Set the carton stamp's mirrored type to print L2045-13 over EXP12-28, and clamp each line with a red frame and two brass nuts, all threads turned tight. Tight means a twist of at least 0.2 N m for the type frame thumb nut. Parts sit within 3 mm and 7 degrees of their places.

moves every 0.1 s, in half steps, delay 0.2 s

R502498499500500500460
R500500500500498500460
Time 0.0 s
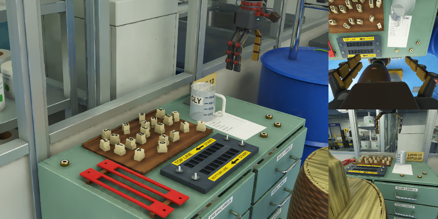C524 R568608587501600500561500579132e626494512

R496504500500494500460
R484514504500488500500
R473526508501478502460
R458542514501466502460
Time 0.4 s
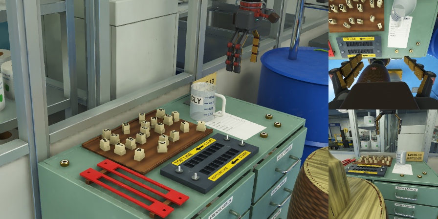C524 R567609588501600500559500581123e626495513

R444554517501456502460
R430570519500446500460
R417580524500436500460
R409590527501430502460
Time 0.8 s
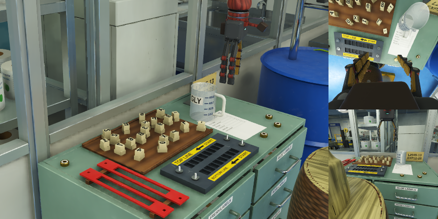C524 R557619591500600500536500593087e619497520

R408592527501428502460
R415584524501432504465
R424572521501440504500
R440558517501452504500
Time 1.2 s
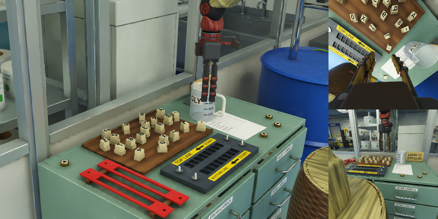C524 R539638596502600499489501599051e602506534

R454546514501462504500
R469530510501472504500
R481518505501484502500
R491516504501492502500
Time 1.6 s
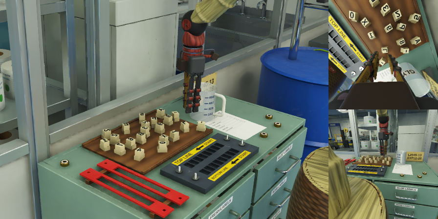C524 R527650600501600499458501591030e590516543

R498524501
R504528500
R504522500
R503510501
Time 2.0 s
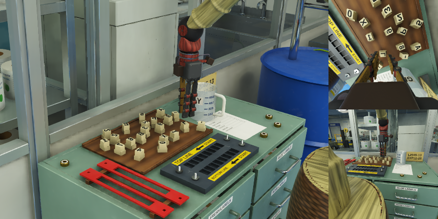C524 R525655600500600499452501588030e587519545

hold
hold
hold
R502496499
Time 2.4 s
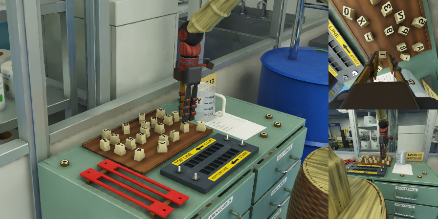C524 R525657601500600499453500588030e586520546

hold
R504494499
hold
R504494499
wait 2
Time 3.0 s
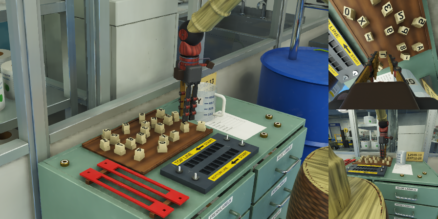C524 R525657601500600500453500588030e586520546

R502502499
R502508499
R502516499
R503520501
R502522499
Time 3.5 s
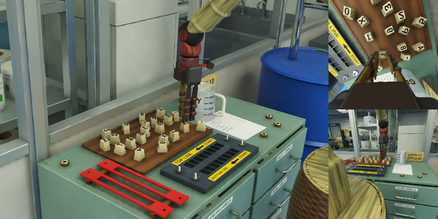C524 R525658600500600499453500588030e585520546

R504520499500500500487
R504514499
R503506501
R503500501
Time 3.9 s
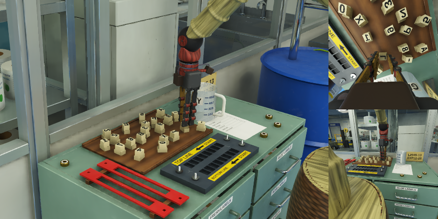C524 R525662600500600499453501588030e584523547

hold
hold
hold
R502496499500500500493
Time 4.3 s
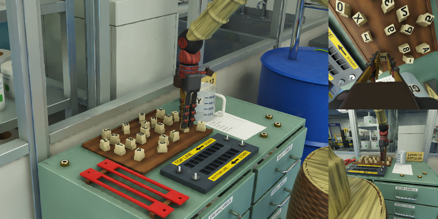C524 R525664601500600499453501588022e584523548

R502496499500500500504
hold
hold
R502482499
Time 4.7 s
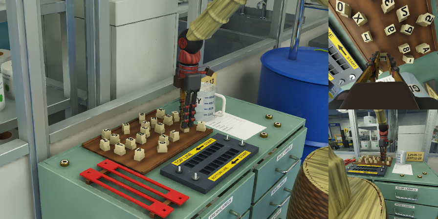C524 R525664601500600499453501588021e583523548

R502466499501502502500
R503448497501508502500
R508444493500516500500
R511452489499530498500
R516468485499548498500
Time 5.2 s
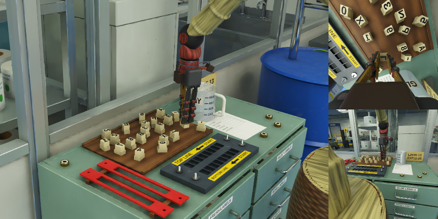C524 R525658600499600500455500589021e586520546

R521484481500570500500
R527492475500588500500
R534496465498600501500
R538496460498604501500
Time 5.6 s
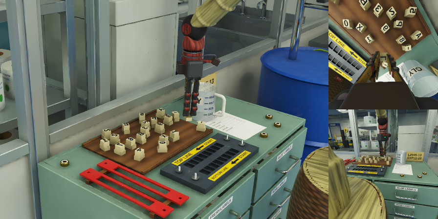C524 R528651598500600500485500599021e589516542

R543496455498606501500
R548496451497608499500
R551498448497608499500
R551498448499608498500
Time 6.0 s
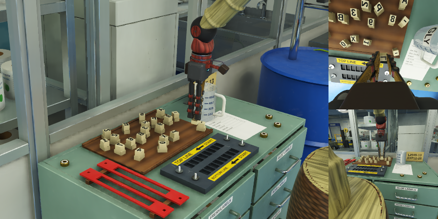C524 R535651590500600500554500584021e594512537

R547498454500608500500
R542498458500608500500
R536498465498604501500
R530498471498598501500
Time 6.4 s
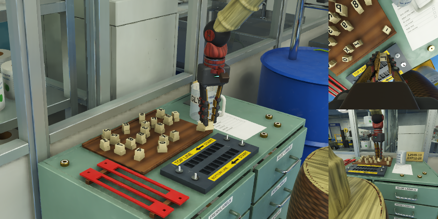C524 R544651580500600501597500524021e601508530

R524498478498582501500
R521500481497564499500
R515506488499542498500
R508512493500526500500
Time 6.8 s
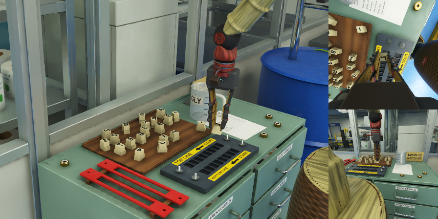C524 R550652573500600500591500458021e605505526

R503522497
R502528499500504500500
R504528500
R503522501501500502500
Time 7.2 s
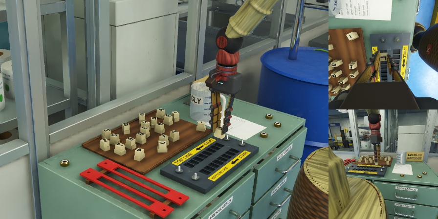C524 R552654572500600500580500439021e604506527

hold
R504502499
hold
hold
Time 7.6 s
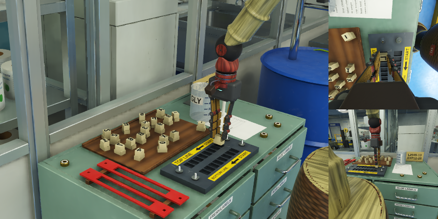C524 R552660572500600500579500439021e602508529

hold
R503500501
R503504503
R503508501
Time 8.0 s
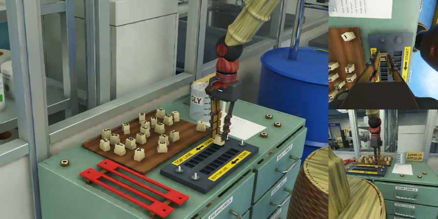C524 R552660571500600500579500439021e602508529

R503510501
R502510499
R502510499
hold
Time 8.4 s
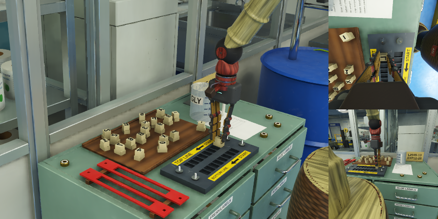C524 R552662572500600500579500439021e601509530

hold
hold
R502498499500500500510
R502498499500500500509
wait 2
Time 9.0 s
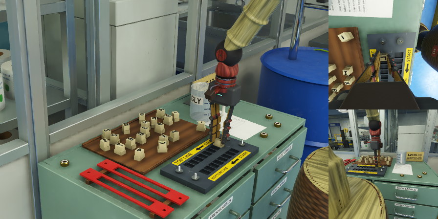C524 R552663572500600500579500439021e600510530

hold
hold
R504494500500500500497
R504484500
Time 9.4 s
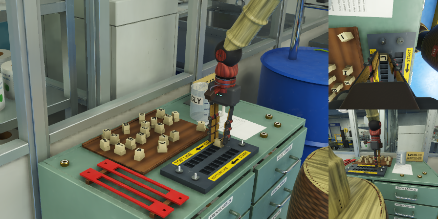C524 R552663572500600500579500439030e600510531

R502474499
R494470502500496500500
R486470508500490500500
R467478515500478500500
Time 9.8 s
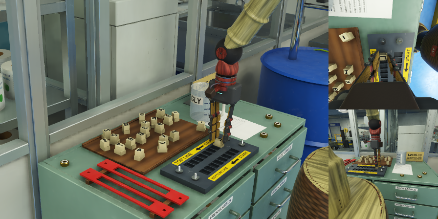C524 R552661572500600500579500439027e601509529

R450488521500466500500
R427494533500450500500
R409496542500436500500
R394496548501422502500
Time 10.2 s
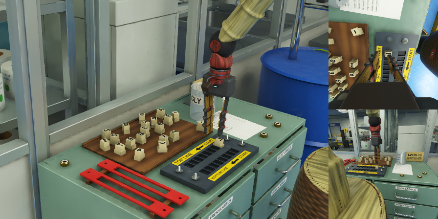C524 R546657574500600500587500451027e599509530

R386496549501410502500
R382496550501404502500
R383496552501404502500
R390496549501414502500
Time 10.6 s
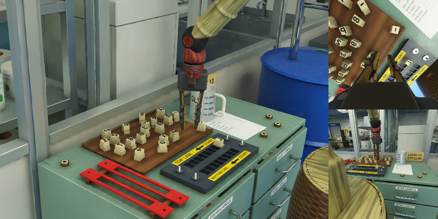C524 R525657584501600500600499502027e587516537

R399496544501426502500
R418496536501442502500
R438498528501456502500
R462504519501470504500
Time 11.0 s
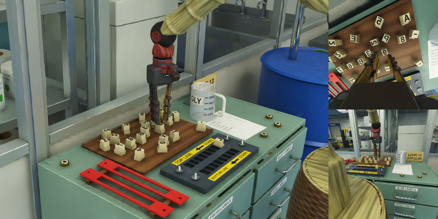C524 R502657594501600500581499559027e573528544

R478508511501482504500
hold
hold
R503496501
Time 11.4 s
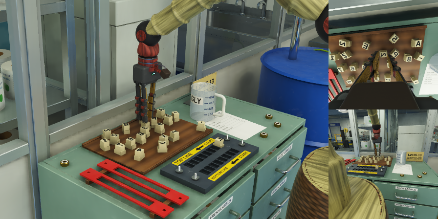C524 R492658598500600500565500576027e567534547

hold
hold
hold
R504504500
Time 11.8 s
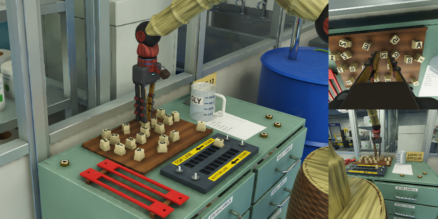C524 R491659599500600500564500577028e567534547

R505510502
R503518503
R501518504500500500489
R503514501
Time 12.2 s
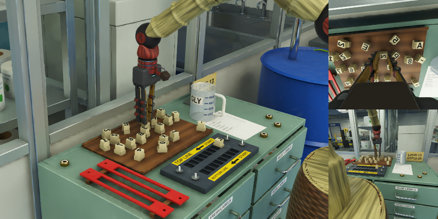C524 R491661599500600500564500576027e566535547

R504508499
hold
hold
hold
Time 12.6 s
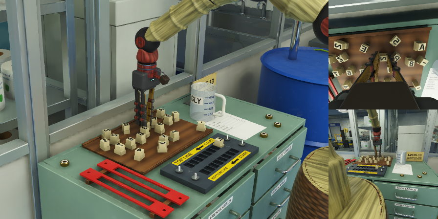C524 R491664599500600500564500576022e565537548

hold
R503498501500500500493
R503498501500500500504
hold
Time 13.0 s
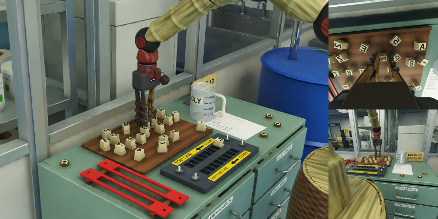C524 R491664599500600500564500576021e565537548

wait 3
R504498500
hold
hold
R504484500
R506468500
R509448496501494502500
R518440491500488500500
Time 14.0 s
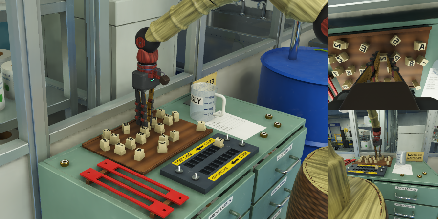C524 R491663599500600500564500576021e565537548

R534448483500476500500
R552466473500464500500
R574484463500448500500
R589490453499434498500
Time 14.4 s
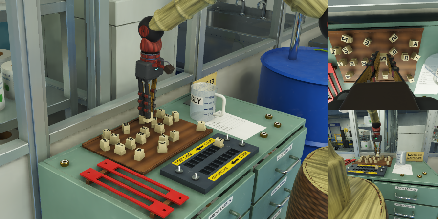C524 R495653597500600500558500582021e570530545

R605496444499418498500
R612496439499406498500
R617498437499398498500
R617498437499398498500
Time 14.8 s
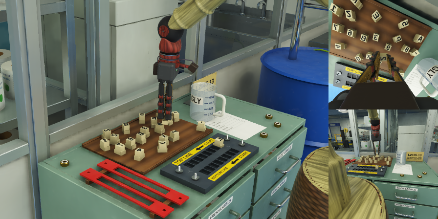C524 R511652588499600500516500599021e581519538

R611498442499408498500
R600496448499422498500
R582498457501438497500
R562500467501452497500
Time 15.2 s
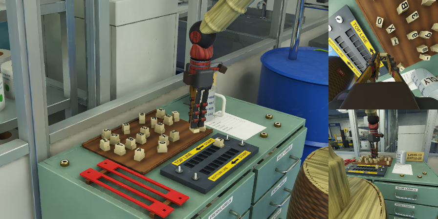C524 R534652575499600500450499587021e596509529

R541506478499468498500
R524512489499482498500
R513524495
R506534498500498500500
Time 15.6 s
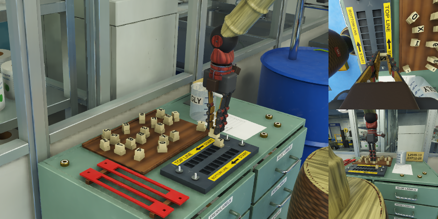C524 R547652568500600500423499563021e604506524

R504532499
R503522501
R503508501
hold
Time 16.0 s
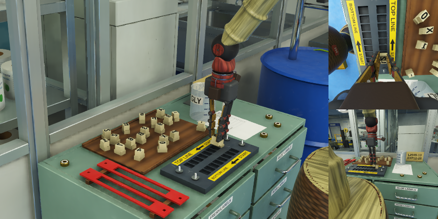C524 R548659567500600500421500561021e601508526

hold
R501498497
R501500497
R501502497
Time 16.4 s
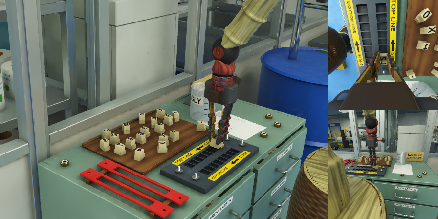C524 R549660567500600500421500561021e601509527

R502502499
R502504499
R502508499
R504510499
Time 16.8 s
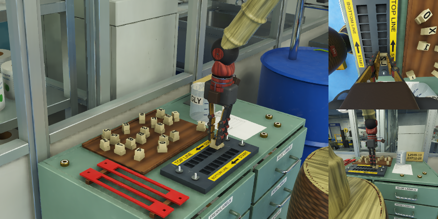C524 R548661566500600500421500561021e600509527

R503510501
hold
R503500501
hold
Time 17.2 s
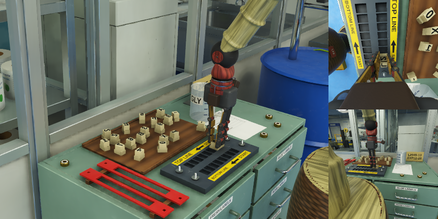C524 R548663566500600500421500561021e599510528

hold
R503498501500500500510
R502498499500500500509
hold
hold
R504498500
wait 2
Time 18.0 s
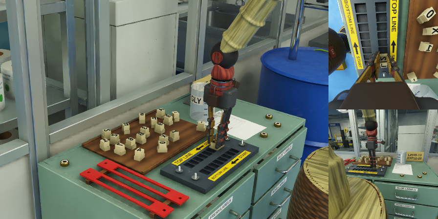C524 R548664566500600500421500561024e599510528

hold
R502490499
R502480499
R497470499500498500500
R491468499500494500500
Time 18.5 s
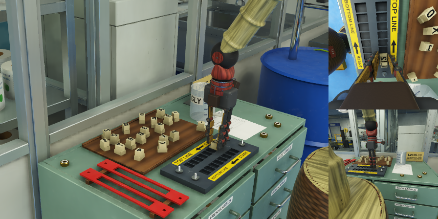C524 R548663566500600500421500561030e599510528

R475474497500484500500
R454484497500474500500
R427490494500460500500
R404494490500448500500
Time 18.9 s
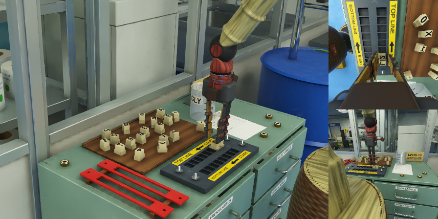C524 R546658566500600500418500557030e600508526

R390496487498440501500
R385498487498438501500
R394498487499442503500
R415498490501452502500
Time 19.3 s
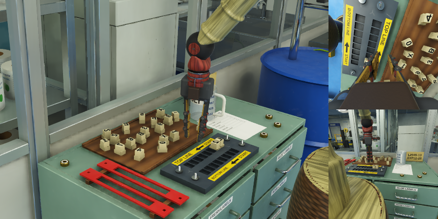C524 R527657565501600500404501526030e590512527

R441500493501466502500
R466504496499478503500
R485506499
R496502501499496503500
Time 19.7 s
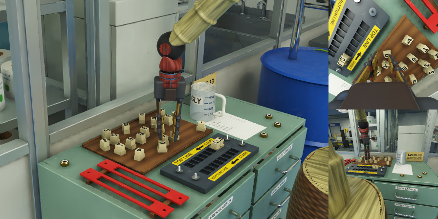C524 R509658563502600500400502492030e579518528

hold
R502496499501500502500
hold
hold
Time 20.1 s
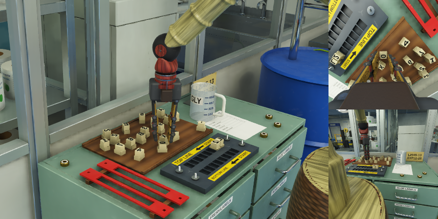C524 R506659562501600499401500487030e577519528

hold
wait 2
R503494501
hold
hold
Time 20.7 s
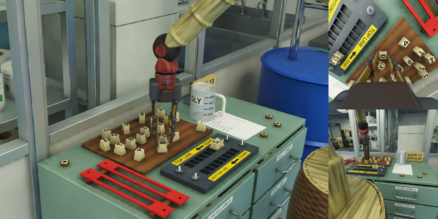C524 R506659562500600500401500487030e577519528

hold
R504504500
R504512500
R504518500
R503518501500500500486
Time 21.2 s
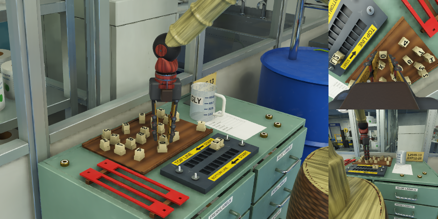C524 R506659562500600500401500487030e577519528

R503514501
R504508499
hold
R504498499
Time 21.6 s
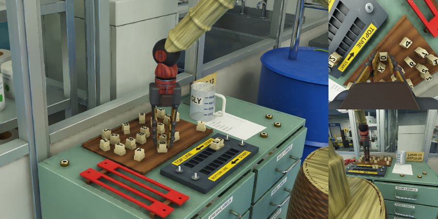C524 R506663563500600500401500487030e575521529

R503496501
hold
hold
R503496501500500500493
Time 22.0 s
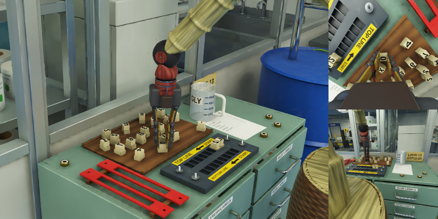C524 R506664562500600500401500487021e575521529

R503496501500500500504
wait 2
R504482499
R504466499
R511448500501504502500
R522444500500510500500
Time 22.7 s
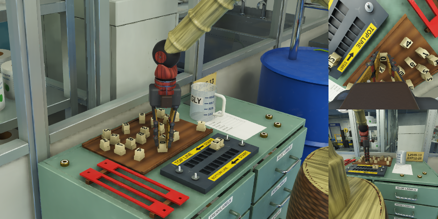C524 R506663563501600500401501487021e575521529

R537450501500522500500
R558466501499532498500
R582484502500546500500
R601492501500556500500
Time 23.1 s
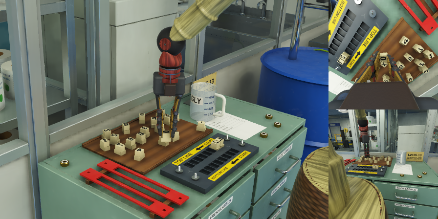C524 R510653562500600500400500495021e582515526

R610496500500562500500
R610498500499560498500
R592498501499552498500
R574502501499542498500
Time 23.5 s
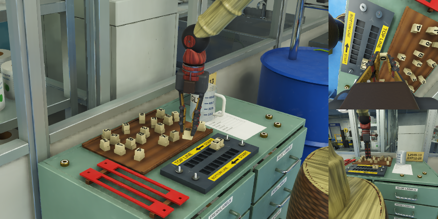C524 R528651562499600500405499531021e595509524

R546506502499528498500
R529514502499516498500
R513524499
R506534500
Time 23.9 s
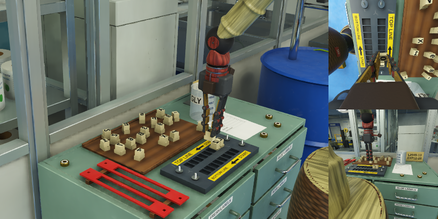C524 R544652562499600500419500558021e603506522

R504532499
R503522501
R503508501
hold
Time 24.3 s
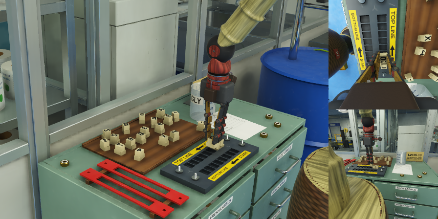C524 R545659562500600500420501561021e600508524

hold
R501498497
R501502497
R501502497
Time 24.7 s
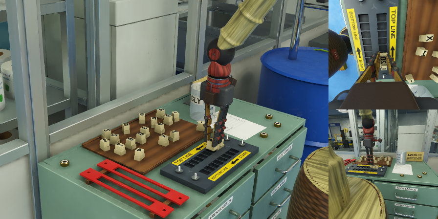C524 R545660562500600500420500561021e599509525

R502502499
R502504499
R504508499
R504510500
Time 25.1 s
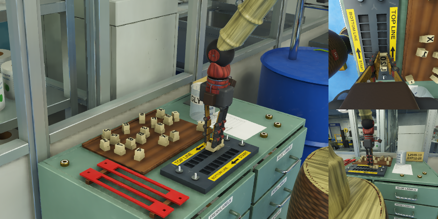C524 R544661562500600500420500561021e599509525

R503510501
hold
hold
hold
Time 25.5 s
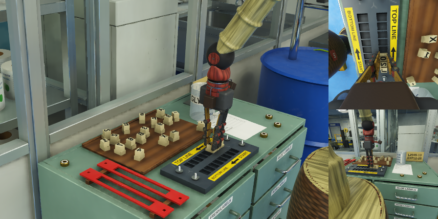C524 R545663562500600500420500561021e597510526

R502498499500500500510
R503498501500500500509
hold
hold
hold
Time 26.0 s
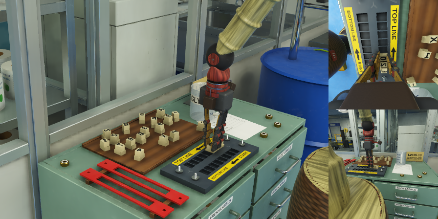C524 R545664562500600500420500560024e597510526

hold
R502490499
R502478499
R497468499501504502500
R492466497500510500500
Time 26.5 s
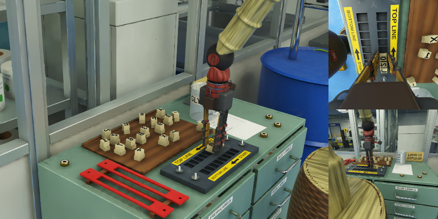C524 R545663562500600500420500561030e597510526

R477474492500520500500
R453484488500534500500
R427492483498550501500
R401494478498566501500
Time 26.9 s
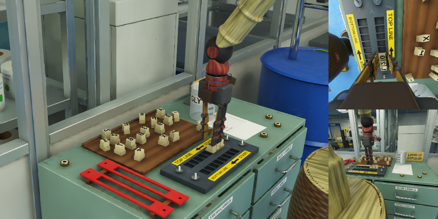C524 R542658561500600500425500566030e599508524

R387496473498584501500
R379496470498598501500
R378496468499600503500
R379496470501592502500
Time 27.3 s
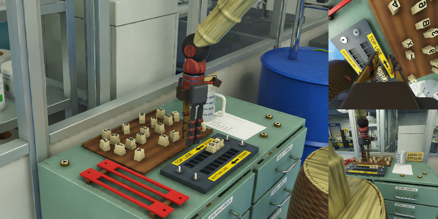C524 R523657557501600500461500592030e589512524

R394496475501578502500
R415498479499564503500
R441500486499546503500
R464506490499528503500
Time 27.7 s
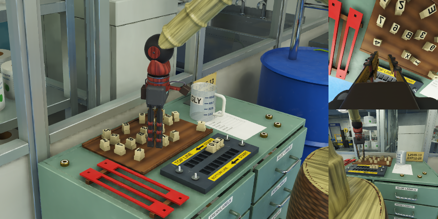C524 R499657551501600501523499597030e574520523

R481506496499514503500
R496502500499506503500
hold
R504496500501500502500
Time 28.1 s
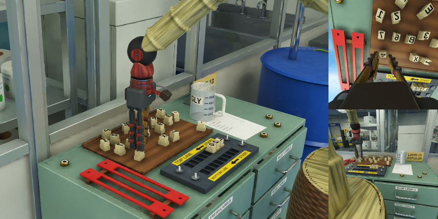C524 R489659549501600500545500589030e568524522

hold
hold
R501502502
R501510502
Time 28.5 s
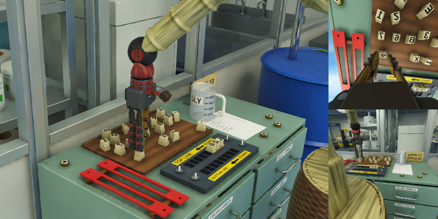C524 R489659549500600500546500589030e568524522

R501518502
R503518501500500500487
R503514501
R504508500
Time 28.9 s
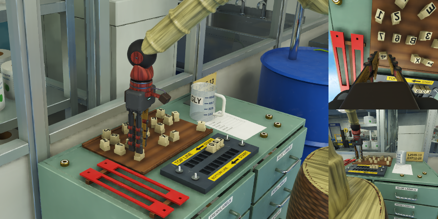C524 R489661549500600500546500589031e567525523

hold
hold
hold
R503496501500500500493
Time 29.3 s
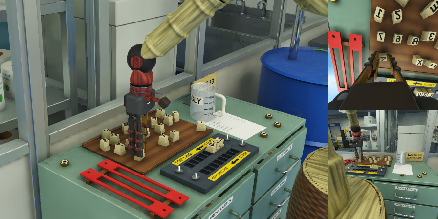C524 R489664550500600500546500589025e566526523

hold
hold
hold
R504482499
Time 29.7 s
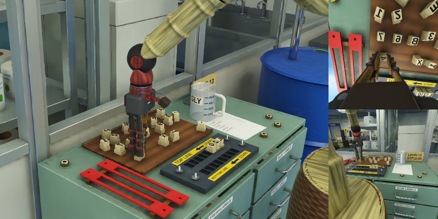C524 R489664550500600500546500589021e566526523

R504466500
R509448501500496500500
R520442503500488500500
R537448507500474500500
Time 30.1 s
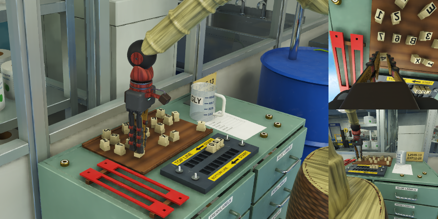C524 R489660550500600500546500589021e567525523

R559466509500458500500
R584484512500440500500
R603492516500424500500
R619496520501408497500
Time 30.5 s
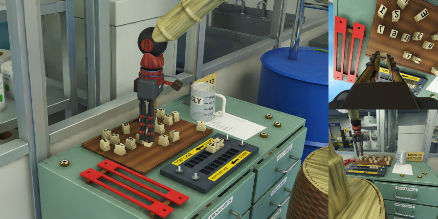C524 R497652551499600500525500597021e575518522

R628498519501400497500
R625498518501402497500
R614498518501412497500
R594498515501428497500
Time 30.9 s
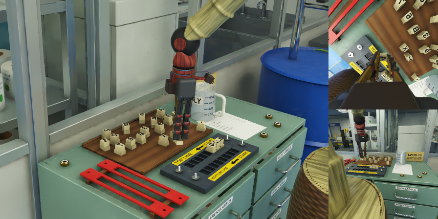C524 R521651554499600500463500593021e589510521

R573502512501446497500
R546506508501464497500
R527514504499478498500
R513524501500490500500
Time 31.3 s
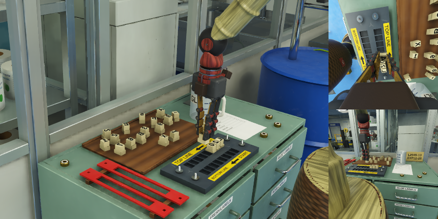C524 R539652557500600500425500566021e601506520

R507534502
R503532501
R503522501
R503508501
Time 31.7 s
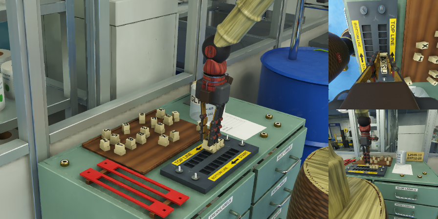C524 R541658557500600500421500561021e600508522

R504500500
hold
hold
hold
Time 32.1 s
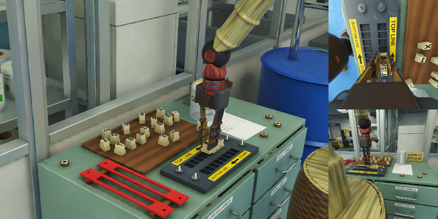C524 R541660557500600500421500561021e598509523

R501502502
R501506502
R503508501
R504508499
R504510499
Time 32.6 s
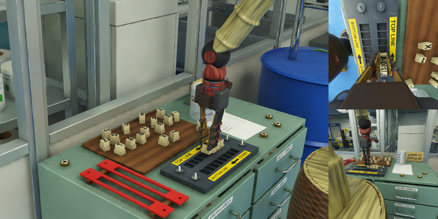C524 R541661557500600500421500561021e597509523

R503514501
hold
hold
hold
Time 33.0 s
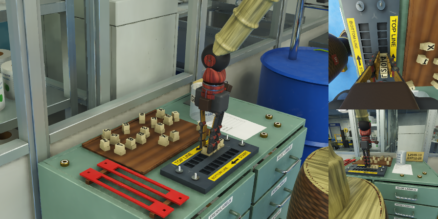C524 R541663557500600500421500561021e596511524

R502498499500500500510
R502498499500500500509
hold
hold
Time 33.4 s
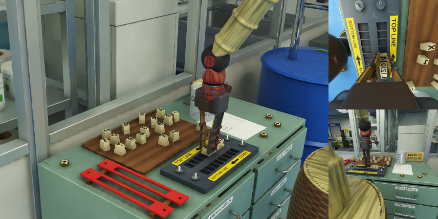C524 R541664557500600500421500561021e596511524

hold
hold
R504490500
R503478501
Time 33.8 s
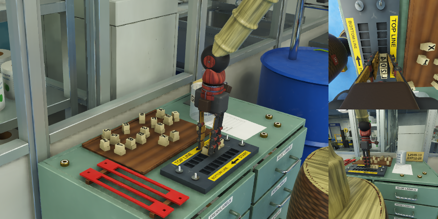C524 R541664557500600500421500561030e595511524

R500468504
R495466508500502500500
R486472518500506500500
R472482532500512500500
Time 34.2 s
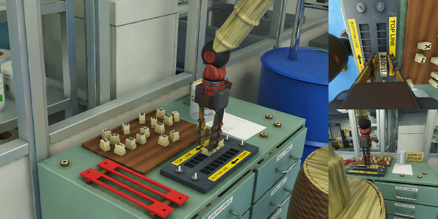C524 R540660558500600500421500561030e597509523

R457492549500518500500
R442496566500524500500
R428496580500530500500
R419496589500534500500
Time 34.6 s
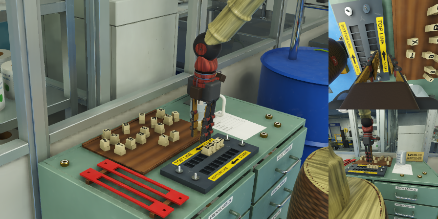C524 R533657565500600500427500568030e595510526

R415496595501540502500
R415496595501546502500
R413494596501548502500
R413494596503544501500
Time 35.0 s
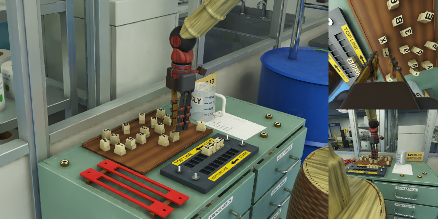C524 R516657584501600499447501585030e584518536

R416496593503538501500
R424498585501534504500
R434498573501528504500
R450498558503522503500
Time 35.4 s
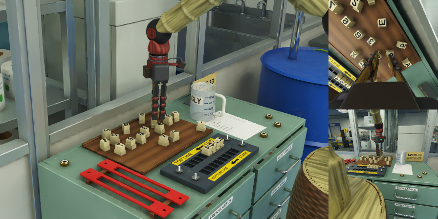C524 R499657603501600499474501597030e572531548

R464500540503514501500
R480504525501508502500
R490506513501504502500
hold
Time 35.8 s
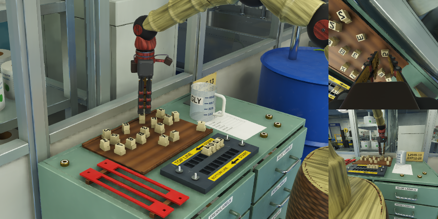C524 R489658614501600499488501599030e565542555

hold
hold
hold
hold
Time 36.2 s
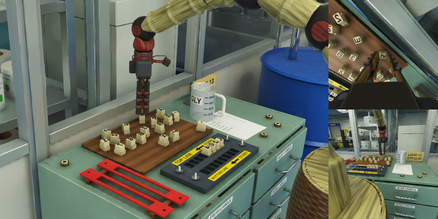C524 R488659615500600500489500599030e564544556

R502498499
hold
hold
R504496499
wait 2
R504502500
R504510500500502500500
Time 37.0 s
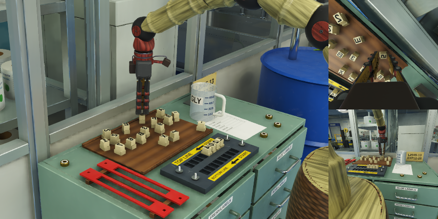C524 R487659615500600500489500599030e564544556

R504518500
R503518501500500500487
R504514499
R504508499
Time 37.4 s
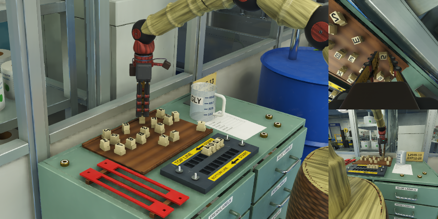C524 R488662615500600500490500600030e563545556

hold
hold
hold
R503496501500500500493
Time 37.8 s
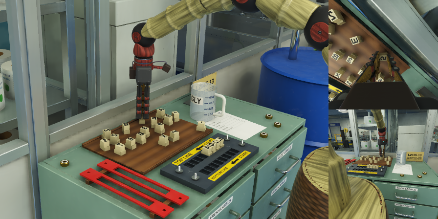C524 R488664615500600500490500599022e563546557

hold
R502496499500500500504
hold
hold
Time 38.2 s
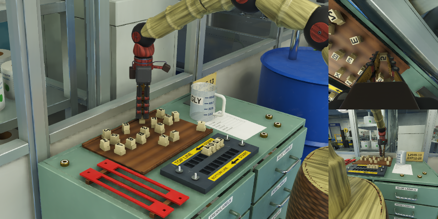C524 R488664615500600500490500599021e563546557

R504496500
hold
hold
R504496500
hold
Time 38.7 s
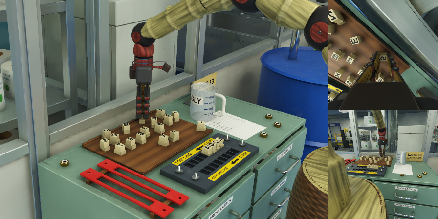C524 R488664615500600500490500599021e563546557

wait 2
R504482500
R504466499
R507448495501498502500
R514442486500496500500
R525448471500492500500
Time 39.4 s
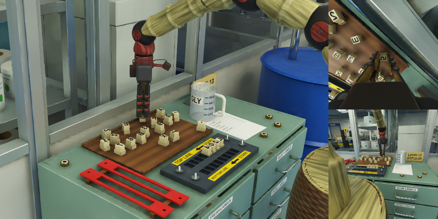C524 R488661615500600500490500599021e563545556

R538466455500486500500
R554484436500480500500
R567492423497474499500
R578496408497468499500
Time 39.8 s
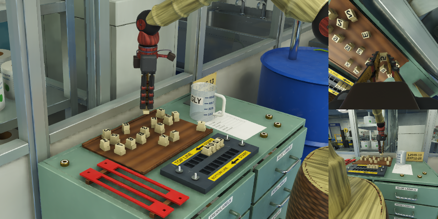C524 R492652610500600501484499599021e568535551

R584496401499462498500
R587498398499456498500
R585496398499452498500
R585498398497452499500
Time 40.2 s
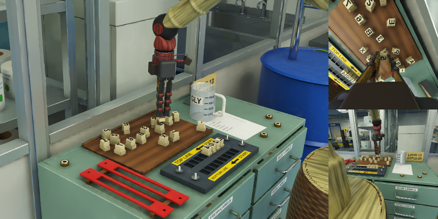C524 R506651592499600501463499593021e579522541

R585498398497456499500
R581498404497464499500
R571498412499470498500
R560498427499476498500
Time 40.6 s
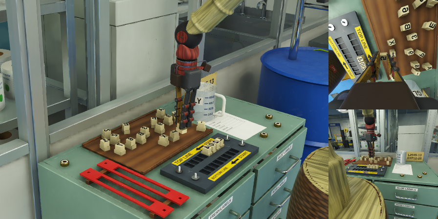C524 R523651571499600500435499576021e591512528

R547500445497482499500
R532506466497488499500
R518512480
R508524493500496500500
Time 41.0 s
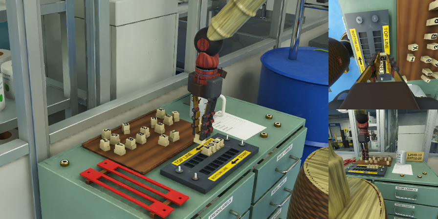C524 R535652555500600501423499563021e600507520

R504532499
R504532500
R504522499
R504510499
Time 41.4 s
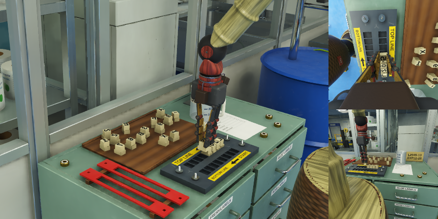C524 R537657553500600500420500560021e598508520

hold
R503496501
hold
hold
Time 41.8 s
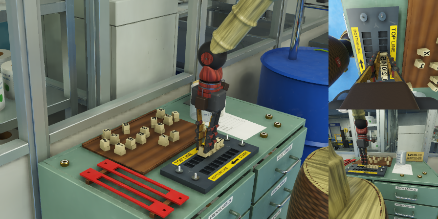C524 R538660552500600500420500561021e597509521

hold
hold
R500498500
hold
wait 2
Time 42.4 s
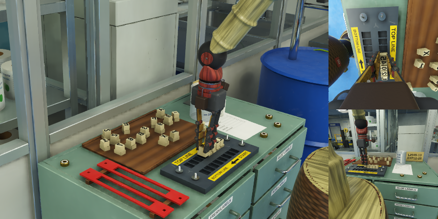C524 R537660553500600500420500561021e597509521

R503498501
R503502501
R502506499
R502508499
R502510499
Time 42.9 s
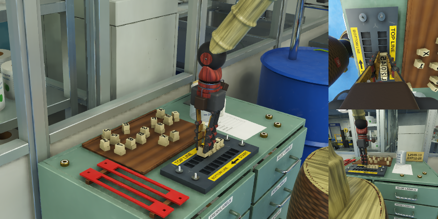C524 R537661553500600500420500561021e596510521

R504512500
hold
R503500501
hold
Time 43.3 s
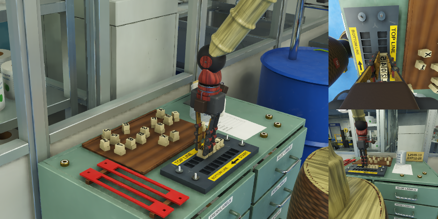C524 R537663552500600500420500561021e594511522

hold
hold
R503496501500500500510
R503496501500500500509
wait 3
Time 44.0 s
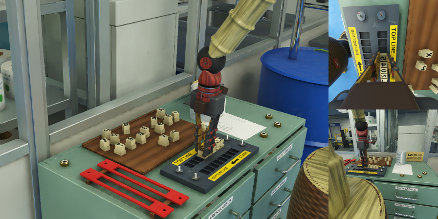C524 R537663553500600500420500561021e594511522

hold
R502492499
R504480499
R503470503
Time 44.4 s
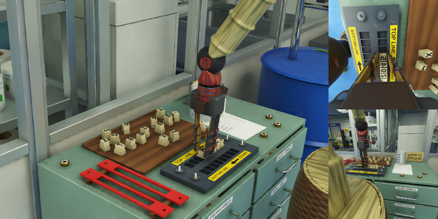C524 R537663553500600500420500561031e594511522

R504468511500498500500
R504474526500496500500
R504482543500492500500
R505490567500486500500
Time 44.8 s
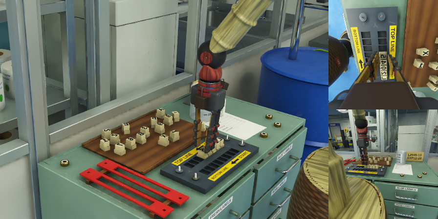C524 R537659553500600500420500560030e597509521

R506494588500482500500
R507498607500478500500
R508496621500476500500
R508496626502474499500
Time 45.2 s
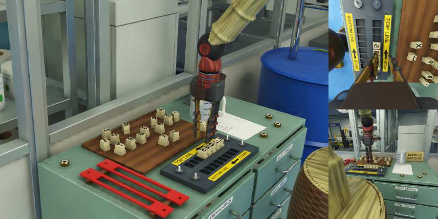C524 R538657566500600499415500553030e597510526

R509496617503476501500
R508498598503480501500
R507498579503484501500
R505502556502488499500
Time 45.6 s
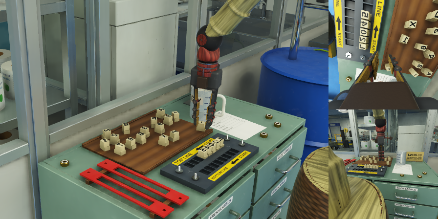C524 R539657590500600499407500538030e595514539

R504506533502492499500
R502506516
hold
hold
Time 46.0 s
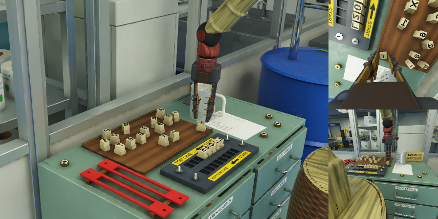C524 R540658603500600499404500529030e594518546

hold
hold
hold
R499498498
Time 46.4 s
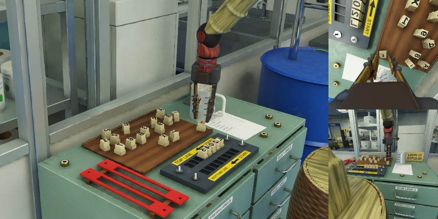C524 R540659603500600499404500529030e593518546

hold
hold
hold
R503504497
R502510495
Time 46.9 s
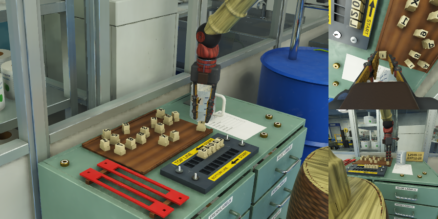C524 R540659603500600499404500529030e593518546

R502518495
R501518497500500500486
R504516499
R502508499
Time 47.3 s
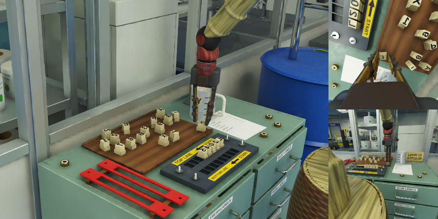C524 R540662603500600499404500529030e593519547

hold
R502498499
hold
hold
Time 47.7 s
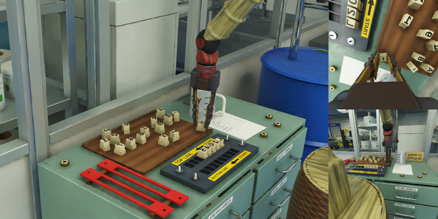C524 R540664603500600499404500529025e592521548

hold
R502498499500500500493
R502498499500500500504
hold
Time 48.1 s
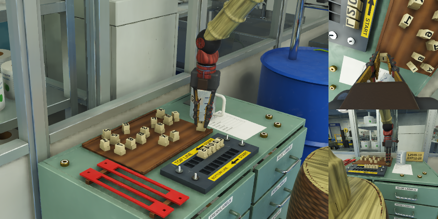C524 R540664603500600499404500529021e592521548

hold
R502482499
R501466497
R501448491502502499500
R501444480500504500500
R497450460500506500500
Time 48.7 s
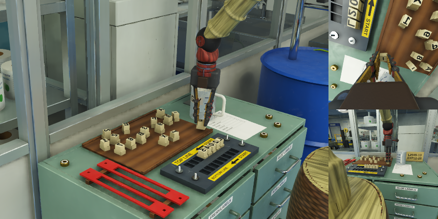C524 R540661603500600499404500529021e593519546

R495466438500510500500
R491484411500516500500
R490494390498520501500
R488498376498524501500
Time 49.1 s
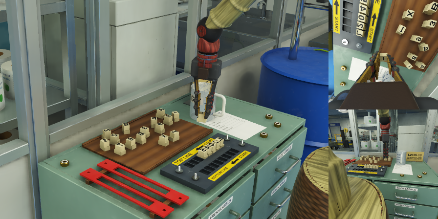C524 R539652595500600500406500533021e596513539

R489496371498526501500
R488496374498524501500
R489498382498522501500
R492500402496518501500
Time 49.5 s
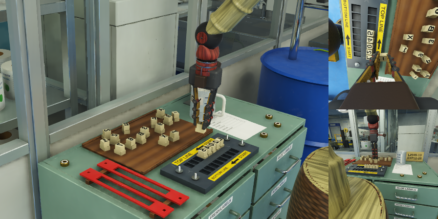C524 R536651572500600501412499548021e598509527

R494500425496514501500
R498504451496508500500
R499512470497506499500
R499524487
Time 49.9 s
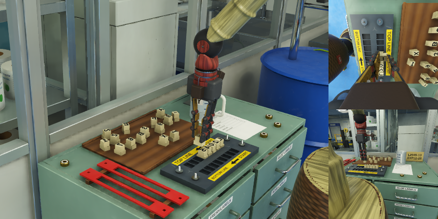C524 R534652551500600501419499559021e600507518

R501532497
R503532501
R503522501
R503510501
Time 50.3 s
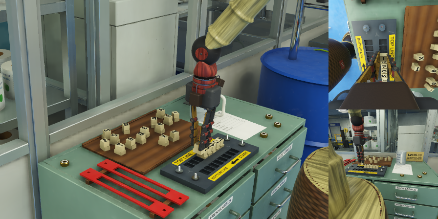C524 R533656547501600500421501561021e596508518

hold
hold
hold
hold
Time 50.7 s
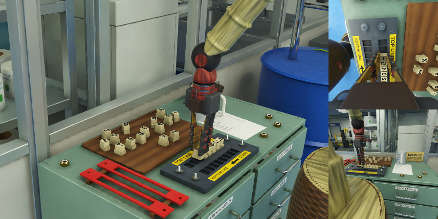C524 R533660547500600500421500561021e594510519

hold
hold
R504496500
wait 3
R503500501
R503504501
R503508501
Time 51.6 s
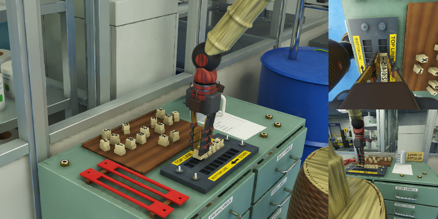C524 R533660547500600500421500561021e595510519

R502508499
R502508499
R503508501
R503506501
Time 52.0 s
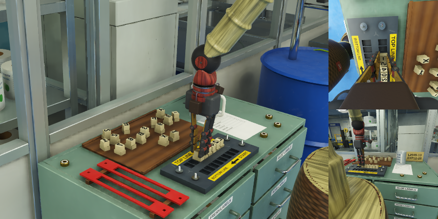C524 R533662548501600500421501561021e593511520

hold
hold
hold
hold
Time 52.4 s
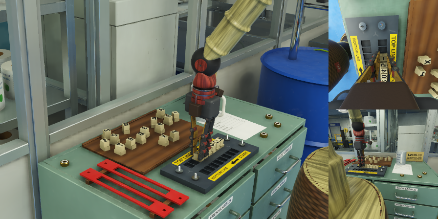C524 R533664548500600500421500561021e592512520

R504496500500500500510
R504496500500500500509
hold
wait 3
R502490499
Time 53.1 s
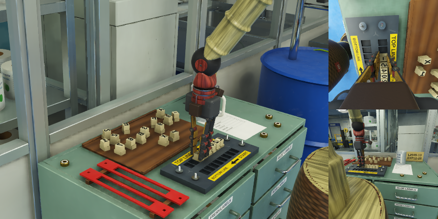C524 R533663548500600500421500561026e592511520

R502480499
R498470501
R494468502
R481474505
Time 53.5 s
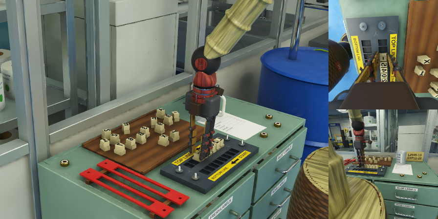C524 R533662548501600500421501561030e593511519

R464482507500504500500
R444490511500506500500
R425494516500508500500
R407498519501508502500
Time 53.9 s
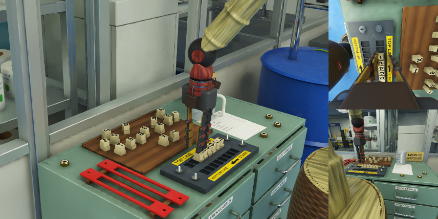C524 R529657548500600500421500562030e593510519

R388496522501510502500
R378496524499512503500
R373494526499514503500
R373498526501516502500
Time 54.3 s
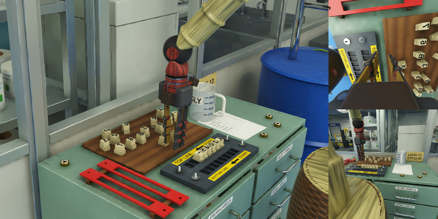C524 R511657552501600500425501566031e581516522

R373496526501514502500
R382496522501512502500
R397496521501510502500
R417496517501508504500
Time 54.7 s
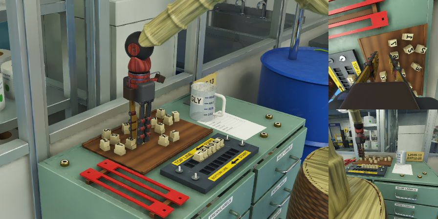C524 R484657558501600500432501574030e565528527

R435496515500506504500
R456500508500504504500
R474506506
R488506502501502502500
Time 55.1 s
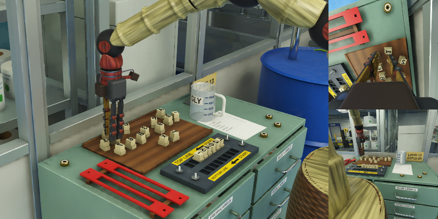C524 R465657562501600500437501577030e554539529

hold
hold
hold
hold
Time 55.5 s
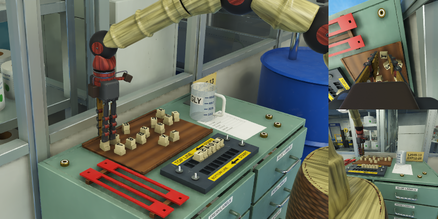C524 R461659562500600500438500578030e551542530

R501504502
R500512504
R501518504
R503518501500500500486
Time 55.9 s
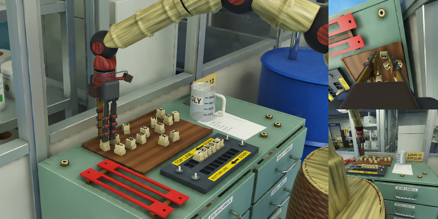C524 R461659562500600500438500578030e551543530

R504514500
R504508500
hold
hold
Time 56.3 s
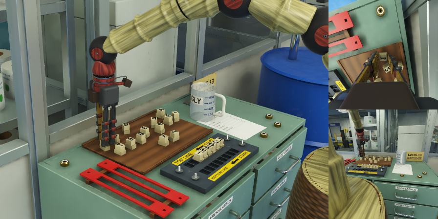C524 R461663563500600500438500578030e550545531

hold
hold
R502496499
R502496499500500500493
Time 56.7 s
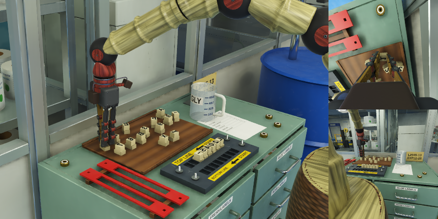C524 R461664563500600500438500578022e550545531

R502496499500500500504
hold
hold
R504480500
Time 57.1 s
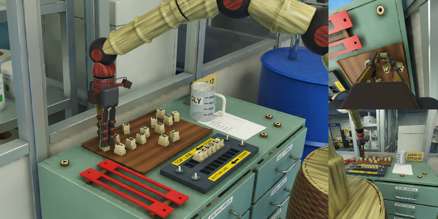C524 R461664563500600500438500578021e549545531

R504464500
R508446499
R519444495
R533452491500498500500
R549466487500496500500
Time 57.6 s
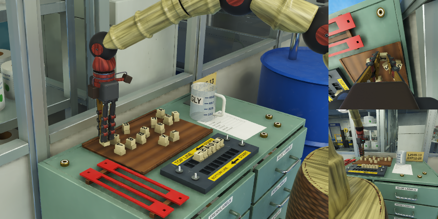C524 R461659563500600500438500578021e551542530

R566482483500494500500
R584490478500492500500
R605498472499490498500
R619496469499488498500
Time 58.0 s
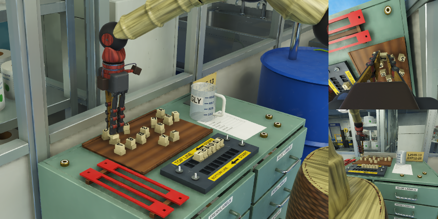C524 R469652560499600500436500577021e559533528

R626496466499486498500
R629496467499484498500
R629498467499486498500
R624498467499488498500
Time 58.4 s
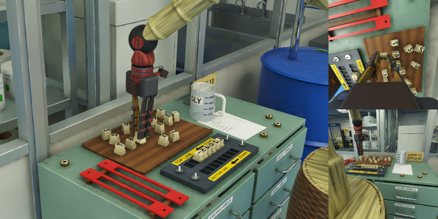C524 R492652554499600500430499571021e573520523

R612498469499488498500
R595496474499490498500
R574498482499492498500
R559500486499494498500
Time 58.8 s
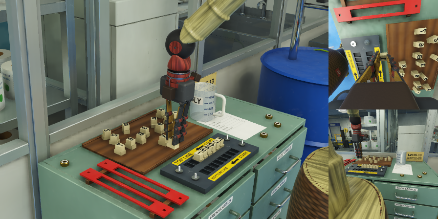C524 R517652547499600500424499564021e589511518

R538506492
R524510495
R512524498
R506534498
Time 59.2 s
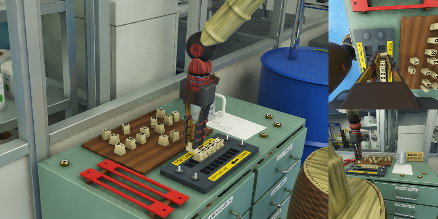C524 R529652543499600500421499561021e597507515

R502534499
R503522501
R503508501
R504500500
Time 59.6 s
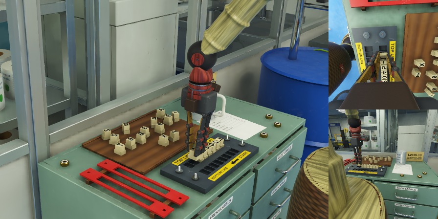C524 R530659543500600500421500561021e594510517

hold
hold
hold
R503500501
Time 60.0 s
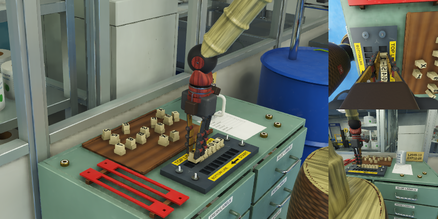C524 R530660543500600500421500561021e593510517

R503504501
R504506500
R504508500
R503510501
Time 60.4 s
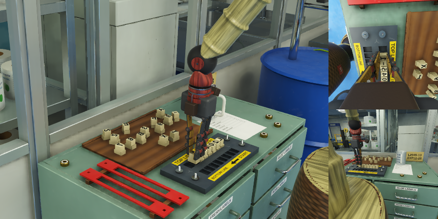C524 R530661543500600500421500561021e592511517

R503510501
Re480502510
hold
hold
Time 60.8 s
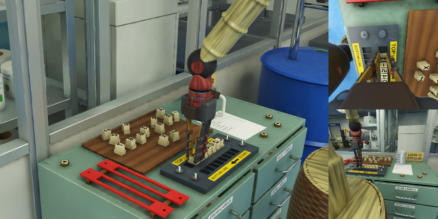C524 R530664543500600500421500561021e591512518

hold
R503498501500500500510
R503498501500500500509
hold
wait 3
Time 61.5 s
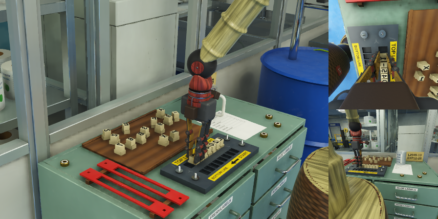C524 R530664543500600500421500561021e590512518

R502494499
R502484499
R503472501
R500466504
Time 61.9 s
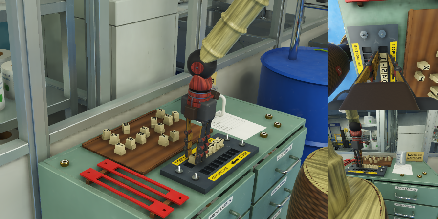C524 R530664543500600500421500561030e590512518

R494468511500498500500
R482478524
R471486537500498500500
R458494551500498500500
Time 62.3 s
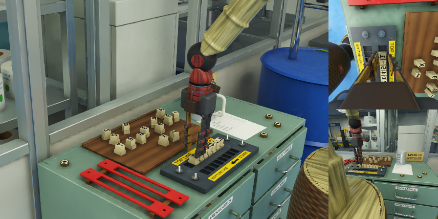C524 R529658544500600500421500561030e593509517

R446496564500496500500
R432498580500496500500
R421496591501496502500
R417496596501496502500
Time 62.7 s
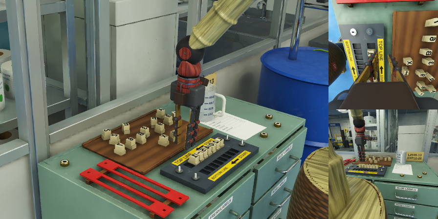C524 R521657554500600499419501559030e587513523

R419496596503494501500
R428496586
R438496573503496501500
R453496557
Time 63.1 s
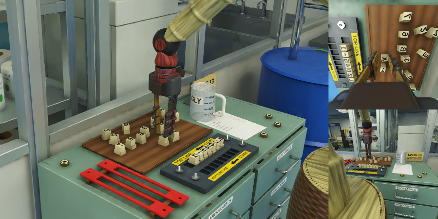C524 R504657573501600499418501557030e576522533

R465498543501498502500
R477502528501498504500
R488506518
R497504508
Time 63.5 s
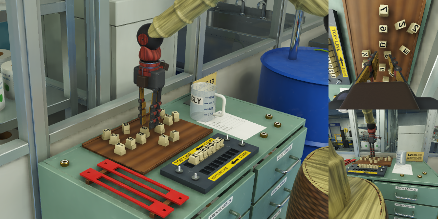C524 R493657586501600499416501555030e569529540

R501500502
R502498499500500500500
hold
hold
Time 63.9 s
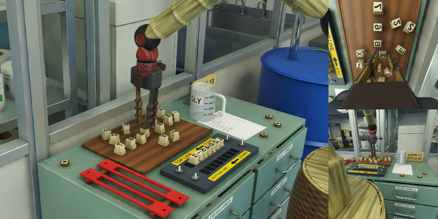C524 R491659588500600500416500554030e567531541

R504504499
R503510497500498500500
R503518497
R502518499500498500487
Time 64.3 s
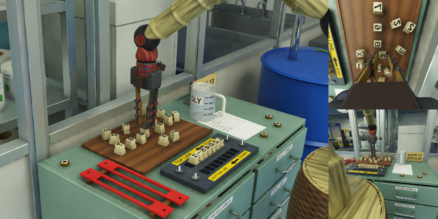C524 R491659588500600500416500554030e567532542

R503514501
R503506501
hold
R504498499
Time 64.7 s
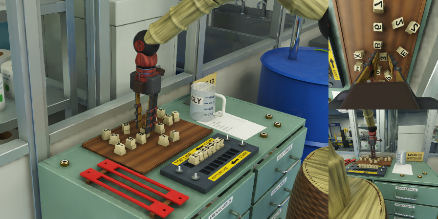C524 R491663587501600500415501553030e566534542

hold
R502498499501500502492
hold
hold
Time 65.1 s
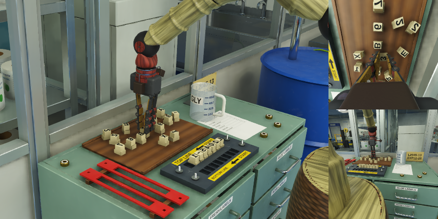C524 R491664587500600500415500553022e566534542

R504498500500500500504
hold
hold
R504482500
R504466499
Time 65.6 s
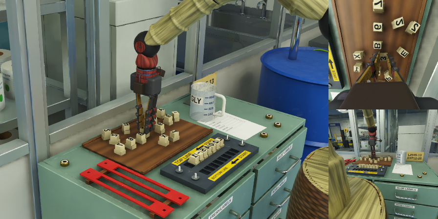C524 R491664587500600500415500553021e566534542

R505446496
R512442487
R520450475500502500500
R530466462
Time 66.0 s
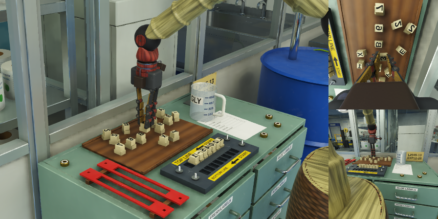C524 R492657587500600500415500553021e568531541

R543484445497504499500
R554492430497504499500
R567496412499506498500
R575496400500504500500
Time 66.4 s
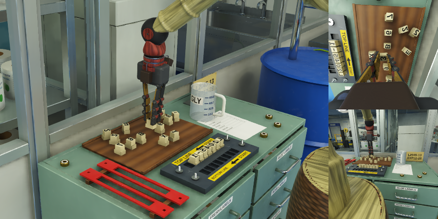C524 R498652578500600500416500555021e573523535

R581496393500504500500
R581498393497506499500
R571498406497506499500
R559498421497504499500
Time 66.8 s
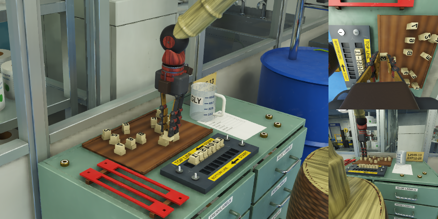C524 R512651557499600501418499558021e584514524

R549498438497504499500
R538500453
R524504469
R516510481
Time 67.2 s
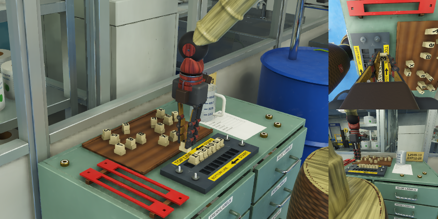C524 R524652542500600500420499561021e593508516

R508522493
R506532498
R503532501
R502522499
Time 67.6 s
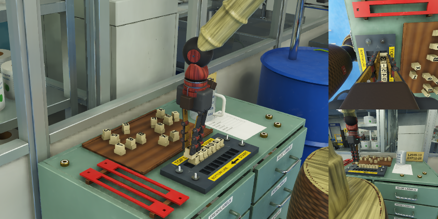C524 R526655538500600500420500561021e594508514

R502510499
hold
hold
hold
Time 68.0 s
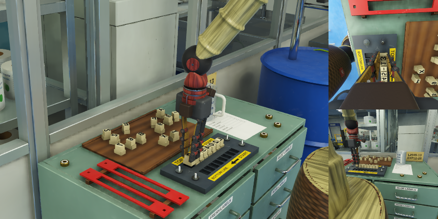C524 R526660538500600500420500561021e591510515

R503500503
R505502502
R504506500
R504508500
R503510501
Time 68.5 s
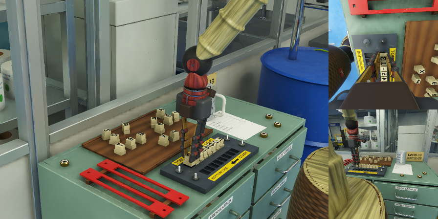C524 R526661538500600500420500561021e590511516

R503510501
hold
hold
R503496501
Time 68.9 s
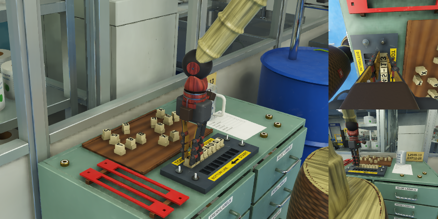C524 R526663538500600500420500561021e589512516

hold
hold
R503496501500500500510
R503496501500500500509
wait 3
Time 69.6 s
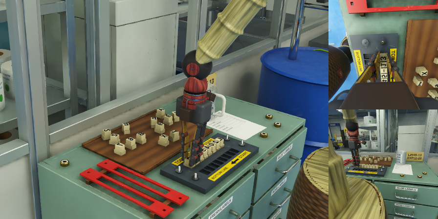C524 R526663538500600499421500561021e589512516

hold
hold
hold
R504492499
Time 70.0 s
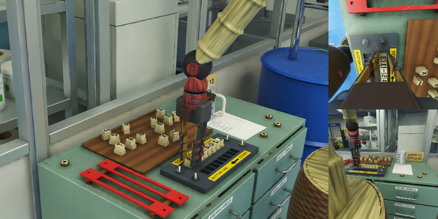C524 R526663538500600500421500561030e589512516

R504480499
R501470502
R497468508500502500500
R488476518500506500500
R474484532500508500500
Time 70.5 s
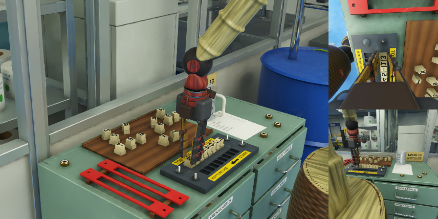C524 R526660538500600500420500561030e591511516

R460490546500512500500
R446494560500516500500
R434496573500520500500
R421498584500524500500
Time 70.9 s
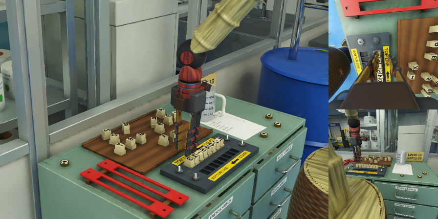C524 R521657544500600500424500565030e589511518

R414496593501530502500
R413496596501534502500
R413494596503534501500
R412496594503532501500
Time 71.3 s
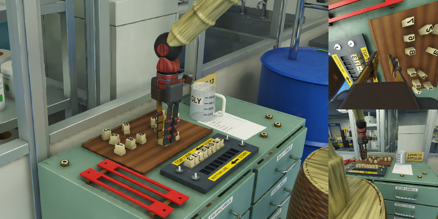C524 R505657561501600499436501577030e577519527

R416496588503526501500
R426496580501522502500
R438496567501518504500
R454498552501516504500
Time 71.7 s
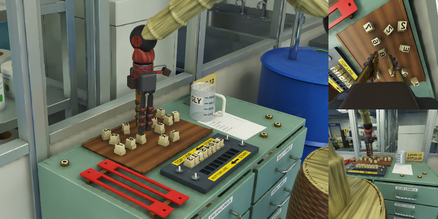C524 R487657580501600499454501589030e565531538

R469500536501512502500
R481504522
R490506513503502501500
hold
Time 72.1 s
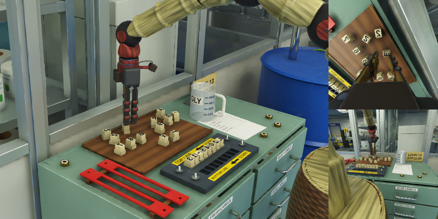C524 R476658592501600499465501594030e559541544

hold
R504496499
hold
hold
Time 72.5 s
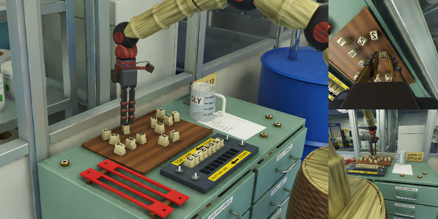C524 R475659593500600500466500594030e557543545

R503504501500502500500
R505510502
R505516502
R504518500499502503487
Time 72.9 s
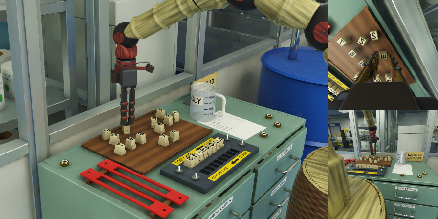C524 R475659593500600500466500594030e557543545

R502514499
R504508500
hold
hold
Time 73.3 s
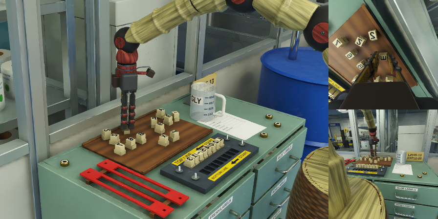C524 R475663593500600500467500594030e557545546

hold
R502496499500500500493
hold
R502496499500500500504
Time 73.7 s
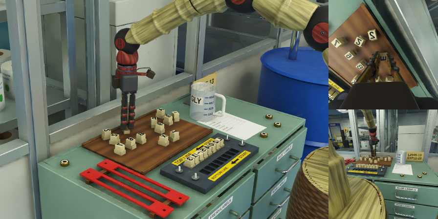C524 R475664593500600500467500594022e557545546

hold
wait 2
R504482500
R504466500
R510446498500498500500
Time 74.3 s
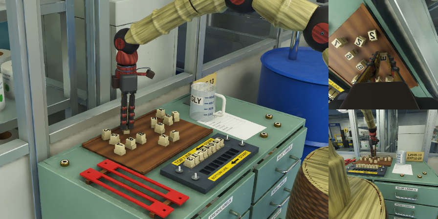C524 R475664593500600500467500594021e557545546

R521442494
R539450489500494500500
R556466483500492500500
R580484473500488500500
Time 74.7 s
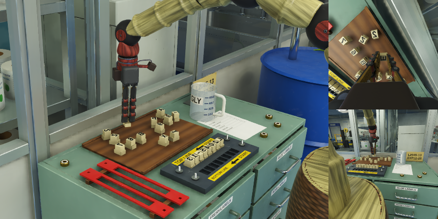C524 R476656593500600500466500594021e560540544

R597492469499484498500
R617496463499480498500
R624496460499478498500
R628496459499476498500
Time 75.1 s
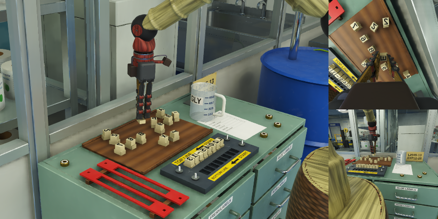C524 R491652588499600500459500591021e570528540

R628498459499472498500
R628498459499470498500
R628498459499470498500
R628498459499472498500
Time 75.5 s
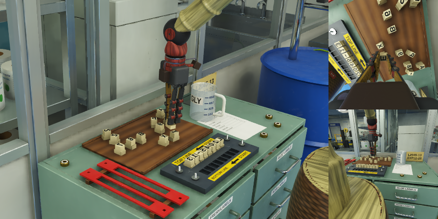C524 R516651579499600500444499583021e585516533

R628498459499476498500
R618496463499480498500
R609496466501482497500
R588498472500486496500e541480478
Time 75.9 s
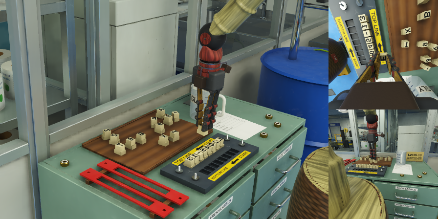C524 R541652570499600500429499570021e602508526

R569502480499490496500e527486487
R542506488499492498500
R528514494
R514524497
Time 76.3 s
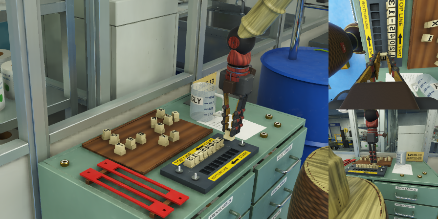C524 R560652564500600500422500563021e612503520

R506532500
R502532499
R502522499
R502510499
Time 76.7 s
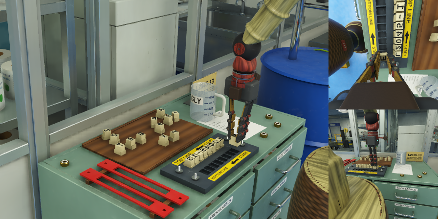C524 R563657563500600500421500561021e611504521

hold
hold
hold
hold
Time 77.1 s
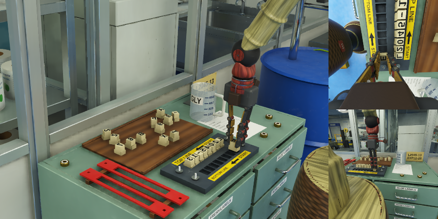C524 R563660563500600500421500561021e609506523

R503500501
R503502501
R504506499
R502508499
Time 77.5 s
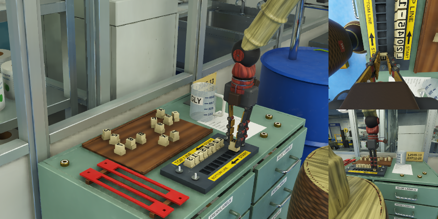C524 R563661563500600500421500561021e609506523

R502510499
R502510499
hold
hold
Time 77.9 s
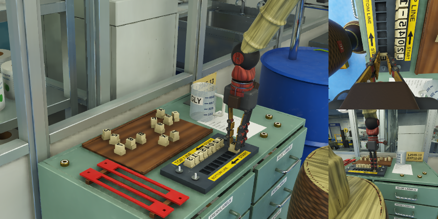C524 R563663563500600500421500561021e608507524

hold
R502498499500500500510
R503498501500500500509
hold
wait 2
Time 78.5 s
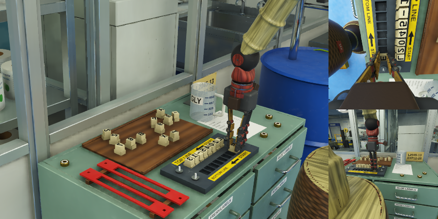C524 R563664563500600500421500561021e607507525

hold
R502496499
hold
R502490499
R504480499
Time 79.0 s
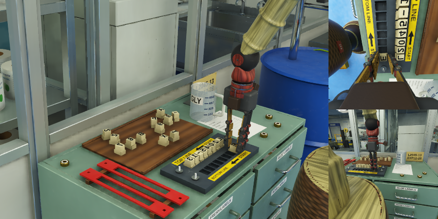C524 R563664563500600500421500561030e607507525

R498470501
R492468501
R472474506
R452482510500498500500
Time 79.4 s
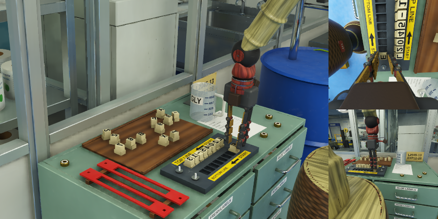C524 R563660563500600500421500561030e609506523

R427490516500496500500
R402494519498494501500
R384498522498494501500
R376498523501492502500
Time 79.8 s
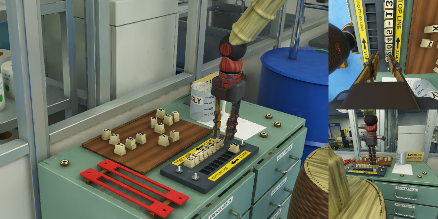C524 R551657566500600500420500559030e605506524

R376496523501492502500
R379496521501492502500
R392496520
R414498516499496503500
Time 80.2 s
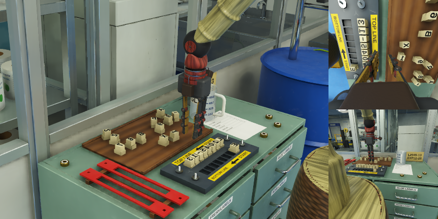C524 R525657570501600500417501555030e590513529

R440500512500496504500
R464506507
R484506504
R496502501
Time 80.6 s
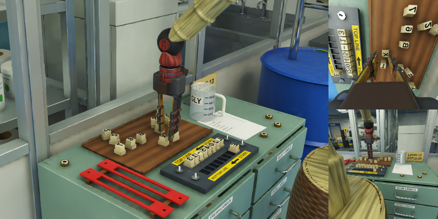C524 R509658574501600499415501553030e579520533

hold
R503496501
R503496501500500500500
hold
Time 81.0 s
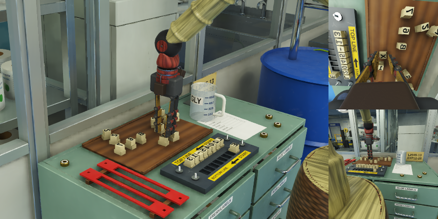C524 R507659574500600500415500553030e577521534

R503498501
R504504500
R504510500
R504516499
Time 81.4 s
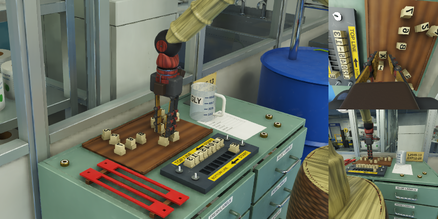C524 R507659574500600500415500553030e577521534

R502516499500502500487
R502514499
R503508501
hold
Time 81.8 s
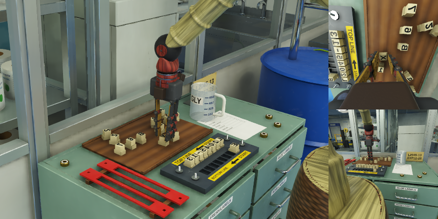C524 R507663574500600500415500553030e576523534

hold
hold
hold
R502496499500500500493
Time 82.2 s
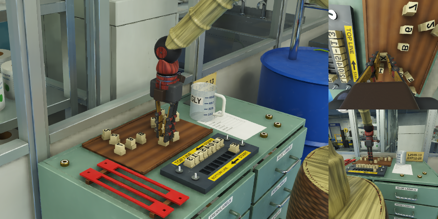C524 R507664574500600500415500553022e575523535

hold
hold
hold
R504482500
R504466500
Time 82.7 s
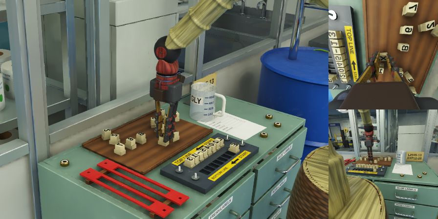C524 R507664574500600500415500553021e575523535

R510448498
R521442494
R539450491
R561466485500502500500
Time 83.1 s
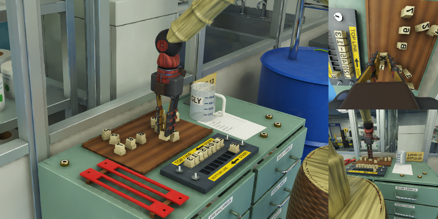C524 R508657574500600500415500553021e578521533

R585486476500504500500
R602492471500506500500
R618496467499508498500
R626496466499508498500
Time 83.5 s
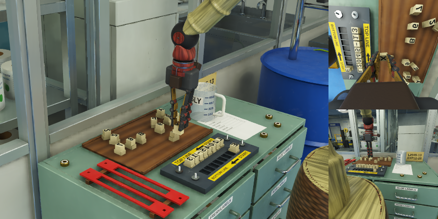C524 R521651570499600500416499555021e588513529

R622498466499506498500
R614500468499506498500
R595500474
R574502480499504498500
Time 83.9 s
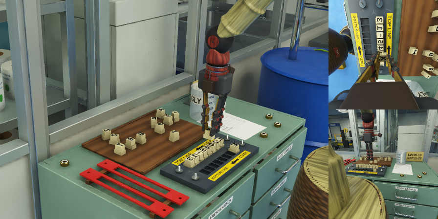C524 R545651562499600500419499559021e603506522

R547504488
R529512493
R514524497
R506534500
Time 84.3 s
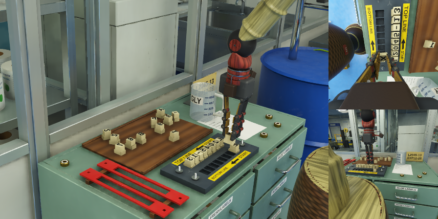C524 R558652559499600500421499561021e613503518

R503532501
R502522499
R502510499
hold
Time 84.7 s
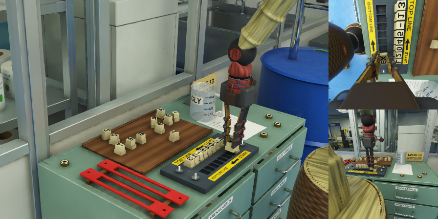C524 R559659558500600500421500561021e609505520

hold
R503500501
R503504501500502500500
R502508499
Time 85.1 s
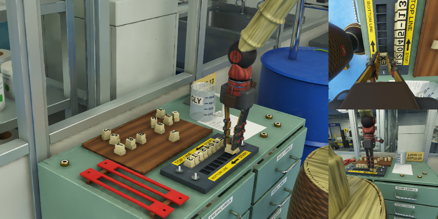C524 R559660558500600500421500561021e609506521

R502508499
R502510499
R503510501
hold
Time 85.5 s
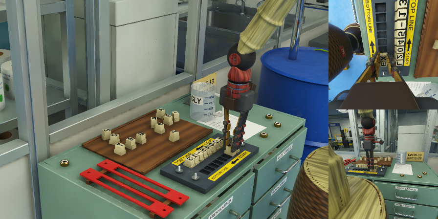C524 R559662558500600500421500561021e607506522

hold
hold
hold
R504498499500500500510
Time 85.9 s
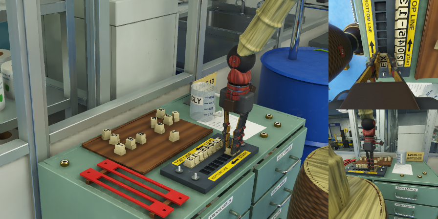C524 R559663558500600500421500561021e606507523

R504498499500500500509
hold
R503498501
hold
hold
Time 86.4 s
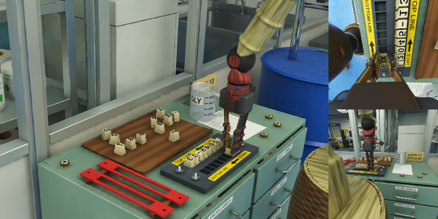C524 R559663558500600500421500561021e606507522

hold
hold
R504490499
R504478499
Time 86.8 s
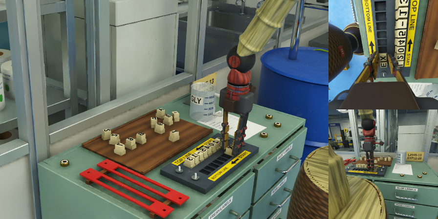C524 R559664558500600500421500561030e606507523

R499470503
R494468507500502500500
R481474518500506500500
R468482528500512500500
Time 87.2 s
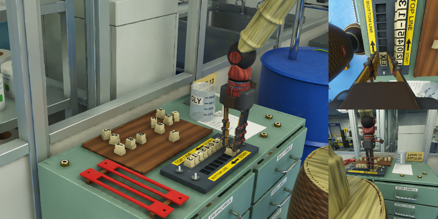C524 R559660558500600500421500562030e608506521

R449490541500518500500
R433494554500522500500
R418496566501528502500
R407498575501534502500
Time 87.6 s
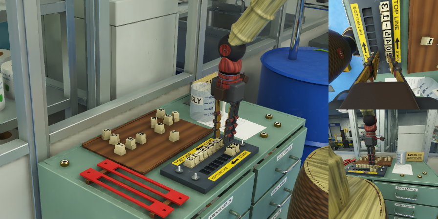C524 R551657565500600500427500569030e605506523

R401496581501542502500
R399496582501546502500
R399496582501548502500
R400496580501544502500
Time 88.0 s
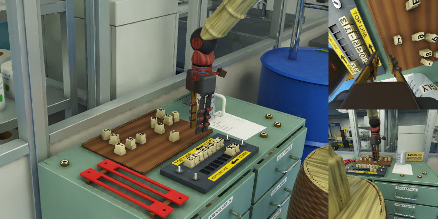C524 R531657581501600500447501585030e593513533

R404496578501538502500
R412496571501532502500
R425496561501526504500
R442496548501520504500
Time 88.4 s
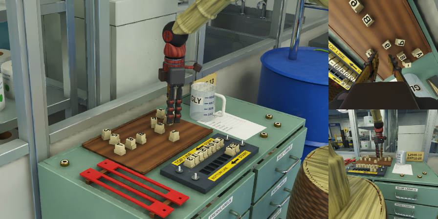C524 R511657597501600499474501597030e580524544

R461500532503514501500
R476506520503510501500
R489508511
hold
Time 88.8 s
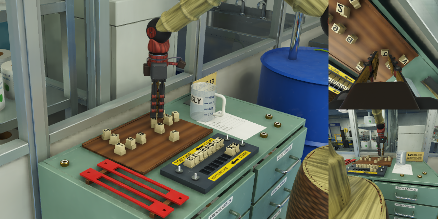C524 R500658606501600500487500599030e572533550

hold
hold
hold
R502504499
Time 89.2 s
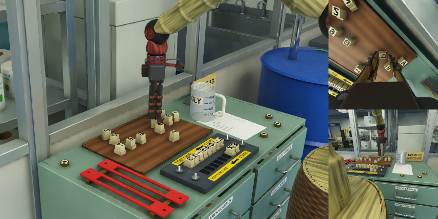C524 R499659607500600500489500599030e570534551

R502512499
R502518499
R503518501500500500487
R504514500
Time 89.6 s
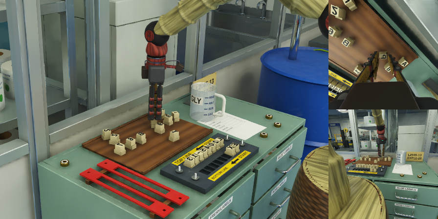C524 R498661607500600500489500599030e570535551

R504508500
hold
R504498499
hold
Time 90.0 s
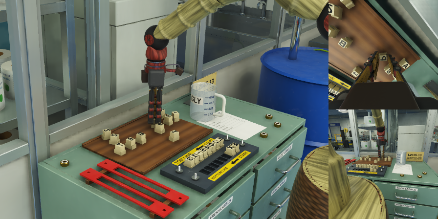C524 R498664607500600500489500599027e569537552

R504498499500500500493
hold
hold
hold
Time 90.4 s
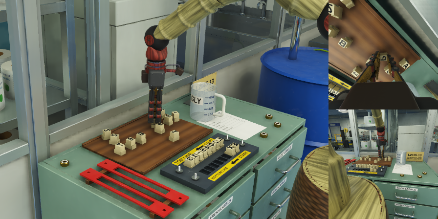C524 R499664607500600500489500599021e569537552

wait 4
R504484499
R504468499
R507448495
R515440490498496501500
R529448476498490501500
R544466464500486500500
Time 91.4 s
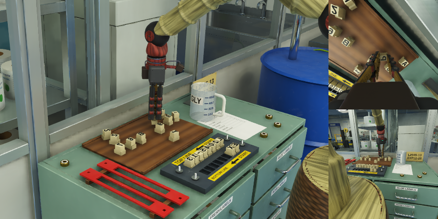C524 R499659607500600500489500599021e571534551

R561484446500480500500
R573492435500474500500
R585496422500468500500
R595496414499462498500
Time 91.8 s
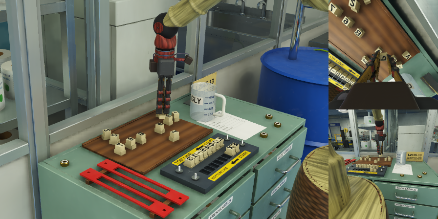C524 R507652600500600500479500598021e578525545

R601496411499456498500
R601498411499452498500
R601498411499454498500
R599498412497458499500
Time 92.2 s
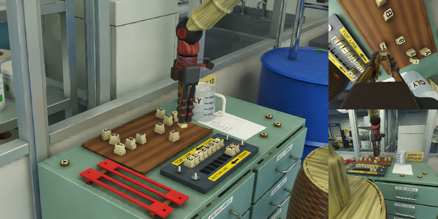C524 R525651582499600501455499589021e590514534

R590498418497464499500
R581498428499470496500
R567498442499478496500
R553500454497482499500
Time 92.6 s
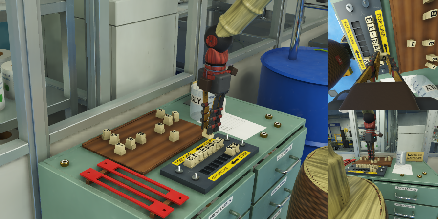C524 R544652564499600500430499572021e604506522

R535506469497488499500
R521512483
R510524494500498500500
R504532499
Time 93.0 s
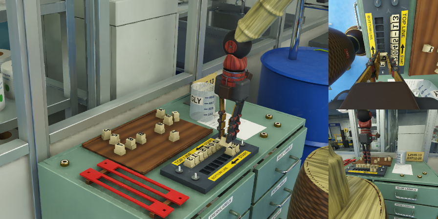C524 R555652554500600500421500562021e611503516

R503532501
R503522501
R504510500
R504500499
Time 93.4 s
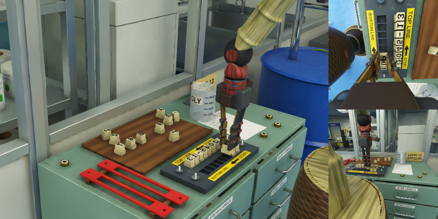C524 R556658553500600500421500561021e608505518

hold
hold
hold
hold
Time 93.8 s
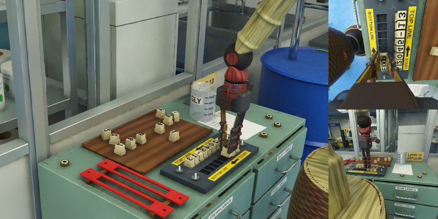C524 R556660553500600500421500561021e607506519

hold
R501496502
hold
hold
hold
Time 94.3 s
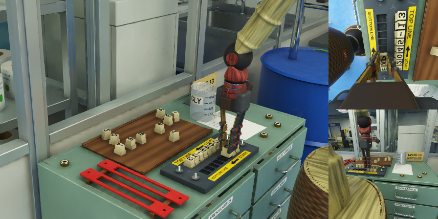C524 R556660553500600500421500561021e607506519

R504500500
R504504500
R504508500
R502508499500498500500
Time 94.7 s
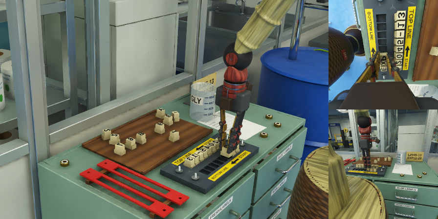C524 R556660553500600500421500561021e607506519

R502510499
R503510501500500500500
R503506501
hold
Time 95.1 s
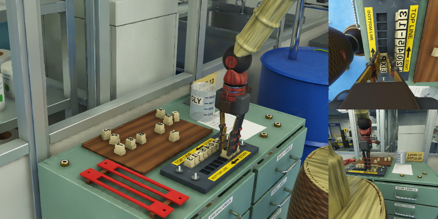C524 R556663553500600500420500560021e606507520

hold
R502500499500500500510
R502500499500500500509
hold
hold
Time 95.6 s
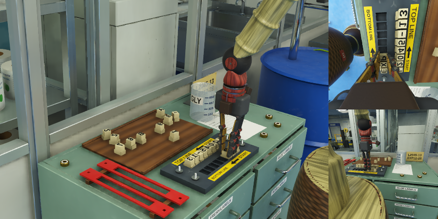C524 R556663553500600500421500561021e605507520

hold
R504496500
R504488500
R504478500
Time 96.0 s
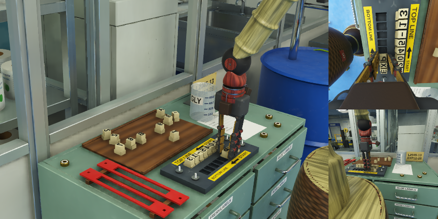C524 R555664553500600500421500561030e605508521

R499470503500504500500
R496468506500510500500
R482472515500524500500
R469482525498544501500
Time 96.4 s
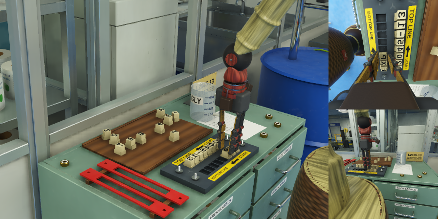C524 R555660554500600500422500562030e607506519

R451490539498566501500
R433496549500588500500
R419496562500600500500
R406496569501606502500
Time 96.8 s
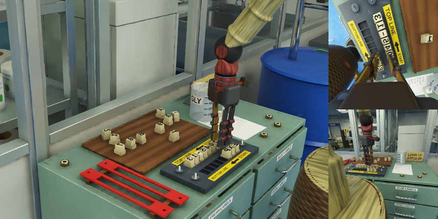C524 R547657560500600499448501586030e604506521

R405496571501608502500
R410496567501608502500
R427498554501598502500
R442498544501582502500
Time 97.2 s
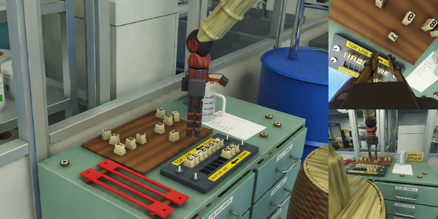C524 R528657573501600500520500598030e592513530

R462500530501558502500
R478504519501536502500
R491506510501518502500
R497504503501508502500
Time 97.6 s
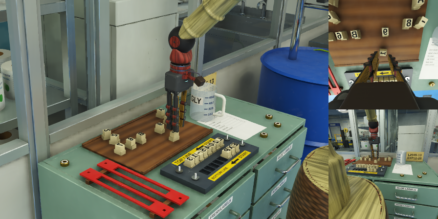C524 R517658582501600499566500575030e583519536

R501498502
hold
hold
hold
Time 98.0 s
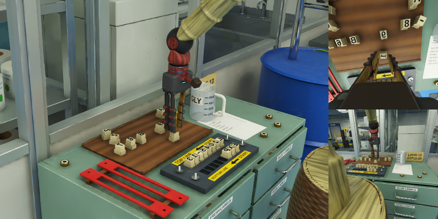C524 R516659583500600500570500571030e582520537

R502504499
R502510499
R504518499
R503518501500500500487
R503514501
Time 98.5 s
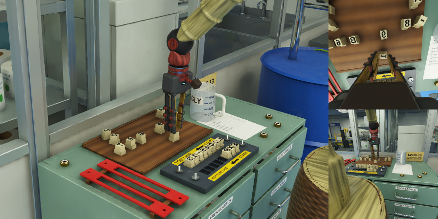C524 R516660583500600500570500571030e581521537

R503506501
hold
R504498499
hold
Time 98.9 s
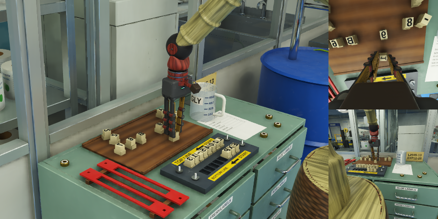C524 R516663583500600500570500571030e580522538

R503498501500500500493
hold
hold
hold
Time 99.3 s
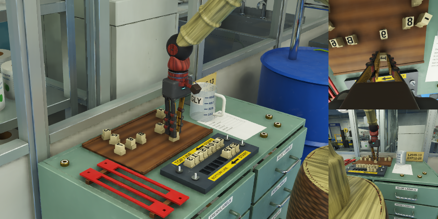C524 R516664582500600500570500571021e580522538

R502482499
R504466499
R507448495501506502500
R515442490500514500500
R527450477500528500500
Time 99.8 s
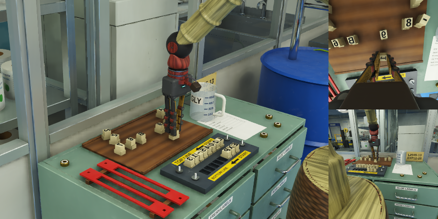C524 R516661583500600500570500571021e581521538

R542468464500544500500
R558484450500562500500
R570492438497578499500
R584496424497594499500
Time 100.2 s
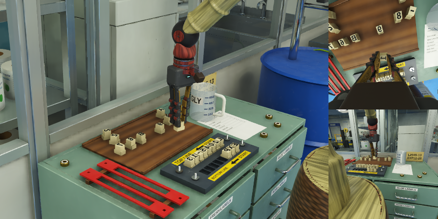C524 R521652578500600501582500557021e588514532

R594498416498602501500
R591498420498598501500
R581498428497590499500
R564500443497574499500
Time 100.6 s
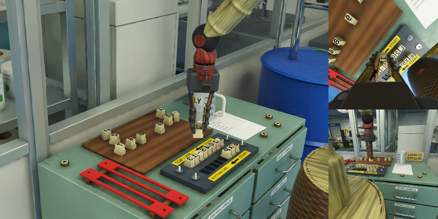C524 R536651564500600501600500499021e600507523

R548502458497558499500
R532506472497538499500
R519512484499522498500
R510524494500510500500
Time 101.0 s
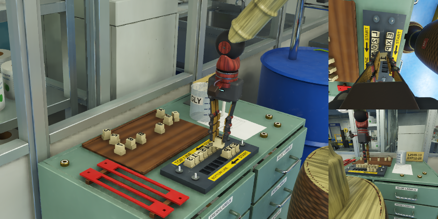C524 R550652551500600501585501448021e609503515

R506532498
R504532500
R503522501
R503510501
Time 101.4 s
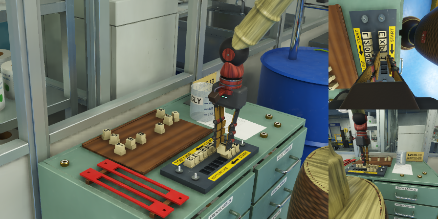C524 R552657549500600500579500439021e608505516

hold
hold
hold
hold
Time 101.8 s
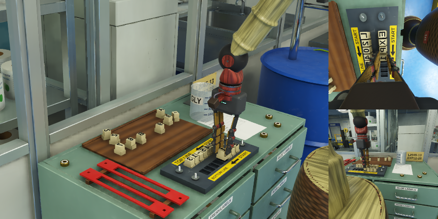C524 R552660549500600500579500439021e606506517

R503500501
R503502501
R504506500
R503508501
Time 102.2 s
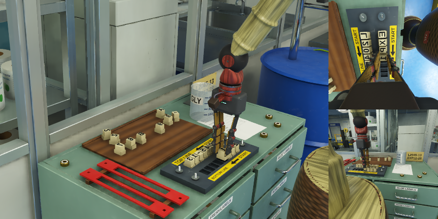C524 R552660549500600500579500439021e606506517

R502510499
R502510499
R504506499
hold
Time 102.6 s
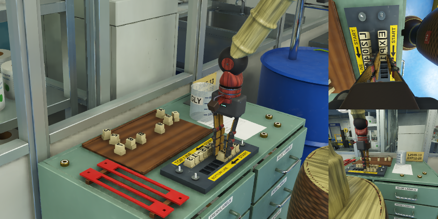C524 R552663549500600500579500439021e604507518

hold
hold
R503498501
hold
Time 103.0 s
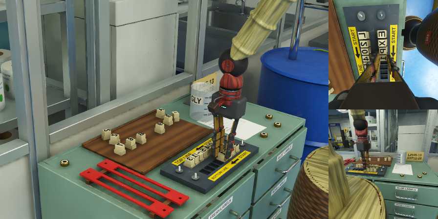C524 R552663549500600500579500439021e604507518

R503498501500500500510
R503498501500498500509
hold
R503498501500500500500
hold
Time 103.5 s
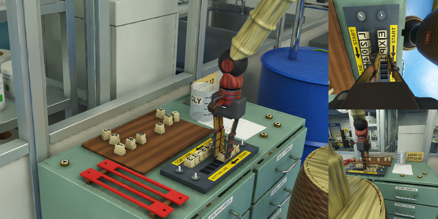C524 R552663549500600500580500439021e603508519

R502496499
R502490499
R502478499
R499470503
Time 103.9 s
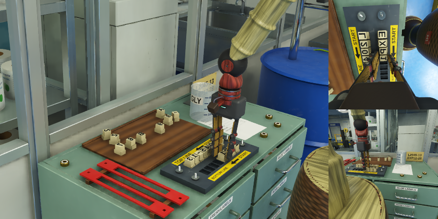C524 R552663549500600500580500439030e603508519

R493468505500496500500
R476474509500492500500
R455482516500486500500
R428490526500480500500
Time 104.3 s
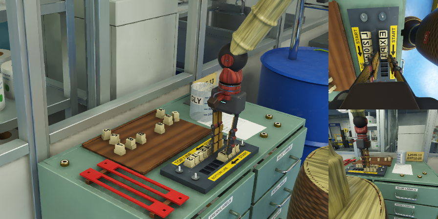C524 R551659549500600500580500440030e606506517

R408496534500474500500
R390496538500468500500
R382496539501460502500
R379496541499452503500
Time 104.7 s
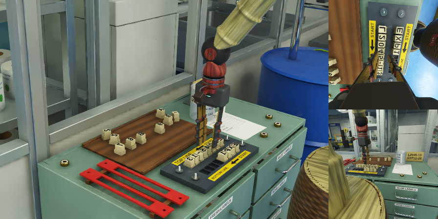C524 R538657554501600500587500451030e598508520

R379496543499446503500
R377496543501444502500
R377496541501442504500
R377496541501444504500
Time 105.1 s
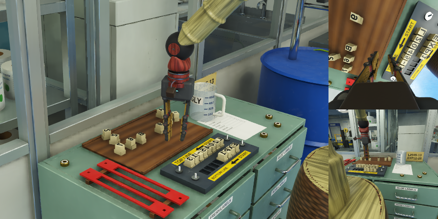C524 R513657562501600500598499481030e582517527

R379496543501448502500
R381494542501456502500
R385494540501462502500
R398496535501470504500
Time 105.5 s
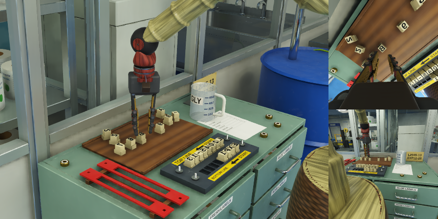C524 R487657571501600500598499520030e566529533

R417498528501476504500
R443500520501484504500
R466504513501490504500
R486506508501494502500
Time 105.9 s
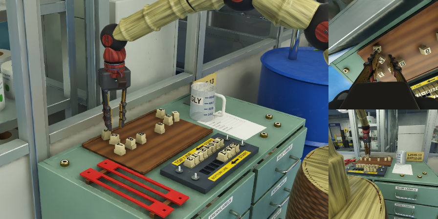C524 R466657579501600500591499542030e553543538

hold
hold
hold
hold
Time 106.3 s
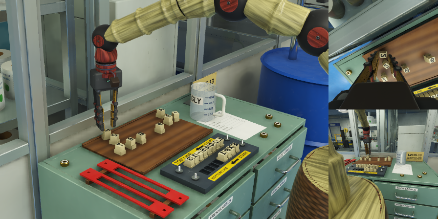C524 R460659581501600500588499547030e550549539

hold
R503504501
R501510502
R503518503
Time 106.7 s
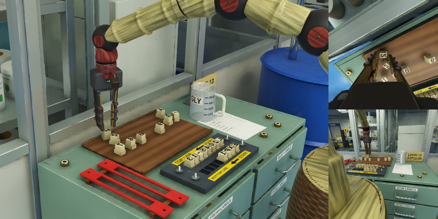C524 R460659581500600500588499547030e550548539

R503518501499502503487
R504514500
R504506500500500500500
R503500501
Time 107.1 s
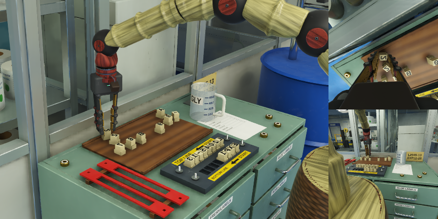C524 R460663581500600500589500546030e549550540

hold
hold
R504496499500500500492
hold
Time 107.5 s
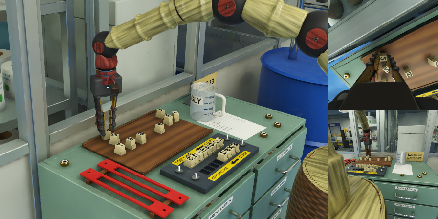C524 R460664581500600500589500546022e549551540

hold
R504496500501500502504
hold
hold
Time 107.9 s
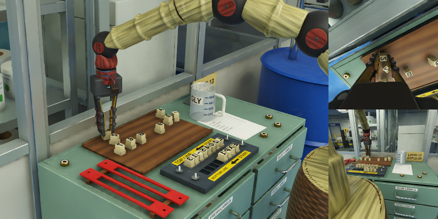C524 R460664581500600500589500546021e548551540

hold
R502482499
R504466499
R509446496500502500500
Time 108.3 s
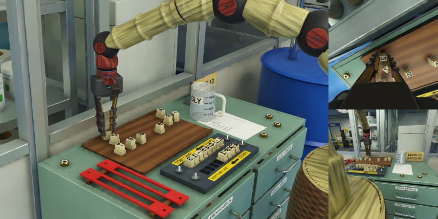C524 R460664581500600500589500546021e549551540

R521440494499506498500
R540448487500512500500
R558466478498516501500
R584484467498522501500
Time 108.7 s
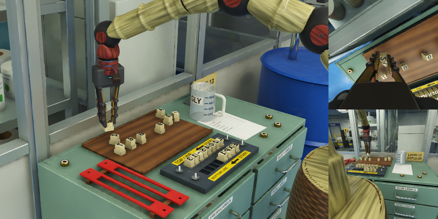C524 R462654580500600501590500544021e551545539

R601492461499530498500
R616496455499538498500
R622496450499542498500
R626496449499550498500
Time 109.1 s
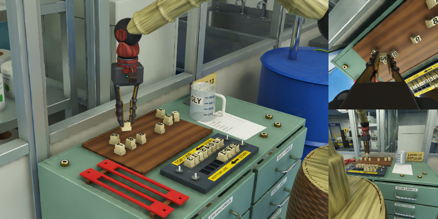C524 R480652573499600501596500527021e562532534

R626498449499556498500
R625498451497558499500
R625498451497558499500
R625496451497554499500
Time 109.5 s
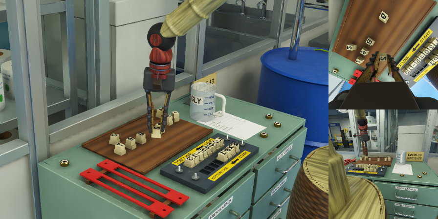C524 R504652562499600501600501492021e578518527

R622496450499548496500
R619498454499540496500
R610498457499534498500
R591498465499528498500
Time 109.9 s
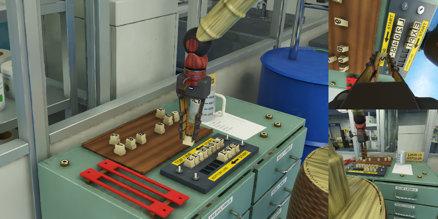C524 R529651552499600501590501457021e595509520

R573500472499522498500
R547506482499514498500
R527512492
R512522498499502498500
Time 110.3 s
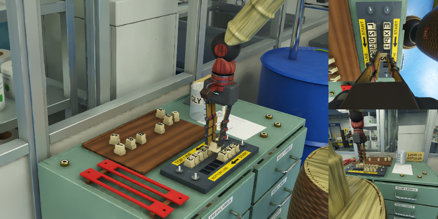C524 R546652545500600501581501441021e608504514

R506532500
R504532499
R502524499
hold
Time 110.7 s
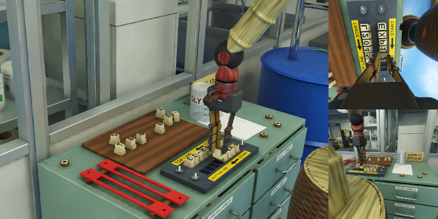C524 R548658544501600500579499439021e606505515

R503500501
hold
hold
hold
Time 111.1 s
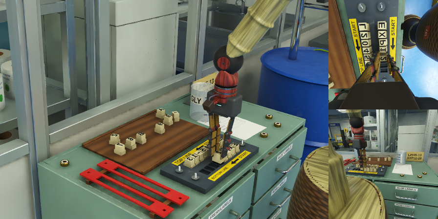C524 R548660544501600500580500439021e604506516

R503500501
R505502502
R505506502
R503508501
R502510499
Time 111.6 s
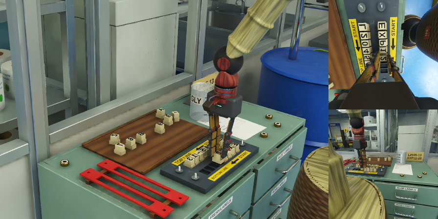C524 R548661544501600500580500439021e604507516

R502510499
hold
R503500501
hold
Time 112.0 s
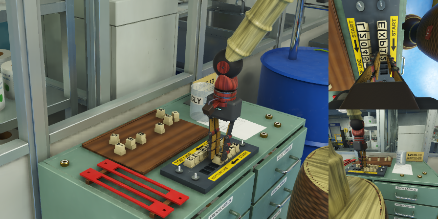C524 R548663544501600500580499439021e602508517

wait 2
R502496499501500502510
R502496499501500502509
hold
R503498501
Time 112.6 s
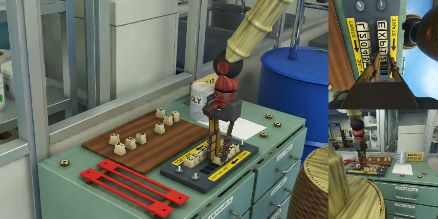C524 R548663544501600500580500439021e602508517

hold
hold
R504490500
R504478500
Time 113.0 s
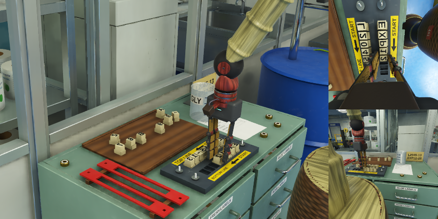C524 R548663544500600501580500439030e602508517

R501470504
R498468511498502501500
R491474527498506501500
R482482548500508500500
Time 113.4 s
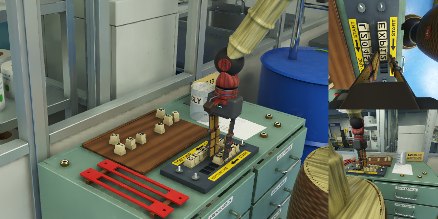C524 R548660544500600501580500439030e604506516

R474490570500510500500
R463496594500514500500
R457498611500518500500
R455498621502522499500
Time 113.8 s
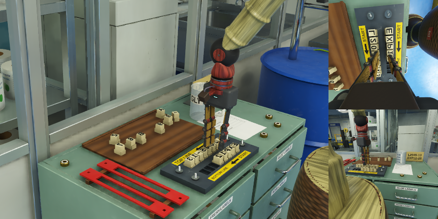C524 R545657553500600500576500436030e603507519

R455496622502526499500
R455496621503530501500
R453494621503530501500
R453496623503528501500
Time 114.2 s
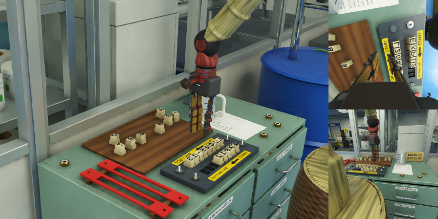C524 R535657577501600499566499425030e594513532

R453496621503524501500
R453496617503520501500
R459496604503518501500
R468498583503514501500
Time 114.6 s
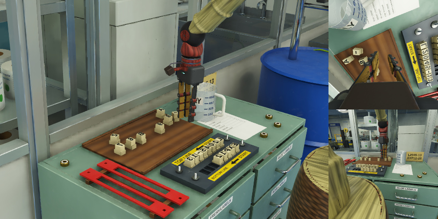C524 R526657602501600499550499413030e586522546

R478502558503510501500
R486504536
R493506516503502501500
hold
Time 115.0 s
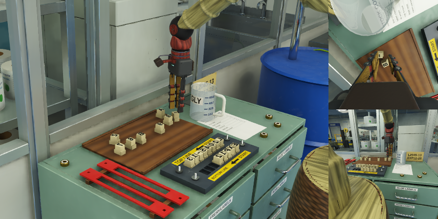C524 R519658620501600499541499409030e581531556

hold
R502496499
hold
R502498499
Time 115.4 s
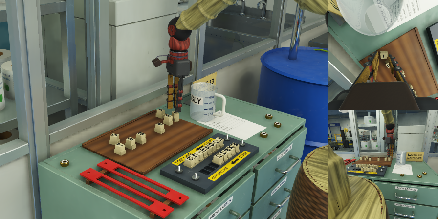C524 R518659622501600500540500408030e580532558

R504504499
R505510496
R505516496
R502518499500500500487
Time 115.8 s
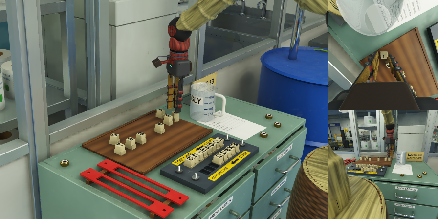C524 R518660622501600500540500408030e580532558

R502516499
R502508499
hold
R502496499
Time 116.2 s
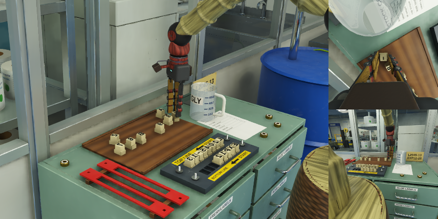C524 R518664622501600500540500408030e579534559

hold
R502498499500500500493
hold
hold
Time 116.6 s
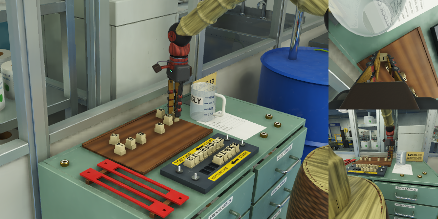C524 R518664622501600500540500408021e579535559

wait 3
R503498497
hold
hold
R501498497
hold
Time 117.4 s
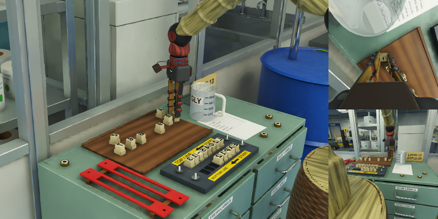C524 R518664622501600500540500408021e579534559

hold
R502484499
R503468497
R504448494501500502500
R507440484
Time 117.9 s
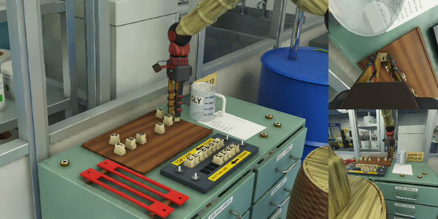C524 R518662622501600500540500408021e579534559

R512448470500496500500
R516466453499492498500
R523486433497488499500
R528492418498486501500
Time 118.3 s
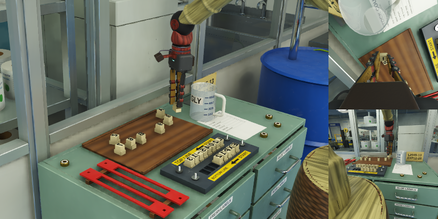C524 R519652618500600501542501409021e582527554

R536496398500484500500
R541496383500480500500
R543496374499478498500
R543498374497476499500
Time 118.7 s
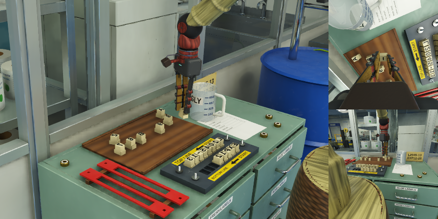C524 R525652600500600501551501414021e587519544

R543498374497474499500
R544498376497474499500
R544498376497476499500
R545498378497478499500
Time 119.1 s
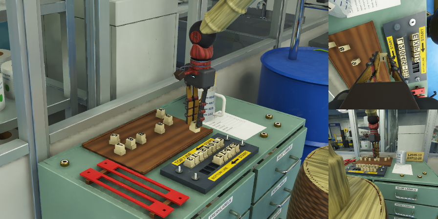C524 R533652574500600501565501424021e595511530

R541498390498482501500
R535496407498484501500
R526498428497488499500
R519500445497490499500
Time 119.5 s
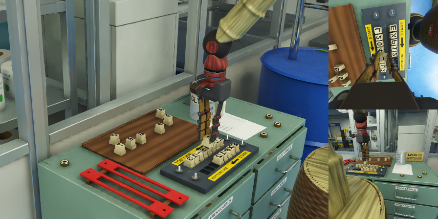C524 R541652550500600502575501434021e604505517

R512504465
R509510479
R505522492498498501500
R503532497
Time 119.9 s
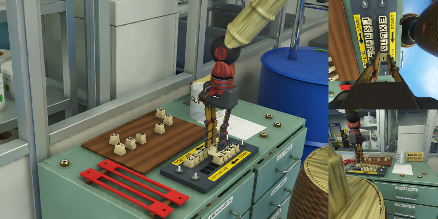C524 R544652540500600501579500439021e608504512

R503532501
R503522501
R504510500
hold
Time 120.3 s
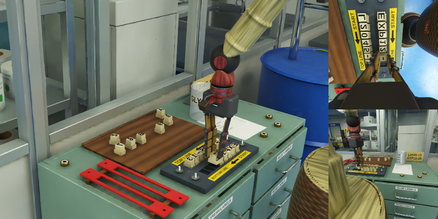C524 R545659539500600500580500440021e604506513

hold
R502496499
hold
hold
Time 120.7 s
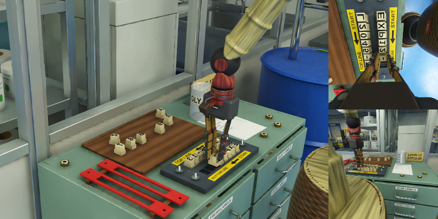C524 R545660539500600500580500439021e603507514

hold
R503496503
hold
hold
hold
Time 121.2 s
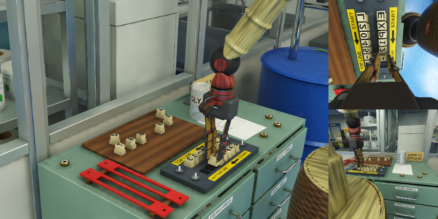C524 R545660539500600500580500439021e603507514

R503500501
R503504501
R503508501
R503508501
R503510501
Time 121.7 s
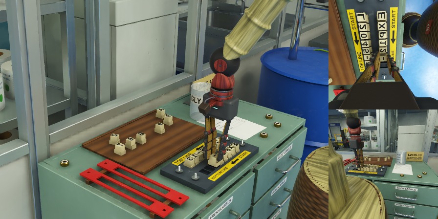C524 R545661540500600500580500439021e602507514

R503510501
hold
hold
hold
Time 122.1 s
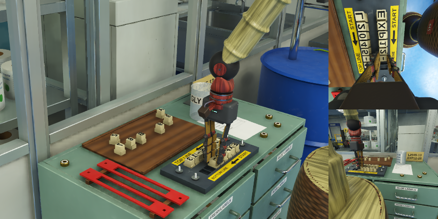C524 R545663540500600500580500439021e601508515

R502496499500500500510
R502496499500500500509
hold
hold
hold
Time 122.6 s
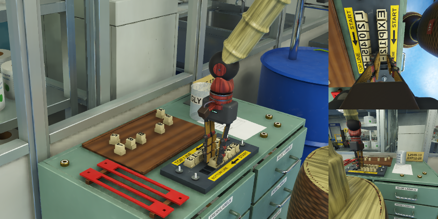C524 R545663540500600500580500439022e600508515

R504498500
R504496500
R503486501
R501474502
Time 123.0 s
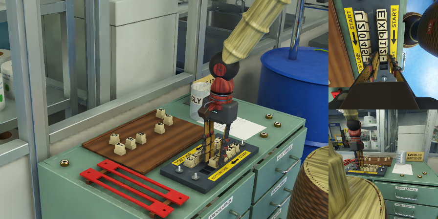C524 R545663540500600500580500439030e600508515

R494468502
R487472505
R467480515500496500500
R446488525500492500500
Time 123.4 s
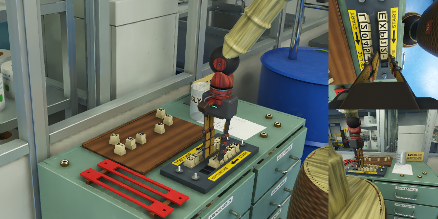C524 R544659540500600500580500439030e603507514

R419492536500490500500
R401496543500488500500
R388496548500486500500
R384496549501484502500
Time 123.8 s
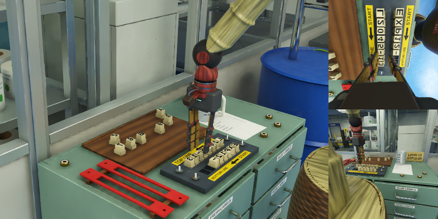C524 R531657546500600500583500444030e597509517

R382496550501480502500
R382496550501478502500
R380496551501478502500
R380496549501480504500
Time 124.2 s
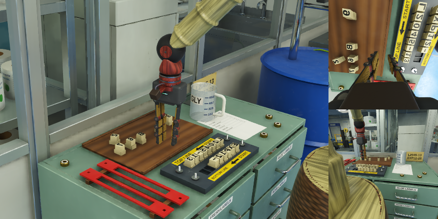C524 R507657556501600500589499455030e581517523

R385496547501484504500
R393494546501486504500
R410496539501490502500
R431498531501492502500
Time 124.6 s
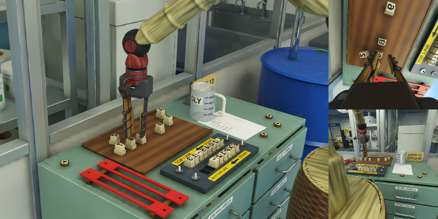C524 R482657566501600500594499466030e565529530

R456504519
R476504511501496504500
R493504503
hold
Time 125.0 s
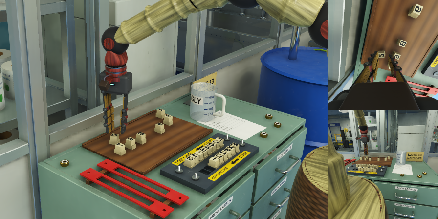C524 R469658572501600500596499471030e555539534

hold
hold
R503504503
R503510503
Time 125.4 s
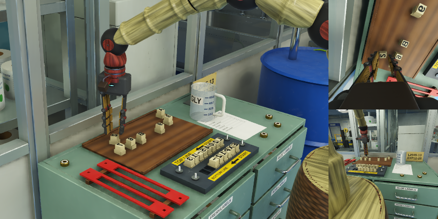C524 R468659572500600500596500472030e555540534

R503516503
R501516502500500500487
R503514501
R504508499
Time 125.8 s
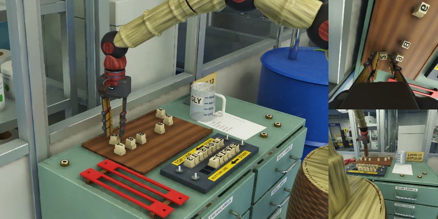C524 R468662573500600500596500472030e554542535

hold
hold
R503496501500500500493
hold
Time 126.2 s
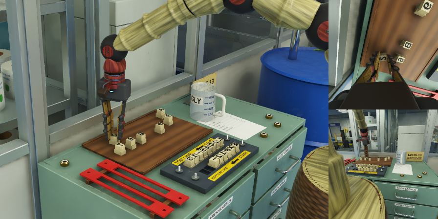C524 R468664572500600500596500472022e553543535

hold
hold
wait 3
R504496500
hold
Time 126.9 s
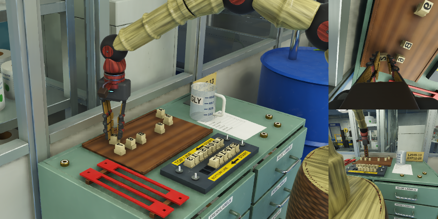C524 R468664573501600500596500472021e553543535

hold
R504480499
R506464498498498501500
R507446497499492503500
R515442494500484500500
R527450487500468500500
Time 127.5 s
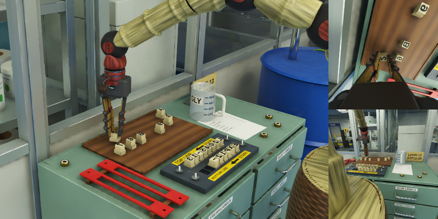C524 R468660572500600500596500473021e554541535

R541466480500450500500
R560484472500426500500
R574490465500408500500
R592496456501398497500
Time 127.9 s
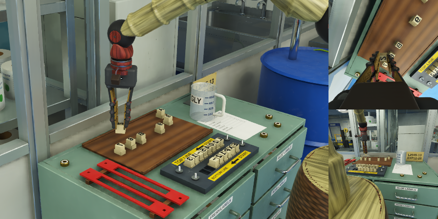C524 R474652569499600500600501500021e560533532

R605496449501394497500
R615498442499392498500
R619496441499392498500
R621496442499392498500
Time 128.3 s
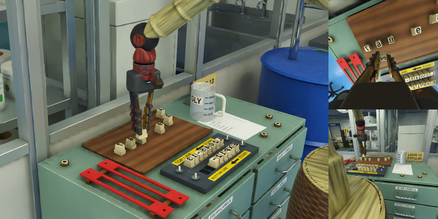C524 R492651560499600501575500566021e571522527

R619496443499392498500
R618498444499392498500
R611498444501392497500
R597498452501394497500
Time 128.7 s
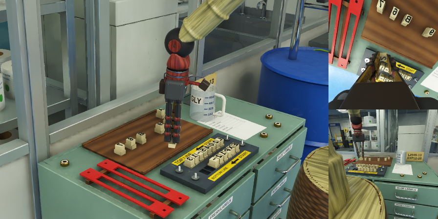C524 R516651547499600500509500600021e587512519

R583498459499400498500
R567498468499416498500
R551500476499434498500
R533504485499456498500
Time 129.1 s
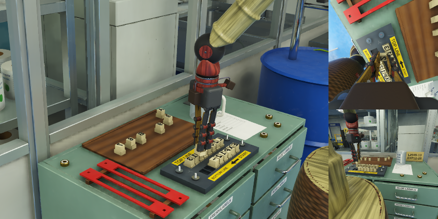C524 R535651537499600500441500581021e601506513

R521512492499474498500
R511524496500488500500
R506532498
R504532500
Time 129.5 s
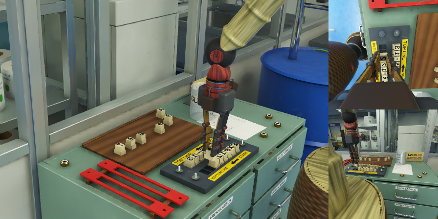C524 R541653535500600500421500561021e605504511

R503522501
R503510501
hold
hold
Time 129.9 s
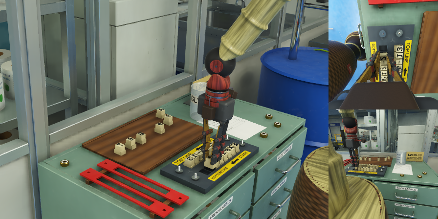C524 R541660534500600500421500561021e602507512

hold
R500500500
R500504500
R502508499
R502508499
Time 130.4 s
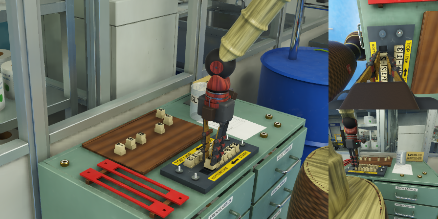C524 R541660534500600500421500561021e601507512

R502508499
R503508501
hold
R503500501
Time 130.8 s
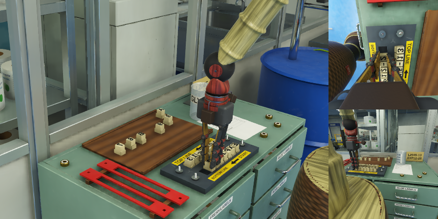C524 R541663534500600500421500561021e599508513

hold
hold
R504498499500500500510
R502498499500500500509
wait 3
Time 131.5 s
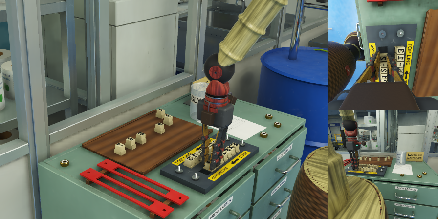C524 R541663534500600500421500561021e598509513

hold
R504490500
R504478500
R502468506
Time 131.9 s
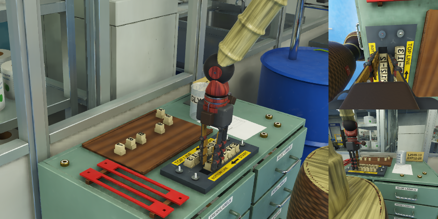C524 R541664534500600500421500561030e598509513

R498466511
R491474527
R485484549
R475492574500502500500
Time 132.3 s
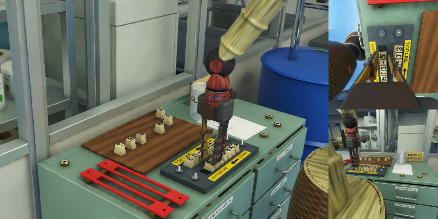C524 R541659535500600500421500561030e602507512

R465494597
R458496613
R455496622502502499500
R456496624503504501500
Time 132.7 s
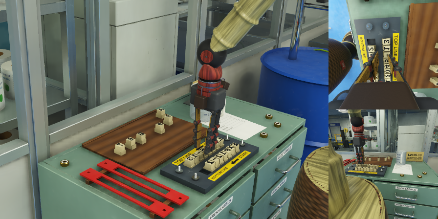C524 R535657549500600499421501562030e598509519

R456496624503504501500
R456496624
R456496624503502501500
R455496622503504501500
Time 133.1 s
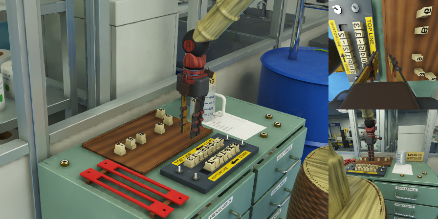C524 R526657574500600499423501563030e589515531

R456496618
R461496605
R469498587
R479500562503502501500
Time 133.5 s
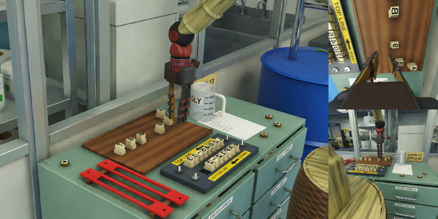C524 R517657599501600499424501565030e582524545

R487506537
R494506517
hold
R502498499
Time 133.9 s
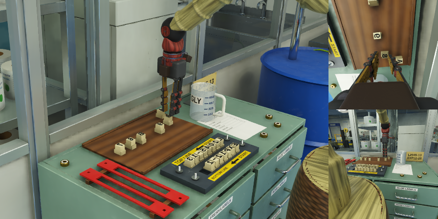C524 R512658613501600499424501565030e577531553

hold
hold
hold
hold
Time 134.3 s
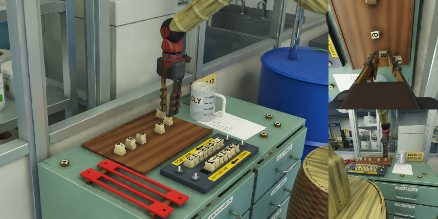C524 R511659613500600500424500565030e577531554

hold
R500498500
hold
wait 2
R503502497
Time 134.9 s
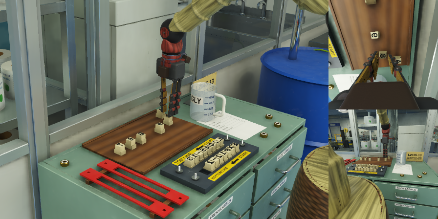C524 R511659614500600500424500565030e577532554

R503510497
R503518497
R503518497500500500487
R504514499
R502506499
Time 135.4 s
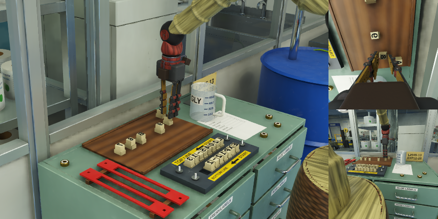C524 R511661613500600500424500565030e576533554

hold
R502498499
hold
R504498499500500500493
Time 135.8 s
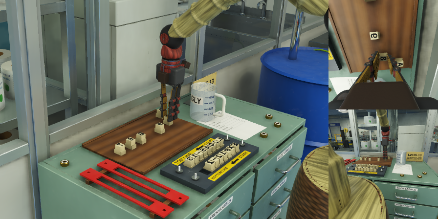C524 R511664613500600500424500565023e576534554

hold
hold
hold
R502482499
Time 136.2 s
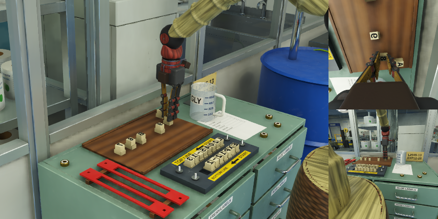C524 R511664613500600500424500565021e576534554

R502466499
R504448494
R509442484
R512450470
R514464454
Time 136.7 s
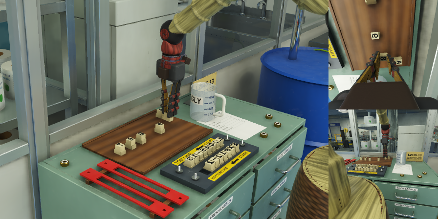C524 R511659613500600500424500565021e577531553

R523484433498498501500
R528492416
R537498396
R540496382500498500500
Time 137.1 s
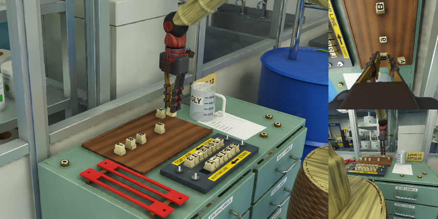C524 R514651604500600500424500565021e582524546

R543498374499496498500
R543496374
R541498375497498499500
R541498375497496499500
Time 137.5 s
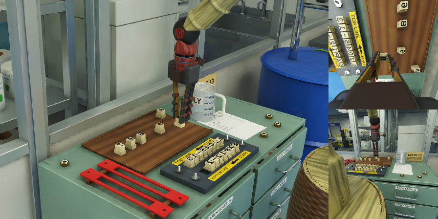C524 R521651581499600501423499564021e588515533

R543498374
R544498376
R538496389498498501500
R532496406
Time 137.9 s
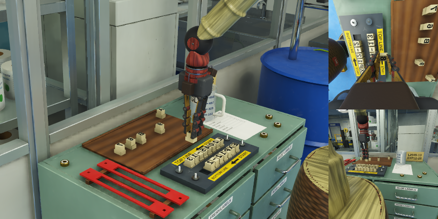C524 R529652555500600501422499562021e596508520

R527498425496498500500
R521500443
R513504463
R507510480
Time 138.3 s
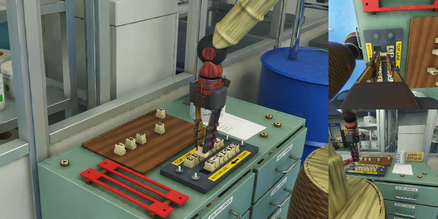C524 R536651535500600501421499561021e603505511

R505522492
R504532499
R503532501
R503524501
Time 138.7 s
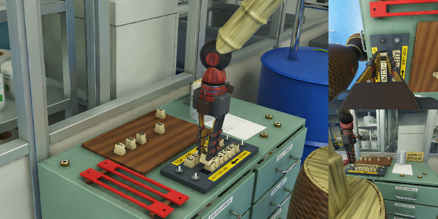C524 R537654529500600500421500561021e603505510

R502510499
hold
hold
hold
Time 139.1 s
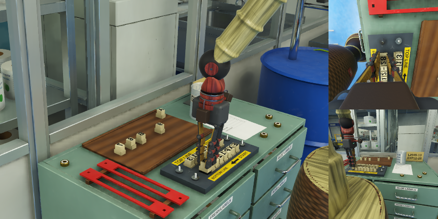C524 R537660529500600499421500561021e599508511

hold
hold
R503500501
R503504501
R503508501
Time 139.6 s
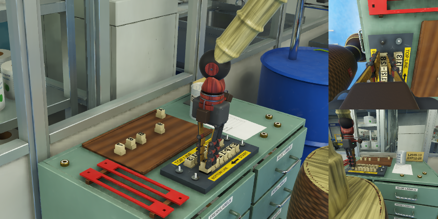C524 R537660529500600500421500561021e599508511

R503510501
R503510501
R503512501
hold
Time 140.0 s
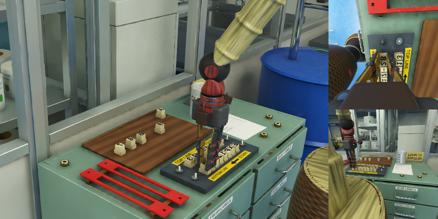C524 R537662530500600500421500561021e598508511

hold
hold
R503498501500498500510
R503498501500498500509
hold
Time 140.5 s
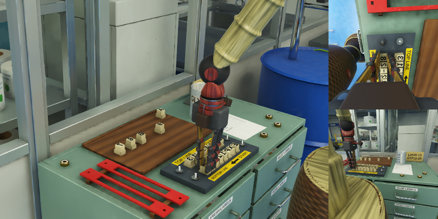C524 R537663530500600500421500561021e596509512

hold
hold
hold
R504492499
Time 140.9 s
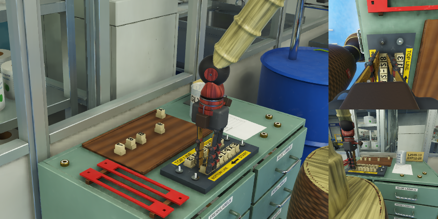C524 R537664530500600499420501560029e596509512

R504484499
R499478498500504500500
R494476496500508500500
R481480490500516500521
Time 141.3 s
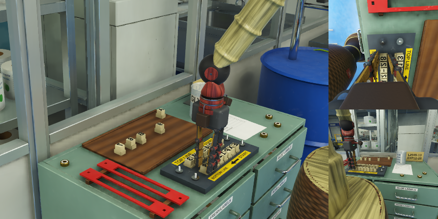C524 R537663530500600500420500560030e597509511

R466486483500528500500
R447492473500544500500
R428496464500558500500
R412496455498572501500
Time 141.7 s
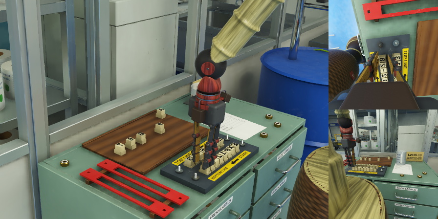C524 R533659528500600500428500569030e597508510

R398496447499588503500
R388496443499596503500
R382496441499600503500
R390496444498594501500
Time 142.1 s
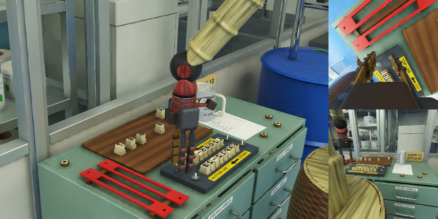C524 R515659519501600500469500595051e586512508

R404496452498584501500
R422496459499568503500
R438496468499554503500
R457498478499538503500
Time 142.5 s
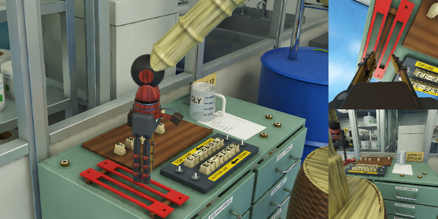C524 R492659508501600500533499594051e571520503

R473504487499524503500
R489510494499512503500
R497514499
R503516501
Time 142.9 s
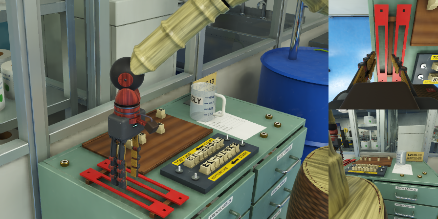C524 R482660503501600500559499581051e565524501

R503514501
R502508499
hold
R504498500
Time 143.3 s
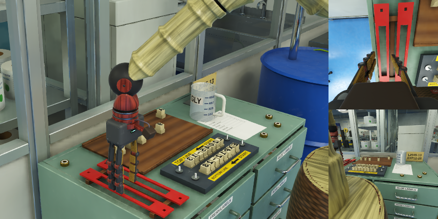C524 R481663503500600500561500580051e563526501

hold
hold
hold
hold
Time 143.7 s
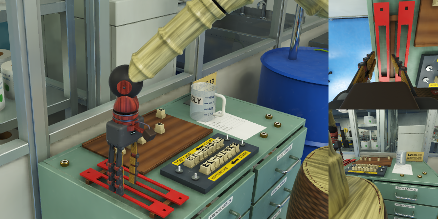C524 R481664503500600500560500580051e563527501

R501502502
R499508503
R499514503
R501516502500500500484
R503512501
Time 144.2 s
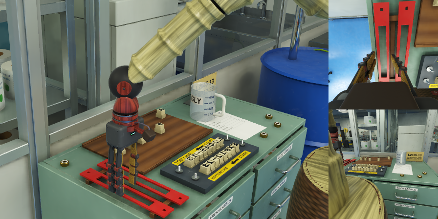C524 R481665503500600500560500580051e562527501

R504506500
hold
hold
hold
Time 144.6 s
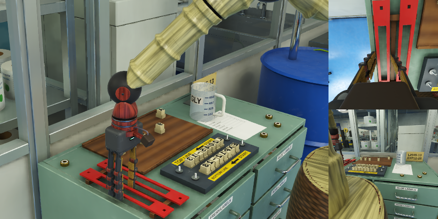C524 R481668503500600500560500580046e561529501

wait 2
R502496499500500500490
R502494499
R503482501
R503466503
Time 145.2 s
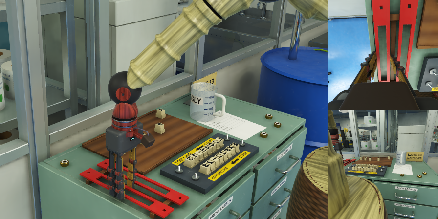C524 R481669503500600500560500580041e561529501

R508452505501496502500
R517448511500490500500
R528458523500478500500
R542472537500466500500
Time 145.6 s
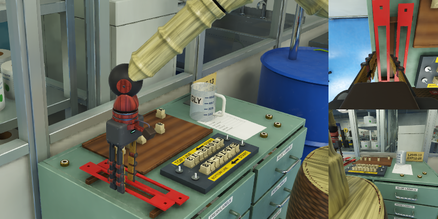C524 R481662504500600500559500581041e563526501

R559488552500452500500
R573492566500442500500
R586496578502434499500
R598496586502430499500
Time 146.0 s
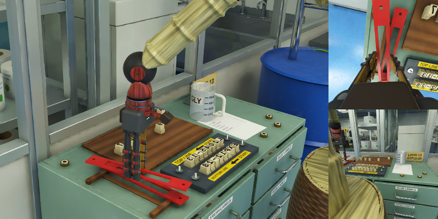C524 R490658512499600500535501594041e570520504

R601496589502430499500
R601496589502430499500
R601498589503430497500
R599498588503430497500
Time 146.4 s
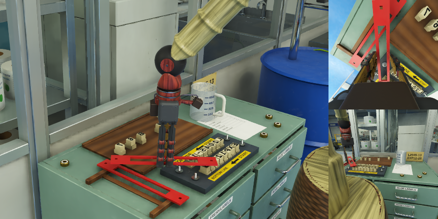C524 R510658529499600499487501599041e582514511

R592496582502430499500
R583496575502434499500
R568496559504444499500
R552498546504458499500
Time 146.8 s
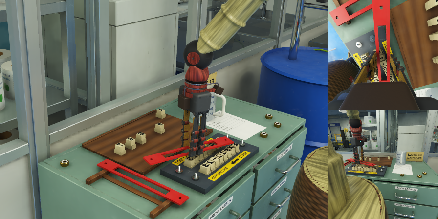C524 R529658546499600499442500581041e593510518

R533500530502472499500
R521500520501484497500
R510504509501492497500
R505506502
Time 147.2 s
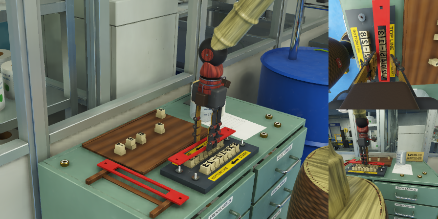C524 R538658554500600500422500563041e598509521

R504506499
R504502500
hold
R503498501
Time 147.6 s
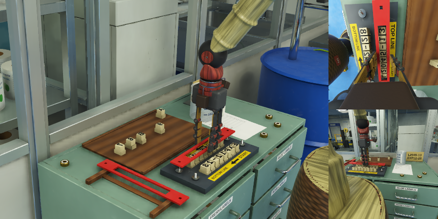C524 R539660555501600500421500561041e597510521

hold
hold
hold
hold
R504498499
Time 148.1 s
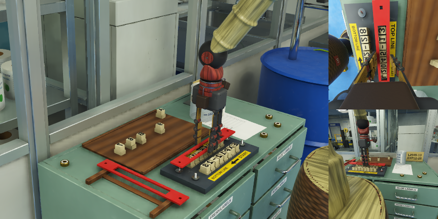C524 R539660555501600500421501561041e597510522

R504502499499498503500
R504506499
R504508500
R503508501
R503508501
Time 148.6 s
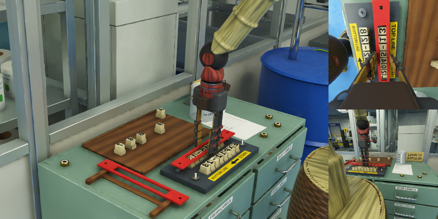C524 R539662555500600499420500560041e597510522

R503508501
R503508501
R503508501
R502506499
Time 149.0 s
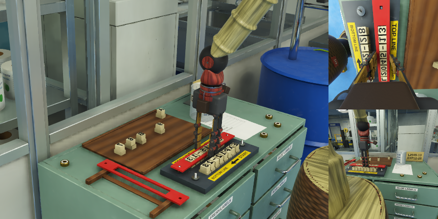C524 R539664555500600499420500560041e595511523

R502502499
hold
R504498500500500500500
hold
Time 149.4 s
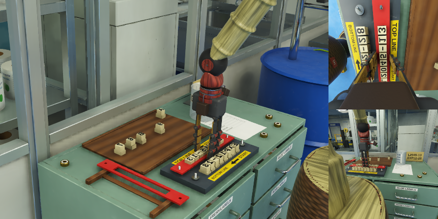C524 R539666555500600500420500560041e594512523

R503496501500500500510
R502496499500500500505
hold
hold
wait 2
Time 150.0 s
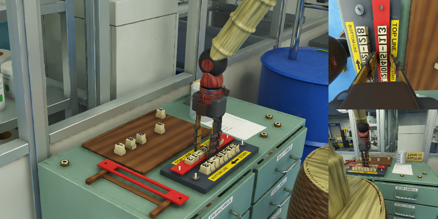C524 R539666555500600500420500560044e594512523

hold
R503490501
R503478501
R499468498500504500500
R495466493500508500505
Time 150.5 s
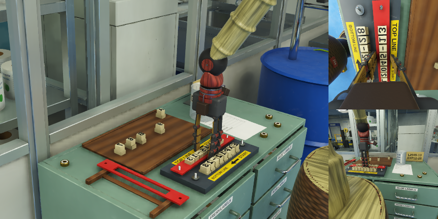C524 R539665555500600500420500560046e594512523

R485472484500518500500
R470482473500530500500
R454490460500544500500
R439496449498558501500
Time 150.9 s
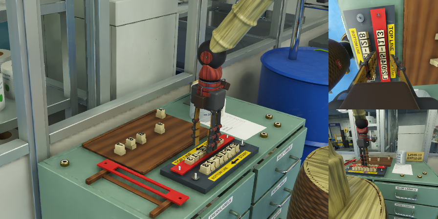C524 R537659553500600500426500567047e597510521

R423496435498574501500
R411496425498590501500
R402496418499598503500
R400496414499600503500
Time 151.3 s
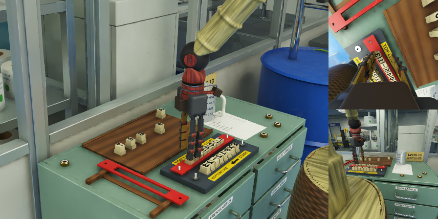C524 R523659542501600500462500592051e590511517

R409496420499592503500
R419496430499582503500
R435498444496568501500
R448496456497554503500
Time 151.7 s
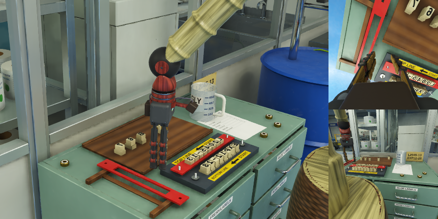C524 R503659525501600501527499596051e579516511

R465498471499536503500
R480504482499522503500
R492510490498510501500
R497516497
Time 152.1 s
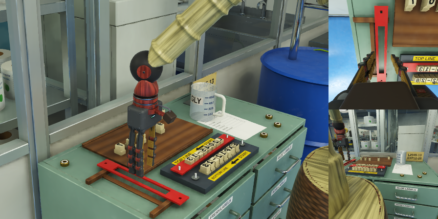C524 R493659517500600501558499581051e572520507

R503518501
R503514501
R503506501
hold
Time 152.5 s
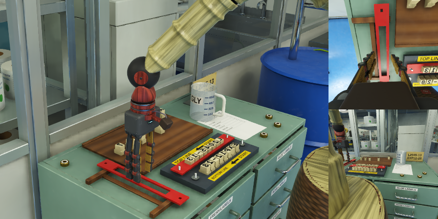C524 R492663516500600500560500580051e569522507

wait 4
R504496500
hold
hold
hold
R501502502
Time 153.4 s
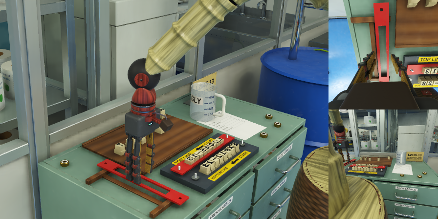C524 R492664516500600500560500580051e569522507

R501508502
R501514502500502500500
R503516501500502500484
R503512501
R503506501
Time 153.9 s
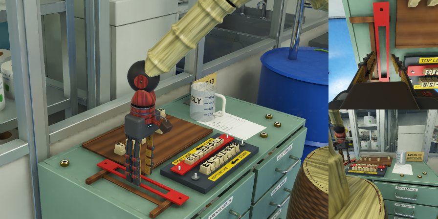C524 R491666517500600500561500580051e568524507

hold
hold
hold
hold
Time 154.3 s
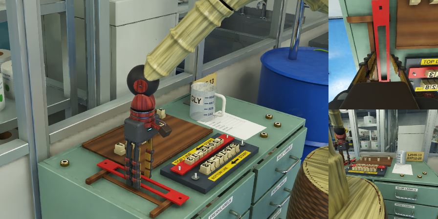C524 R491668517500600500561500579045e567525508

hold
hold
R502482499501500502490
R504466500501498502500
R510452503500492500500
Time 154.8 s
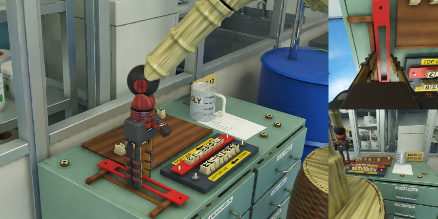C524 R491668517500600500561500579041e567525508

R521450509499484498500
R533458517500466500500
R551472527500448500500
R575486538500436500500
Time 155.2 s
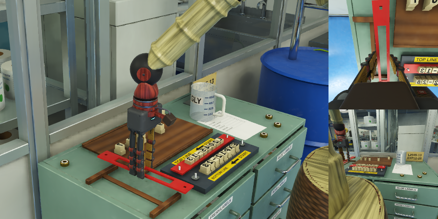C524 R493660518500600500554500584041e571520507

R593492547502432499500
R607496555502430499500
R615498558502430499500
R620498561501430497500
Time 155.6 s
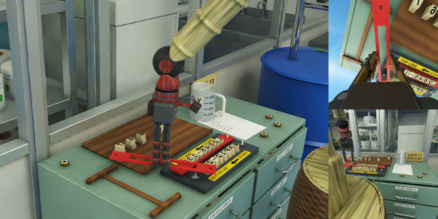C524 R509658526499600500512500599041e581514510

R620498561501428497500
R612496557501428497500
R602496553502430499500
R583498543504434499500
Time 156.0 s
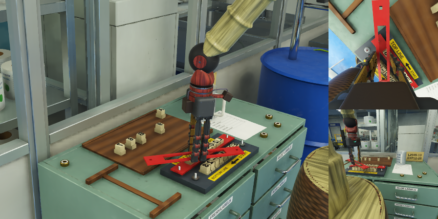C524 R532658537499600499463501593041e595509514

R564498533504438499500
R543500522501454497500
R525500514501472497500
R511504506
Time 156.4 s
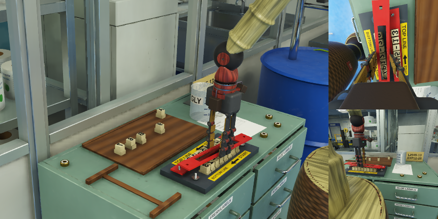C524 R548658545499600500426500567041e605506515

R505506502500496500500
R504506500
R503502501
hold
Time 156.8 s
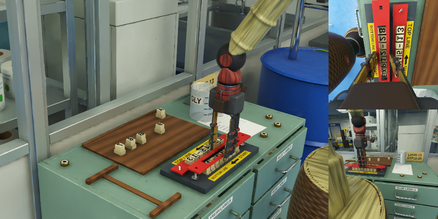C524 R550659546500600500421500561041e606506516

R502498499
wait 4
R503500501
R503502503
R504506500
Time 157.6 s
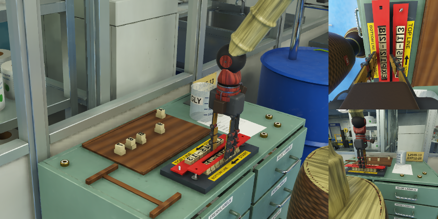C524 R550660546500600499421500561041e605506516

R504506500
R504508499
R503508501
R503510501
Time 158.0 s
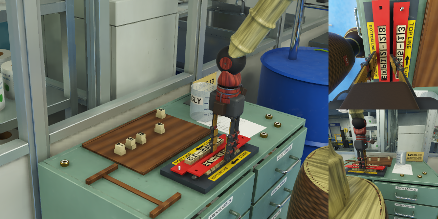C524 R550662546500600499421500561041e604507517

R503510501
R502508499
R502506499
hold
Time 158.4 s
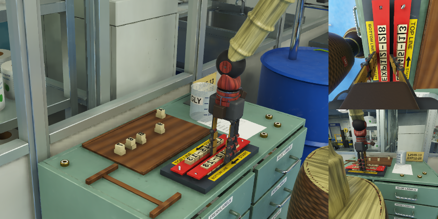C524 R550664546500600499421500561041e602508518

hold
hold
R503498501500500500510
R503498501500500500505
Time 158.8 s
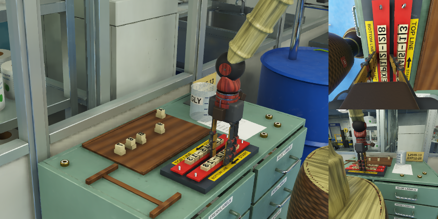C524 R550665546500600499421500561041e602509518

hold
hold
hold
hold
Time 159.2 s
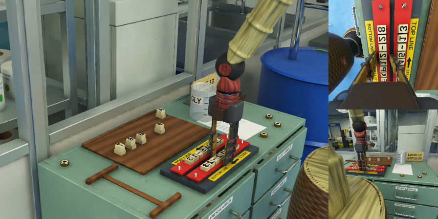C524 R550666546500600500421501561042e601509519

R503494501
R504484500
R504472500
R509468507
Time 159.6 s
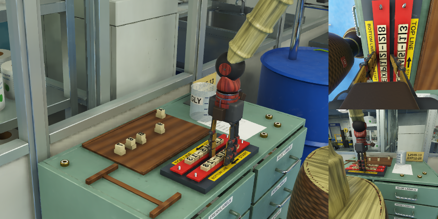C524 R550665546500600499421501561046e601509519

R515470518500500500489
R528478534
R544484552
R561492573
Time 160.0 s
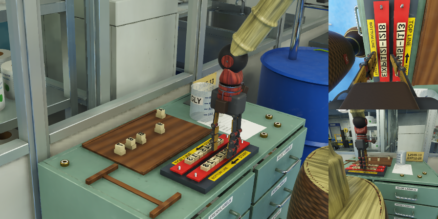C524 R552660549500600500421500561046e606506517

R573496589
R581498599
R586498604
R586498606504500499500
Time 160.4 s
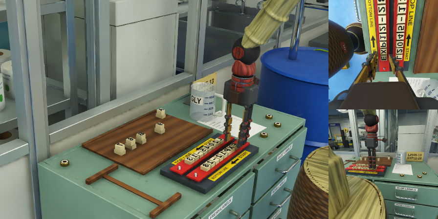C524 R564658564499600498421500561035e611505521

R587498603
R584498600
R579498594
R565498580
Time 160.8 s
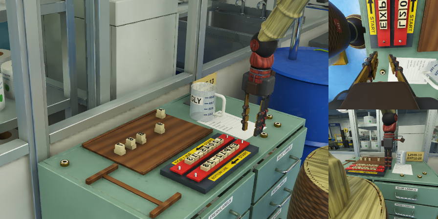C524 R581659584499600499420500561035e616506530

R550500562
R532504539
R519510521
R508522505
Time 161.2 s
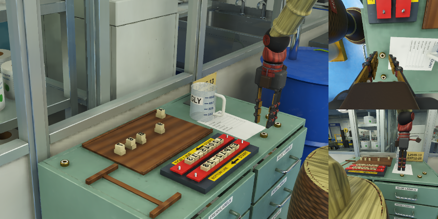C524 R594659600499600499421500561035e620508538

R503530501
R499528498
R499518498
hold
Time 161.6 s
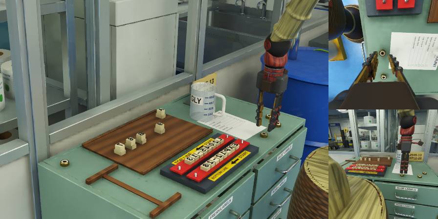C524 R595664601500600499421500561035e619511542

R501500497
hold
hold
hold
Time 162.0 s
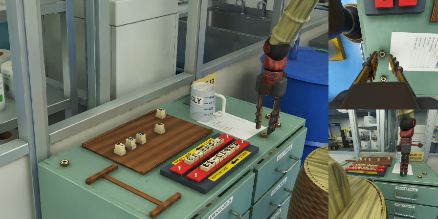C524 R595666601500600500421500561035e619512544

hold
hold
R500496496
hold
R499498496
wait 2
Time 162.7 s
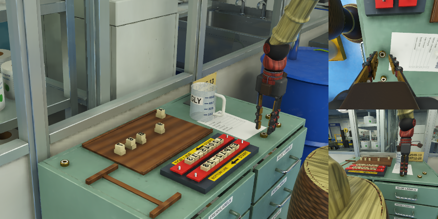C524 R595666601500600500421500561035e619512544

R501496497
R502500493
R500504489
R499510487
R499512492
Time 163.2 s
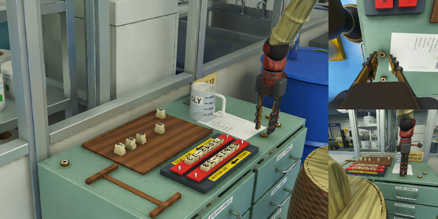C524 R595666601500600500421500561035e618512544

R500512496
R501510497500500500484
R501506497
R501502497
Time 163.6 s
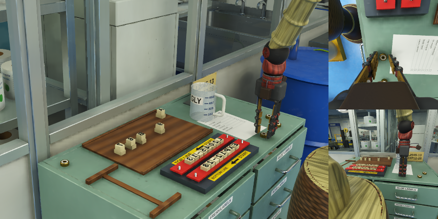C524 R594669599500600500421500561035e618513545

hold
hold
hold
hold
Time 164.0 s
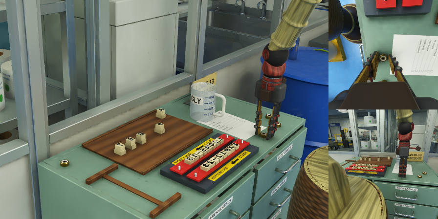C524 R595671599500600500421500561030e617514546

hold
R502498499500500500491
hold
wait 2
R501482497
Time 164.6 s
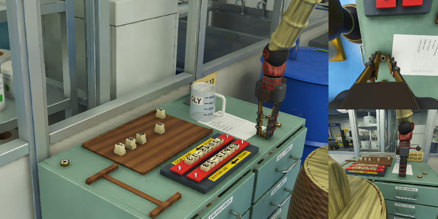C524 R595671599500600499421500561024e617514546

R499464496
R495446493500494500500
R490442485500486500500
R478452472500470500500
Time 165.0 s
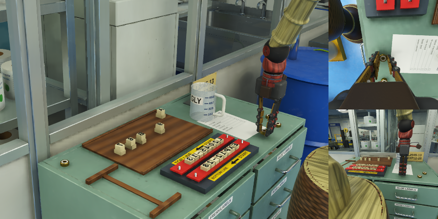C524 R594666599500600500420500561024e618512544

R465466460500454500500
R452484442500434500500
R441492431500420500500
R434498423500412500500
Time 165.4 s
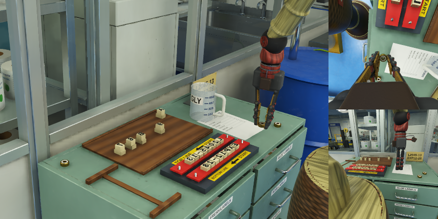C524 R589658594500600500408500539024e619507536

R434496425498412501500
R445498436498424501500
R459498449497440503500
R474500467497460503500
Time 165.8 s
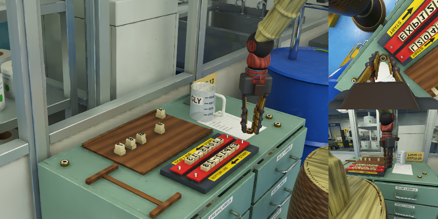C524 R576658579501600501402501480024e615506528

R486502482499476503500
R495504493
R499502498
R500500500500500500500
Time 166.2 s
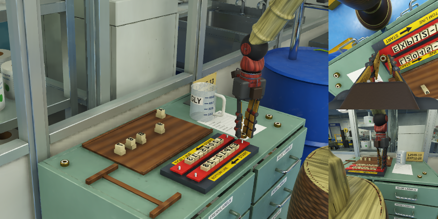C524 R571659573500600500410500456024e613506526

hold
hold
hold
hold
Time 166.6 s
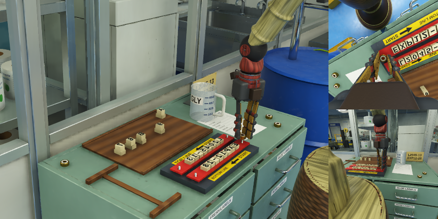C524 R570659573500600500411500455024e613506526

hold
R504496500
hold
hold
R503498501
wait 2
R501502497
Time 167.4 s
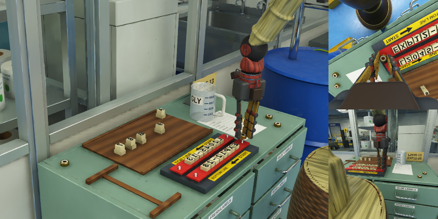C524 R571659573500600500410500455024e613506526

R503506497
R503508497
R504508499
R502508499
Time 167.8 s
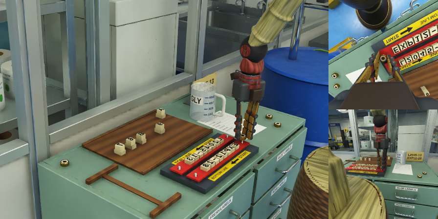C524 R571660573500600500411500455024e612506526

R502506499
hold
hold
R503500501500548500500
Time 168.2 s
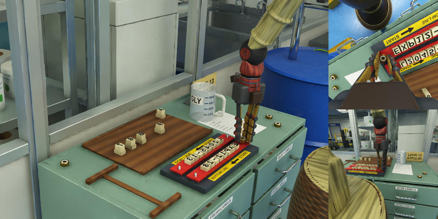C524 R571662573500600500410500455024e611507528

R503500501500596500500
R503500501500622500500
R503500501500622500500
R503500501501624502500
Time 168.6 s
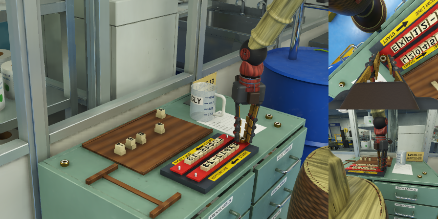C524 R571662573500600500401500485024e611507528

R502500499501624502500
R504500499498624501500
R504500499498624501500
R504500499498624501500
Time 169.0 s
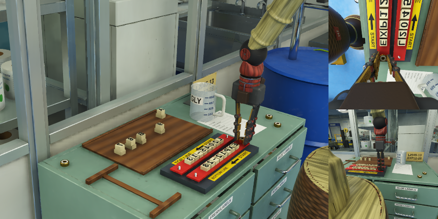C524 R571662573500600500424500565024e611507528

R504500499500624500500
R504500499500624500500
R504500499500624500500
R504500499499624503500
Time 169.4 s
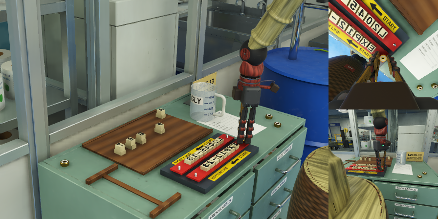C524 R571662573500600500499500600024e611507528

R503500497499624503500
R501500497498624501500
R501498497498624501500
R501498497498624501500
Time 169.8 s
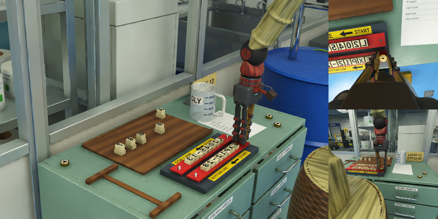C524 R571662573500600500576500565024e611507528

R501498497501624502500
R501498497501622502500
R501498497499622503500
R501500497499624503500
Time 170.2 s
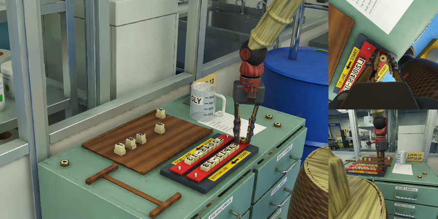C524 R571662573500600500599500485024e611507528

R502500499498624501500
R500498500500622500500
R500498500500622500500
R500498500501624502500
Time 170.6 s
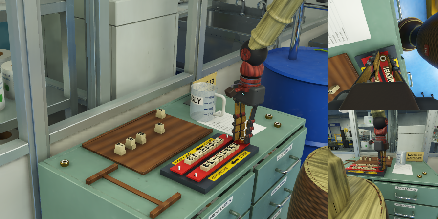C524 R571662573500600500553500415024e611507528

R500500500501618502510
R500500500501594502506
R502498499500562500500
R502498499500532500500
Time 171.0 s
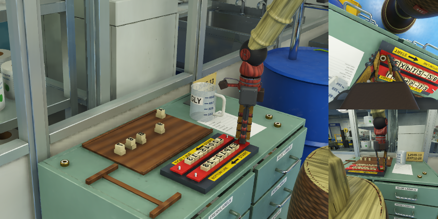C524 R571663573500600500471500404024e611507528

hold
hold
hold
hold
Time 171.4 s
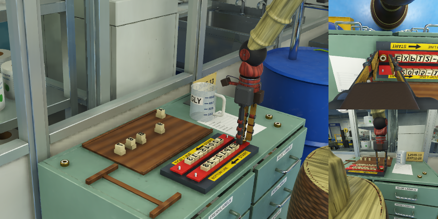C524 R571663573501600500445500417031e611507528

hold
hold
R502498499500452500500
R502498499500404500500
R502498499500378500500
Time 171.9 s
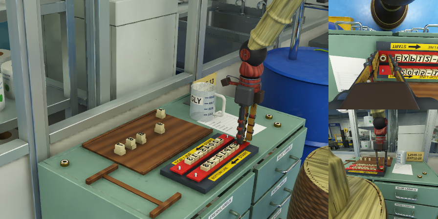C524 R571663573501600500447500415030e611507528

R503496501500378500500
R503496501500378500500
R502498499500378500500
R502498499500376500500
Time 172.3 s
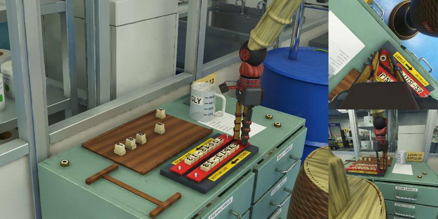C524 R571663573501600500526500404030e611507528

R502498499500376500500
R502496499500376500500
R502496499500378500500
R502496499500378500500
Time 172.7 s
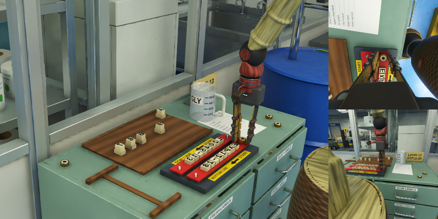C524 R571663573500600500591500458030e611507528

R502498499500378500500
R502498499500376500500
R502498499500376500500
R503496501502376499500
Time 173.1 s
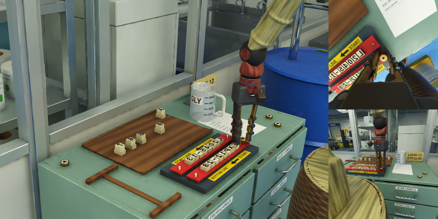C524 R571663573500600500591500541030e611507528

R502498499502378499500
R502498499500378500500
R504498499500378500500
R503496501500376500500
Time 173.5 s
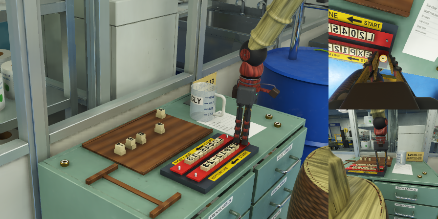C524 R571663573500600500528500596030e611507528

R502496499500376500500
R502496499500376500500
R502498499500378500500
R502498499500378500500
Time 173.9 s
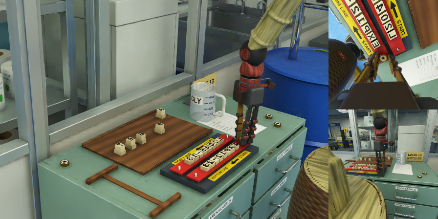C524 R571663573500600500445500584030e611507528

R502498499500378500500
R502496499503376501500
R502496499503382501489
R502498499500406500500
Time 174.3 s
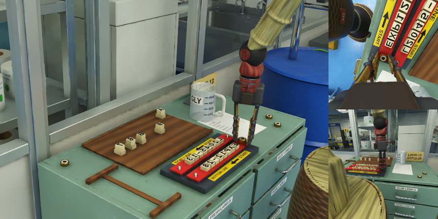C524 R571663573500600499401501513030e611507529

R502498499500438500500
R502498499500470500500
R502496499500490500500
hold
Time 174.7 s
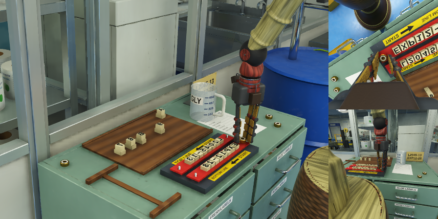C524 R571663573500600500410500456027e611507528

hold
hold
R502496499500500500492
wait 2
R502496499500548500500
R502496499500596500500
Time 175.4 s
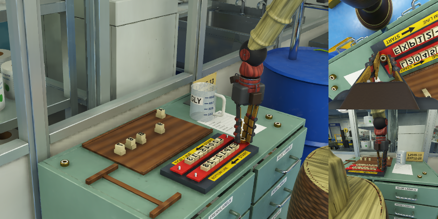C524 R571663573500600500411500455024e611507528

R502496499501620502500
R502496499501622502500
R502496499498622501500
R502496499498624501500
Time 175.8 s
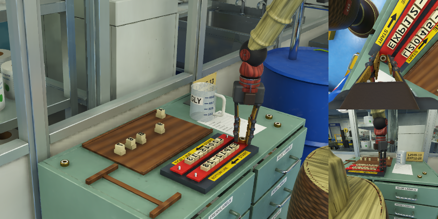C524 R571663573500600500401500516024e611507528

R502496499498624501500
R502496499500622500500
R502496499500622500500
R502496499501624502500
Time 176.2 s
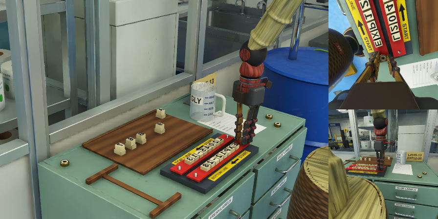C524 R571663573500600500448500586024e611507528

R502496499501624502500
R502496499501624502500
R502496499498622501500
R502496499498622501500e500504500
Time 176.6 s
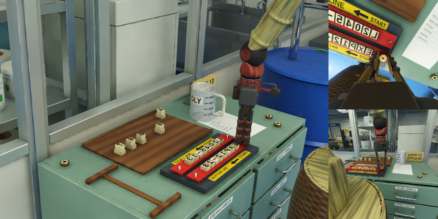C524 R571663573500600500531500595024e611507528

R502496499500622500500
R502496499501624502500
R502496499501624502500
R502496499501624502500
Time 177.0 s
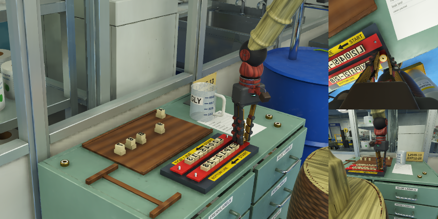C524 R571663573501600500592499539024e611508528

R502496499501622502500
R502496499499622503500
R502496499499624503500
R502498499501624502500
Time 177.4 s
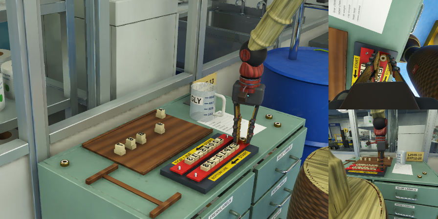C524 R571663573501600500589500455024e611508528

R502498499500624500500
R502496499500622500500
R502496499500622500500
R502496499500618500510
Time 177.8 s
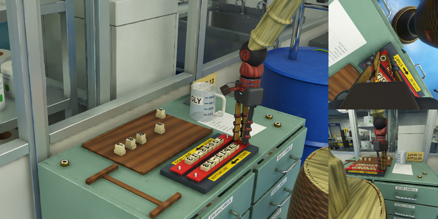C524 R571663573500600500524500403024e611508528

R502496499500594500506
R502496499500562500500
R502496499500532500500
hold
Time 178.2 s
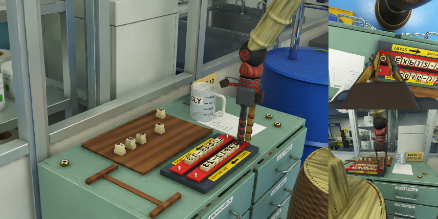C524 R571663573501600500453500412024e611508528

hold
hold
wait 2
R502498499501452502500
R502498499500404500500
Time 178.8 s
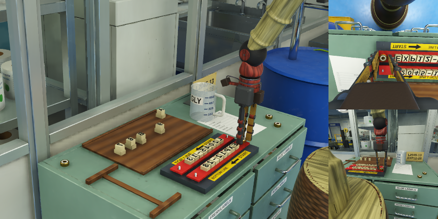C524 R571663573501600500445500416030e611508528

R504498499500378500500
R502498499500378500500
R502498499500378500500
R502496499500376500500
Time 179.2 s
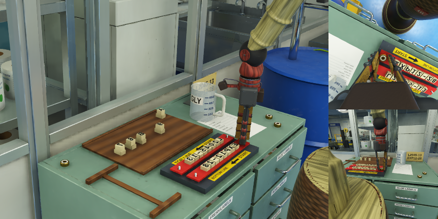C524 R571663573500600500495500400030e611508528

R502496499500376500500
R503496501500378500500
R504498499500378500500
R502498499500376500500
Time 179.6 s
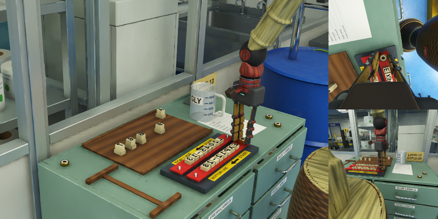C524 R571663573500600500573500431030e611508528

R502498499502376499500
R502496499502376499500
R504496499500378500500
R502498499500378500500
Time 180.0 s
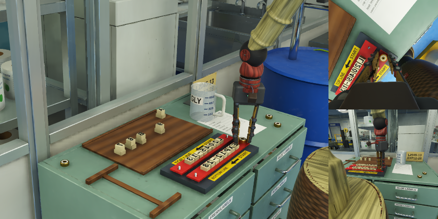C524 R571663573500600500599500510030e611508528

R503498501500378500500
R502498499500376500500
R502496499500376500500
R502498499502376499500
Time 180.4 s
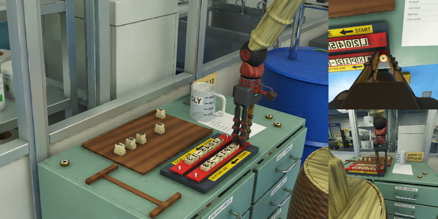C524 R571663573500600500557500582030e611508528

R502498499502378499500
R502498499500378500500
R502496499500378500500
R503496501500376500500
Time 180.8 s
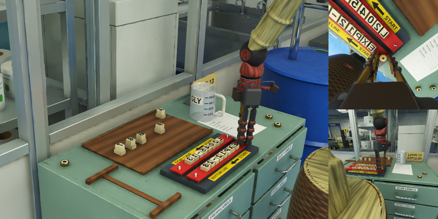C524 R571663573500600500474500597030e611508528

R502496499500376500500
R502498499500376500500
R502498499502378499500
R502498499503382501489
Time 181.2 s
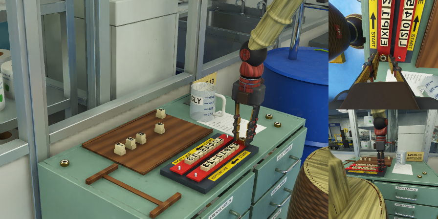C524 R571663573500600499410500543030e611508528

R502496499500408500500
R504496499500438500500
R502498499500468500500
R502498499
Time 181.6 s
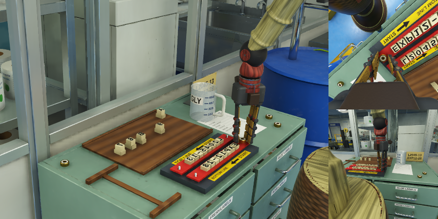C524 R571663573500600500406500467030e611508528

hold
hold
R502498499500500500492
hold
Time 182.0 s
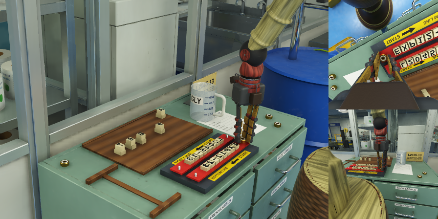C524 R571663573500600500411500454024e611508528

hold
R502498499500548500500
R502498499500598500500
R502498499498622501500
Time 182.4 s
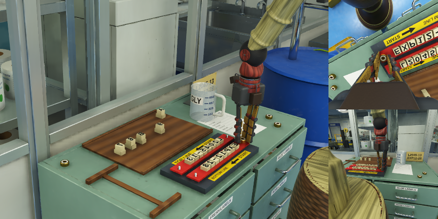C524 R571663573500600500411500454024e611508528

R502498499499622503500
R502498499501622502500
R502498499500624500500
R502498499498624501500
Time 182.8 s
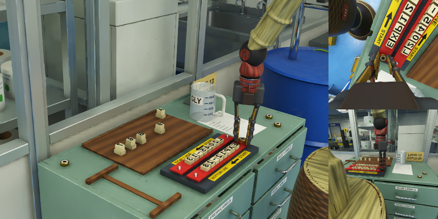C524 R571663573500600500403500526024e611508528

R502498499498624501500
R502498499500624500500
R502498499500622500500
R502498499498622501500
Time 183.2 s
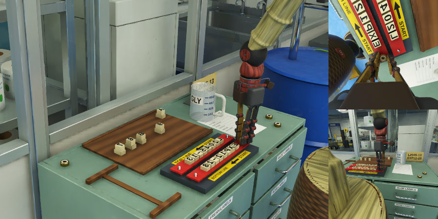C524 R571663573500600500457500590024e611508528

R502498499499624503500
R502498499501624502500
R502498499500624500500
R502498499498624501500
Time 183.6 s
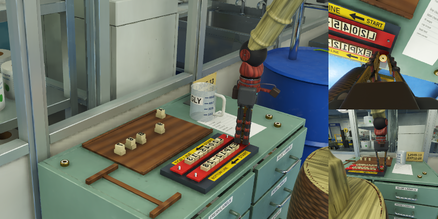C524 R571663573500600500541500591024e611508528

R502498499501624502500
R502498499501622502500
R502498499501622502500
R502498499499624503500
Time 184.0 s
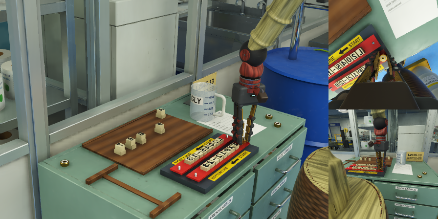C524 R571663573500600500596500528024e611507528

R502498499499624503500
R502498499499624503500
R502498499500624500500
R502498499500622500500
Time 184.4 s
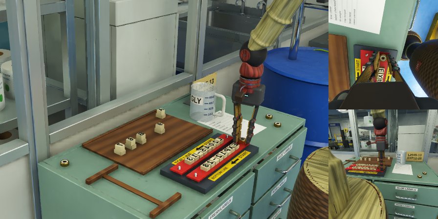C524 R571663573500600500584500445024e611508528

R502498499500622500500
R502498499500624500500
R502498499501618502510
R502498499501594502506
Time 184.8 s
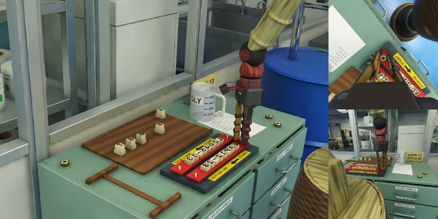C524 R571663573501600500513500401024e611508528

R502498499500562500500
R502498499500532500500
hold
hold
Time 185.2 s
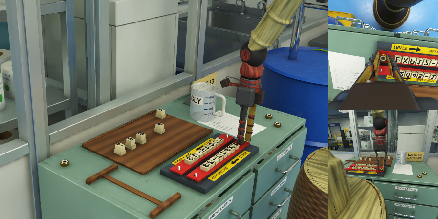C524 R571663573500600500449500414024e611508528

hold
hold
hold
R502496499500452500500
R502496499500404500500
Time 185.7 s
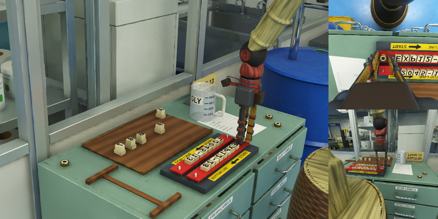C524 R571663573500600500445500417030e611508528

R502498499500378500500
R502498499500378500500
R502498499500378500500
R503496501500376500500
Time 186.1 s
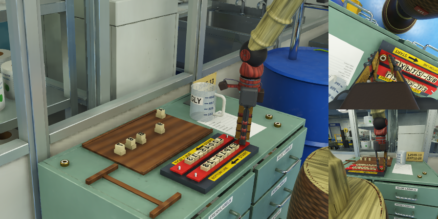C524 R571663573500600500494500400030e611507528

R503498501502376499500
R502498499502376499500
R503498497500378500500
R502496499500378500500
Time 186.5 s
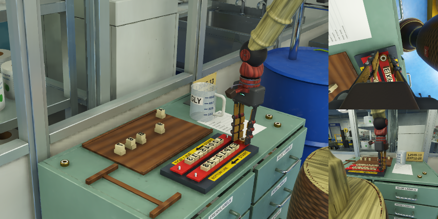C524 R571663573500600500572500431030e611508528

R503496501500378500500
R502496499502376499500
R502498499502376499500
R502498499500376500500
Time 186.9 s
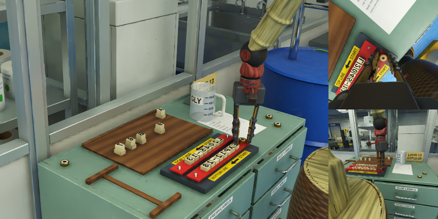C524 R571663573500600500600500510030e611507528

R502498499500378500500
R502496499500378500500
R502498499502376499500
R503496501502376499500
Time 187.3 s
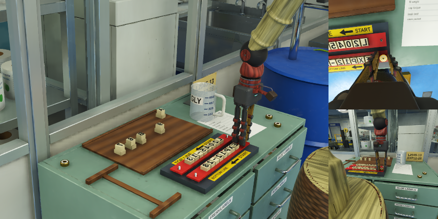C524 R571663573500600500557500582030e611508528

R502498499502376499500
R502496499500378500500
R502498499500378500500
R502498499500378500500
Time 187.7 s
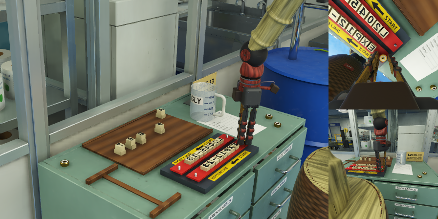C524 R571663573500600500475500597030e611507528

R502498499502376499500
R502496499502376499500
R502496499500376500500
R504498499500382500489
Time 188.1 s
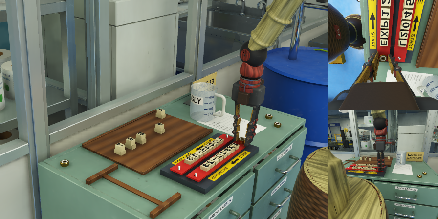C524 R571663573500600500410500544030e611508528

R502498499500408500500
R502498499500438500500
R502496499500468500500
hold
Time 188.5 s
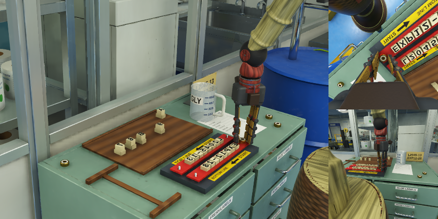C524 R571663573500600500406500467030e611508528

hold
hold
R502498499500500500490
hold
hold
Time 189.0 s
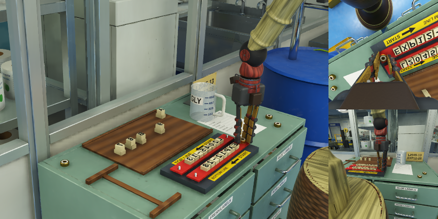C524 R571663573500600500411500454024e611508528

R502498499500548500500
R502498499500596500500
R502498499500622500500
R502498499500624500500
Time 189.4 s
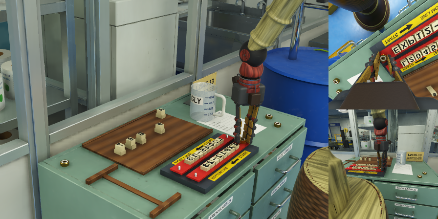C524 R571663573500600500404500473024e610508528

R502498499501624502500
R502498499501624502500
R502498499500622500500
R502498499498622501500
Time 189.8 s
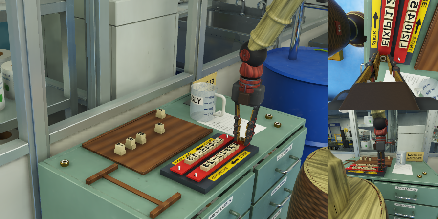C524 R571663573500600500417500556024e611508528

R502498499499624503500
R502498499499624503500
R502498499500624500500
R502498499500624500500
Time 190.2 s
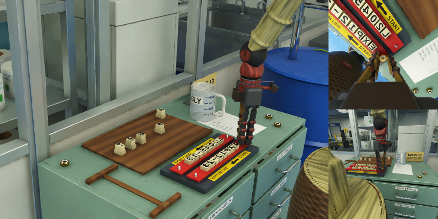C524 R571663573500600500489500599024e611508528

R502498499498624501500
R502498499499622503500
R502498499501622502500
R502498499500624500500
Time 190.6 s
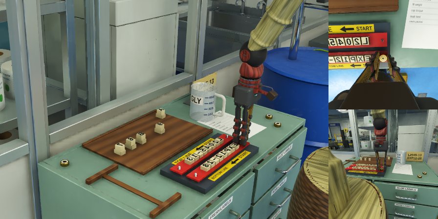C524 R571663573500600500568500573024e610508528

R502498499498624501500
R502498499499624503500
R502498499501624502500
R502498499501624502500
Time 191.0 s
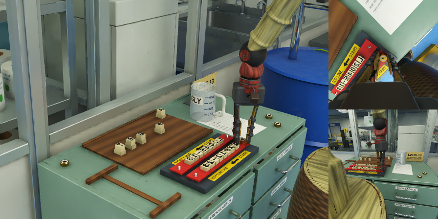C524 R571663573500600500600500496024e610508529

R502498499500622500500
R502498499500622500500
R502498499501624502500
R502498499501624502500
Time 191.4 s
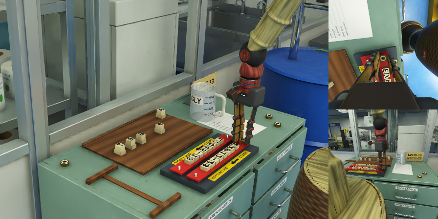C524 R571663573501600500562500421024e610508529

R502498499501624502500
R502498499500618500510
R502496499500592500506
R502496499500562500500
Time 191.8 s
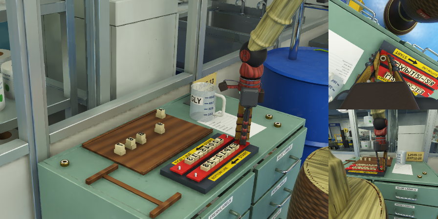C524 R571663573500600500480500402024e610508529

R502496499501532502500
hold
hold
R502498499
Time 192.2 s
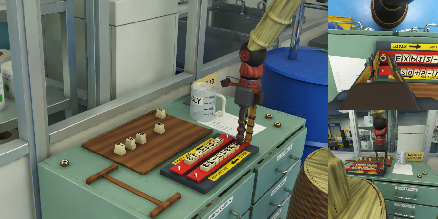C524 R571663573500600500444500417029e610508528

hold
hold
hold
R502498499500452500500
R502498499500402500500
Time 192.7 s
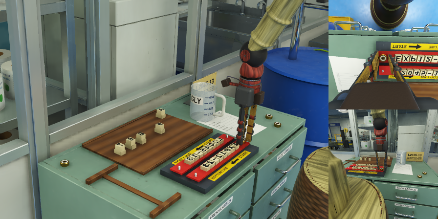C524 R571663573500600500445500417030e611508528

R502496499500376500500
R502496499500376500500
R502496499502376499500
R502498499502374499500
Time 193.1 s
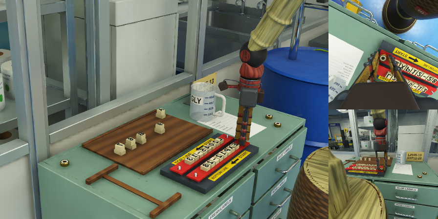C524 R571663573500600500495500400030e610508529

R502498499500374500500
R503498501500376500500
R503498501500376500500
R504498499502374499500
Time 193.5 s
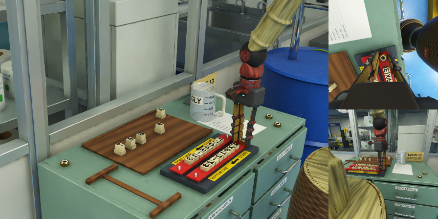C524 R571663573500600500574500432030e610508528

R504496499502374499500
R502496499500374500500
R500496500500376500500
R502498499500376500500
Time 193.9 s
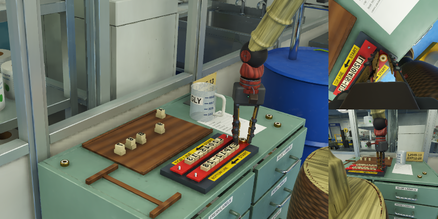C524 R571664573500600500599500513030e611508528

R502498499502374499500
R502498499502374499500
R502496499502374499500
R502496499500376500500
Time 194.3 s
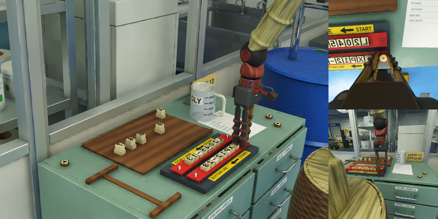C524 R571663573500600500553500585030e611508528

R503498501500376500500
R503498501500380500486
R502498499502404499500
R502496499502436499500
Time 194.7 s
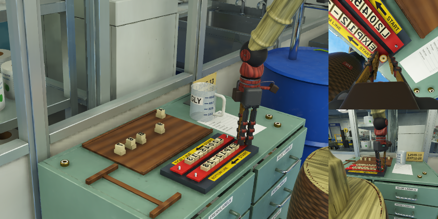C524 R571663573500600500469500595030e611508529

R503498497500470500500
R504498499500490500500
R502498499
hold
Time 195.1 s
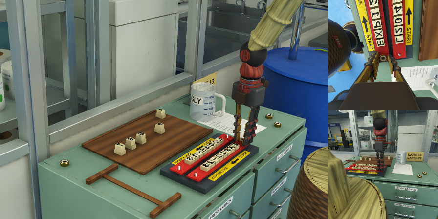C524 R571663573500600500428500569026e611508528

hold
hold
hold
R504498499500546500500
R504498499498592501500
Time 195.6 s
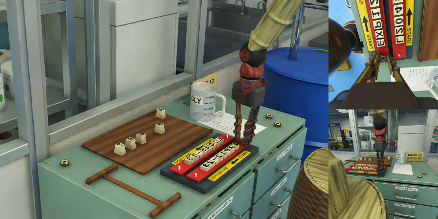C524 R571663573500600500427500568024e611508528

R504498499498616501500
R504498499498616501500
R504498499500616500500
R504498499500616500500
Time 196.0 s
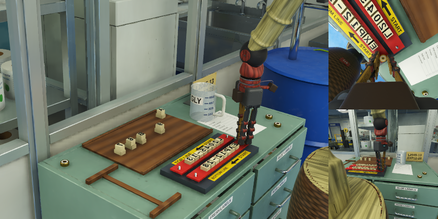C524 R571663573500600500479500598024e611508528

R504498499498616501500
R501498497498618501500
R501498497498618501500
R501498497500616500500
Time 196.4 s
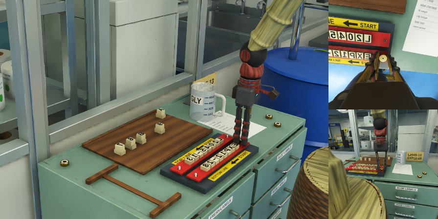C524 R571663573500600500557500582024e611508528

R501498497500616500500
R501498497499618503500
R501498497499618503500
R501498497499618503500
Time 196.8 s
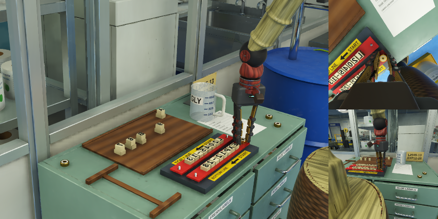C524 R571663573501600500599499515024e610508528

R502498499500618500500
R502498499500612500500
R502496499500578500500
R502496499500542500500
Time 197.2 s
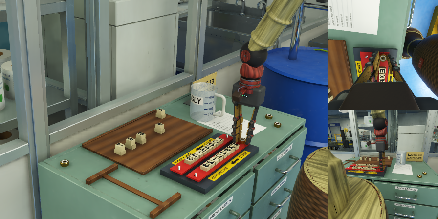C524 R571664573500600500578500438025e610508528

R502496499500520500500
R502496499500516500500
R502496499501516502500
R503496501501516502500
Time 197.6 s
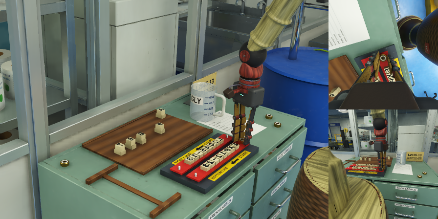C524 R571664573501600500557500418024e610508529

hold
R503496501500506500500
R502498499500498500500
hold
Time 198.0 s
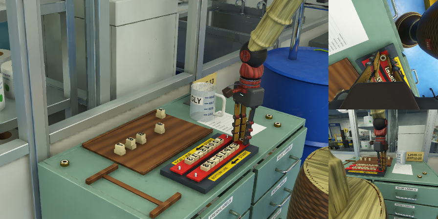C524 R571664573500600500550500413024e610508528

hold
hold
hold
R502498499500532500500
R502498499500566500500
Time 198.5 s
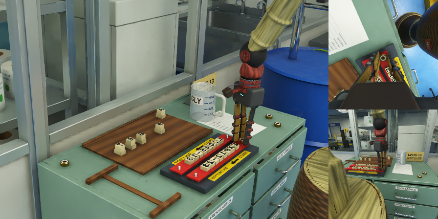C524 R571664573500600500551500414024e610508528

R502498499500594500500
R502496499499606503500
R502496499499606503500
R504496499500594500500
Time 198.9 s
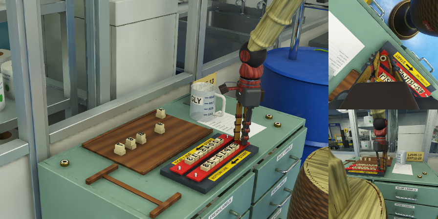C524 R571664573501600500506500400025e610508529

R502496499500566500500
R501498497500540500500
hold
R504498499500508500500
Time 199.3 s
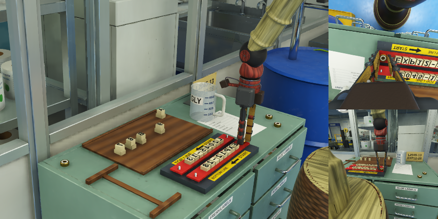C524 R571664573500600500452500413025e610508529

hold
hold
R503498497500500500510
R503498497500500500507
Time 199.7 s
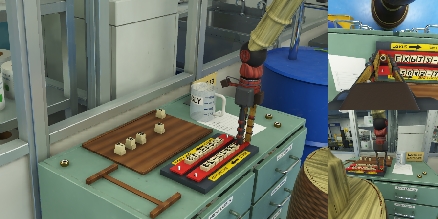C524 R570664573500600500446500416024e610508529

hold
hold
hold
R501496502
hold
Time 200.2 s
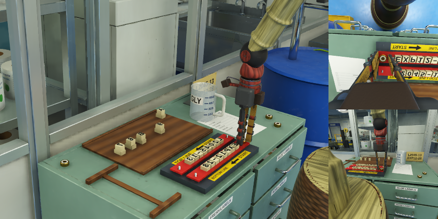C524 R571664573500600500446500416031e610508528

R503488501
R504480499500498500500
R504476500500492500500
R505478502500484500504
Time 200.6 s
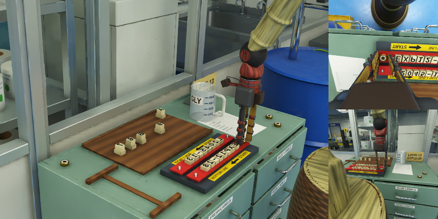C524 R571663573500600500446500416031e611507528

R508482510500470500500
R513488516500452500500
R519494522500432500500
R523496527500414500500
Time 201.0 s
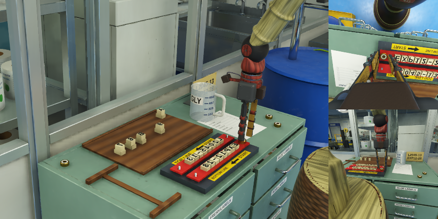C524 R571659574500600500456500410031e613506526

R529496531502402499500
R534498538502394499500
R539498545502392499500
R543498550502392499500
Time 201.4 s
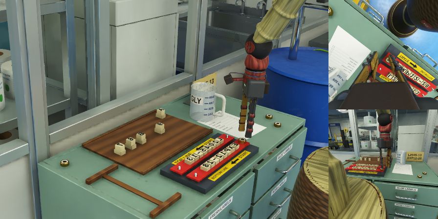C524 R576659579500600500511500401035e615506528

R548496557502392499500
R554498561501390497500
R559498569501390497500
R562496572501392497500
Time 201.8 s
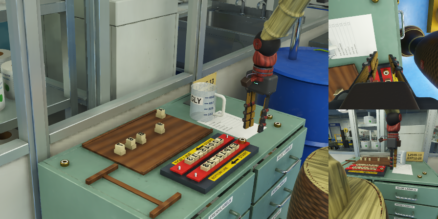C524 R584659589499600500576501435035e617507533

R560496571502392499500
R556496566502392499500
R550498558502390499500
R546496551503390497500
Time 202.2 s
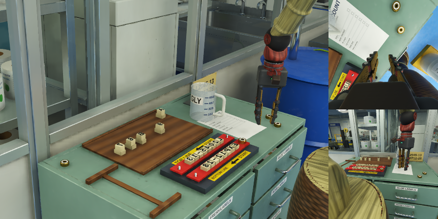C524 R596659603499600499600501506035e621509541

R539496545504392499500
R533496541502392499500
R530498533502396499500
R524496529504404499500
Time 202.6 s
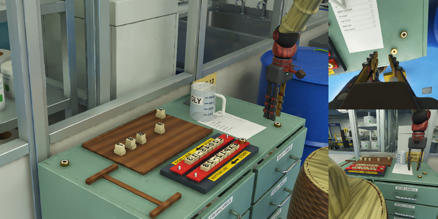C524 R605659615499600500568501573035e624511547

R521498520502420499500
R515496516501436497500
R511502511501458497500
R506510504502476499500
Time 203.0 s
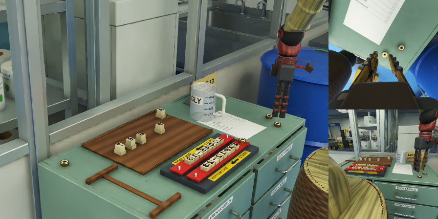C524 R611659621499600500508501600035e626512551

R504522499500490500500
R501530497
R499526498
R499518498
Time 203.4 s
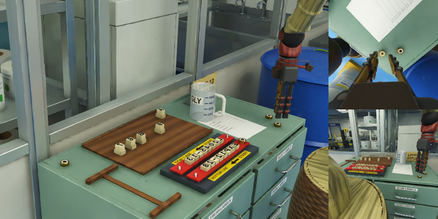C524 R612662623500600499487501599035e626514554

R501506497
hold
hold
hold
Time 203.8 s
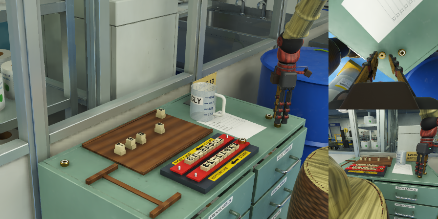C524 R612666623500600499487501599035e625516557

R499498498
hold
hold
R498496494
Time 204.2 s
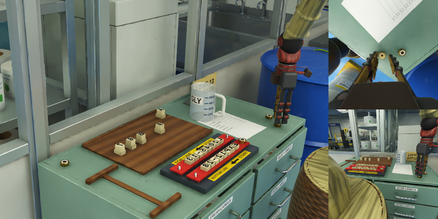C524 R612666623500600499487501599035e625516557

hold
hold
hold
R500504496
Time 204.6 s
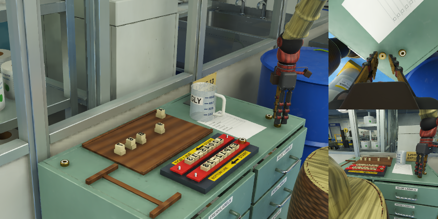C524 R612666623500600499487501599035e625516556

R500510494
R500516494
R499516496502500499484
R499512496
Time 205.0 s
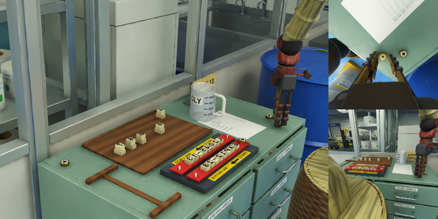C524 R612668622500600499487501599035e625517557

R501506497
hold
hold
hold
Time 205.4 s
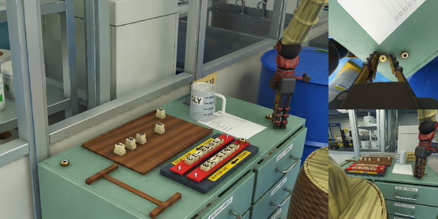C524 R612671622501600500487500599035e624518558

hold
R499496496501500502491
hold
R501496497500500500500
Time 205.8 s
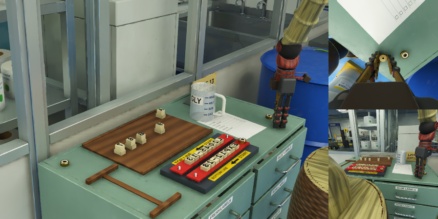C524 R612671622501600500487500599024e625519559

hold
hold
hold
hold
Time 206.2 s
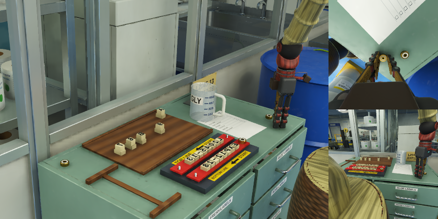C524 R612671622500600500487500599024e625519559

hold
R500494496
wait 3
R501480497
R501464497500498500500
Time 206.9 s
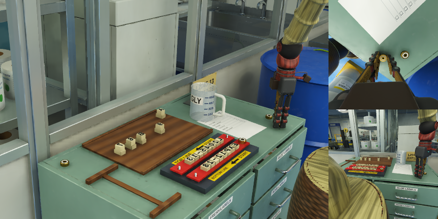C524 R612671622500600500487500599024e625518558

R495446493500494500500
R486442486500486500500
R471450475500470500500
R455466462500452500500
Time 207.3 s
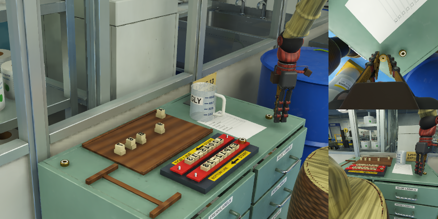C524 R611663621500600500484500599024e625515555

R437484447500430500500
R421492434500414500500
R408496424498402501500
R402496418498396501500
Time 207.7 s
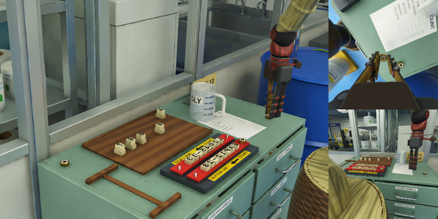C524 R601658613501600501448500585024e623511547

R396498416498392501500
R398498415499392503500
R402498420499396503500
R413498426499404503500
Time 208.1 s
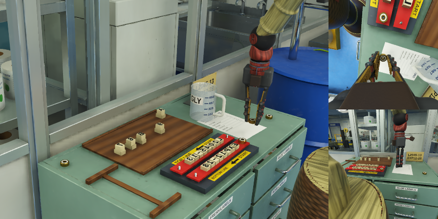C524 R580658598501600500404501529024e615509539

R429498440498420501500
R446498455498438501500
R463500471499458503500
R479502485499476503500
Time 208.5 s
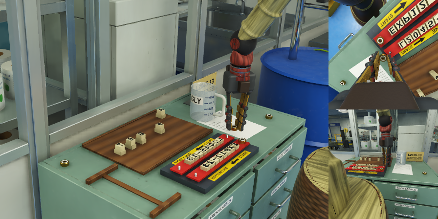C524 R564658584501600501406501467024e608508533

R493502492499490503500
R499502498
hold
hold
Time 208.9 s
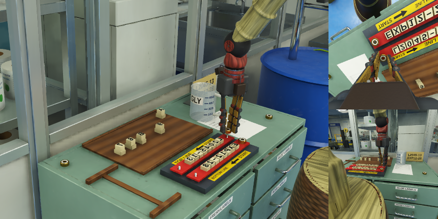C524 R559659581500600500412500452024e606509532

R502496499500500500500
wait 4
R503498503
hold
hold
hold
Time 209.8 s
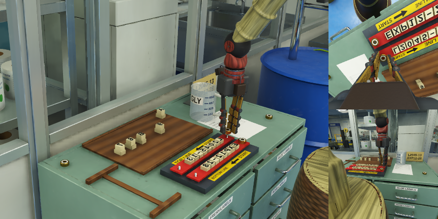C524 R559659581500600500412500453024e606509532

R504504499
R504510499
R504512499
R502508499
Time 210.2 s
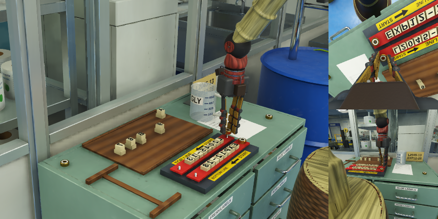C524 R560660581500600500412500453024e606509532

R502508499
R502506499
hold
R504500499
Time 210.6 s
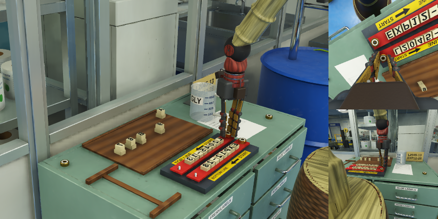C524 R560663582500600500412500453024e604510534

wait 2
R504500499500548500500
R504500499500596500500
R504500499498622501500
R504500499498624501500
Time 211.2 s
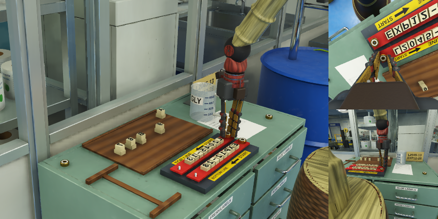C524 R560663582500600500408500462024e604511534

R504500499498624501500
R504500499500624500500
R504500499500624500500
R504500499498624501500
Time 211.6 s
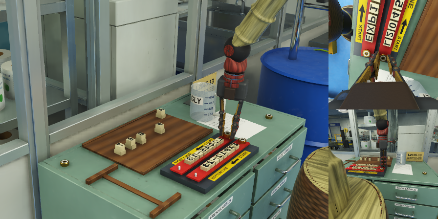C524 R560663582500600500410500544024e604511534

R504500499498626501500
R503500497500626500500
R503500497500624500500
R503500497498624501500
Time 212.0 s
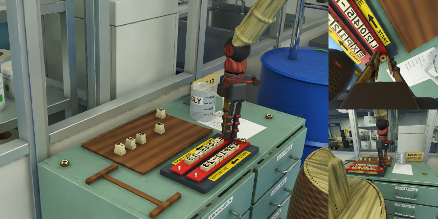C524 R560663582500600500475500597024e604511534

R502500499499624503500
R501500497499624503500
R501500497498624501500
R502500499498624501500
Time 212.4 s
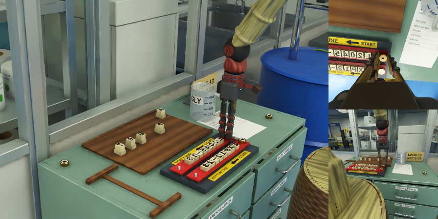C524 R560663582500600500557500582024e604511534

R502500499498624501500
R502500499501626502500
R502500499501626502500
R502500499501624502500
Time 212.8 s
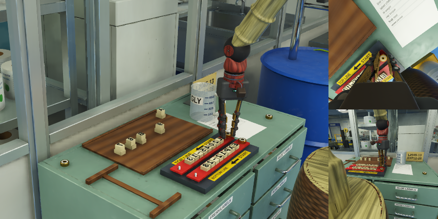C524 R560663582500600500600500510024e604511534

R502500499499624503500
R502500499501624502500
R502500499501624502500
R502500499500624500500
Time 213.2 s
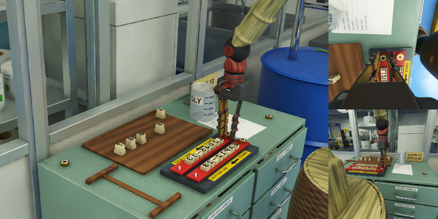C524 R560663581500600500572500431024e604511534

R502500499500624500500
R502500499500620500510
R502500499501594502506
R504500499501564502500
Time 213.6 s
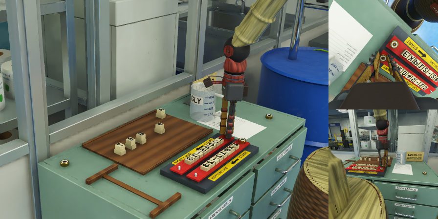C524 R560663581500600500494500400024e604511534

R504500499500532500500
hold
R502498499500502500500
hold
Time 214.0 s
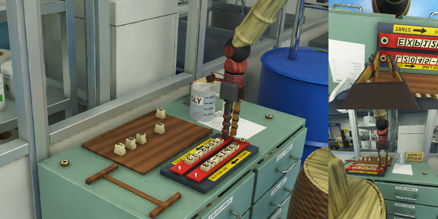C524 R560663581500600500448500415027e604511534

hold
hold
hold
R502498499500452500500
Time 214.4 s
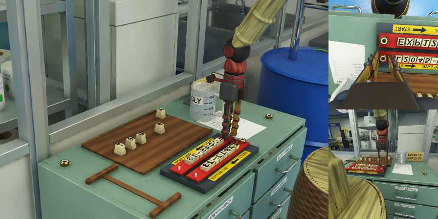C524 R560663581500600500447500415030e604511534

R502498499500404500500
R502498499500378500500
R502496499500378500500
R502496499500378500500
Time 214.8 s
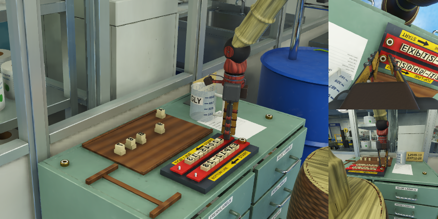C524 R560663581500600500486500401030e604511534

R502496499500378500500
R502498499500376500500
R502498499500376500500
R502498499500376500500
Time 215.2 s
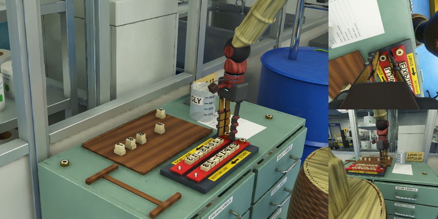C524 R560663581500600500566500425030e604511534

R503496501500378500500
R503496501500378500500
R502498499500378500500
R502498499502376499500
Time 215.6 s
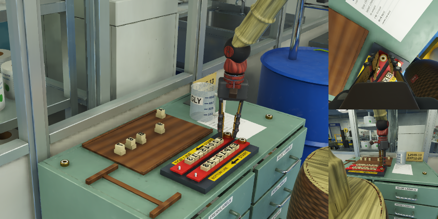C524 R560663581500600500600500501030e604511534

R502498499502376499500
R502496499500376500500
R502498499500378500500
R502496499500378500500
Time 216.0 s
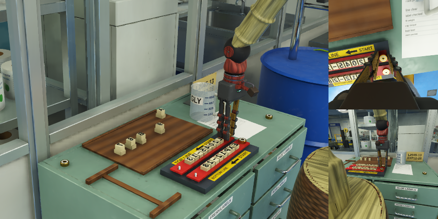C524 R560663581500600500564500577030e604511534

R502498499500378500500
R502496499500376500500
R502498499502376499500
R502496499502376499500
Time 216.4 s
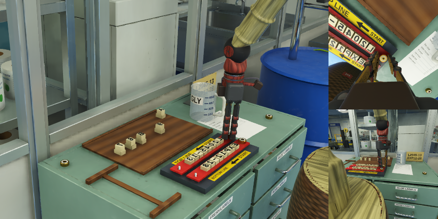C524 R560663581500600500484500599030e604511534

R504498499500378500500
R502496499500378500500
R502498499500378500500
R502496499500376500500
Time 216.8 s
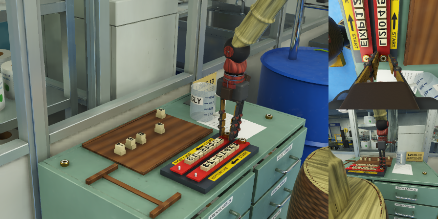C524 R560663581500600500414500552030e604511534

R502498499500382500489
R502496499500408500500
R502498499500438500500
R502496499501468502500
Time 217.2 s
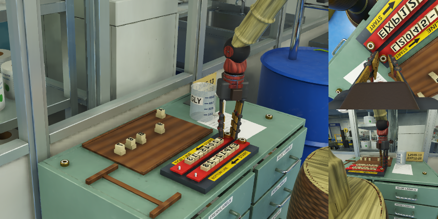C524 R560663581500600500404500471030e604511534

hold
hold
hold
R502496499500500500500
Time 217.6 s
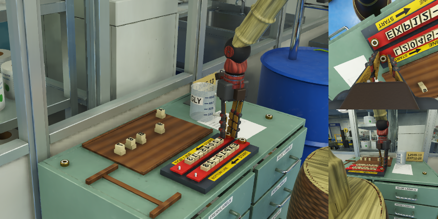C524 R560663581500600500412500453024e604511534

R502496499500500500492
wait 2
R502498499500548500500
R502498499500596500500
R502498499500622500500
R502498499498622501500
R502498499498622501500
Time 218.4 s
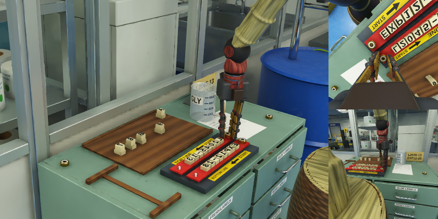C524 R560663581500600500402500482024e604511534

R504498499500624500500
R504498499500624500500
R504498499500624500500
R504498499498622501500
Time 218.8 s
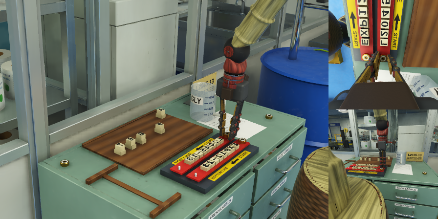C524 R560663581500600500422500563024e604511534

R504498499498622501500
R504498499501624502500
R504498499500624500500
R504498499498624501500
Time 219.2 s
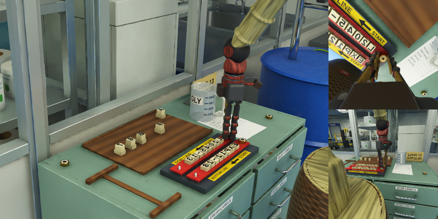C524 R560663582500600500497500600024e604511534

R503498497498622501500
R503498497498622501500
R503498497498624501500
R503498497498624501500
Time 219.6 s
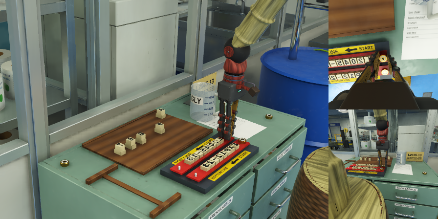C524 R560663582500600500574500567024e604511534

R503496497500624500500
R501498497500624500500
R501498497499624503500
R501498497499622503500
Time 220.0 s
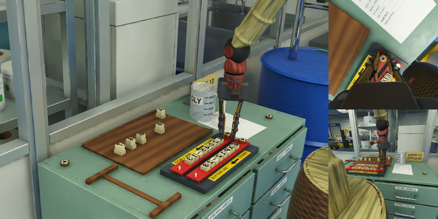C524 R560664582500600500599500487024e604511534

R501498497500622500500
R501496497500624500500
R502496499500624500500
R502496499499624503500
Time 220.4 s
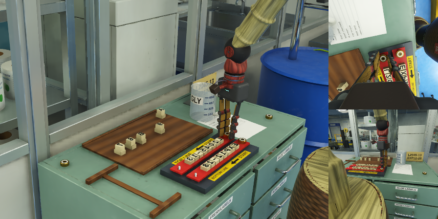C524 R560664582500600500555500417024e604511534

R502496499501618502510
R502496499500592500506
R502496499500562500500
R502496499500532500500
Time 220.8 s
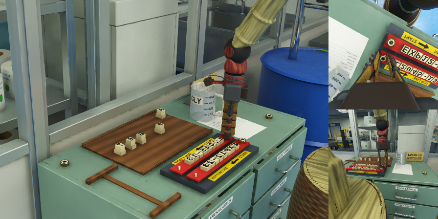C524 R560664581500600500473500404024e604511534

hold
hold
hold
R502498499
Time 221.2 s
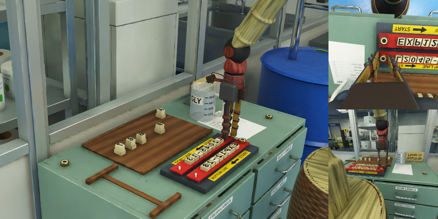C524 R560663581500600500446500416030e604511534

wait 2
R502498499500452500500
R502498499500404500500
R502496499500378500500
R502496499500378500500
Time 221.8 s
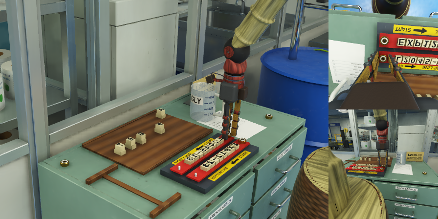C524 R560664581500600500456500410030e604511534

R502496499500378500500
R502498499500378500500
R502498499500376500500
R502498499500376500500
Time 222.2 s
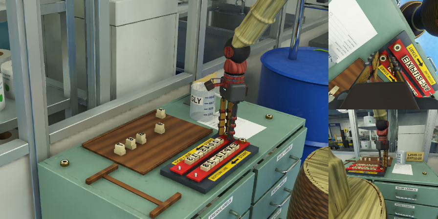C524 R560664581500600500538500408030e604511534

R502496499500376500500
R503496501500378500500
R503496501500378500500
R502498499500378500500
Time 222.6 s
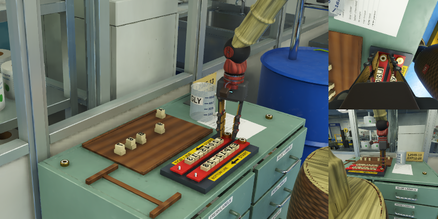C524 R560664581500600500595500470030e604511534

R502498499500376500500
R502498499502376499500
R502496499502376499500
R504496499500378500500
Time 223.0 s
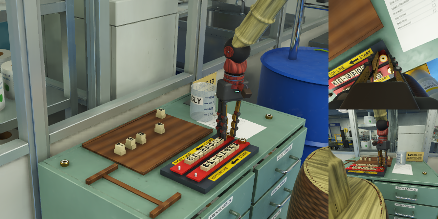C524 R560664581500600500585500552030e604511535

R502496499500378500500
R502498499500376500500
R502498499500376500500
R502498499500378500500
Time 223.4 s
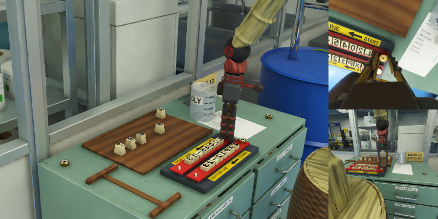C524 R560663581500600500516500599030e604511534

R502496499502378499500
R502496499502376499500
R502498499500376500500
R502498499500378500500
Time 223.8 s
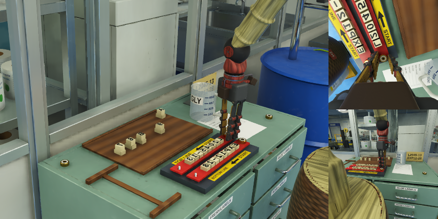C524 R560664581500600500435500576030e604511534

R502498499500378500500
R502496499500382500489
R504496499500406500500
R502496499501438502500
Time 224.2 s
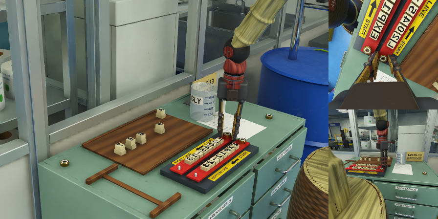C524 R560664581500600500400500500030e604511534

R502498499501468502500
hold
hold
R502498499500500500491
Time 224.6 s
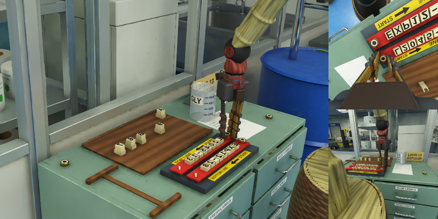C524 R560663581500600500412500453025e604511534

hold
hold
hold
R502498499500548500500
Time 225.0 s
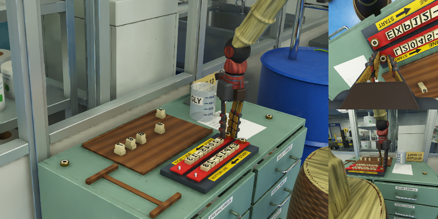C524 R560664581500600500412500452024e604511534

R502498499500598500500
R502498499500622500500
R502498499498622501500
R504498499498624501500
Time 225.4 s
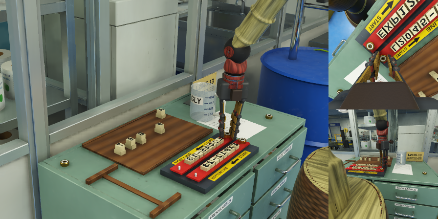C524 R560664581500600500400500493024e604511534

R504498499498624501500
R504498499500624500500
R504498499500622500500
R504498499500622500500
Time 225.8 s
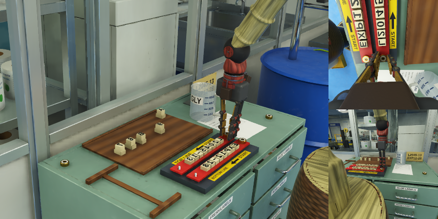C524 R560664582500600500430500571024e604511534

R504498499499624503500
R504498499499624503500
R504498499500624500500
R503498497499624498500
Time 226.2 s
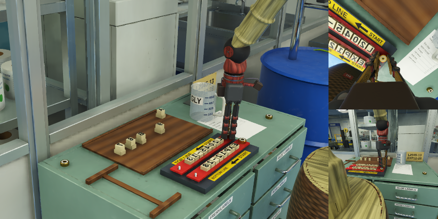C524 R560664582500600500508500600024e604511534

R503498497498624501500
R503498497499622503500
R503498497498622501500
R501498497498624501500
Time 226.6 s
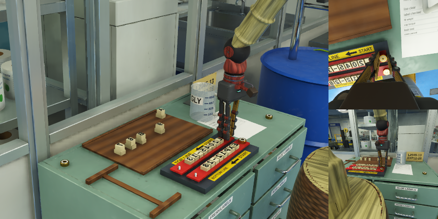C524 R560664582500600500581500558024e604511534

R501498497498624501500
R501498497500624500500
R501498497500622500500
R501498497499622503500
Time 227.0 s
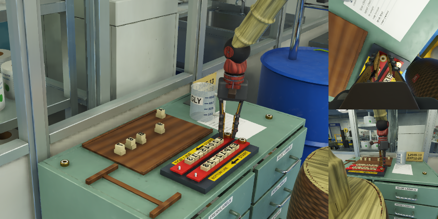C524 R560664582500600500597500476024e604511534

R501498497499624503500
R502498499501624502500
R502498499500624500500
R502498499500624500500
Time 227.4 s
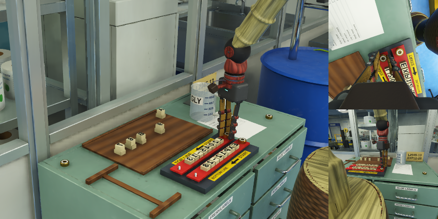C524 R560664581500600500545500411024e604511535

R502498499500618500510
R502498499500592500506
R502498499500562500500
R502498499500532500500
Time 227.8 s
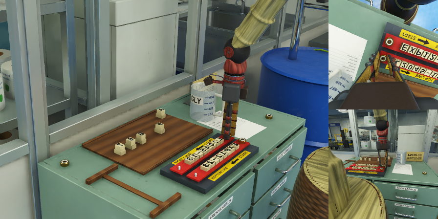C524 R560664581500600500464500407024e604511534

hold
hold
hold
hold
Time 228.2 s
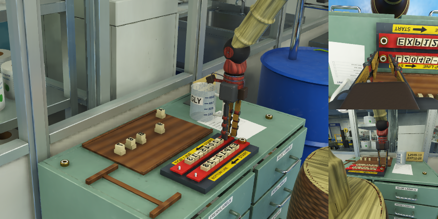C524 R560664581501600500446500416030e603511535

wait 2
R502496499501452502500
R502496499500404500500
R502498499500378500500
R502498499500378500500
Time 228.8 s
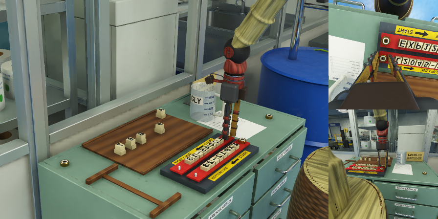C524 R560664581500600500465500406030e604511534

R502498499500378500500
R504496499500376500500
R502496499500376500500
R503496501500376500500
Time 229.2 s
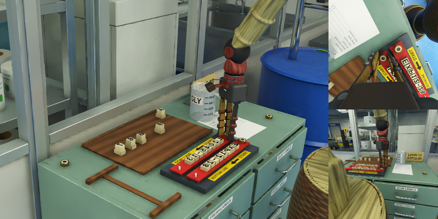C524 R560664581500600500548500412030e604511535

R503498501500378500500
R502498499500378500500
R502498499502376499500
R502496499502376499500
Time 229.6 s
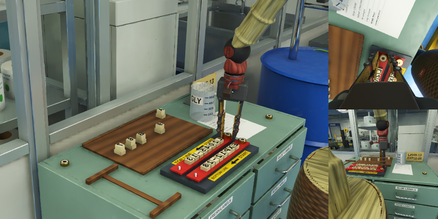C524 R560664581500600500598500479030e604511535

R502496499500376500500
R502498499500376500500
R502498499500376500500
R502498499500378500500
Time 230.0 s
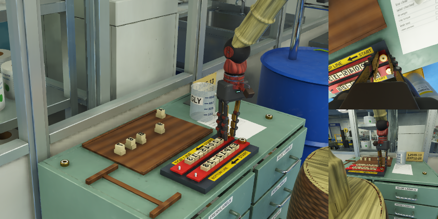C524 R560664581500600500579500561030e604511534

R502496499500378500500
R502496499502376499500
R502496499502376499500
R504498499500378500500
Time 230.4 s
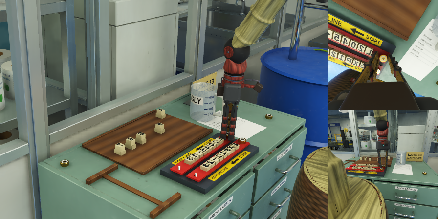C524 R560664581500600500505500600030e604511535

R502498499500378500500
R502498499500376500500
R502498499500376500500
R502496499500376500500
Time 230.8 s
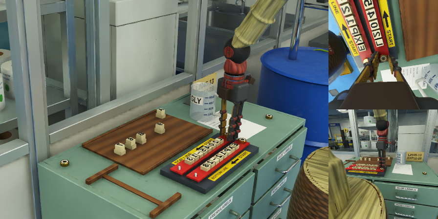C524 R560664581500600500427500569030e604511535

R502496499500378500500
R502498499500382500489
R502498499501406502500
R502498499501438502500
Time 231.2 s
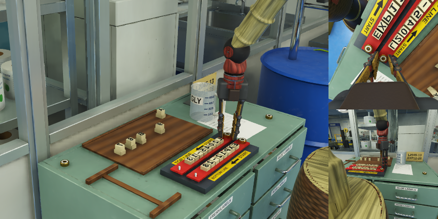C524 R560664581501600500401500489030e604511535

R504496499500470500500
hold
R502498499500498500500
R503498501
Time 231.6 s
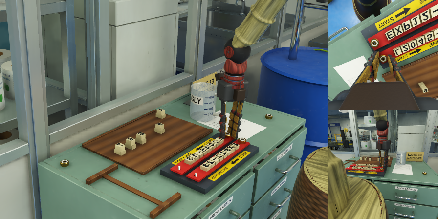C524 R560664581500600500412500453025e604511535

hold
R503498501500500500491
hold
hold
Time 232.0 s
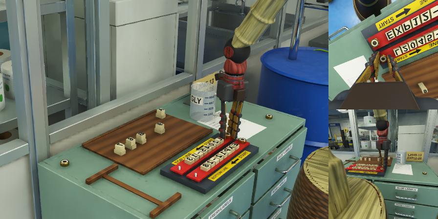C524 R560664581500600500412500452024e604511535

R503498501500548500500
R503498501500596500500
R503498501500622500500
R503498501500624500500
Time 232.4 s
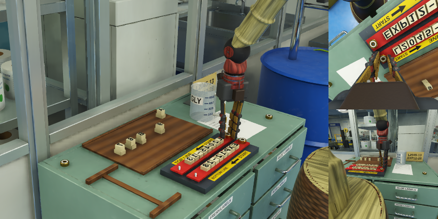C524 R560664581500600500404500471024e604511535

R503498501500626500500
R504498500500626500500
R504498500500624500500
R504498500500624500500
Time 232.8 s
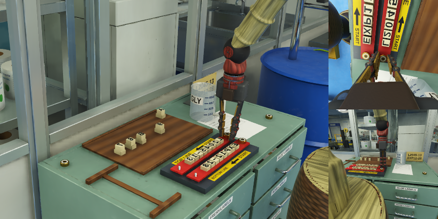C524 R559664581500600500416500554024e604511535

R504498500500624500500
R506498498500626500500
R506498498500626500500
R506498498500626500500
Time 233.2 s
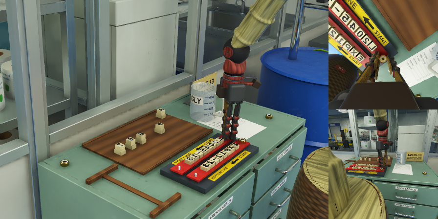C524 R559664582500600500485500599024e603511535

R506498498498624501500
R505498496498624501500
R503498497498626501500
R503498497500626500500
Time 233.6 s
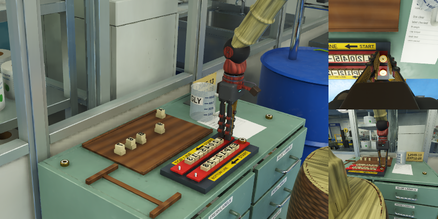C524 R560664582500600500566500575024e604511535

R503498497500624500500
R503498497498624501500
R503498497498626501500
R501498497499626503500
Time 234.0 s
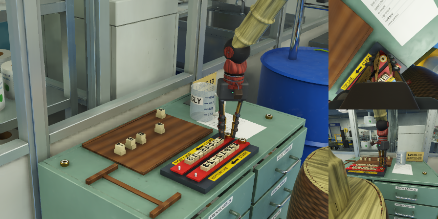C524 R560664582500600500600500499024e604511535

R501498497501624502500
R501498497500624500500
R501498497500624500500
R501498497501624502500
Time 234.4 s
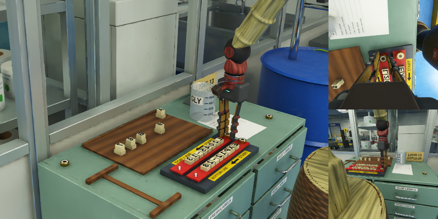C524 R560664582500600500564500423024e604511535

R499498498501622502500
R500498500501618502510
R500498500500594500506
R500498500500564500500
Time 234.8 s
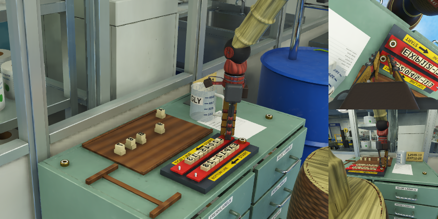C524 R560664581500600500483500401024e604511535

R502498499501532502500
hold
R502498499
hold
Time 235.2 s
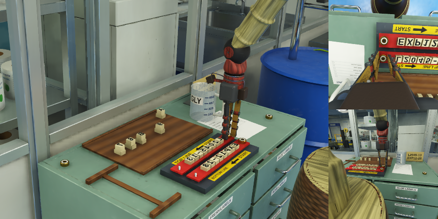C524 R560664581500600500446500416028e603511535

hold
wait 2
R502498499500452500500
R502498499500402500500
R502498499500376500500
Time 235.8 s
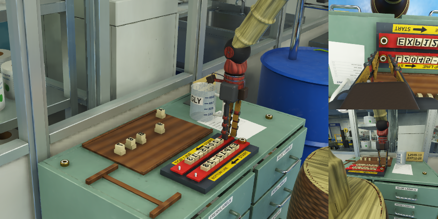C524 R560664581500600500448500415030e604511535

R504498499502376499500
R503498501502376499500
R502498499500376500500
R502498499500376500500
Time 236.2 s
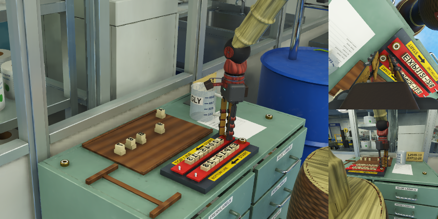C524 R560664581500600500529500404030e604511535

R502498499500376500500
R504498499502374499500
R503498501500374500500
R503498501500376500500
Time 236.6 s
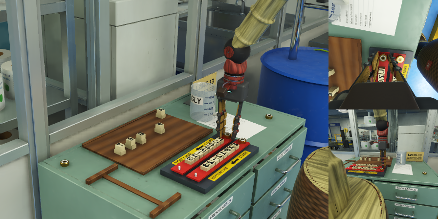C524 R560664581500600500592500460030e604511535

R503498501500376500500
R502498499502376499500
R502498499500374500500
R502498499500374500500
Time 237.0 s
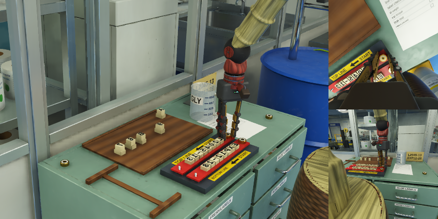C524 R560664581500600500589500545030e604511535

R502498499500376500500
R502498499500376500500
R504498499500376500500
R502498499501376502500
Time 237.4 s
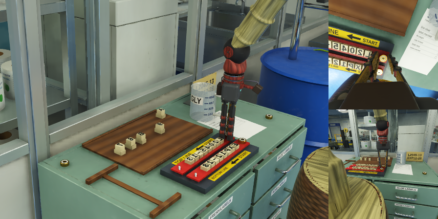C524 R560664581500600500523500597030e603511535

R502498499501380502486
R502498499502406499500
R502498499502436499500
R502498499500468500500
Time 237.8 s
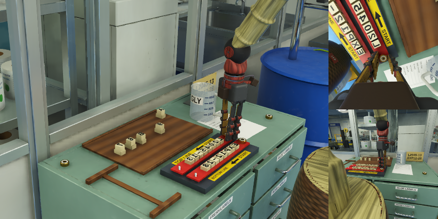C524 R560664581500600500442500582030e604511535

hold
hold
hold
hold
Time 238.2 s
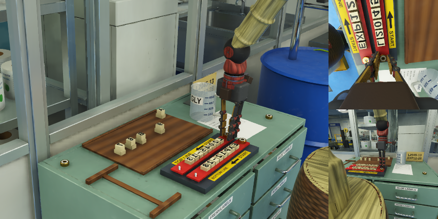C524 R560664582500600500427500568025e604511535

hold
R504498499500546500490
R504498499500590500500
R504498499500614500500
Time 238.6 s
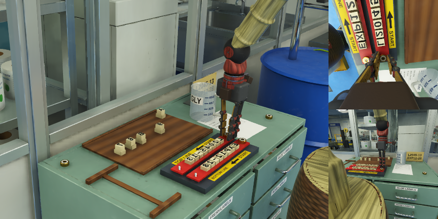C524 R560664582500600500428500570024e604511535

R504498499500618500500
R504498499500620500500
R504498499500618500500
R504498499499618503500
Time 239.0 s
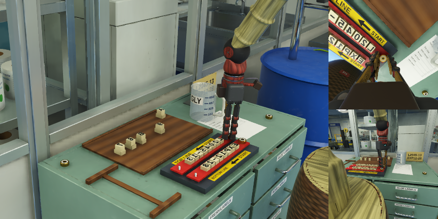C524 R560664582500600500498500600024e604511535

R503498497499618503500
R501498497500618500500
R501498497498618501500
R501498497498618501500
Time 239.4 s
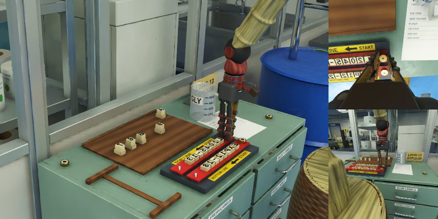C524 R560664582500600500572500570024e604511534

R502498499500618500500
R502498499500616500500
R502498499501616502500
R502498499501618502500
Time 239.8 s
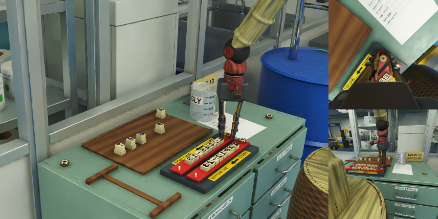C524 R560664581500600500600500495024e603511535

R503498501500482500500
hold
hold
hold
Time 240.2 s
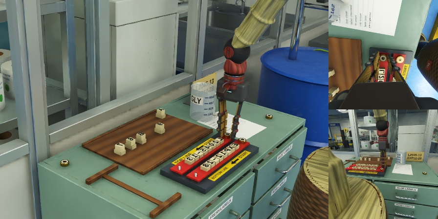C524 R560664581500600500592500461025e604511535

hold
R501498497500532500500
R501498497501568502500
R502498499501596502500
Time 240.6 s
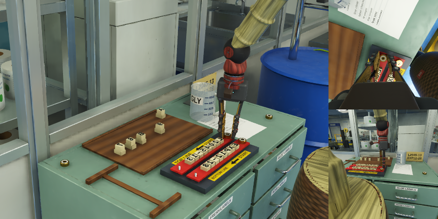C524 R560664582500600500596500472024e603511535

R502498499500606500500
R502498499500606500500
R502498499500594500500
R502498499501568502500
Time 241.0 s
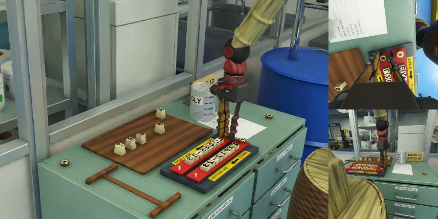C524 R560664581501600500559500420025e603511535

R502498499501540502500
R502498499500518500500
hold
hold
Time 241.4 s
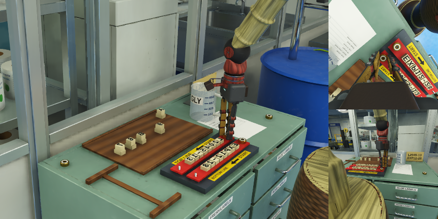C524 R560664581500600500522500402024e604511535

R502498499501500502510
R502498499501500502507
hold
hold
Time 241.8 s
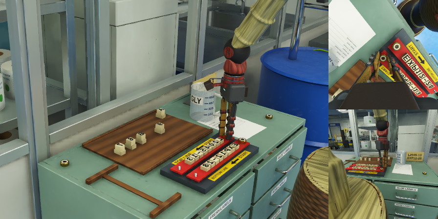C524 R560664581500600500521500402024e604511535

hold
hold
R504496499
R504488499
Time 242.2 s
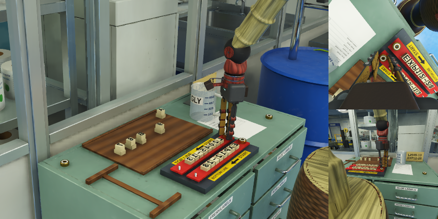C524 R560664582500600500521500402031e604511535

R504480499500500500500
R506474504500496500500
R511476511500488500504
R521482526500476500500
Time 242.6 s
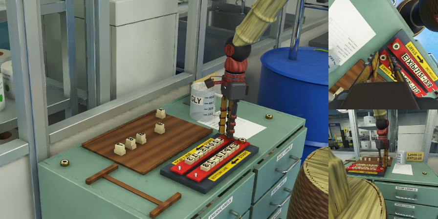C524 R560662581500600500521500402031e605510533

R533488541500462500500
R548494558500446500500
R560496571500430500500
R571496584501414497500
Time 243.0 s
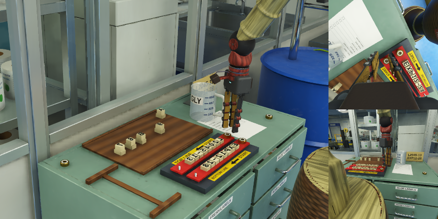C524 R565659587500600500540500408031e607509534

R579496594502404499500
R581498599502398499500
R583498599502396499500
R581496597504396499500
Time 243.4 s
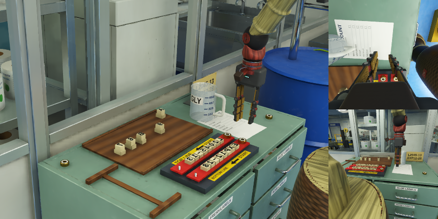C524 R579659605499600499585500448035e612511542

R581496597504398499500
R576496591503404497500
R569498583503414497500
R554498567504430499500
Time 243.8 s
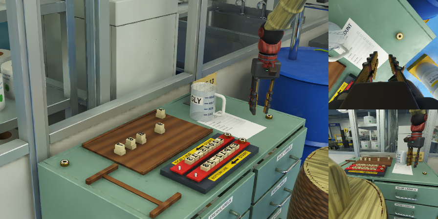C524 R596659625499600499599501517035e618514553

R544498552504446499500
R530500533501462497500
R518504519501476497500
R508516510502488499500
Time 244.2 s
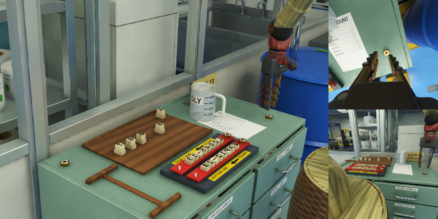C524 R606659638499600500581501559035e623518561

R503528503
R501532497
R501522497
R501510497
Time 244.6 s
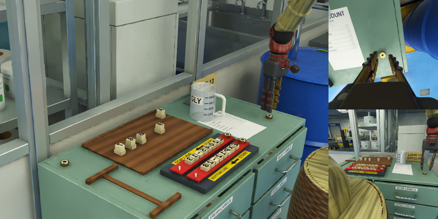C524 R608664640500600499576501565035e624521565

hold
hold
hold
hold
R499496496
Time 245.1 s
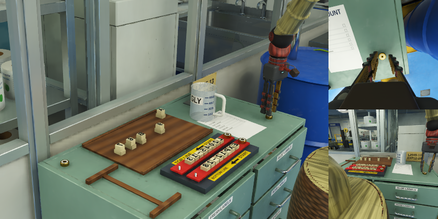C524 R608666640500600500576500565035e623523567

R498496494
hold
hold
hold
R500502496
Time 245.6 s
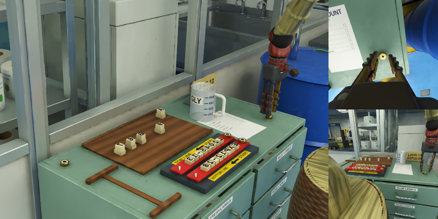C524 R608666640500600500576500565035e623523566

R500510494
R500516494
R500516496500500500484
R501512497
R501506497
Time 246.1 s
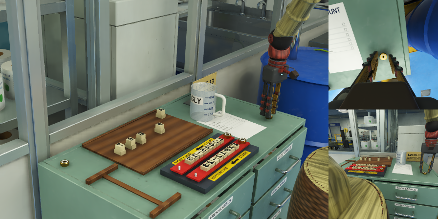C524 R608669639500600500576500565035e623524567

hold
hold
R499496498
hold
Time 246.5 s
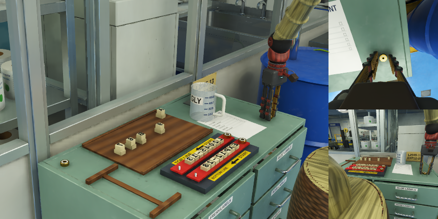C524 R608671639500600500576500565033e623525568

hold
hold
R501496497500500500491
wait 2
R501480497
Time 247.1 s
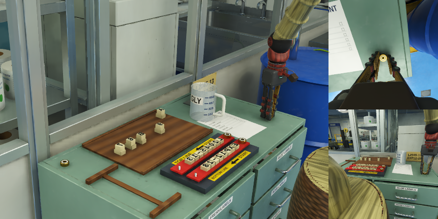C524 R608671639500600499576500565024e622525568

R500464496
R497446493502496499500
R492442484500492500500
R480450471500482500500
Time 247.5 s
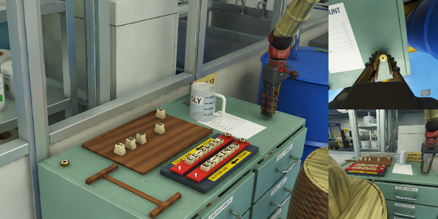C524 R608667639500600500576500565024e623523567

R469468458500472500500
R453484441500458500500
R443492426500448500500
R430496409500436500500
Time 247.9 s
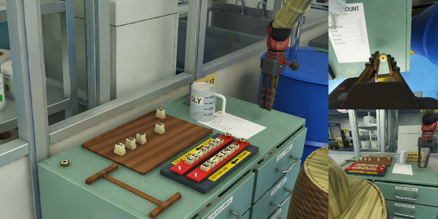C524 R603659633500600500565500576024e622517559

R424496399498424501500
R420498394498412501500
R419498392498402501500
R417498393498396501500
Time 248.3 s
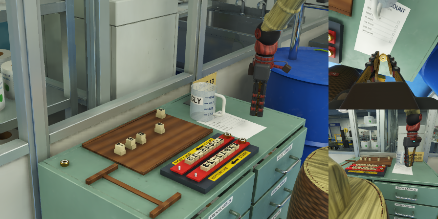C524 R588658615500600501523499597024e617513549

R419496392498392501500
R419498392498392501500
R418496394498392501500
R418496394498392501500
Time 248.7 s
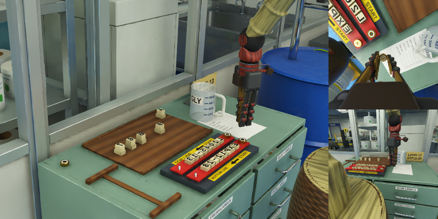C524 R572658594501600501452500588024e611510538

R418496394498392501500
R420498394496392501500
R418498394496392501500
R418496394496394501500
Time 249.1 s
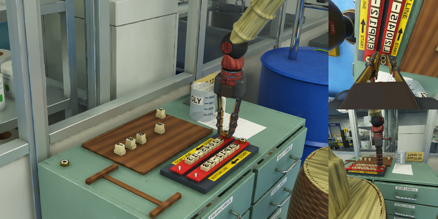C524 R555658573501600501405501531024e605508529

R418496394499396503500
R420496394497404503500
R422498397496416501500
R427496406496428501500
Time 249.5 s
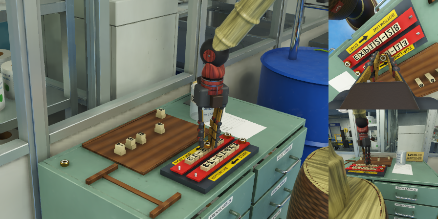C524 R538658552501600501409501459024e598508520

R437496420498440501500
R449496436498452501500
R461498451498462501500
R477500468497476503500
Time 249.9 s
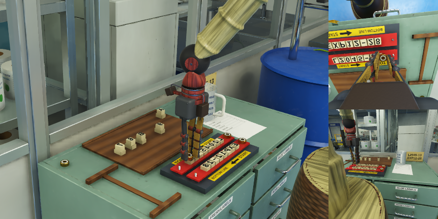C524 R524658533501600501439502421024e591510514

R486502482499486503500
R495502493
hold
R503500501
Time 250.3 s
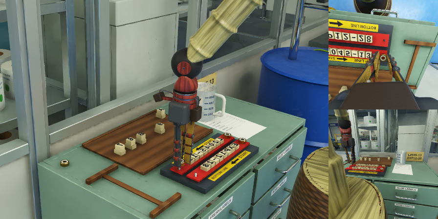C524 R518659527500600500452501412024e588511511

hold
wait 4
R505496502
hold
R505496502
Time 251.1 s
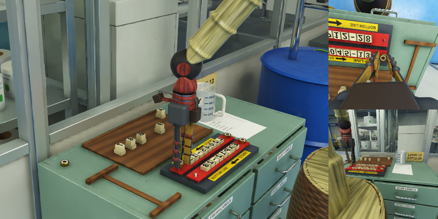C524 R518660527500600500452500412024e587512511

hold
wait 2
R501498502
R501500504
R501502504
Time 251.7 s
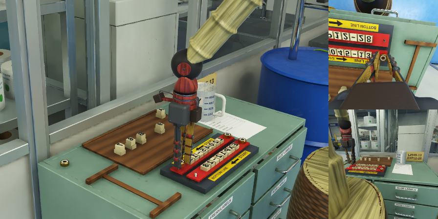C524 R519660528500600500452500412024e587512511

R503504501
R503504501
R504506500
R504506500
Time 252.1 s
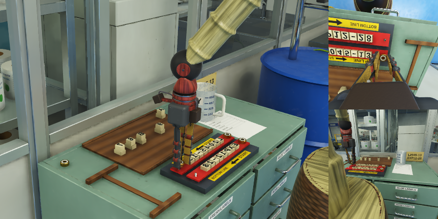C524 R518661528500600500452500412024e586512511

R503506501
hold
hold
R504498499500548500500
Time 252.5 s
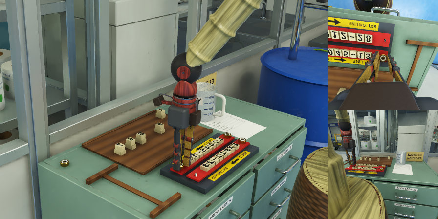C524 R518663528500600500452500412024e585513512

R504498499498596501500
R504498499498620501500
R504498499498622501500
R504498499500622500500
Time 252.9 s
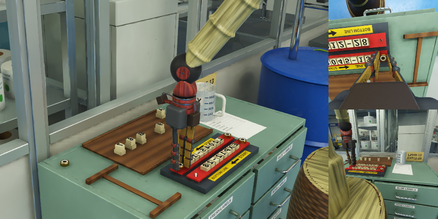C524 R518663528500600500427500431024e585513512

R504498499498624501500
R504498499498624501500
R504498499498622501500
R504498499498622501500
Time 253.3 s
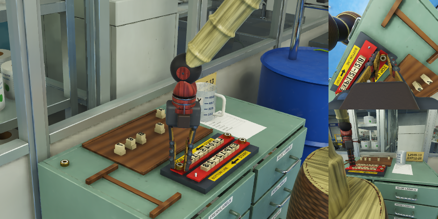C524 R518663528500600500400500510024e585513512

R504498499498624501500
R504498499498624501500
R504498499498622501500
R504498499498622501500
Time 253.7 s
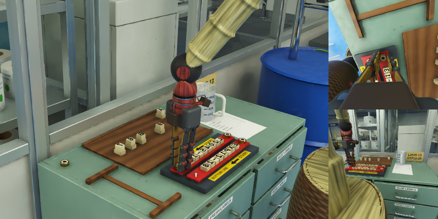C524 R518663528500600500443500582024e585513512

R504500499498624501500
R504498499498624501500
R504498499498624501500
R502498499498622501500
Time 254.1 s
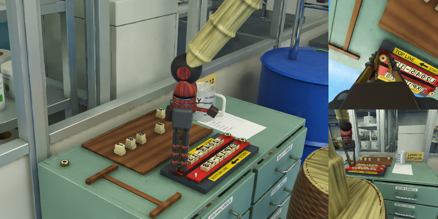C524 R519663528500600500525500597024e585513512

R502498499498622501500
R502498499498622501500
R502500499499624503500
R502500499499624503500
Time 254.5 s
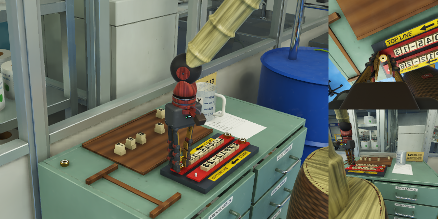C524 R519663528501600500590499545024e585513512

R502498499499624503500
R502498499498622501500
R502498499498622501500
R502498499500622500500
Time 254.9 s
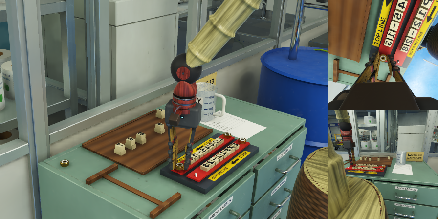C524 R519663528500600500592500461024e585513512

R502500499500618500510
R502498499500594500506
R502498499499564503500
R502498499501532502500
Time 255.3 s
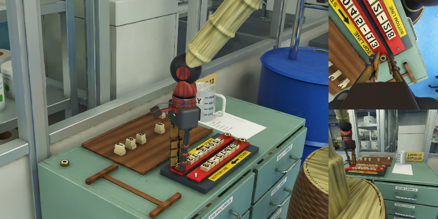C524 R519663528501600500532500405024e585513512

R504498500
hold
hold
hold
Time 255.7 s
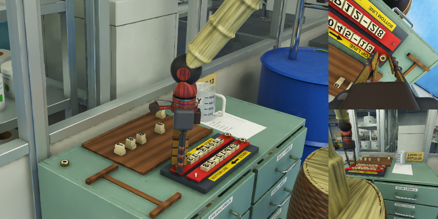C524 R518663528500600501502501400031e585513512

hold
hold
R502496499500452500500
R502498499500404500500
R503498501500378500500
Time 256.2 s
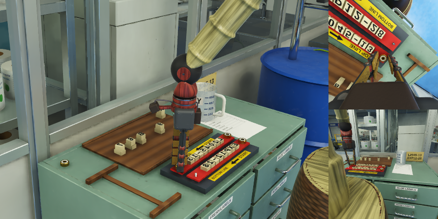C524 R519663528500600501505501400030e585513512

R503498501500378500500
R503496501500378500500
R504496500500378500500
R504496500500376500500
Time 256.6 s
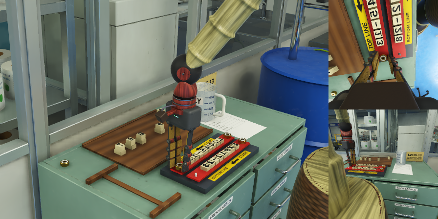C524 R518663528500600500577500436030e585513512

R503496501500376500500
R502496499502378499500
R502496499502378499500
R504498499500376500500
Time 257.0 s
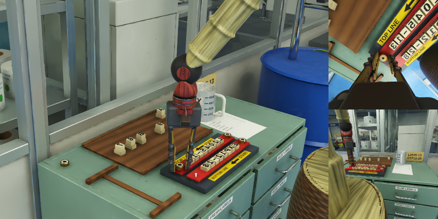C524 R519663528500600500599500517030e585513512

R503496501500376500500
R503496501500378500500
R503496501500378500500
R503498501500378500500
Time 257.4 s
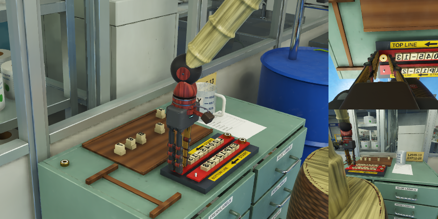C524 R519663528500600500551500586030e585513512

R503498501501376502500
R503496501501376502500
R504496500500378500500
R504496499502378499500
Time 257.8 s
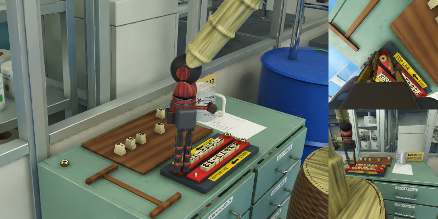C524 R518663528500600500468500595030e585513512

R502498499502376499500
R502496499500376500500
R503496501500378500500
R503496501501378502500
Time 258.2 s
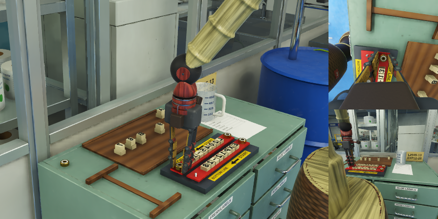C524 R519663528501600500407500538030e585513512

R503498501501378502500
R504496500500376500500
R503496501500382500489
R502496499500408500500
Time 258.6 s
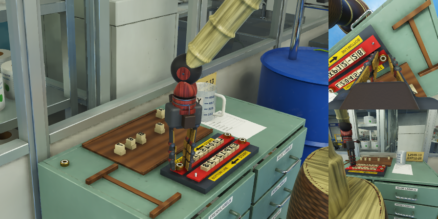C524 R519663528500600500411500455030e585513512

R502498499500438500500
R504498499500468500500
hold
R503496501
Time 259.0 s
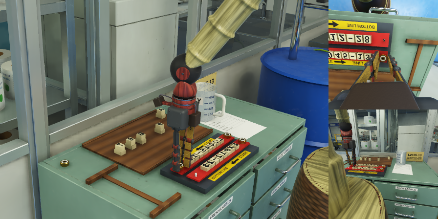C524 R519663528501600500451500413025e585513512

R503496501500500500491
hold
hold
hold
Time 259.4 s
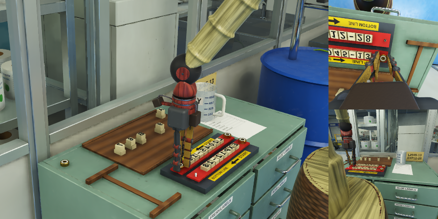C524 R519663528501600500453500412024e585513512

R503496501500548500500
R503496501500596500500
R503496501500622500500
R503496501500624500500
R504496500500624500500
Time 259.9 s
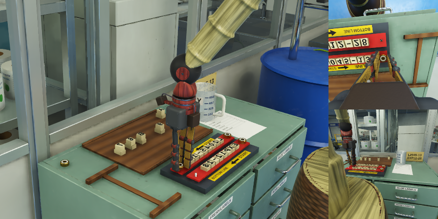C524 R518663528501600500428500431024e585513512

R504496500500622500500
R504496500500622500500
R504496500500624500500
R504496499500624500500
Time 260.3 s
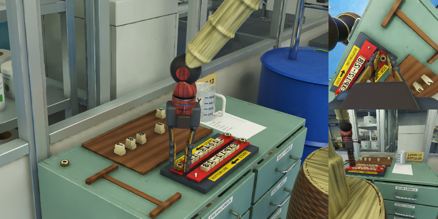C524 R518663528500600500400500510024e585513512

R504496499498624501500
R504496499498624501500
R504496499500624500500
R504496499500622500500
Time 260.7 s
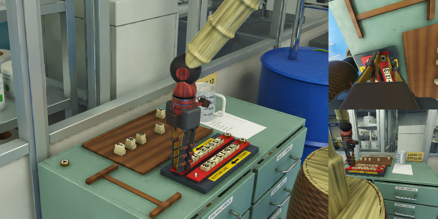C524 R518663528500600500443500582024e585513512

R504496499498622501500
R504496499498624501500
R504496499498624501500
R504496499498624501500
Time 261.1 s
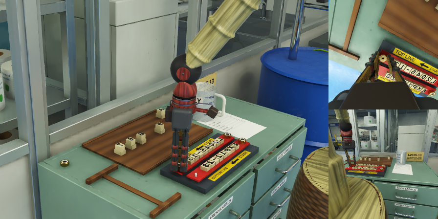C524 R518663529500600500525500597024e585513512

R504496499498624501500
R504496499498622501500
R502496499498622501500
R502496499498624501500
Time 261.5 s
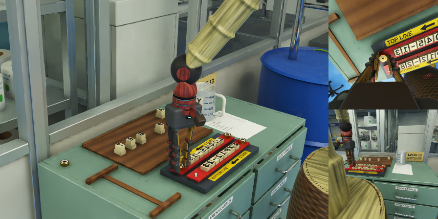C524 R519663528500600500590500543024e585513512

R502496499499624503500
R502496499499624503500
R502496499498622501500
R502496499500624500500
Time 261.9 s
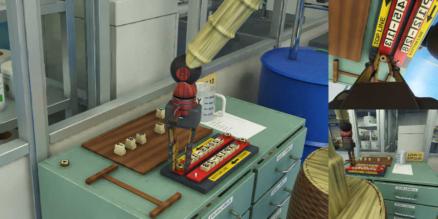C524 R519663528500600500592500460024e585513512

R502496499500618500510
R502496499500594500506
R502496499498562501500
R502496499500532500500
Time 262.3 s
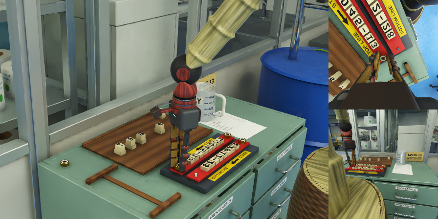C524 R519663528500600500530500405024e585513512

hold
hold
hold
hold
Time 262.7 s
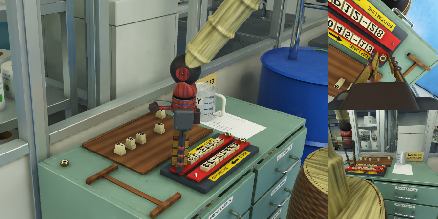C524 R518663528501600500501500400030e584513512

hold
R503498501501452502500
R503498501501404502500
R504496500500378500500
R504496500500376500500
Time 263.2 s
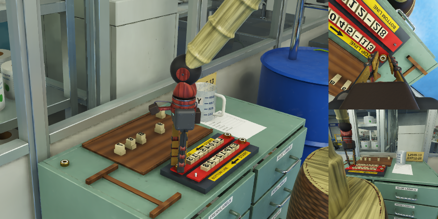C524 R518663528500600501522501402030e585513512

R503496501500376500500
R503496501500378500500
R502496499500378500500
R502496499500376500500
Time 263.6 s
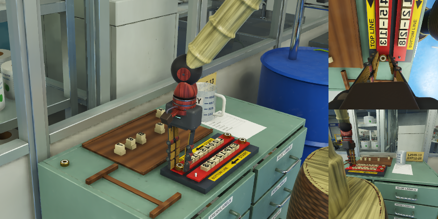C524 R519663528500600500588500453030e585513512

R503496501500376500500
R503496501500376500500
R504498500500378500500
R504498500501376502500
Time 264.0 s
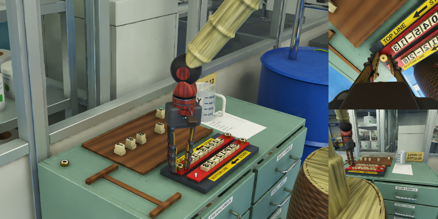C524 R518663528500600500593500537030e585513512

R503496501501376502500
R503496501503376501500
R502496499502378499500
R502498499502378499500
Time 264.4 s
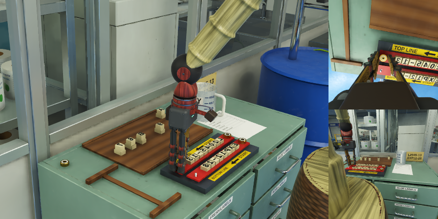C524 R519663528500600500532501595030e585513512

R502496499500378500500
R503496501500376500500
R504496500500376500500
R503496501500376500500
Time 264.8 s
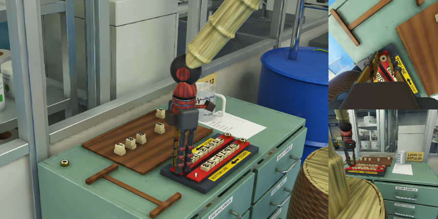C524 R518663528500600500449500586030e585513512

R503498501500378500500
R503498501501378502500
R504498499501376502500
R504496499501376502500
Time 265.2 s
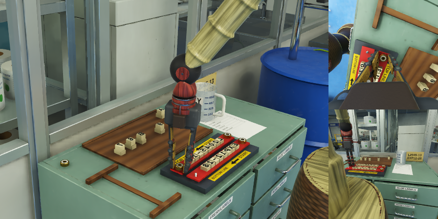C524 R519663528501600500402501518030e585514512

R502496499502376499500
R503496501502382499489
R503496501500408500500
R503496501500438500500
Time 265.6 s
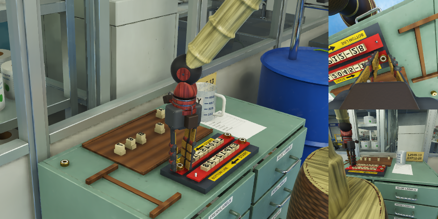C524 R519663528500600500423501436030e585513512

R503496501500468500500
hold
hold
hold
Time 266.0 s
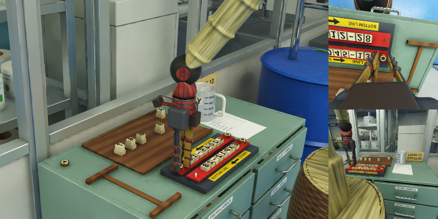C524 R519663528501600500453501412025e585513512

hold
R503496501500500500492
hold
hold
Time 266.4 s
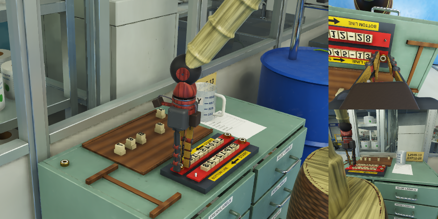C524 R519663528501600500453501412024e585513512

R503496501499548503500
R503496501499596503500
R503496501500622500500
R503496501500622500500
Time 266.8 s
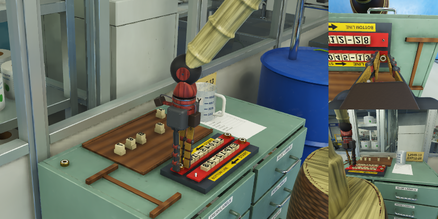C524 R519663528500600500436500423024e585513512

R504496500500624500500
R504498500498624501500
R504498500498622501500
R504498499498622501500
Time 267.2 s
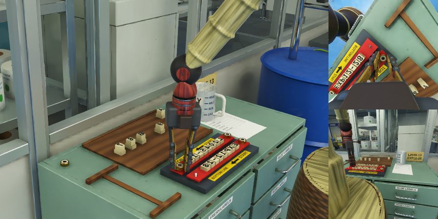C524 R518663528500600500400500499024e585513512

R504496499500624500500
R504496499500624500500
R504496499498624501500
R504496499498622501500
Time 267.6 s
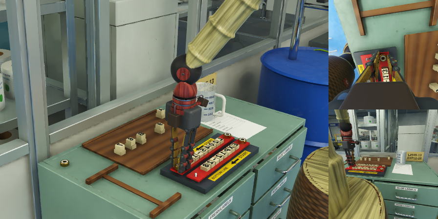C524 R518663528500600500434500575024e585513512

R504498499498622501500
R504498499498622501500
R504496499498624501500
R504496499498624501500
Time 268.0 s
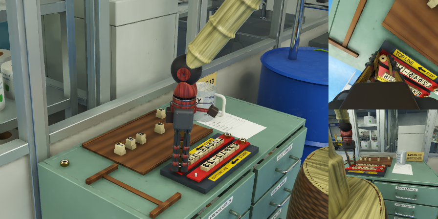C524 R519663528500600501514499599024e585513512

R504496499498624501500
R504496499498622501500
R502496499498622501500
R502498499498624501500
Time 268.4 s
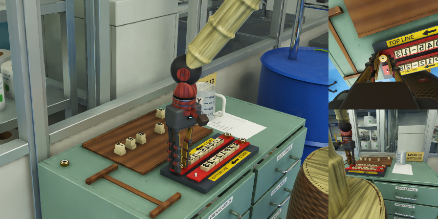C524 R519663528500600501584499554024e585513512

R502498499499624503500
R502498499499624503500
R502496499499622503500
R502496499498622501500
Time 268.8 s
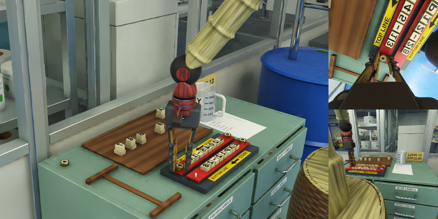C524 R519663528500600501596500471024e584514512

R502496499498624501500
R502496499500618500510
R502496499500594500506
R502496499500562500500
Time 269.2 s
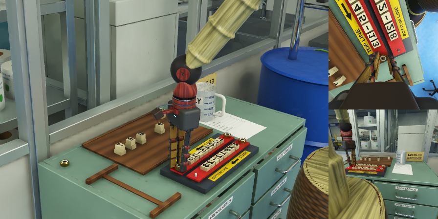C524 R519663528500600500540500408024e585514512

R503496501499532503500
hold
R504498500
hold
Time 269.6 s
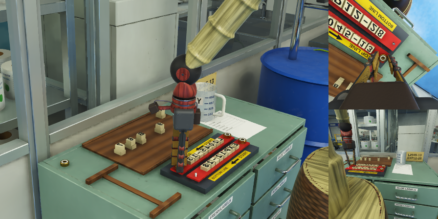C524 R518663528500600500502500400030e585513512

hold
hold
hold
R503496501502452499500
R503496501502404499500
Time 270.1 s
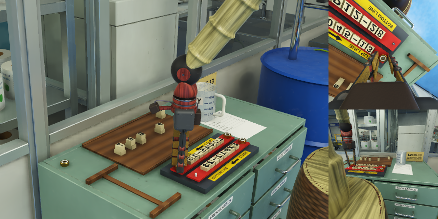C524 R519664528500600500502500400030e585513512

R502496499500380500500
R503496501500378500500
R503496501500378500500
R504496500500376500500
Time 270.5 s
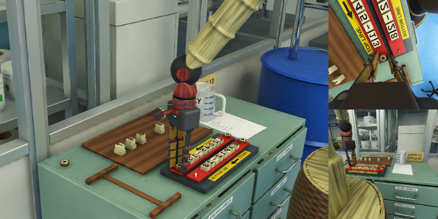C524 R518663528500600500561500421030e585514512

R504498499500376500500
R503498501500378500500
R503496501500378500500
R503496501500378500500
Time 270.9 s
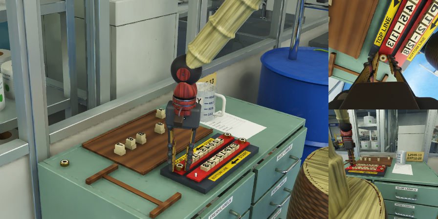C524 R519664528500600500600500495030e585513512

R504496499501378502500
R502496499501378502500
R503496501502376499500
R503498501502376499500
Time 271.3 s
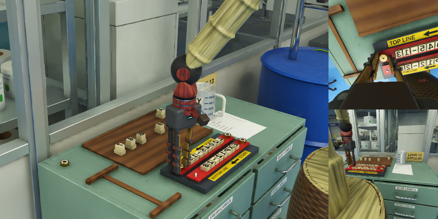C524 R519664528500600500569500572030e585514512

R503498501500376500500
R503496501500378500500
R503496501500378500500
R504496499500378500500
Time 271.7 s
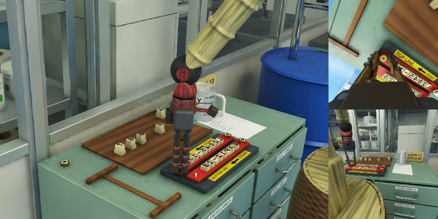C524 R518664528500600500490500599030e585514512

R502496499501378502500
R503496501501378502500
R503498501500376500500
R504498500502376499500
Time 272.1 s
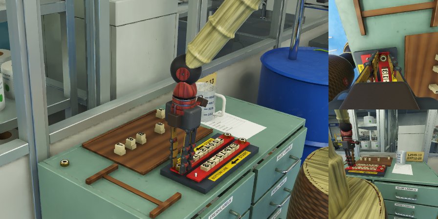C524 R518663528500600500418500558030e585514512

R502496499503378501500
R502496499501378502500
R503496501500378500500
R504498500500382500489
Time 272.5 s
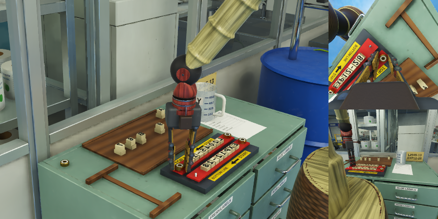C524 R518663528500600500403500476030e585514512

R503496501500408500500
R504496500500438500500
R503496501500468500500
hold
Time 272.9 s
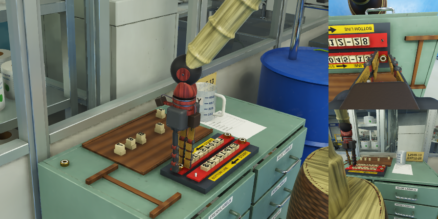C524 R519663528500600500444500417030e585514512

hold
hold
hold
R503496501500500500491
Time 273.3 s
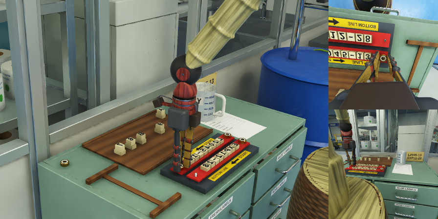C524 R519663528500600500452500412024e585514512

hold
hold
R502496499500548500500
R502496499500596500500
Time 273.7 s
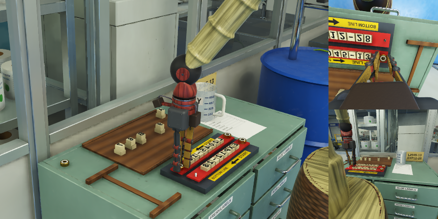C524 R519664528501600500452500412024e585514512

R503496501500622500500
R503496501500622500500
R503496501500624500500
R504496500500624500500
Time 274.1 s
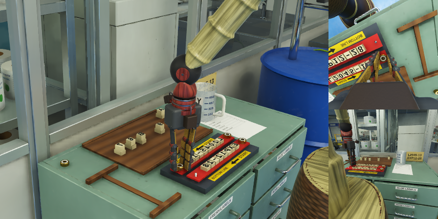C524 R518664528500600500409500458024e585514512

R504496500500622500500
R504496500500622500500
R504496500500624500500
R504496499500624500500
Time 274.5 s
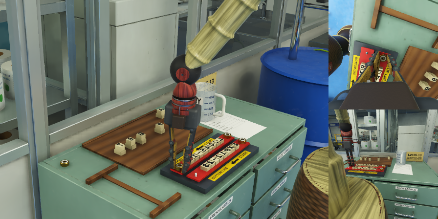C524 R518664528500600500409500542024e585514512

R504496499498622501500
R504496499498622501500
R504496499500624500500
R504496499500624500500
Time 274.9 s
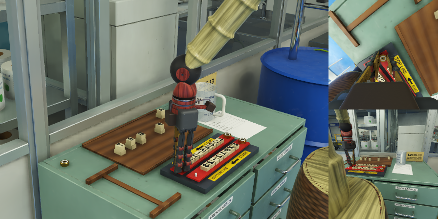C524 R518664528500600500472500596024e585514512

R504496499498622501500
R504496499498622501500
R504496499498624501500
R504496499498624501500
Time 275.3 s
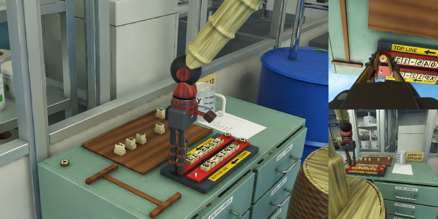C524 R518664529500600500555500584024e585514512

R504496499498624501500
R504496499498622501500
R502496499498622501500
R502496499499624503500
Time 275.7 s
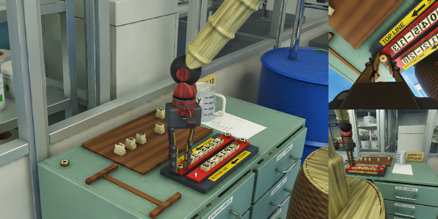C524 R519664528500600500599500512024e585514512

R502496499499624503500
R502496499500622500500
R502496499500622500500
R502496499500618500510
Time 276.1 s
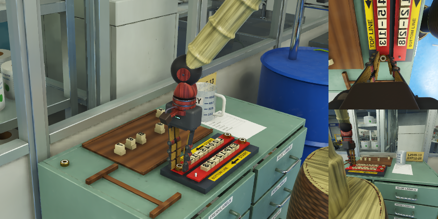C524 R519664528500600500574500433024e585514512

R502496499499594503506
R502496499499562503500
R502496499500532500500
hold
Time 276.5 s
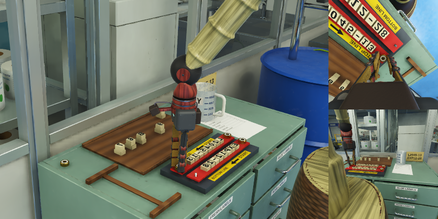C524 R519664528500600500510500401024e584514512

hold
hold
hold
hold
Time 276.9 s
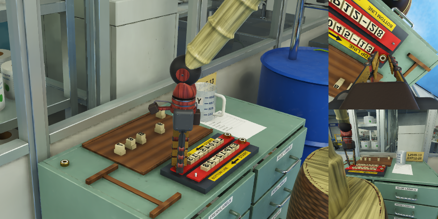C524 R518664528501600500501500400030e584514512

hold
R503498501500452500500
R503498501500402500500
R503496501500376500500
R504496500500376500500
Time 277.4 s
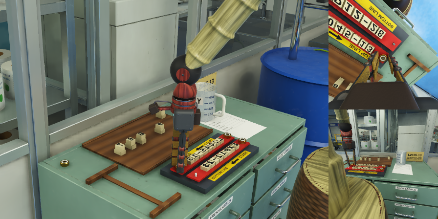C524 R519664528501600500512500401030e584514512

R504496500500374500500
R504496499500374500500
R502496499500374500500
R503496501500376500500
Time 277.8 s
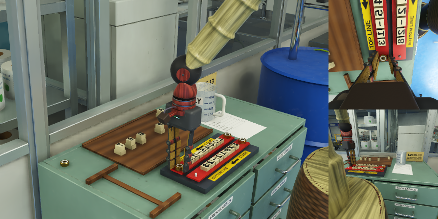C524 R519664528500600500584500445030e584514512

R503498501500376500500
R503498501500374500500
R502496499500374500500
R503496501500374500500
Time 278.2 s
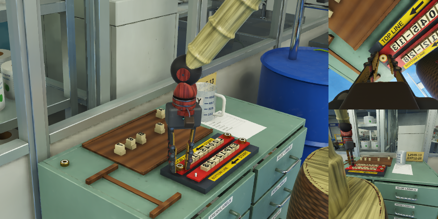C524 R519664528500600500596500529030e585514512

R503496501500376500500
R503498501500376500500
R502496499500374500500
R502496499501374502500
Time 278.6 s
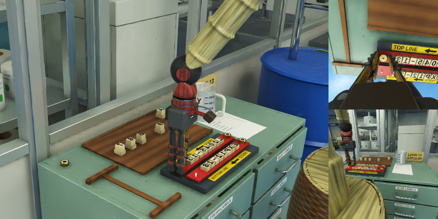C524 R519664528500600500538500592030e584514512

R503496501501374502500
R504498500500374500500
R504496500502374499500
R502496499502380499486
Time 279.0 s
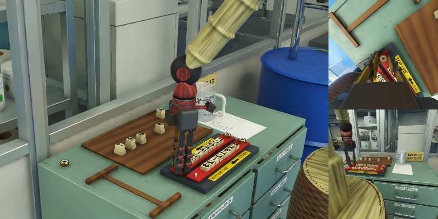C524 R518664528500600500453500588030e585514512

R502496499501406502500
R503498501500438500500
R504498500500470500500
R504496500
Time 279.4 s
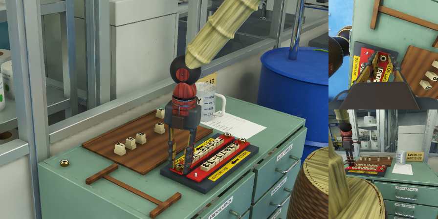C524 R518664528500600500404500528030e584514512

R504496500500498500500
hold
hold
hold
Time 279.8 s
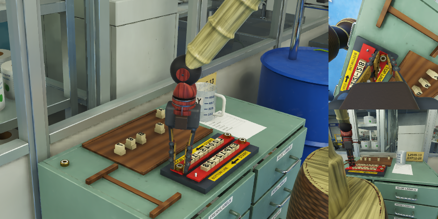C524 R518664528500600500401500514024e584514512

hold
R504496500500546500500
R504496500500592500500
R504496500498616501500
R504496500498618501500
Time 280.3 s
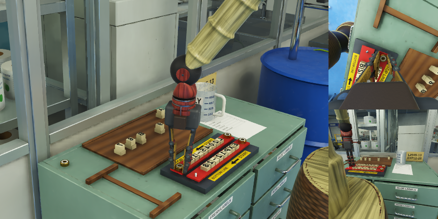C524 R518664528500600500406500533024e585514512

R504496500500620500500
R504496500500620500500
R504496499500620500500
R504496499498620501500
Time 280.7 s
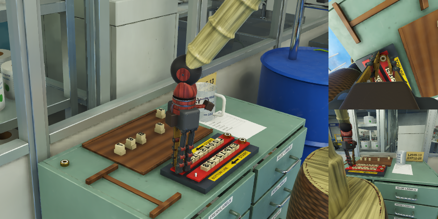C524 R518664528500600500460500591024e585514512

R504496499498618501500
R504496499498618501500
R504496499498618501500
R504496499498620501500
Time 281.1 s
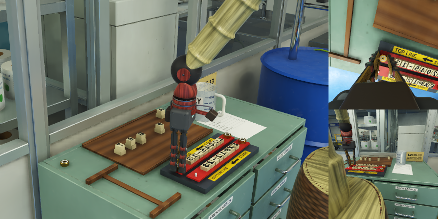C524 R518664528500600500539500592024e585514512

R504496499498620501500
R504496499498620501500
R502496499498620501500
R502496499498612501500
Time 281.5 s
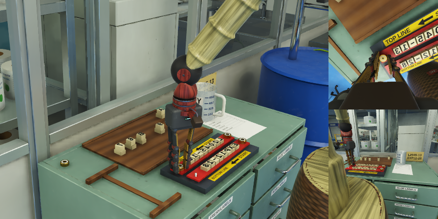C524 R519664528500600501594500534025e585514512

R502498499498578501500
R502498499500542500500
R502496499500522500500
R503496501500518500500
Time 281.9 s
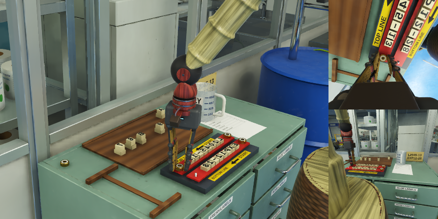C524 R519664528500600500595500470024e585514512

R503496501498516501500
R503496501501514502500
R503496501501510502500
hold
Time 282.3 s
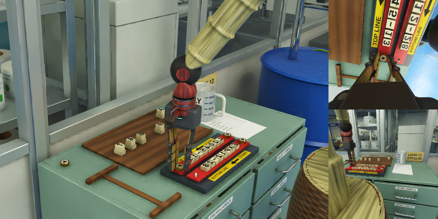C524 R519664528500600500591500459024e584514512

hold
R502498499500534500490
R502498499500568500500
R503496501500596500500
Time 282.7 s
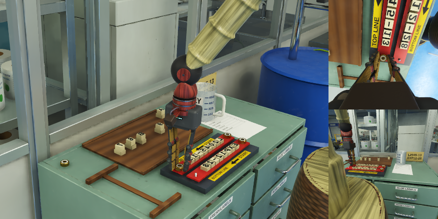C524 R519664528500600500589500455024e585514512

R503496501498606501500
R502496499498604501500
R502498499500594500500
R503498501501568502500
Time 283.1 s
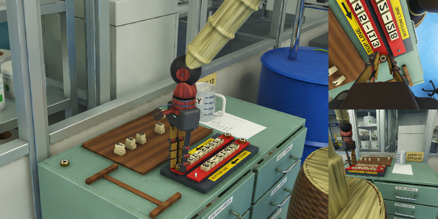C524 R518664528500600500543500410025e584514512

R503496501501540502500
R504496500500518500500
hold
hold
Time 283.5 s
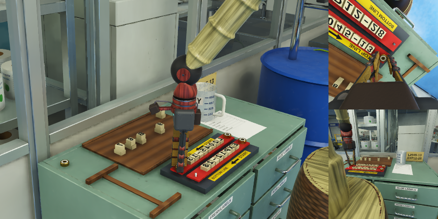C524 R519664528500600500503500400024e585514512

R502496499500500500510
R502496499500500500506
hold
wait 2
R504498500
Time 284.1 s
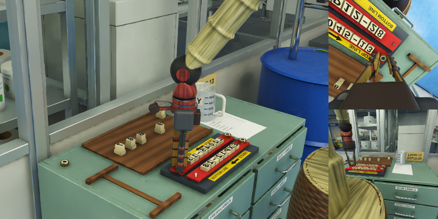C524 R518664528500600500502500400025e584514512

hold
hold
R503496501
hold
hold
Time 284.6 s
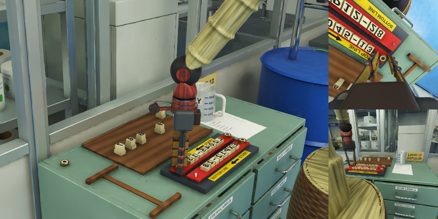C524 R519664528500600500502500400030e584514512

R503496501500456500500
R503496501500412500500
R502496499500388500500
R504498499500388500500
R504498500501388502500
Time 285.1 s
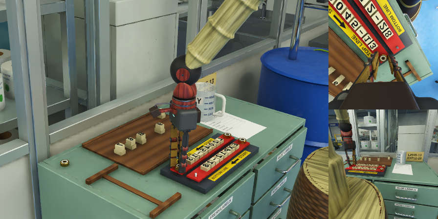C524 R519664528500600500539500408030e584514512

R503496501501392502487
R503496501500412500500
R503496501500440500500
R503498501500470500500
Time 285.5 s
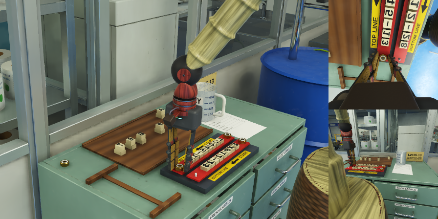C524 R519664528500600500592500461030e585514512

hold
R502496499500498500500
hold
hold
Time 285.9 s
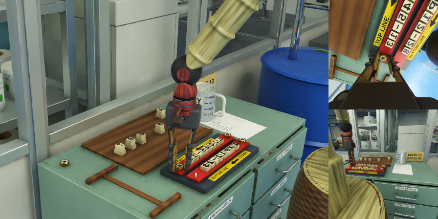C524 R519664528500600500598500479024e585514512

R502496499500500500490
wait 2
R502496499500542500500
R502496499498584501500
R503496501498608501500
R504496500501606502500
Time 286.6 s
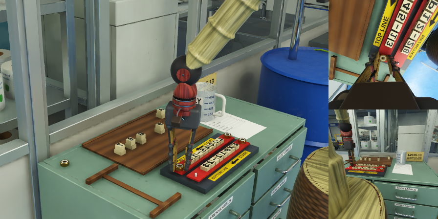C524 R519664528500600500596500471024e584514512

R503496501501582502500
R502496499500554500500
R502496499500540500500
R504498500500538500500
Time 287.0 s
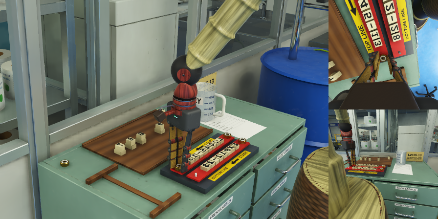C524 R519664528500600500556501417025e585514512

R504496500500538500500
R503496501500496500500
R504496500
hold
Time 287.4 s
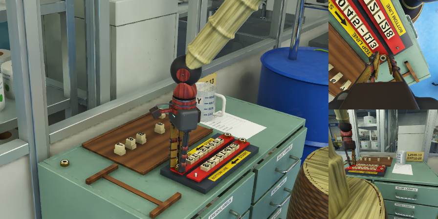C524 R518664528500600500532500405024e584514512

hold
hold
R502496499500498500510
R502496499500498500506
hold
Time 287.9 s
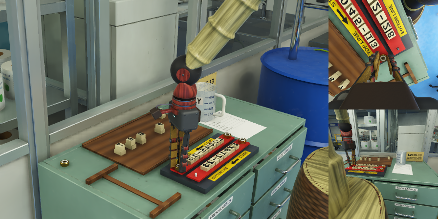C524 R518664528500600500540500408024e584514512

hold
hold
hold
hold
hold
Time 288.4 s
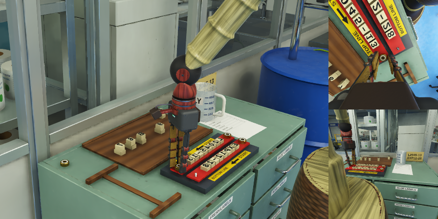C524 R518664528500600500540500409030e584514512

R504498500500454500500
R504498500500406500500
R503496501500380500500
R503496501500384500486
R503496501500408500500
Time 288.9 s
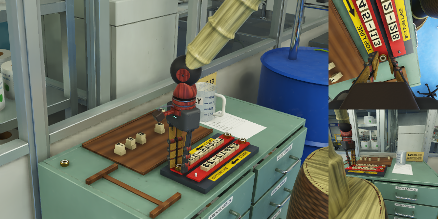C524 R519664528500600500566500425030e584514512

R504498500500438500500
R503496501498468501500
hold
hold
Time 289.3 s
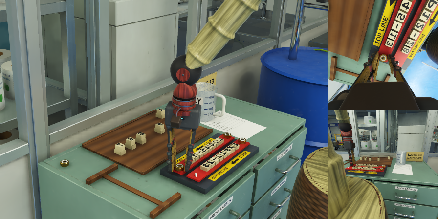C524 R519664528500600500598500481029e584514512

R502496499
hold
hold
hold
R502496499500506500500
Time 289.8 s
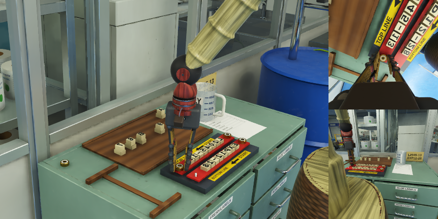C524 R519664528500600499599500486024e584514512

R502496499500514500500
R502496499500536500500
R502496499501560502500
R502496499501576502500
R502496499500586500500
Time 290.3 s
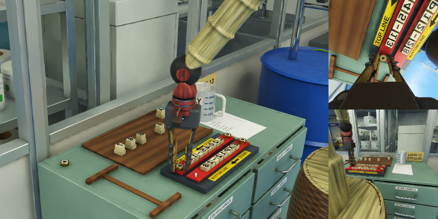C524 R519664528501600500597499475024e584514512

R503496501498598501500
R503496501498608501500
R502496499499606503500
R502496499500594500500
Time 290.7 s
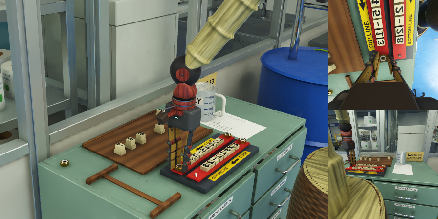C524 R519664528501600500567500426025e584514512

R504496500500566500500
R502496499500538500500
R502496499500518500500
hold
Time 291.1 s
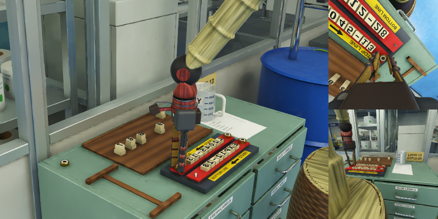C524 R518664528500600500511500401025e584514512

hold
R504496499500500500510
R504496499500500500507
hold
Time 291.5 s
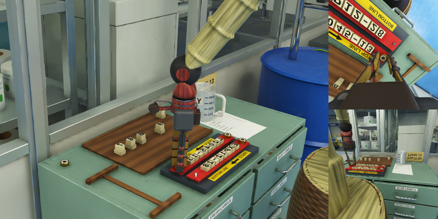C524 R518664528500600500503500400024e584514512

hold
hold
hold
hold
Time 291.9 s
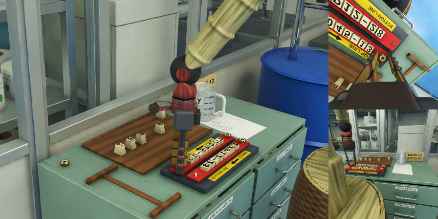C524 R518664528500600500503500400031e584514512

R503488501
R503480501
R496474501501494502500
R490476502501488502504
R474482504500474500500
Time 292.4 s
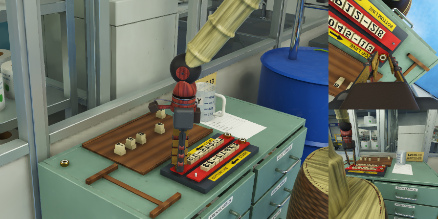C524 R518662528500600500503500400031e585513512

R455488507499458498500
R433494511500440500500
R419496512500426500500
R400496513500410500500
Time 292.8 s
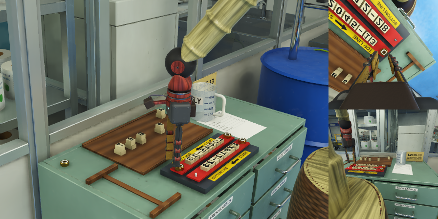C524 R513659529500600500520500402035e584513512

R384494515501400502500
R375496516499394503500
R374496517499392503500
R372496518501392502500
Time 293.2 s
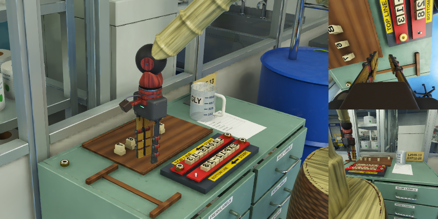C524 R493659532501600500572500430035e571521514

R372496518501392502500
R374496519501392502500
R378496517500392504500
R393496516500402504500
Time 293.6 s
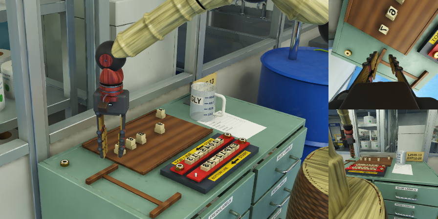C524 R466659536501600500600499499035e554534517

R409494514501414504500
R429494510501432504500
R445498508501446502500
R467502504501464502500
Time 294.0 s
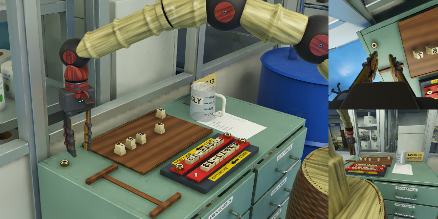C524 R443659539501600500578499563035e541552519

R482510503501480502500
R494518502499492503500
R501528502
R504528500
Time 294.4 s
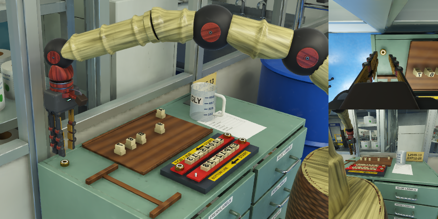C524 R434660540501600500557499582035e535563520

R504520500
R504508500
hold
hold
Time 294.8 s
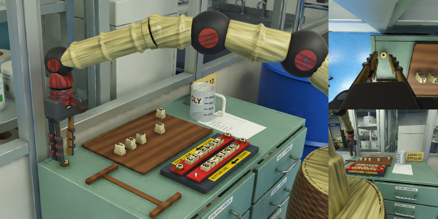C524 R434666540500600499556500583035e534566520

hold
hold
R503502501
R501510504
R503516503
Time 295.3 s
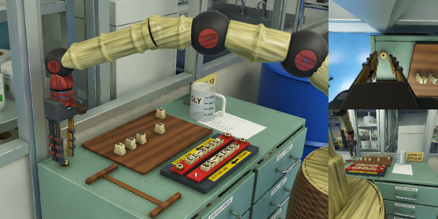C524 R434666541500600500556500583035e534566520

R503516501500500500484
R503510501
R504506500
R504500500
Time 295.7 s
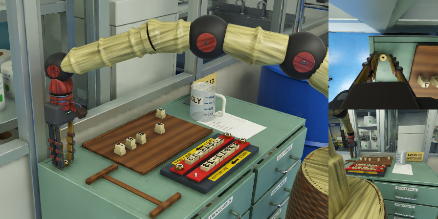C524 R434670541501600499556500583035e533569521

hold
hold
hold
hold
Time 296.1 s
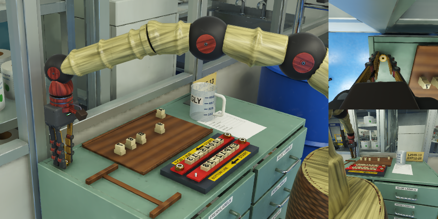C524 R434671541500600500556500583025e533569521

R504496500501500502492
hold
hold
hold
hold
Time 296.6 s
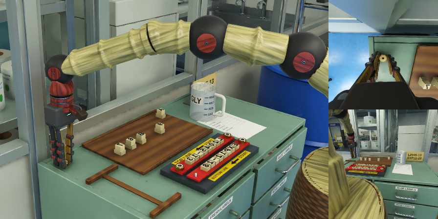C524 R434671541500600500556500583024e533569521

hold
hold
R506496498
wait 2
R504496500
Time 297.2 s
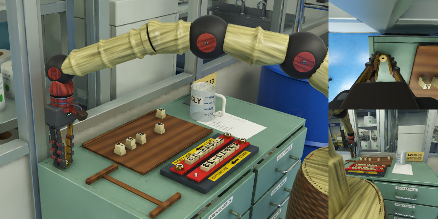C524 R434671541500600500556500583024e533569521

R504492500
R504478500
R504462500500498500500
R510444498500492500500
R518440497500482500500
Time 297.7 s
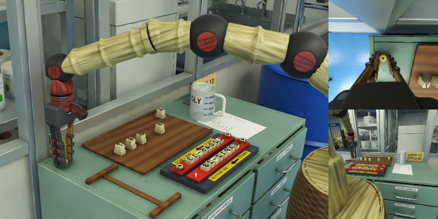C524 R434669541500600500556500583024e533568521

R534448493500462500500
R550464491500440500500
R568482487502418499500
R584492484502402499500
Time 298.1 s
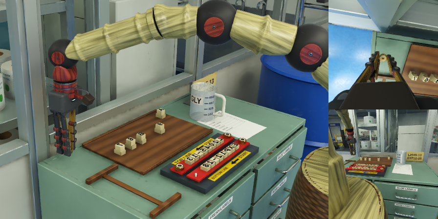C524 R438659540500600500540500592024e537559520

R603496479501394497500
R619494475499392498500
R629494473499392498500
R634496474499392498500
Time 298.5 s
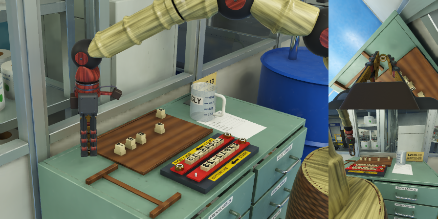C524 R455658536500600500473499596024e547543517

R634496474501392497500
R631498473501392497500
R631498473501392497500
R631498473501392497500
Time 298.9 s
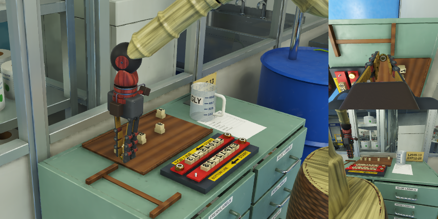C524 R482658530499600500414499551024e563526514

R629496473499392498500
R625496473499392498500
R612496478501392497500
R595496480501394497500
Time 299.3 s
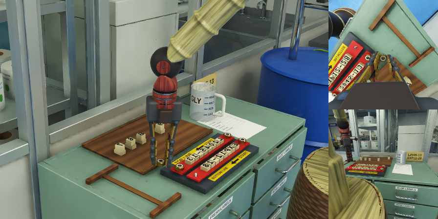C524 R508658525499600500402499478024e580515510

R575498484501406497500
R558498488499422498500
R540500493499448498500
R525502497499470498500
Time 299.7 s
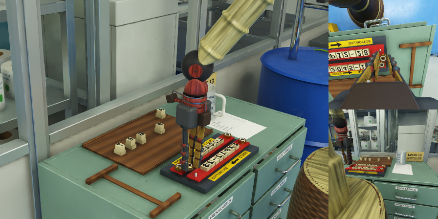C524 R526658520500600501439500421024e592509508

R512502498500486500500
R504502499
hold
R503498501
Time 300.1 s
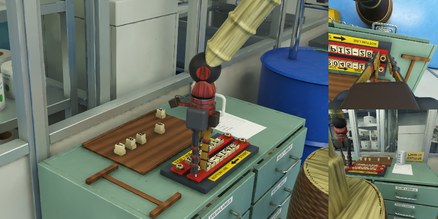C524 R530659520500600500457500410024e595508507

hold
hold
hold
hold
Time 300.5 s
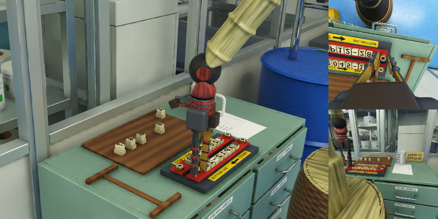C524 R530660520500600500457500410024e595508507

hold
hold
R500496500
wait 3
R504500500
R504504500
R504506500
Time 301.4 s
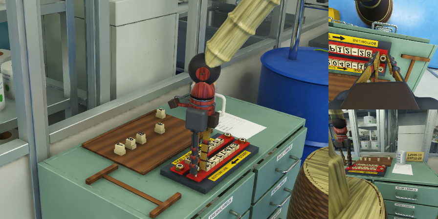C524 R529660520500600500457500410024e595508507

R503506501
R503506501
R502506499
R502502499
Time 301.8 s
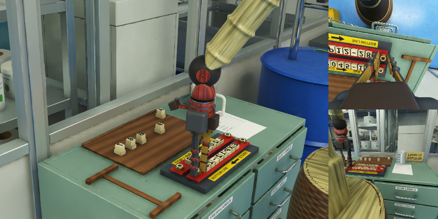C524 R530661520500600500457500410024e594509507

hold
hold
R503498501500548500500
R503498501500596500500
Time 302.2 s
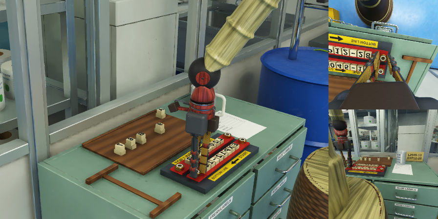C524 R530662520500600500457500410024e593510507

R503498501498620501500
R503498501498622501500
R503498501500624500500
R504498500500624500500
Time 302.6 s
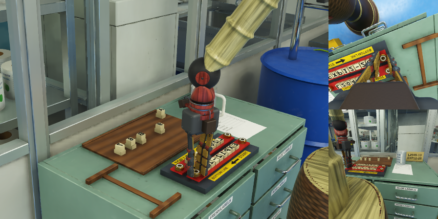C524 R530662520500600500412500453024e593510508

R504498500500622500500
R504498500500622500500
R504498499500622500500
R504498499498624501500
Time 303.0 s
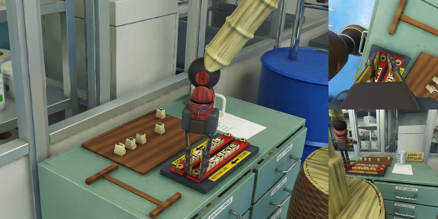C524 R529662520500600500407500536024e593510508

R504498499498624501500
R504498499498624501500
R504498499500622500500
R504498499498622501500
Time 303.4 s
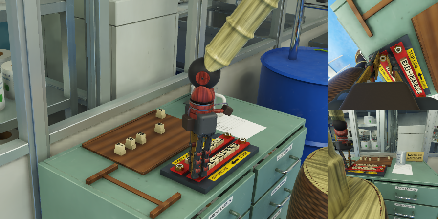C524 R529662520500600500467500594024e593510508

R504498499498622501500
R504498499498624501500
R504498499498624501500
R503498497498622501500
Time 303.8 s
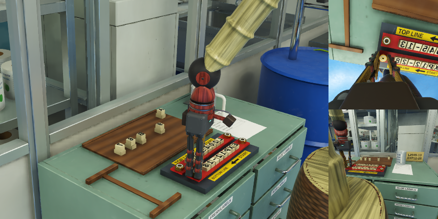C524 R530663520500600501550500587024e593510508

R503498497498622501500
R503498497498622501500
R503498497498624501500
R501498497498624501500
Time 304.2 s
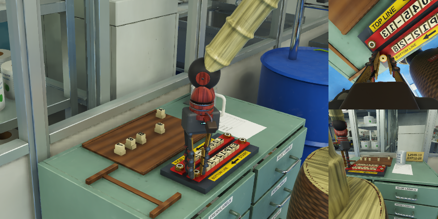C524 R530663520500600501598500519024e593510507

R501498497499624503500
R502498499499622503500
R502498499499622503500
R502498499498618501510
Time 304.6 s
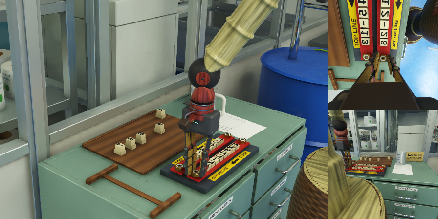C524 R530663520500600501578500437024e592510507

R502498499498594501506
R502498499498562501500
R502498499500530500500
R503496501500512500500
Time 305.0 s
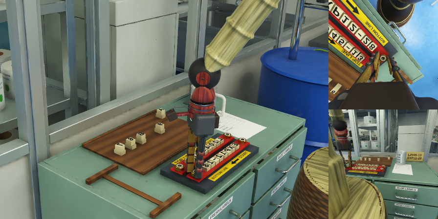C524 R530663520500600500516500401025e593510508

R503496501
hold
hold
hold
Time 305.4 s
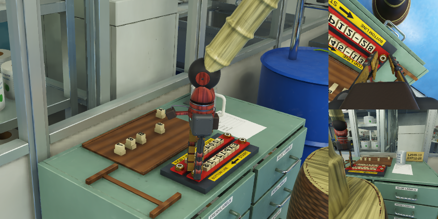C524 R530663520500600500507500400033e592510508

hold
R502496499500452500500
R502496499500404500500
R502496499500378500500
R503498501500376500500
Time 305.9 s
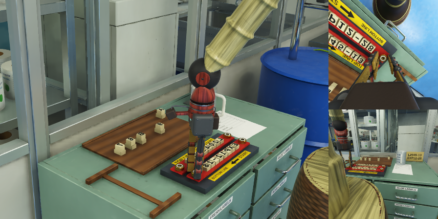C524 R530663520500600500517500402030e592510508

R503498501501376502500
R504496500501378502500
R504496500500378500500
R504496500500378500500
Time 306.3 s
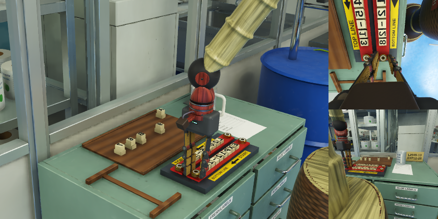C524 R530663520500600500586500449030e592510508

R503498501500378500500
R503496501500376500500
R503496501502376499500
R502496499503376501500
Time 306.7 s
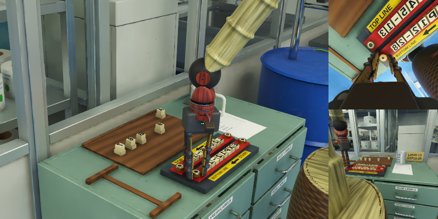C524 R530663520500600500595500531030e593510508

R502498499501378502500
R502498499500378500500
R503498501500378500500
R503496501500376500500
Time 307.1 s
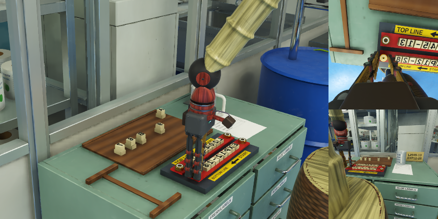C524 R530663519500600500537500593030e593510508

R503496501500378500500
R503496501502378499500
R503498501503378501500
R502496499501376502500
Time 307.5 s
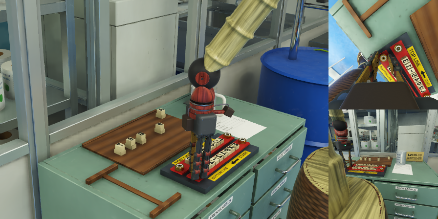C524 R530663520500600500454501589030e592510508

R504496499500376500500
R504496500500378500500
R503498501500378500500
R503498501500378500500
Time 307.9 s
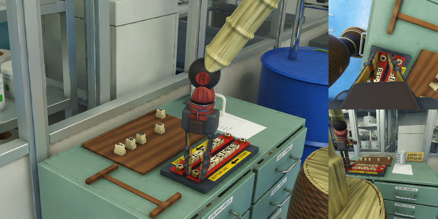C524 R530663520500600500403500523030e593510508

R502496499500376500500
R502496499501382502489
R503496501501408502500
R504498500500438500500
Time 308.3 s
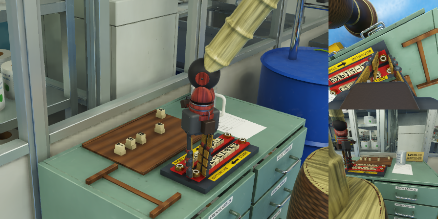C524 R530663520501600500419500441030e592510508

R503496501500468500500
hold
R502496499
hold
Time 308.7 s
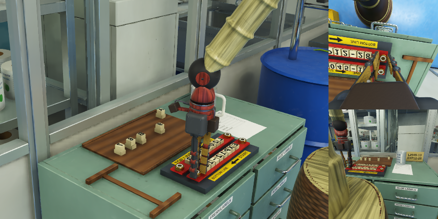C524 R530663520500600500456500410025e592510508

R502496499500500500491
hold
hold
R502496499501548502500
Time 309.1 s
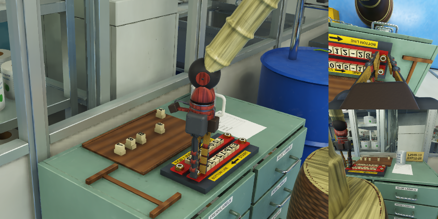C524 R530663520500600500457500410024e592510508

R502496499501596502500
R503496501500622500500
R503496501498624501500
R503496501498624501500
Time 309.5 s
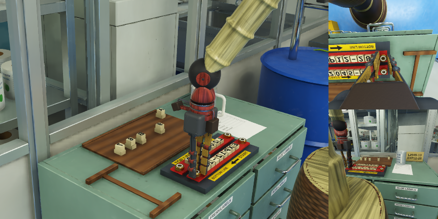C524 R530663520500600501431500427024e593510507

R503496501498622501500
R504496500500622500500
R504496500500624500500
R504496500500624500500
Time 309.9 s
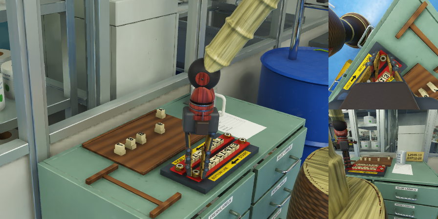C524 R530663520500600500400500505024e592510508

R504496500498624501500
R504496500498622501500
R504496499498622501500
R504496499500622500500
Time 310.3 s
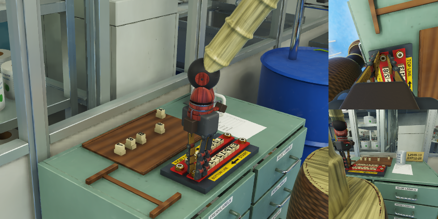C524 R529663520500600500439500579024e592510508

R504496499500624500500
R504496499498624501500
R504496499498624501500
R504496499498622501500
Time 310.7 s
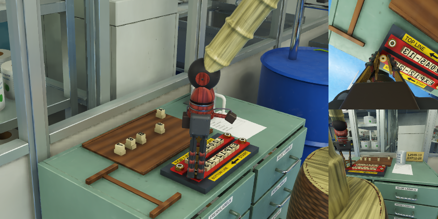C524 R529663520500600500520500598024e592510508

R504496499498622501500
R503496497498622501500
R503496497498624501500
R503496497498624501500
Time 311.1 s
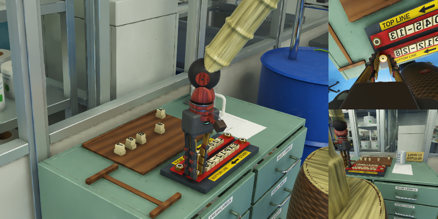C524 R530663520500600500587500549024e592510508

R503496497498624501500
R501496497499622503500
R501496497499622503500
R501496497499622503500
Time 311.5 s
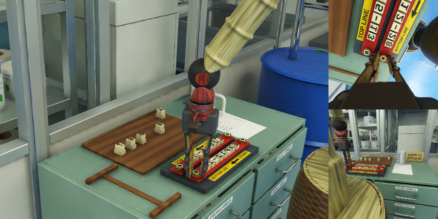C524 R530663520501600500594500465024e592510508

R502496499498618501510
R502496499498594501506
R502496499500562500500
R502496499500532500500
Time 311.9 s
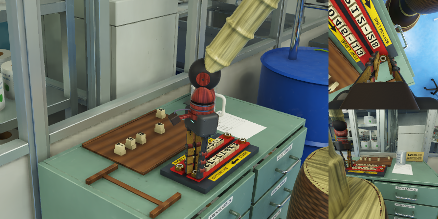C524 R530663520500600500536500407024e592510508

hold
hold
hold
hold
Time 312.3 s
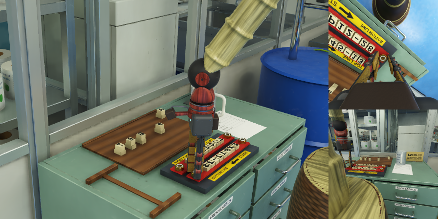C524 R530663520501600500507500400030e592510508

hold
R502498499501452502500
R502498499501404502500
R504496500500378500500
R504496500500378500500
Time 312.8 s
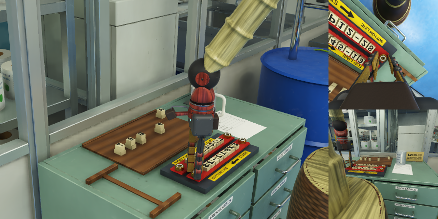C524 R530663520500600500517500402030e592510508

R503496501500378500500
R503498501500376500500
R503496501500376500500
R503496501500376500500
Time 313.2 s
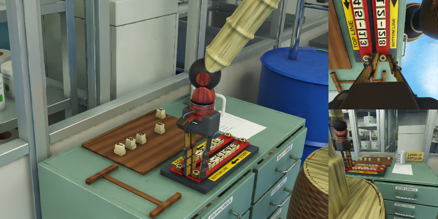C524 R530663520500600500586500448030e592510508

R502496499500378500500
R502498499500378500500
R503498501501378502500
R503496501501376502500
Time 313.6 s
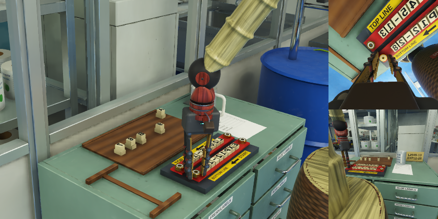C524 R530663520500600500595500532030e592510508

R504496500503376501500
R504496500502376499500
R503498501502378499500
R500498500500378500500
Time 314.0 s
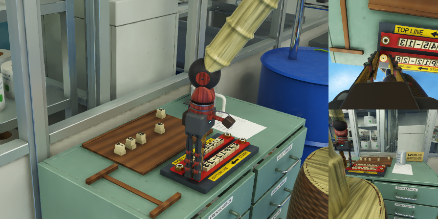C524 R530663520500600500538500593030e592510508

R502498499500378500500
R504496500500376500500
R504496500500376500500
R503496501500378500500
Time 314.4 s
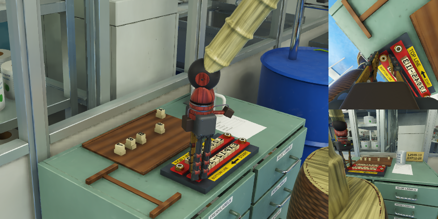C524 R530663520500600500454500589030e592510508

R502496499501378502500
R502496499501376502500
R503496501501376502500
R503498501502378499500
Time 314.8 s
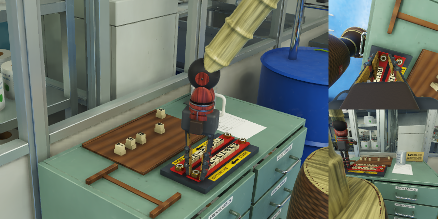C524 R530663520500600500403500523030e592510508

R503498501502378499500
R502498499500382500489
R502496499500406500500
R504496500500438500500
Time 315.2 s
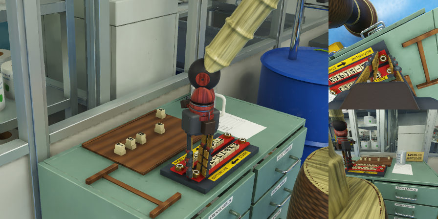C524 R530663520500600500419501441030e592510508

R504496500500470500500
hold
R502496499501498502500
hold
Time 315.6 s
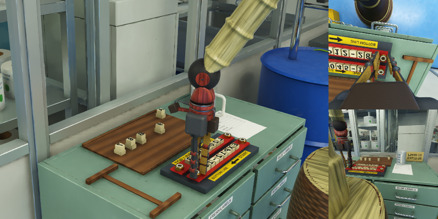C524 R530663520500600500456500410025e592510508

R502496499500500500491
hold
hold
R502496499499548503500
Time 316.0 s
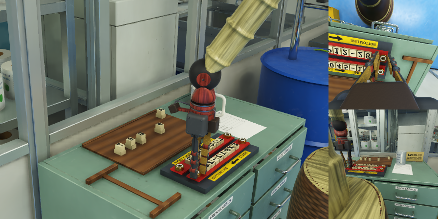C524 R530663520500600501457501410024e592510507

R502496499499596503500
R503496501498622501500
R503496501498622501500
R503496501498622501500
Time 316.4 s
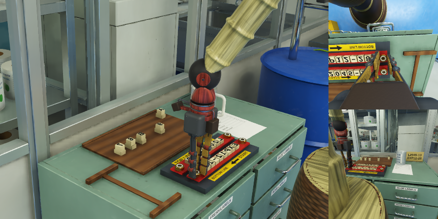C524 R530663520500600500431500427024e592510507

R503496501500622500500
R504496500498624501500
R504496500498624501500
R504496500498624501500
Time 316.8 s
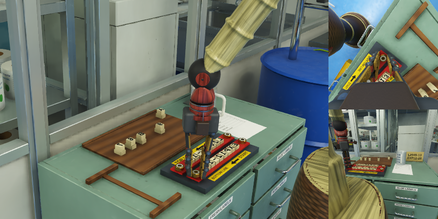C524 R530663520500600500400500504024e592510508

R504496499500622500500
R504496499499622498500
R504496499497622499500
R504496499498624501500
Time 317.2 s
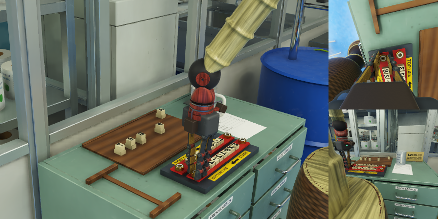C524 R529663520500600500438500579024e592510508

R504496499498624501500
R504496499498622501500
R504496499498622501500
R504496499498622501500
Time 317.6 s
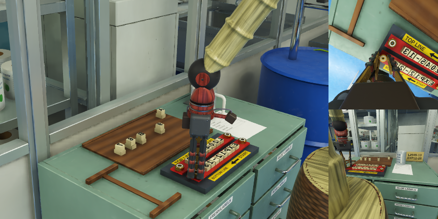C524 R529663520500600500520500598024e592510508

R504496499498624501500
R504496499498624501500
R503496497498624501500
R503496497498622501500
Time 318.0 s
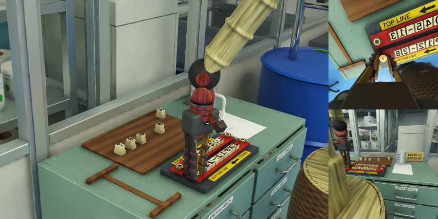C524 R530663520500600501587500549024e592510508

R503496497498622501500
R502496499498622501500
R502496499498624501500
R502496499499624503500
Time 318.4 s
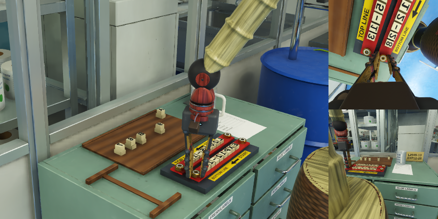C524 R530663520500600500594500466024e592510508

R502496499501618502510
R502496499500592500506
R502496499498562501500
R502496499498532501500
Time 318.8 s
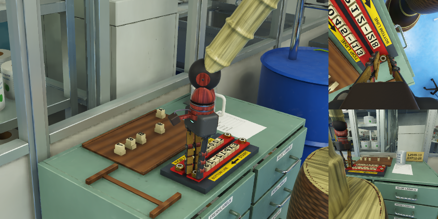C524 R530663520500600500536500407024e592510508

hold
hold
hold
hold
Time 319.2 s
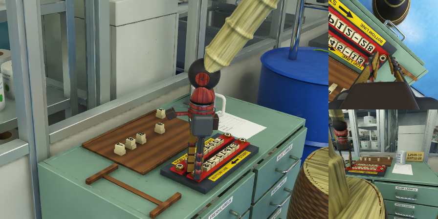C524 R530663520500600500508500400030e592510508

hold
R504498500501452502500
R504498500501404502500
R504496500502380499500
R503496501502378499500
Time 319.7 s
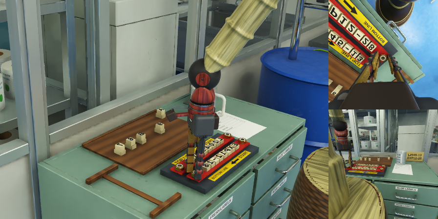C524 R530663520500600500528500404030e592510508

R502496499500378500500
R502498499500378500500
R503496501500378500500
R503496501500376500500
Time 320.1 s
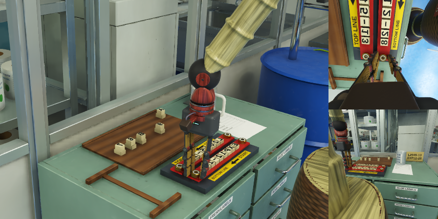C524 R530663520500600500591500458030e592510508

R503496501500376500500
R503498501500378500500
R503498501500378500500
R502496499501378502500
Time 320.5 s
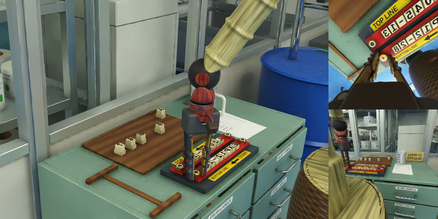C524 R530663520500600500591500542030e592510508

R502496499501378502500
R504496500500378500500
R504498500502378499500
R503496501502378499500
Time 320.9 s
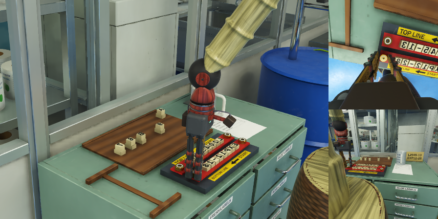C524 R530663520500600500528500596030e592510508

R502496499500376500500
R502496499500376500500
R503498501501378502500
R503498501501378502500
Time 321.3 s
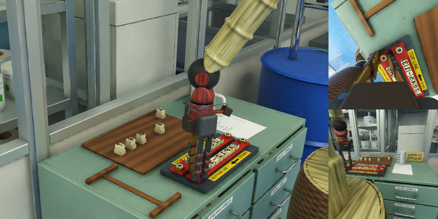C524 R530663520501600500445501584030e592510508

R503496501500378500500
R503496501500378500500
R502496499500378500500
R504498499501378502500
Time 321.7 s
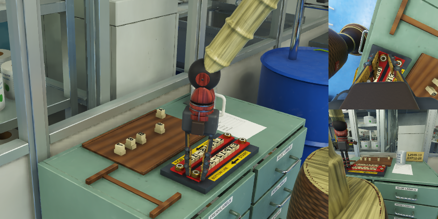C524 R530663520500600500401500513030e592510508

R504496499501376502500
R504496500502382499489
R503496501502408499500
R503498501500438500500
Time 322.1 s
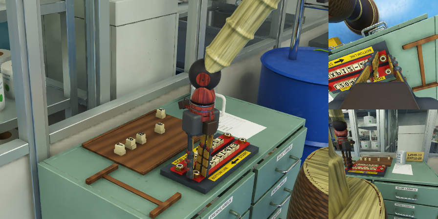C524 R530663519500600500425500434030e592510508

R503498501498468501500
hold
hold
hold
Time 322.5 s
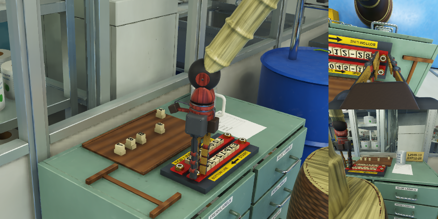C524 R530663520500600500456500410025e592510508

hold
R502496499500500500491
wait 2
R502496499501548502500
R502496499501596502500
R502496499500622500500
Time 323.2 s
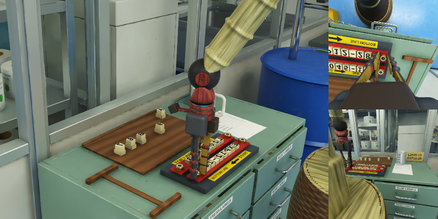C524 R530663520500600500454500411024e592510508

R503496501498622501500
R503496501498624501500
R503496501498624501500
R504496500498624501500
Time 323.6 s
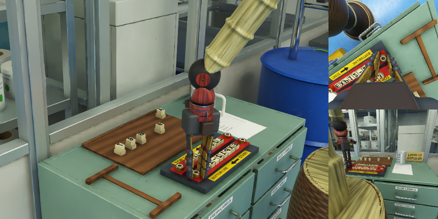C524 R530663520500600500404500474024e592510508

R504496500498622501500
R504496500500622500500
R504496499500622500500
R504496499498624501500
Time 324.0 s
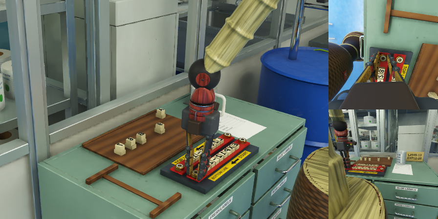C524 R529663520500600500417500556024e592510508

R504496499498624501500
R504496499498624501500
R504496499497622499500
R504496499497622499500
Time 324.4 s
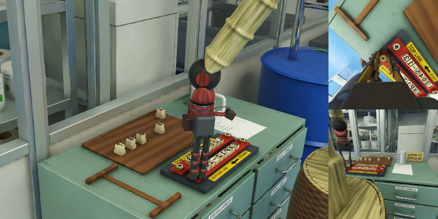C524 R529663520500600501489499599024e592510508

R504496499498622501500
R504496499498624501500
R504496499498624501500
R503496497498624501500
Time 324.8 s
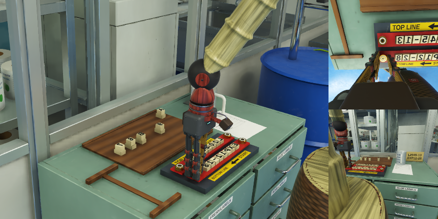C524 R530663520500600501568499573024e592510508

R503496497498622501500
R503496497499622503500
R503496497499622503500
R501496497498624501500
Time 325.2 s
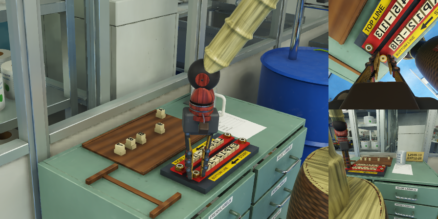C524 R530663520501600500600499496024e592510508

R502496499498624501500
R502496499498624501500
R502496499498618501510
R502496499499592503506
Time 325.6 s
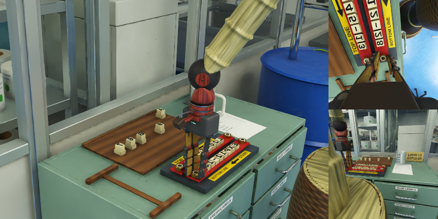C524 R530663520500600500562500421024e592510508

R502496499501562502500
R502496499500532500500
hold
hold
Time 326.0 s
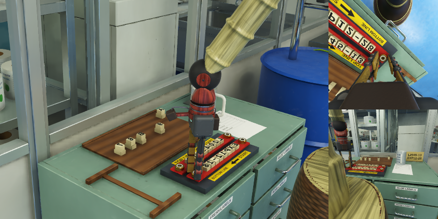C524 R530663520500600501508501400033e592510508

hold
hold
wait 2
R503498501500454500500
R503498501500408500500
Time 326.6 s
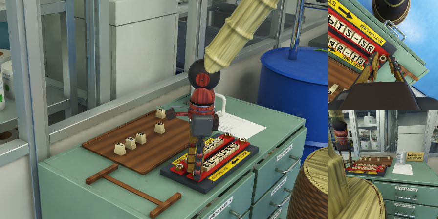C524 R530663520500600500506500400030e592510508

R503496501500384500500
R504496499500382500500
R504496499500382500500
R504496500500382500500
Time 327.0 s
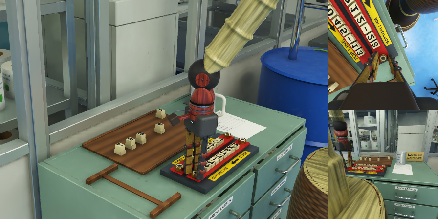C524 R530664520500600500554500416030e592510508

R503496501500382500500
R503496501500382500500
R502498499500382500500
R503498501501382502500
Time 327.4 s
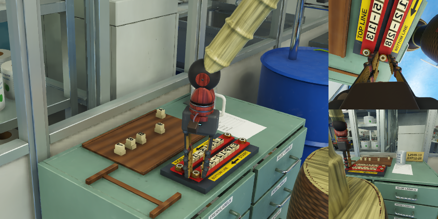C524 R530663520500600500598500482030e592510508

R503498501500382500500
R503496501500382500500
R502496499500382500500
R503496501500382500500
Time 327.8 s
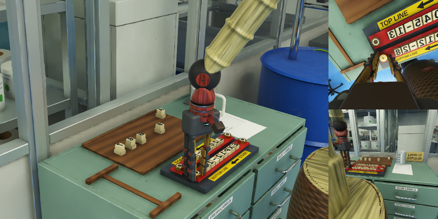C524 R530664520500600500580500561030e592510508

R504496500500382500500
R503496501501382502500
R502498499501382502500
R503498501502382499500
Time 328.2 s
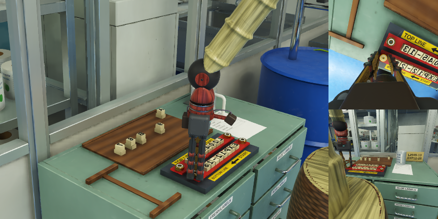C524 R530663520501600500509500600030e592510508

R503498501502382499500
R502496499500382500500
R502496499500382500500
R503496501500382500500
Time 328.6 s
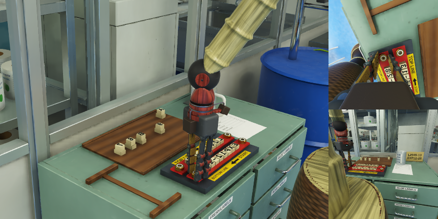C524 R530664520501600500433500574030e592510508

R503496501501382502500
R503496501501386502486
R504496499500410500500
R504498499500440500500
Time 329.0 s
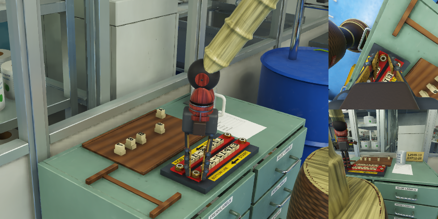C524 R530663520500600500400500501030e592510508

R503498501500470500500
hold
R503496501500498500500
hold
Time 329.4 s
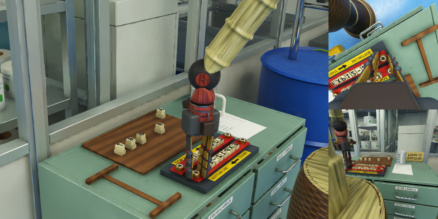C524 R530664520500600500411500455028e592510508

hold
hold
hold
R504496499500548500500
R504496499500596500500
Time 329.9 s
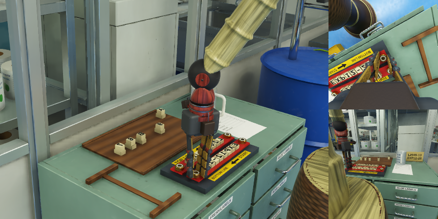C524 R530664520500600500411500454024e592510508

R504496499500620500500
R504496499498622501500
R504496500498624501500
R504496499498624501500
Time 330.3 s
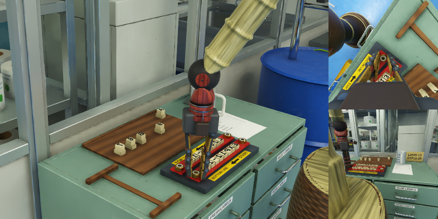C524 R530664520500600500400500504024e592510508

R504496499500624500500
R504496499500622500500
R504496499498622501500
R504496499498622501500
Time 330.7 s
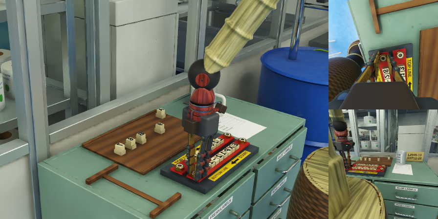C524 R530664520500600500438500579024e592510508

R504496499498622501500
R504496499498622501500
R504496499498624501500
R504496499498624501500
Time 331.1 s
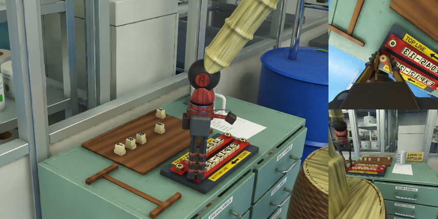C524 R530664520500600500519500598024e592510508

R504496499498624501500
R502496499498618501500
R502496499498592501500
R502496499498562501500
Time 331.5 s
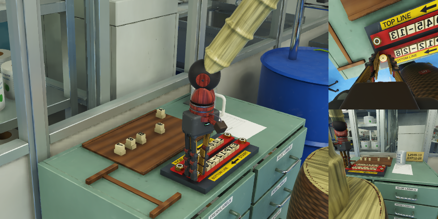C524 R530664520500600500587500550025e592510508

R502496499500544500500
R502496499500542500500
R502496499500542500500
R502496499499540503500
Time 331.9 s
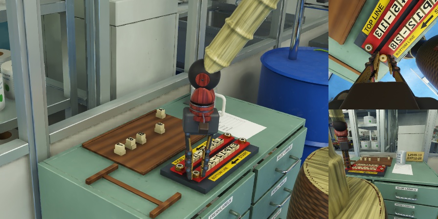C524 R530664520500600500600500501024e592510508

R502496499499530503500
R503496501500522500500
R503496501500516500500
R503496501500516500500
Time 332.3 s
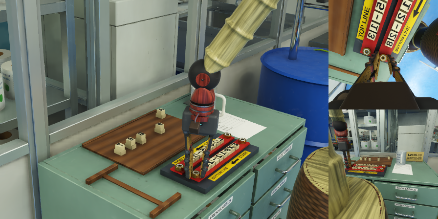C524 R530664520500600500597500476025e592510508

R504496500501516502500
R502496499500514500500
R502496499500510500500
hold
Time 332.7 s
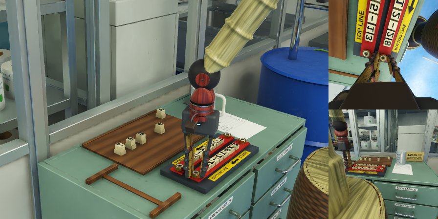C524 R530664520500600500594500465024e592510508

hold
R503496501500534500500
R503496501500570500500
R503496501500598500500
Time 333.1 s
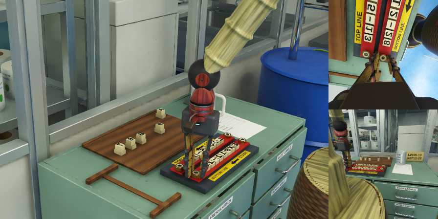C524 R530664520500600500592500462024e592510508

R504496500499608503500
R502498499499606503500
R504498500500594500500
R502498499500566500500
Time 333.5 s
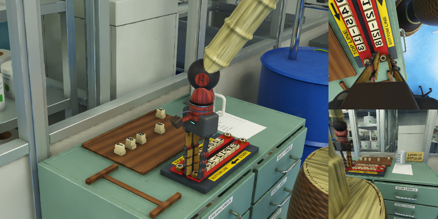C524 R530663520500600500556500417025e592510508

R502496499500540500500
hold
hold
R504496500500502500500
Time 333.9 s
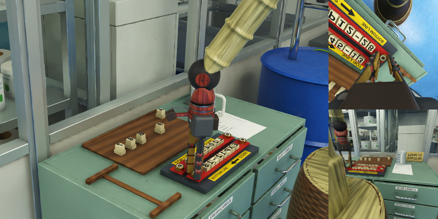C524 R529664520500600500510500400024e592510508

hold
hold
R504496500500500500510
R504496500500500500506
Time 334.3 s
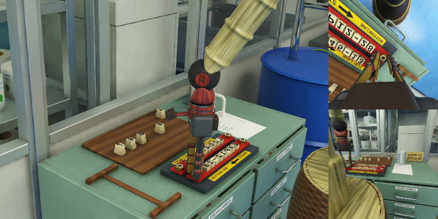C524 R529664520500600500507500400024e592510508

hold
hold
hold
R502498499
hold
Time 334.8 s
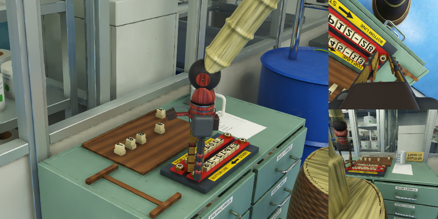C524 R530663520500600500507500400034e592510508

hold
hold
R503496501
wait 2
R503496501500456500500
R502496499500410500500
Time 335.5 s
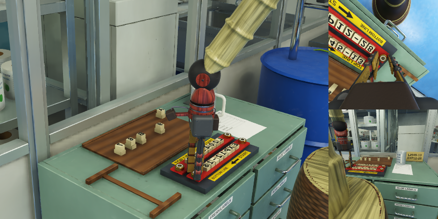C524 R530664520500600500507500400030e592510508

R502496499500386500500
R504498500500384500500
R504498500500384500500
R503498501500384500500
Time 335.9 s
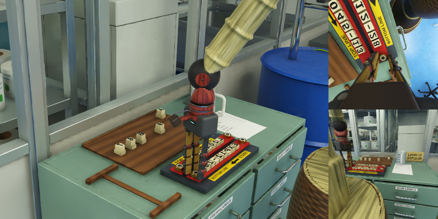C524 R530663520500600500562500421030e592510508

R502496499500384500500
R503496501500384500500
R503496501501384502500
R503496501501384502500
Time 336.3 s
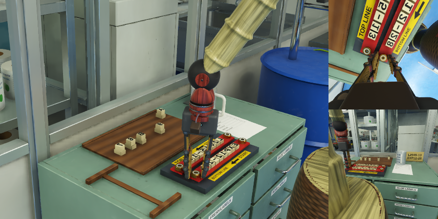C524 R530664520500600500600500491030e591510508

R504496500500384500500
R503496501500388500470
R502498499500412500500
R502498499500440500500
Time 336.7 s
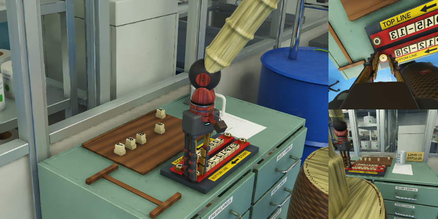C524 R530663520500600500575500566030e592510508

R504498500500468500500
R503496501
hold
hold
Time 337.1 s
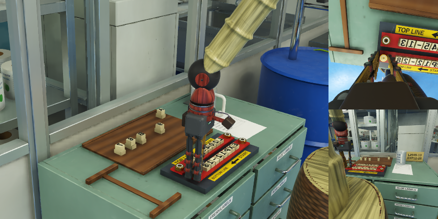C524 R530664520500600500545500589026e592510508

hold
hold
R502496499500506500500
R502496499500516500500
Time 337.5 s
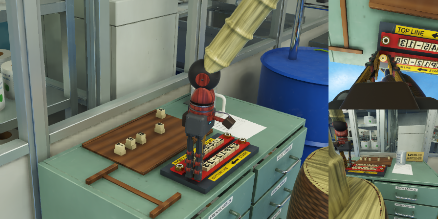C524 R530664520500600500545500589024e592510508

R502496499500532500500
R502496499500546500500
R502496499500544500500
R502496499499536503500
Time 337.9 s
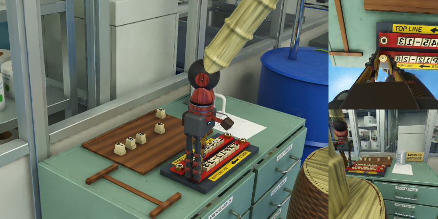C524 R530664520501600500557500582024e591510508

R504496499499528503500
R504496499500526500500
R502496499500526500500
R502496499498526501500
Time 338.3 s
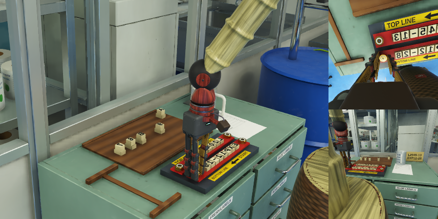C524 R530664520500600500574500567024e592510508

R503496501500492500500
hold
hold
hold
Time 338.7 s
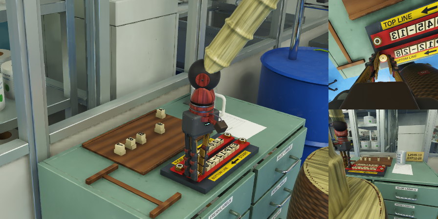C524 R530664520501600500577499564024e591510508

hold
R503496501499534503500
R503496501499568503500
R503496501499596503500
R501496502501608502500
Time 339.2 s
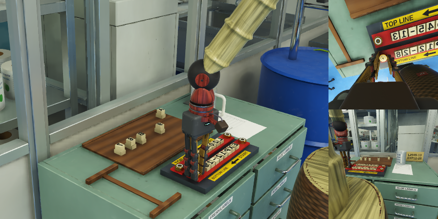C524 R530664520500600500580500560024e592510508

R502496499500606500500
R503496501500594500500
R503498501498566501500
R502498499501540502500
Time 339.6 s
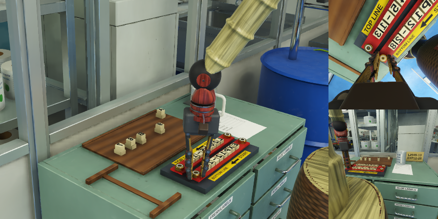C524 R530664520500600501600500494025e592510508

R503498501501518502500
hold
R503496501
R503496501500502500500
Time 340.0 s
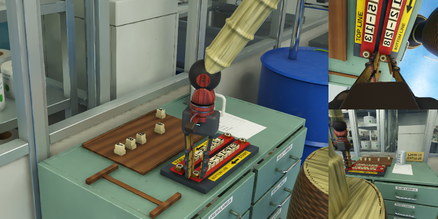C524 R530664520500600501593501463024e592510508

hold
hold
R503496501500502500510
R503496501500502500507
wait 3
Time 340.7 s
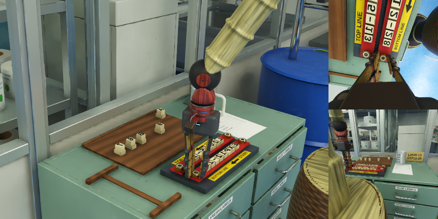C524 R530664520500600500592500462024e592510508

hold
R504492499
R504482499
R504466500
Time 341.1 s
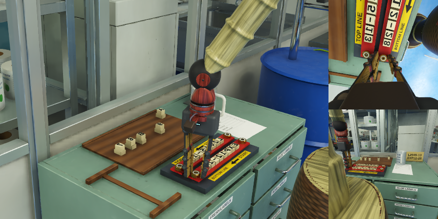C524 R530664520500600500592500461031e592510508

R506450500
R514434499500500500540
R526420496500500500540
R542412492500498500540
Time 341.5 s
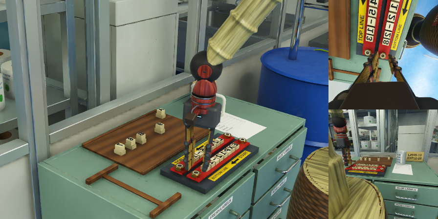C524 R530656520500600500592501461031e596507507

R556410489500500500540
R560420489499500498540
R557436491499500498540
R545456493499500498540
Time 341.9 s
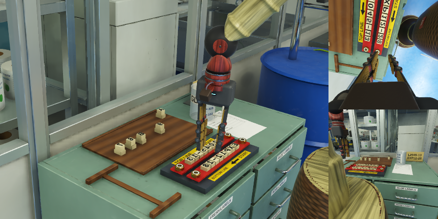C524 R539639518499600501592501461036e613500504

R530472495499500498540
R518486497499500498540
R511494500499500498540
R504496500499500498540
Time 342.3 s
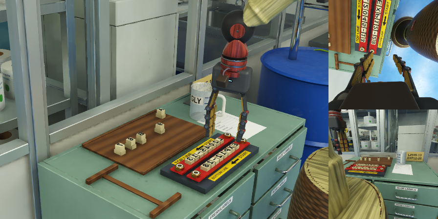C524 R546631516499600500592501462070e627497501

R503496501500500500540
R504498500500500500540
R504498500
hold
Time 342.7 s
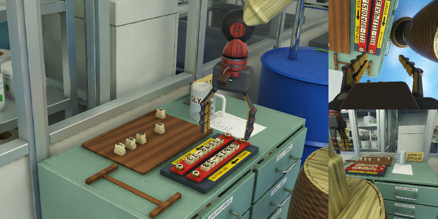C524 R547631517500600500592501462105e628496501

hold
hold
hold
hold
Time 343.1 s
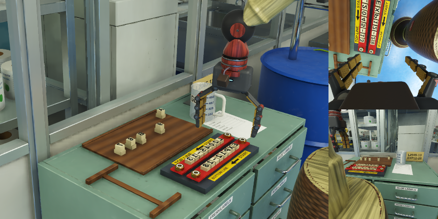C524 R547631516500600500592500461132e628497501

hold
hold
hold
hold
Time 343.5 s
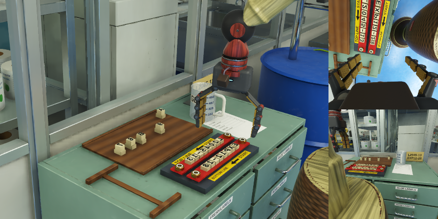C524 R547631516500600500592500461132e628497501

hold
hold
hold
hold
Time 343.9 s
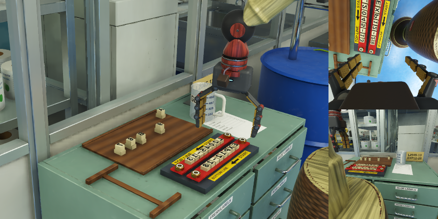C524 R547631516500600500592500461132e628497501

done
